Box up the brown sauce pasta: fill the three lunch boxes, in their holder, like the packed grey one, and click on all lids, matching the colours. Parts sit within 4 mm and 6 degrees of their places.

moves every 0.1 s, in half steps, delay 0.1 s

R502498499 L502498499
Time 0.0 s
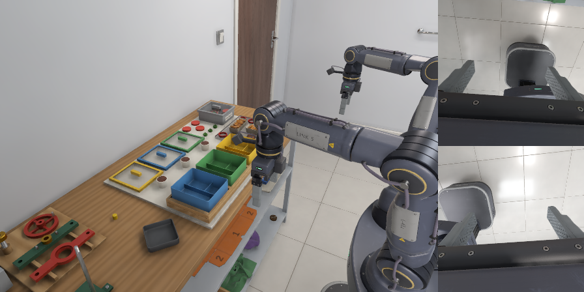C532 R634636546500600500550500587110e676576480 L531638409500600500550500587110e586576353

R502496499 L502496499
R502486499e500488500 L502488499e500488500
R500474497e500474500 L502476499e500474500
R500462497e500462500 L502462499e500462500
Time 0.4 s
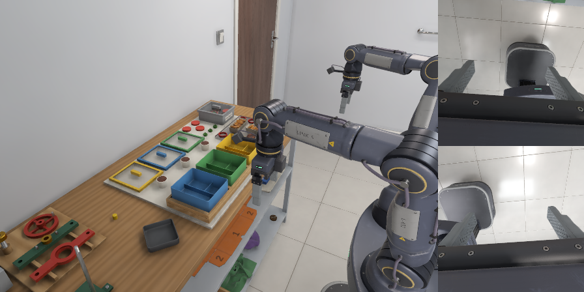C532 R634634546500600500550500587110e676575480 L531636409500600500550500587110e586575353

R502454499e500458500 L500452497e500458500
R502444499e500456500 L502444499e500456500
R502446499e500456500 L502446499e500456500
R500452497e500456500 L502454499e500456500
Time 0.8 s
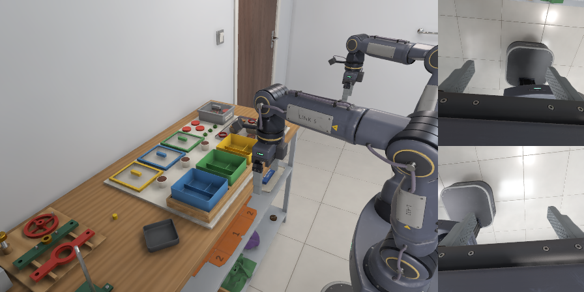C532 R634622546500600500550500587110e676564480 L531625409500600500550500587110e586565353

R502458499e500458500 L500458497e500456500
R502456499e500456500 L500456497e500456500
R502456499e500456500 L502456499e500456500
R500456497e500456500 L502456499e500456500
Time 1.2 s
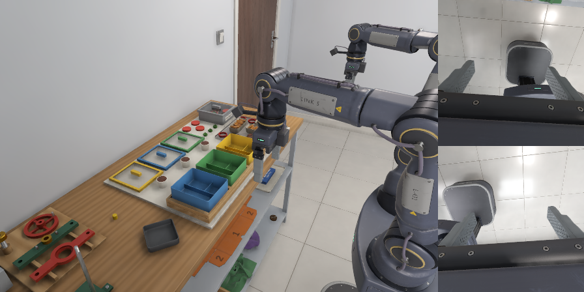C532 R634614546500600500550500587110e676555480 L530616409500600500550500587110e586555353

R500454497e500456500 L502454499e500456500
R503456497e500458500 L502456499e500458500
R503456497e500458500 L502458499e500458500
R502458499e500458500 L502460496e500458500
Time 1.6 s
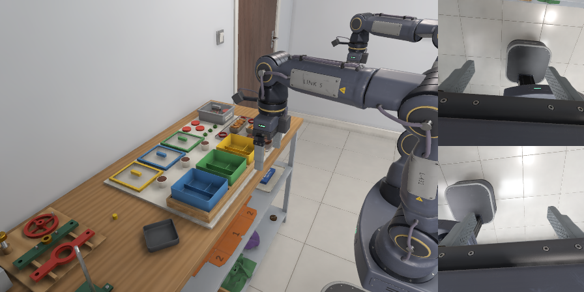C532 R634605546500600500550500587110e676548480 L531608409500600500550500587110e586549353

R502458499e500458500 L502458496e500458500
R502458499e500458500 L502458499e500458500
R500458497e500458500 L502458499e500458500
R500460497e500456500 L502460499e500458500
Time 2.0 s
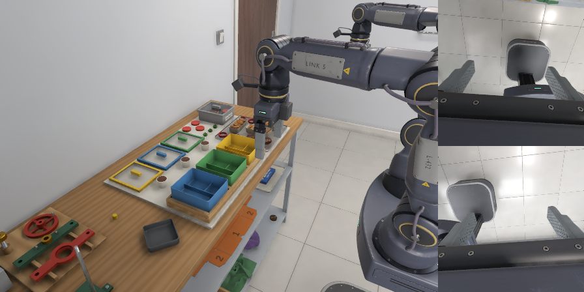C532 R634597546500600500550500587110e676540480 L531599409500600500550500587110e586540353

R502468499e500456500 L500468497e500458500
R502480499e500470500 L502480499e500470500
hold
hold
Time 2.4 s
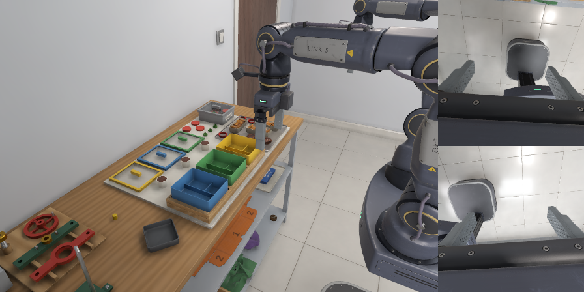C532 R634591546500600500550500587110e676531480 L531594409500600500550500587110e586532353

hold
hold
R503496497
B500499501
B502496507
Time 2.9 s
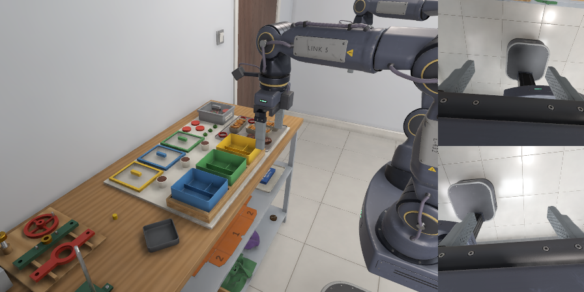C532 R634591546500600500550500587110e676531480 L531594409500600500550500587110e586532353

B505490517
B508483528
B511476538
L503498500 B515470549
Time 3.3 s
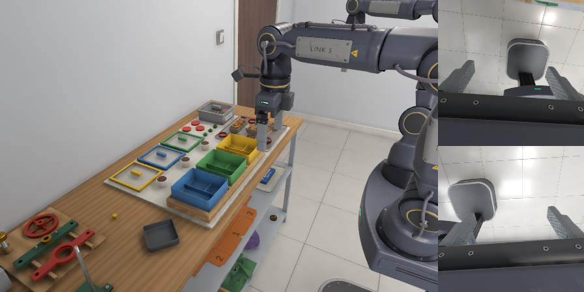C532 R624591551500600500543500590110e671531489 L531594407500600500543500590110e590532356

R501500502 B518465558
B521461565
B522457571
B524454577
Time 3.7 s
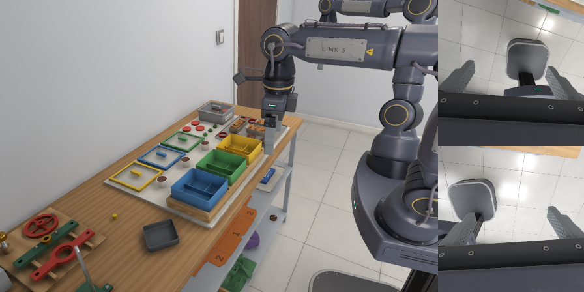C532 R601591561500600500528500596110e660531504 L532593403500600500528500596110e597532361

B525453580
B527451583
B526452581
B526452581
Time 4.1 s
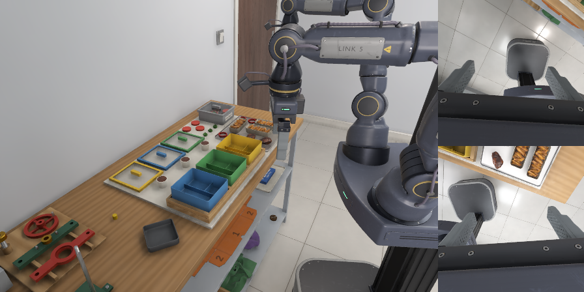C532 R561591568500600500502500600110e629531530 L535593398500600500502500600110e610532376

B525453579
B524455575
B521459568
B520462563
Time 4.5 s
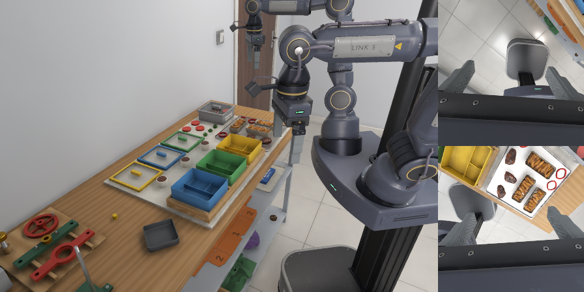C532 R526591566500600500480500598110e602531544 L539593394500600500480500598110e617532389

B516468554
B513473545
B510479535
B507485524
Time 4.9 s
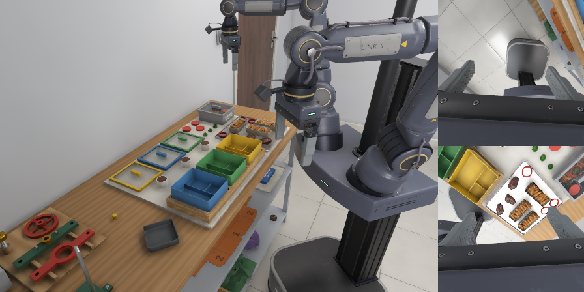C532 R506591560500600500467500594110e583531549 L542593392500600500467500594110e620531398

B504492512
hold
hold
hold
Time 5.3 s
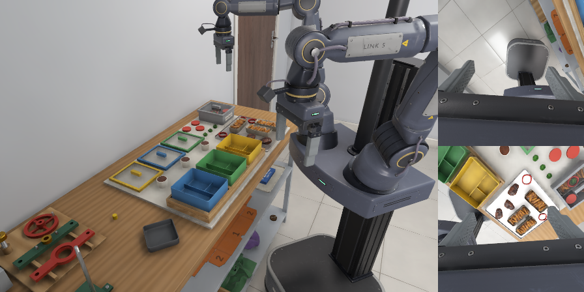C532 R502591559500600500465500594110e580531550 L542593392500600500465500594110e620531399

hold
hold
R495500509 L517500502
R488504520 L538498502
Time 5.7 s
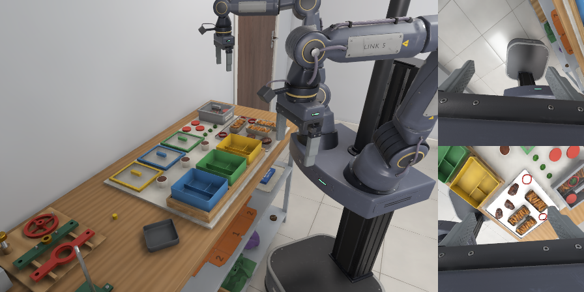C532 R502591559500600500465500594110e580531550 L542594392500600500465500594110e620531399

R475526536 L565498504
R464552550500502500460 L585498506
R454576561500502500460 L599498507
R450594569501502502460 L609498507
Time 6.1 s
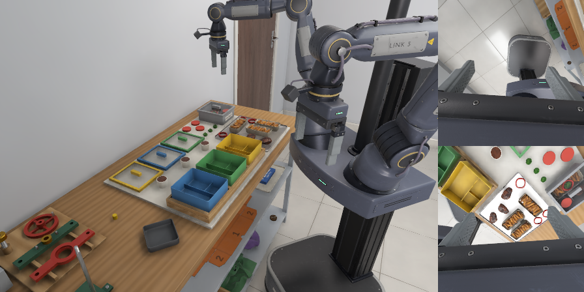C532 R494601570501600500466501594110e570534552 L559593393500600500465500594110e637531401

R450598569 L607500508
R450602569501500502465 L599500507
R449602567 L575498506
R448604566501502502500 L549498504
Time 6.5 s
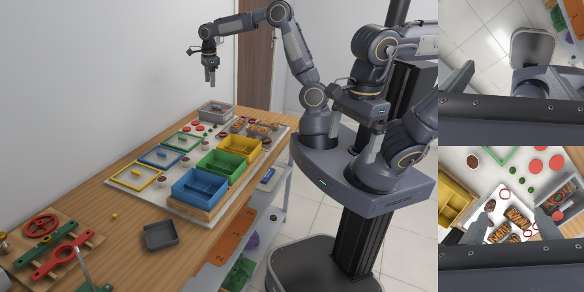C532 R484623584501600500466500594070e554543557 L579593395499600500465500594110e656535405

R449604565 L524500501
R451604563 L510500500
R453602562
R454604561
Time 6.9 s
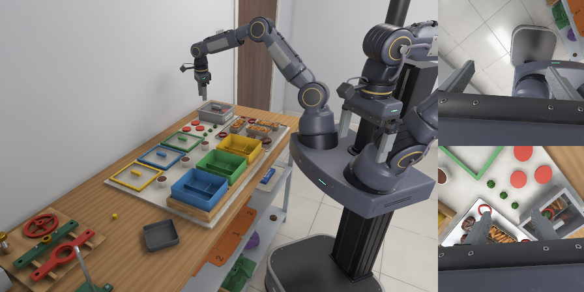C532 R474642596501600500467500594061e542555562 L581594395500600500465500594110e659536406

R454608561500502503500
R454608558
R459600551
R466590543
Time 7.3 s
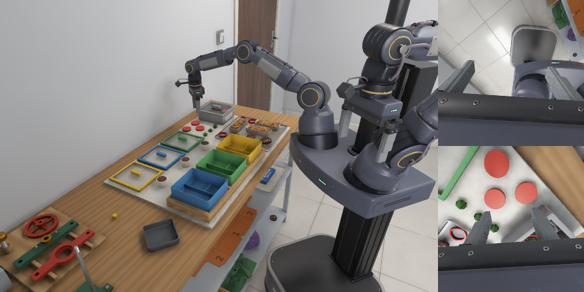C532 R464667610500600499468501595061e527585571 L581593395500600500465500594110e659536406

R479566528
R489544514
R495518507
hold
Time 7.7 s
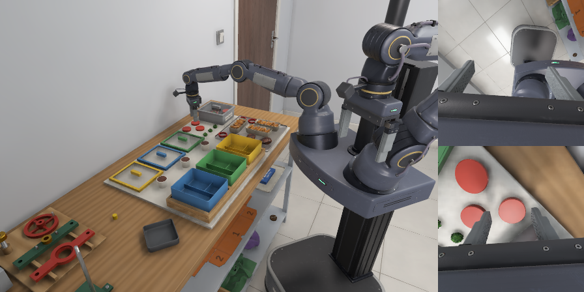C532 R460678614500600500468500595061e524600572 L581593395500600500465500594110e659536406

R502498499
hold
hold
hold
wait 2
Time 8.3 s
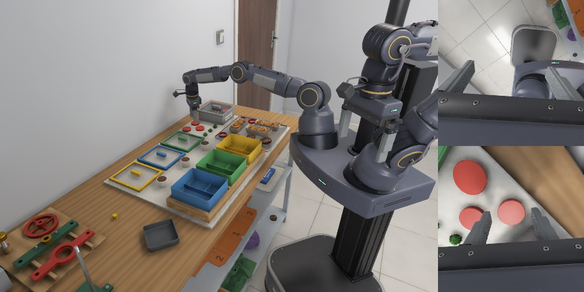C532 R460678614500600500468500595061e524600572 L581593395500600500465500594110e659536406

R503494497 L506498498
hold
hold
L503500497
R503498500
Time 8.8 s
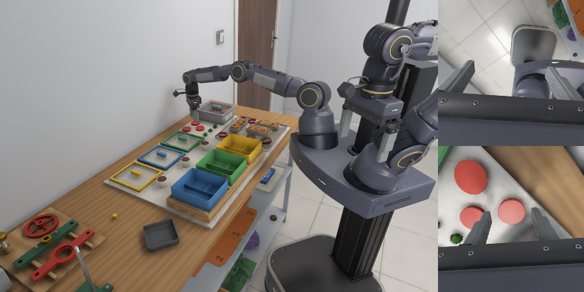C532 R460678614500600500468500595061e524599572 L582593395500600500465500594110e659536406

R503506500
R503520500500502500500
R503530500
R503528500
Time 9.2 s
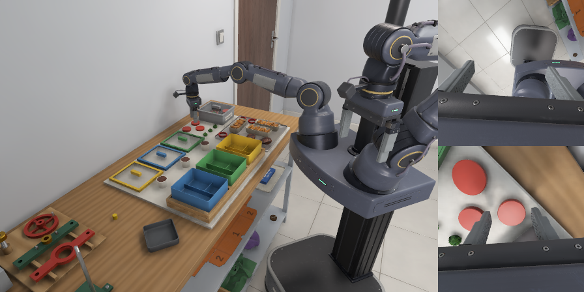C532 R460680614500600500468500595061e524601572 L582593395500600500465500594110e659536406

R503520500
R502508499
hold
hold
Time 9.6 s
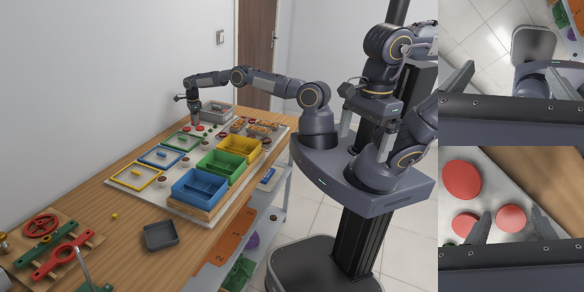C532 R461685614500600500469500595061e524605572 L582593395500600500465500594110e659536406

R502496499500500500460
R502496499500500500460
R502498499500500500460
R503498497500500500460
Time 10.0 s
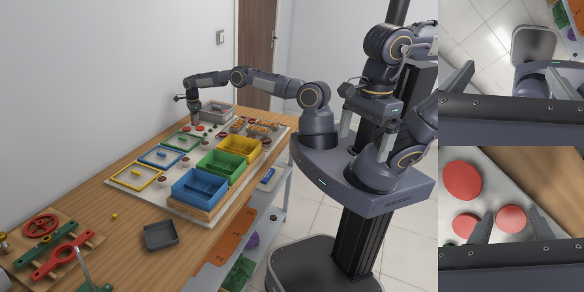C532 R460685614500600500469500595048e524606572 L582593395500600500465500594110e659536406

R504498499500500500490
R504498499500500500490
R503498500500500500490
hold
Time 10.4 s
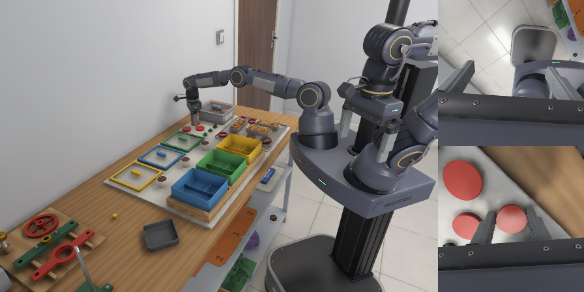C532 R461685614500600500469500595048e524605572 L582593395500600500465500594110e659536406

hold
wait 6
R502482499
R502466496
R498446476
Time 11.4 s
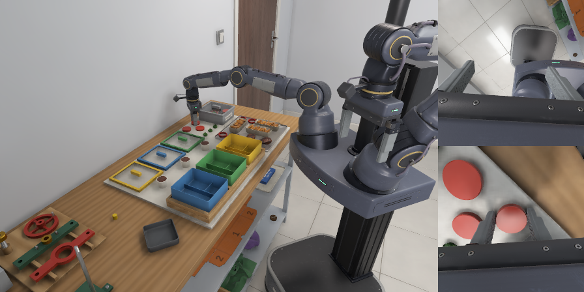C532 R460683614500600500469500595048e524603572 L582593395500600500465500594110e659536406

R496440451
R490440418
R485450393
R482462380
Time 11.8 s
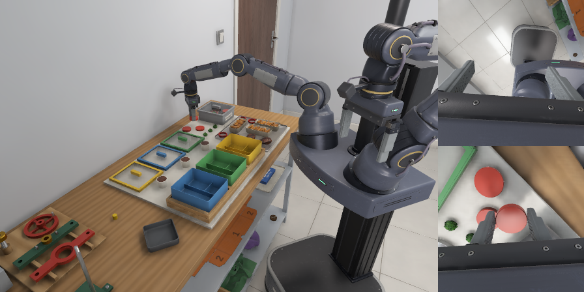C532 R459673605500600500469500595048e524589568 L582593395500600500465500594110e659536406

R482470377
R483474375
R483476375
R483480372
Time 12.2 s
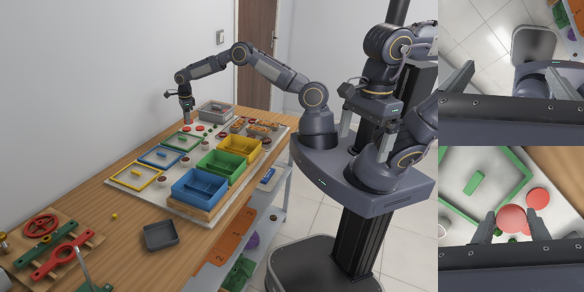C532 R455666579500600500469500595048e523576557 L582593395500600500465500594110e659536406

R483484372
R482486377
R481488376
R482490373
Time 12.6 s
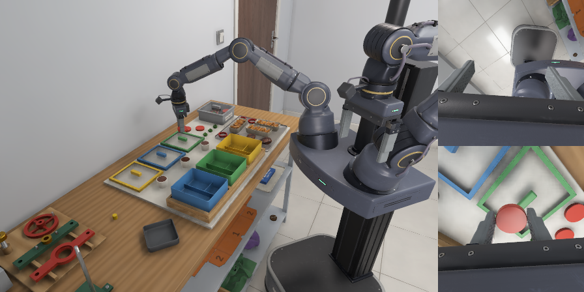C532 R451663553500600500469500595048e521570545 L582593394500600500465500594110e659536406

R483492372
R483492375
R482494373
R481496376
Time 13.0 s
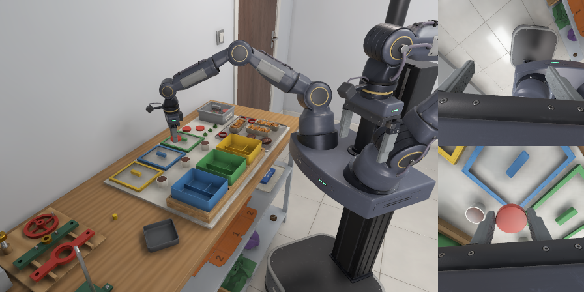C532 R446662526500600500469500595048e518571532 L582593394500600500465500594110e659536406

R481498376
R481500376
R482504377
R484508386
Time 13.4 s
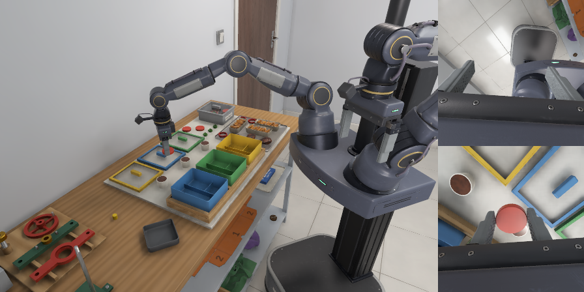C532 R441661496500600500469500595048e513580513 L582593394500600500465500594110e659536406

R486512401
R490514431
R494516458
R499508483
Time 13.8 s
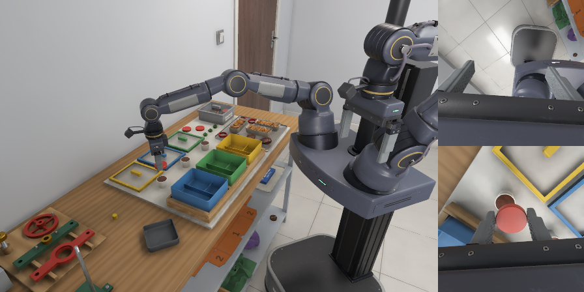C532 R438664478500600500469500595048e512593502 L582593394500600500465500594110e660536406

hold
hold
hold
hold
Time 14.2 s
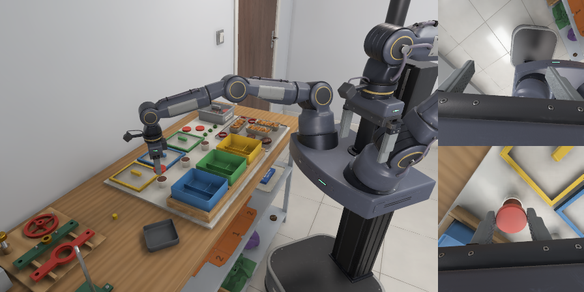C532 R438665477500600500469500595048e511594502 L582593394500600500465500594110e660536406

hold
R503500503
R502500506
hold
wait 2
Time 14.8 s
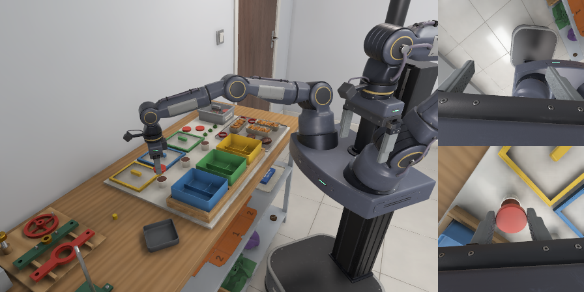C532 R438665477500600500469500595048e511594502 L582593394500600500465500594110e660536406

R504514499
R506532498
R506546501
R504544502
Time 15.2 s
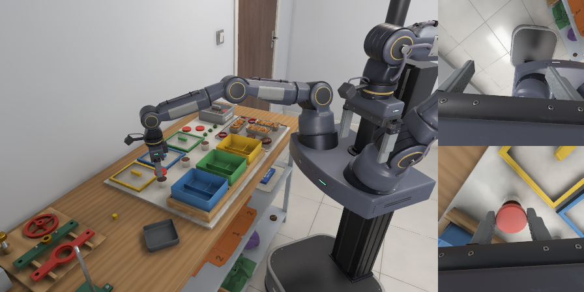C532 R439670477500600500469500595048e511595502 L582593394500600500465500594110e660536406

R503536500
R503526500
R501518502
R503518500
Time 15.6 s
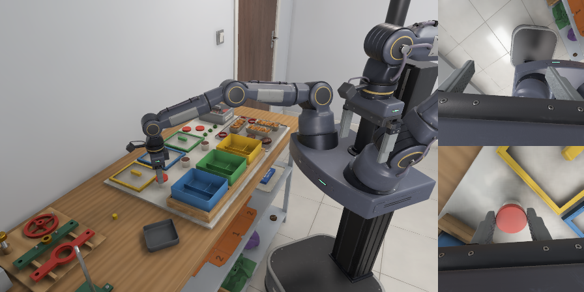C532 R439676477500600500469500595048e511598502 L582593394500600500465500594110e660536406

R503524500
R503530500
R503532500
R504534502
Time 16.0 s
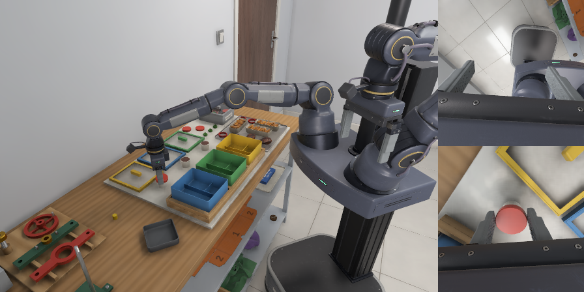C532 R439678477499600501469499595049e511601501 L582593394500600500465500594110e659536406

R504528502
hold
hold
hold
R504500502
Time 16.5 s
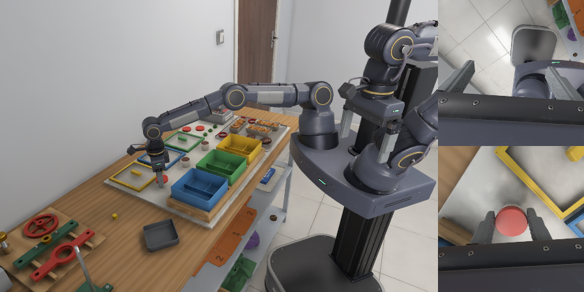C532 R439680477500600499469500595048e510601502 L582593394500600500465500594110e659536406

R504488502502498499510
R504486502502498499507
R503486500501500502500
hold
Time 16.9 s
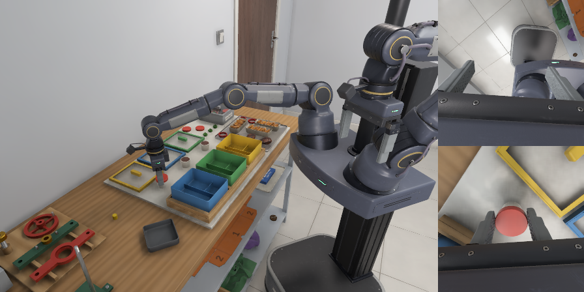C532 R439678477501600500468500595048e510600502 L582593394500600500465500594110e659536406

R503494500
R501484502
R504474502
R508480504
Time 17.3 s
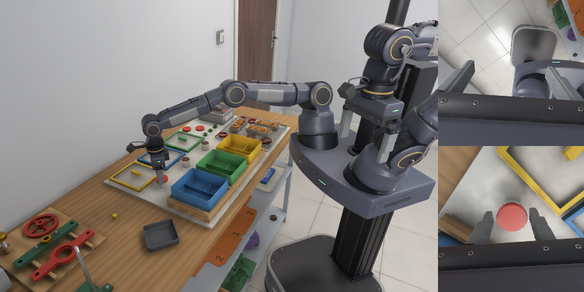C532 R439676477500600501468499595055e511598502 L582593394500600500465500594110e660536406

R512494505
hold
R506498501
hold
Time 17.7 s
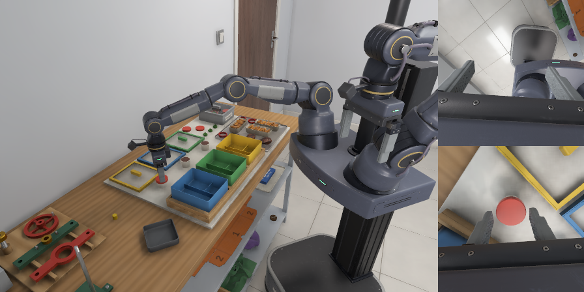C532 R440674477500600500468500595055e511594503 L582593394500600500465500594110e660536406

R503498500500500500469
hold
hold
hold
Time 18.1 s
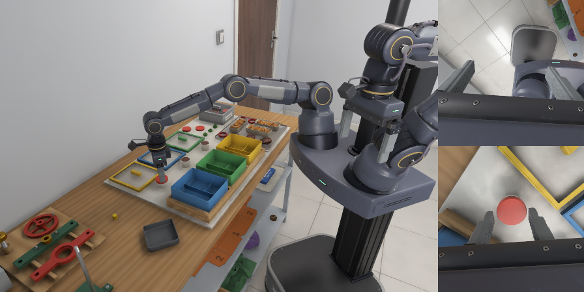C532 R440674477500600501468499595038e511594503 L582593394500600500465500594110e660536406

hold
hold
R501502502
R501510502
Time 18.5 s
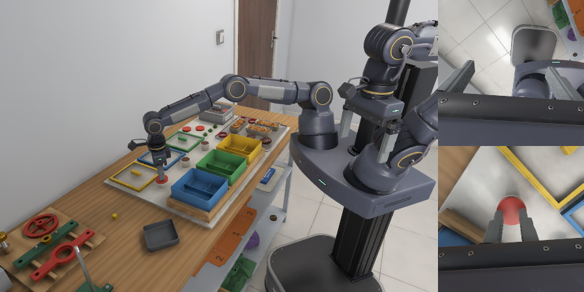C532 R440675477500600501468499595024e511594503 L582593394500600500465500594110e660536406

R501516502
R503516500
R503520500
R503528500
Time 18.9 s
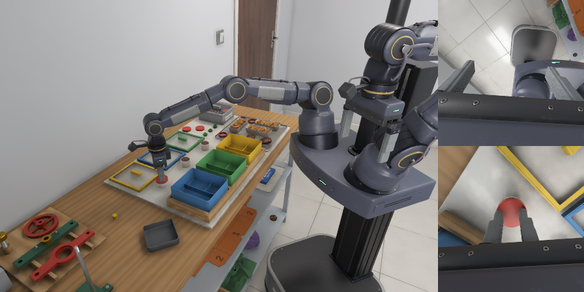C532 R440676477499600500469499595024e511595502 L582593394500600500465500594110e659536406

R503534503
R503542503499500498500
R501544502
hold
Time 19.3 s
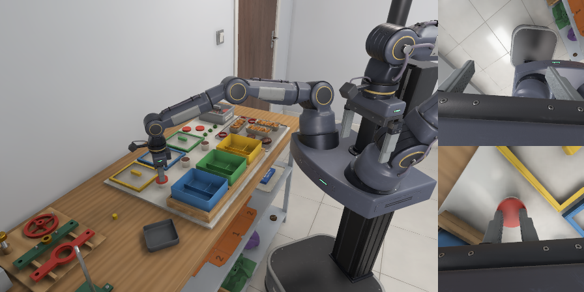C532 R440676477499600500469500595024e511596502 L583593394500600500465500594110e659536406

hold
hold
R503514503
R504488502499500498538
R503484500500500500500
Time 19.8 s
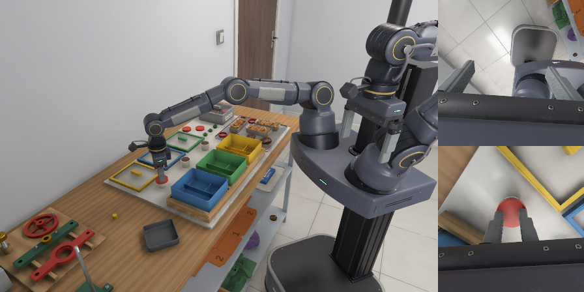C532 R440676477500600500469500595024e511596502 L582593394500600500465500594110e659536406

R503484500
hold
hold
hold
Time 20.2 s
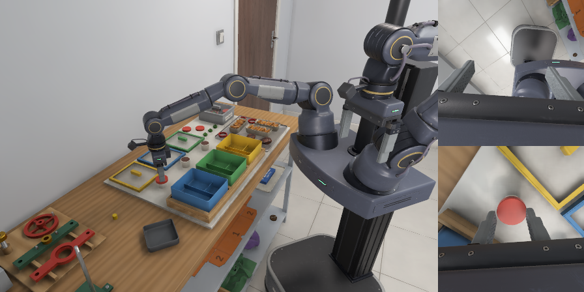C532 R440674477500600500469500595052e511593503 L582593394500600500465500594110e659536406

R501500502
R496500498
R490502498
R493508498
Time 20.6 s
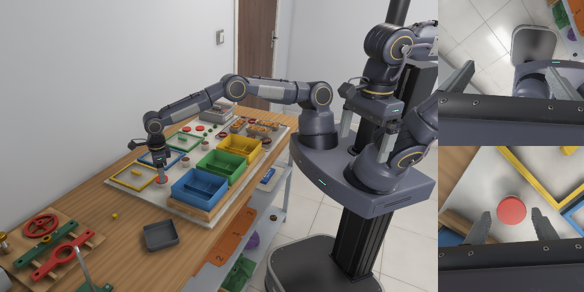C532 R440674477500600500469500595062e511594502 L582593394500600500465500594110e659536406

R498514501
R501514502
R501512502
R503508500
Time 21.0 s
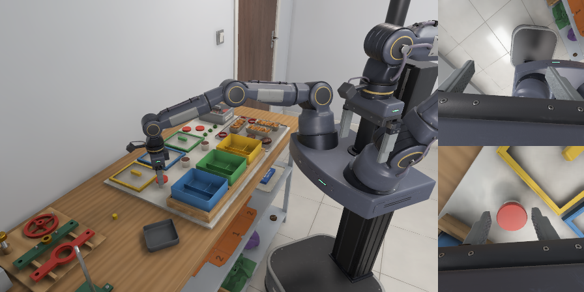C532 R439677477500600500469500595062e511598502 L582593394500600500465500594110e660536406

hold
hold
R501498502500500500460
R501498502500500500460
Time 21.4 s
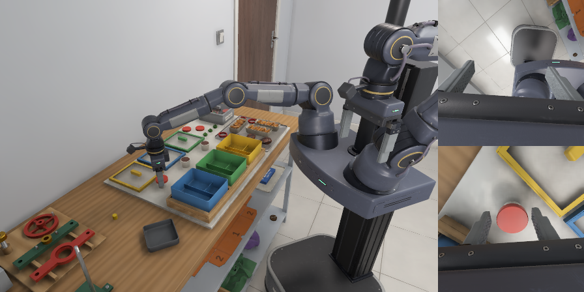C532 R439678477500600500469500595062e511599502 L582593394500600500465500594110e660536406

R501498502500500500460
hold
hold
R504500502500500500460
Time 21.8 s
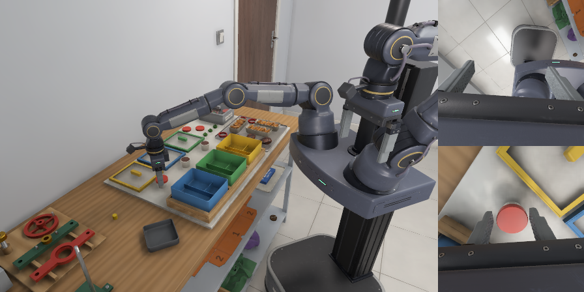C532 R439678477500600500469500595048e511600501 L582593394500600500465500594110e660536406

R504500502500500500490
R504500502500500500490
R503500500500500500490
hold
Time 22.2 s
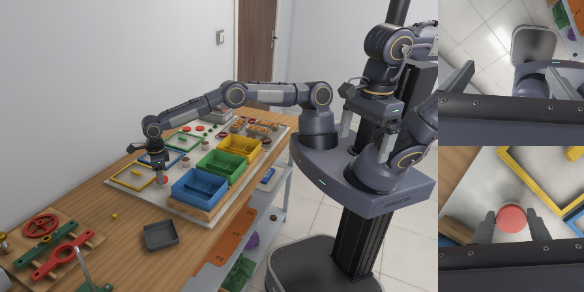C532 R439678477500600500469500595048e511599502 L582593394500600500465500594110e660536406

hold
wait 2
R503482500
R506462501
R513430497
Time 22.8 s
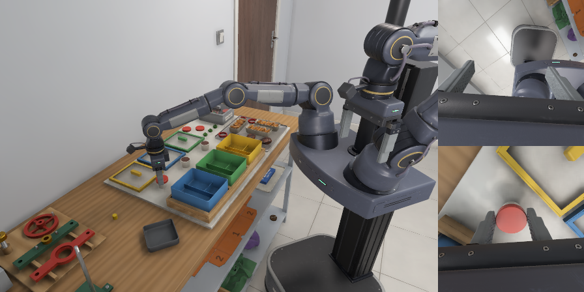C532 R439676477500600500469500595048e511597502 L582593394500600500465500594110e659536406

R528412493
R554408481
R582418471
R605438464
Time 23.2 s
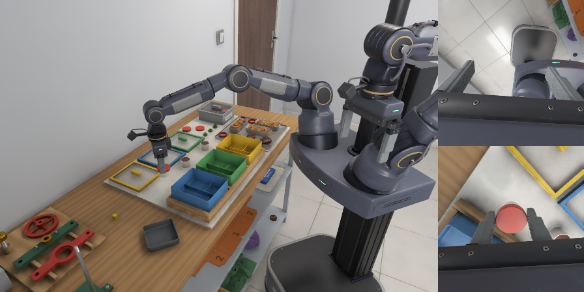C532 R444661475500600500469500595048e515581503 L582593394500600500465500594110e660536406

R618456458e559400509
R625478457e556418506
R625488457e556432496
R619500459
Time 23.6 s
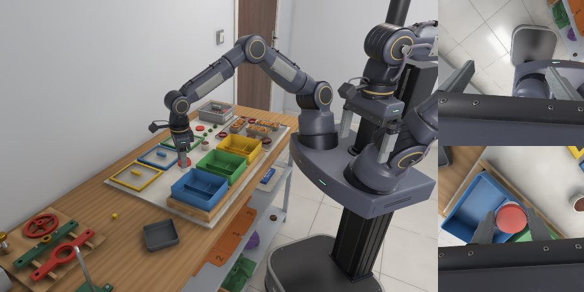C532 R471651465499600500469500595048e531555504 L582593394500600500465500594110e659536406

R603508465
R575512475
R549512484
R523510494
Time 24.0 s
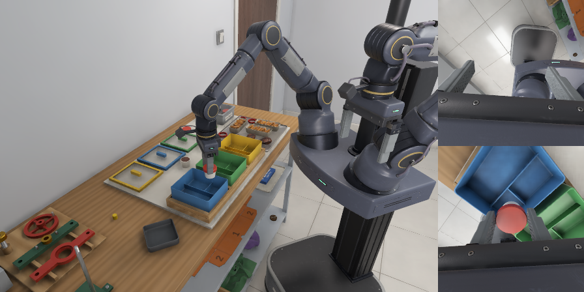C532 R490653458499600500469499595048e537549501 L582593394500600500465500594110e659536406

hold
hold
R501498502
R501500502
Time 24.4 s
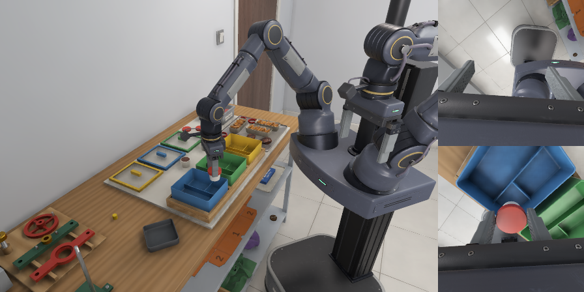C532 R491654457500600500469500595048e537549501 L582593394500600500465500594110e659536406

R501512502
R501530504
R501550504
R501562504
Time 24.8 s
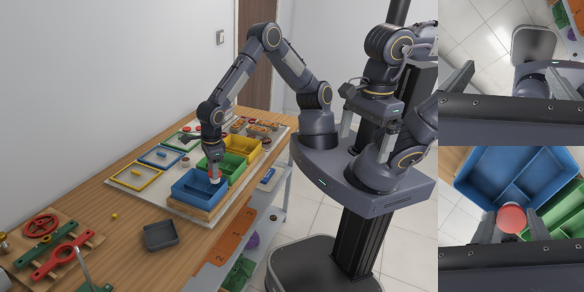C532 R491660457500600500469500595048e535552500 L582593394500600500465500594110e659536406

R504556502
R507544502
R507530502
R505522503
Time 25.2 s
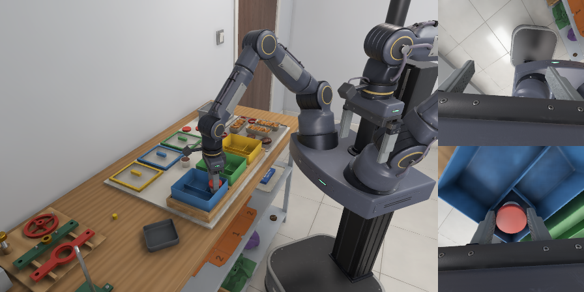C532 R492670457500600500469500595048e532556497 L582593394500600500465500594110e659536406

R503510503
R503504503500500500510
R501500502500500500504
hold
hold
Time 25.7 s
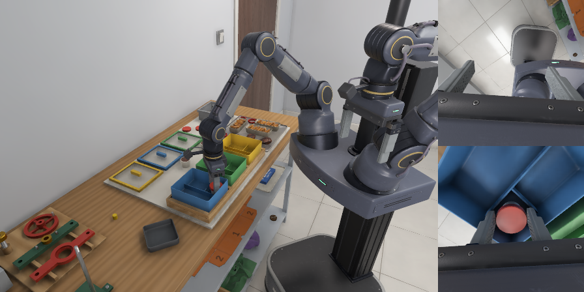C532 R492672458500600500469500595048e532557496 L582593394500600500465500594110e659536406

hold
hold
hold
R501484502
R501466502
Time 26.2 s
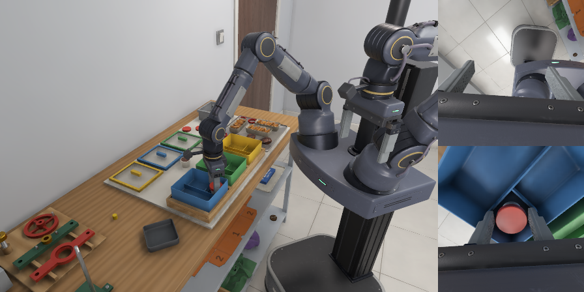C532 R492672458500600500469500595052e532557496 L582593394500600500465500594110e659536406

R501444504
R500432513
R490438542500498500500
R478454575500496500514
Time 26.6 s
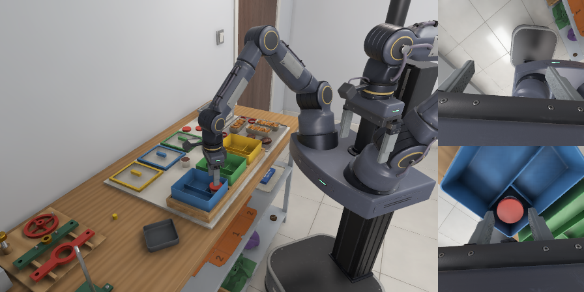C532 R492660459500600500468500595052e536550502 L582593394500600500465500594110e659536406

R468474603499494498500
R464486617499492498500
R463496623500492500500
R463502623501494502500
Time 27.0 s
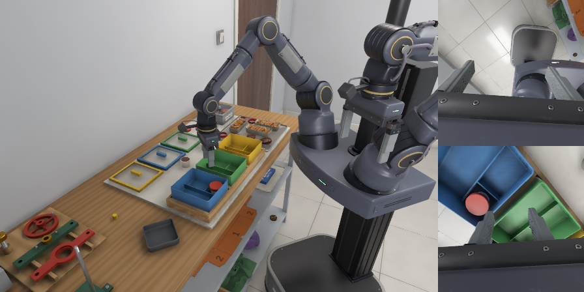C532 R485655481500600500464501593060e536547517 L582593394500600500465500594110e659536406

R465506622501494502500
R463508626500494500500
R465512624500494500500
R463514623500494500500
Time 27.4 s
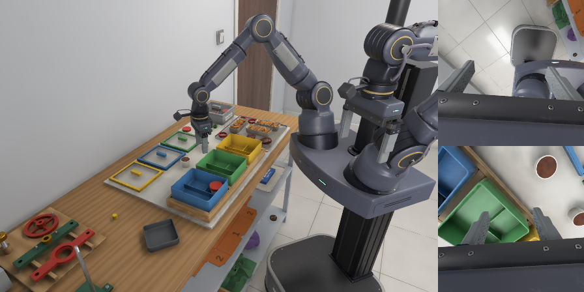C532 R478657504500600500460500592066e535548527 L582593394500600500465500594110e659536406

R463514623501492502500
R463516623501492502500
R465518624500494500500
R464520620500494500500
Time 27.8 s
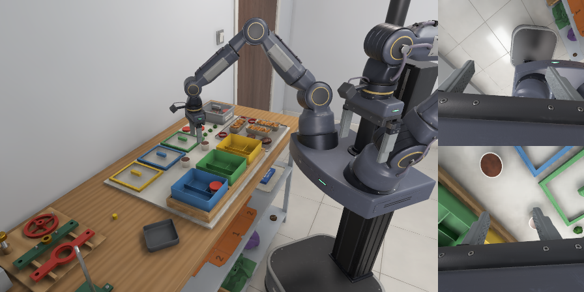C532 R469660533500600500455500589066e531555541 L582593394500600500465500594110e659536406

R464522620501494502500
R465524622501494502500
R465524619500494500500
R465526619500492500500
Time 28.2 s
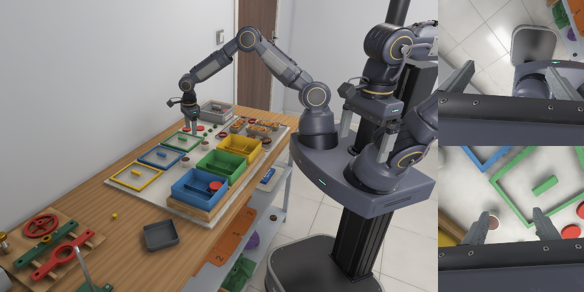C532 R463665555500600500451500587066e527562549 L582593394500600500465500594110e659536406

R464528617501492502500
R466530616501494502500
R469532608501496502500
R472532592501496502500
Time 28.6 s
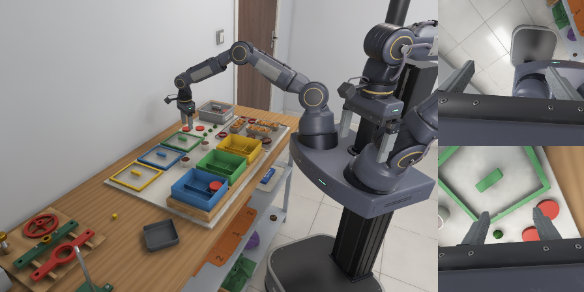C532 R455671580501600500447501585066e522579559 L582593395500600500465500594110e659536406

R481528565501496502500
R489522537
R495510517
hold
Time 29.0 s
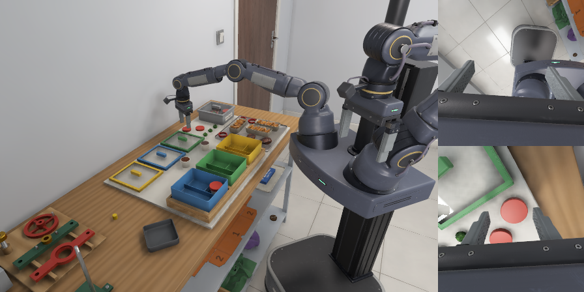C532 R451678595500600500445501583066e519598564 L582593395500600500465500594110e659536406

hold
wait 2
R502496499
R500496497
R499496496
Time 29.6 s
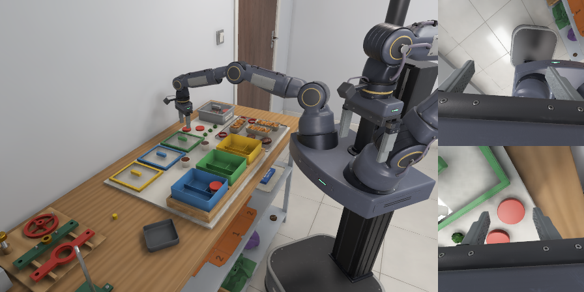C532 R450678595500600500445500583066e519598564 L582593395500600500465500594110e659536406

R500496497
hold
hold
R504512499
R506528501
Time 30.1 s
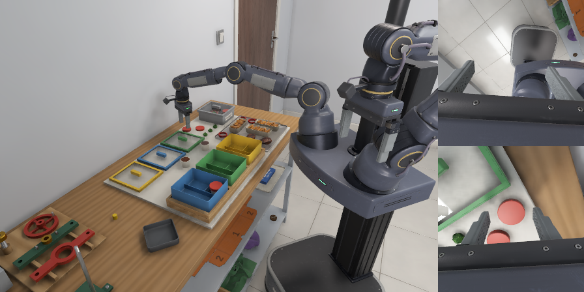C532 R450679595500600500445500583066e519599563 L582593395500600500465500594110e659536406

R506532501
R504526499
R502514499
hold
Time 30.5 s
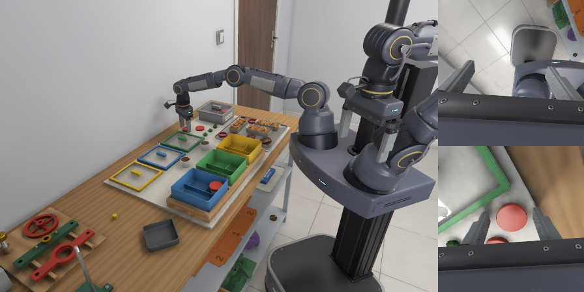C532 R451685595500600500445500583066e518602564 L582593395500600500465500594110e659536406

hold
R503496497500500500460
R503496497500500500460
R502496499500500500460
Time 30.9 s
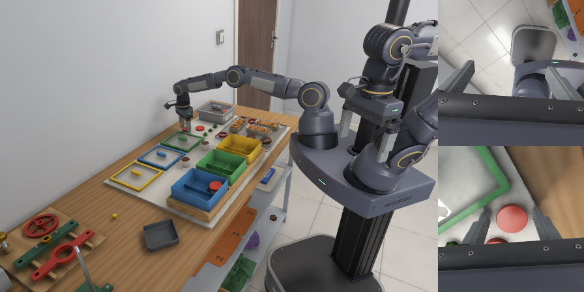C532 R451685595500600500445500583060e518602564 L582593395500600500465500594110e659536406

R503498500500500500460
R503498500500500500460
R503498500500500500490
R502498499500500500490
R502498499500500500490
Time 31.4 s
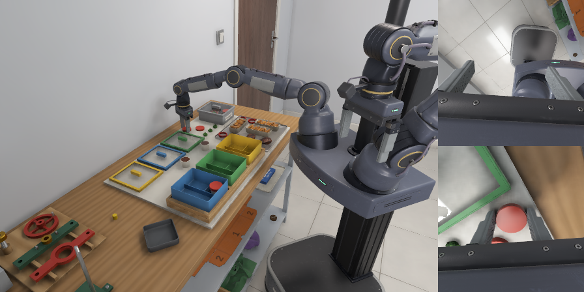C532 R451684595500600500445500583048e518603564 L582593395500600500465500594110e659536406

hold
hold
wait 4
R504500499
hold
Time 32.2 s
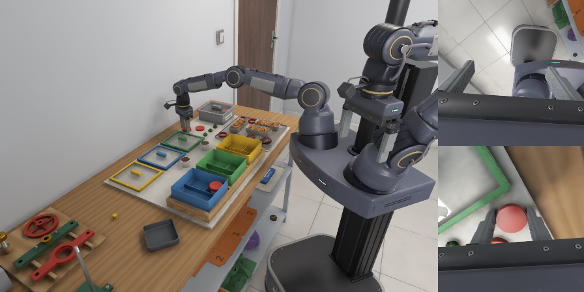C532 R450684595500600500445500583048e518603564 L582593395500600500465500594110e659536406

hold
hold
R502484499
R503468495
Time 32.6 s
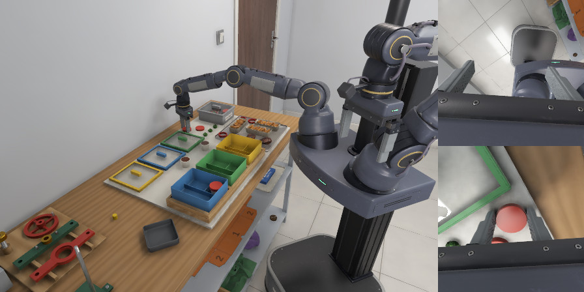C532 R451684595501600500445500583048e518602564 L582593395500600500465500594110e659536406

R504450476501502502500
R506442454501504502500
R505444421500506500500
R508452393500508500500
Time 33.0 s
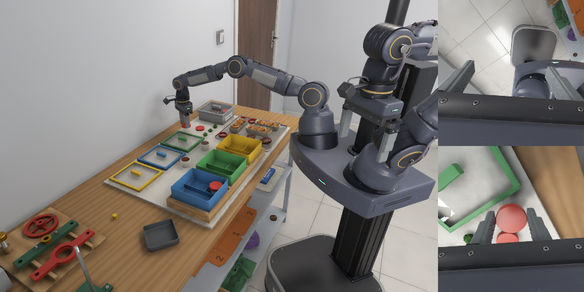C532 R451673586500600500447500585048e520587560 L582593395500600500465500594110e659536406

R510462376500510500500
R510468376500512500500
R511476377499512498500
R510480373499510498500
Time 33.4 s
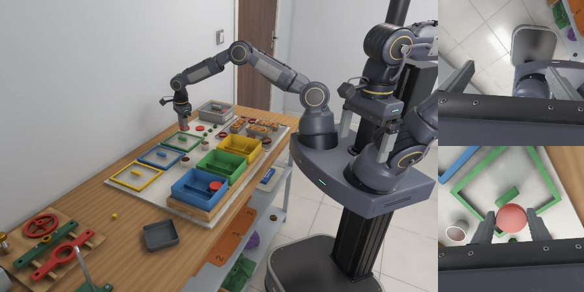C532 R453667560500600500454500589048e521572549 L582593395500600500465500594110e659536406

R510482373500510500500
R509484372500512500500
R510488373500512500500
R508492377500510500500
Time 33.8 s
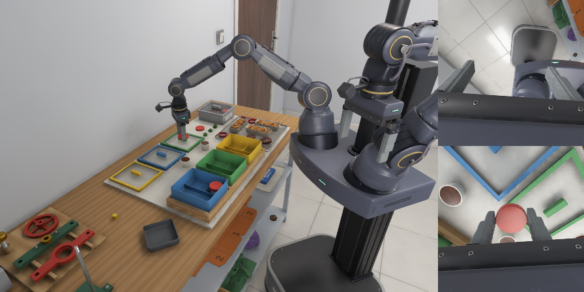C532 R454664533500600501462500592048e522565536 L582593394500600500465500594110e659536406

R509496387498510501500
R510500402497508500500
R507504430499506498500
R503506456500504500500
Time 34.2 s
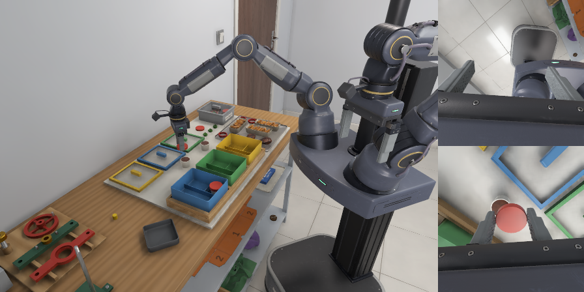C532 R455664514500600500467500594048e521564528 L582593394500600500465500594110e659536406

R502506480
hold
hold
R501498502
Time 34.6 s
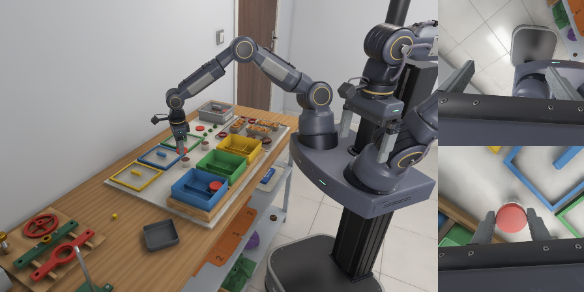C532 R456665510500600500468500595048e521565525 L582593394500600500465500594110e659536406

hold
hold
hold
R501498502
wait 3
R508514504
R515530506
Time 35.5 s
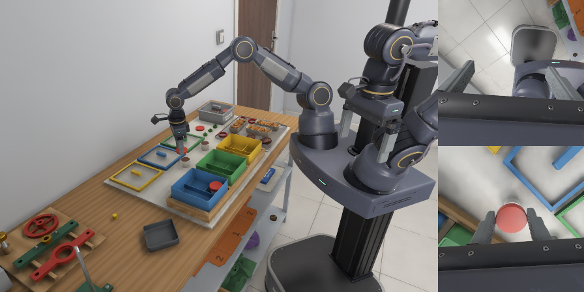C532 R456666511500600500468500595048e520565525 L582593394500600500465500594110e659536406

R516544507
R512546505
R507538502
R506526501
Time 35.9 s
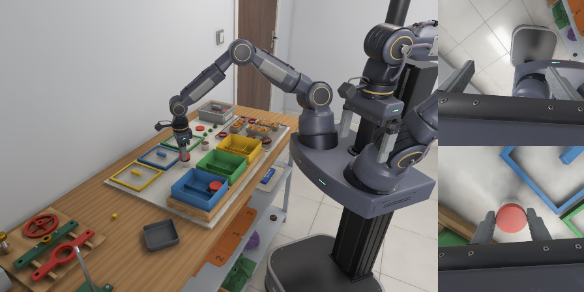C532 R458675512500600500468500595048e518568525 L582593394500600500465500594110e659536406

R503516500
R503514500
R501512502
R501516502
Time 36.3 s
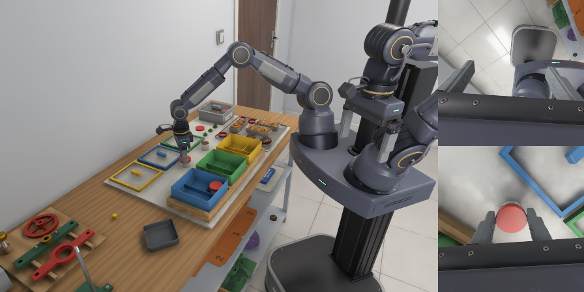C532 R458677511500600500468500595048e518570525 L582593394500600500465500594110e659536406

R501522502
R501526502
hold
hold
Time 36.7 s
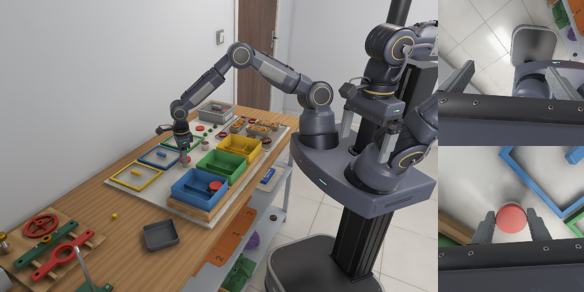C532 R458678511500600500468500595048e517570525 L582593394500600500465500594110e659536406

hold
R503506500
R504484502
R509444498
R521404494
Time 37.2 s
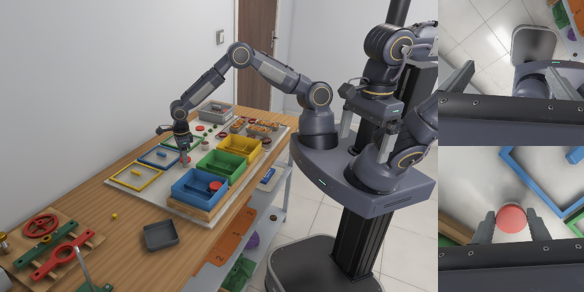C532 R458678512500600500468500595048e518570525 L582594394500600500465500594110e659536406

R552390481
R582406471
R606428462
R621452455
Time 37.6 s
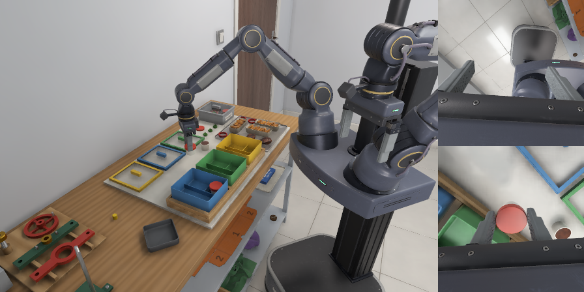C532 R470656507499600500468500595048e534549526 L582593394500600500465500594110e659536406

R627474453
R630486453
R621498458
R609508460
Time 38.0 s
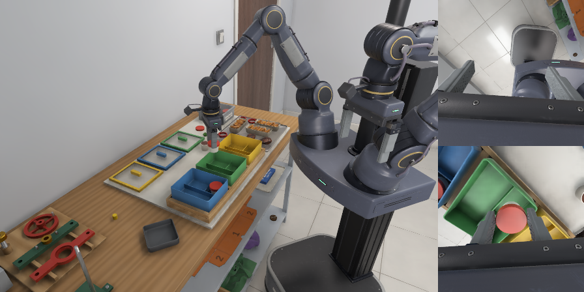C532 R496651497499600500468500595048e548538526 L582593394500600500465500594110e659536406

R580514471
R549514484
R523508494
hold
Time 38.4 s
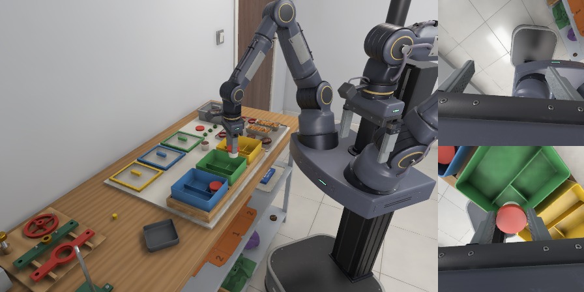C532 R511654492500600500468500595048e551536524 L582593394500600500465500594110e659536406

hold
R501498502
R503502500
R503514500
R503532500
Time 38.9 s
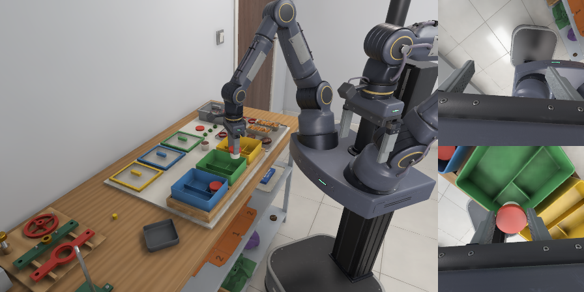C532 R511654492500600500468500595048e551536524 L582593394500600500465500594110e659536406

R501552502
R503564503
R504556502
R507544502
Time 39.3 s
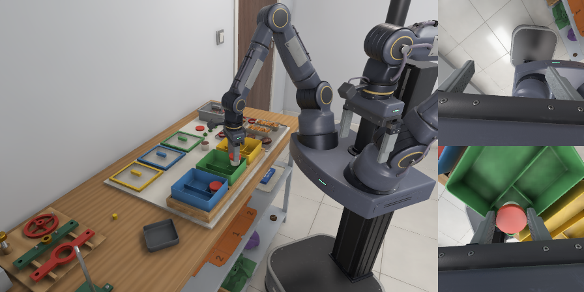C532 R511666492500600500468500595048e543542518 L582593394500600500465500594110e659536406

R507528502
R504518502
R503510503
R501504502500500500510
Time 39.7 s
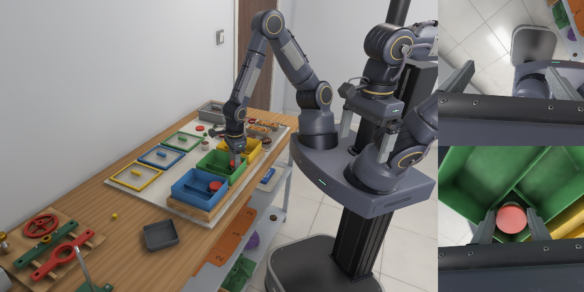C532 R512672492500600500468500595048e540544516 L582593394500600500465500594110e659536406

R501500502500500500504
hold
hold
hold
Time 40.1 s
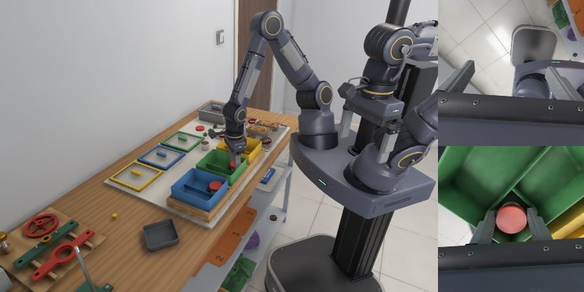C532 R512672492500600500468500595052e540544516 L582593394500600500465500594110e659536406

hold
R503484500
R503466500
R501446504
R496436511
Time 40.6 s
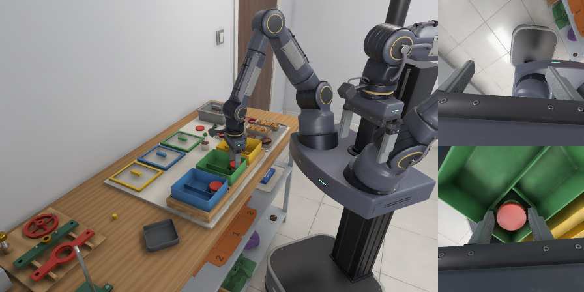C532 R512669492500600500468500595052e542542517 L582593394500600500465500594110e659536406

R486446537
R475462567500500500514
R460480597
R455494609
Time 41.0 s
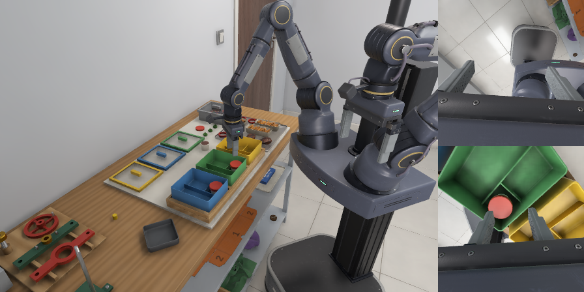C532 R509658499500600500468500595052e549538527 L582593394500600500465500594110e659536406

R452504619
R454508618
R452512619
R454516615
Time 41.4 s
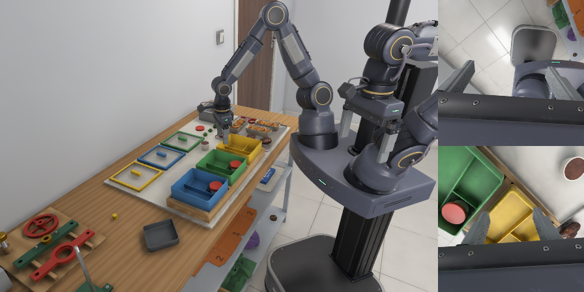C532 R499658523500600500468500595066e548540537 L582593394500600500465500594110e659536406

R453518616
R453520616
R451522617
R455524612
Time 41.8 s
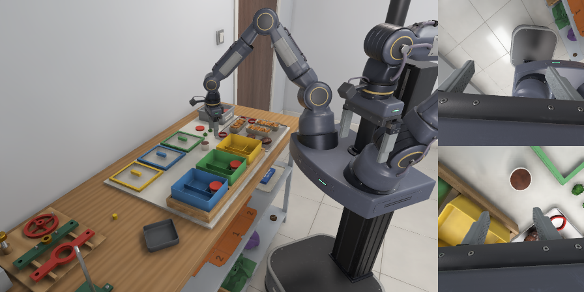C532 R489662548500600500468500595066e542546546 L582593394500600500465500594110e659536406

R456526611
R454528615
R454530615
R456532611
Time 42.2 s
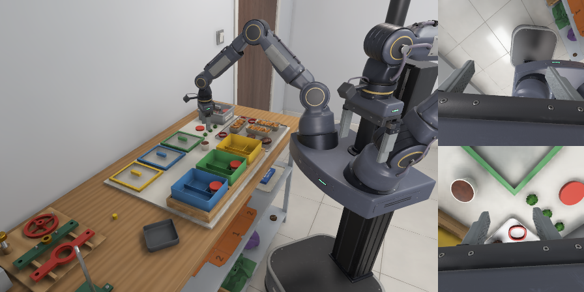C532 R478669575501600500468500595066e533561557 L582593394500600500465500594110e659536406

R460532600
R467532586
R476526559
R487520534
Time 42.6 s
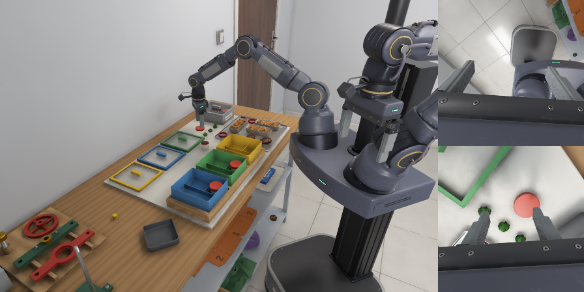C532 R470675593501600500468501595066e528573564 L582593395500600500465500594110e659536406

R494510515
hold
hold
hold
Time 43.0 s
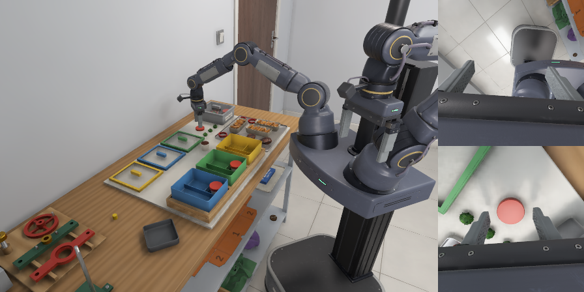C532 R468678598500600500468500595066e527578566 L582593395500600500465500594110e659536406

hold
hold
R503496497
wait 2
R502498499
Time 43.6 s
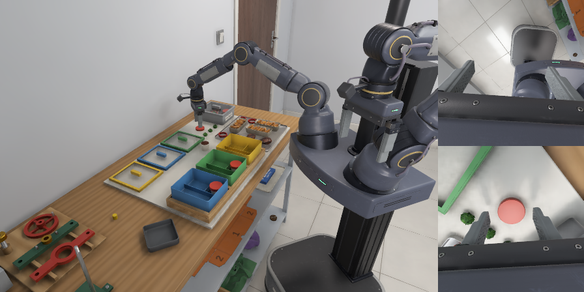C532 R468678598500600500468500595066e527578566 L582593395500600500465500594110e659536406

hold
R502500499
R502514499
R503526500
R503532500
R502526499
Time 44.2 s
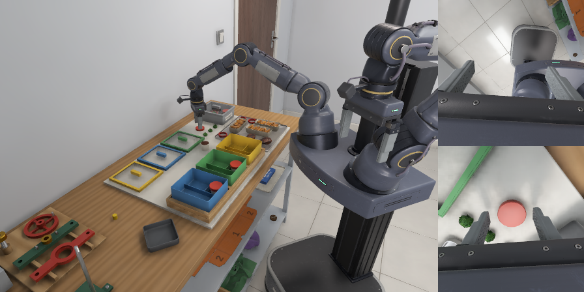C532 R468682598500600500468500595066e526581566 L582593395500600500465500594110e659536406

R502514499
hold
hold
R502498499500500500460
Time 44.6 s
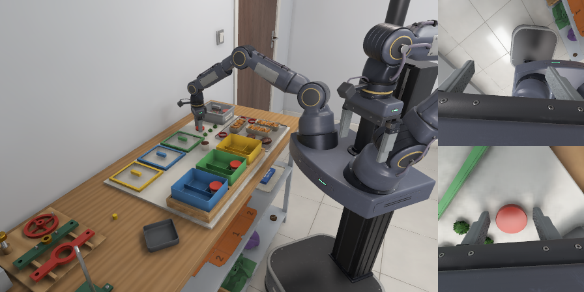C532 R468685598500600500468500595066e525582566 L582593395500600500465500594110e659536406

R502498499500500500460
R502498499500500500460
hold
R503496500500500500460
R503496500500500500490
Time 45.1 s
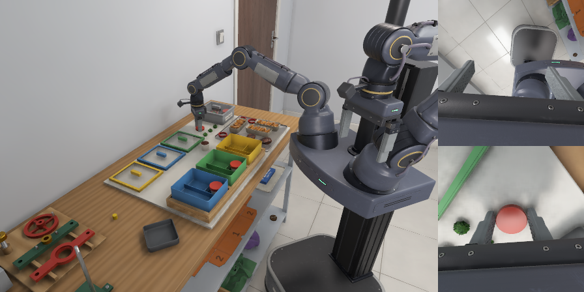C532 R468685598500600500468500595048e525583566 L582593395500600500465500594110e659536406

R502498499500500500490
R502498499501500502490
hold
hold
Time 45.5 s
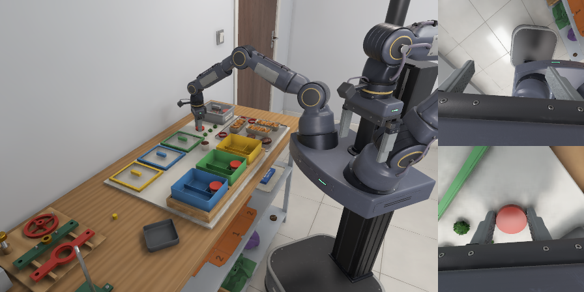C532 R468685598500600500468499595048e525582566 L582593395500600500465500594110e659536406

hold
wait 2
R502484499
R502468496
R505454481
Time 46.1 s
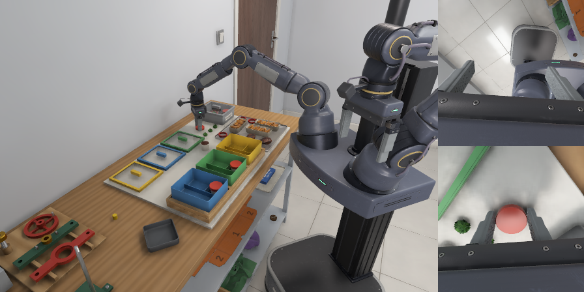C532 R468682597500600500468500595048e526580566 L582593395500600500465500594110e659536406

R508446460
R511446429
R514454403499500498500
R517462388
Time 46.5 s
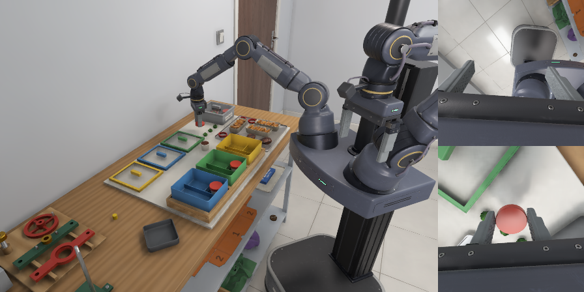C532 R469672584500600500468500595048e529568559 L582593395500600500465500594110e659536406

R517466385
R518470382
R516476386
R515484398
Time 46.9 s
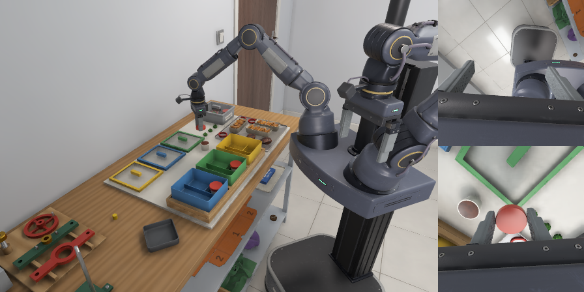C532 R472666560500600500468500595048e532557549 L582593394500600500465500594110e659536406

R514490413
R511496437
R507500461
R505502481
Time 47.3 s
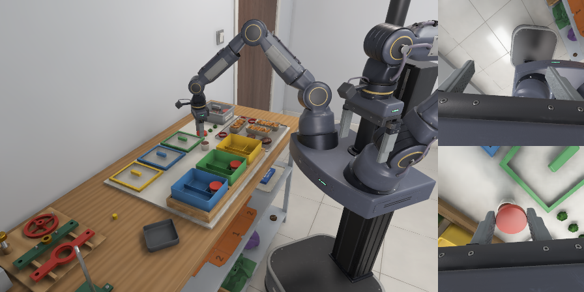C532 R474665546500600500468500595048e532554543 L582593394500600500465500594110e659536406

hold
hold
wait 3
R501500502
hold
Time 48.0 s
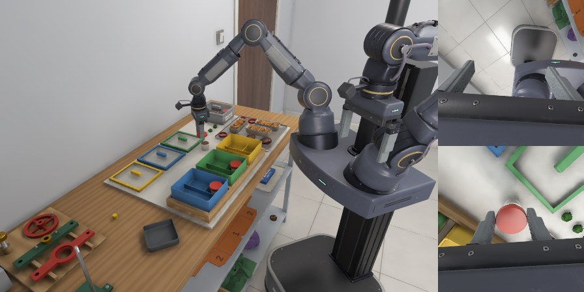C532 R475665545500600500468500595048e532554542 L582593394500600500465500594110e659536406

hold
hold
R510512502
R514528504
R517542505
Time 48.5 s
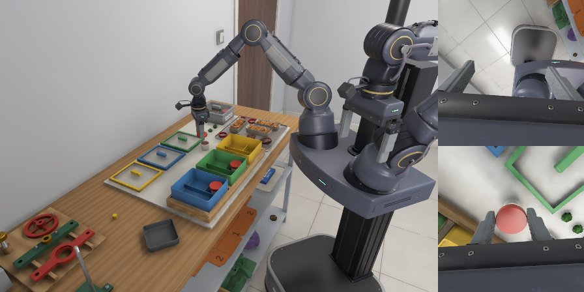C532 R475666545500600500468500595048e532554543 L582593394500600500465500594110e659536406

R515546503
R511538504
R504526502
R502518499
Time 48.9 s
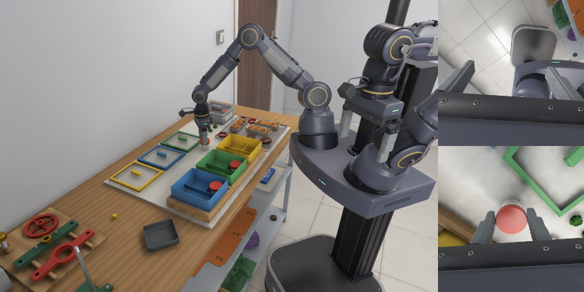C532 R477675546500600500468500595048e529558543 L582593394500600500465500594110e659536406

R502512499
R503510500
R503512500
R503516500
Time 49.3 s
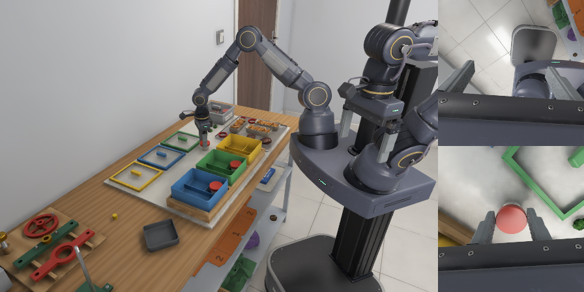C532 R477678546500600500468500595048e528559543 L582593394500600500465500594110e659536406

R503520500
hold
R503520500498500501500
hold
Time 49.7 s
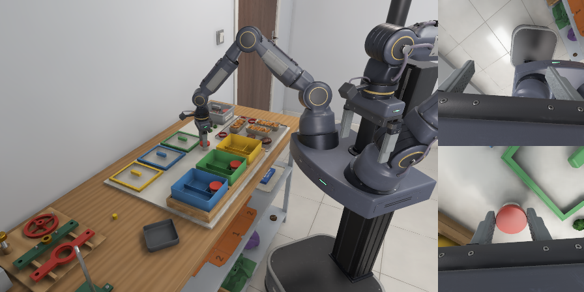C532 R477678546500600500468500595048e527560543 L582593394500600500465500594110e659536406

hold
R503502500
R504480499
R510440497
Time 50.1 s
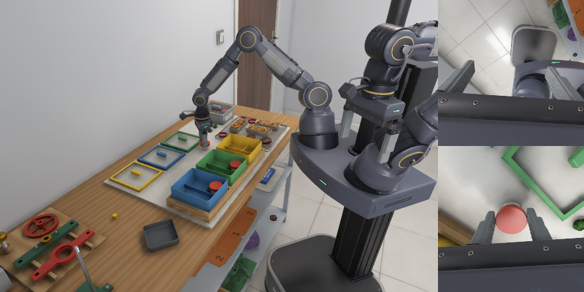C532 R477678546500600500468500595048e528560543 L582593394500600500465500594110e659536406

R522404492
R553396483
R582408471
R608428461
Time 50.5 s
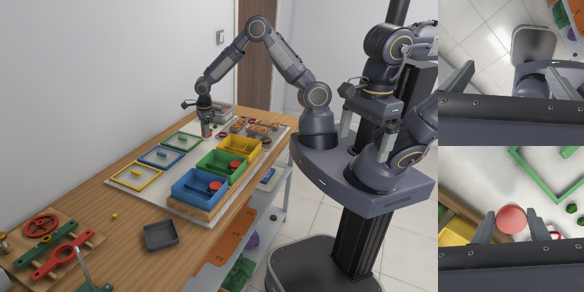C532 R485660543499600500468500595048e544544543 L582593394500600500465500594110e659536406

R619454457
R625474454
R630488453
R622500457
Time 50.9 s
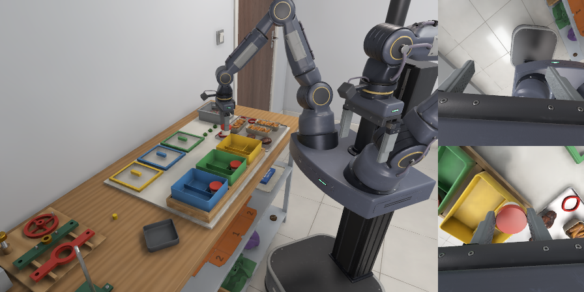C532 R506652535499600500468500595048e559536544 L582593394500600500465500594110e659536406

R608508461
R580512471
R550514482
R524510491
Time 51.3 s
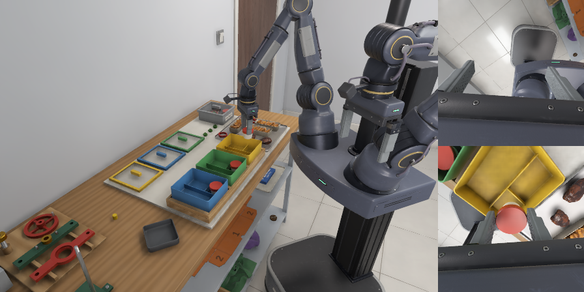C532 R529653527499600500468500595048e572532546 L582593394500600500465500594110e659536406

hold
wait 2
R501498502
R501502502
R501514502
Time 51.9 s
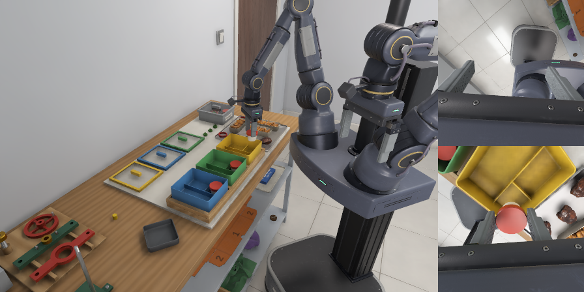C532 R530654526500600500468500595048e572532546 L582593394500600500465500594110e659536406

R501532502
R501552502
R501564502
R503556500
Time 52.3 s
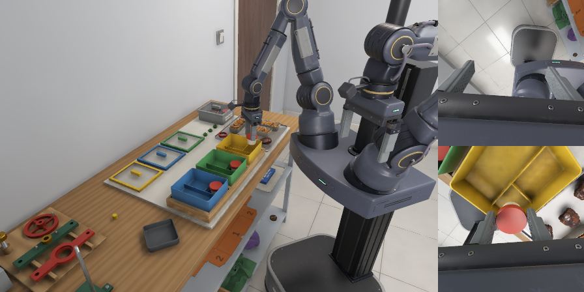C532 R530661526500600500468500595048e564533543 L582593394500600500465500594110e659536406

R506542501
R507528502
R504518502
R503510500
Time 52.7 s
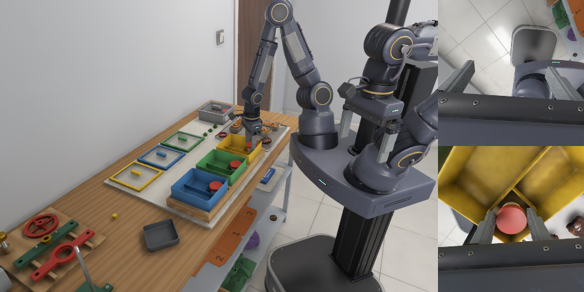C532 R531671526500600500468500595048e551538538 L582593394500600500465500594110e659536406

R501504502501500502510
R501502502500500500504
hold
hold
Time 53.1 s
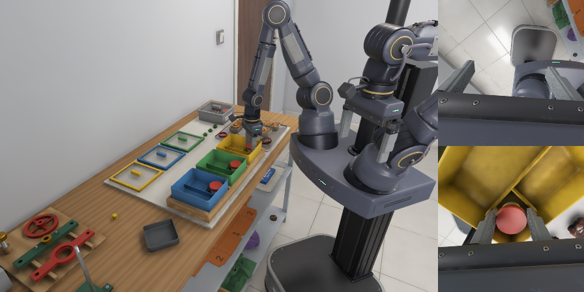C532 R531672527500600500468500595048e550538538 L582593394500600500465500594110e659536406

R502498499
hold
hold
hold
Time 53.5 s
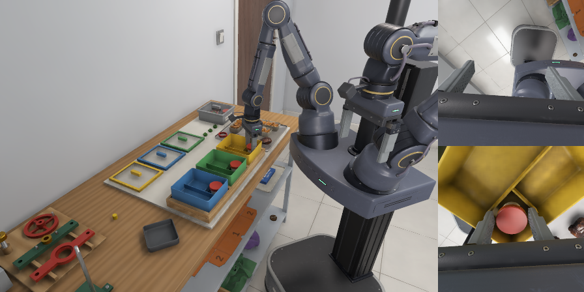C532 R531672526500600500468500595052e550538538 L582593394500600500465500594110e659536406

hold
R501484502
R501466502
R503446503
R508436509500504500500
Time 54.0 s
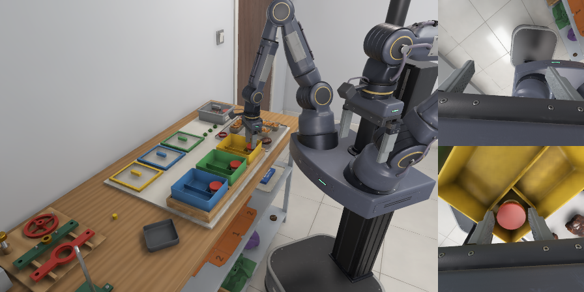C532 R531666527500600500468500595052e558535541 L582593394500600500465500594110e659536406

R516446536500512500500
R529468567500522500517
R538486598500532500500
R544500611500536500500
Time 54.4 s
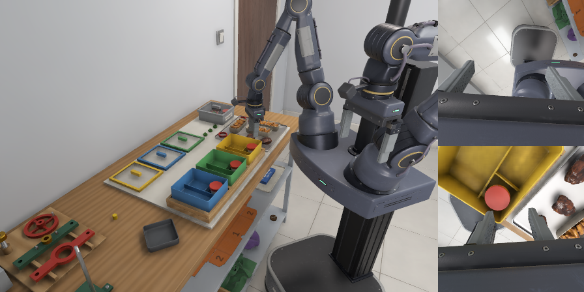C532 R535658536499600499479500598052e572532547 L582593394500600500465500594110e659536406

R549508620502538499500
R548514619502538499500
R546520620502538499500
R546524620503538500500
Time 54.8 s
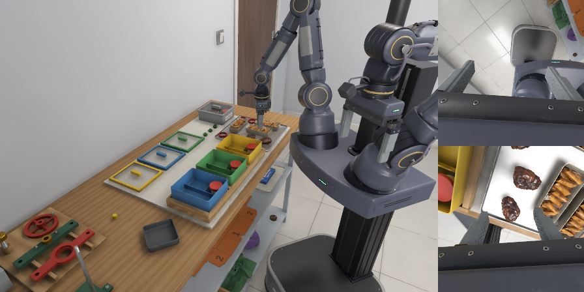C532 R545660560500600499506501600069e579532550 L582593394500600500465500594110e659536406

R548526619503538500500
R548528619502538499500
R542530605500534500500
R535530590500528500500
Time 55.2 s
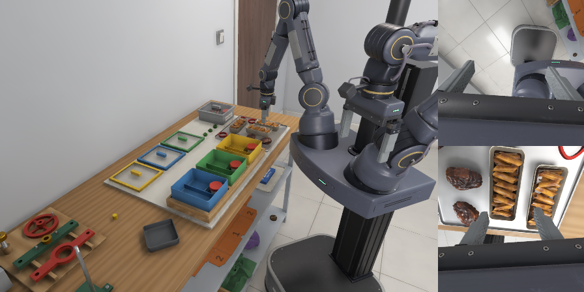C532 R556667587500600499536501593069e567537556 L582593395500600500465500594110e659536406

R526526564503520500500
R516520539503512500500
R508510516500506500500
R503502503500502500500
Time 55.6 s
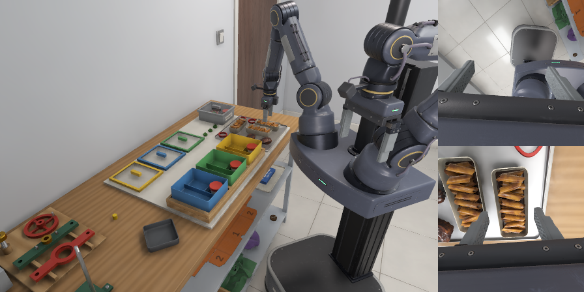C532 R560671597500600500546500589069e563542563 L582593395500600500465500594110e659536406

hold
hold
hold
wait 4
R500514500
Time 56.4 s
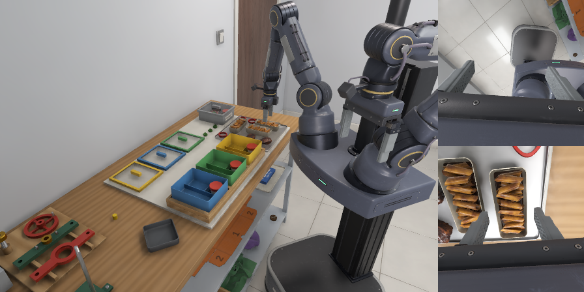C532 R559671597500600500546500589069e563542563 L582593395500600500465500594110e659536406

R499528498
R502532499
R502526499
R502516499
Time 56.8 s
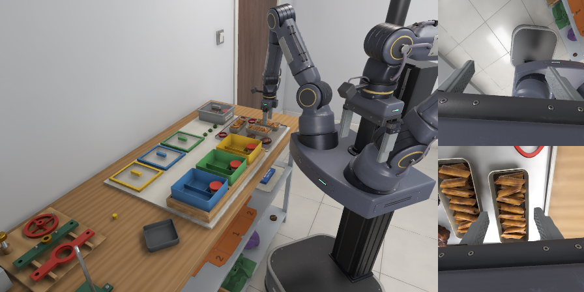C532 R559676597500600500546500589069e560546567 L582593395500600500465500594110e659536406

hold
hold
R500498500500500500484
hold
hold
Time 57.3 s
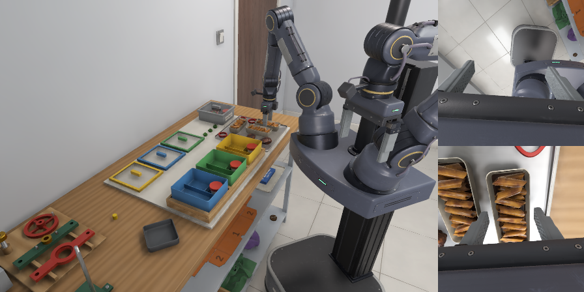C532 R559678597500600500546500589069e560547567 L582593395500600500465500594110e659536406

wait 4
R502498499500500500497
hold
hold
R502484499
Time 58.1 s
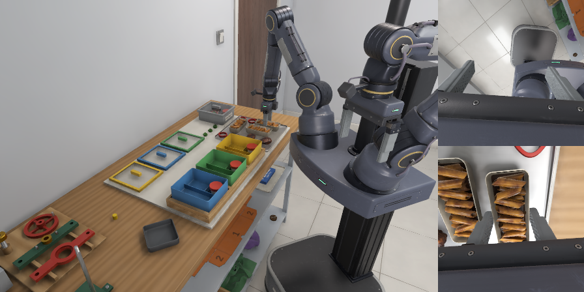C532 R559678597500600500546500589055e560547567 L582593395500600500465500594110e659536406

R500466497
R496440488
R487424475
R474418449
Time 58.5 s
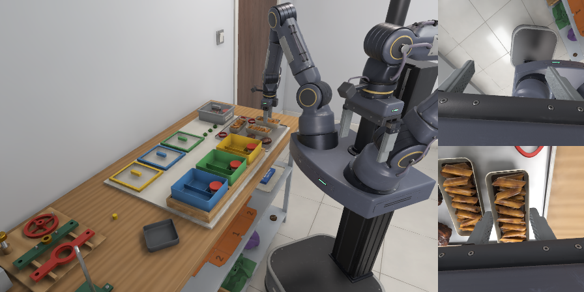C532 R558669596500600500546500589055e565539559 L582593395500600500465500594110e659536406

R461424426
R450438407500502500500
R445452398
R444468396
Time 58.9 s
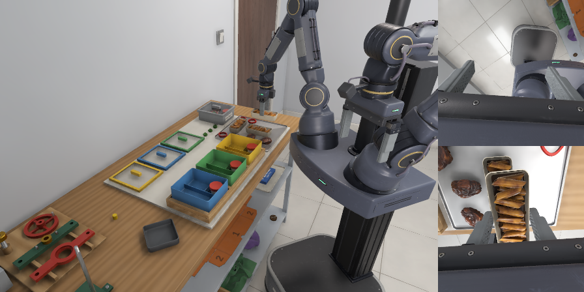C532 R551656582500600500546500589055e579532550 L582593394500600500465500594110e659536406

R442478398500502500500
R441484396
R439488390498504501500
R439494390
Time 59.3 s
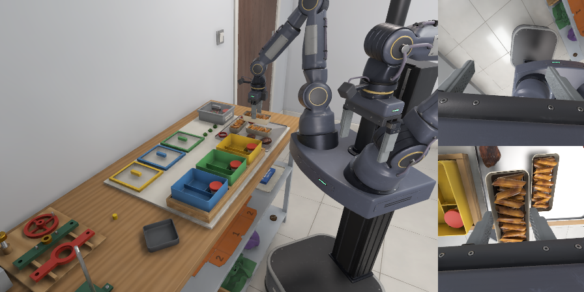C532 R537650558500600501547499588055e585531550 L582593395500600500465500594110e659536406

R440500389
R440504392499502498500
R440508394
R445512401498502501500
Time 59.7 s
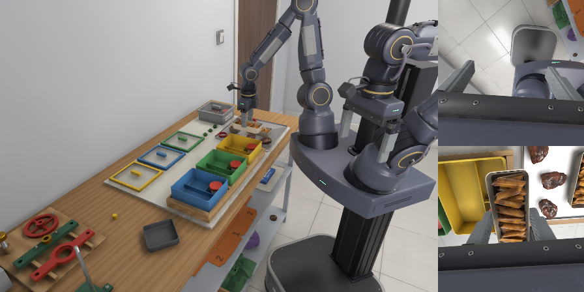C532 R524650535500600501548499588055e571532547 L582593394500600500465500594110e659536406

R456516417498502501500
R469516443
R481516464
R493510485
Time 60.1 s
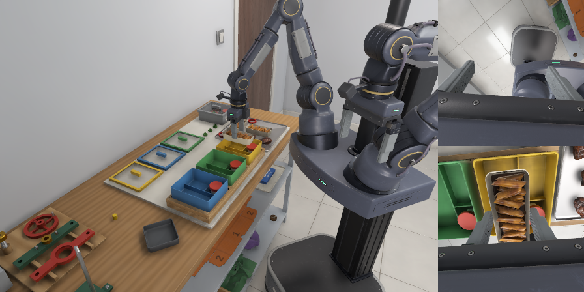C532 R516653520500600501549499587055e561534542 L582593394500600500465500594110e659536406

hold
R501498502
hold
hold
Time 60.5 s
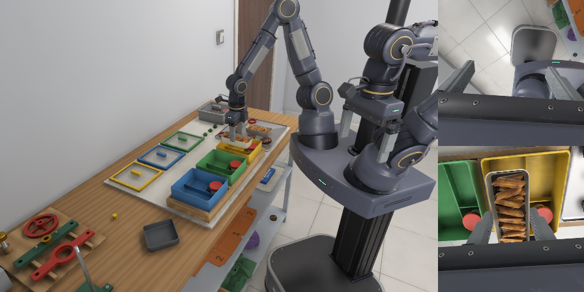C532 R515655518500600500549500587055e558535541 L582593394500600500465500594110e659536406

hold
hold
R503498503
hold
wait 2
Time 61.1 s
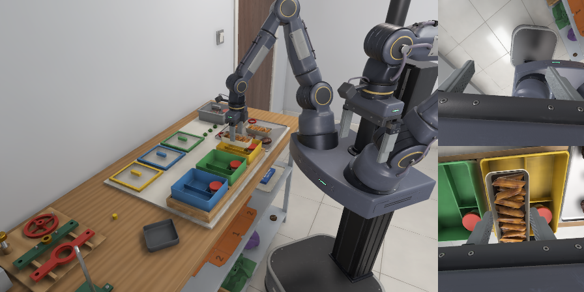C532 R515655519500600500549500587055e559535541 L582593394500600500465500594110e659536406

R503516500
R501534502e470514498
R501554502500502500500e452522492
R501560502e445526483
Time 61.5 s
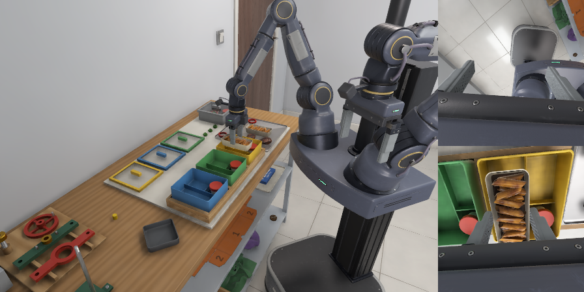C532 R515659519500600500549500587055e556536540 L582593394500600500465500594110e659536406

R502556499
R500542497
R500530497
R499518498
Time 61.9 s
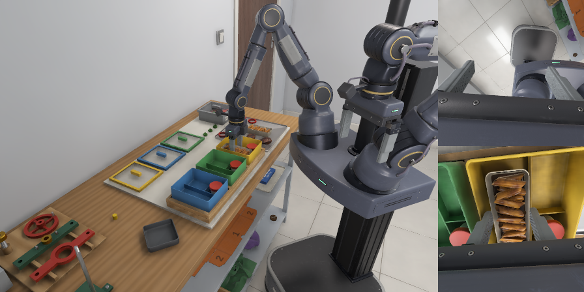C532 R515671518500600500550500587055e544542536 L582593394500600500465500594110e659536406

R500510500
R501504502498500501503
hold
R503500500500500500500
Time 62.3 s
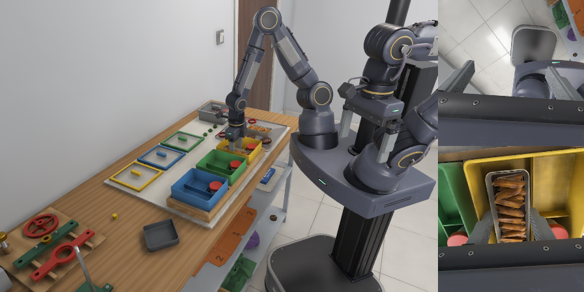C532 R514673518500600500550501587055e543543536 L582593394500600500465500594110e659536406

hold
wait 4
R501498502
R501494502
R501488502
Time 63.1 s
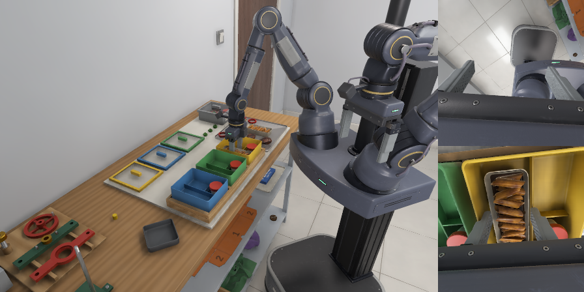C532 R515672518500600500550500587058e543543536 L582593394500600500465500594110e659536406

R504482505
R506478508
R506466508
R505454506
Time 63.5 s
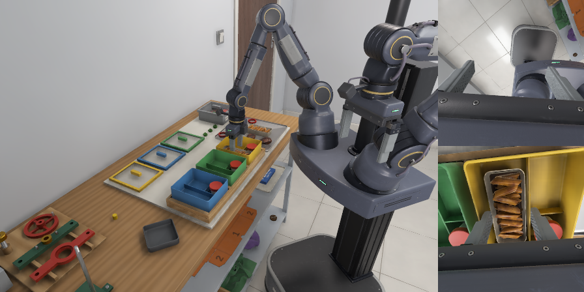C532 R515669519500600500550500587058e546541537 L582593394500600500465500594110e659536406

R510448515
R519454533500500500503
R536472566
R548488593
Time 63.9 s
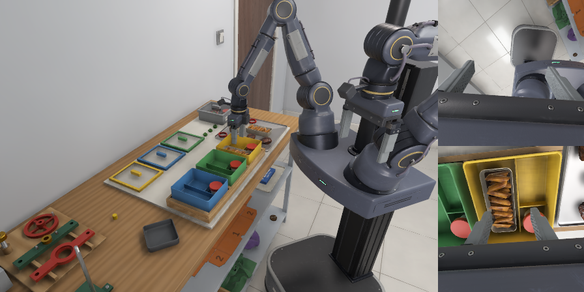C532 R518659524499600500549500587058e556536542 L582593394500600500465500594110e659536406

R555502608
R557512611
R558518612
R558522615
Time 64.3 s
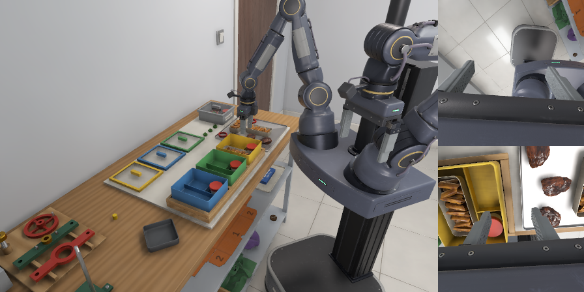C532 R529660547500600499550501587061e568534549 L582593394500600500465500594110e659536406

R556524612
R555528608
R552530602
R545530590
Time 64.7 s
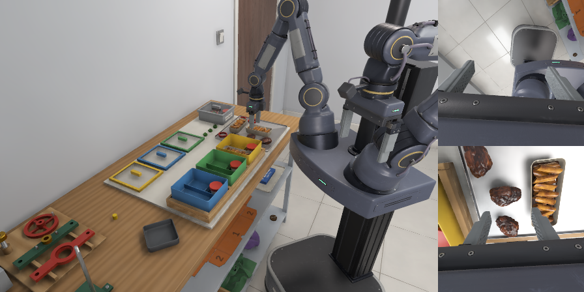C532 R542667572499600499550501587061e568536555 L582593394500600500465500594110e659536406

R532526564
R520520538
R510512515
R504504505
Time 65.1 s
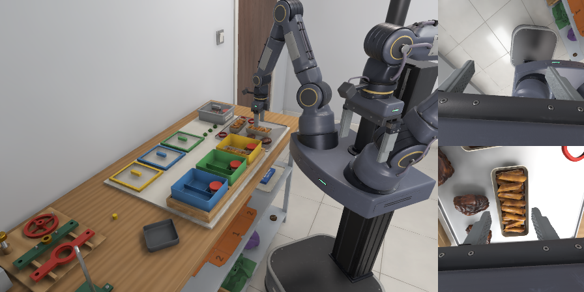C532 R547671582500600500550501587061e566540560 L582593395500600500465500594110e659536406

hold
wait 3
R500498497
hold
hold
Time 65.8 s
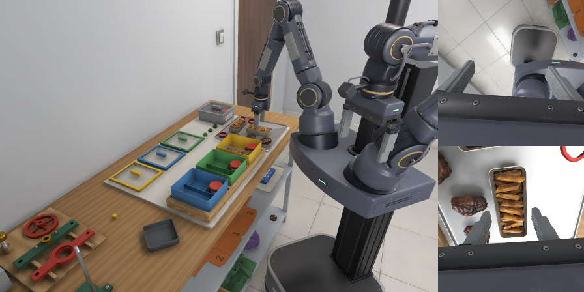C532 R547671582500600500550500587061e566540560 L582593395500600500465500594110e659536406

hold
R500514500
R498528501500498500500
R500532503
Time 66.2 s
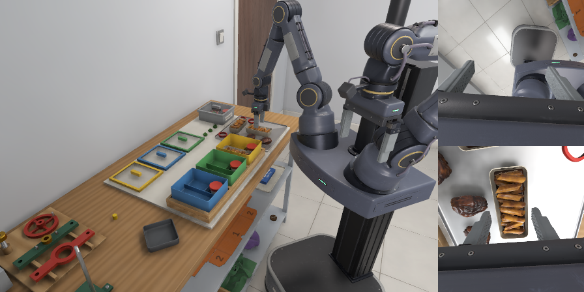C532 R546674582500600500549500587061e563541562 L582593394500600500465500594110e659536406

R501526502
R502514499
R502504499
hold
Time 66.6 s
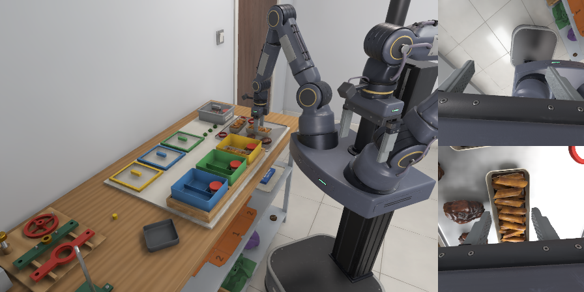C532 R546678582500600500549500587061e561544565 L582593395500600500465500594110e659536406

R500498500500500500492
R500498500
hold
hold
hold
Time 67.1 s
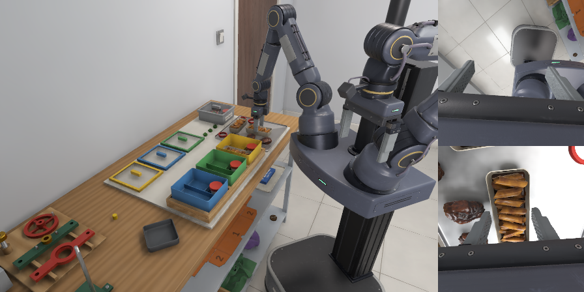C532 R546678582500600500549500587061e561544565 L582593395500600500465500594110e659536406

hold
hold
R502500499500500500497
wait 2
R502484499
R500466497
R493440485
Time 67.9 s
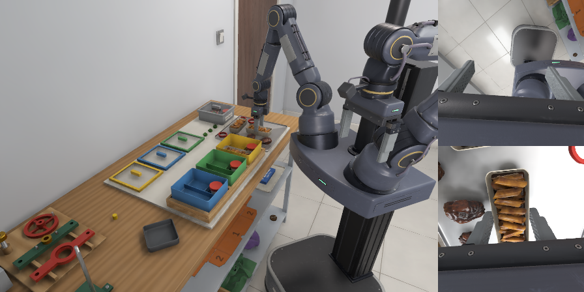C532 R546677582500600500549500587055e561543564 L582593395500600500465500594110e659536406

R483422467
R469420437
R458428413
R448442398
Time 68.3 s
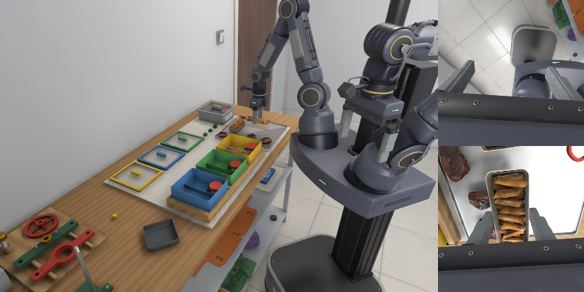C532 R543662575500600500549500587055e572534554 L582593395500600500465500594110e659536406

R445456395
R443466389
R442472388
R440478386
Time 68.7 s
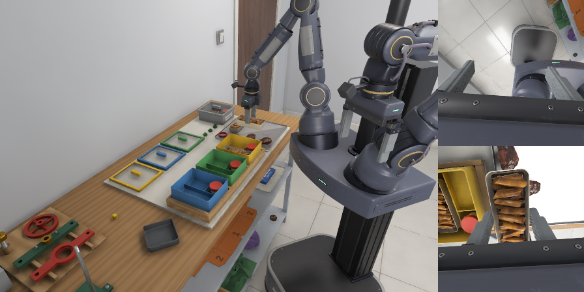C532 R531652553500600500548500587055e579532550 L582593394500600500465500594110e659536406

R439482384
R441486383
R440488386
R442490388
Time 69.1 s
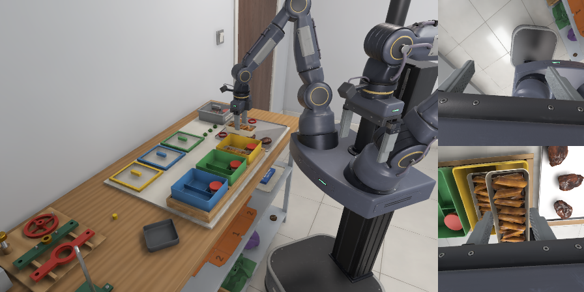C532 R519649529500600500549500587055e569533548 L582593394500600500465500594110e659536406

R442492385e424522467
R442496385
R443498389
R442500388
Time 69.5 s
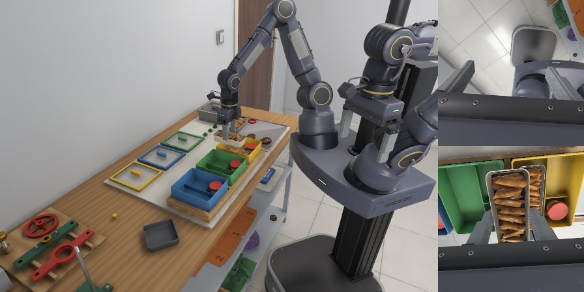C532 R504647503500600500549500587055e550539538 L582593394500600500465500594110e659536406

R440500386
R442504388
R443506389
R443508389
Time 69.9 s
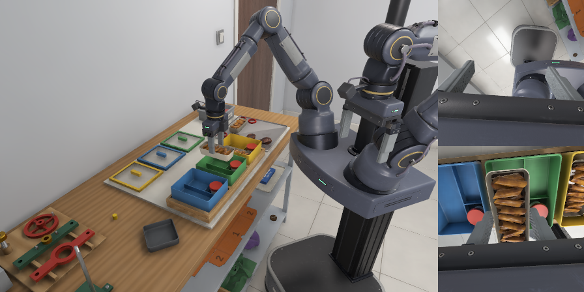C532 R492648479500600500549500587055e536547523 L582593394500600500465500594110e659536406

R443512389
R449516400
R456518415
R469518440
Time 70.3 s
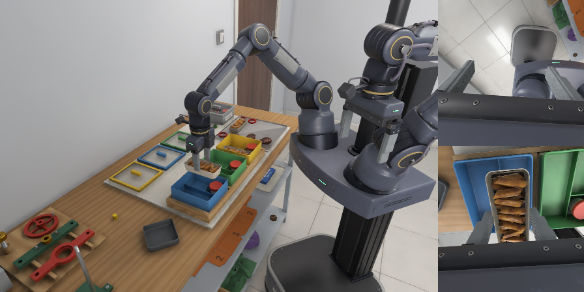C532 R481651459501600500549500587055e528556510 L582593394500600500465500594110e659536406

R481518464
R491510486
hold
hold
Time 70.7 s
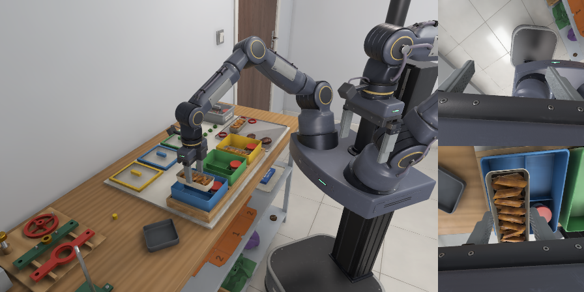C532 R476655449500600500549500587055e525563502 L582593394500600500465500594110e660536406

hold
hold
hold
R502498506
hold
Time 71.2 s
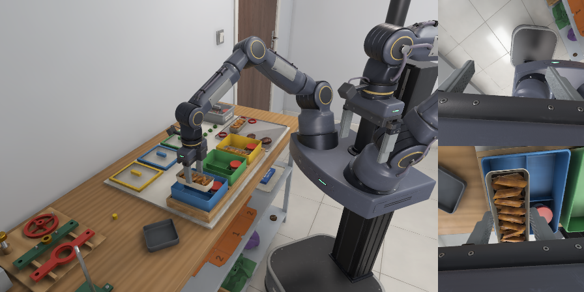C532 R476654449500600500549500587055e525563502 L582593394500600500465500594110e659536406

hold
hold
R501514502e493512501
R500532503500502500500e487520497
R501554504e484528493
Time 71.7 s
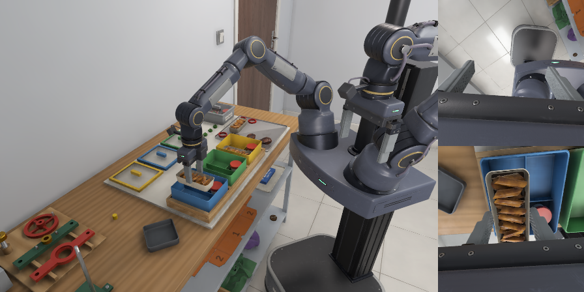C532 R476657450500600500549500587055e524565502 L582593394500600500465500594110e659536406

R500562503e484530490
R503558500e484532487
R500542497e488524489
R499528498e491518492
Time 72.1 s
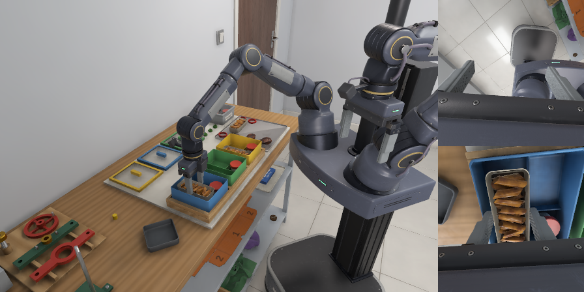C532 R476669450500600500549500587055e521570500 L582593394500600500465500594110e659536406

R500518500
R501508502
R501504502500500500503
hold
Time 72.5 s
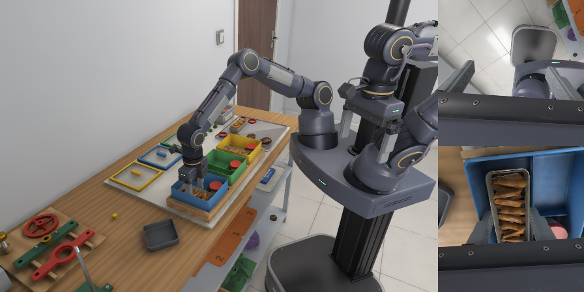C532 R476672449500600500550500587055e520572499 L582593394500600500465500594110e659536406

hold
hold
hold
hold
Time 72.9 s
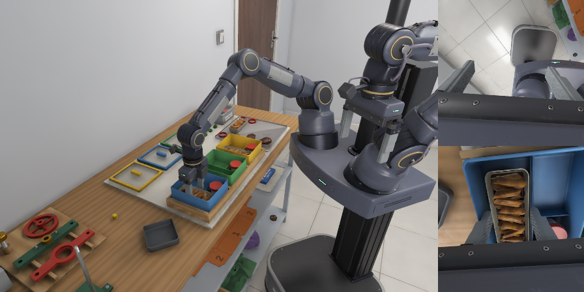C532 R476673450500600500549500587058e520572499 L582593394500600500465500594110e659536406

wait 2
R501498502
R503494503
R503488503
R505482506
R506476508
R505464506
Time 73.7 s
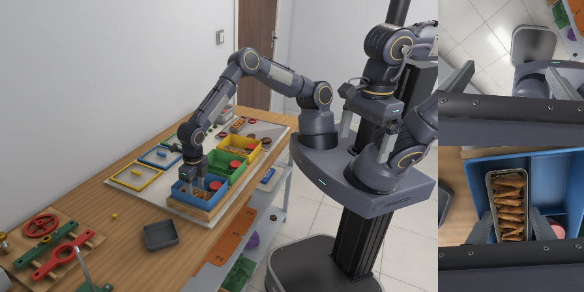C532 R476671450500600500549500587058e521571500 L582593394500600500465500594110e659536406

R505452506
R506440521500506500500
R514440543500512500515
R524450576500522500500
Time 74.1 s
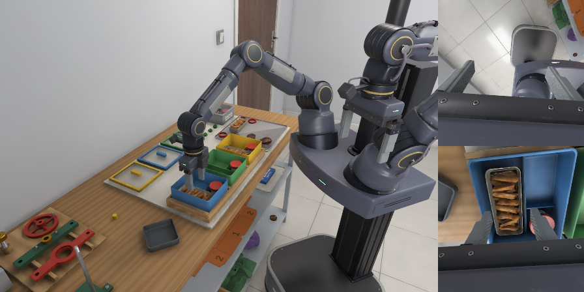C532 R477660453500600500552500586058e525562505 L582593394500600500465500594110e659536406

R532466606500530500500
R537480622500536500500
R540488625500538500500e540452578
R538494626500538500500
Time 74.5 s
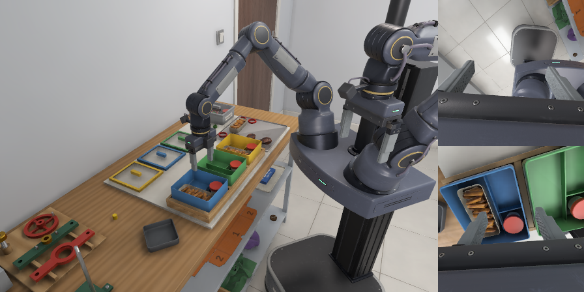C532 R483654471500600500567500574073e531552516 L582593394500600500465500594110e659536406

R537498625502536499500
R539502623502536499500
R538504626500538500500
R539506623500538500500
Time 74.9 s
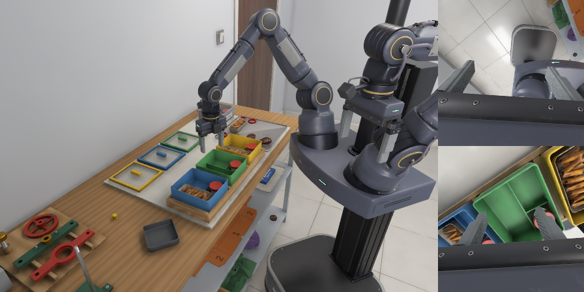C532 R491654498500600500584500554073e541544531 L582593394500600500465500594110e659536406

R538508626500538500500
R538510626500538500500
R537510622502536499500
R539512623502536499500
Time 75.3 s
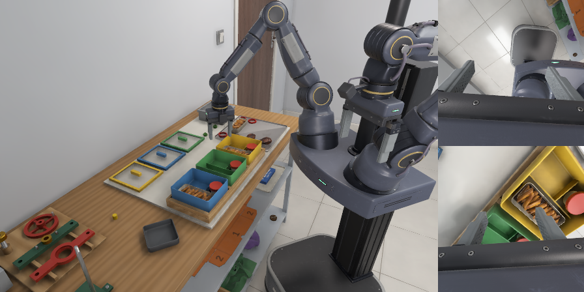C532 R499655524499600500596501528073e550540541 L582593394500600500465500594110e659536406

R539514623500536500500
R540516625500538500500
R537516622500536500500
R537518625502538499500
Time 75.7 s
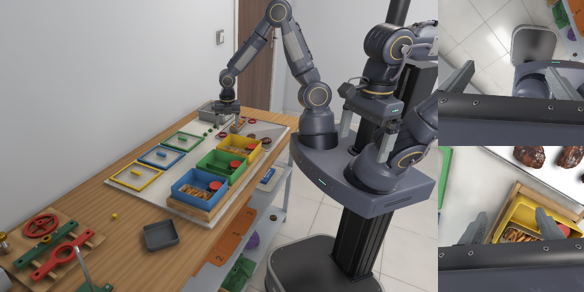C532 R508659552500600500600500499073e556539550 L582593394500600500465500594110e659536406

R539520623502538499500
R537524622500536500500
R537526622501536502500e494524543
R535528609501532502500
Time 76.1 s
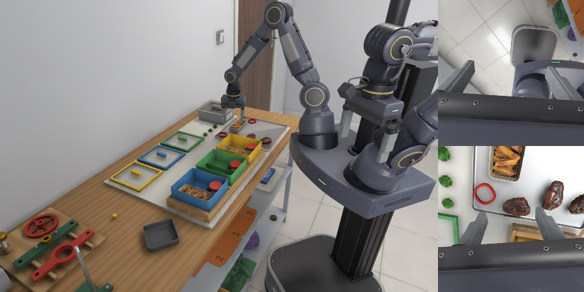C532 R514663575500600499597500475073e556541555 L582593394500600500465500594110e659536406

R532528596500528500500
R522526565500520500500
R512522537502512499500
R505512516
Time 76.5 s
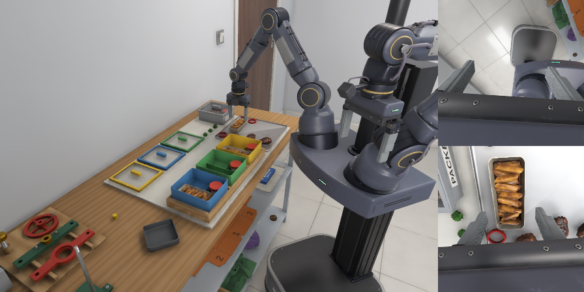C532 R521669595500600499590500456073e554547563 L582593395500600500465500594110e659536406

hold
R502498499501500502500
hold
hold
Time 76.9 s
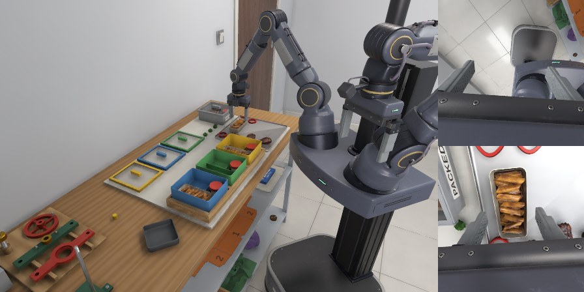C532 R521671597500600500589500454073e553548565 L582593395500600500465500594110e659536406

hold
hold
R500498497
hold
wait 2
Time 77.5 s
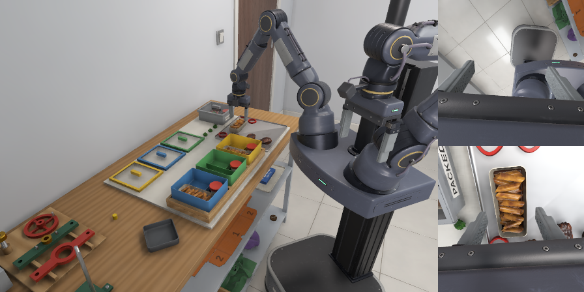C532 R521671597500600500589500454073e553548564 L582593395500600500465500594110e659536406

R503514500
R501528502
R501532502
R501526502
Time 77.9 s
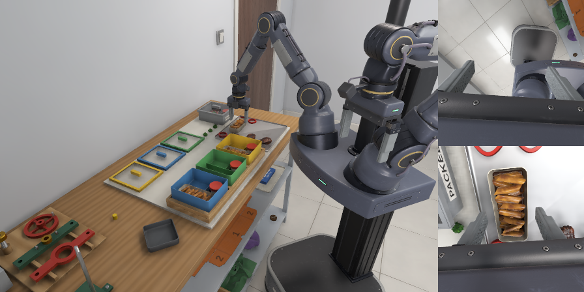C532 R521675597500600500589500454073e551550565 L582593395500600500465500594110e659536406

R503514500
hold
hold
R502498499500500500480
hold
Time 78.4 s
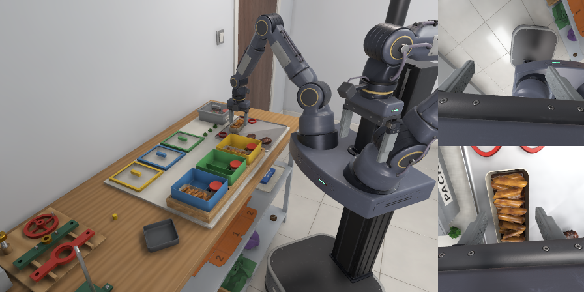C532 R521678597500600500589500454073e549552567 L582593395500600500465500594110e659536406

hold
hold
hold
hold
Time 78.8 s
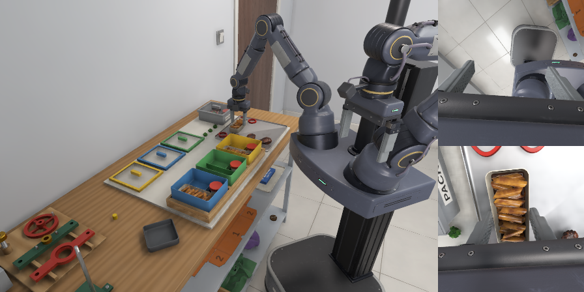C532 R521678597500600500589500454055e549552567 L582593395500600500465500594110e659536406

hold
R502498499500500500497
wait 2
R502482499
R502462496
R497438477500492500500
R491424451500480500500
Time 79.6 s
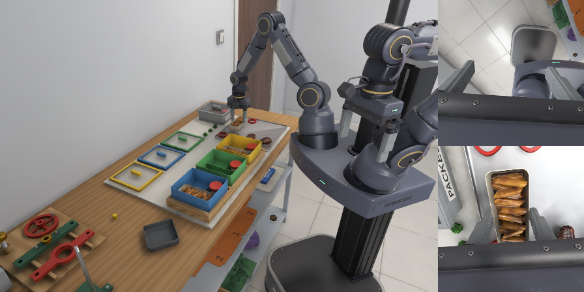C532 R521671595500600500590500456055e553548564 L582593395500600500465500594110e659536406

R483426419500468500500
R478438394500460500500
R475452378500454500500
R474462374500450500500
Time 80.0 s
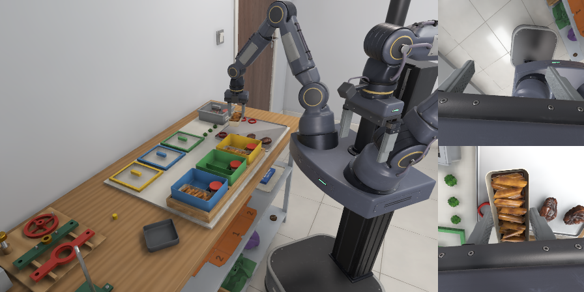C532 R517659578500600500597500477055e559540556 L582593395500600500465500594110e659536406

R474470374500450500500
R473476375498452501500
R474482374497452500500
R472484371499450498500
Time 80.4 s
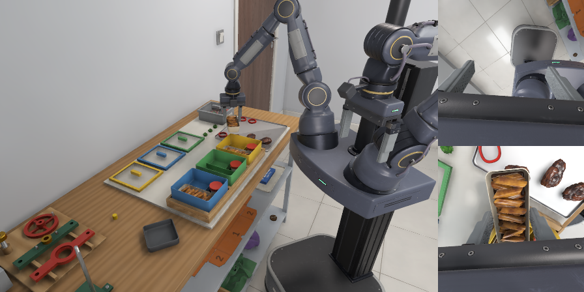C532 R511653552499600500599501513055e563536550 L582593394500600500465500594110e659536406

R472486368500448500500e470506483
R472490368500450500500e464510481
R474494374498452501500
R473496375498450501500
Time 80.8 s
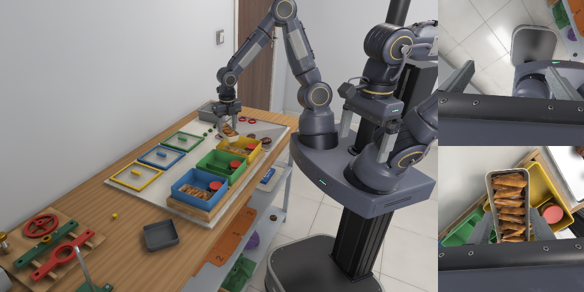C532 R505651525500600501588500548055e558537546 L582593394500600500465500594110e659536406

R472500371500450500500
R472504371500450500500
R475508381500454500500
R479510396498458501500
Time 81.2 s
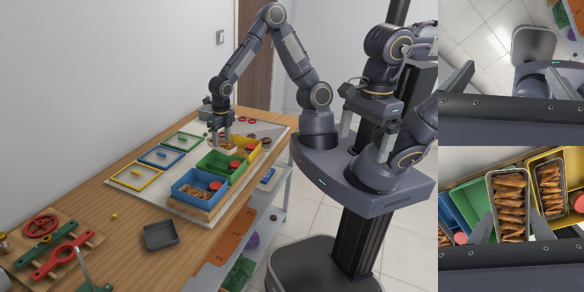C532 R499651498500600501565499576055e546541537 L582593394500600500465500594110e659536406

R486512426497470500500
R491514458497484500500
R496510483498492501500
hold
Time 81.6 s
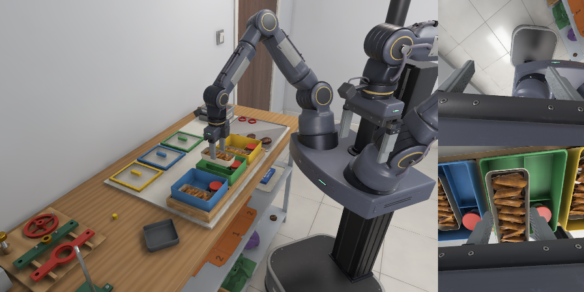C532 R496654484500600500550500587055e538546528 L582593394500600500465500594110e659536406

hold
hold
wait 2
R503498503
hold
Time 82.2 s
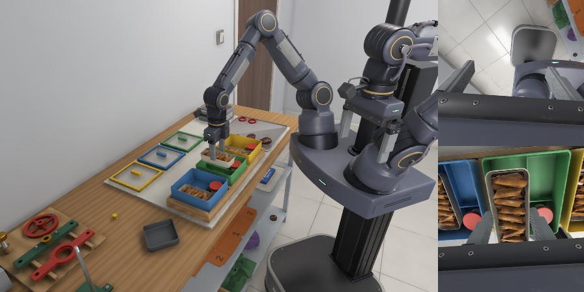C532 R495655484500600500549500587055e537546528 L582593394500600500465500594110e659536406

hold
hold
R503514503
R504532505500502500500
R503552503
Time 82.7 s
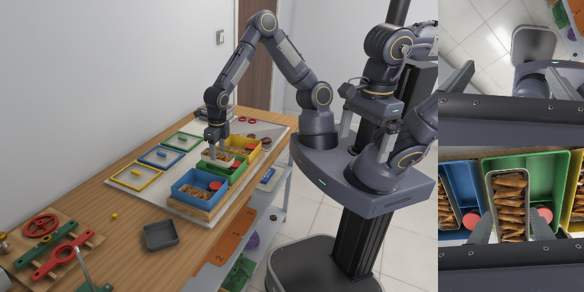C532 R496655484500600500549500587055e537546528 L582593394500600500465500594110e659536406

R501562502
R500558500
R502544499
R500528497500500500500
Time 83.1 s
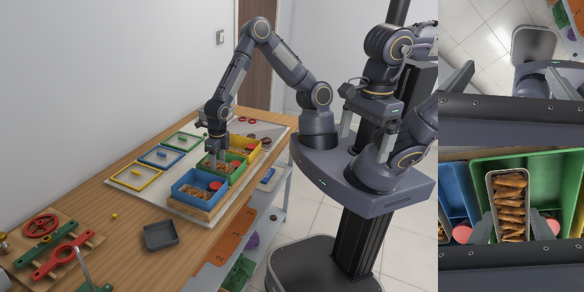C532 R496669484500600500550500587055e530553524 L582593394500600500465500594110e659536406

R502518499
R500508500
R501504502500500500503
hold
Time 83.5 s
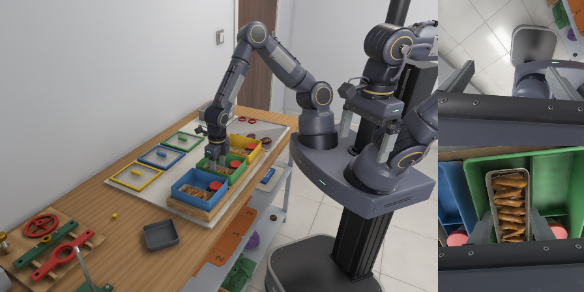C532 R495672484500600500550500587055e529554522 L582593394500600500465500594110e659536406

hold
hold
hold
hold
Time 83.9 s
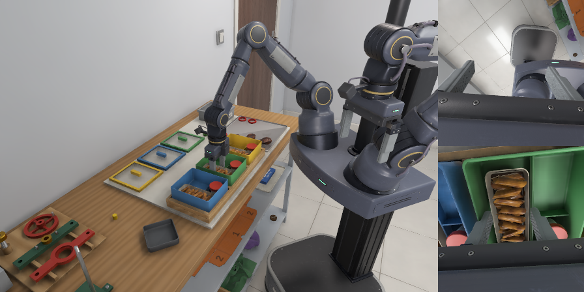C532 R495672484500600500550500587058e529554522 L582593394500600500465500594110e659536406

hold
hold
hold
R502498499
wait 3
R502494499
R503488500
R504482505e506494513
R506478508
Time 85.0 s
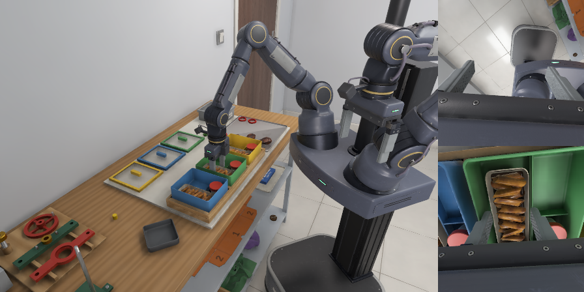C532 R495671484500600500550500587058e530553523 L582593394500600500465500594110e659536406

R505466509
R505452506
R508442516
R518442534500498500518
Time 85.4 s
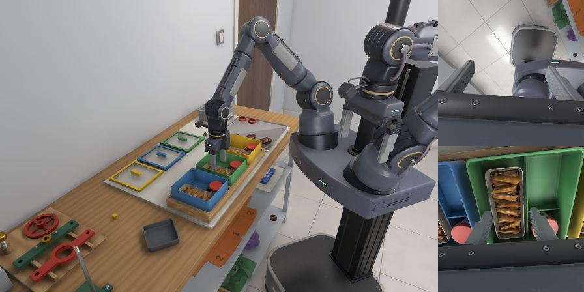C532 R496663485500600500550500587058e535548528 L582593394500600500465500594110e659536406

R533454566
R546468591500496500500
R553482609
R554492613500496500500
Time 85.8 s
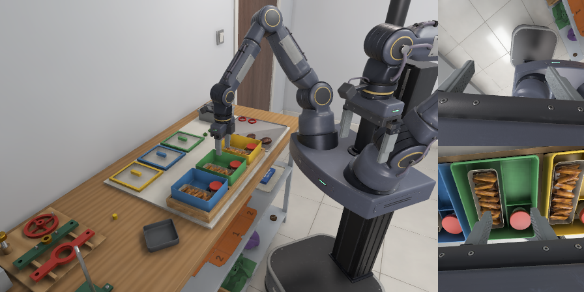C532 R502655497500600500548500588058e544542536 L582593394500600500465500594110e659536406

R556500612502496499500
R556504612502496499500
R556510612500496500500
R557514614500496500500
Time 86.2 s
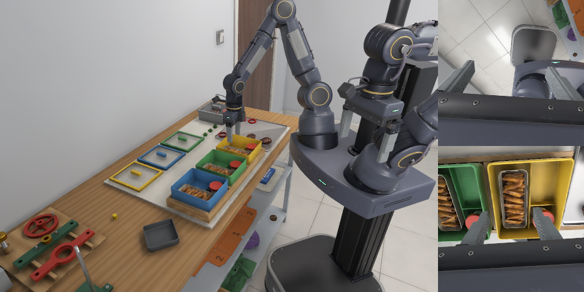C532 R515655524500600500545500589076e561536548 L582593394500600500465500594110e659536406

R556518612
R554524611502496499500
R553530606
R553538606502496499500
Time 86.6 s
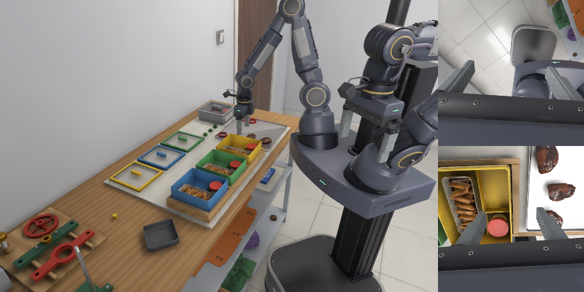C532 R525659544500600500543501590076e568535552 L582593394500600500465500594110e659536406

R545544593
R537550573500496500500
R524546548
R511534522
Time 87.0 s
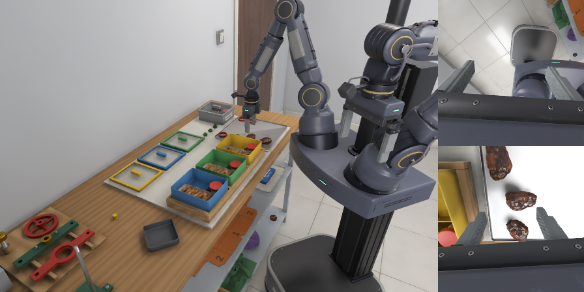C532 R535669565500600499541501591076e564539558 L582593395500600500465500594110e659536406

R504518507
hold
hold
hold
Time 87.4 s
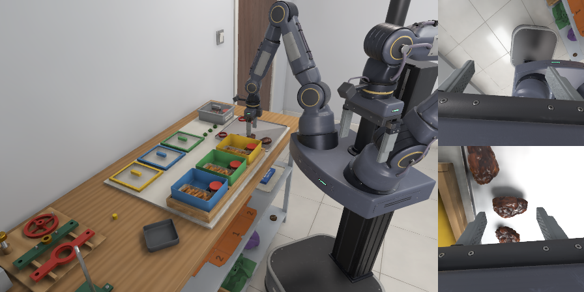C532 R536673567500600500541500591076e562541559 L582593395500600500465500594110e659536406

hold
R502510499
R500520497
R499532498
R498536501501502502500
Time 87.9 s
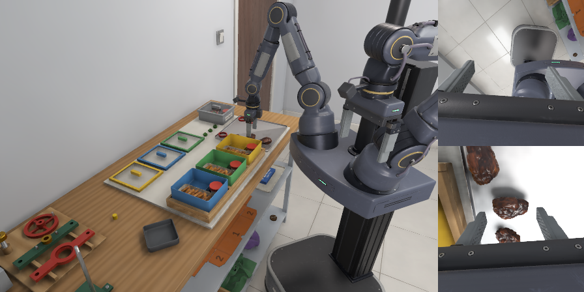C532 R536676566500600500541500591076e558543561 L582593395500600500465500594110e659536406

R501532502
R502522499
hold
hold
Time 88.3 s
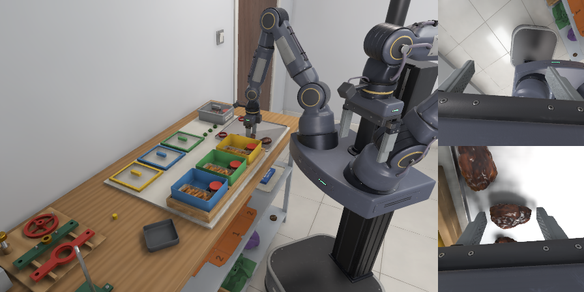C532 R536682566500600500541500591076e553547562 L582593395500600500465500594110e659536406

hold
R503500500500500500478
hold
hold
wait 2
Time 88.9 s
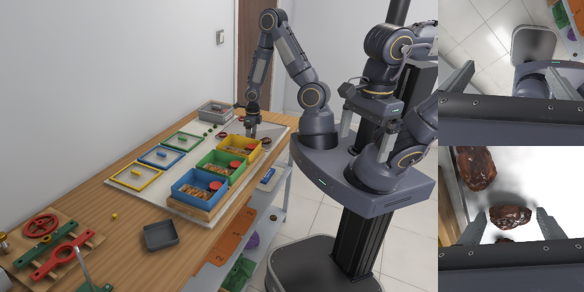C532 R536682566500600500541500591076e553547562 L582593395500600500465500594110e659536406

hold
hold
hold
hold
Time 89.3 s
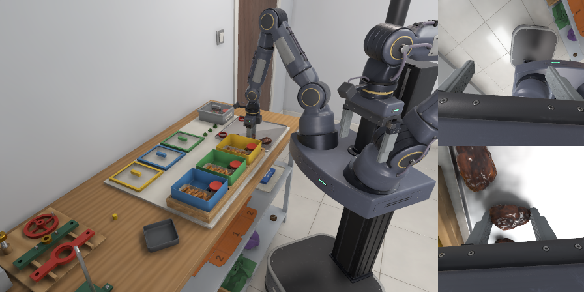C532 R536682566500600500541500591057e553547562 L582593395500600500465500594110e659536406

R500498500500500500497
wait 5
R502484499
R499466496500494500500
R489444480500474500500e551464484
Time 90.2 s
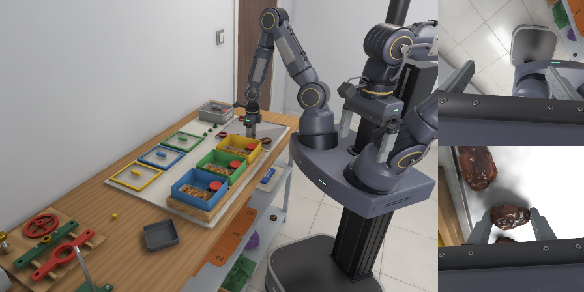C532 R535680566500600500541500591057e554546562 L582593395500600500465500594110e659536406

R480430462500450500500
R469428450500430500500
R466434443500420500500
R462442441500414500500
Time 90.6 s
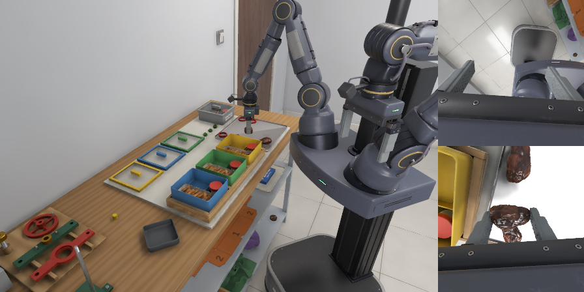C532 R529665557500600500495500600057e567537556 L582593394500600500465500594110e659536406

R461448439500412500500
R463458439500416500500
R463464439500416500500
R466482445500424500500
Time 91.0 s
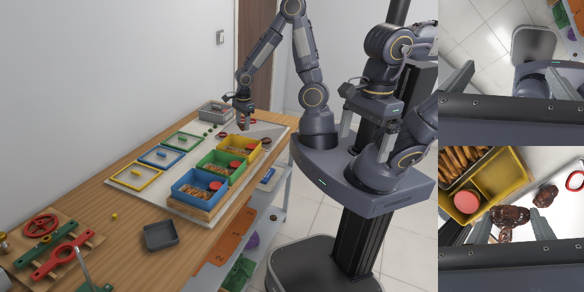C532 R521655544500600501437499578057e569535554 L582593394500600500465500594110e659536406

R469500453500432500500
R481518467500454500500
R490526482500476500500
R498520494
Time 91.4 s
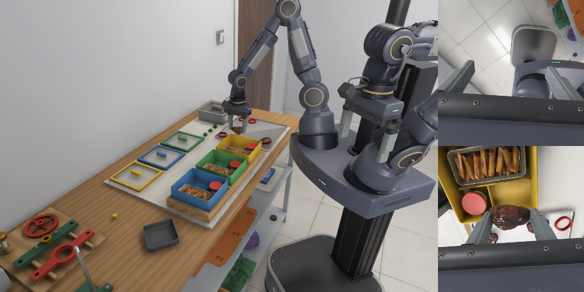C532 R516658536500600501414500551057e562538554 L582593394500600500465500594110e659536406

R500508500498498501500
hold
hold
R502514499
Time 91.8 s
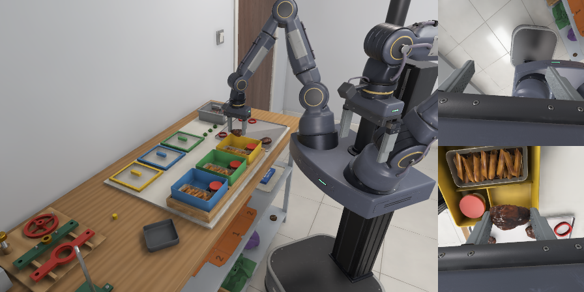C532 R516659536499600500414500550057e561539555 L582593394500600500465500594110e659536406

R502532499
R502552499
R503562500
R503556500
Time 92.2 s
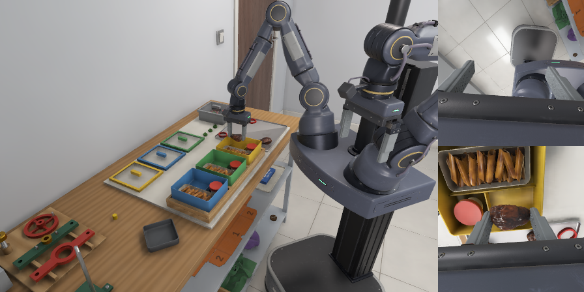C532 R516667536500600500414500550057e556542555 L582593394500600500465500594110e659536406

R501542502
R500528500
R501520502
R501510502
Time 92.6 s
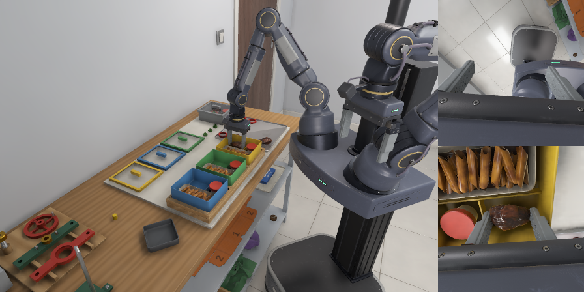C532 R516676536500600500414500550057e546547555 L582593394500600500465500594110e659536406

R501504502500500500505
hold
R502498499
hold
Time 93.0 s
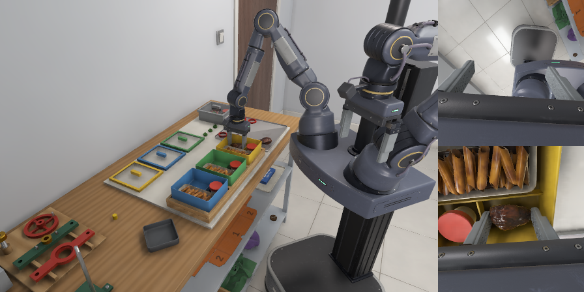C532 R516677536500600500414500550062e545548555 L582593394500600500465500594110e659536406

hold
hold
hold
hold
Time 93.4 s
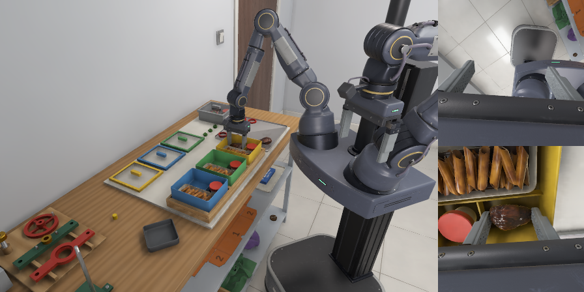C532 R516677536500600500414500550062e545548555 L582593394500600500465500594110e659536406

R503482500
R503462500
R503438500
R503422503500498500500
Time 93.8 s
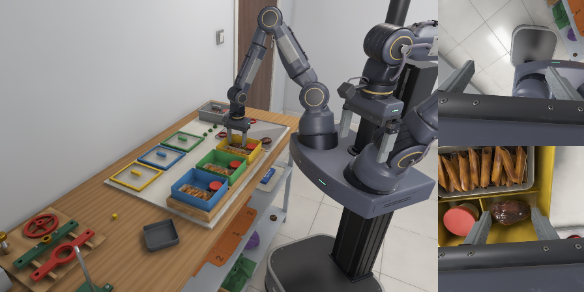C532 R516670536500600500414500550062e552544555 L582593394500600500465500594110e659536406

R501430517500494500500
R499452540500490500506
R497492572500480500500
R494528598500474500500
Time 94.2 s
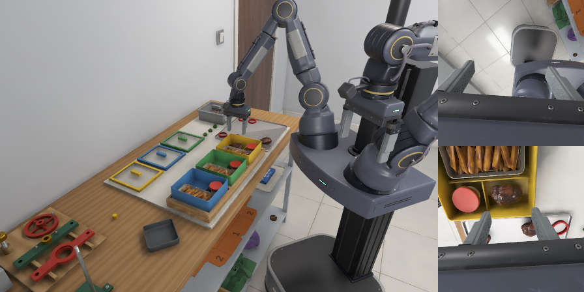C532 R516659542499600500411499545062e561539555 L582593394500600500465500594110e659536406

R495552605500472497500e475534546
R496556596502474499500
R499548571500480500500
R499534542501488502500
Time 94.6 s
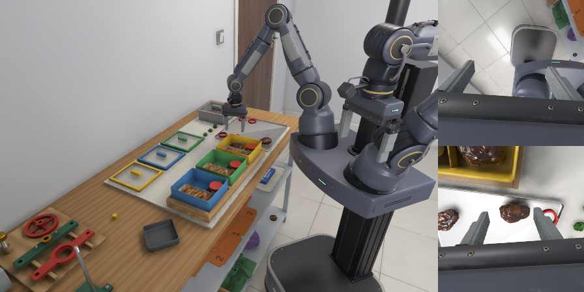C532 R515670562500600500404500528068e558545564 L582593395500600500465500594110e659536406

R500516518501494502500
hold
R503498500
hold
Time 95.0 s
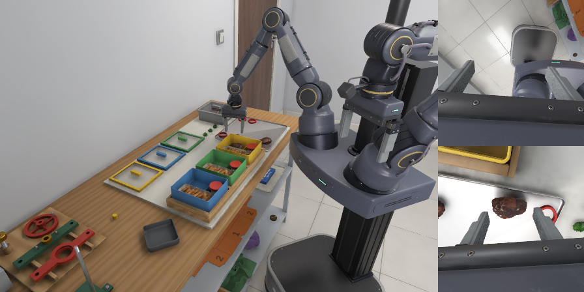C532 R514673566500600500403500524068e556548567 L582593395500600500465500594110e659536406

R502500499
R502508499
R504520499500502500500
R504530499
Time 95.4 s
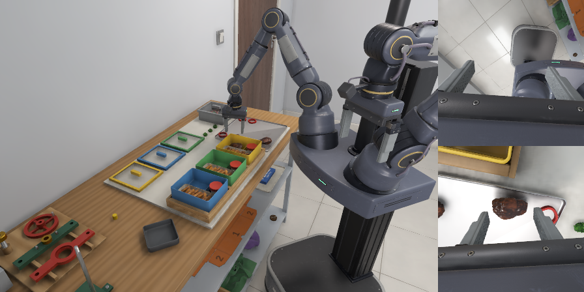C532 R515675566500600500403500525068e555549567 L582593394500600500465500594110e659536406

R502536499
R502532499
R502520499
R503510500
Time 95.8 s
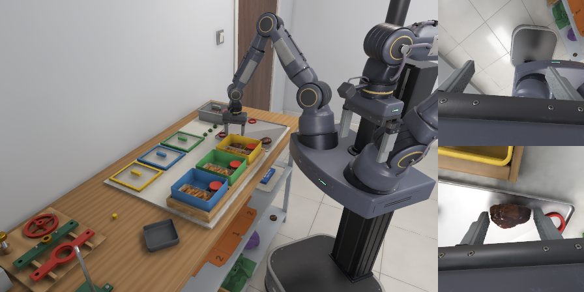C532 R515682566500600500403500525068e550553569 L582593395500600500465500594110e659536406

hold
hold
R502498499500500500487
hold
hold
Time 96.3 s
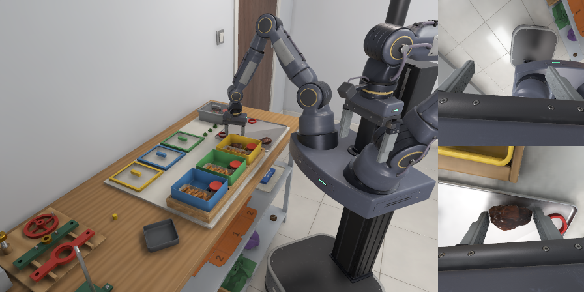C532 R515682566500600500403500525064e550553569 L582593395500600500465500594110e659536406

hold
hold
hold
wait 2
R503482500
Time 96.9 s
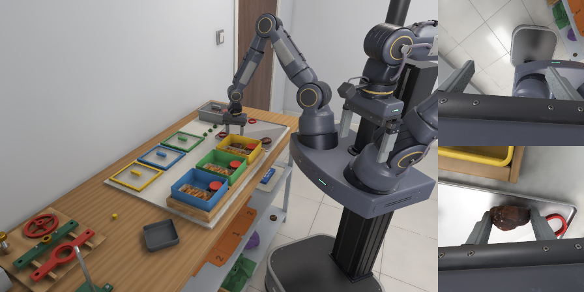C532 R515682566500600500403500525057e550553569 L582593395500600500465500594110e659536406

R502464499
R498436491500502500500
R495414478500504500497
R487404449500506500500
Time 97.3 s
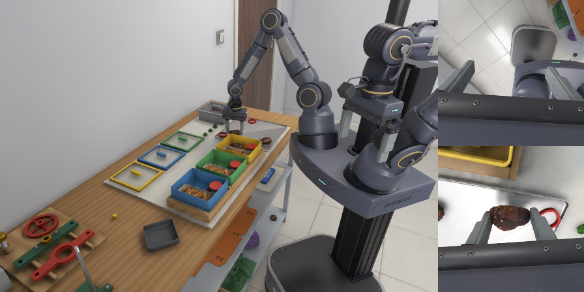C532 R514670564500600500403500526057e558546565 L582593395500600500465500594110e659536406

R480416421500508500500
R472434396500512500500
R470456385500514500500
R467474377500516500500
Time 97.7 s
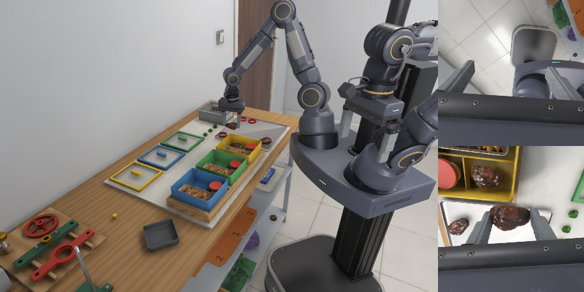C532 R510657547500600501405500533057e562540559 L582593394500600500465500594110e659536406

R465488379500516500500
R466498376497516500500
R465504379498514501500
R469512386500514500500e431528463
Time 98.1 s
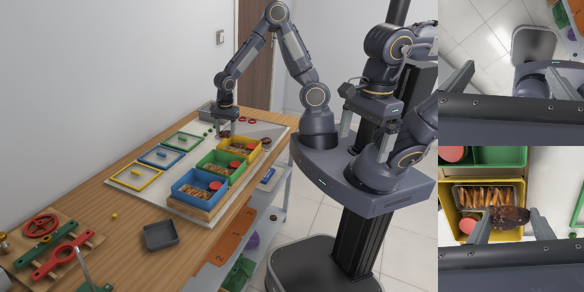C532 R502655522500600500410500543057e553542553 L582593394500600500465500594110e659536406

R473516401500512500500
R481518430498510501500
R490516459498506501500
R498508481
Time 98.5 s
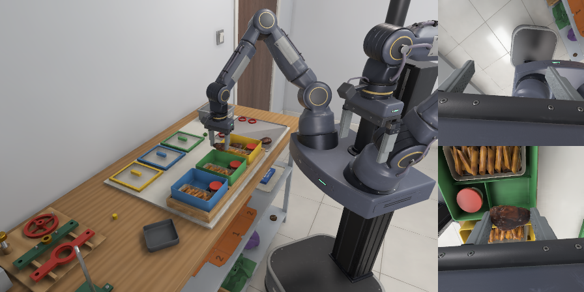C532 R497659503500600501413500550057e539548544 L582593394500600500465500594110e659536406

hold
hold
hold
hold
R503514500
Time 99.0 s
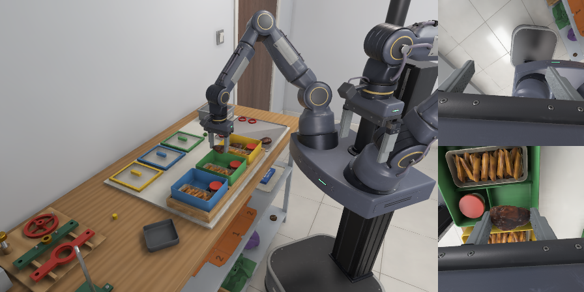C532 R497659502500600500414500550057e538548543 L582593394500600500465500594110e659536406

R502532499
R502552499
R502562499
R503556500
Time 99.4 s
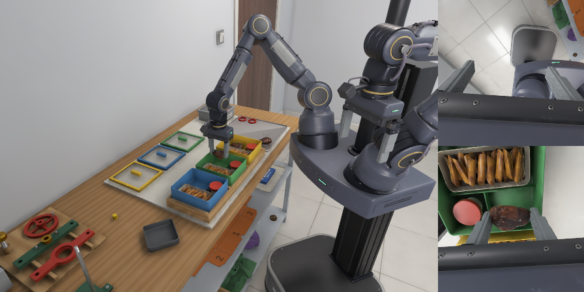C532 R497669502500600500414500550057e533553541 L582593394500600500465500594110e659536406

R503544500
R501530502
R501518502
R501510502500502500500
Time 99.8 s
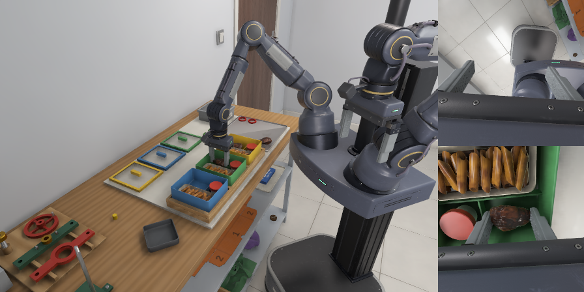C532 R497676502500600500413500550057e529557539 L582593394500600500465500594110e659536406

R501504502500502500505
hold
hold
hold
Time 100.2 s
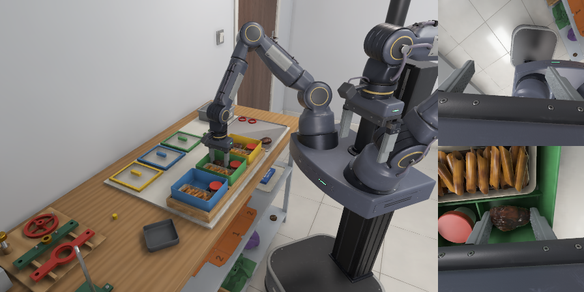C532 R497677502500600500414500551057e528557539 L582593394500600500465500594110e659536406

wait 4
R503498500
R503496500
R503488500
R503478500
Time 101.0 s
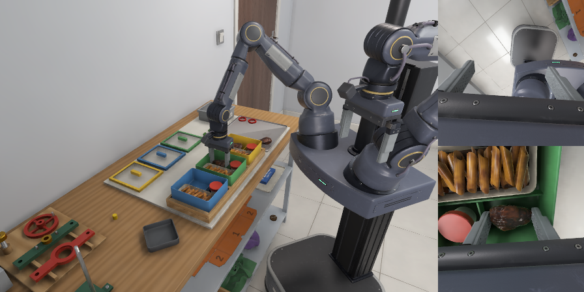C532 R497677502500600500414500551062e528557539 L582593394500600500465500594110e659536406

R503462500
R503448500
R503434503500498500500
R509428508500496500500
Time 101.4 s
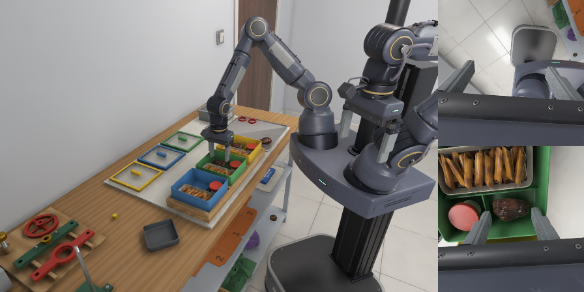C532 R497666502500600500414500551062e534551542 L582593394500600500465500594110e659536406

R532440530500486500500
R557456557500476500515
R579478580500466500500
R590490592500462500500
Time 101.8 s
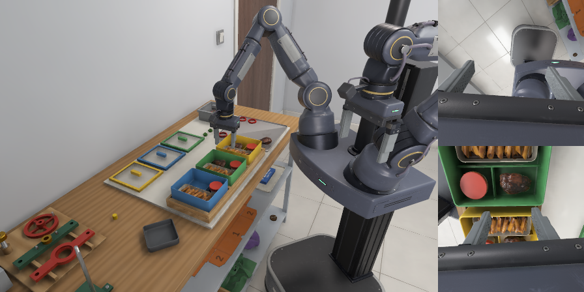C532 R507657512500600500407500536064e549543549 L582593394500600500465500594110e659536406

R594500593500460500500
R596506595500458500500
R593514592500458500500
R592520593502460499500
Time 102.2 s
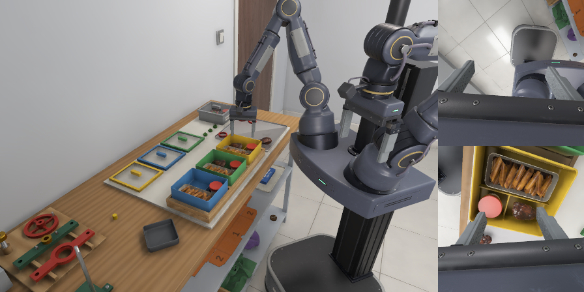C532 R524658529499600500401499511077e563537553 L582593394500600500465500594110e659536406

R592528593502460499500
R588534588502460499500
R580542579502464499500
R566546565500470500500
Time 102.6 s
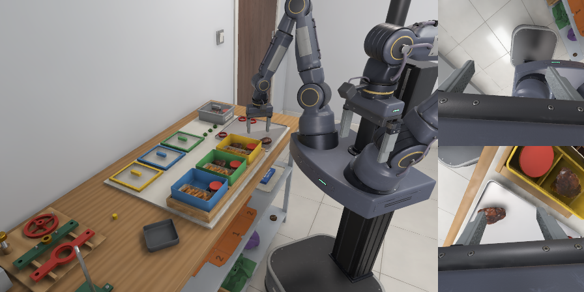C532 R543664548500600500401500483077e574534554 L582593394500600500465500594110e659536406

R544544544500480500500
R522536524502490499500
R508520509
hold
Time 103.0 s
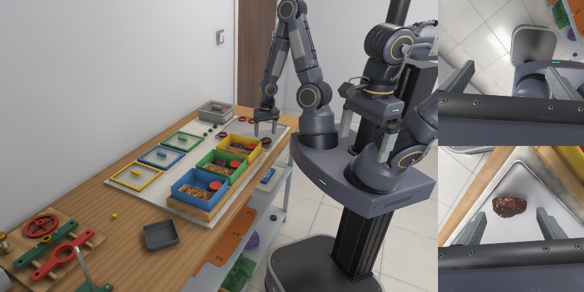C532 R551673556500600500404500471077e568538560 L582593395500600500465500594110e659536406

R500498500
hold
hold
R500510500
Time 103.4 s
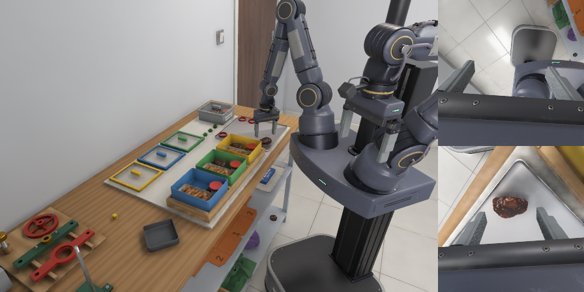C532 R551673556500600500404500471077e568538559 L582593394500600500465500594110e659536406

R502522499500502500500e473518514
R502532499e454524510
R502536499e436526498
R502530499e446524497
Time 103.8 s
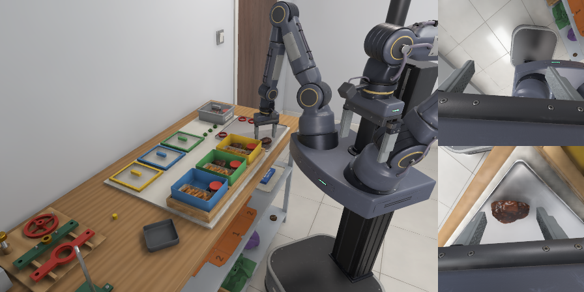C532 R551678556500600500404500472077e563541561 L582593395500600500465500594110e659536406

R502520499e472518510
Re490510510
hold
R500500500
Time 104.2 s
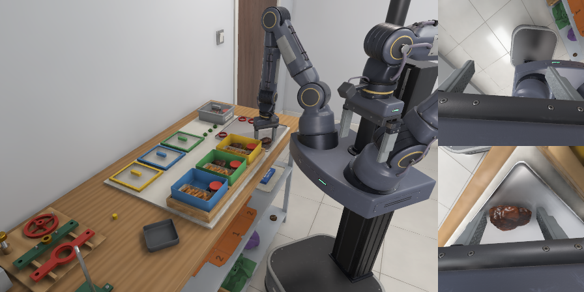C532 R551682556500600500404500472077e555545562 L582593395500600500465500594110e659536406

R500500500500500500478
hold
hold
hold
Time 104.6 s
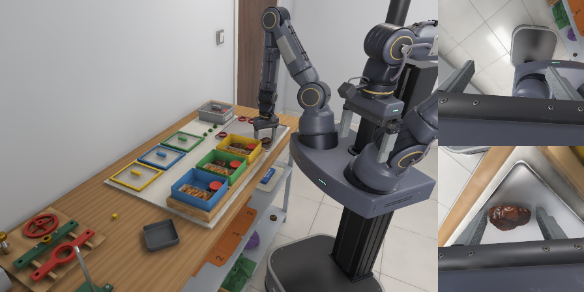C532 R551682556500600500404500472068e555546562 L582593394500600500465500594110e659536406

hold
hold
hold
R500498500500500500497
hold
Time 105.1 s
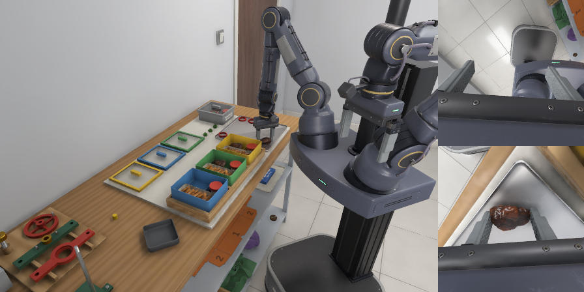C532 R551682556500600500404500472057e555546562 L582593394500600500465500594110e659536406

hold
R503500500
hold
hold
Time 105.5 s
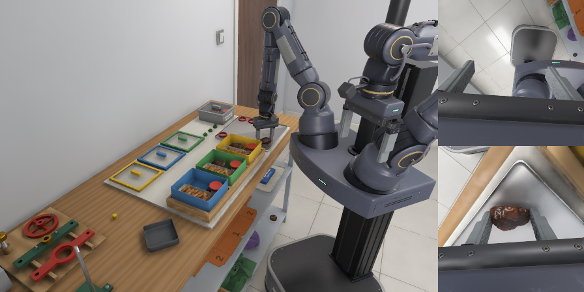C532 R551682556500600500404500472057e555545562 L582593394500600500465500594110e659536406

hold
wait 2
R503490500
R500480500e525482490
R500474500
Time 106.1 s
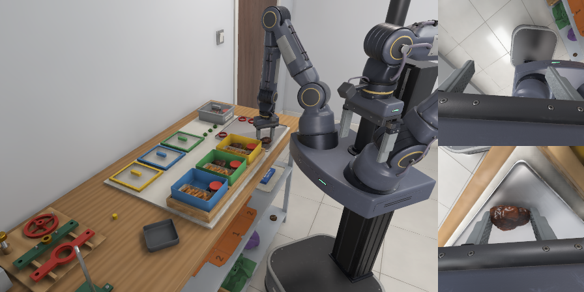C532 R551681556500600500404500472057e555545561 L582593395500600500465500594110e659536406

R495458494500502500500
R489436483500504500500
R476422468498508501500
R458424442498514501500
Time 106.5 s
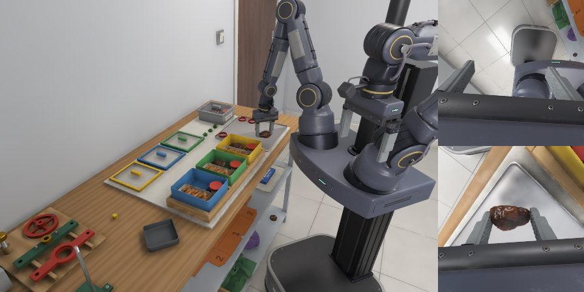C532 R548669553500600501403500475057e573536557 L582593395500600500465500594110e659536406

R436432418500520500500
R423448406499524498500
R416460401497526500500
R414472397498528501500
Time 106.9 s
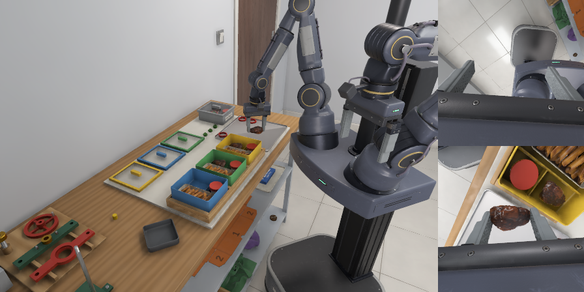C532 R533657534500600500400500491057e574534553 L582593394500600500465500594110e659536406

R416482398500528500500
R415486396500528500500
R415490399498526501500
R416494398498526501500
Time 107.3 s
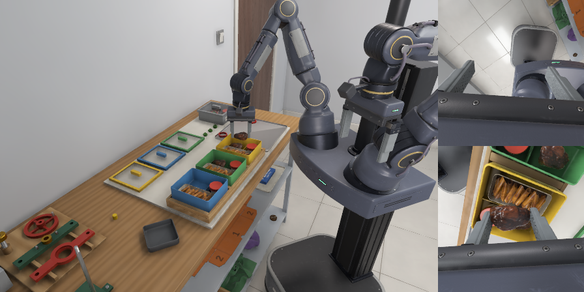C532 R515653513500600501401500511057e555540552 L582593394500600500465500594110e659536406

R415496396498528501500e407544462
R416500398498528501500
R415504396498528501500
R416508401500526500500
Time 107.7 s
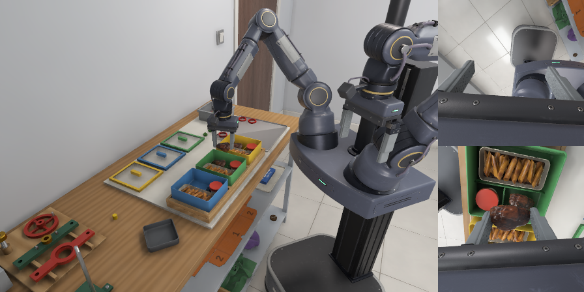C532 R499653493500600500404500528057e540547545 L582593394500600500465500594110e659536406

R419510401500526503500
R425514409500524503500
R437516423498520501500
R457518450498514501500
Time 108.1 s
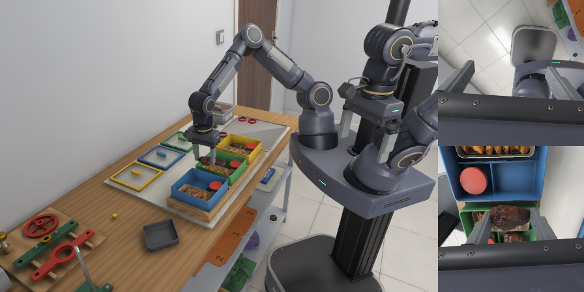C532 R482656473500600500411500545057e526558529 L582593394500600500465500594110e659536406

R474516472500508503500
R490508490
hold
hold
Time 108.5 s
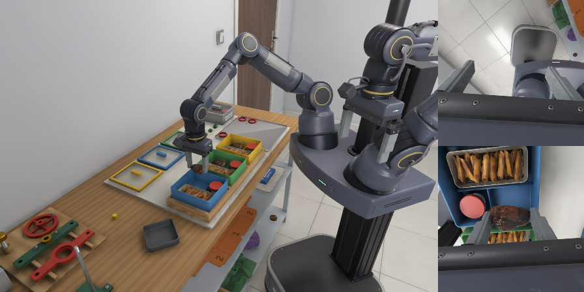C532 R477659467500600500413500550057e521564521 L582593394500600500465500594110e659536406

hold
hold
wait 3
R503514503
R504532502
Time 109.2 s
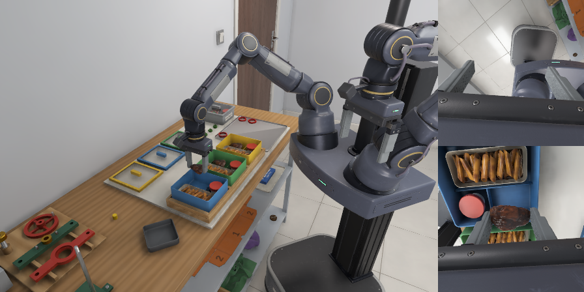C532 R477659468499600500413499549057e521564521 L582593394500600500465500594110e659536406

R503554500
R503562500
R501556502
R501542502e483528498
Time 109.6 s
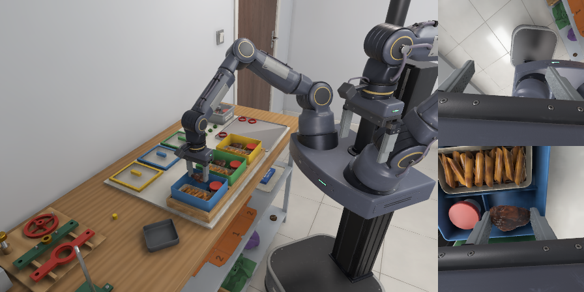C532 R477671468500600500413500549057e519568520 L582593394500600500465500594110e659536406

R500530500e487524500
R501518502e493514498
R503510500
R503502500499500498505
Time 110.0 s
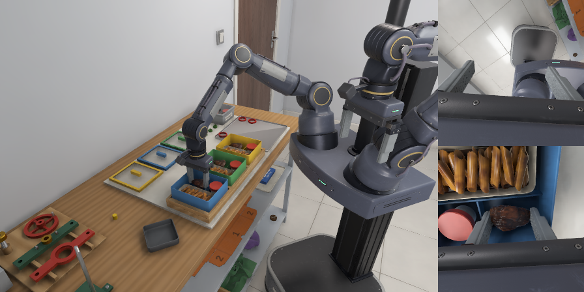C532 R477677468500600500413500549057e516573519 L582593394500600500465500594110e659536406

hold
hold
hold
hold
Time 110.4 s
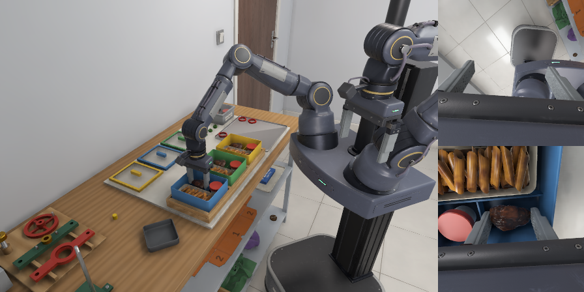C532 R477677468500600500413500550062e516573519 L582593394500600500465500594110e659536406

hold
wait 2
R501484502
R501464502
R501440502
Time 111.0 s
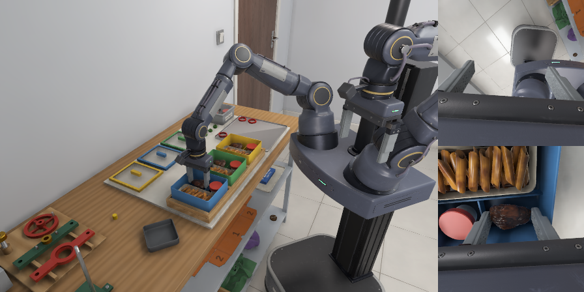C532 R477673468500600500413500550062e517571520 L582593394500600500465500594110e659536406

R503428503501502502500
R501428517500508500500
R502440540500516500474
R501460577500530500500
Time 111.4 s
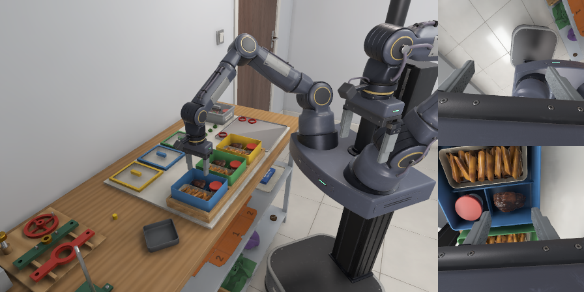C532 R477659471500600500416500555062e522563524 L582593394500600500465500594110e659536406

R502478607500542500500
R499494625500548500500
R501502631500552500500
R501510634500552500500
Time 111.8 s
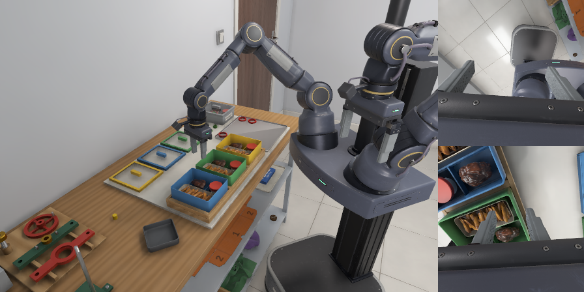C532 R477657492500600500435500576038e527557534 L582593394500600500465500594110e659536406

R503512630500552500500e524490558
R501516631502552499500
R501518631500552500500
R501522631500552500500
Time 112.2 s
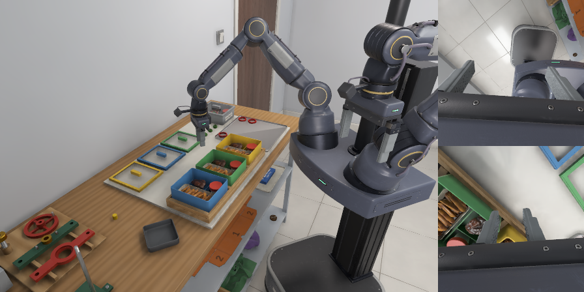C532 R477661523500600500473500596036e534554548 L582593394500600500465500594110e659536406

R503522627500550500500
R501524628500552500500
R503526630500552500500
R501530628500550500500
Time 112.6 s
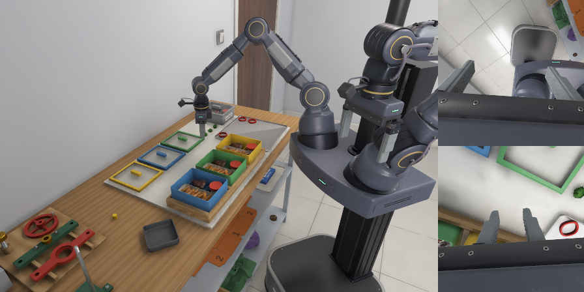C532 R477666550500600499510501600036e536556556 L582593394500600500465500594110e659536406

R501532628502550499500
R501534618502546499500
R501532600501540502500e495536538
R503528570501528502500
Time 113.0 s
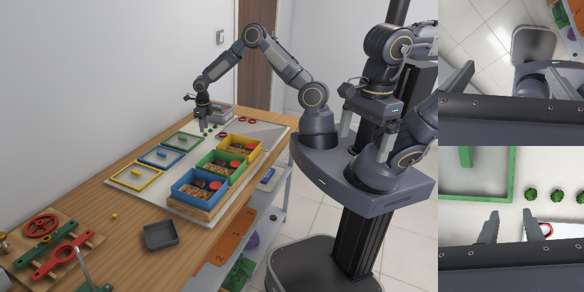C532 R477673574501600500542500591036e535563564 L582593395500600500465500594110e659536406

R503522542501518502500
R501512517
hold
hold
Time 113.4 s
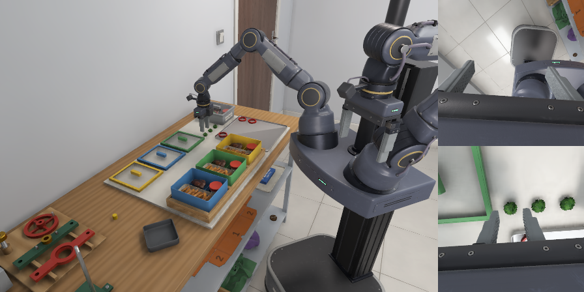C532 R477677580500600500549500587036e535566566 L582593395500600500465500594110e659535406

R503498497500500500500
hold
R503498500
hold
R503498497
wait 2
R503496500
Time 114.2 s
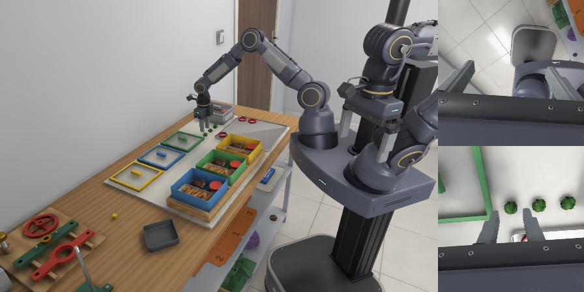C532 R477677580500600500549500587036e535566566 L582593395500600500465500594110e659535406

hold
R503508500
R502526499
R502536499
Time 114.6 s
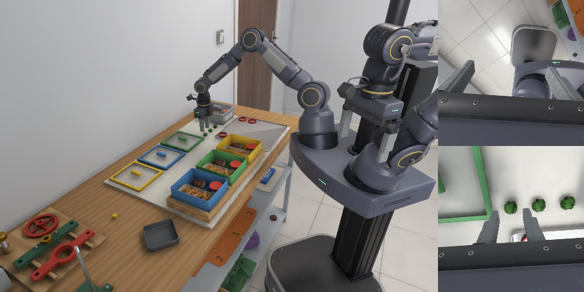C532 R478678580500600500549500587036e534567567 L582593395500600500465500594110e659535406

R502536499
R503524500
R503510500
hold
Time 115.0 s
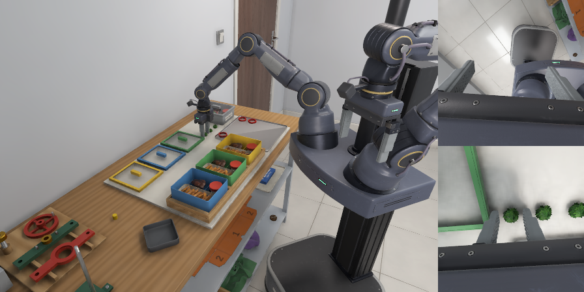C532 R477684580500600500549500587036e532571567 L582593395500600500465500594110e659535406

hold
R503498497500500500484
hold
hold
hold
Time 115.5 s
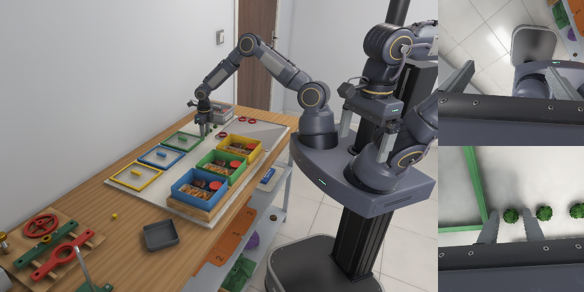C532 R478685579500600500549500587036e532571567 L582593395500600500465500594110e659535406

hold
hold
hold
hold
R503482500
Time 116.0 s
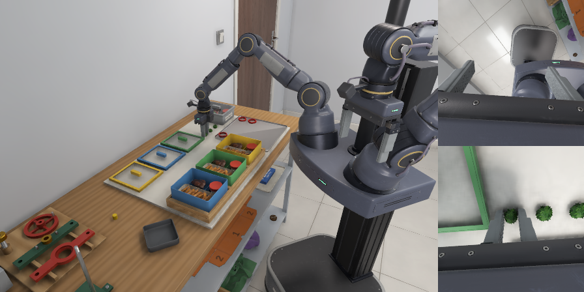C532 R478685579500600500549500587021e532571567 L582593395500600500465500594110e659535406

R502464496
R501444476
R501438448
R502438413
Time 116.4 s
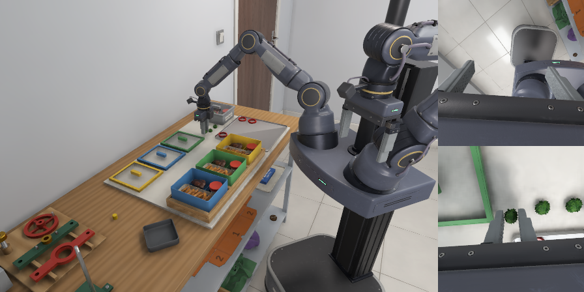C532 R477677576500600500549500587021e534564564 L582593395500600500465500594110e659535406

R501448388
R501460375
R500466371
R501470368e498478450
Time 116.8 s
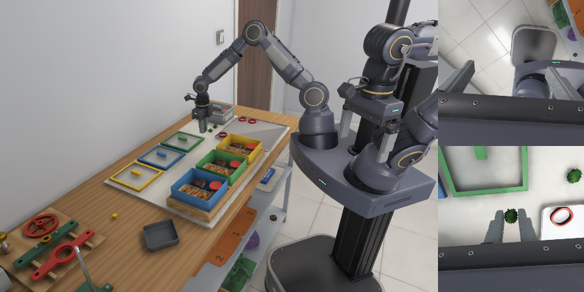C532 R477667553500600500549500587021e535555553 L582593394500600500465500594110e659535406

R502472369e495484453
R502476367
R501480365
R500484371
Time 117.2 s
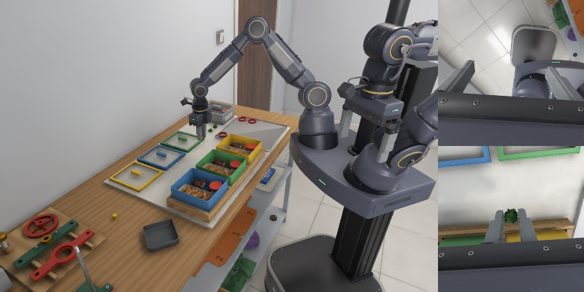C532 R477662525500600500549500587021e533552541 L582593394500600500465500594110e659536406

R500484371
R501486368
R500488371
R501490368
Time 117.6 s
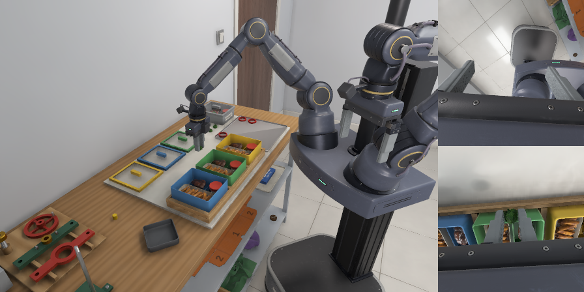C532 R477659498500600500549499587021e530553527 L582593394500600500465500594110e659536406

R502490367
R502494369e482526427
R502496369e482534424
R500502383e486536426
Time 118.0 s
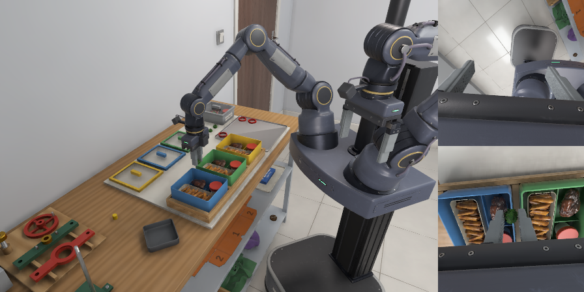C532 R477658470500600500549499587021e526558511 L582593394500600500465500594110e659536406

R501506393e490538428
R500510425e493532447
R500514456e493524467
R500508482e496512485
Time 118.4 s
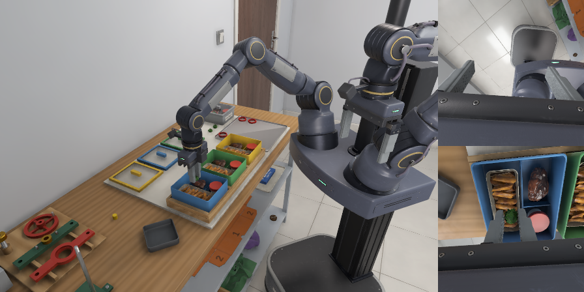C532 R476659451500600501549499587021e525564501 L582593394500600500465500594110e659536406

hold
R501498502
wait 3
R501500504
hold
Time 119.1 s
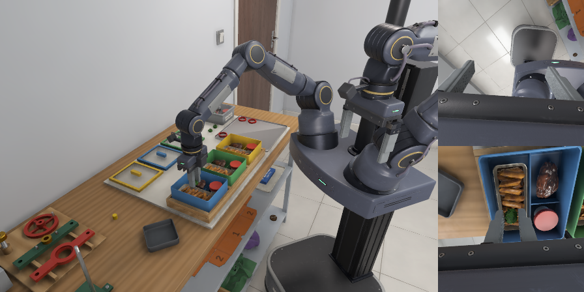C532 R476660448500600500549500587021e524565499 L582593394500600500465500594110e659536406

hold
hold
R498514504
R498528504
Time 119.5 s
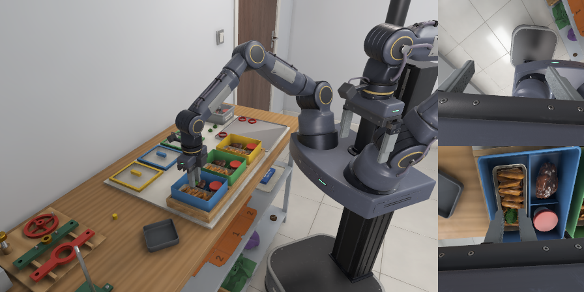C532 R476662449500600500549500587021e524566499 L582593394500600500465500594110e659536406

R498538504
R501536502
R501528502
R501520502
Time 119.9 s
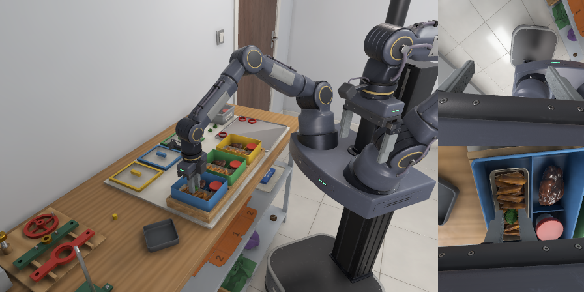C532 R476668449500600500549500587021e522569498 L582593394500600500465500594110e659536406

R501510502
R501504502498500501511
hold
hold
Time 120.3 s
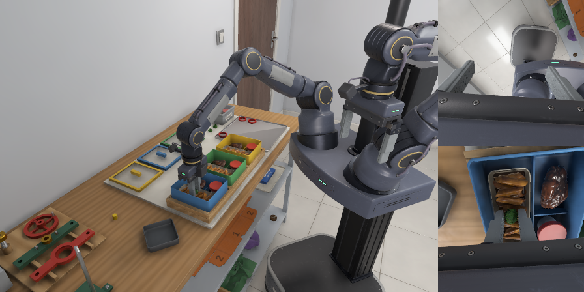C532 R476671449500600500549500587021e522570497 L582593394500600500465500594110e659536406

hold
hold
hold
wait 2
R501482502
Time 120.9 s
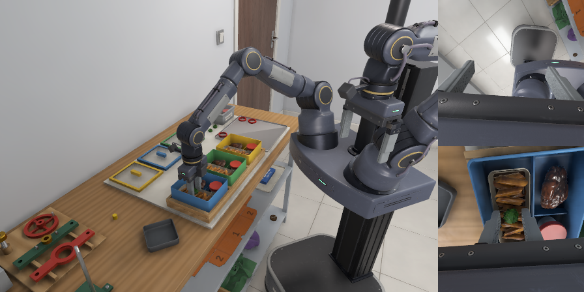C532 R476671449500600500549500587032e522570497 L582593394500600500465500594110e659536406

R503462503
R503442510
R505434525
R502442560
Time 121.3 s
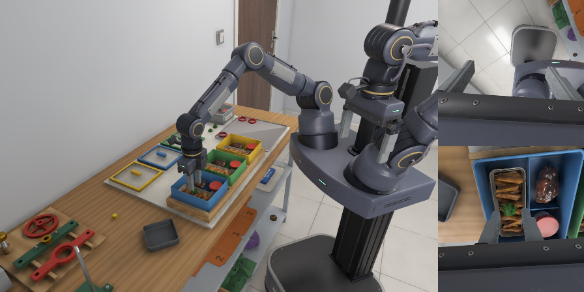C532 R476662450500600500549501587032e523566499 L582593394500600500465500594110e659536406

R506462599502500499509
R507480626
R508492633500500500500e518464589
R509500635e518472589
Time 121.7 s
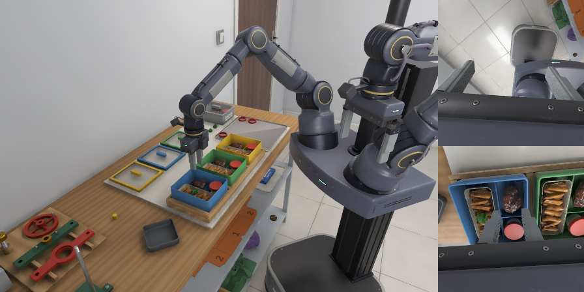C532 R477655475500600500549500587035e529555517 L582593394500600500465500594110e659536406

R509504635
R509508637
R508510636
R508514636
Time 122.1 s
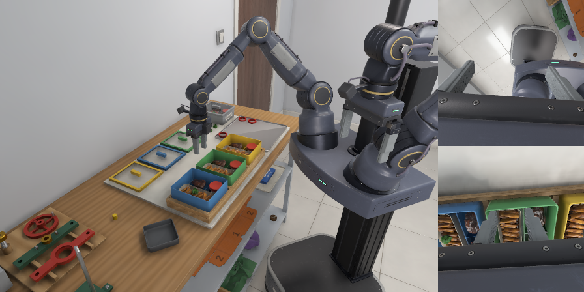C532 R478657500500600500549501587041e532551530 L582593394500600500465500594110e659536406

R509514635
R509516635
R509518637
R508522636
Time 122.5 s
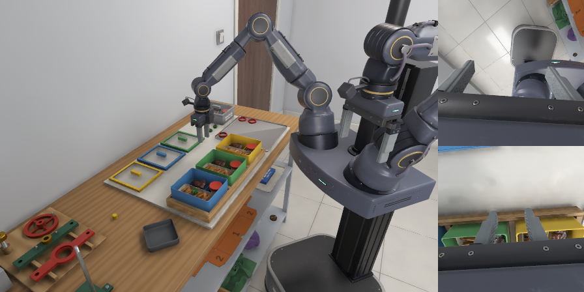C532 R480660528500600500549500587041e537550543 L582593394500600500465500594110e659536406

R509522632
R508524633e508520558
R508526633e507526559
R509530635
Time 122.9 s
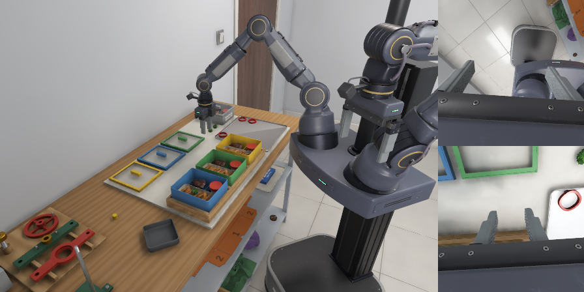C532 R481665556500600500549500587041e539552554 L582593394500600500465500594110e659536406

R509530627
R508530617
R508534607
R505530573
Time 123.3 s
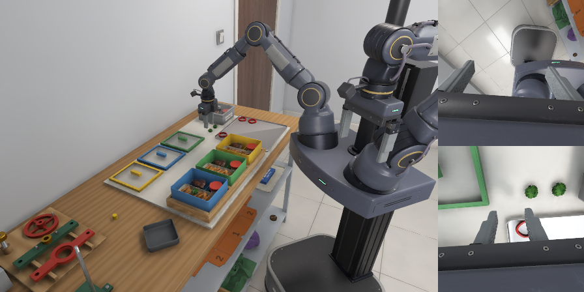C532 R483672582500600499549500587041e539560565 L582593395500600500465500594110e659536406

R504524546
R502512519
hold
hold
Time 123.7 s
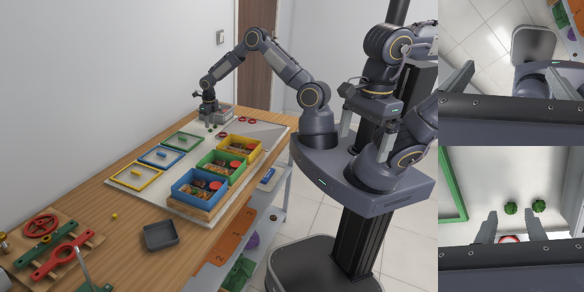C532 R483677591500600500549500587041e538566570 L582593395500600500465500594110e659536406

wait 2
R503498497
R503496495
R502496496
hold
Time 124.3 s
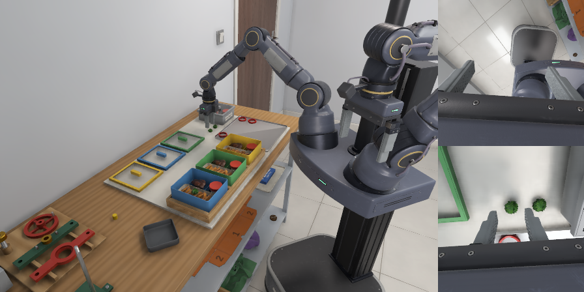C532 R484676590500600500549500587041e538565570 L582593395500600500465500594110e659536406

hold
R503508500
R503520500
R503530500
R503532500
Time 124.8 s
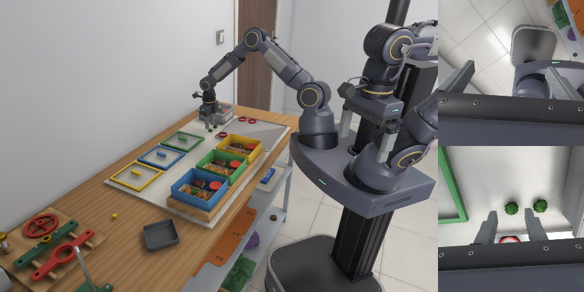C532 R484679590500600500549500587041e538567570 L582593395500600500465500594110e659536406

R504530499
R503520500
hold
hold
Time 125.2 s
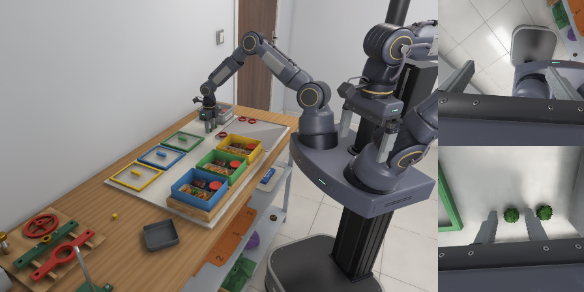C532 R484685590500600500549500587041e535571571 L582593395500600500465500594110e659536406

hold
R502498499500500500479
hold
hold
hold
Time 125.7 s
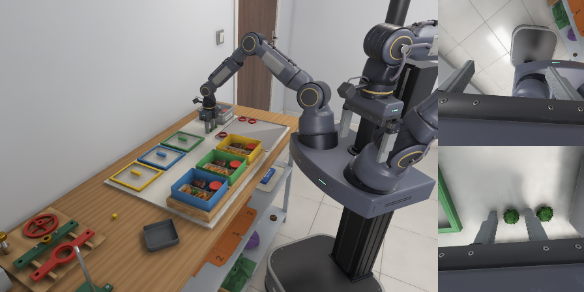C532 R484685590500600500549500587039e535571571 L582593395500600500465500594110e659536406

hold
hold
hold
hold
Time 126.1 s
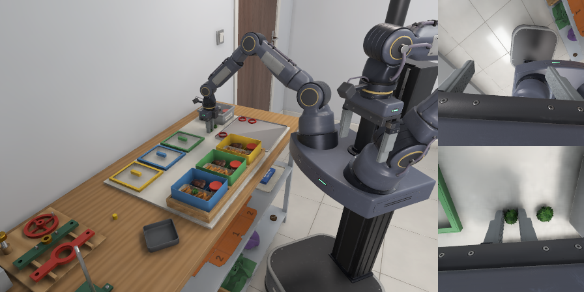C532 R484685590500600500549500587021e535571571 L582593395500600500465500594110e659536406

R503484500
R503466497
R505450478
R508442452
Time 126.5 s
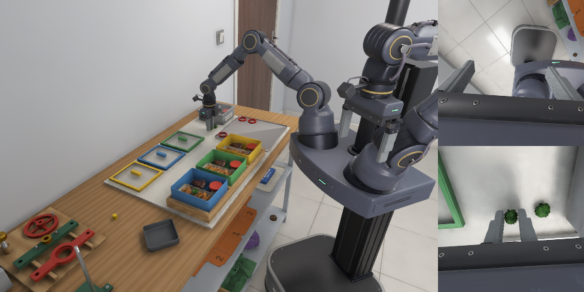C532 R484679589500600500549500587021e537566570 L582593395500600500465500594110e659536406

R511444421
R513452399
R514460385e516452456
R515466382e514460457
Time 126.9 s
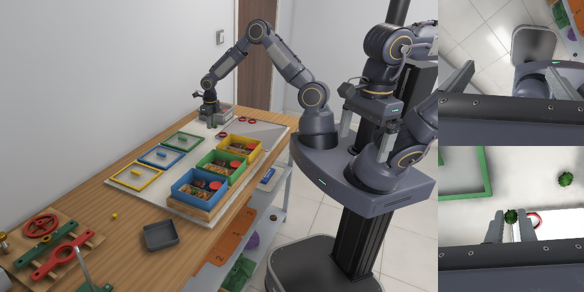C532 R486670572500600500549500587021e540557563 L582593395500600500465500594110e659536406

R515470379e510466456
R515472376
R515476379
R515480379
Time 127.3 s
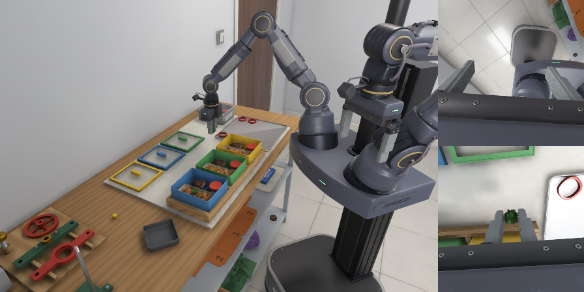C532 R488664547500600500549500587021e542550554 L582593394500600500465500594110e659536406

R515482376
R517484375
R517486378
R517488375
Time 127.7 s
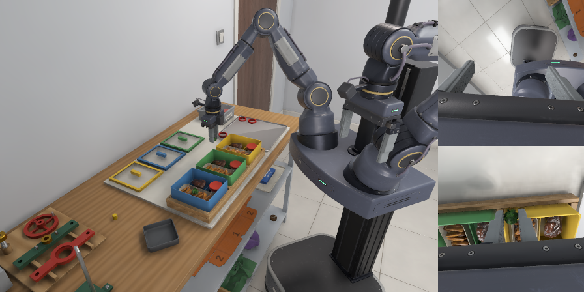C532 R492661518500600500549500587021e541545541 L582593394500600500465500594110e659536406

R515490376
R515492379e481504446
R514498391e479508450
R512502407
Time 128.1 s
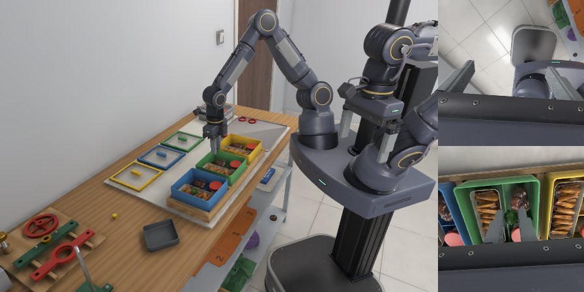C532 R494659493500600500549500587021e537546529 L582593394500600500465500594110e659536406

R510506433
R506510457
R503508482
hold
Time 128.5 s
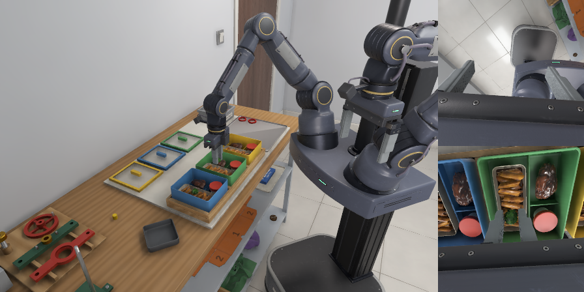C532 R495661483500600500549500587021e535548523 L582593394500600500465500594110e659536406

R501498502
hold
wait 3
R501500504
hold
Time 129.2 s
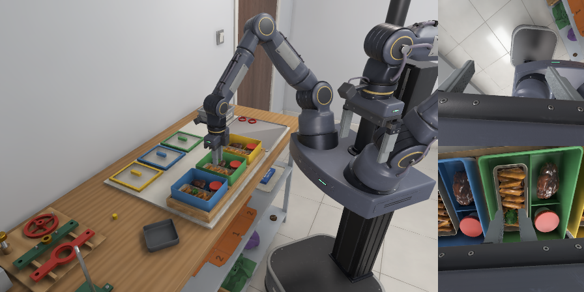C532 R495661483500600500549500587021e535548523 L582593394500600500465500594110e659536406

hold
hold
R501514502
R498528501
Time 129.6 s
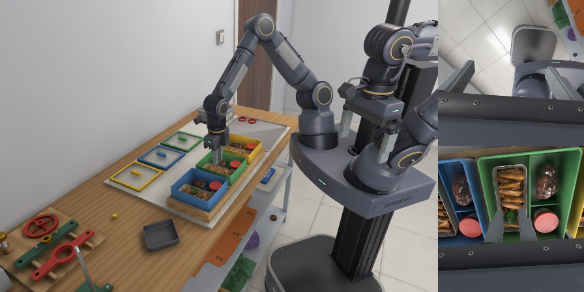C532 R495662483500600500549500587021e534548522 L582593394500600500465500594110e659536406

R500536503
R500534503
R501528502
R501520502
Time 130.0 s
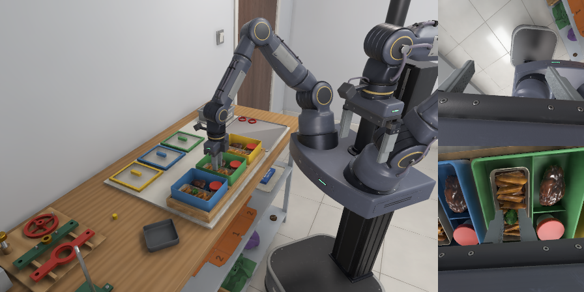C532 R495670483500600500549500587021e531552520 L582593394500600500465500594110e659536406

R501510502
R501504502500500500511
hold
hold
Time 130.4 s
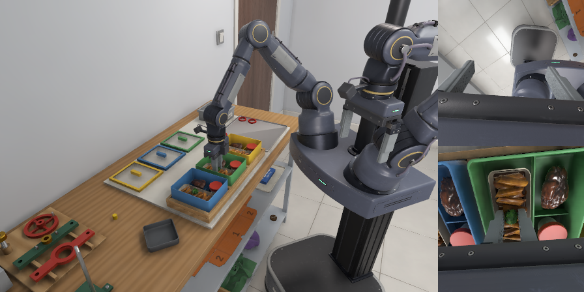C532 R495671483500600500549500587021e530553520 L582593394500600500465500594110e659536406

hold
R503498500
hold
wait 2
R501484502
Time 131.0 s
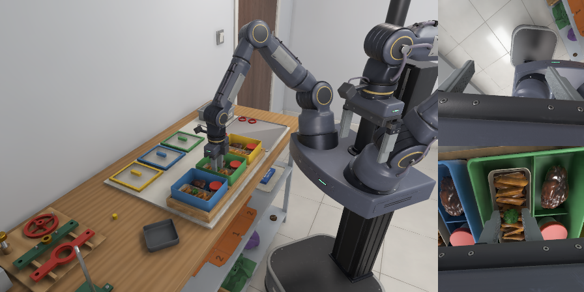C532 R495671483500600500549500587032e530553520 L582593394500600500465500594110e659536406

R501464502
R502444506
R502434519
R499442552
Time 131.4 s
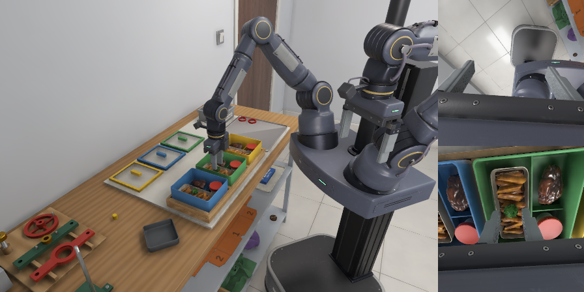C532 R495665483500600500549500587032e533549522 L582593394500600500465500594110e659536406

R497458588
R496474615
R496484627
R495494630
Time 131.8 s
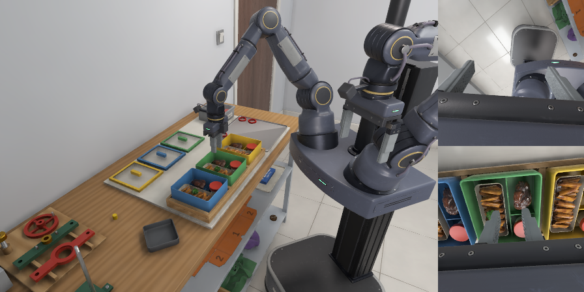C532 R494655503500600500549500587032e543543536 L582593394500600500465500594110e659536406

R495498633e527498561
R495502630
R495504633
R494506632
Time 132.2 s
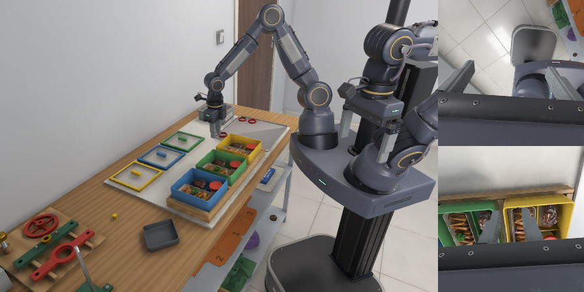C532 R493655530500600500549500587032e548543548 L582593394500600500465500594110e659536406

R495508630
R497510629
R497512629
R494514632
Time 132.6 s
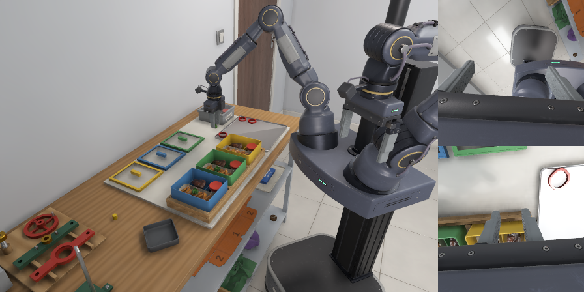C532 R492657558500600500549500587032e549546556 L582593394500600500465500594110e659536406

R494516629501498502500
R496520627
R497522626
R498524608
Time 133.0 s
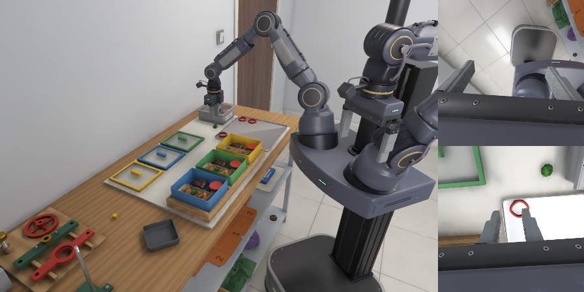C532 R490660582500600500548500588032e547551562 L582593394500600500465500594110e659536406

R498530589
R499544555e485544535
R499556524
R501552504
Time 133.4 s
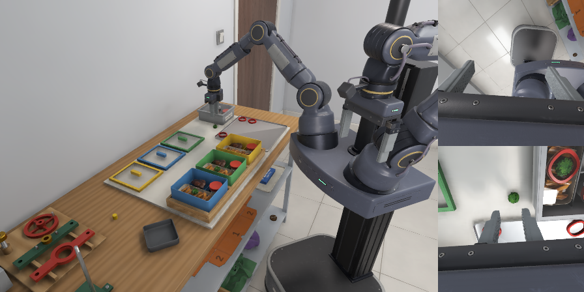C532 R490667600500600500548500588032e544560571 L582593395500600500465500594110e659536406

R502542499
R502522499
hold
hold
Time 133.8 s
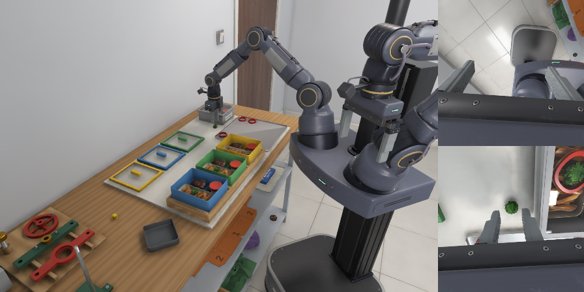C532 R489677601500600500548500588032e541566573 L582593395500600500465500594110e659536406

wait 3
R503496497
hold
hold
R502498499
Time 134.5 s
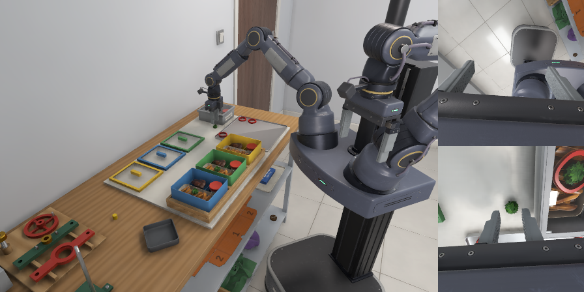C532 R489676601500600500548500588032e541565573 L582593395500600500465500594110e659536406

hold
R502500499
R502508499
R503518500
R503528500
R503534500
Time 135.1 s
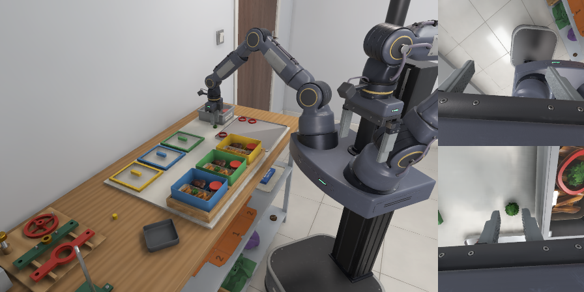C532 R490679601500600500548500588032e540567573 L582593395500600500465500594110e659536406

R503528500
R503520500
R502508499
hold
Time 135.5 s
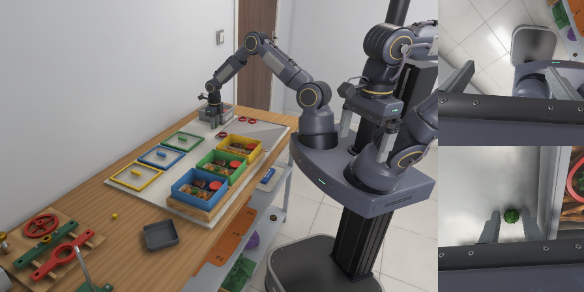C532 R490685601500600500548500588032e538570574 L582593395500600500465500594110e659536406

hold
R502498499500500500488
hold
hold
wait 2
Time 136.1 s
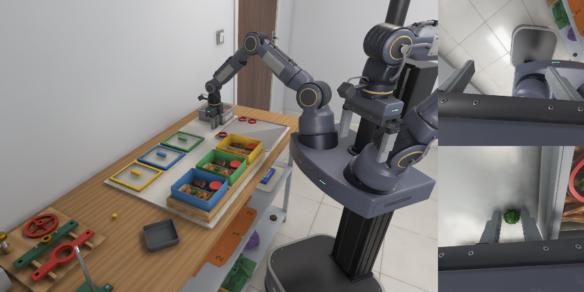C532 R490685601500600500548500587024e538571574 L582593395500600500465500594110e659536406

hold
hold
hold
R503482500
R503464500
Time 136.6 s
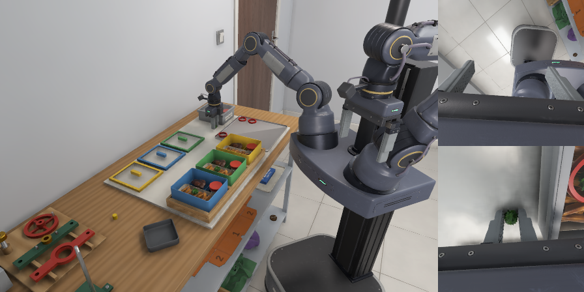C532 R490685601500600500548500587022e538571574 L582593395500600500465500594110e659536406

R502442499
R502428493
R512428470
R520438440
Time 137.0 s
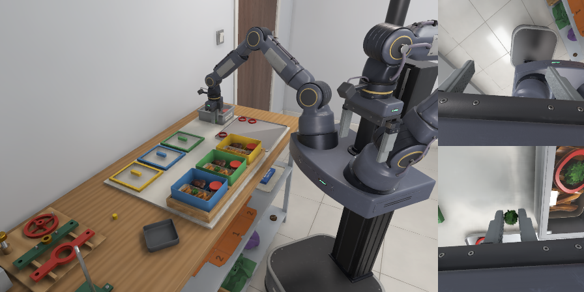C532 R490673600500600500549500587022e543561571 L582593395500600500465500594110e659536406

R529454412
R534462390
R539470380
R538476382
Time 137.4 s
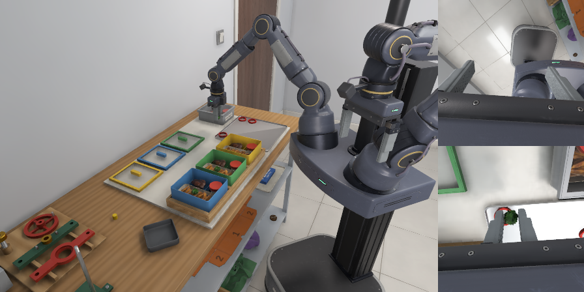C532 R496664581500600500548500588022e549548561 L582593395500600500465500594110e659536406

R538480382
R539484380
R538488376
R537490377e517480473
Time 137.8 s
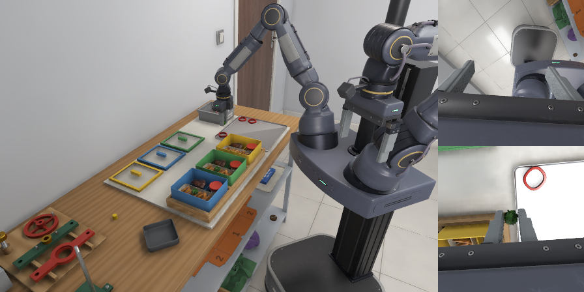C532 R503660555500600501548500587022e554541553 L582593394500600500465500594110e659536406

R538492379
R539496380
R535500388
R531504405
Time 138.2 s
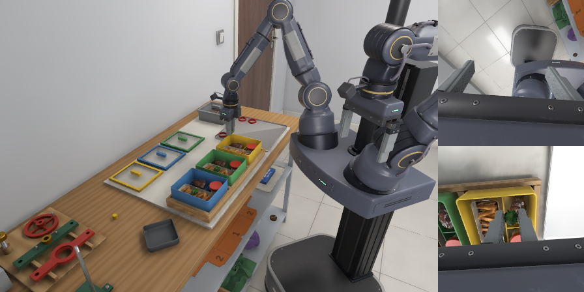C532 R510659533500600501548500588022e556538548 L582593394500600500465500594110e659536406

R523508430
R514512457
R506508482
R503502495
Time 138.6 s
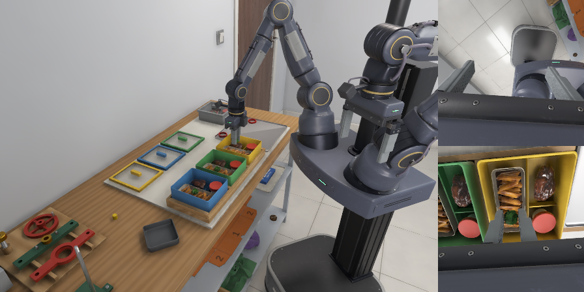C532 R515661517500600500548500587022e552538542 L582593394500600500465500594110e659536406

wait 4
R501500502
hold
R501500502
hold
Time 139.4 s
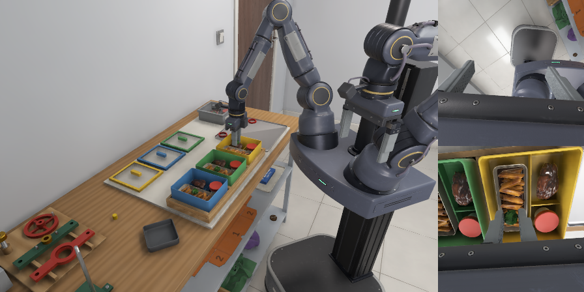C532 R515661517500600500548500587022e552539542 L582593394500600500465500594110e659536406

hold
R500514503
R498528504
R498536504
R501536502
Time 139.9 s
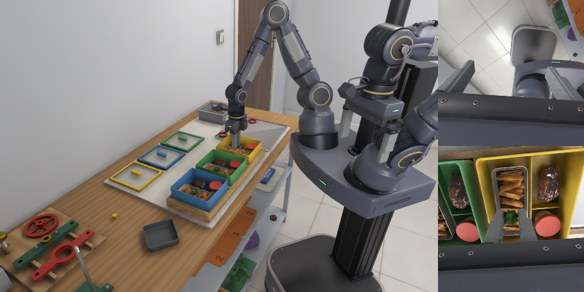C532 R514665518500600500548500588022e550540542 L582593394500600500465500594110e659536406

R503528500
R503518500
R501510502
R501504502500502500510
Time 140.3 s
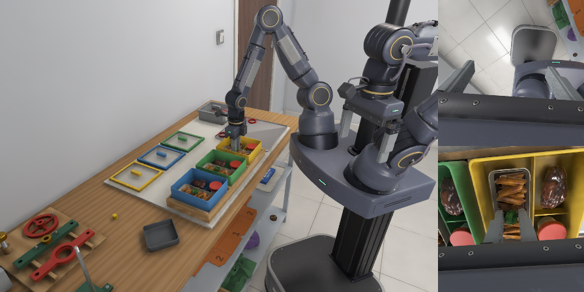C532 R514671518500600500548500587022e544543540 L582593394500600500465500594110e659536406

hold
R502498499500500500500
hold
hold
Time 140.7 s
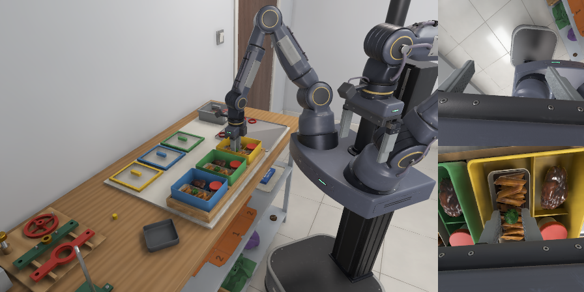C532 R514671518500600500549500587032e544543539 L582593394500600500465500594110e659536406

R501500502
hold
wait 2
R503482500
R501464502
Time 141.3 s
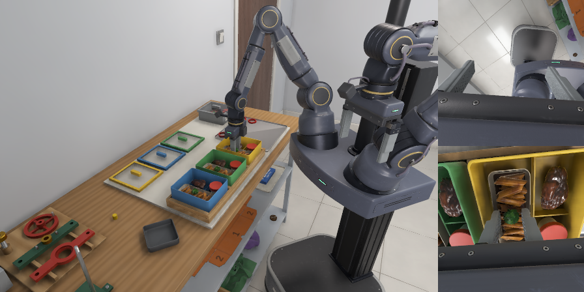C532 R514670518500600500549500587032e545543540 L582593394500600500465500594110e659536406

R502446506
R498436517500498500500
R491448549500494500500
R483470584500492500519
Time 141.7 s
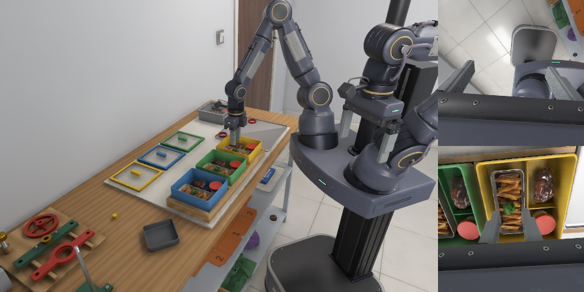C532 R513659522500600500547500588032e555538545 L582593394500600500465500594110e659536406

R475492608500490500500
R472508621500488500500
R472522626500488500500
R473532625500486500500
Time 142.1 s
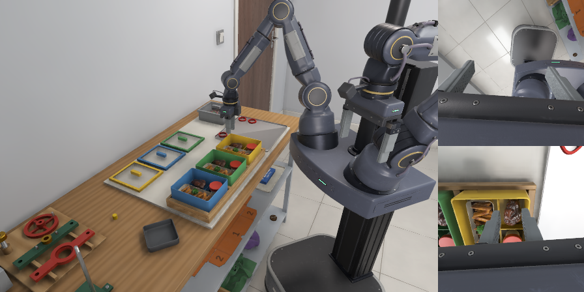C532 R508660546500600500540500592044e556540552 L582593394500600500465500594110e659536406

R474540620501486502500e470538545
R474546614501488502500
R479550600501490502500
R482554582500492500500
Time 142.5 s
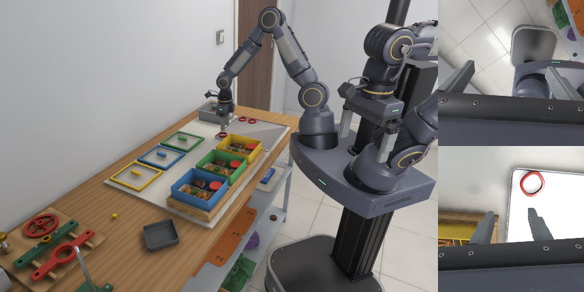C532 R503668568500600500533500594051e551546559 L582593394500600500465500594110e659536406

R488546551500494500500
R496536527
R499518508
hold
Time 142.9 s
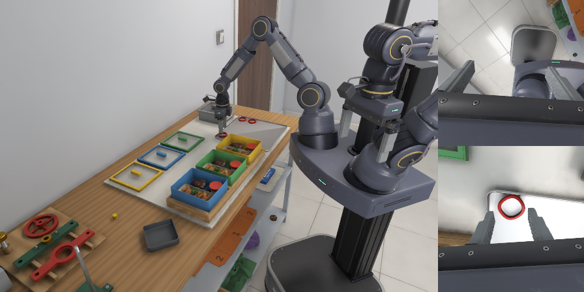C532 R500677578500600499529501596051e545555566 L582593395500600500465500594110e659536406

R502498499
hold
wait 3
R503498497
hold
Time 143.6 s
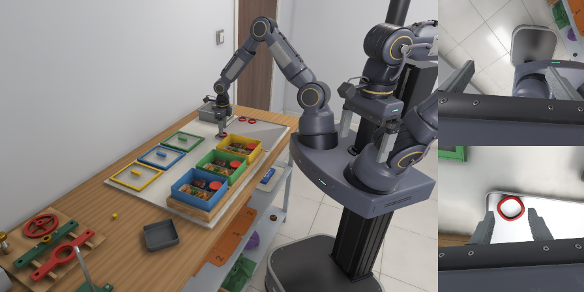C532 R500677578500600500530500596051e545555566 L582593395500600500465500594110e659536406

R502498499
hold
hold
R502512499501498502500
R500528500
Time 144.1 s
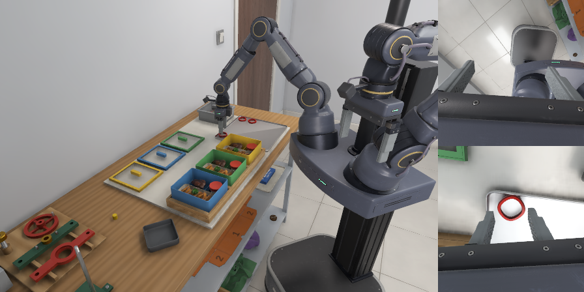C532 R500678578500600500529500596051e544556566 L582593395500600500465500594110e659536406

R500532500500498500500
R501526502
R503514500
hold
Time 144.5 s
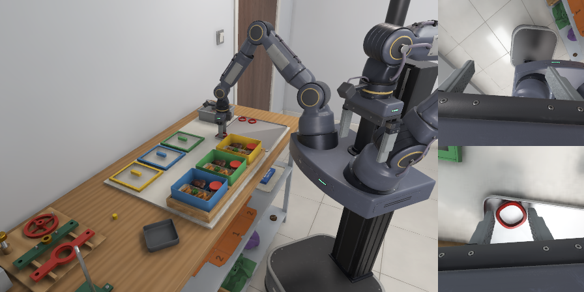C532 R500684578500600500528500596051e542559567 L582593395500600500465500594110e659536406

R502498499
R502498499500500500491
hold
hold
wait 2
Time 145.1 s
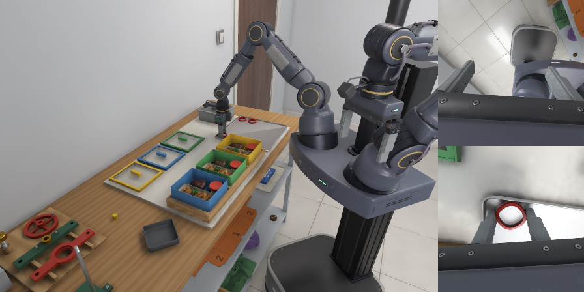C532 R500684578500600500528500596044e541559567 L582593395500600500465500594110e659536406

hold
R502484499
R503464497500498500500
R505438488500490500500
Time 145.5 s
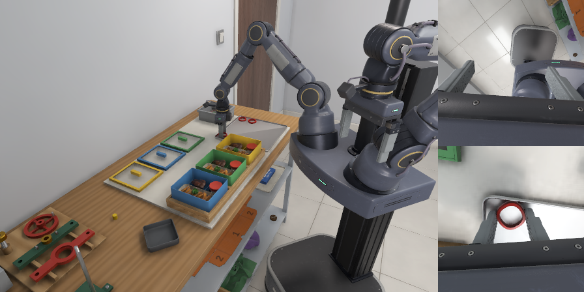C532 R500683578500600500528500596043e542559567 L582593395500600500465500594110e659536406

R510422471500478500500
R516418440500456500500
R523430411500434500500
R525446394500420500500
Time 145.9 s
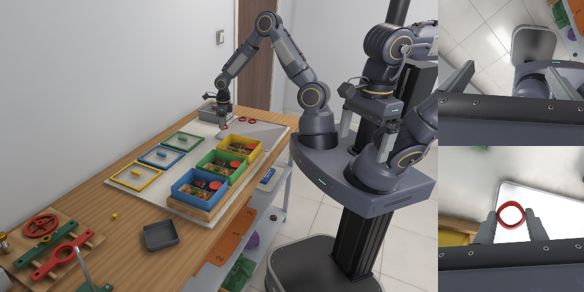C532 R502667569500600500505500600043e553546561 L582593395500600500465500594110e659536406

R528464392500416500500
R528476392500416500500
R528482389500414500500
R528490392500416500500
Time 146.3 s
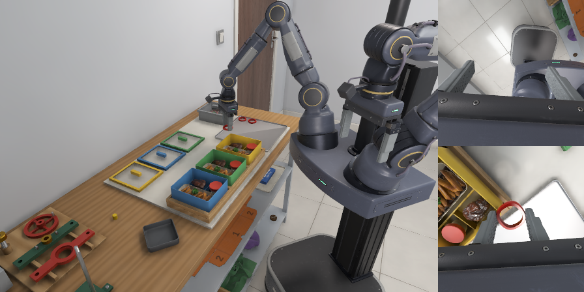C532 R508660546499600500447500585043e558541556 L582593394500600500465500594110e659536406

R528496392500418500500
R526500402500426500500e481506492
R523504417499436498500e475510495
R516510440499454498500
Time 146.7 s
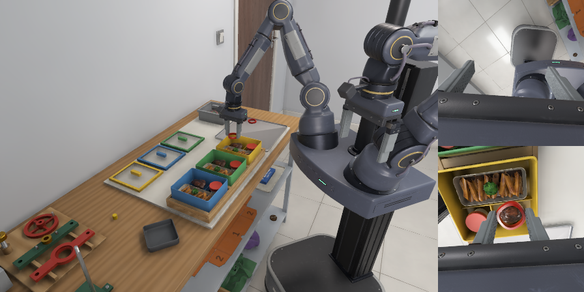C532 R513659525499600501409499542043e554541553 L582593394500600500465500594110e659536406

R511510460500470500500
R506506482500486500500
R503502495
hold
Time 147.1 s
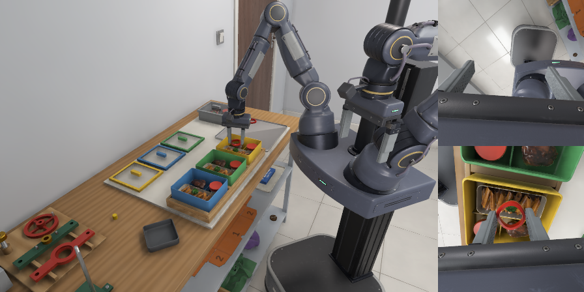C532 R515661517500600501403500524043e551542552 L582593394500600500465500594110e659536406

hold
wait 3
R500500503
hold
hold
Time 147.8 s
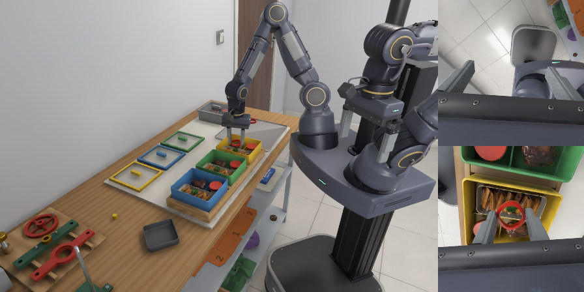C532 R514661518500600500403500524043e551542552 L582593394500600500465500594110e659536406

R503498500
hold
R503506500
R503522497
R503532497
R503536500
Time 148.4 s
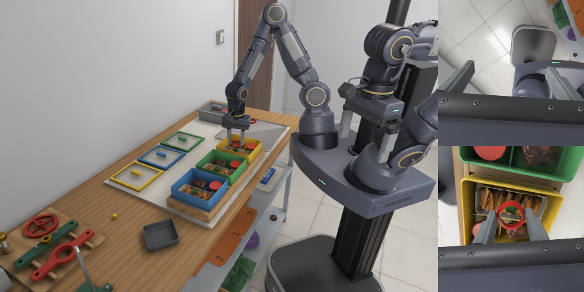C532 R515663517500600500403500524043e549543552 L582593394500600500465500594110e659536406

R503532500
R502522499
R503514500
R501506502
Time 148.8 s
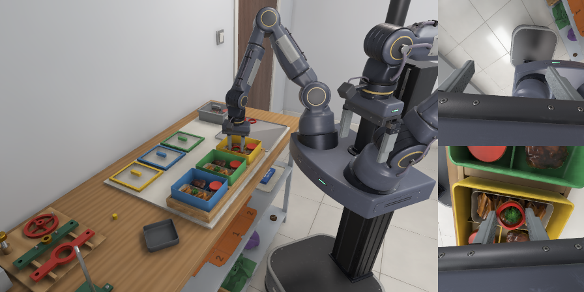C532 R515670517500600500403500524043e544547551 L582593394500600500465500594110e659536406

R501502502500500500508
hold
hold
hold
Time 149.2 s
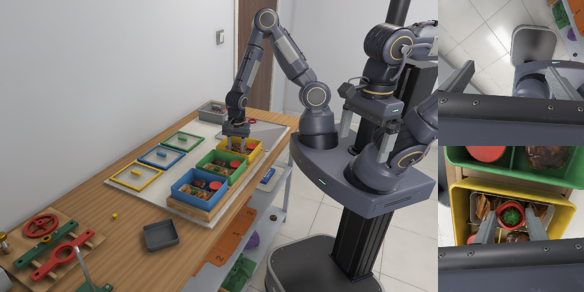C532 R515671517500600500403500524043e543547551 L582593394500600500465500594110e659536406

hold
hold
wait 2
R503484500
R503466500
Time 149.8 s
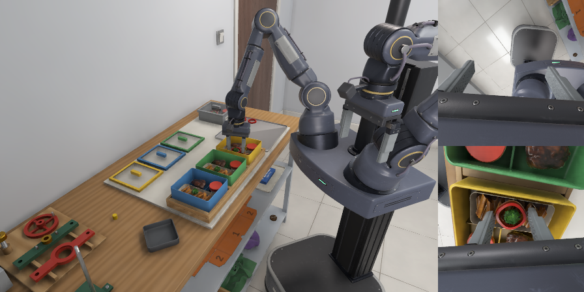C532 R515671517500600500403500524051e544547551 L582593394500600500465500594110e659536406

R502446506498502501500
R505438519500506500500
R508450551500516500500
R511470586500528500460
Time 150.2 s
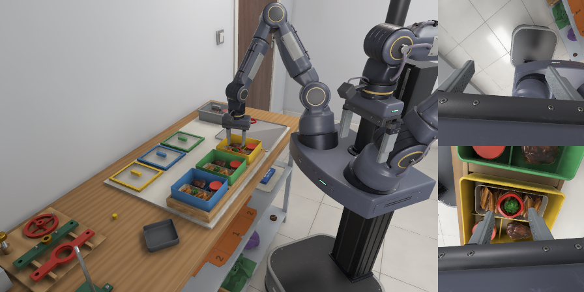C532 R515660520500600500404500528051e556540553 L582593394500600500465500594110e659536406

R514488612500536500460
R518500623500540500460
R517508625500542500500
R517512631500544500460
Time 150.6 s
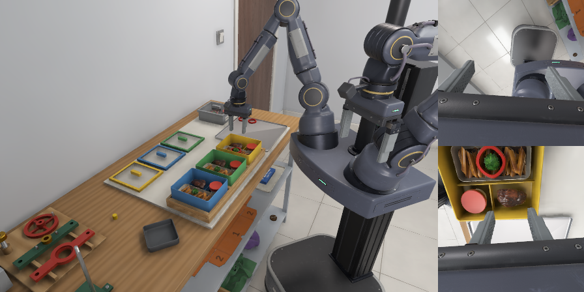C532 R518657540500600500412500548043e564538556 L582593394500600500465500594110e659536406

R515516629500544500472
R515520629500542500500
R516522627503540500500
R517524625503542500500
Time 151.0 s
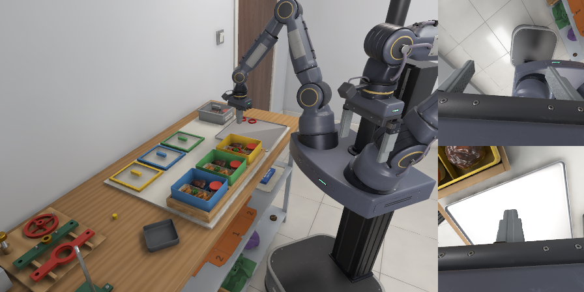C532 R521662571500600499435501576000e566540561 L582593394500600500465500594110e659536406

R517526625500542500500
R516528624500540500500e489538550
R516530624502542499500
R516532621503542500500
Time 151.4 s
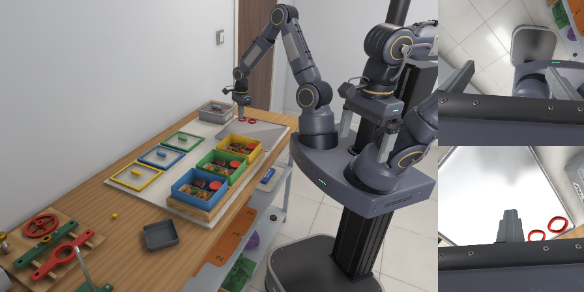C532 R524667594500600499457501590000e563545568 L582593395500600500465500594110e659536406

R514534612501538502500
R512534596501532502500
R510528566500522500500
R507522541500514500500
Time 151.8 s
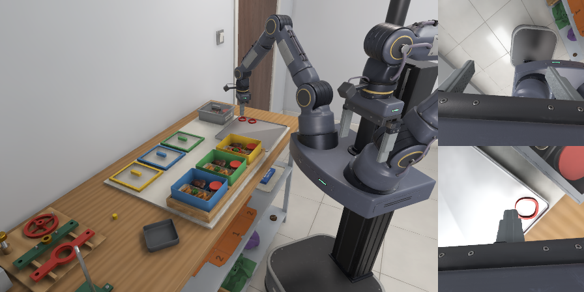C532 R527674618500600500483500599000e561556579 L582593395500600500465500594110e659536406

R503512516
hold
hold
hold
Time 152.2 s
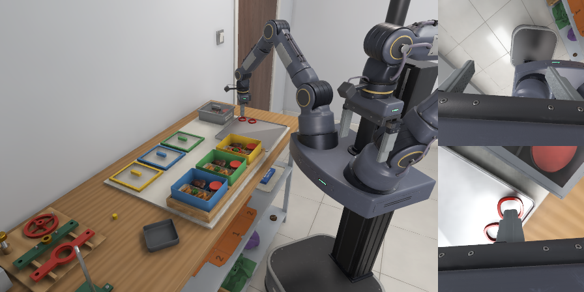C532 R528677623500600499490501599000e560560582 L582593395500600500465500594110e659536406

hold
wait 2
R500496497
hold
hold
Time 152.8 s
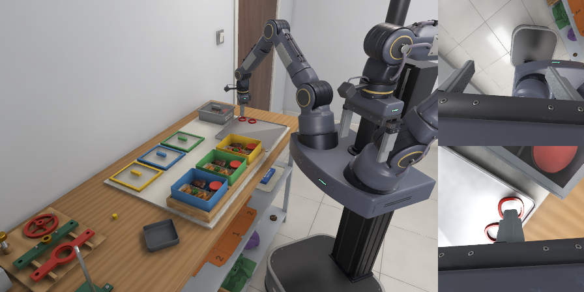C532 R527677623500600500489500599000e560560582 L582593395500600500465500594110e659536406

hold
R503514497
R504528499
R504532499
R502526499
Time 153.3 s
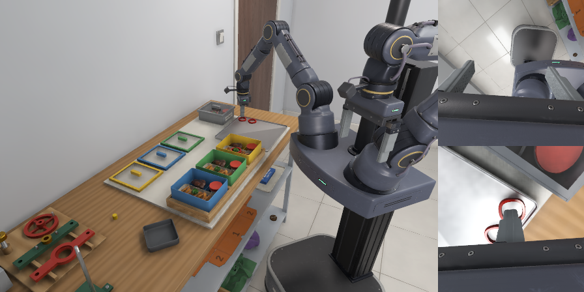C532 R528681623500600499489501599000e559563584 L582593395500600500465500594110e659536406

R501516492
R503504485
R505498481
R504498479
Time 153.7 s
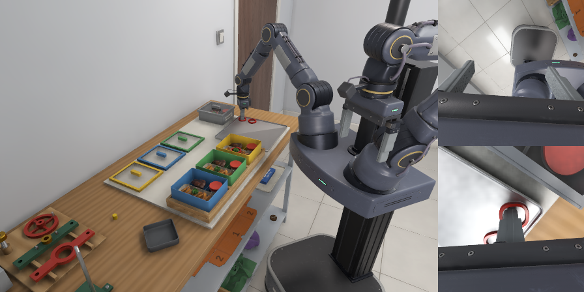C532 R528684621500600500489500599000e558563584 L582593395500600500465500594110e659536406

R504498479
R503496482
R502486493
R501476502
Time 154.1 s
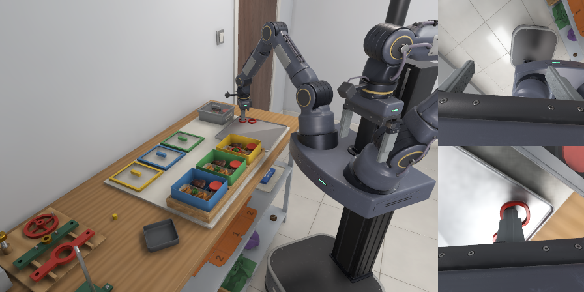C532 R528684617500600500489500599000e558561583 L582593395500600500465500594110e659536406

R500468503
R500468500502500499540
R502480499502500499540
R502490499500500500540
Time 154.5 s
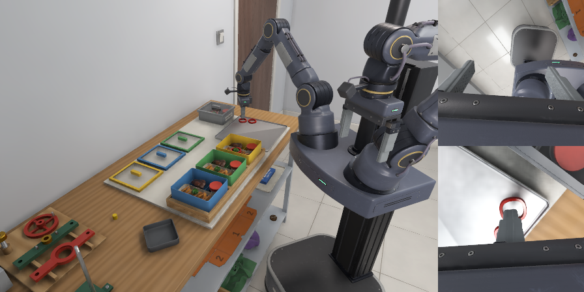C532 R528678618500600500489500599000e559558581 L582593395500600500465500594110e659536406

R502498499498500501540
R500498500500500500540
R502498499500500500540
R502498499500500500535
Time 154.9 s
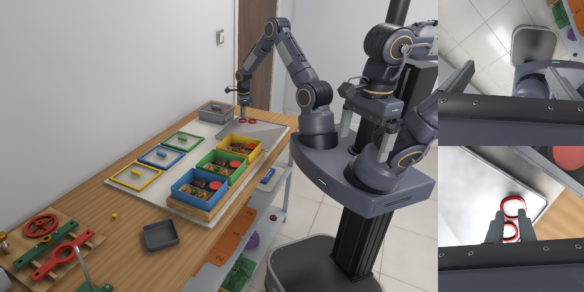C532 R528677618500600500490500599028e560558580 L582593395500600500465500594110e659536406

hold
hold
R502500499
hold
hold
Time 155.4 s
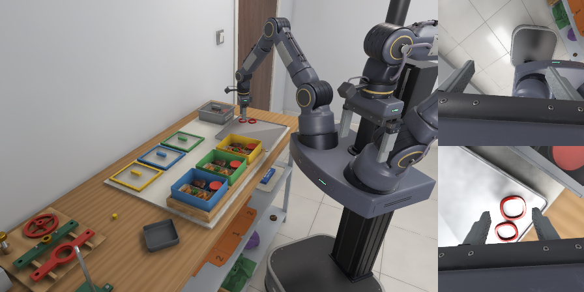C532 R528677618500600500490500599063e560558580 L582593395500600500465500594110e659536406

hold
R501512502501494502500
R501526504501488502500
R501532504500490500500
R500526503
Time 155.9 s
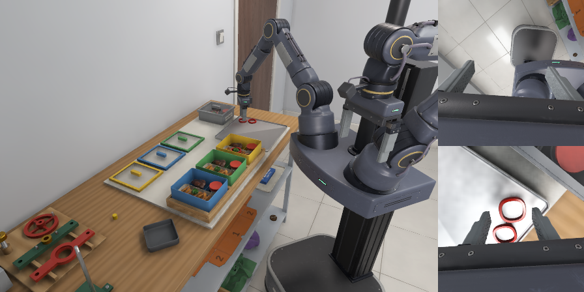C532 R528680618500600500485500599063e559559582 L582593395500600500465500594110e659536406

R500514500
hold
hold
R502498499500500500479
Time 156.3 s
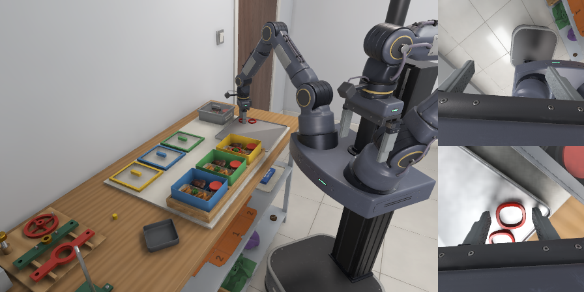C532 R528684619500600500484500599063e558562583 L582593395500600500465500594110e659536406

hold
hold
hold
hold
hold
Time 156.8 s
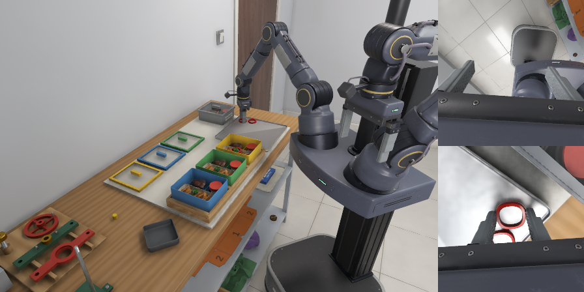C532 R528684619500600500484500599044e558562583 L582593395500600500465500594110e659536406

hold
hold
R502482499
R500466497
R496446483
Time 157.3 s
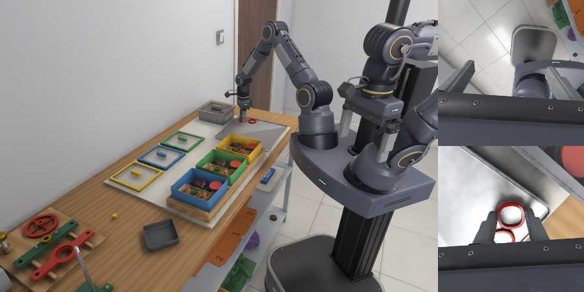C532 R528681619500600500484500599043e559560582 L582593395500600500465500594110e659536406

R491436464500498500500
R480434431
R473444403500498500500
R468456384
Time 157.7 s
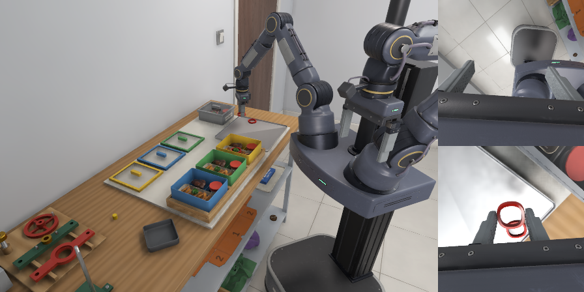C532 R524668606500600500482500598043e561549572 L582593395500600500465500594110e659536406

R467464380500498500500
R465472379
R465476379500498500500
R464480377
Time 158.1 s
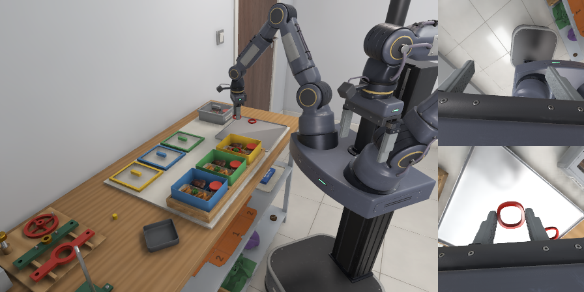C532 R517663584500600501481499598043e562543564 L582593395500600500465500594110e659536406

R464480377497498500500
R464484377497498500500
R464486377500498500500e484498480
R465488379500498500500
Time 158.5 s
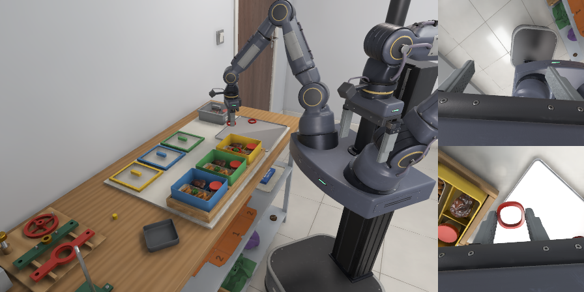C532 R510659558500600500480500598043e560540557 L582593394500600500465500594110e659536406

R464488377
R463490375498498501500
R463490378
R464492377500498500500
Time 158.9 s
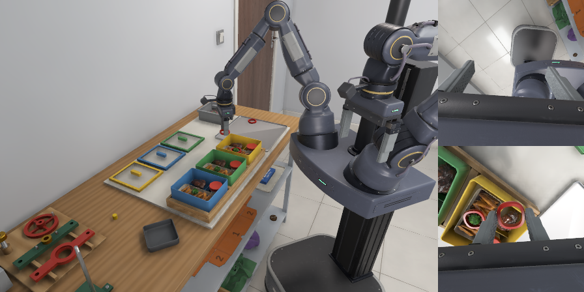C532 R500657529500600501478499598043e551542549 L582593394500600500465500594110e659536406

R465494379500498500500
R465494379497496500500
R464494377
R464498377500498500500
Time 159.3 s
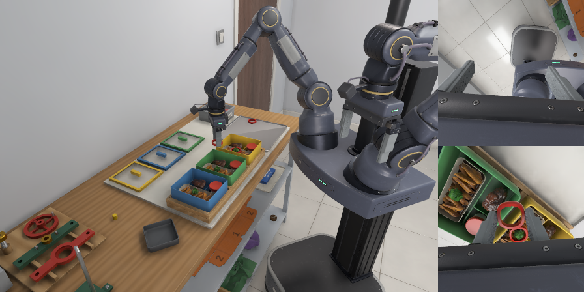C532 R493656503500600500476500597043e540546539 L582593394500600500465500594110e659536406

R466500376
R464500374498498501500
R463500375498498501500
R464504380498496501500
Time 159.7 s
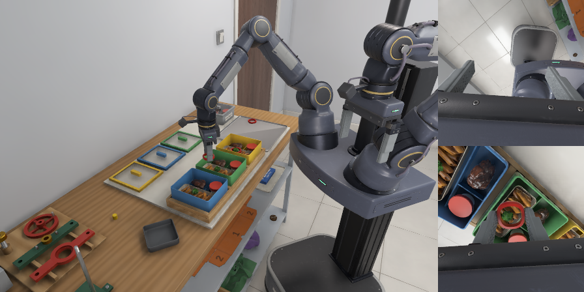C532 R486656480500600500475500597043e532551527 L582593394500600500465500594110e659536406

R466508383
R470512393
R471514405
R480518434500498500500e478548451
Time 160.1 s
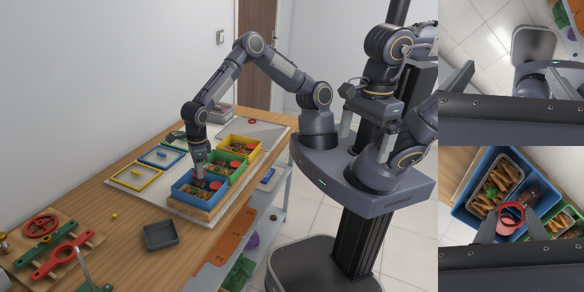C532 R478658456500600500474500596043e525561510 L582593394500600500465500594110e659536406

R490518462
R496510485
hold
hold
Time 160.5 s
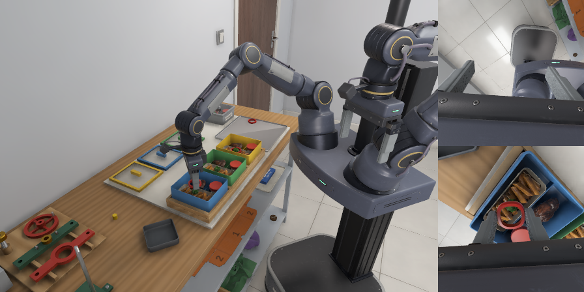C532 R476661449500600500473500596043e522568502 L582593394500600500465500594110e659536406

hold
hold
R503500503
R502500506
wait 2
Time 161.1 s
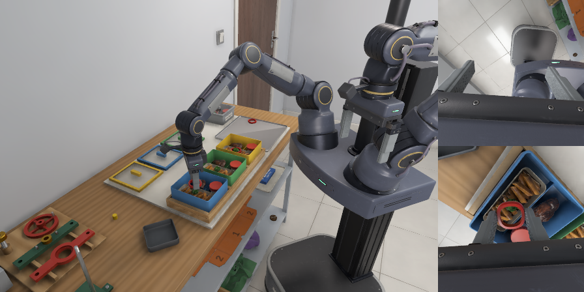C532 R476661449500600500473500596043e522568503 L582593394500600500465500594110e659536406

hold
R500514500
R499528498
R500536500
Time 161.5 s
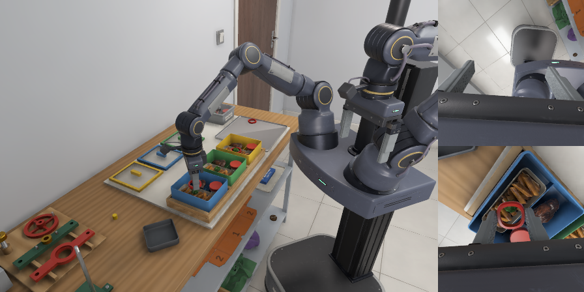C532 R476663449500600500473500596043e521568502 L582593394500600500465500594110e659536406

R501532502
R501526502498500501500
R501520502
R501510502
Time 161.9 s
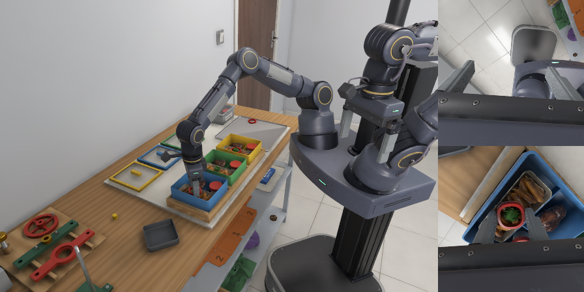C532 R476670449500600500473500596043e520572501 L582593394500600500465500594110e659536406

R501504502500500500507
hold
hold
hold
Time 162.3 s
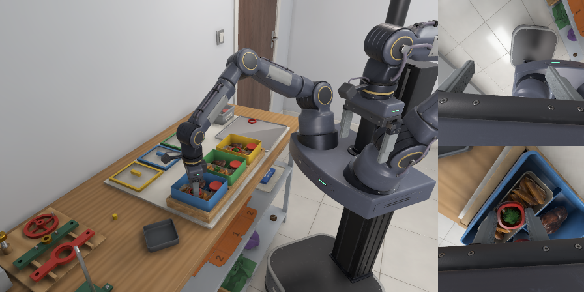C532 R476671449500600500473500596049e519572501 L582593394500600500465500594110e659536406

hold
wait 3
R501482502
R503464503
R506442508
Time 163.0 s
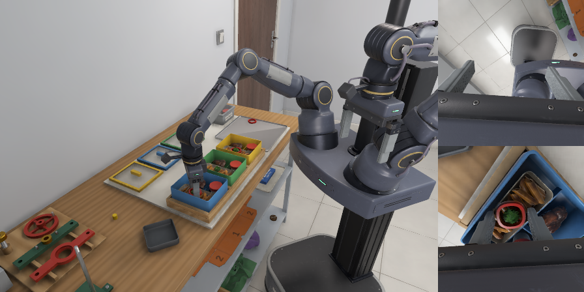C532 R476669449500600500473500596050e520571501 L582593394500600500465500594110e659536406

R511432520500498500500
R520436553500494500500
R534452589500492500512
R543470612500490500500
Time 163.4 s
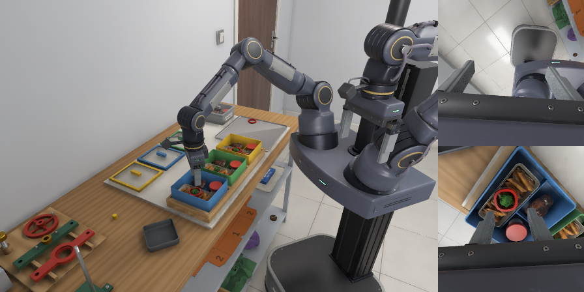C532 R479656456500600500470500595050e525559511 L582593394500600500465500594110e659536406

R547482621500490500500
R550492624500488500500
R549496623502488499500e544462585
R550500624502488499500
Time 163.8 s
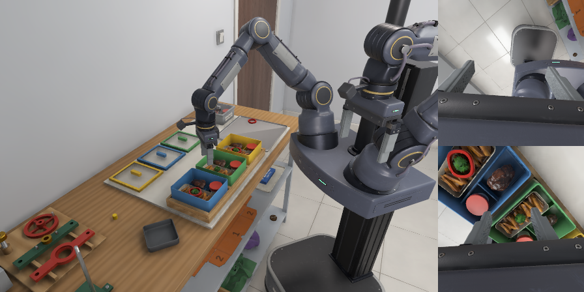C532 R488653481499600500463500593062e535548530 L582593394500600500465500594110e659536406

R550504627502488499500
R550506624500488500500
R550508624500488500500
R549510623502490499500
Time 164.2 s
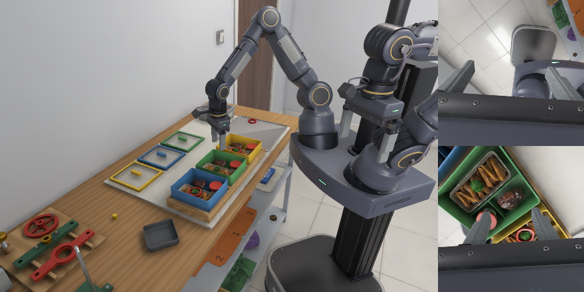C532 R499654507499600500455500589062e547542544 L582593394500600500465500594110e659536406

R548512626502490499500
R549512623500488500500
R549514623500488500500
R549516620500488500500
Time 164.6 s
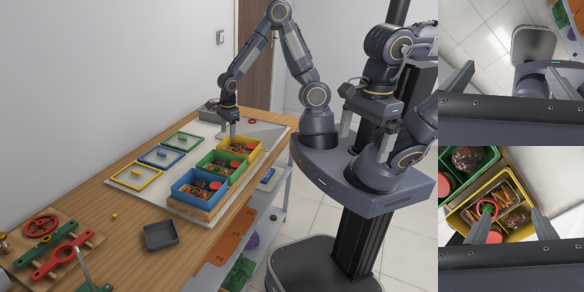C532 R509657534499600500447500585062e558539553 L582593394500600500465500594110e659536406

R549518623502488499500
R549518623502488499500
R549518623501488502500
R547520621501488502500
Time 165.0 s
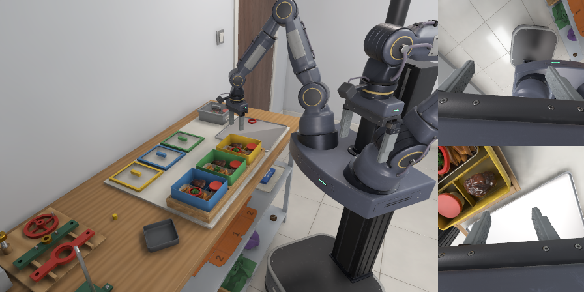C532 R519661559500600500441500580062e565539558 L582593394500600500465500594110e659536406

R549522623502488499500
R549524623502488499500
R547524621501488502500
R549528620500486500500
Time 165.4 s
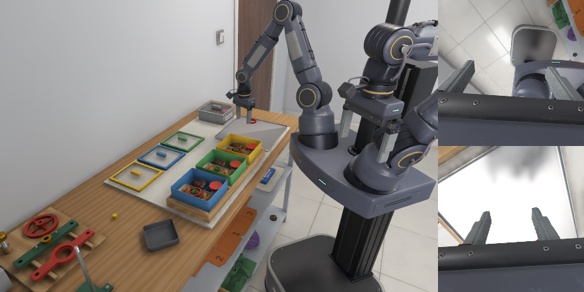C532 R529666585500600500434500575062e566542565 L582593395500600500465500594110e659536406

R548530619500486500500
R543534610502488499500e511542558
R538534593503492500500e513540554
R526530564501494502500
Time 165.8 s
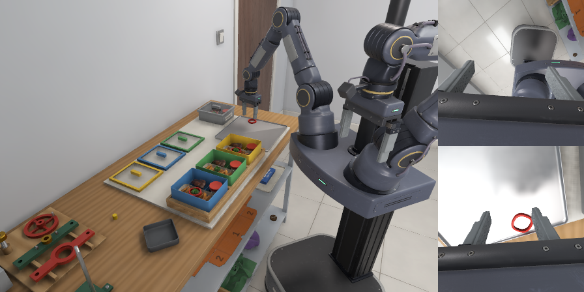C532 R537672606500600499429500570062e568549575 L582593395500600500465500594110e659536406

R516524539501496502500
R507514515
hold
hold
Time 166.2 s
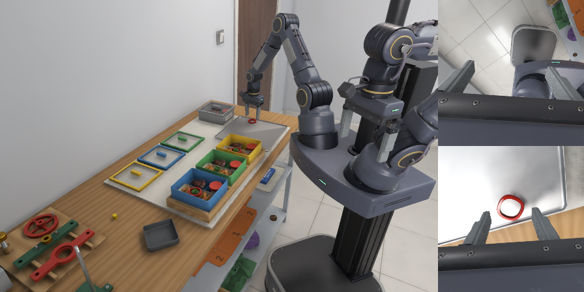C532 R541677616499600500427500568062e569554581 L582593395500600500465500594110e659536406

hold
hold
R500498497
R499498496
R499498496
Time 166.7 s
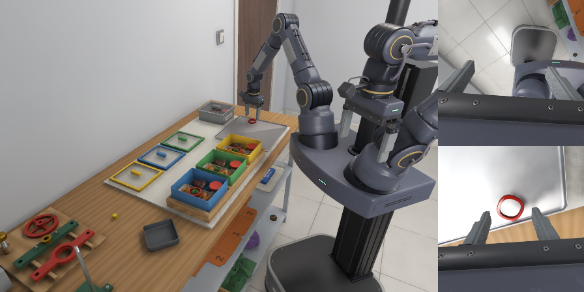C532 R541677616499600500427499568062e569554581 L582593395500600500465500594110e659536406

hold
hold
R503514497500498500500
R503528497
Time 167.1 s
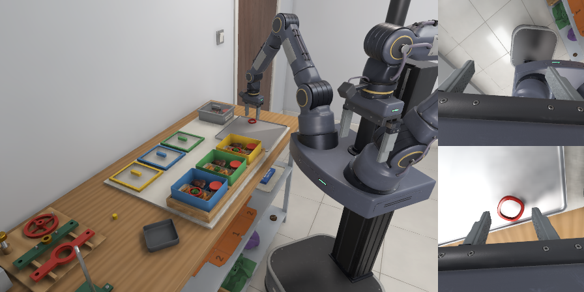C532 R541678616499600500426499567062e568554581 L582593395500600500465500594110e659536406

R502532499
R500526500
R502514499
hold
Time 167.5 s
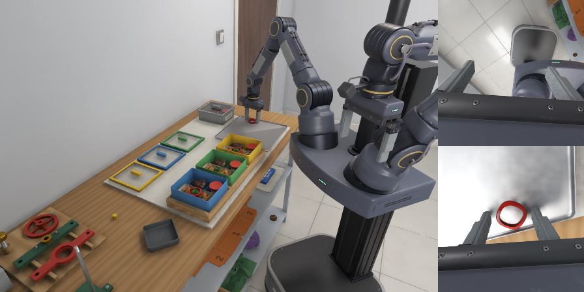C532 R541684615500600500426500567062e567558584 L582593395500600500465500594110e659536406

hold
R502498499500500500480
hold
hold
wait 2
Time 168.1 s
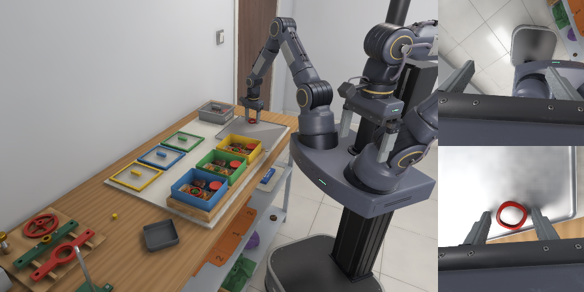C532 R541684615500600500426500567055e567558584 L582593395500600500465500594110e659536406

hold
hold
hold
R502484499
R500466497
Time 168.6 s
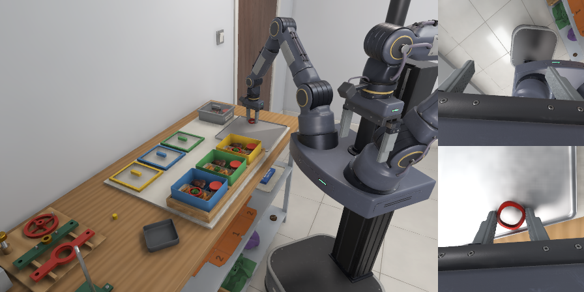C532 R541684615500600500426500567043e567558584 L582593395500600500465500594110e659536406

R496446483
R488436460
R476440427
R466448399
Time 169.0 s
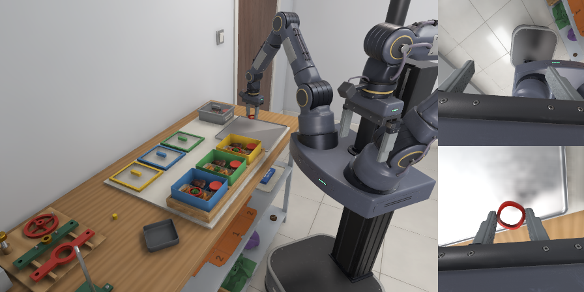C532 R539673610499600500426499567043e569548575 L582593395500600500465500594110e659536406

R462460387
R459466381
R458472376499502498500
R461476380
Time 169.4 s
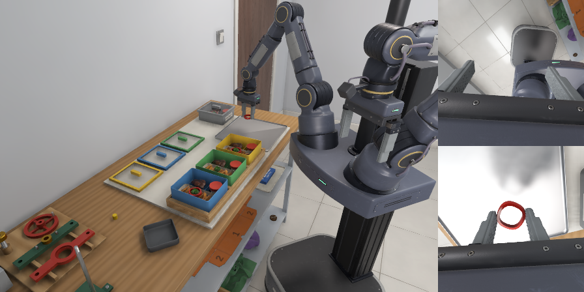C532 R532665589500600500426499567043e569541565 L582593395500600500465500594110e659536406

R458480376
R458482376
R458484376
R458486376498502501500
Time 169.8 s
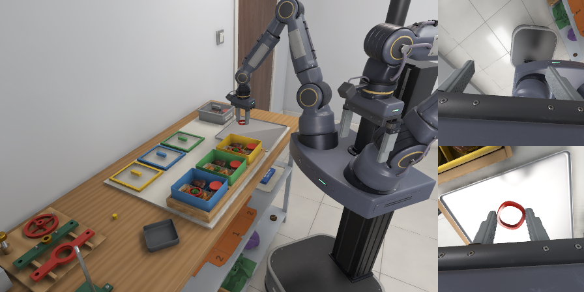C532 R523661564500600500426500568043e567538558 L582593394500600500465500594110e659536406

R458488376
R459490374
R459490374500502500500
R458492376
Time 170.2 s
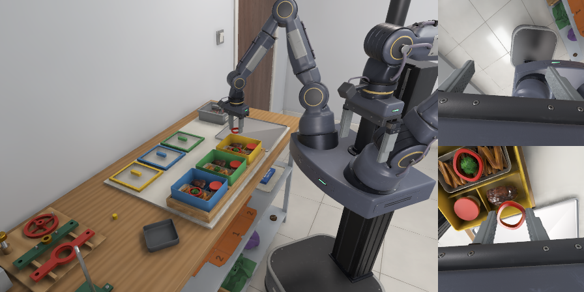C532 R513658535500600500427500568043e557539553 L582593394500600500465500594110e659536406

R460494378e438522471
R458496376498502501500
R458500376
R458502376
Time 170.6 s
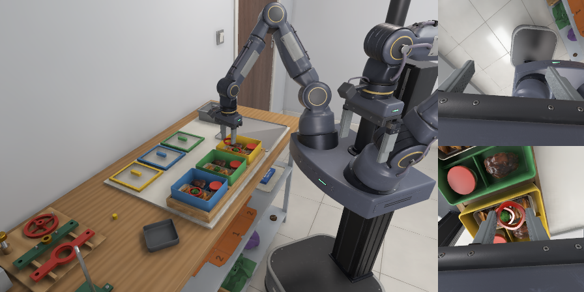C532 R504657509500600501428499569043e544544544 L582593394500600500465500594110e659536406

R462506387
R469508402
R480512434
R488514460498502501500
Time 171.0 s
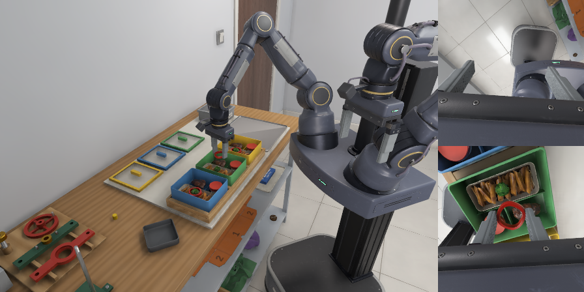C532 R497659488500600501428500569043e535549535 L582593394500600500465500594110e659536406

R495510484
hold
hold
R501498502
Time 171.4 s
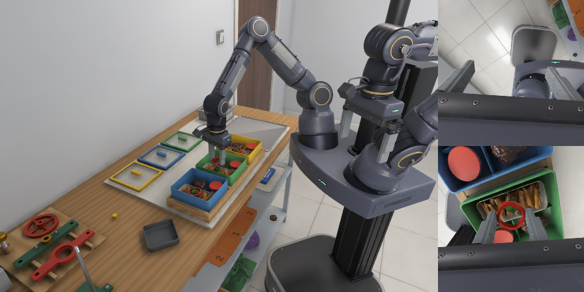C532 R495661483500600500429500570043e531552531 L582593394500600500465500594110e659536406

hold
hold
hold
R503498503
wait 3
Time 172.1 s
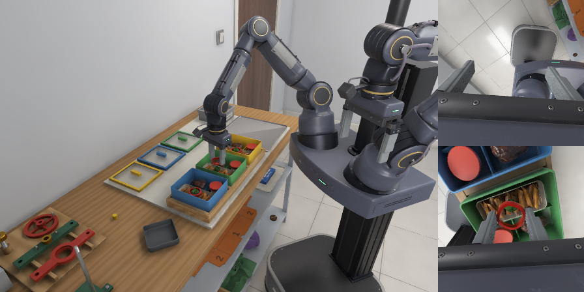C532 R495661483499600500429500570043e532552531 L582593394500600500465500594110e659536406

R501514502
R500530500
R502540499
R502536499
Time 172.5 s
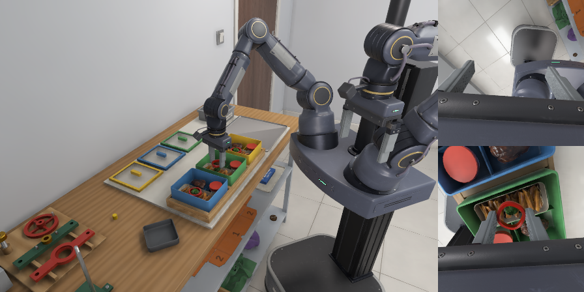C532 R495665483500600500428500570043e530553530 L582593394500600500465500594110e659536406

R503528500
R501520502500500500500
R501510502
R501504502500500500507
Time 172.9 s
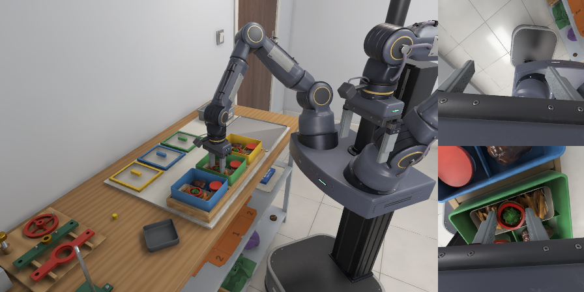C532 R495671483500600500429500570043e527556528 L582593394500600500465500594110e659536406

hold
hold
hold
hold
hold
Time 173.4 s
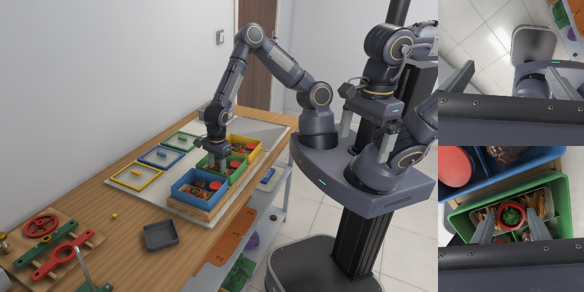C532 R495671483500600500428500570050e527557528 L582593394500600500465500594110e659536406

hold
hold
R501482502
R501464502
R499446506500502500500
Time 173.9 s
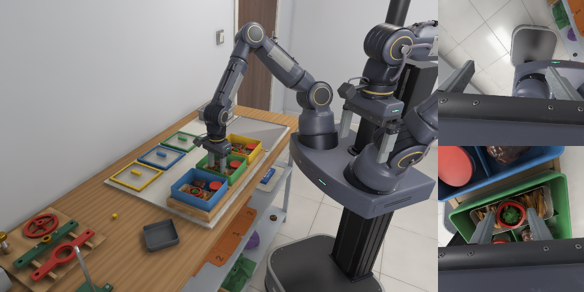C532 R495668483500600500429500570050e528555529 L582593394500600500465500594110e659536406

R493440516500508500500
R477450545500522500500
R460472574500534500483
R446490598500544500500
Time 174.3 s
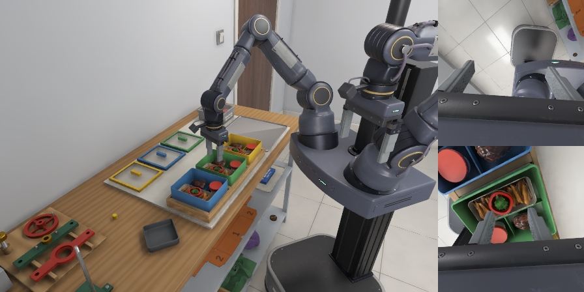C532 R492658489500600500436500577050e533551533 L582593394500600500465500594110e659536406

R441500611500550500500e501512546
R440510613500552500500
R439514615500552500500
R439518612500552500500
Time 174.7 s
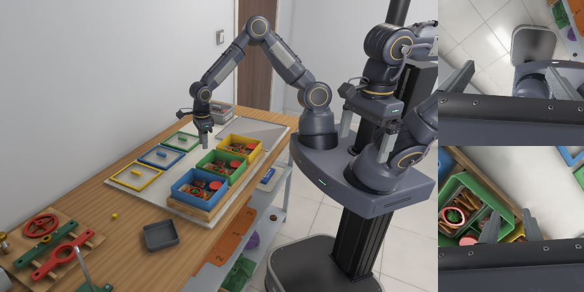C532 R477660515500600500472500596033e533554543 L582593394500600500465500594110e659536406

R439522612500552500500
R439524612500552500500
R441524611501552502500
R441528611501552502500
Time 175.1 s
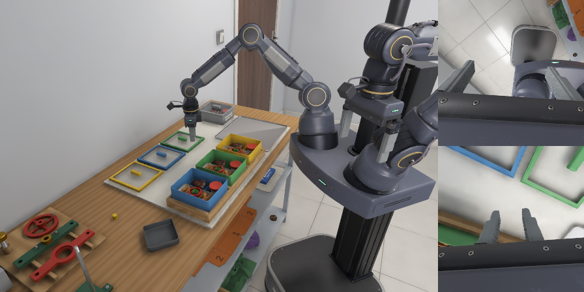C532 R464665538501600500510500599033e528562549 L582593394500600500465500594110e659536406

R442530609501550502500
R446532598500544500500
R453530585501538502500
R468526559501528502500
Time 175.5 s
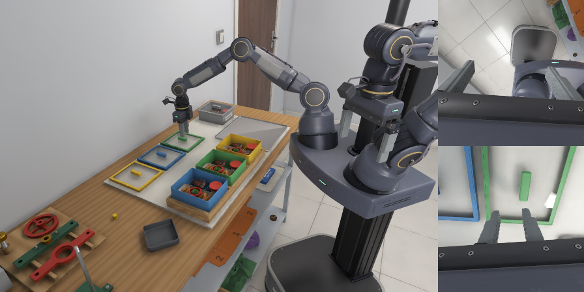C532 R454671557501600500539500592033e523572552 L582593395500600500465500594110e659536406

R482520538501518502500
R491510515
R498504504
R502498499
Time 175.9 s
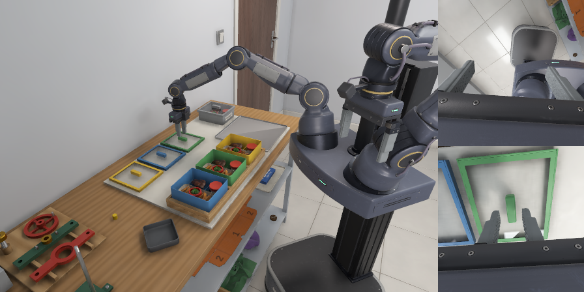C532 R450675564500600500549500587033e519581554 L582593395500600500465500594110e659536406

hold
hold
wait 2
R503496497
hold
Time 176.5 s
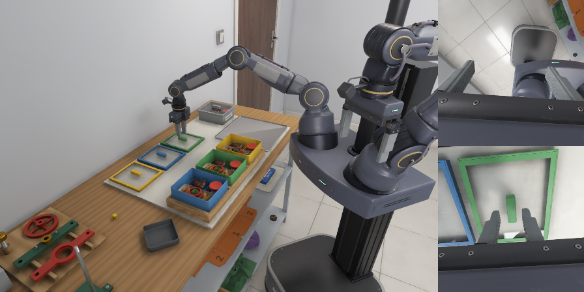C532 R450675564500600500549500587033e519580554 L582593395500600500465500594110e659536406

hold
R502498499500502500500
hold
R503508500
R504526502
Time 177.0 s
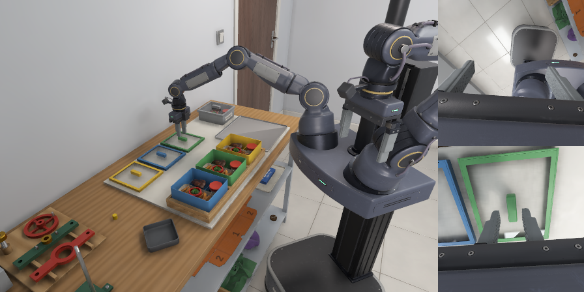C532 R450674564500600500549500587033e519580554 L582593395500600500465500594110e659536406

R504536502
R503536500
R500522500
R502510499
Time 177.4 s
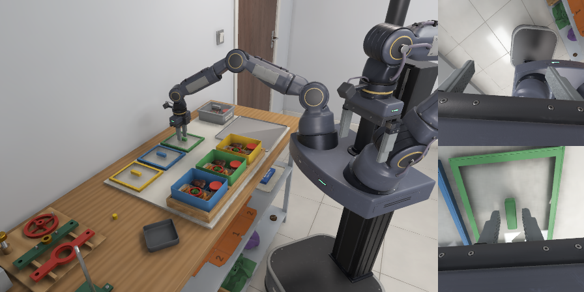C532 R450682564500600500549500587033e518585554 L582593395500600500465500594110e659536406

hold
hold
R503498500500500500478
hold
hold
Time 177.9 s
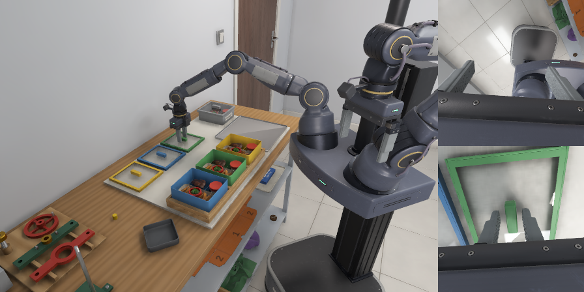C532 R450683564500600500549500587033e518585554 L582593395500600500465500594110e659536406

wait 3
R502496499500500500495
R502496499500500500504
hold
hold
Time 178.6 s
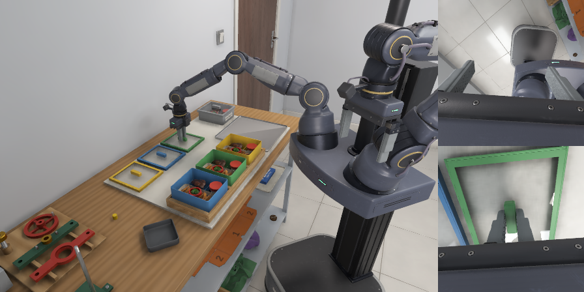C532 R450682564500600500549500587015e518585554 L582593395500600500465500594110e659536406

R503482500
R505462496e511478507
R515438480
R530426458
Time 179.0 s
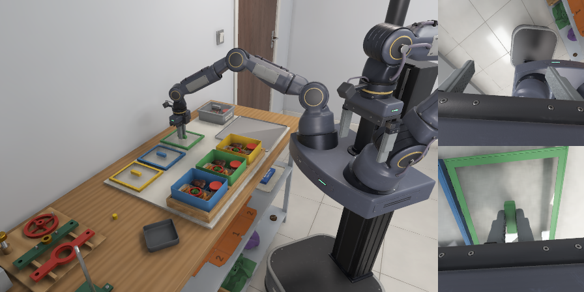C532 R450678563500600500549500587015e519583555 L582593395500600500465500594110e659536406

R547426428
R562438408
R570452396
R572462395
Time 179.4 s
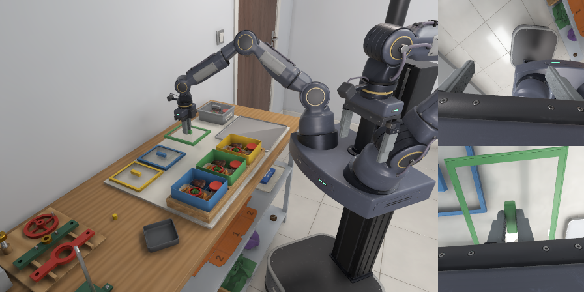C532 R461664548500600500549500587015e526565551 L582593394500600500465500594110e659536406

R575470390
R575476390
R575482390500502500500
R574484388
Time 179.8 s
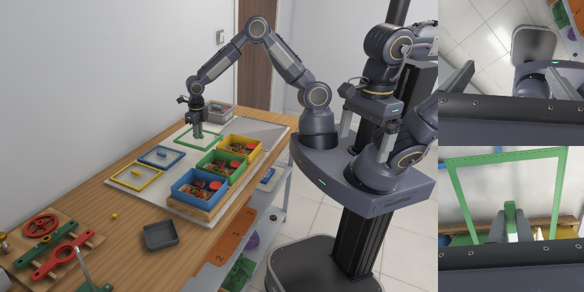C532 R478658522500600501550500587015e536550540 L582593394500600500465500594110e659536406

R572488389
R572492392e516480466
R568498400
R562502411
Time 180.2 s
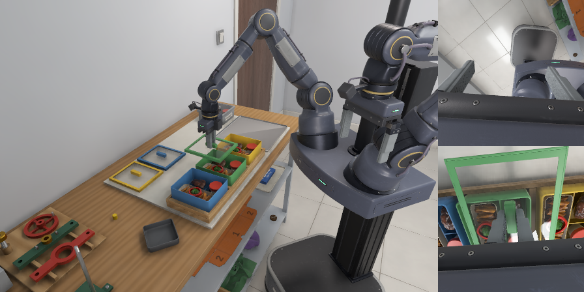C532 R491656502500600501550499587015e539545534 L582593394500600500465500594110e659536406

R545508435
R528510462
R515506483
hold
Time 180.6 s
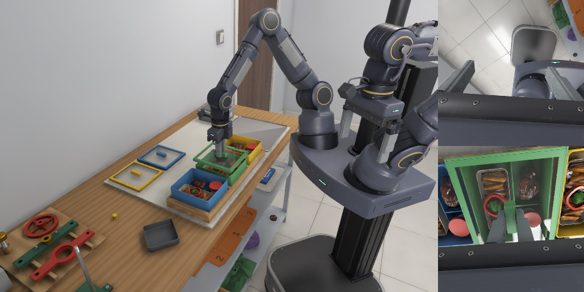C532 R499658489500600501550499587015e540544527 L582593394500600500465500594110e659536406

hold
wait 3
R500500503
hold
hold
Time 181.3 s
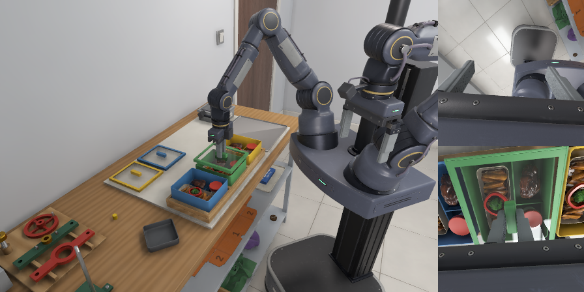C532 R499658489500600500550500587015e539544527 L582593394500600500465500594110e659536406

hold
R503510503
R503520503498500501500
R503524503
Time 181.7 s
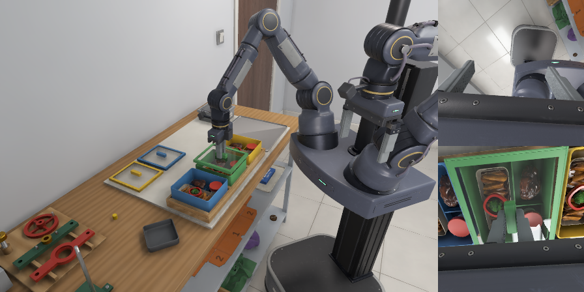C532 R499660490500600500550500587015e539545527 L582593394500600500465500594110e659536406

R501522502
R501516502
R501512502
R503512500
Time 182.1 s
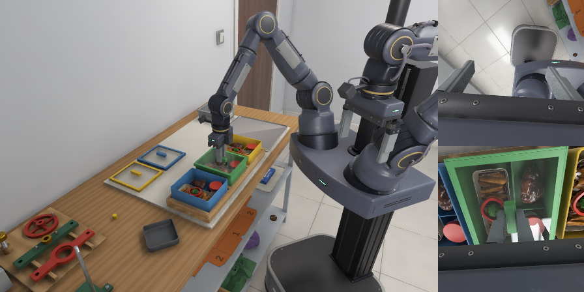C532 R499664490499600500550501587015e537547526 L582593394500600500465500594110e659536406

R504512502
R504516502
R504522502
R504524502
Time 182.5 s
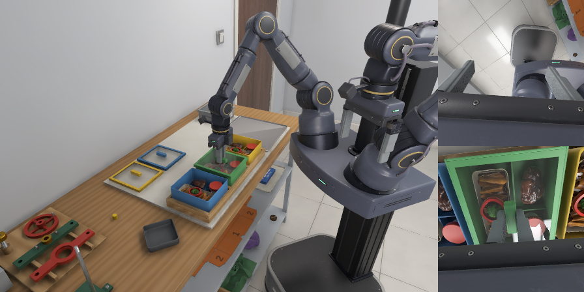C532 R499665490499600500550501587015e536547525 L582593394500600500465500594110e659536406

R504528502
hold
hold
R504512502
R504498502500500497519
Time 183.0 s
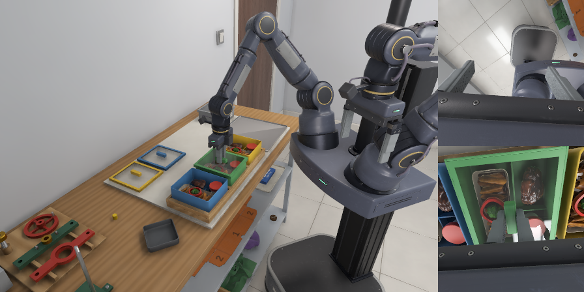C532 R499665490499600500550501587015e536547525 L582593394500600500465500594110e659536406

R504494502
hold
R501494502
hold
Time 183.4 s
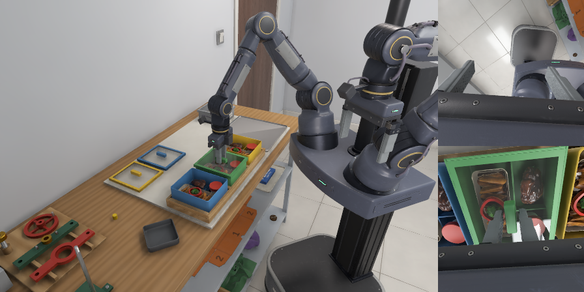C532 R499664490500600500550500587034e536547525 L582593394500600500465500594110e659536406

hold
R503498500
hold
hold
hold
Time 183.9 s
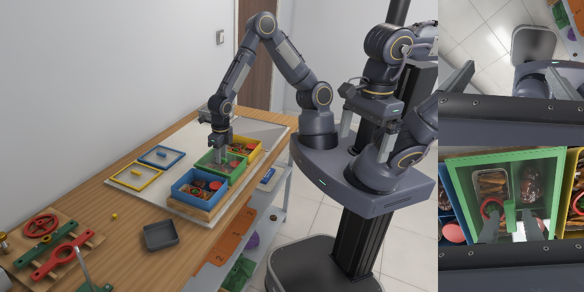C532 R499664490500600500550500587034e537547525 L582593394500600500465500594110e659536406

R501484502
R500466503
R496450514
R488446533
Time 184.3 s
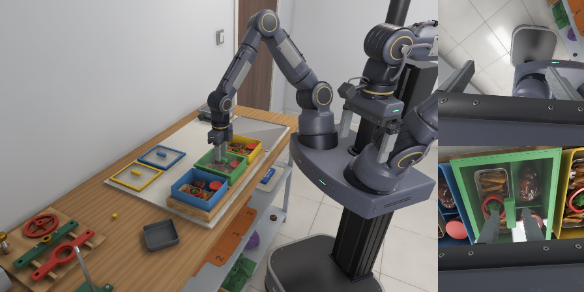C532 R498658491500600500550500587034e540544528 L582593394500600500465500594110e659536406

R474462566
R460482597
R451498617
R451506620
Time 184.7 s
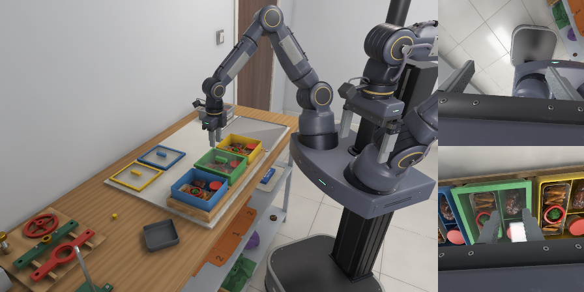C532 R491653509500600500550500587034e543543537 L582593394500600500465500594110e659536406

R449512621
R451516620e482526548
R451522623
R449524621
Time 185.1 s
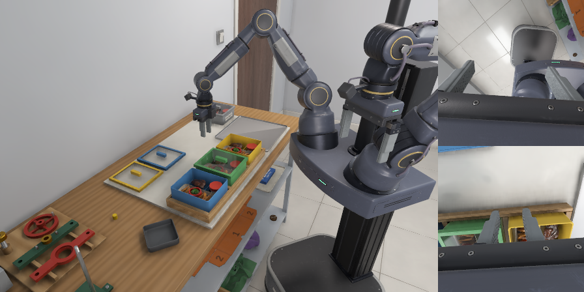C532 R480656534501600500550500587034e539549546 L582593394500600500465500594110e659536406

R449526621
R451526620
R451530617
R452532615
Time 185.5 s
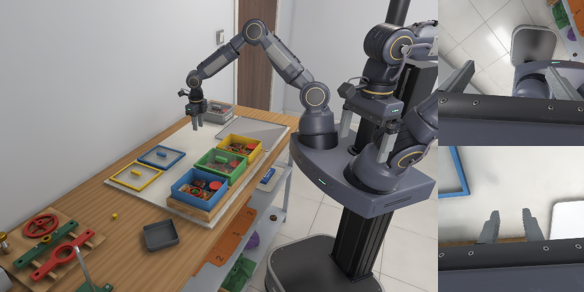C532 R470662556501600500550500587034e535556553 L582593394500600500465500594110e659536406

R457534605501498502500
R462532593
R474528566
R485522538
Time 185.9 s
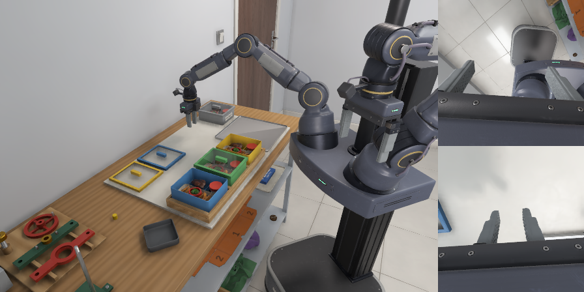C532 R461670579500600500549500587034e527573562 L582593395500600500465500594110e659536406

R494512515
hold
hold
hold
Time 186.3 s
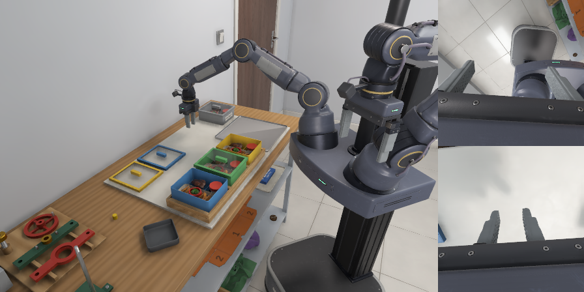C532 R460672581500600500549500587034e526575562 L582593395500600500465500594110e659536406

hold
hold
R503496497
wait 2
R502498499
hold
B501501500
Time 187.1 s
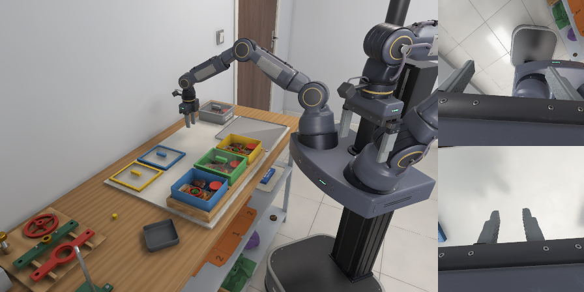C532 R460671581500600500549500587034e526575562 L582593395500600500465500594110e659536406

B505505500
B514512500
B525521500
R498498494500500500500 B535529500
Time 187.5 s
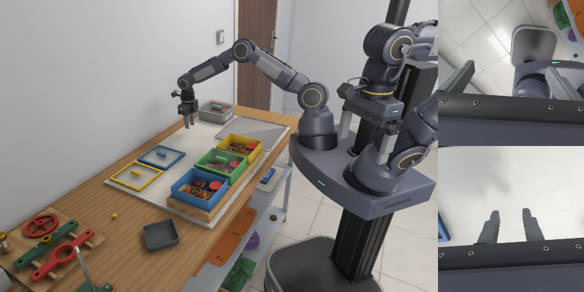C532 R458671577500600500549500587034e525575559 L580593391500600500465500594110e658536403

B542536500
B547540500
R502498499 B548541500
B549541500
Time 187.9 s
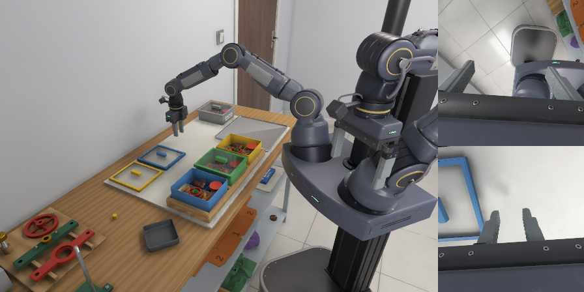C532 R444671553500600500549500587034e511575535 L566593367500600500465500594110e644536378

B548540500
B542535500
B535529500
B526522500
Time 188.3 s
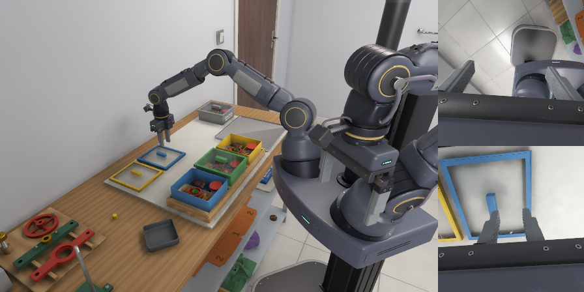C532 R432671532500600500549500587034e499575514 L554594346500600500465500594110e632536358

B515513500
hold
hold
hold
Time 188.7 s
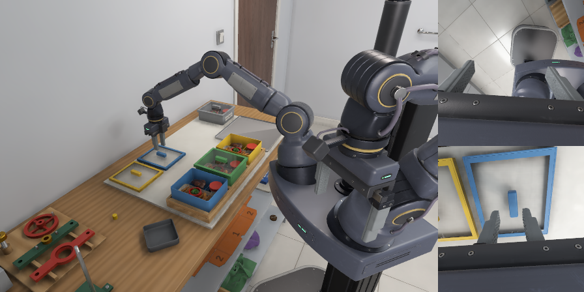C532 R430671528500600500549500587034e497574510 L553593342500600500465500594110e630536353

hold
hold
hold
hold
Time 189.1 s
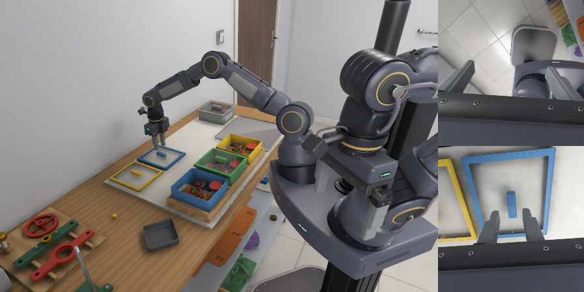C532 R430671528500600500549500587034e497575510 L552593342500600500465500594110e630536353

R503510500
R501524502
R503540503
R503544503
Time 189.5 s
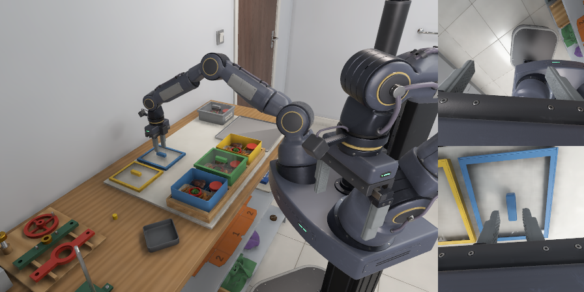C532 R430676528500600500549500587034e495578510 L552593342500600500465500594110e630536353

R503538500
R502524499
R502510499
R503502500
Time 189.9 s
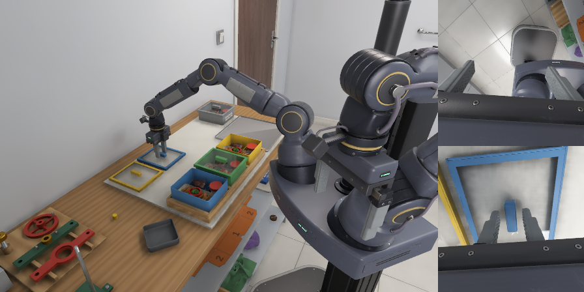C532 R430682529500600500549500587034e494581510 L552593342500600500465500594110e630536353

hold
R503498500500500500477
hold
hold
hold
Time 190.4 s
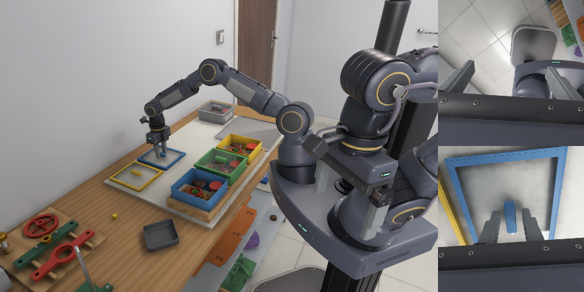C532 R430682529500600500549500587019e494582511 L552593342500600500465500594110e630536353

hold
hold
hold
R502498499500500500495
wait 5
R502482499
R505462496
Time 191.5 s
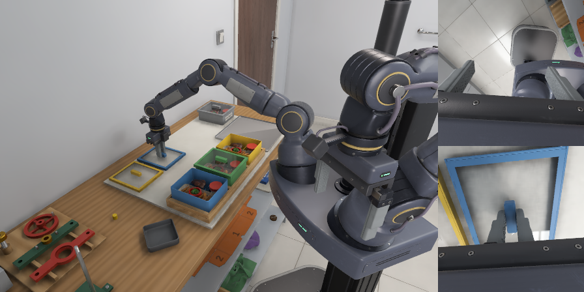C532 R430682529500600500549500587015e494582510 L552593342500600500465500594110e630536353

R513434481
R526418463
R546418434
R563434413
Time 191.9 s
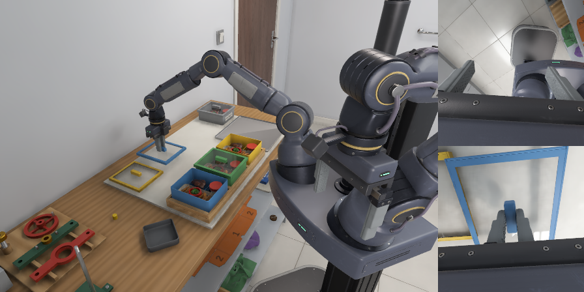C532 R434669524500600500549500587015e500566507 L552593342500600500465500594110e630536353

R571450398
R573462394
R575470390
R575476390
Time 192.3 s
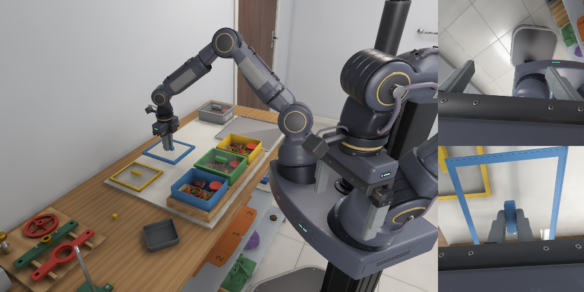C532 R448659502500600500549500587015e511550499 L552593342500600500465500594110e630536353

R575482390
R578486390500500500500e538462474
R578490390
R576496391
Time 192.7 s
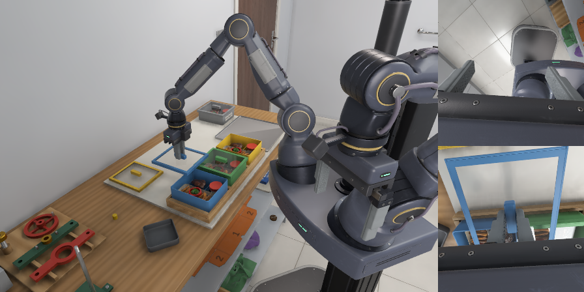C532 R463656479500600500549500587015e519542493 L552593342500600500465500594110e630535353

R570502396
R562506411
R545510435
R528512462
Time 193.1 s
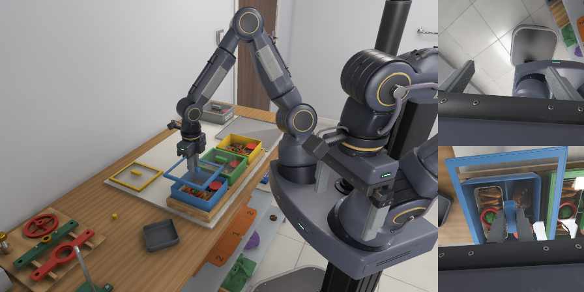C532 R476657461500600501549500587015e520539487 L552593342500600500465500594110e630535353

R513508484
hold
hold
hold
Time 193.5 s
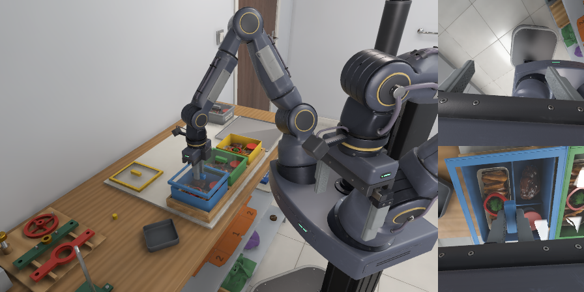C532 R479658455500600500549500587015e519539485 L552593342500600500465500594110e630535353

hold
hold
R501500502
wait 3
R503510503
R503520503
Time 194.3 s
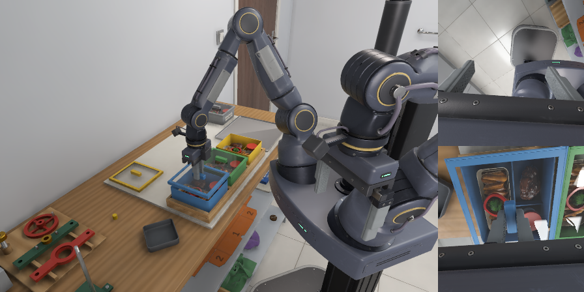C532 R479659456500600500549500587015e519539485 L552593342500600500465500594110e630535353

R501524502
R501520502
R503516500
R503510500
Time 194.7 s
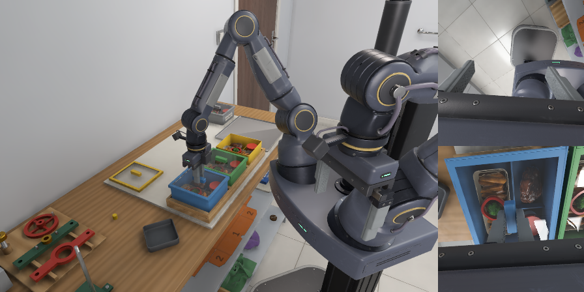C532 R479663456500600500549500587015e516541484 L552593342500600500465500594110e630536353

R503510500
R501512502
R503516500
R504520502
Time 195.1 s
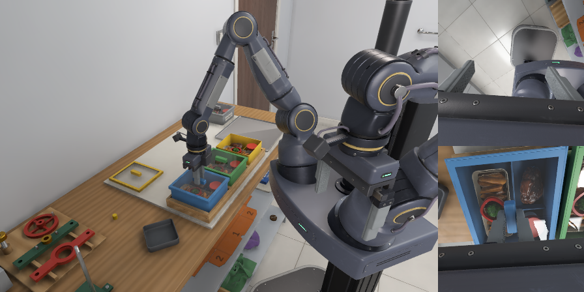C532 R479664456500600500549500587015e515541483 L553593342500600500465500594110e630535353

R504524502500500500504
R504526502
R504526502
hold
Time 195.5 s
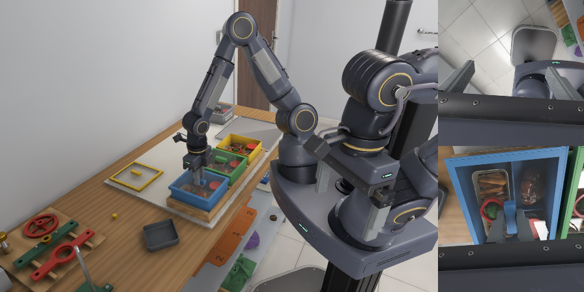C532 R479665456499600500549500587016e514542483 L553593342500600500465500594110e630535353

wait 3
R503510503
R503498503500500497519
R501494502
R501492502
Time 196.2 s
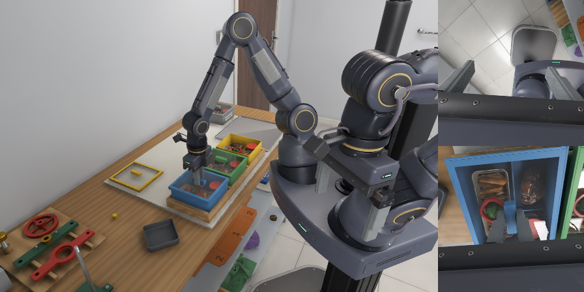C532 R479665456500600500549500587015e515542483 L552594342500600500465500594110e630536353

hold
hold
hold
hold
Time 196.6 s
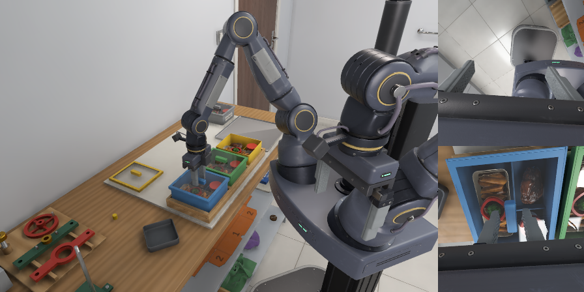C532 R479664456500600500549500587034e515541483 L552593342500600500465500594110e630536353

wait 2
R503484500
R501468502
R492454506
R477452513
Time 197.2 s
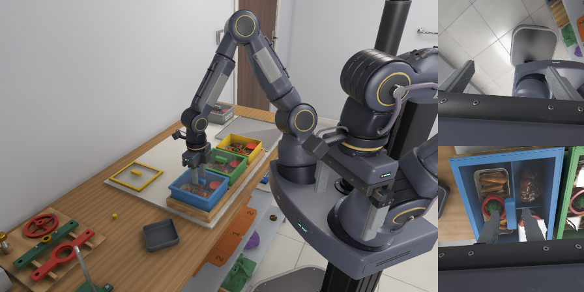C532 R479661456500600500549500587034e517540484 L552593342500600500465500594110e630535353

R447468530
R422490543
R401508555
R393518559e441546517
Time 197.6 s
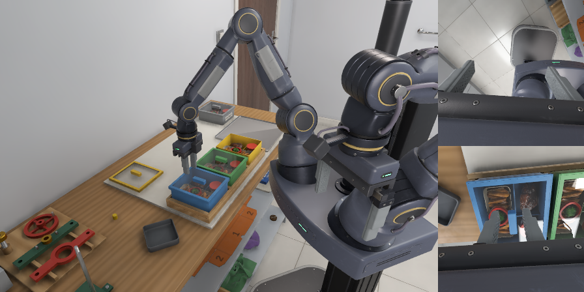C532 R469654461500600500549500587034e518540487 L552593342500600500465500594110e630536353

R392524560
R393528559
R392532557
R393534559
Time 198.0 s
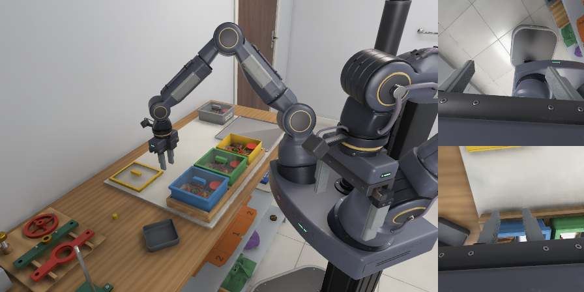C532 R446659474501600500549500587034e505551490 L552593342500600500465500594110e630536353

R395536558500500503500
R398538555
R407540550
R419538543
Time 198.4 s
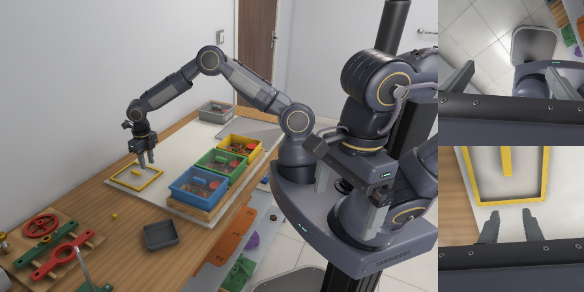C532 R424667486501600500549500587034e491569491 L552593342500600500465500594110e630536353

R444530530
R467522517
R485512507
hold
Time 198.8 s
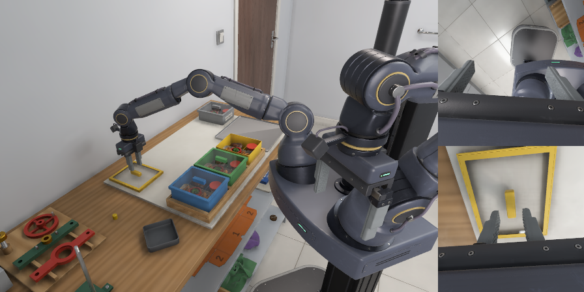C532 R410674493500600500549500587034e483588491 L552593342500600500465500594110e630536353

hold
hold
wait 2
R502496499
hold
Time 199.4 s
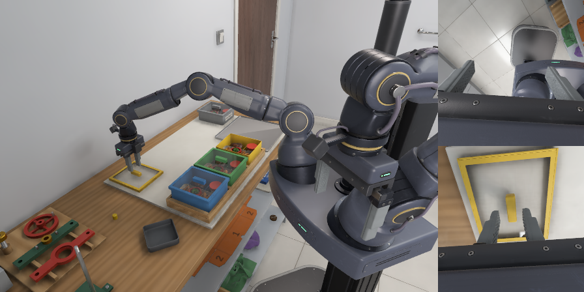C532 R410674493500600500549500587034e483588491 L552593342500600500465500594110e630536353

hold
hold
R503518500
R503536500
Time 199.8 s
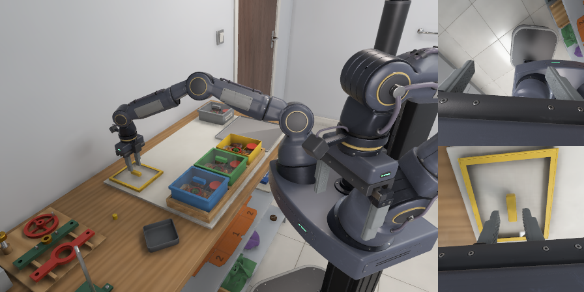C532 R410675493500600500549500587034e483588490 L552593342500600500465500594110e630536353

R504540502
R503530500
R503518500
hold
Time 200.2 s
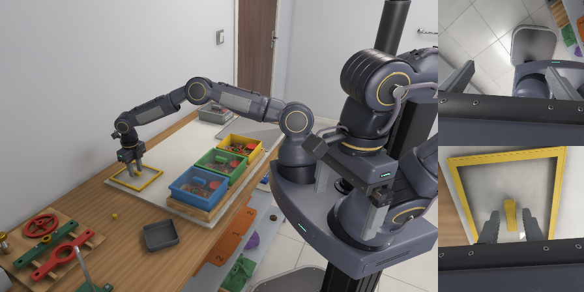C532 R410683493500600500549500587034e482592490 L552593342500600500465500594110e630536353

hold
R502498499500500500477
hold
hold
hold
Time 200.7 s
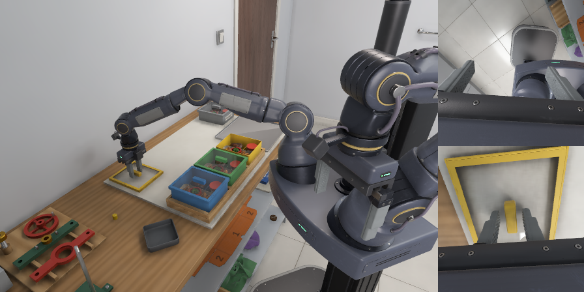C532 R410683493500600500549500587034e482593490 L552593342500600500465500594110e630536353

hold
hold
hold
R503496500500500500495
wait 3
R502482499
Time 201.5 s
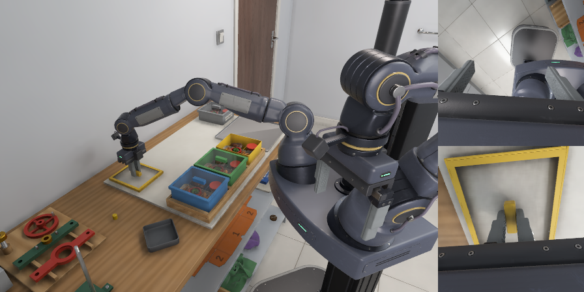C532 R410682493500600500549500587015e482592490 L552593342500600500465500594110e630536353

R506464501
R526446507
R553436514
R583434523
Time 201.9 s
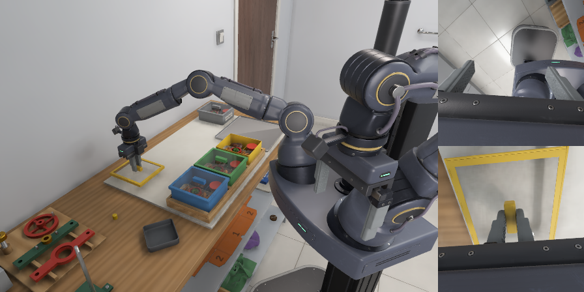C532 R415673494500600500549500587015e486581493 L552593342500600500465500594110e630536353

R607440529
R620452533e580398541
R624458535
R624464535
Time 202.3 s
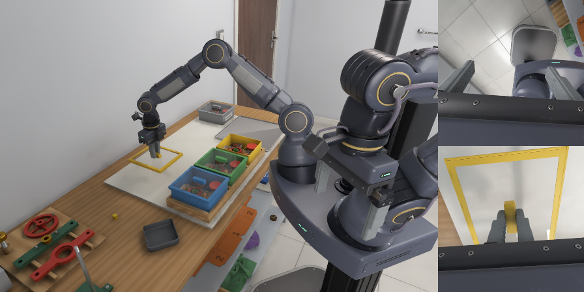C532 R438663501499600500549500587015e503559500 L552593342500600500465500594110e630536353

R627468536
R626472534
R624474535
R624478535
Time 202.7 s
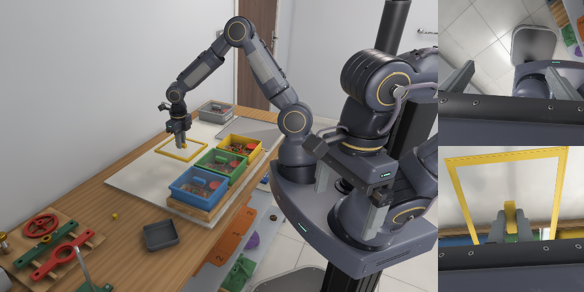C532 R464656508499600500549500587015e522544504 L552593342500600500465500594110e630535353

R626480534
R630484536
R627486536
R624492535
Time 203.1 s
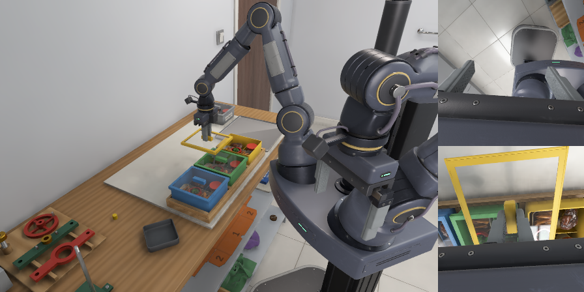C532 R487653515499600500549500587015e536537503 L552593342500600500465500594110e630535353

R622498535
R616508534
R598518528
R568526520
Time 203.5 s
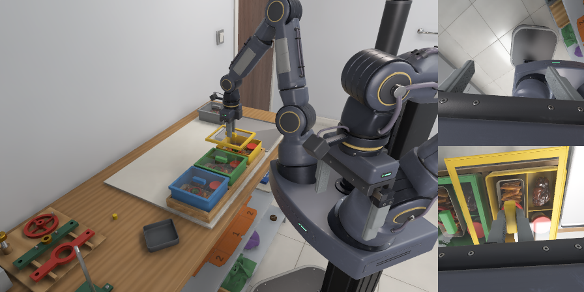C532 R514655522499600500549500587015e551531498 L553593342500600500465500594110e630535353

R536526509
R513516503
hold
hold
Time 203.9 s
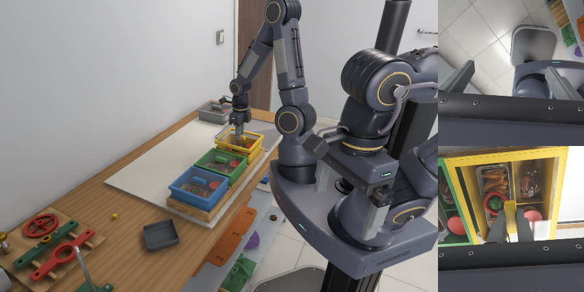C532 R519658524500600500549500587015e549532499 L552593342500600500465500594110e630535353

hold
R500500500
R500502500
R500510503
R498520504
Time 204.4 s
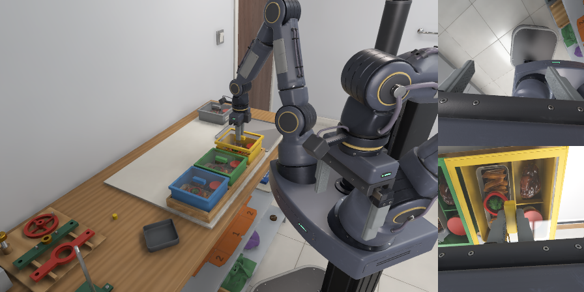C532 R519659524500600500549500587015e549532499 L552593342500600500465500594110e630535353

R497524503
R498522501
R500516500
R502512499
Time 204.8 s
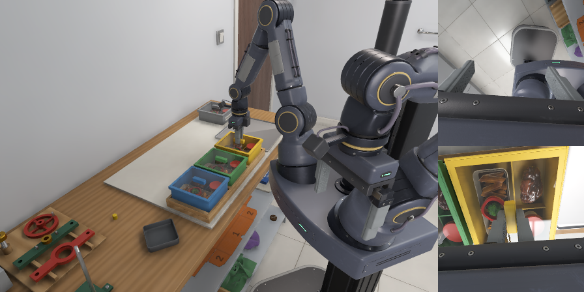C532 R518664524500600500549500587015e544534502 L552593342500600500465500594110e630535353

R502508499
R502512499
R502516499
R502520499
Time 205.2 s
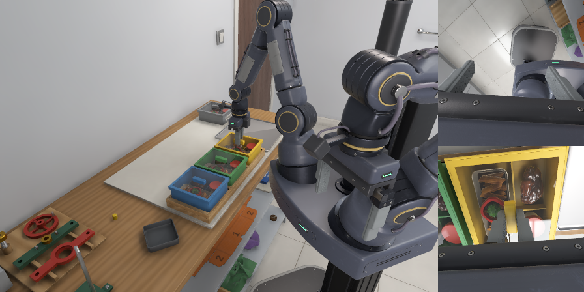C532 R518664524500600500549500587015e543535503 L553593342500600500465500594110e630535353

R503522497
R503524497
R503524497500500500504
hold
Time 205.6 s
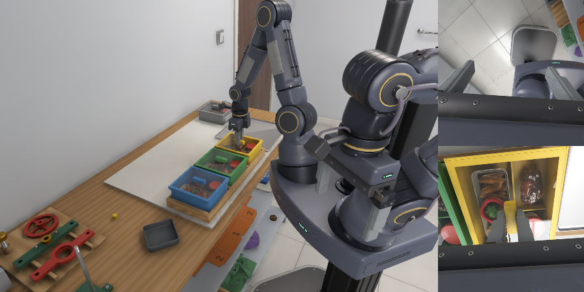C532 R518665524499600501549500587016e543535504 L553593342500600500465500594110e630535353

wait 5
R502512499
R502500499499500498519
R502496499
R502494499
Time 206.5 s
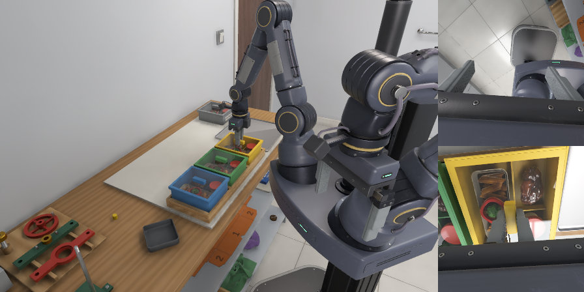C532 R518665524500600500549500587015e543535503 L552593342500600500465500594110e630536353

hold
hold
hold
hold
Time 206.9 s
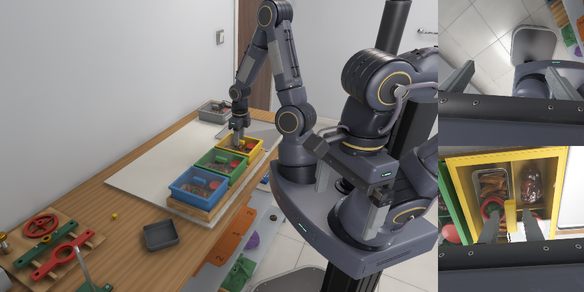C532 R518664524500600500549500587035e544535503 L552593342500600500465500594110e630536353

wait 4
R501502502
hold
hold
hold
R500486500
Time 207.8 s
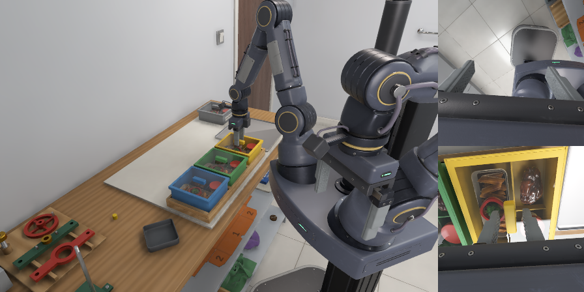C532 R518664524500600500549500587035e543535503 L552593342500600500465500594110e630535353

R500470500
R502444499
R502424499
R502416499
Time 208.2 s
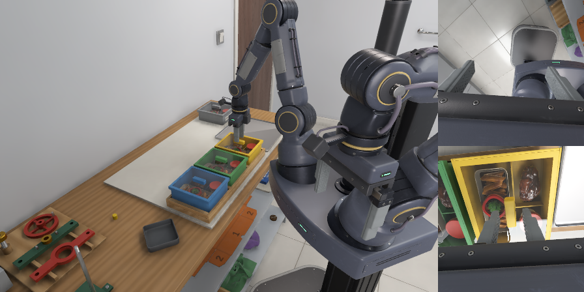C532 R518658524500600500549500587035e549532499 L552593342500600500465500594110e630535353

R503418497500500500540
R502434499500500500540
R502458499499500498540
R500480500499500498540
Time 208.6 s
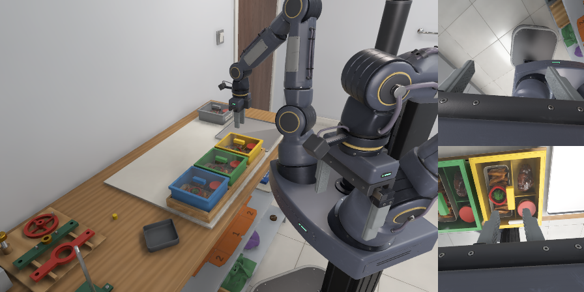C532 R518641524500600500549500587035e564528489 L553593342500600500465500594110e630535353

R500494500500500500540
R500500500500500500540
R502502499500500500540
hold
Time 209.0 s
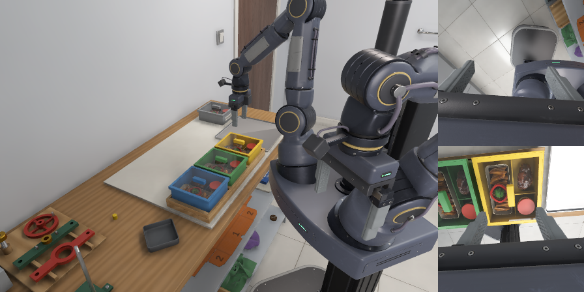C532 R518639524500600500549500587075e565528489 L552593342500600500465500594110e630535353

hold
hold
hold
hold
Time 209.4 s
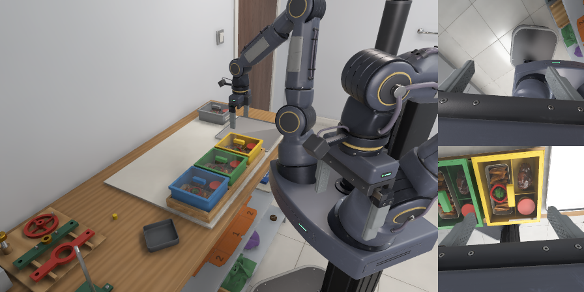C532 R518640524500600500549500587110e564528489 L552593342500600500465500594110e630535353

hold
hold
hold
hold
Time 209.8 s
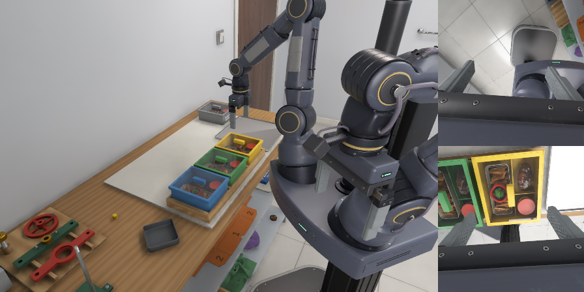C532 R518640524500600500549500587110e564528489 L552593342500600500465500594110e630535353

hold
hold
hold
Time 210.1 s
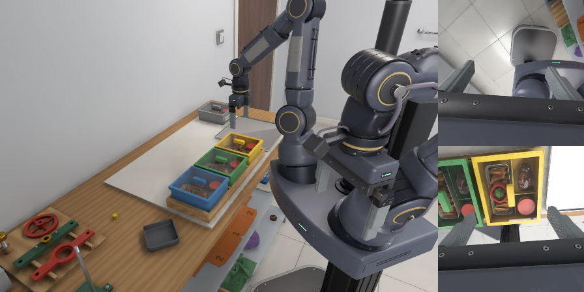C532 R518640524500600500549500587110e564528489 L552593342500600500465500594110e630535353

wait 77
R500498500
hold
hold
hold
hold
hold
hold
hold
hold
hold
hold
hold
hold
hold
hold
hold
hold
hold
hold
hold
hold
hold
hold
hold
hold
hold
hold
hold
hold
hold
hold
hold
hold
hold
hold
hold
hold
hold
hold
hold
hold
hold
hold
hold
hold
hold
hold
hold
hold
hold
hold
hold
hold
hold
hold
hold
hold
hold
hold
hold
hold
hold
hold
hold
hold
hold
done
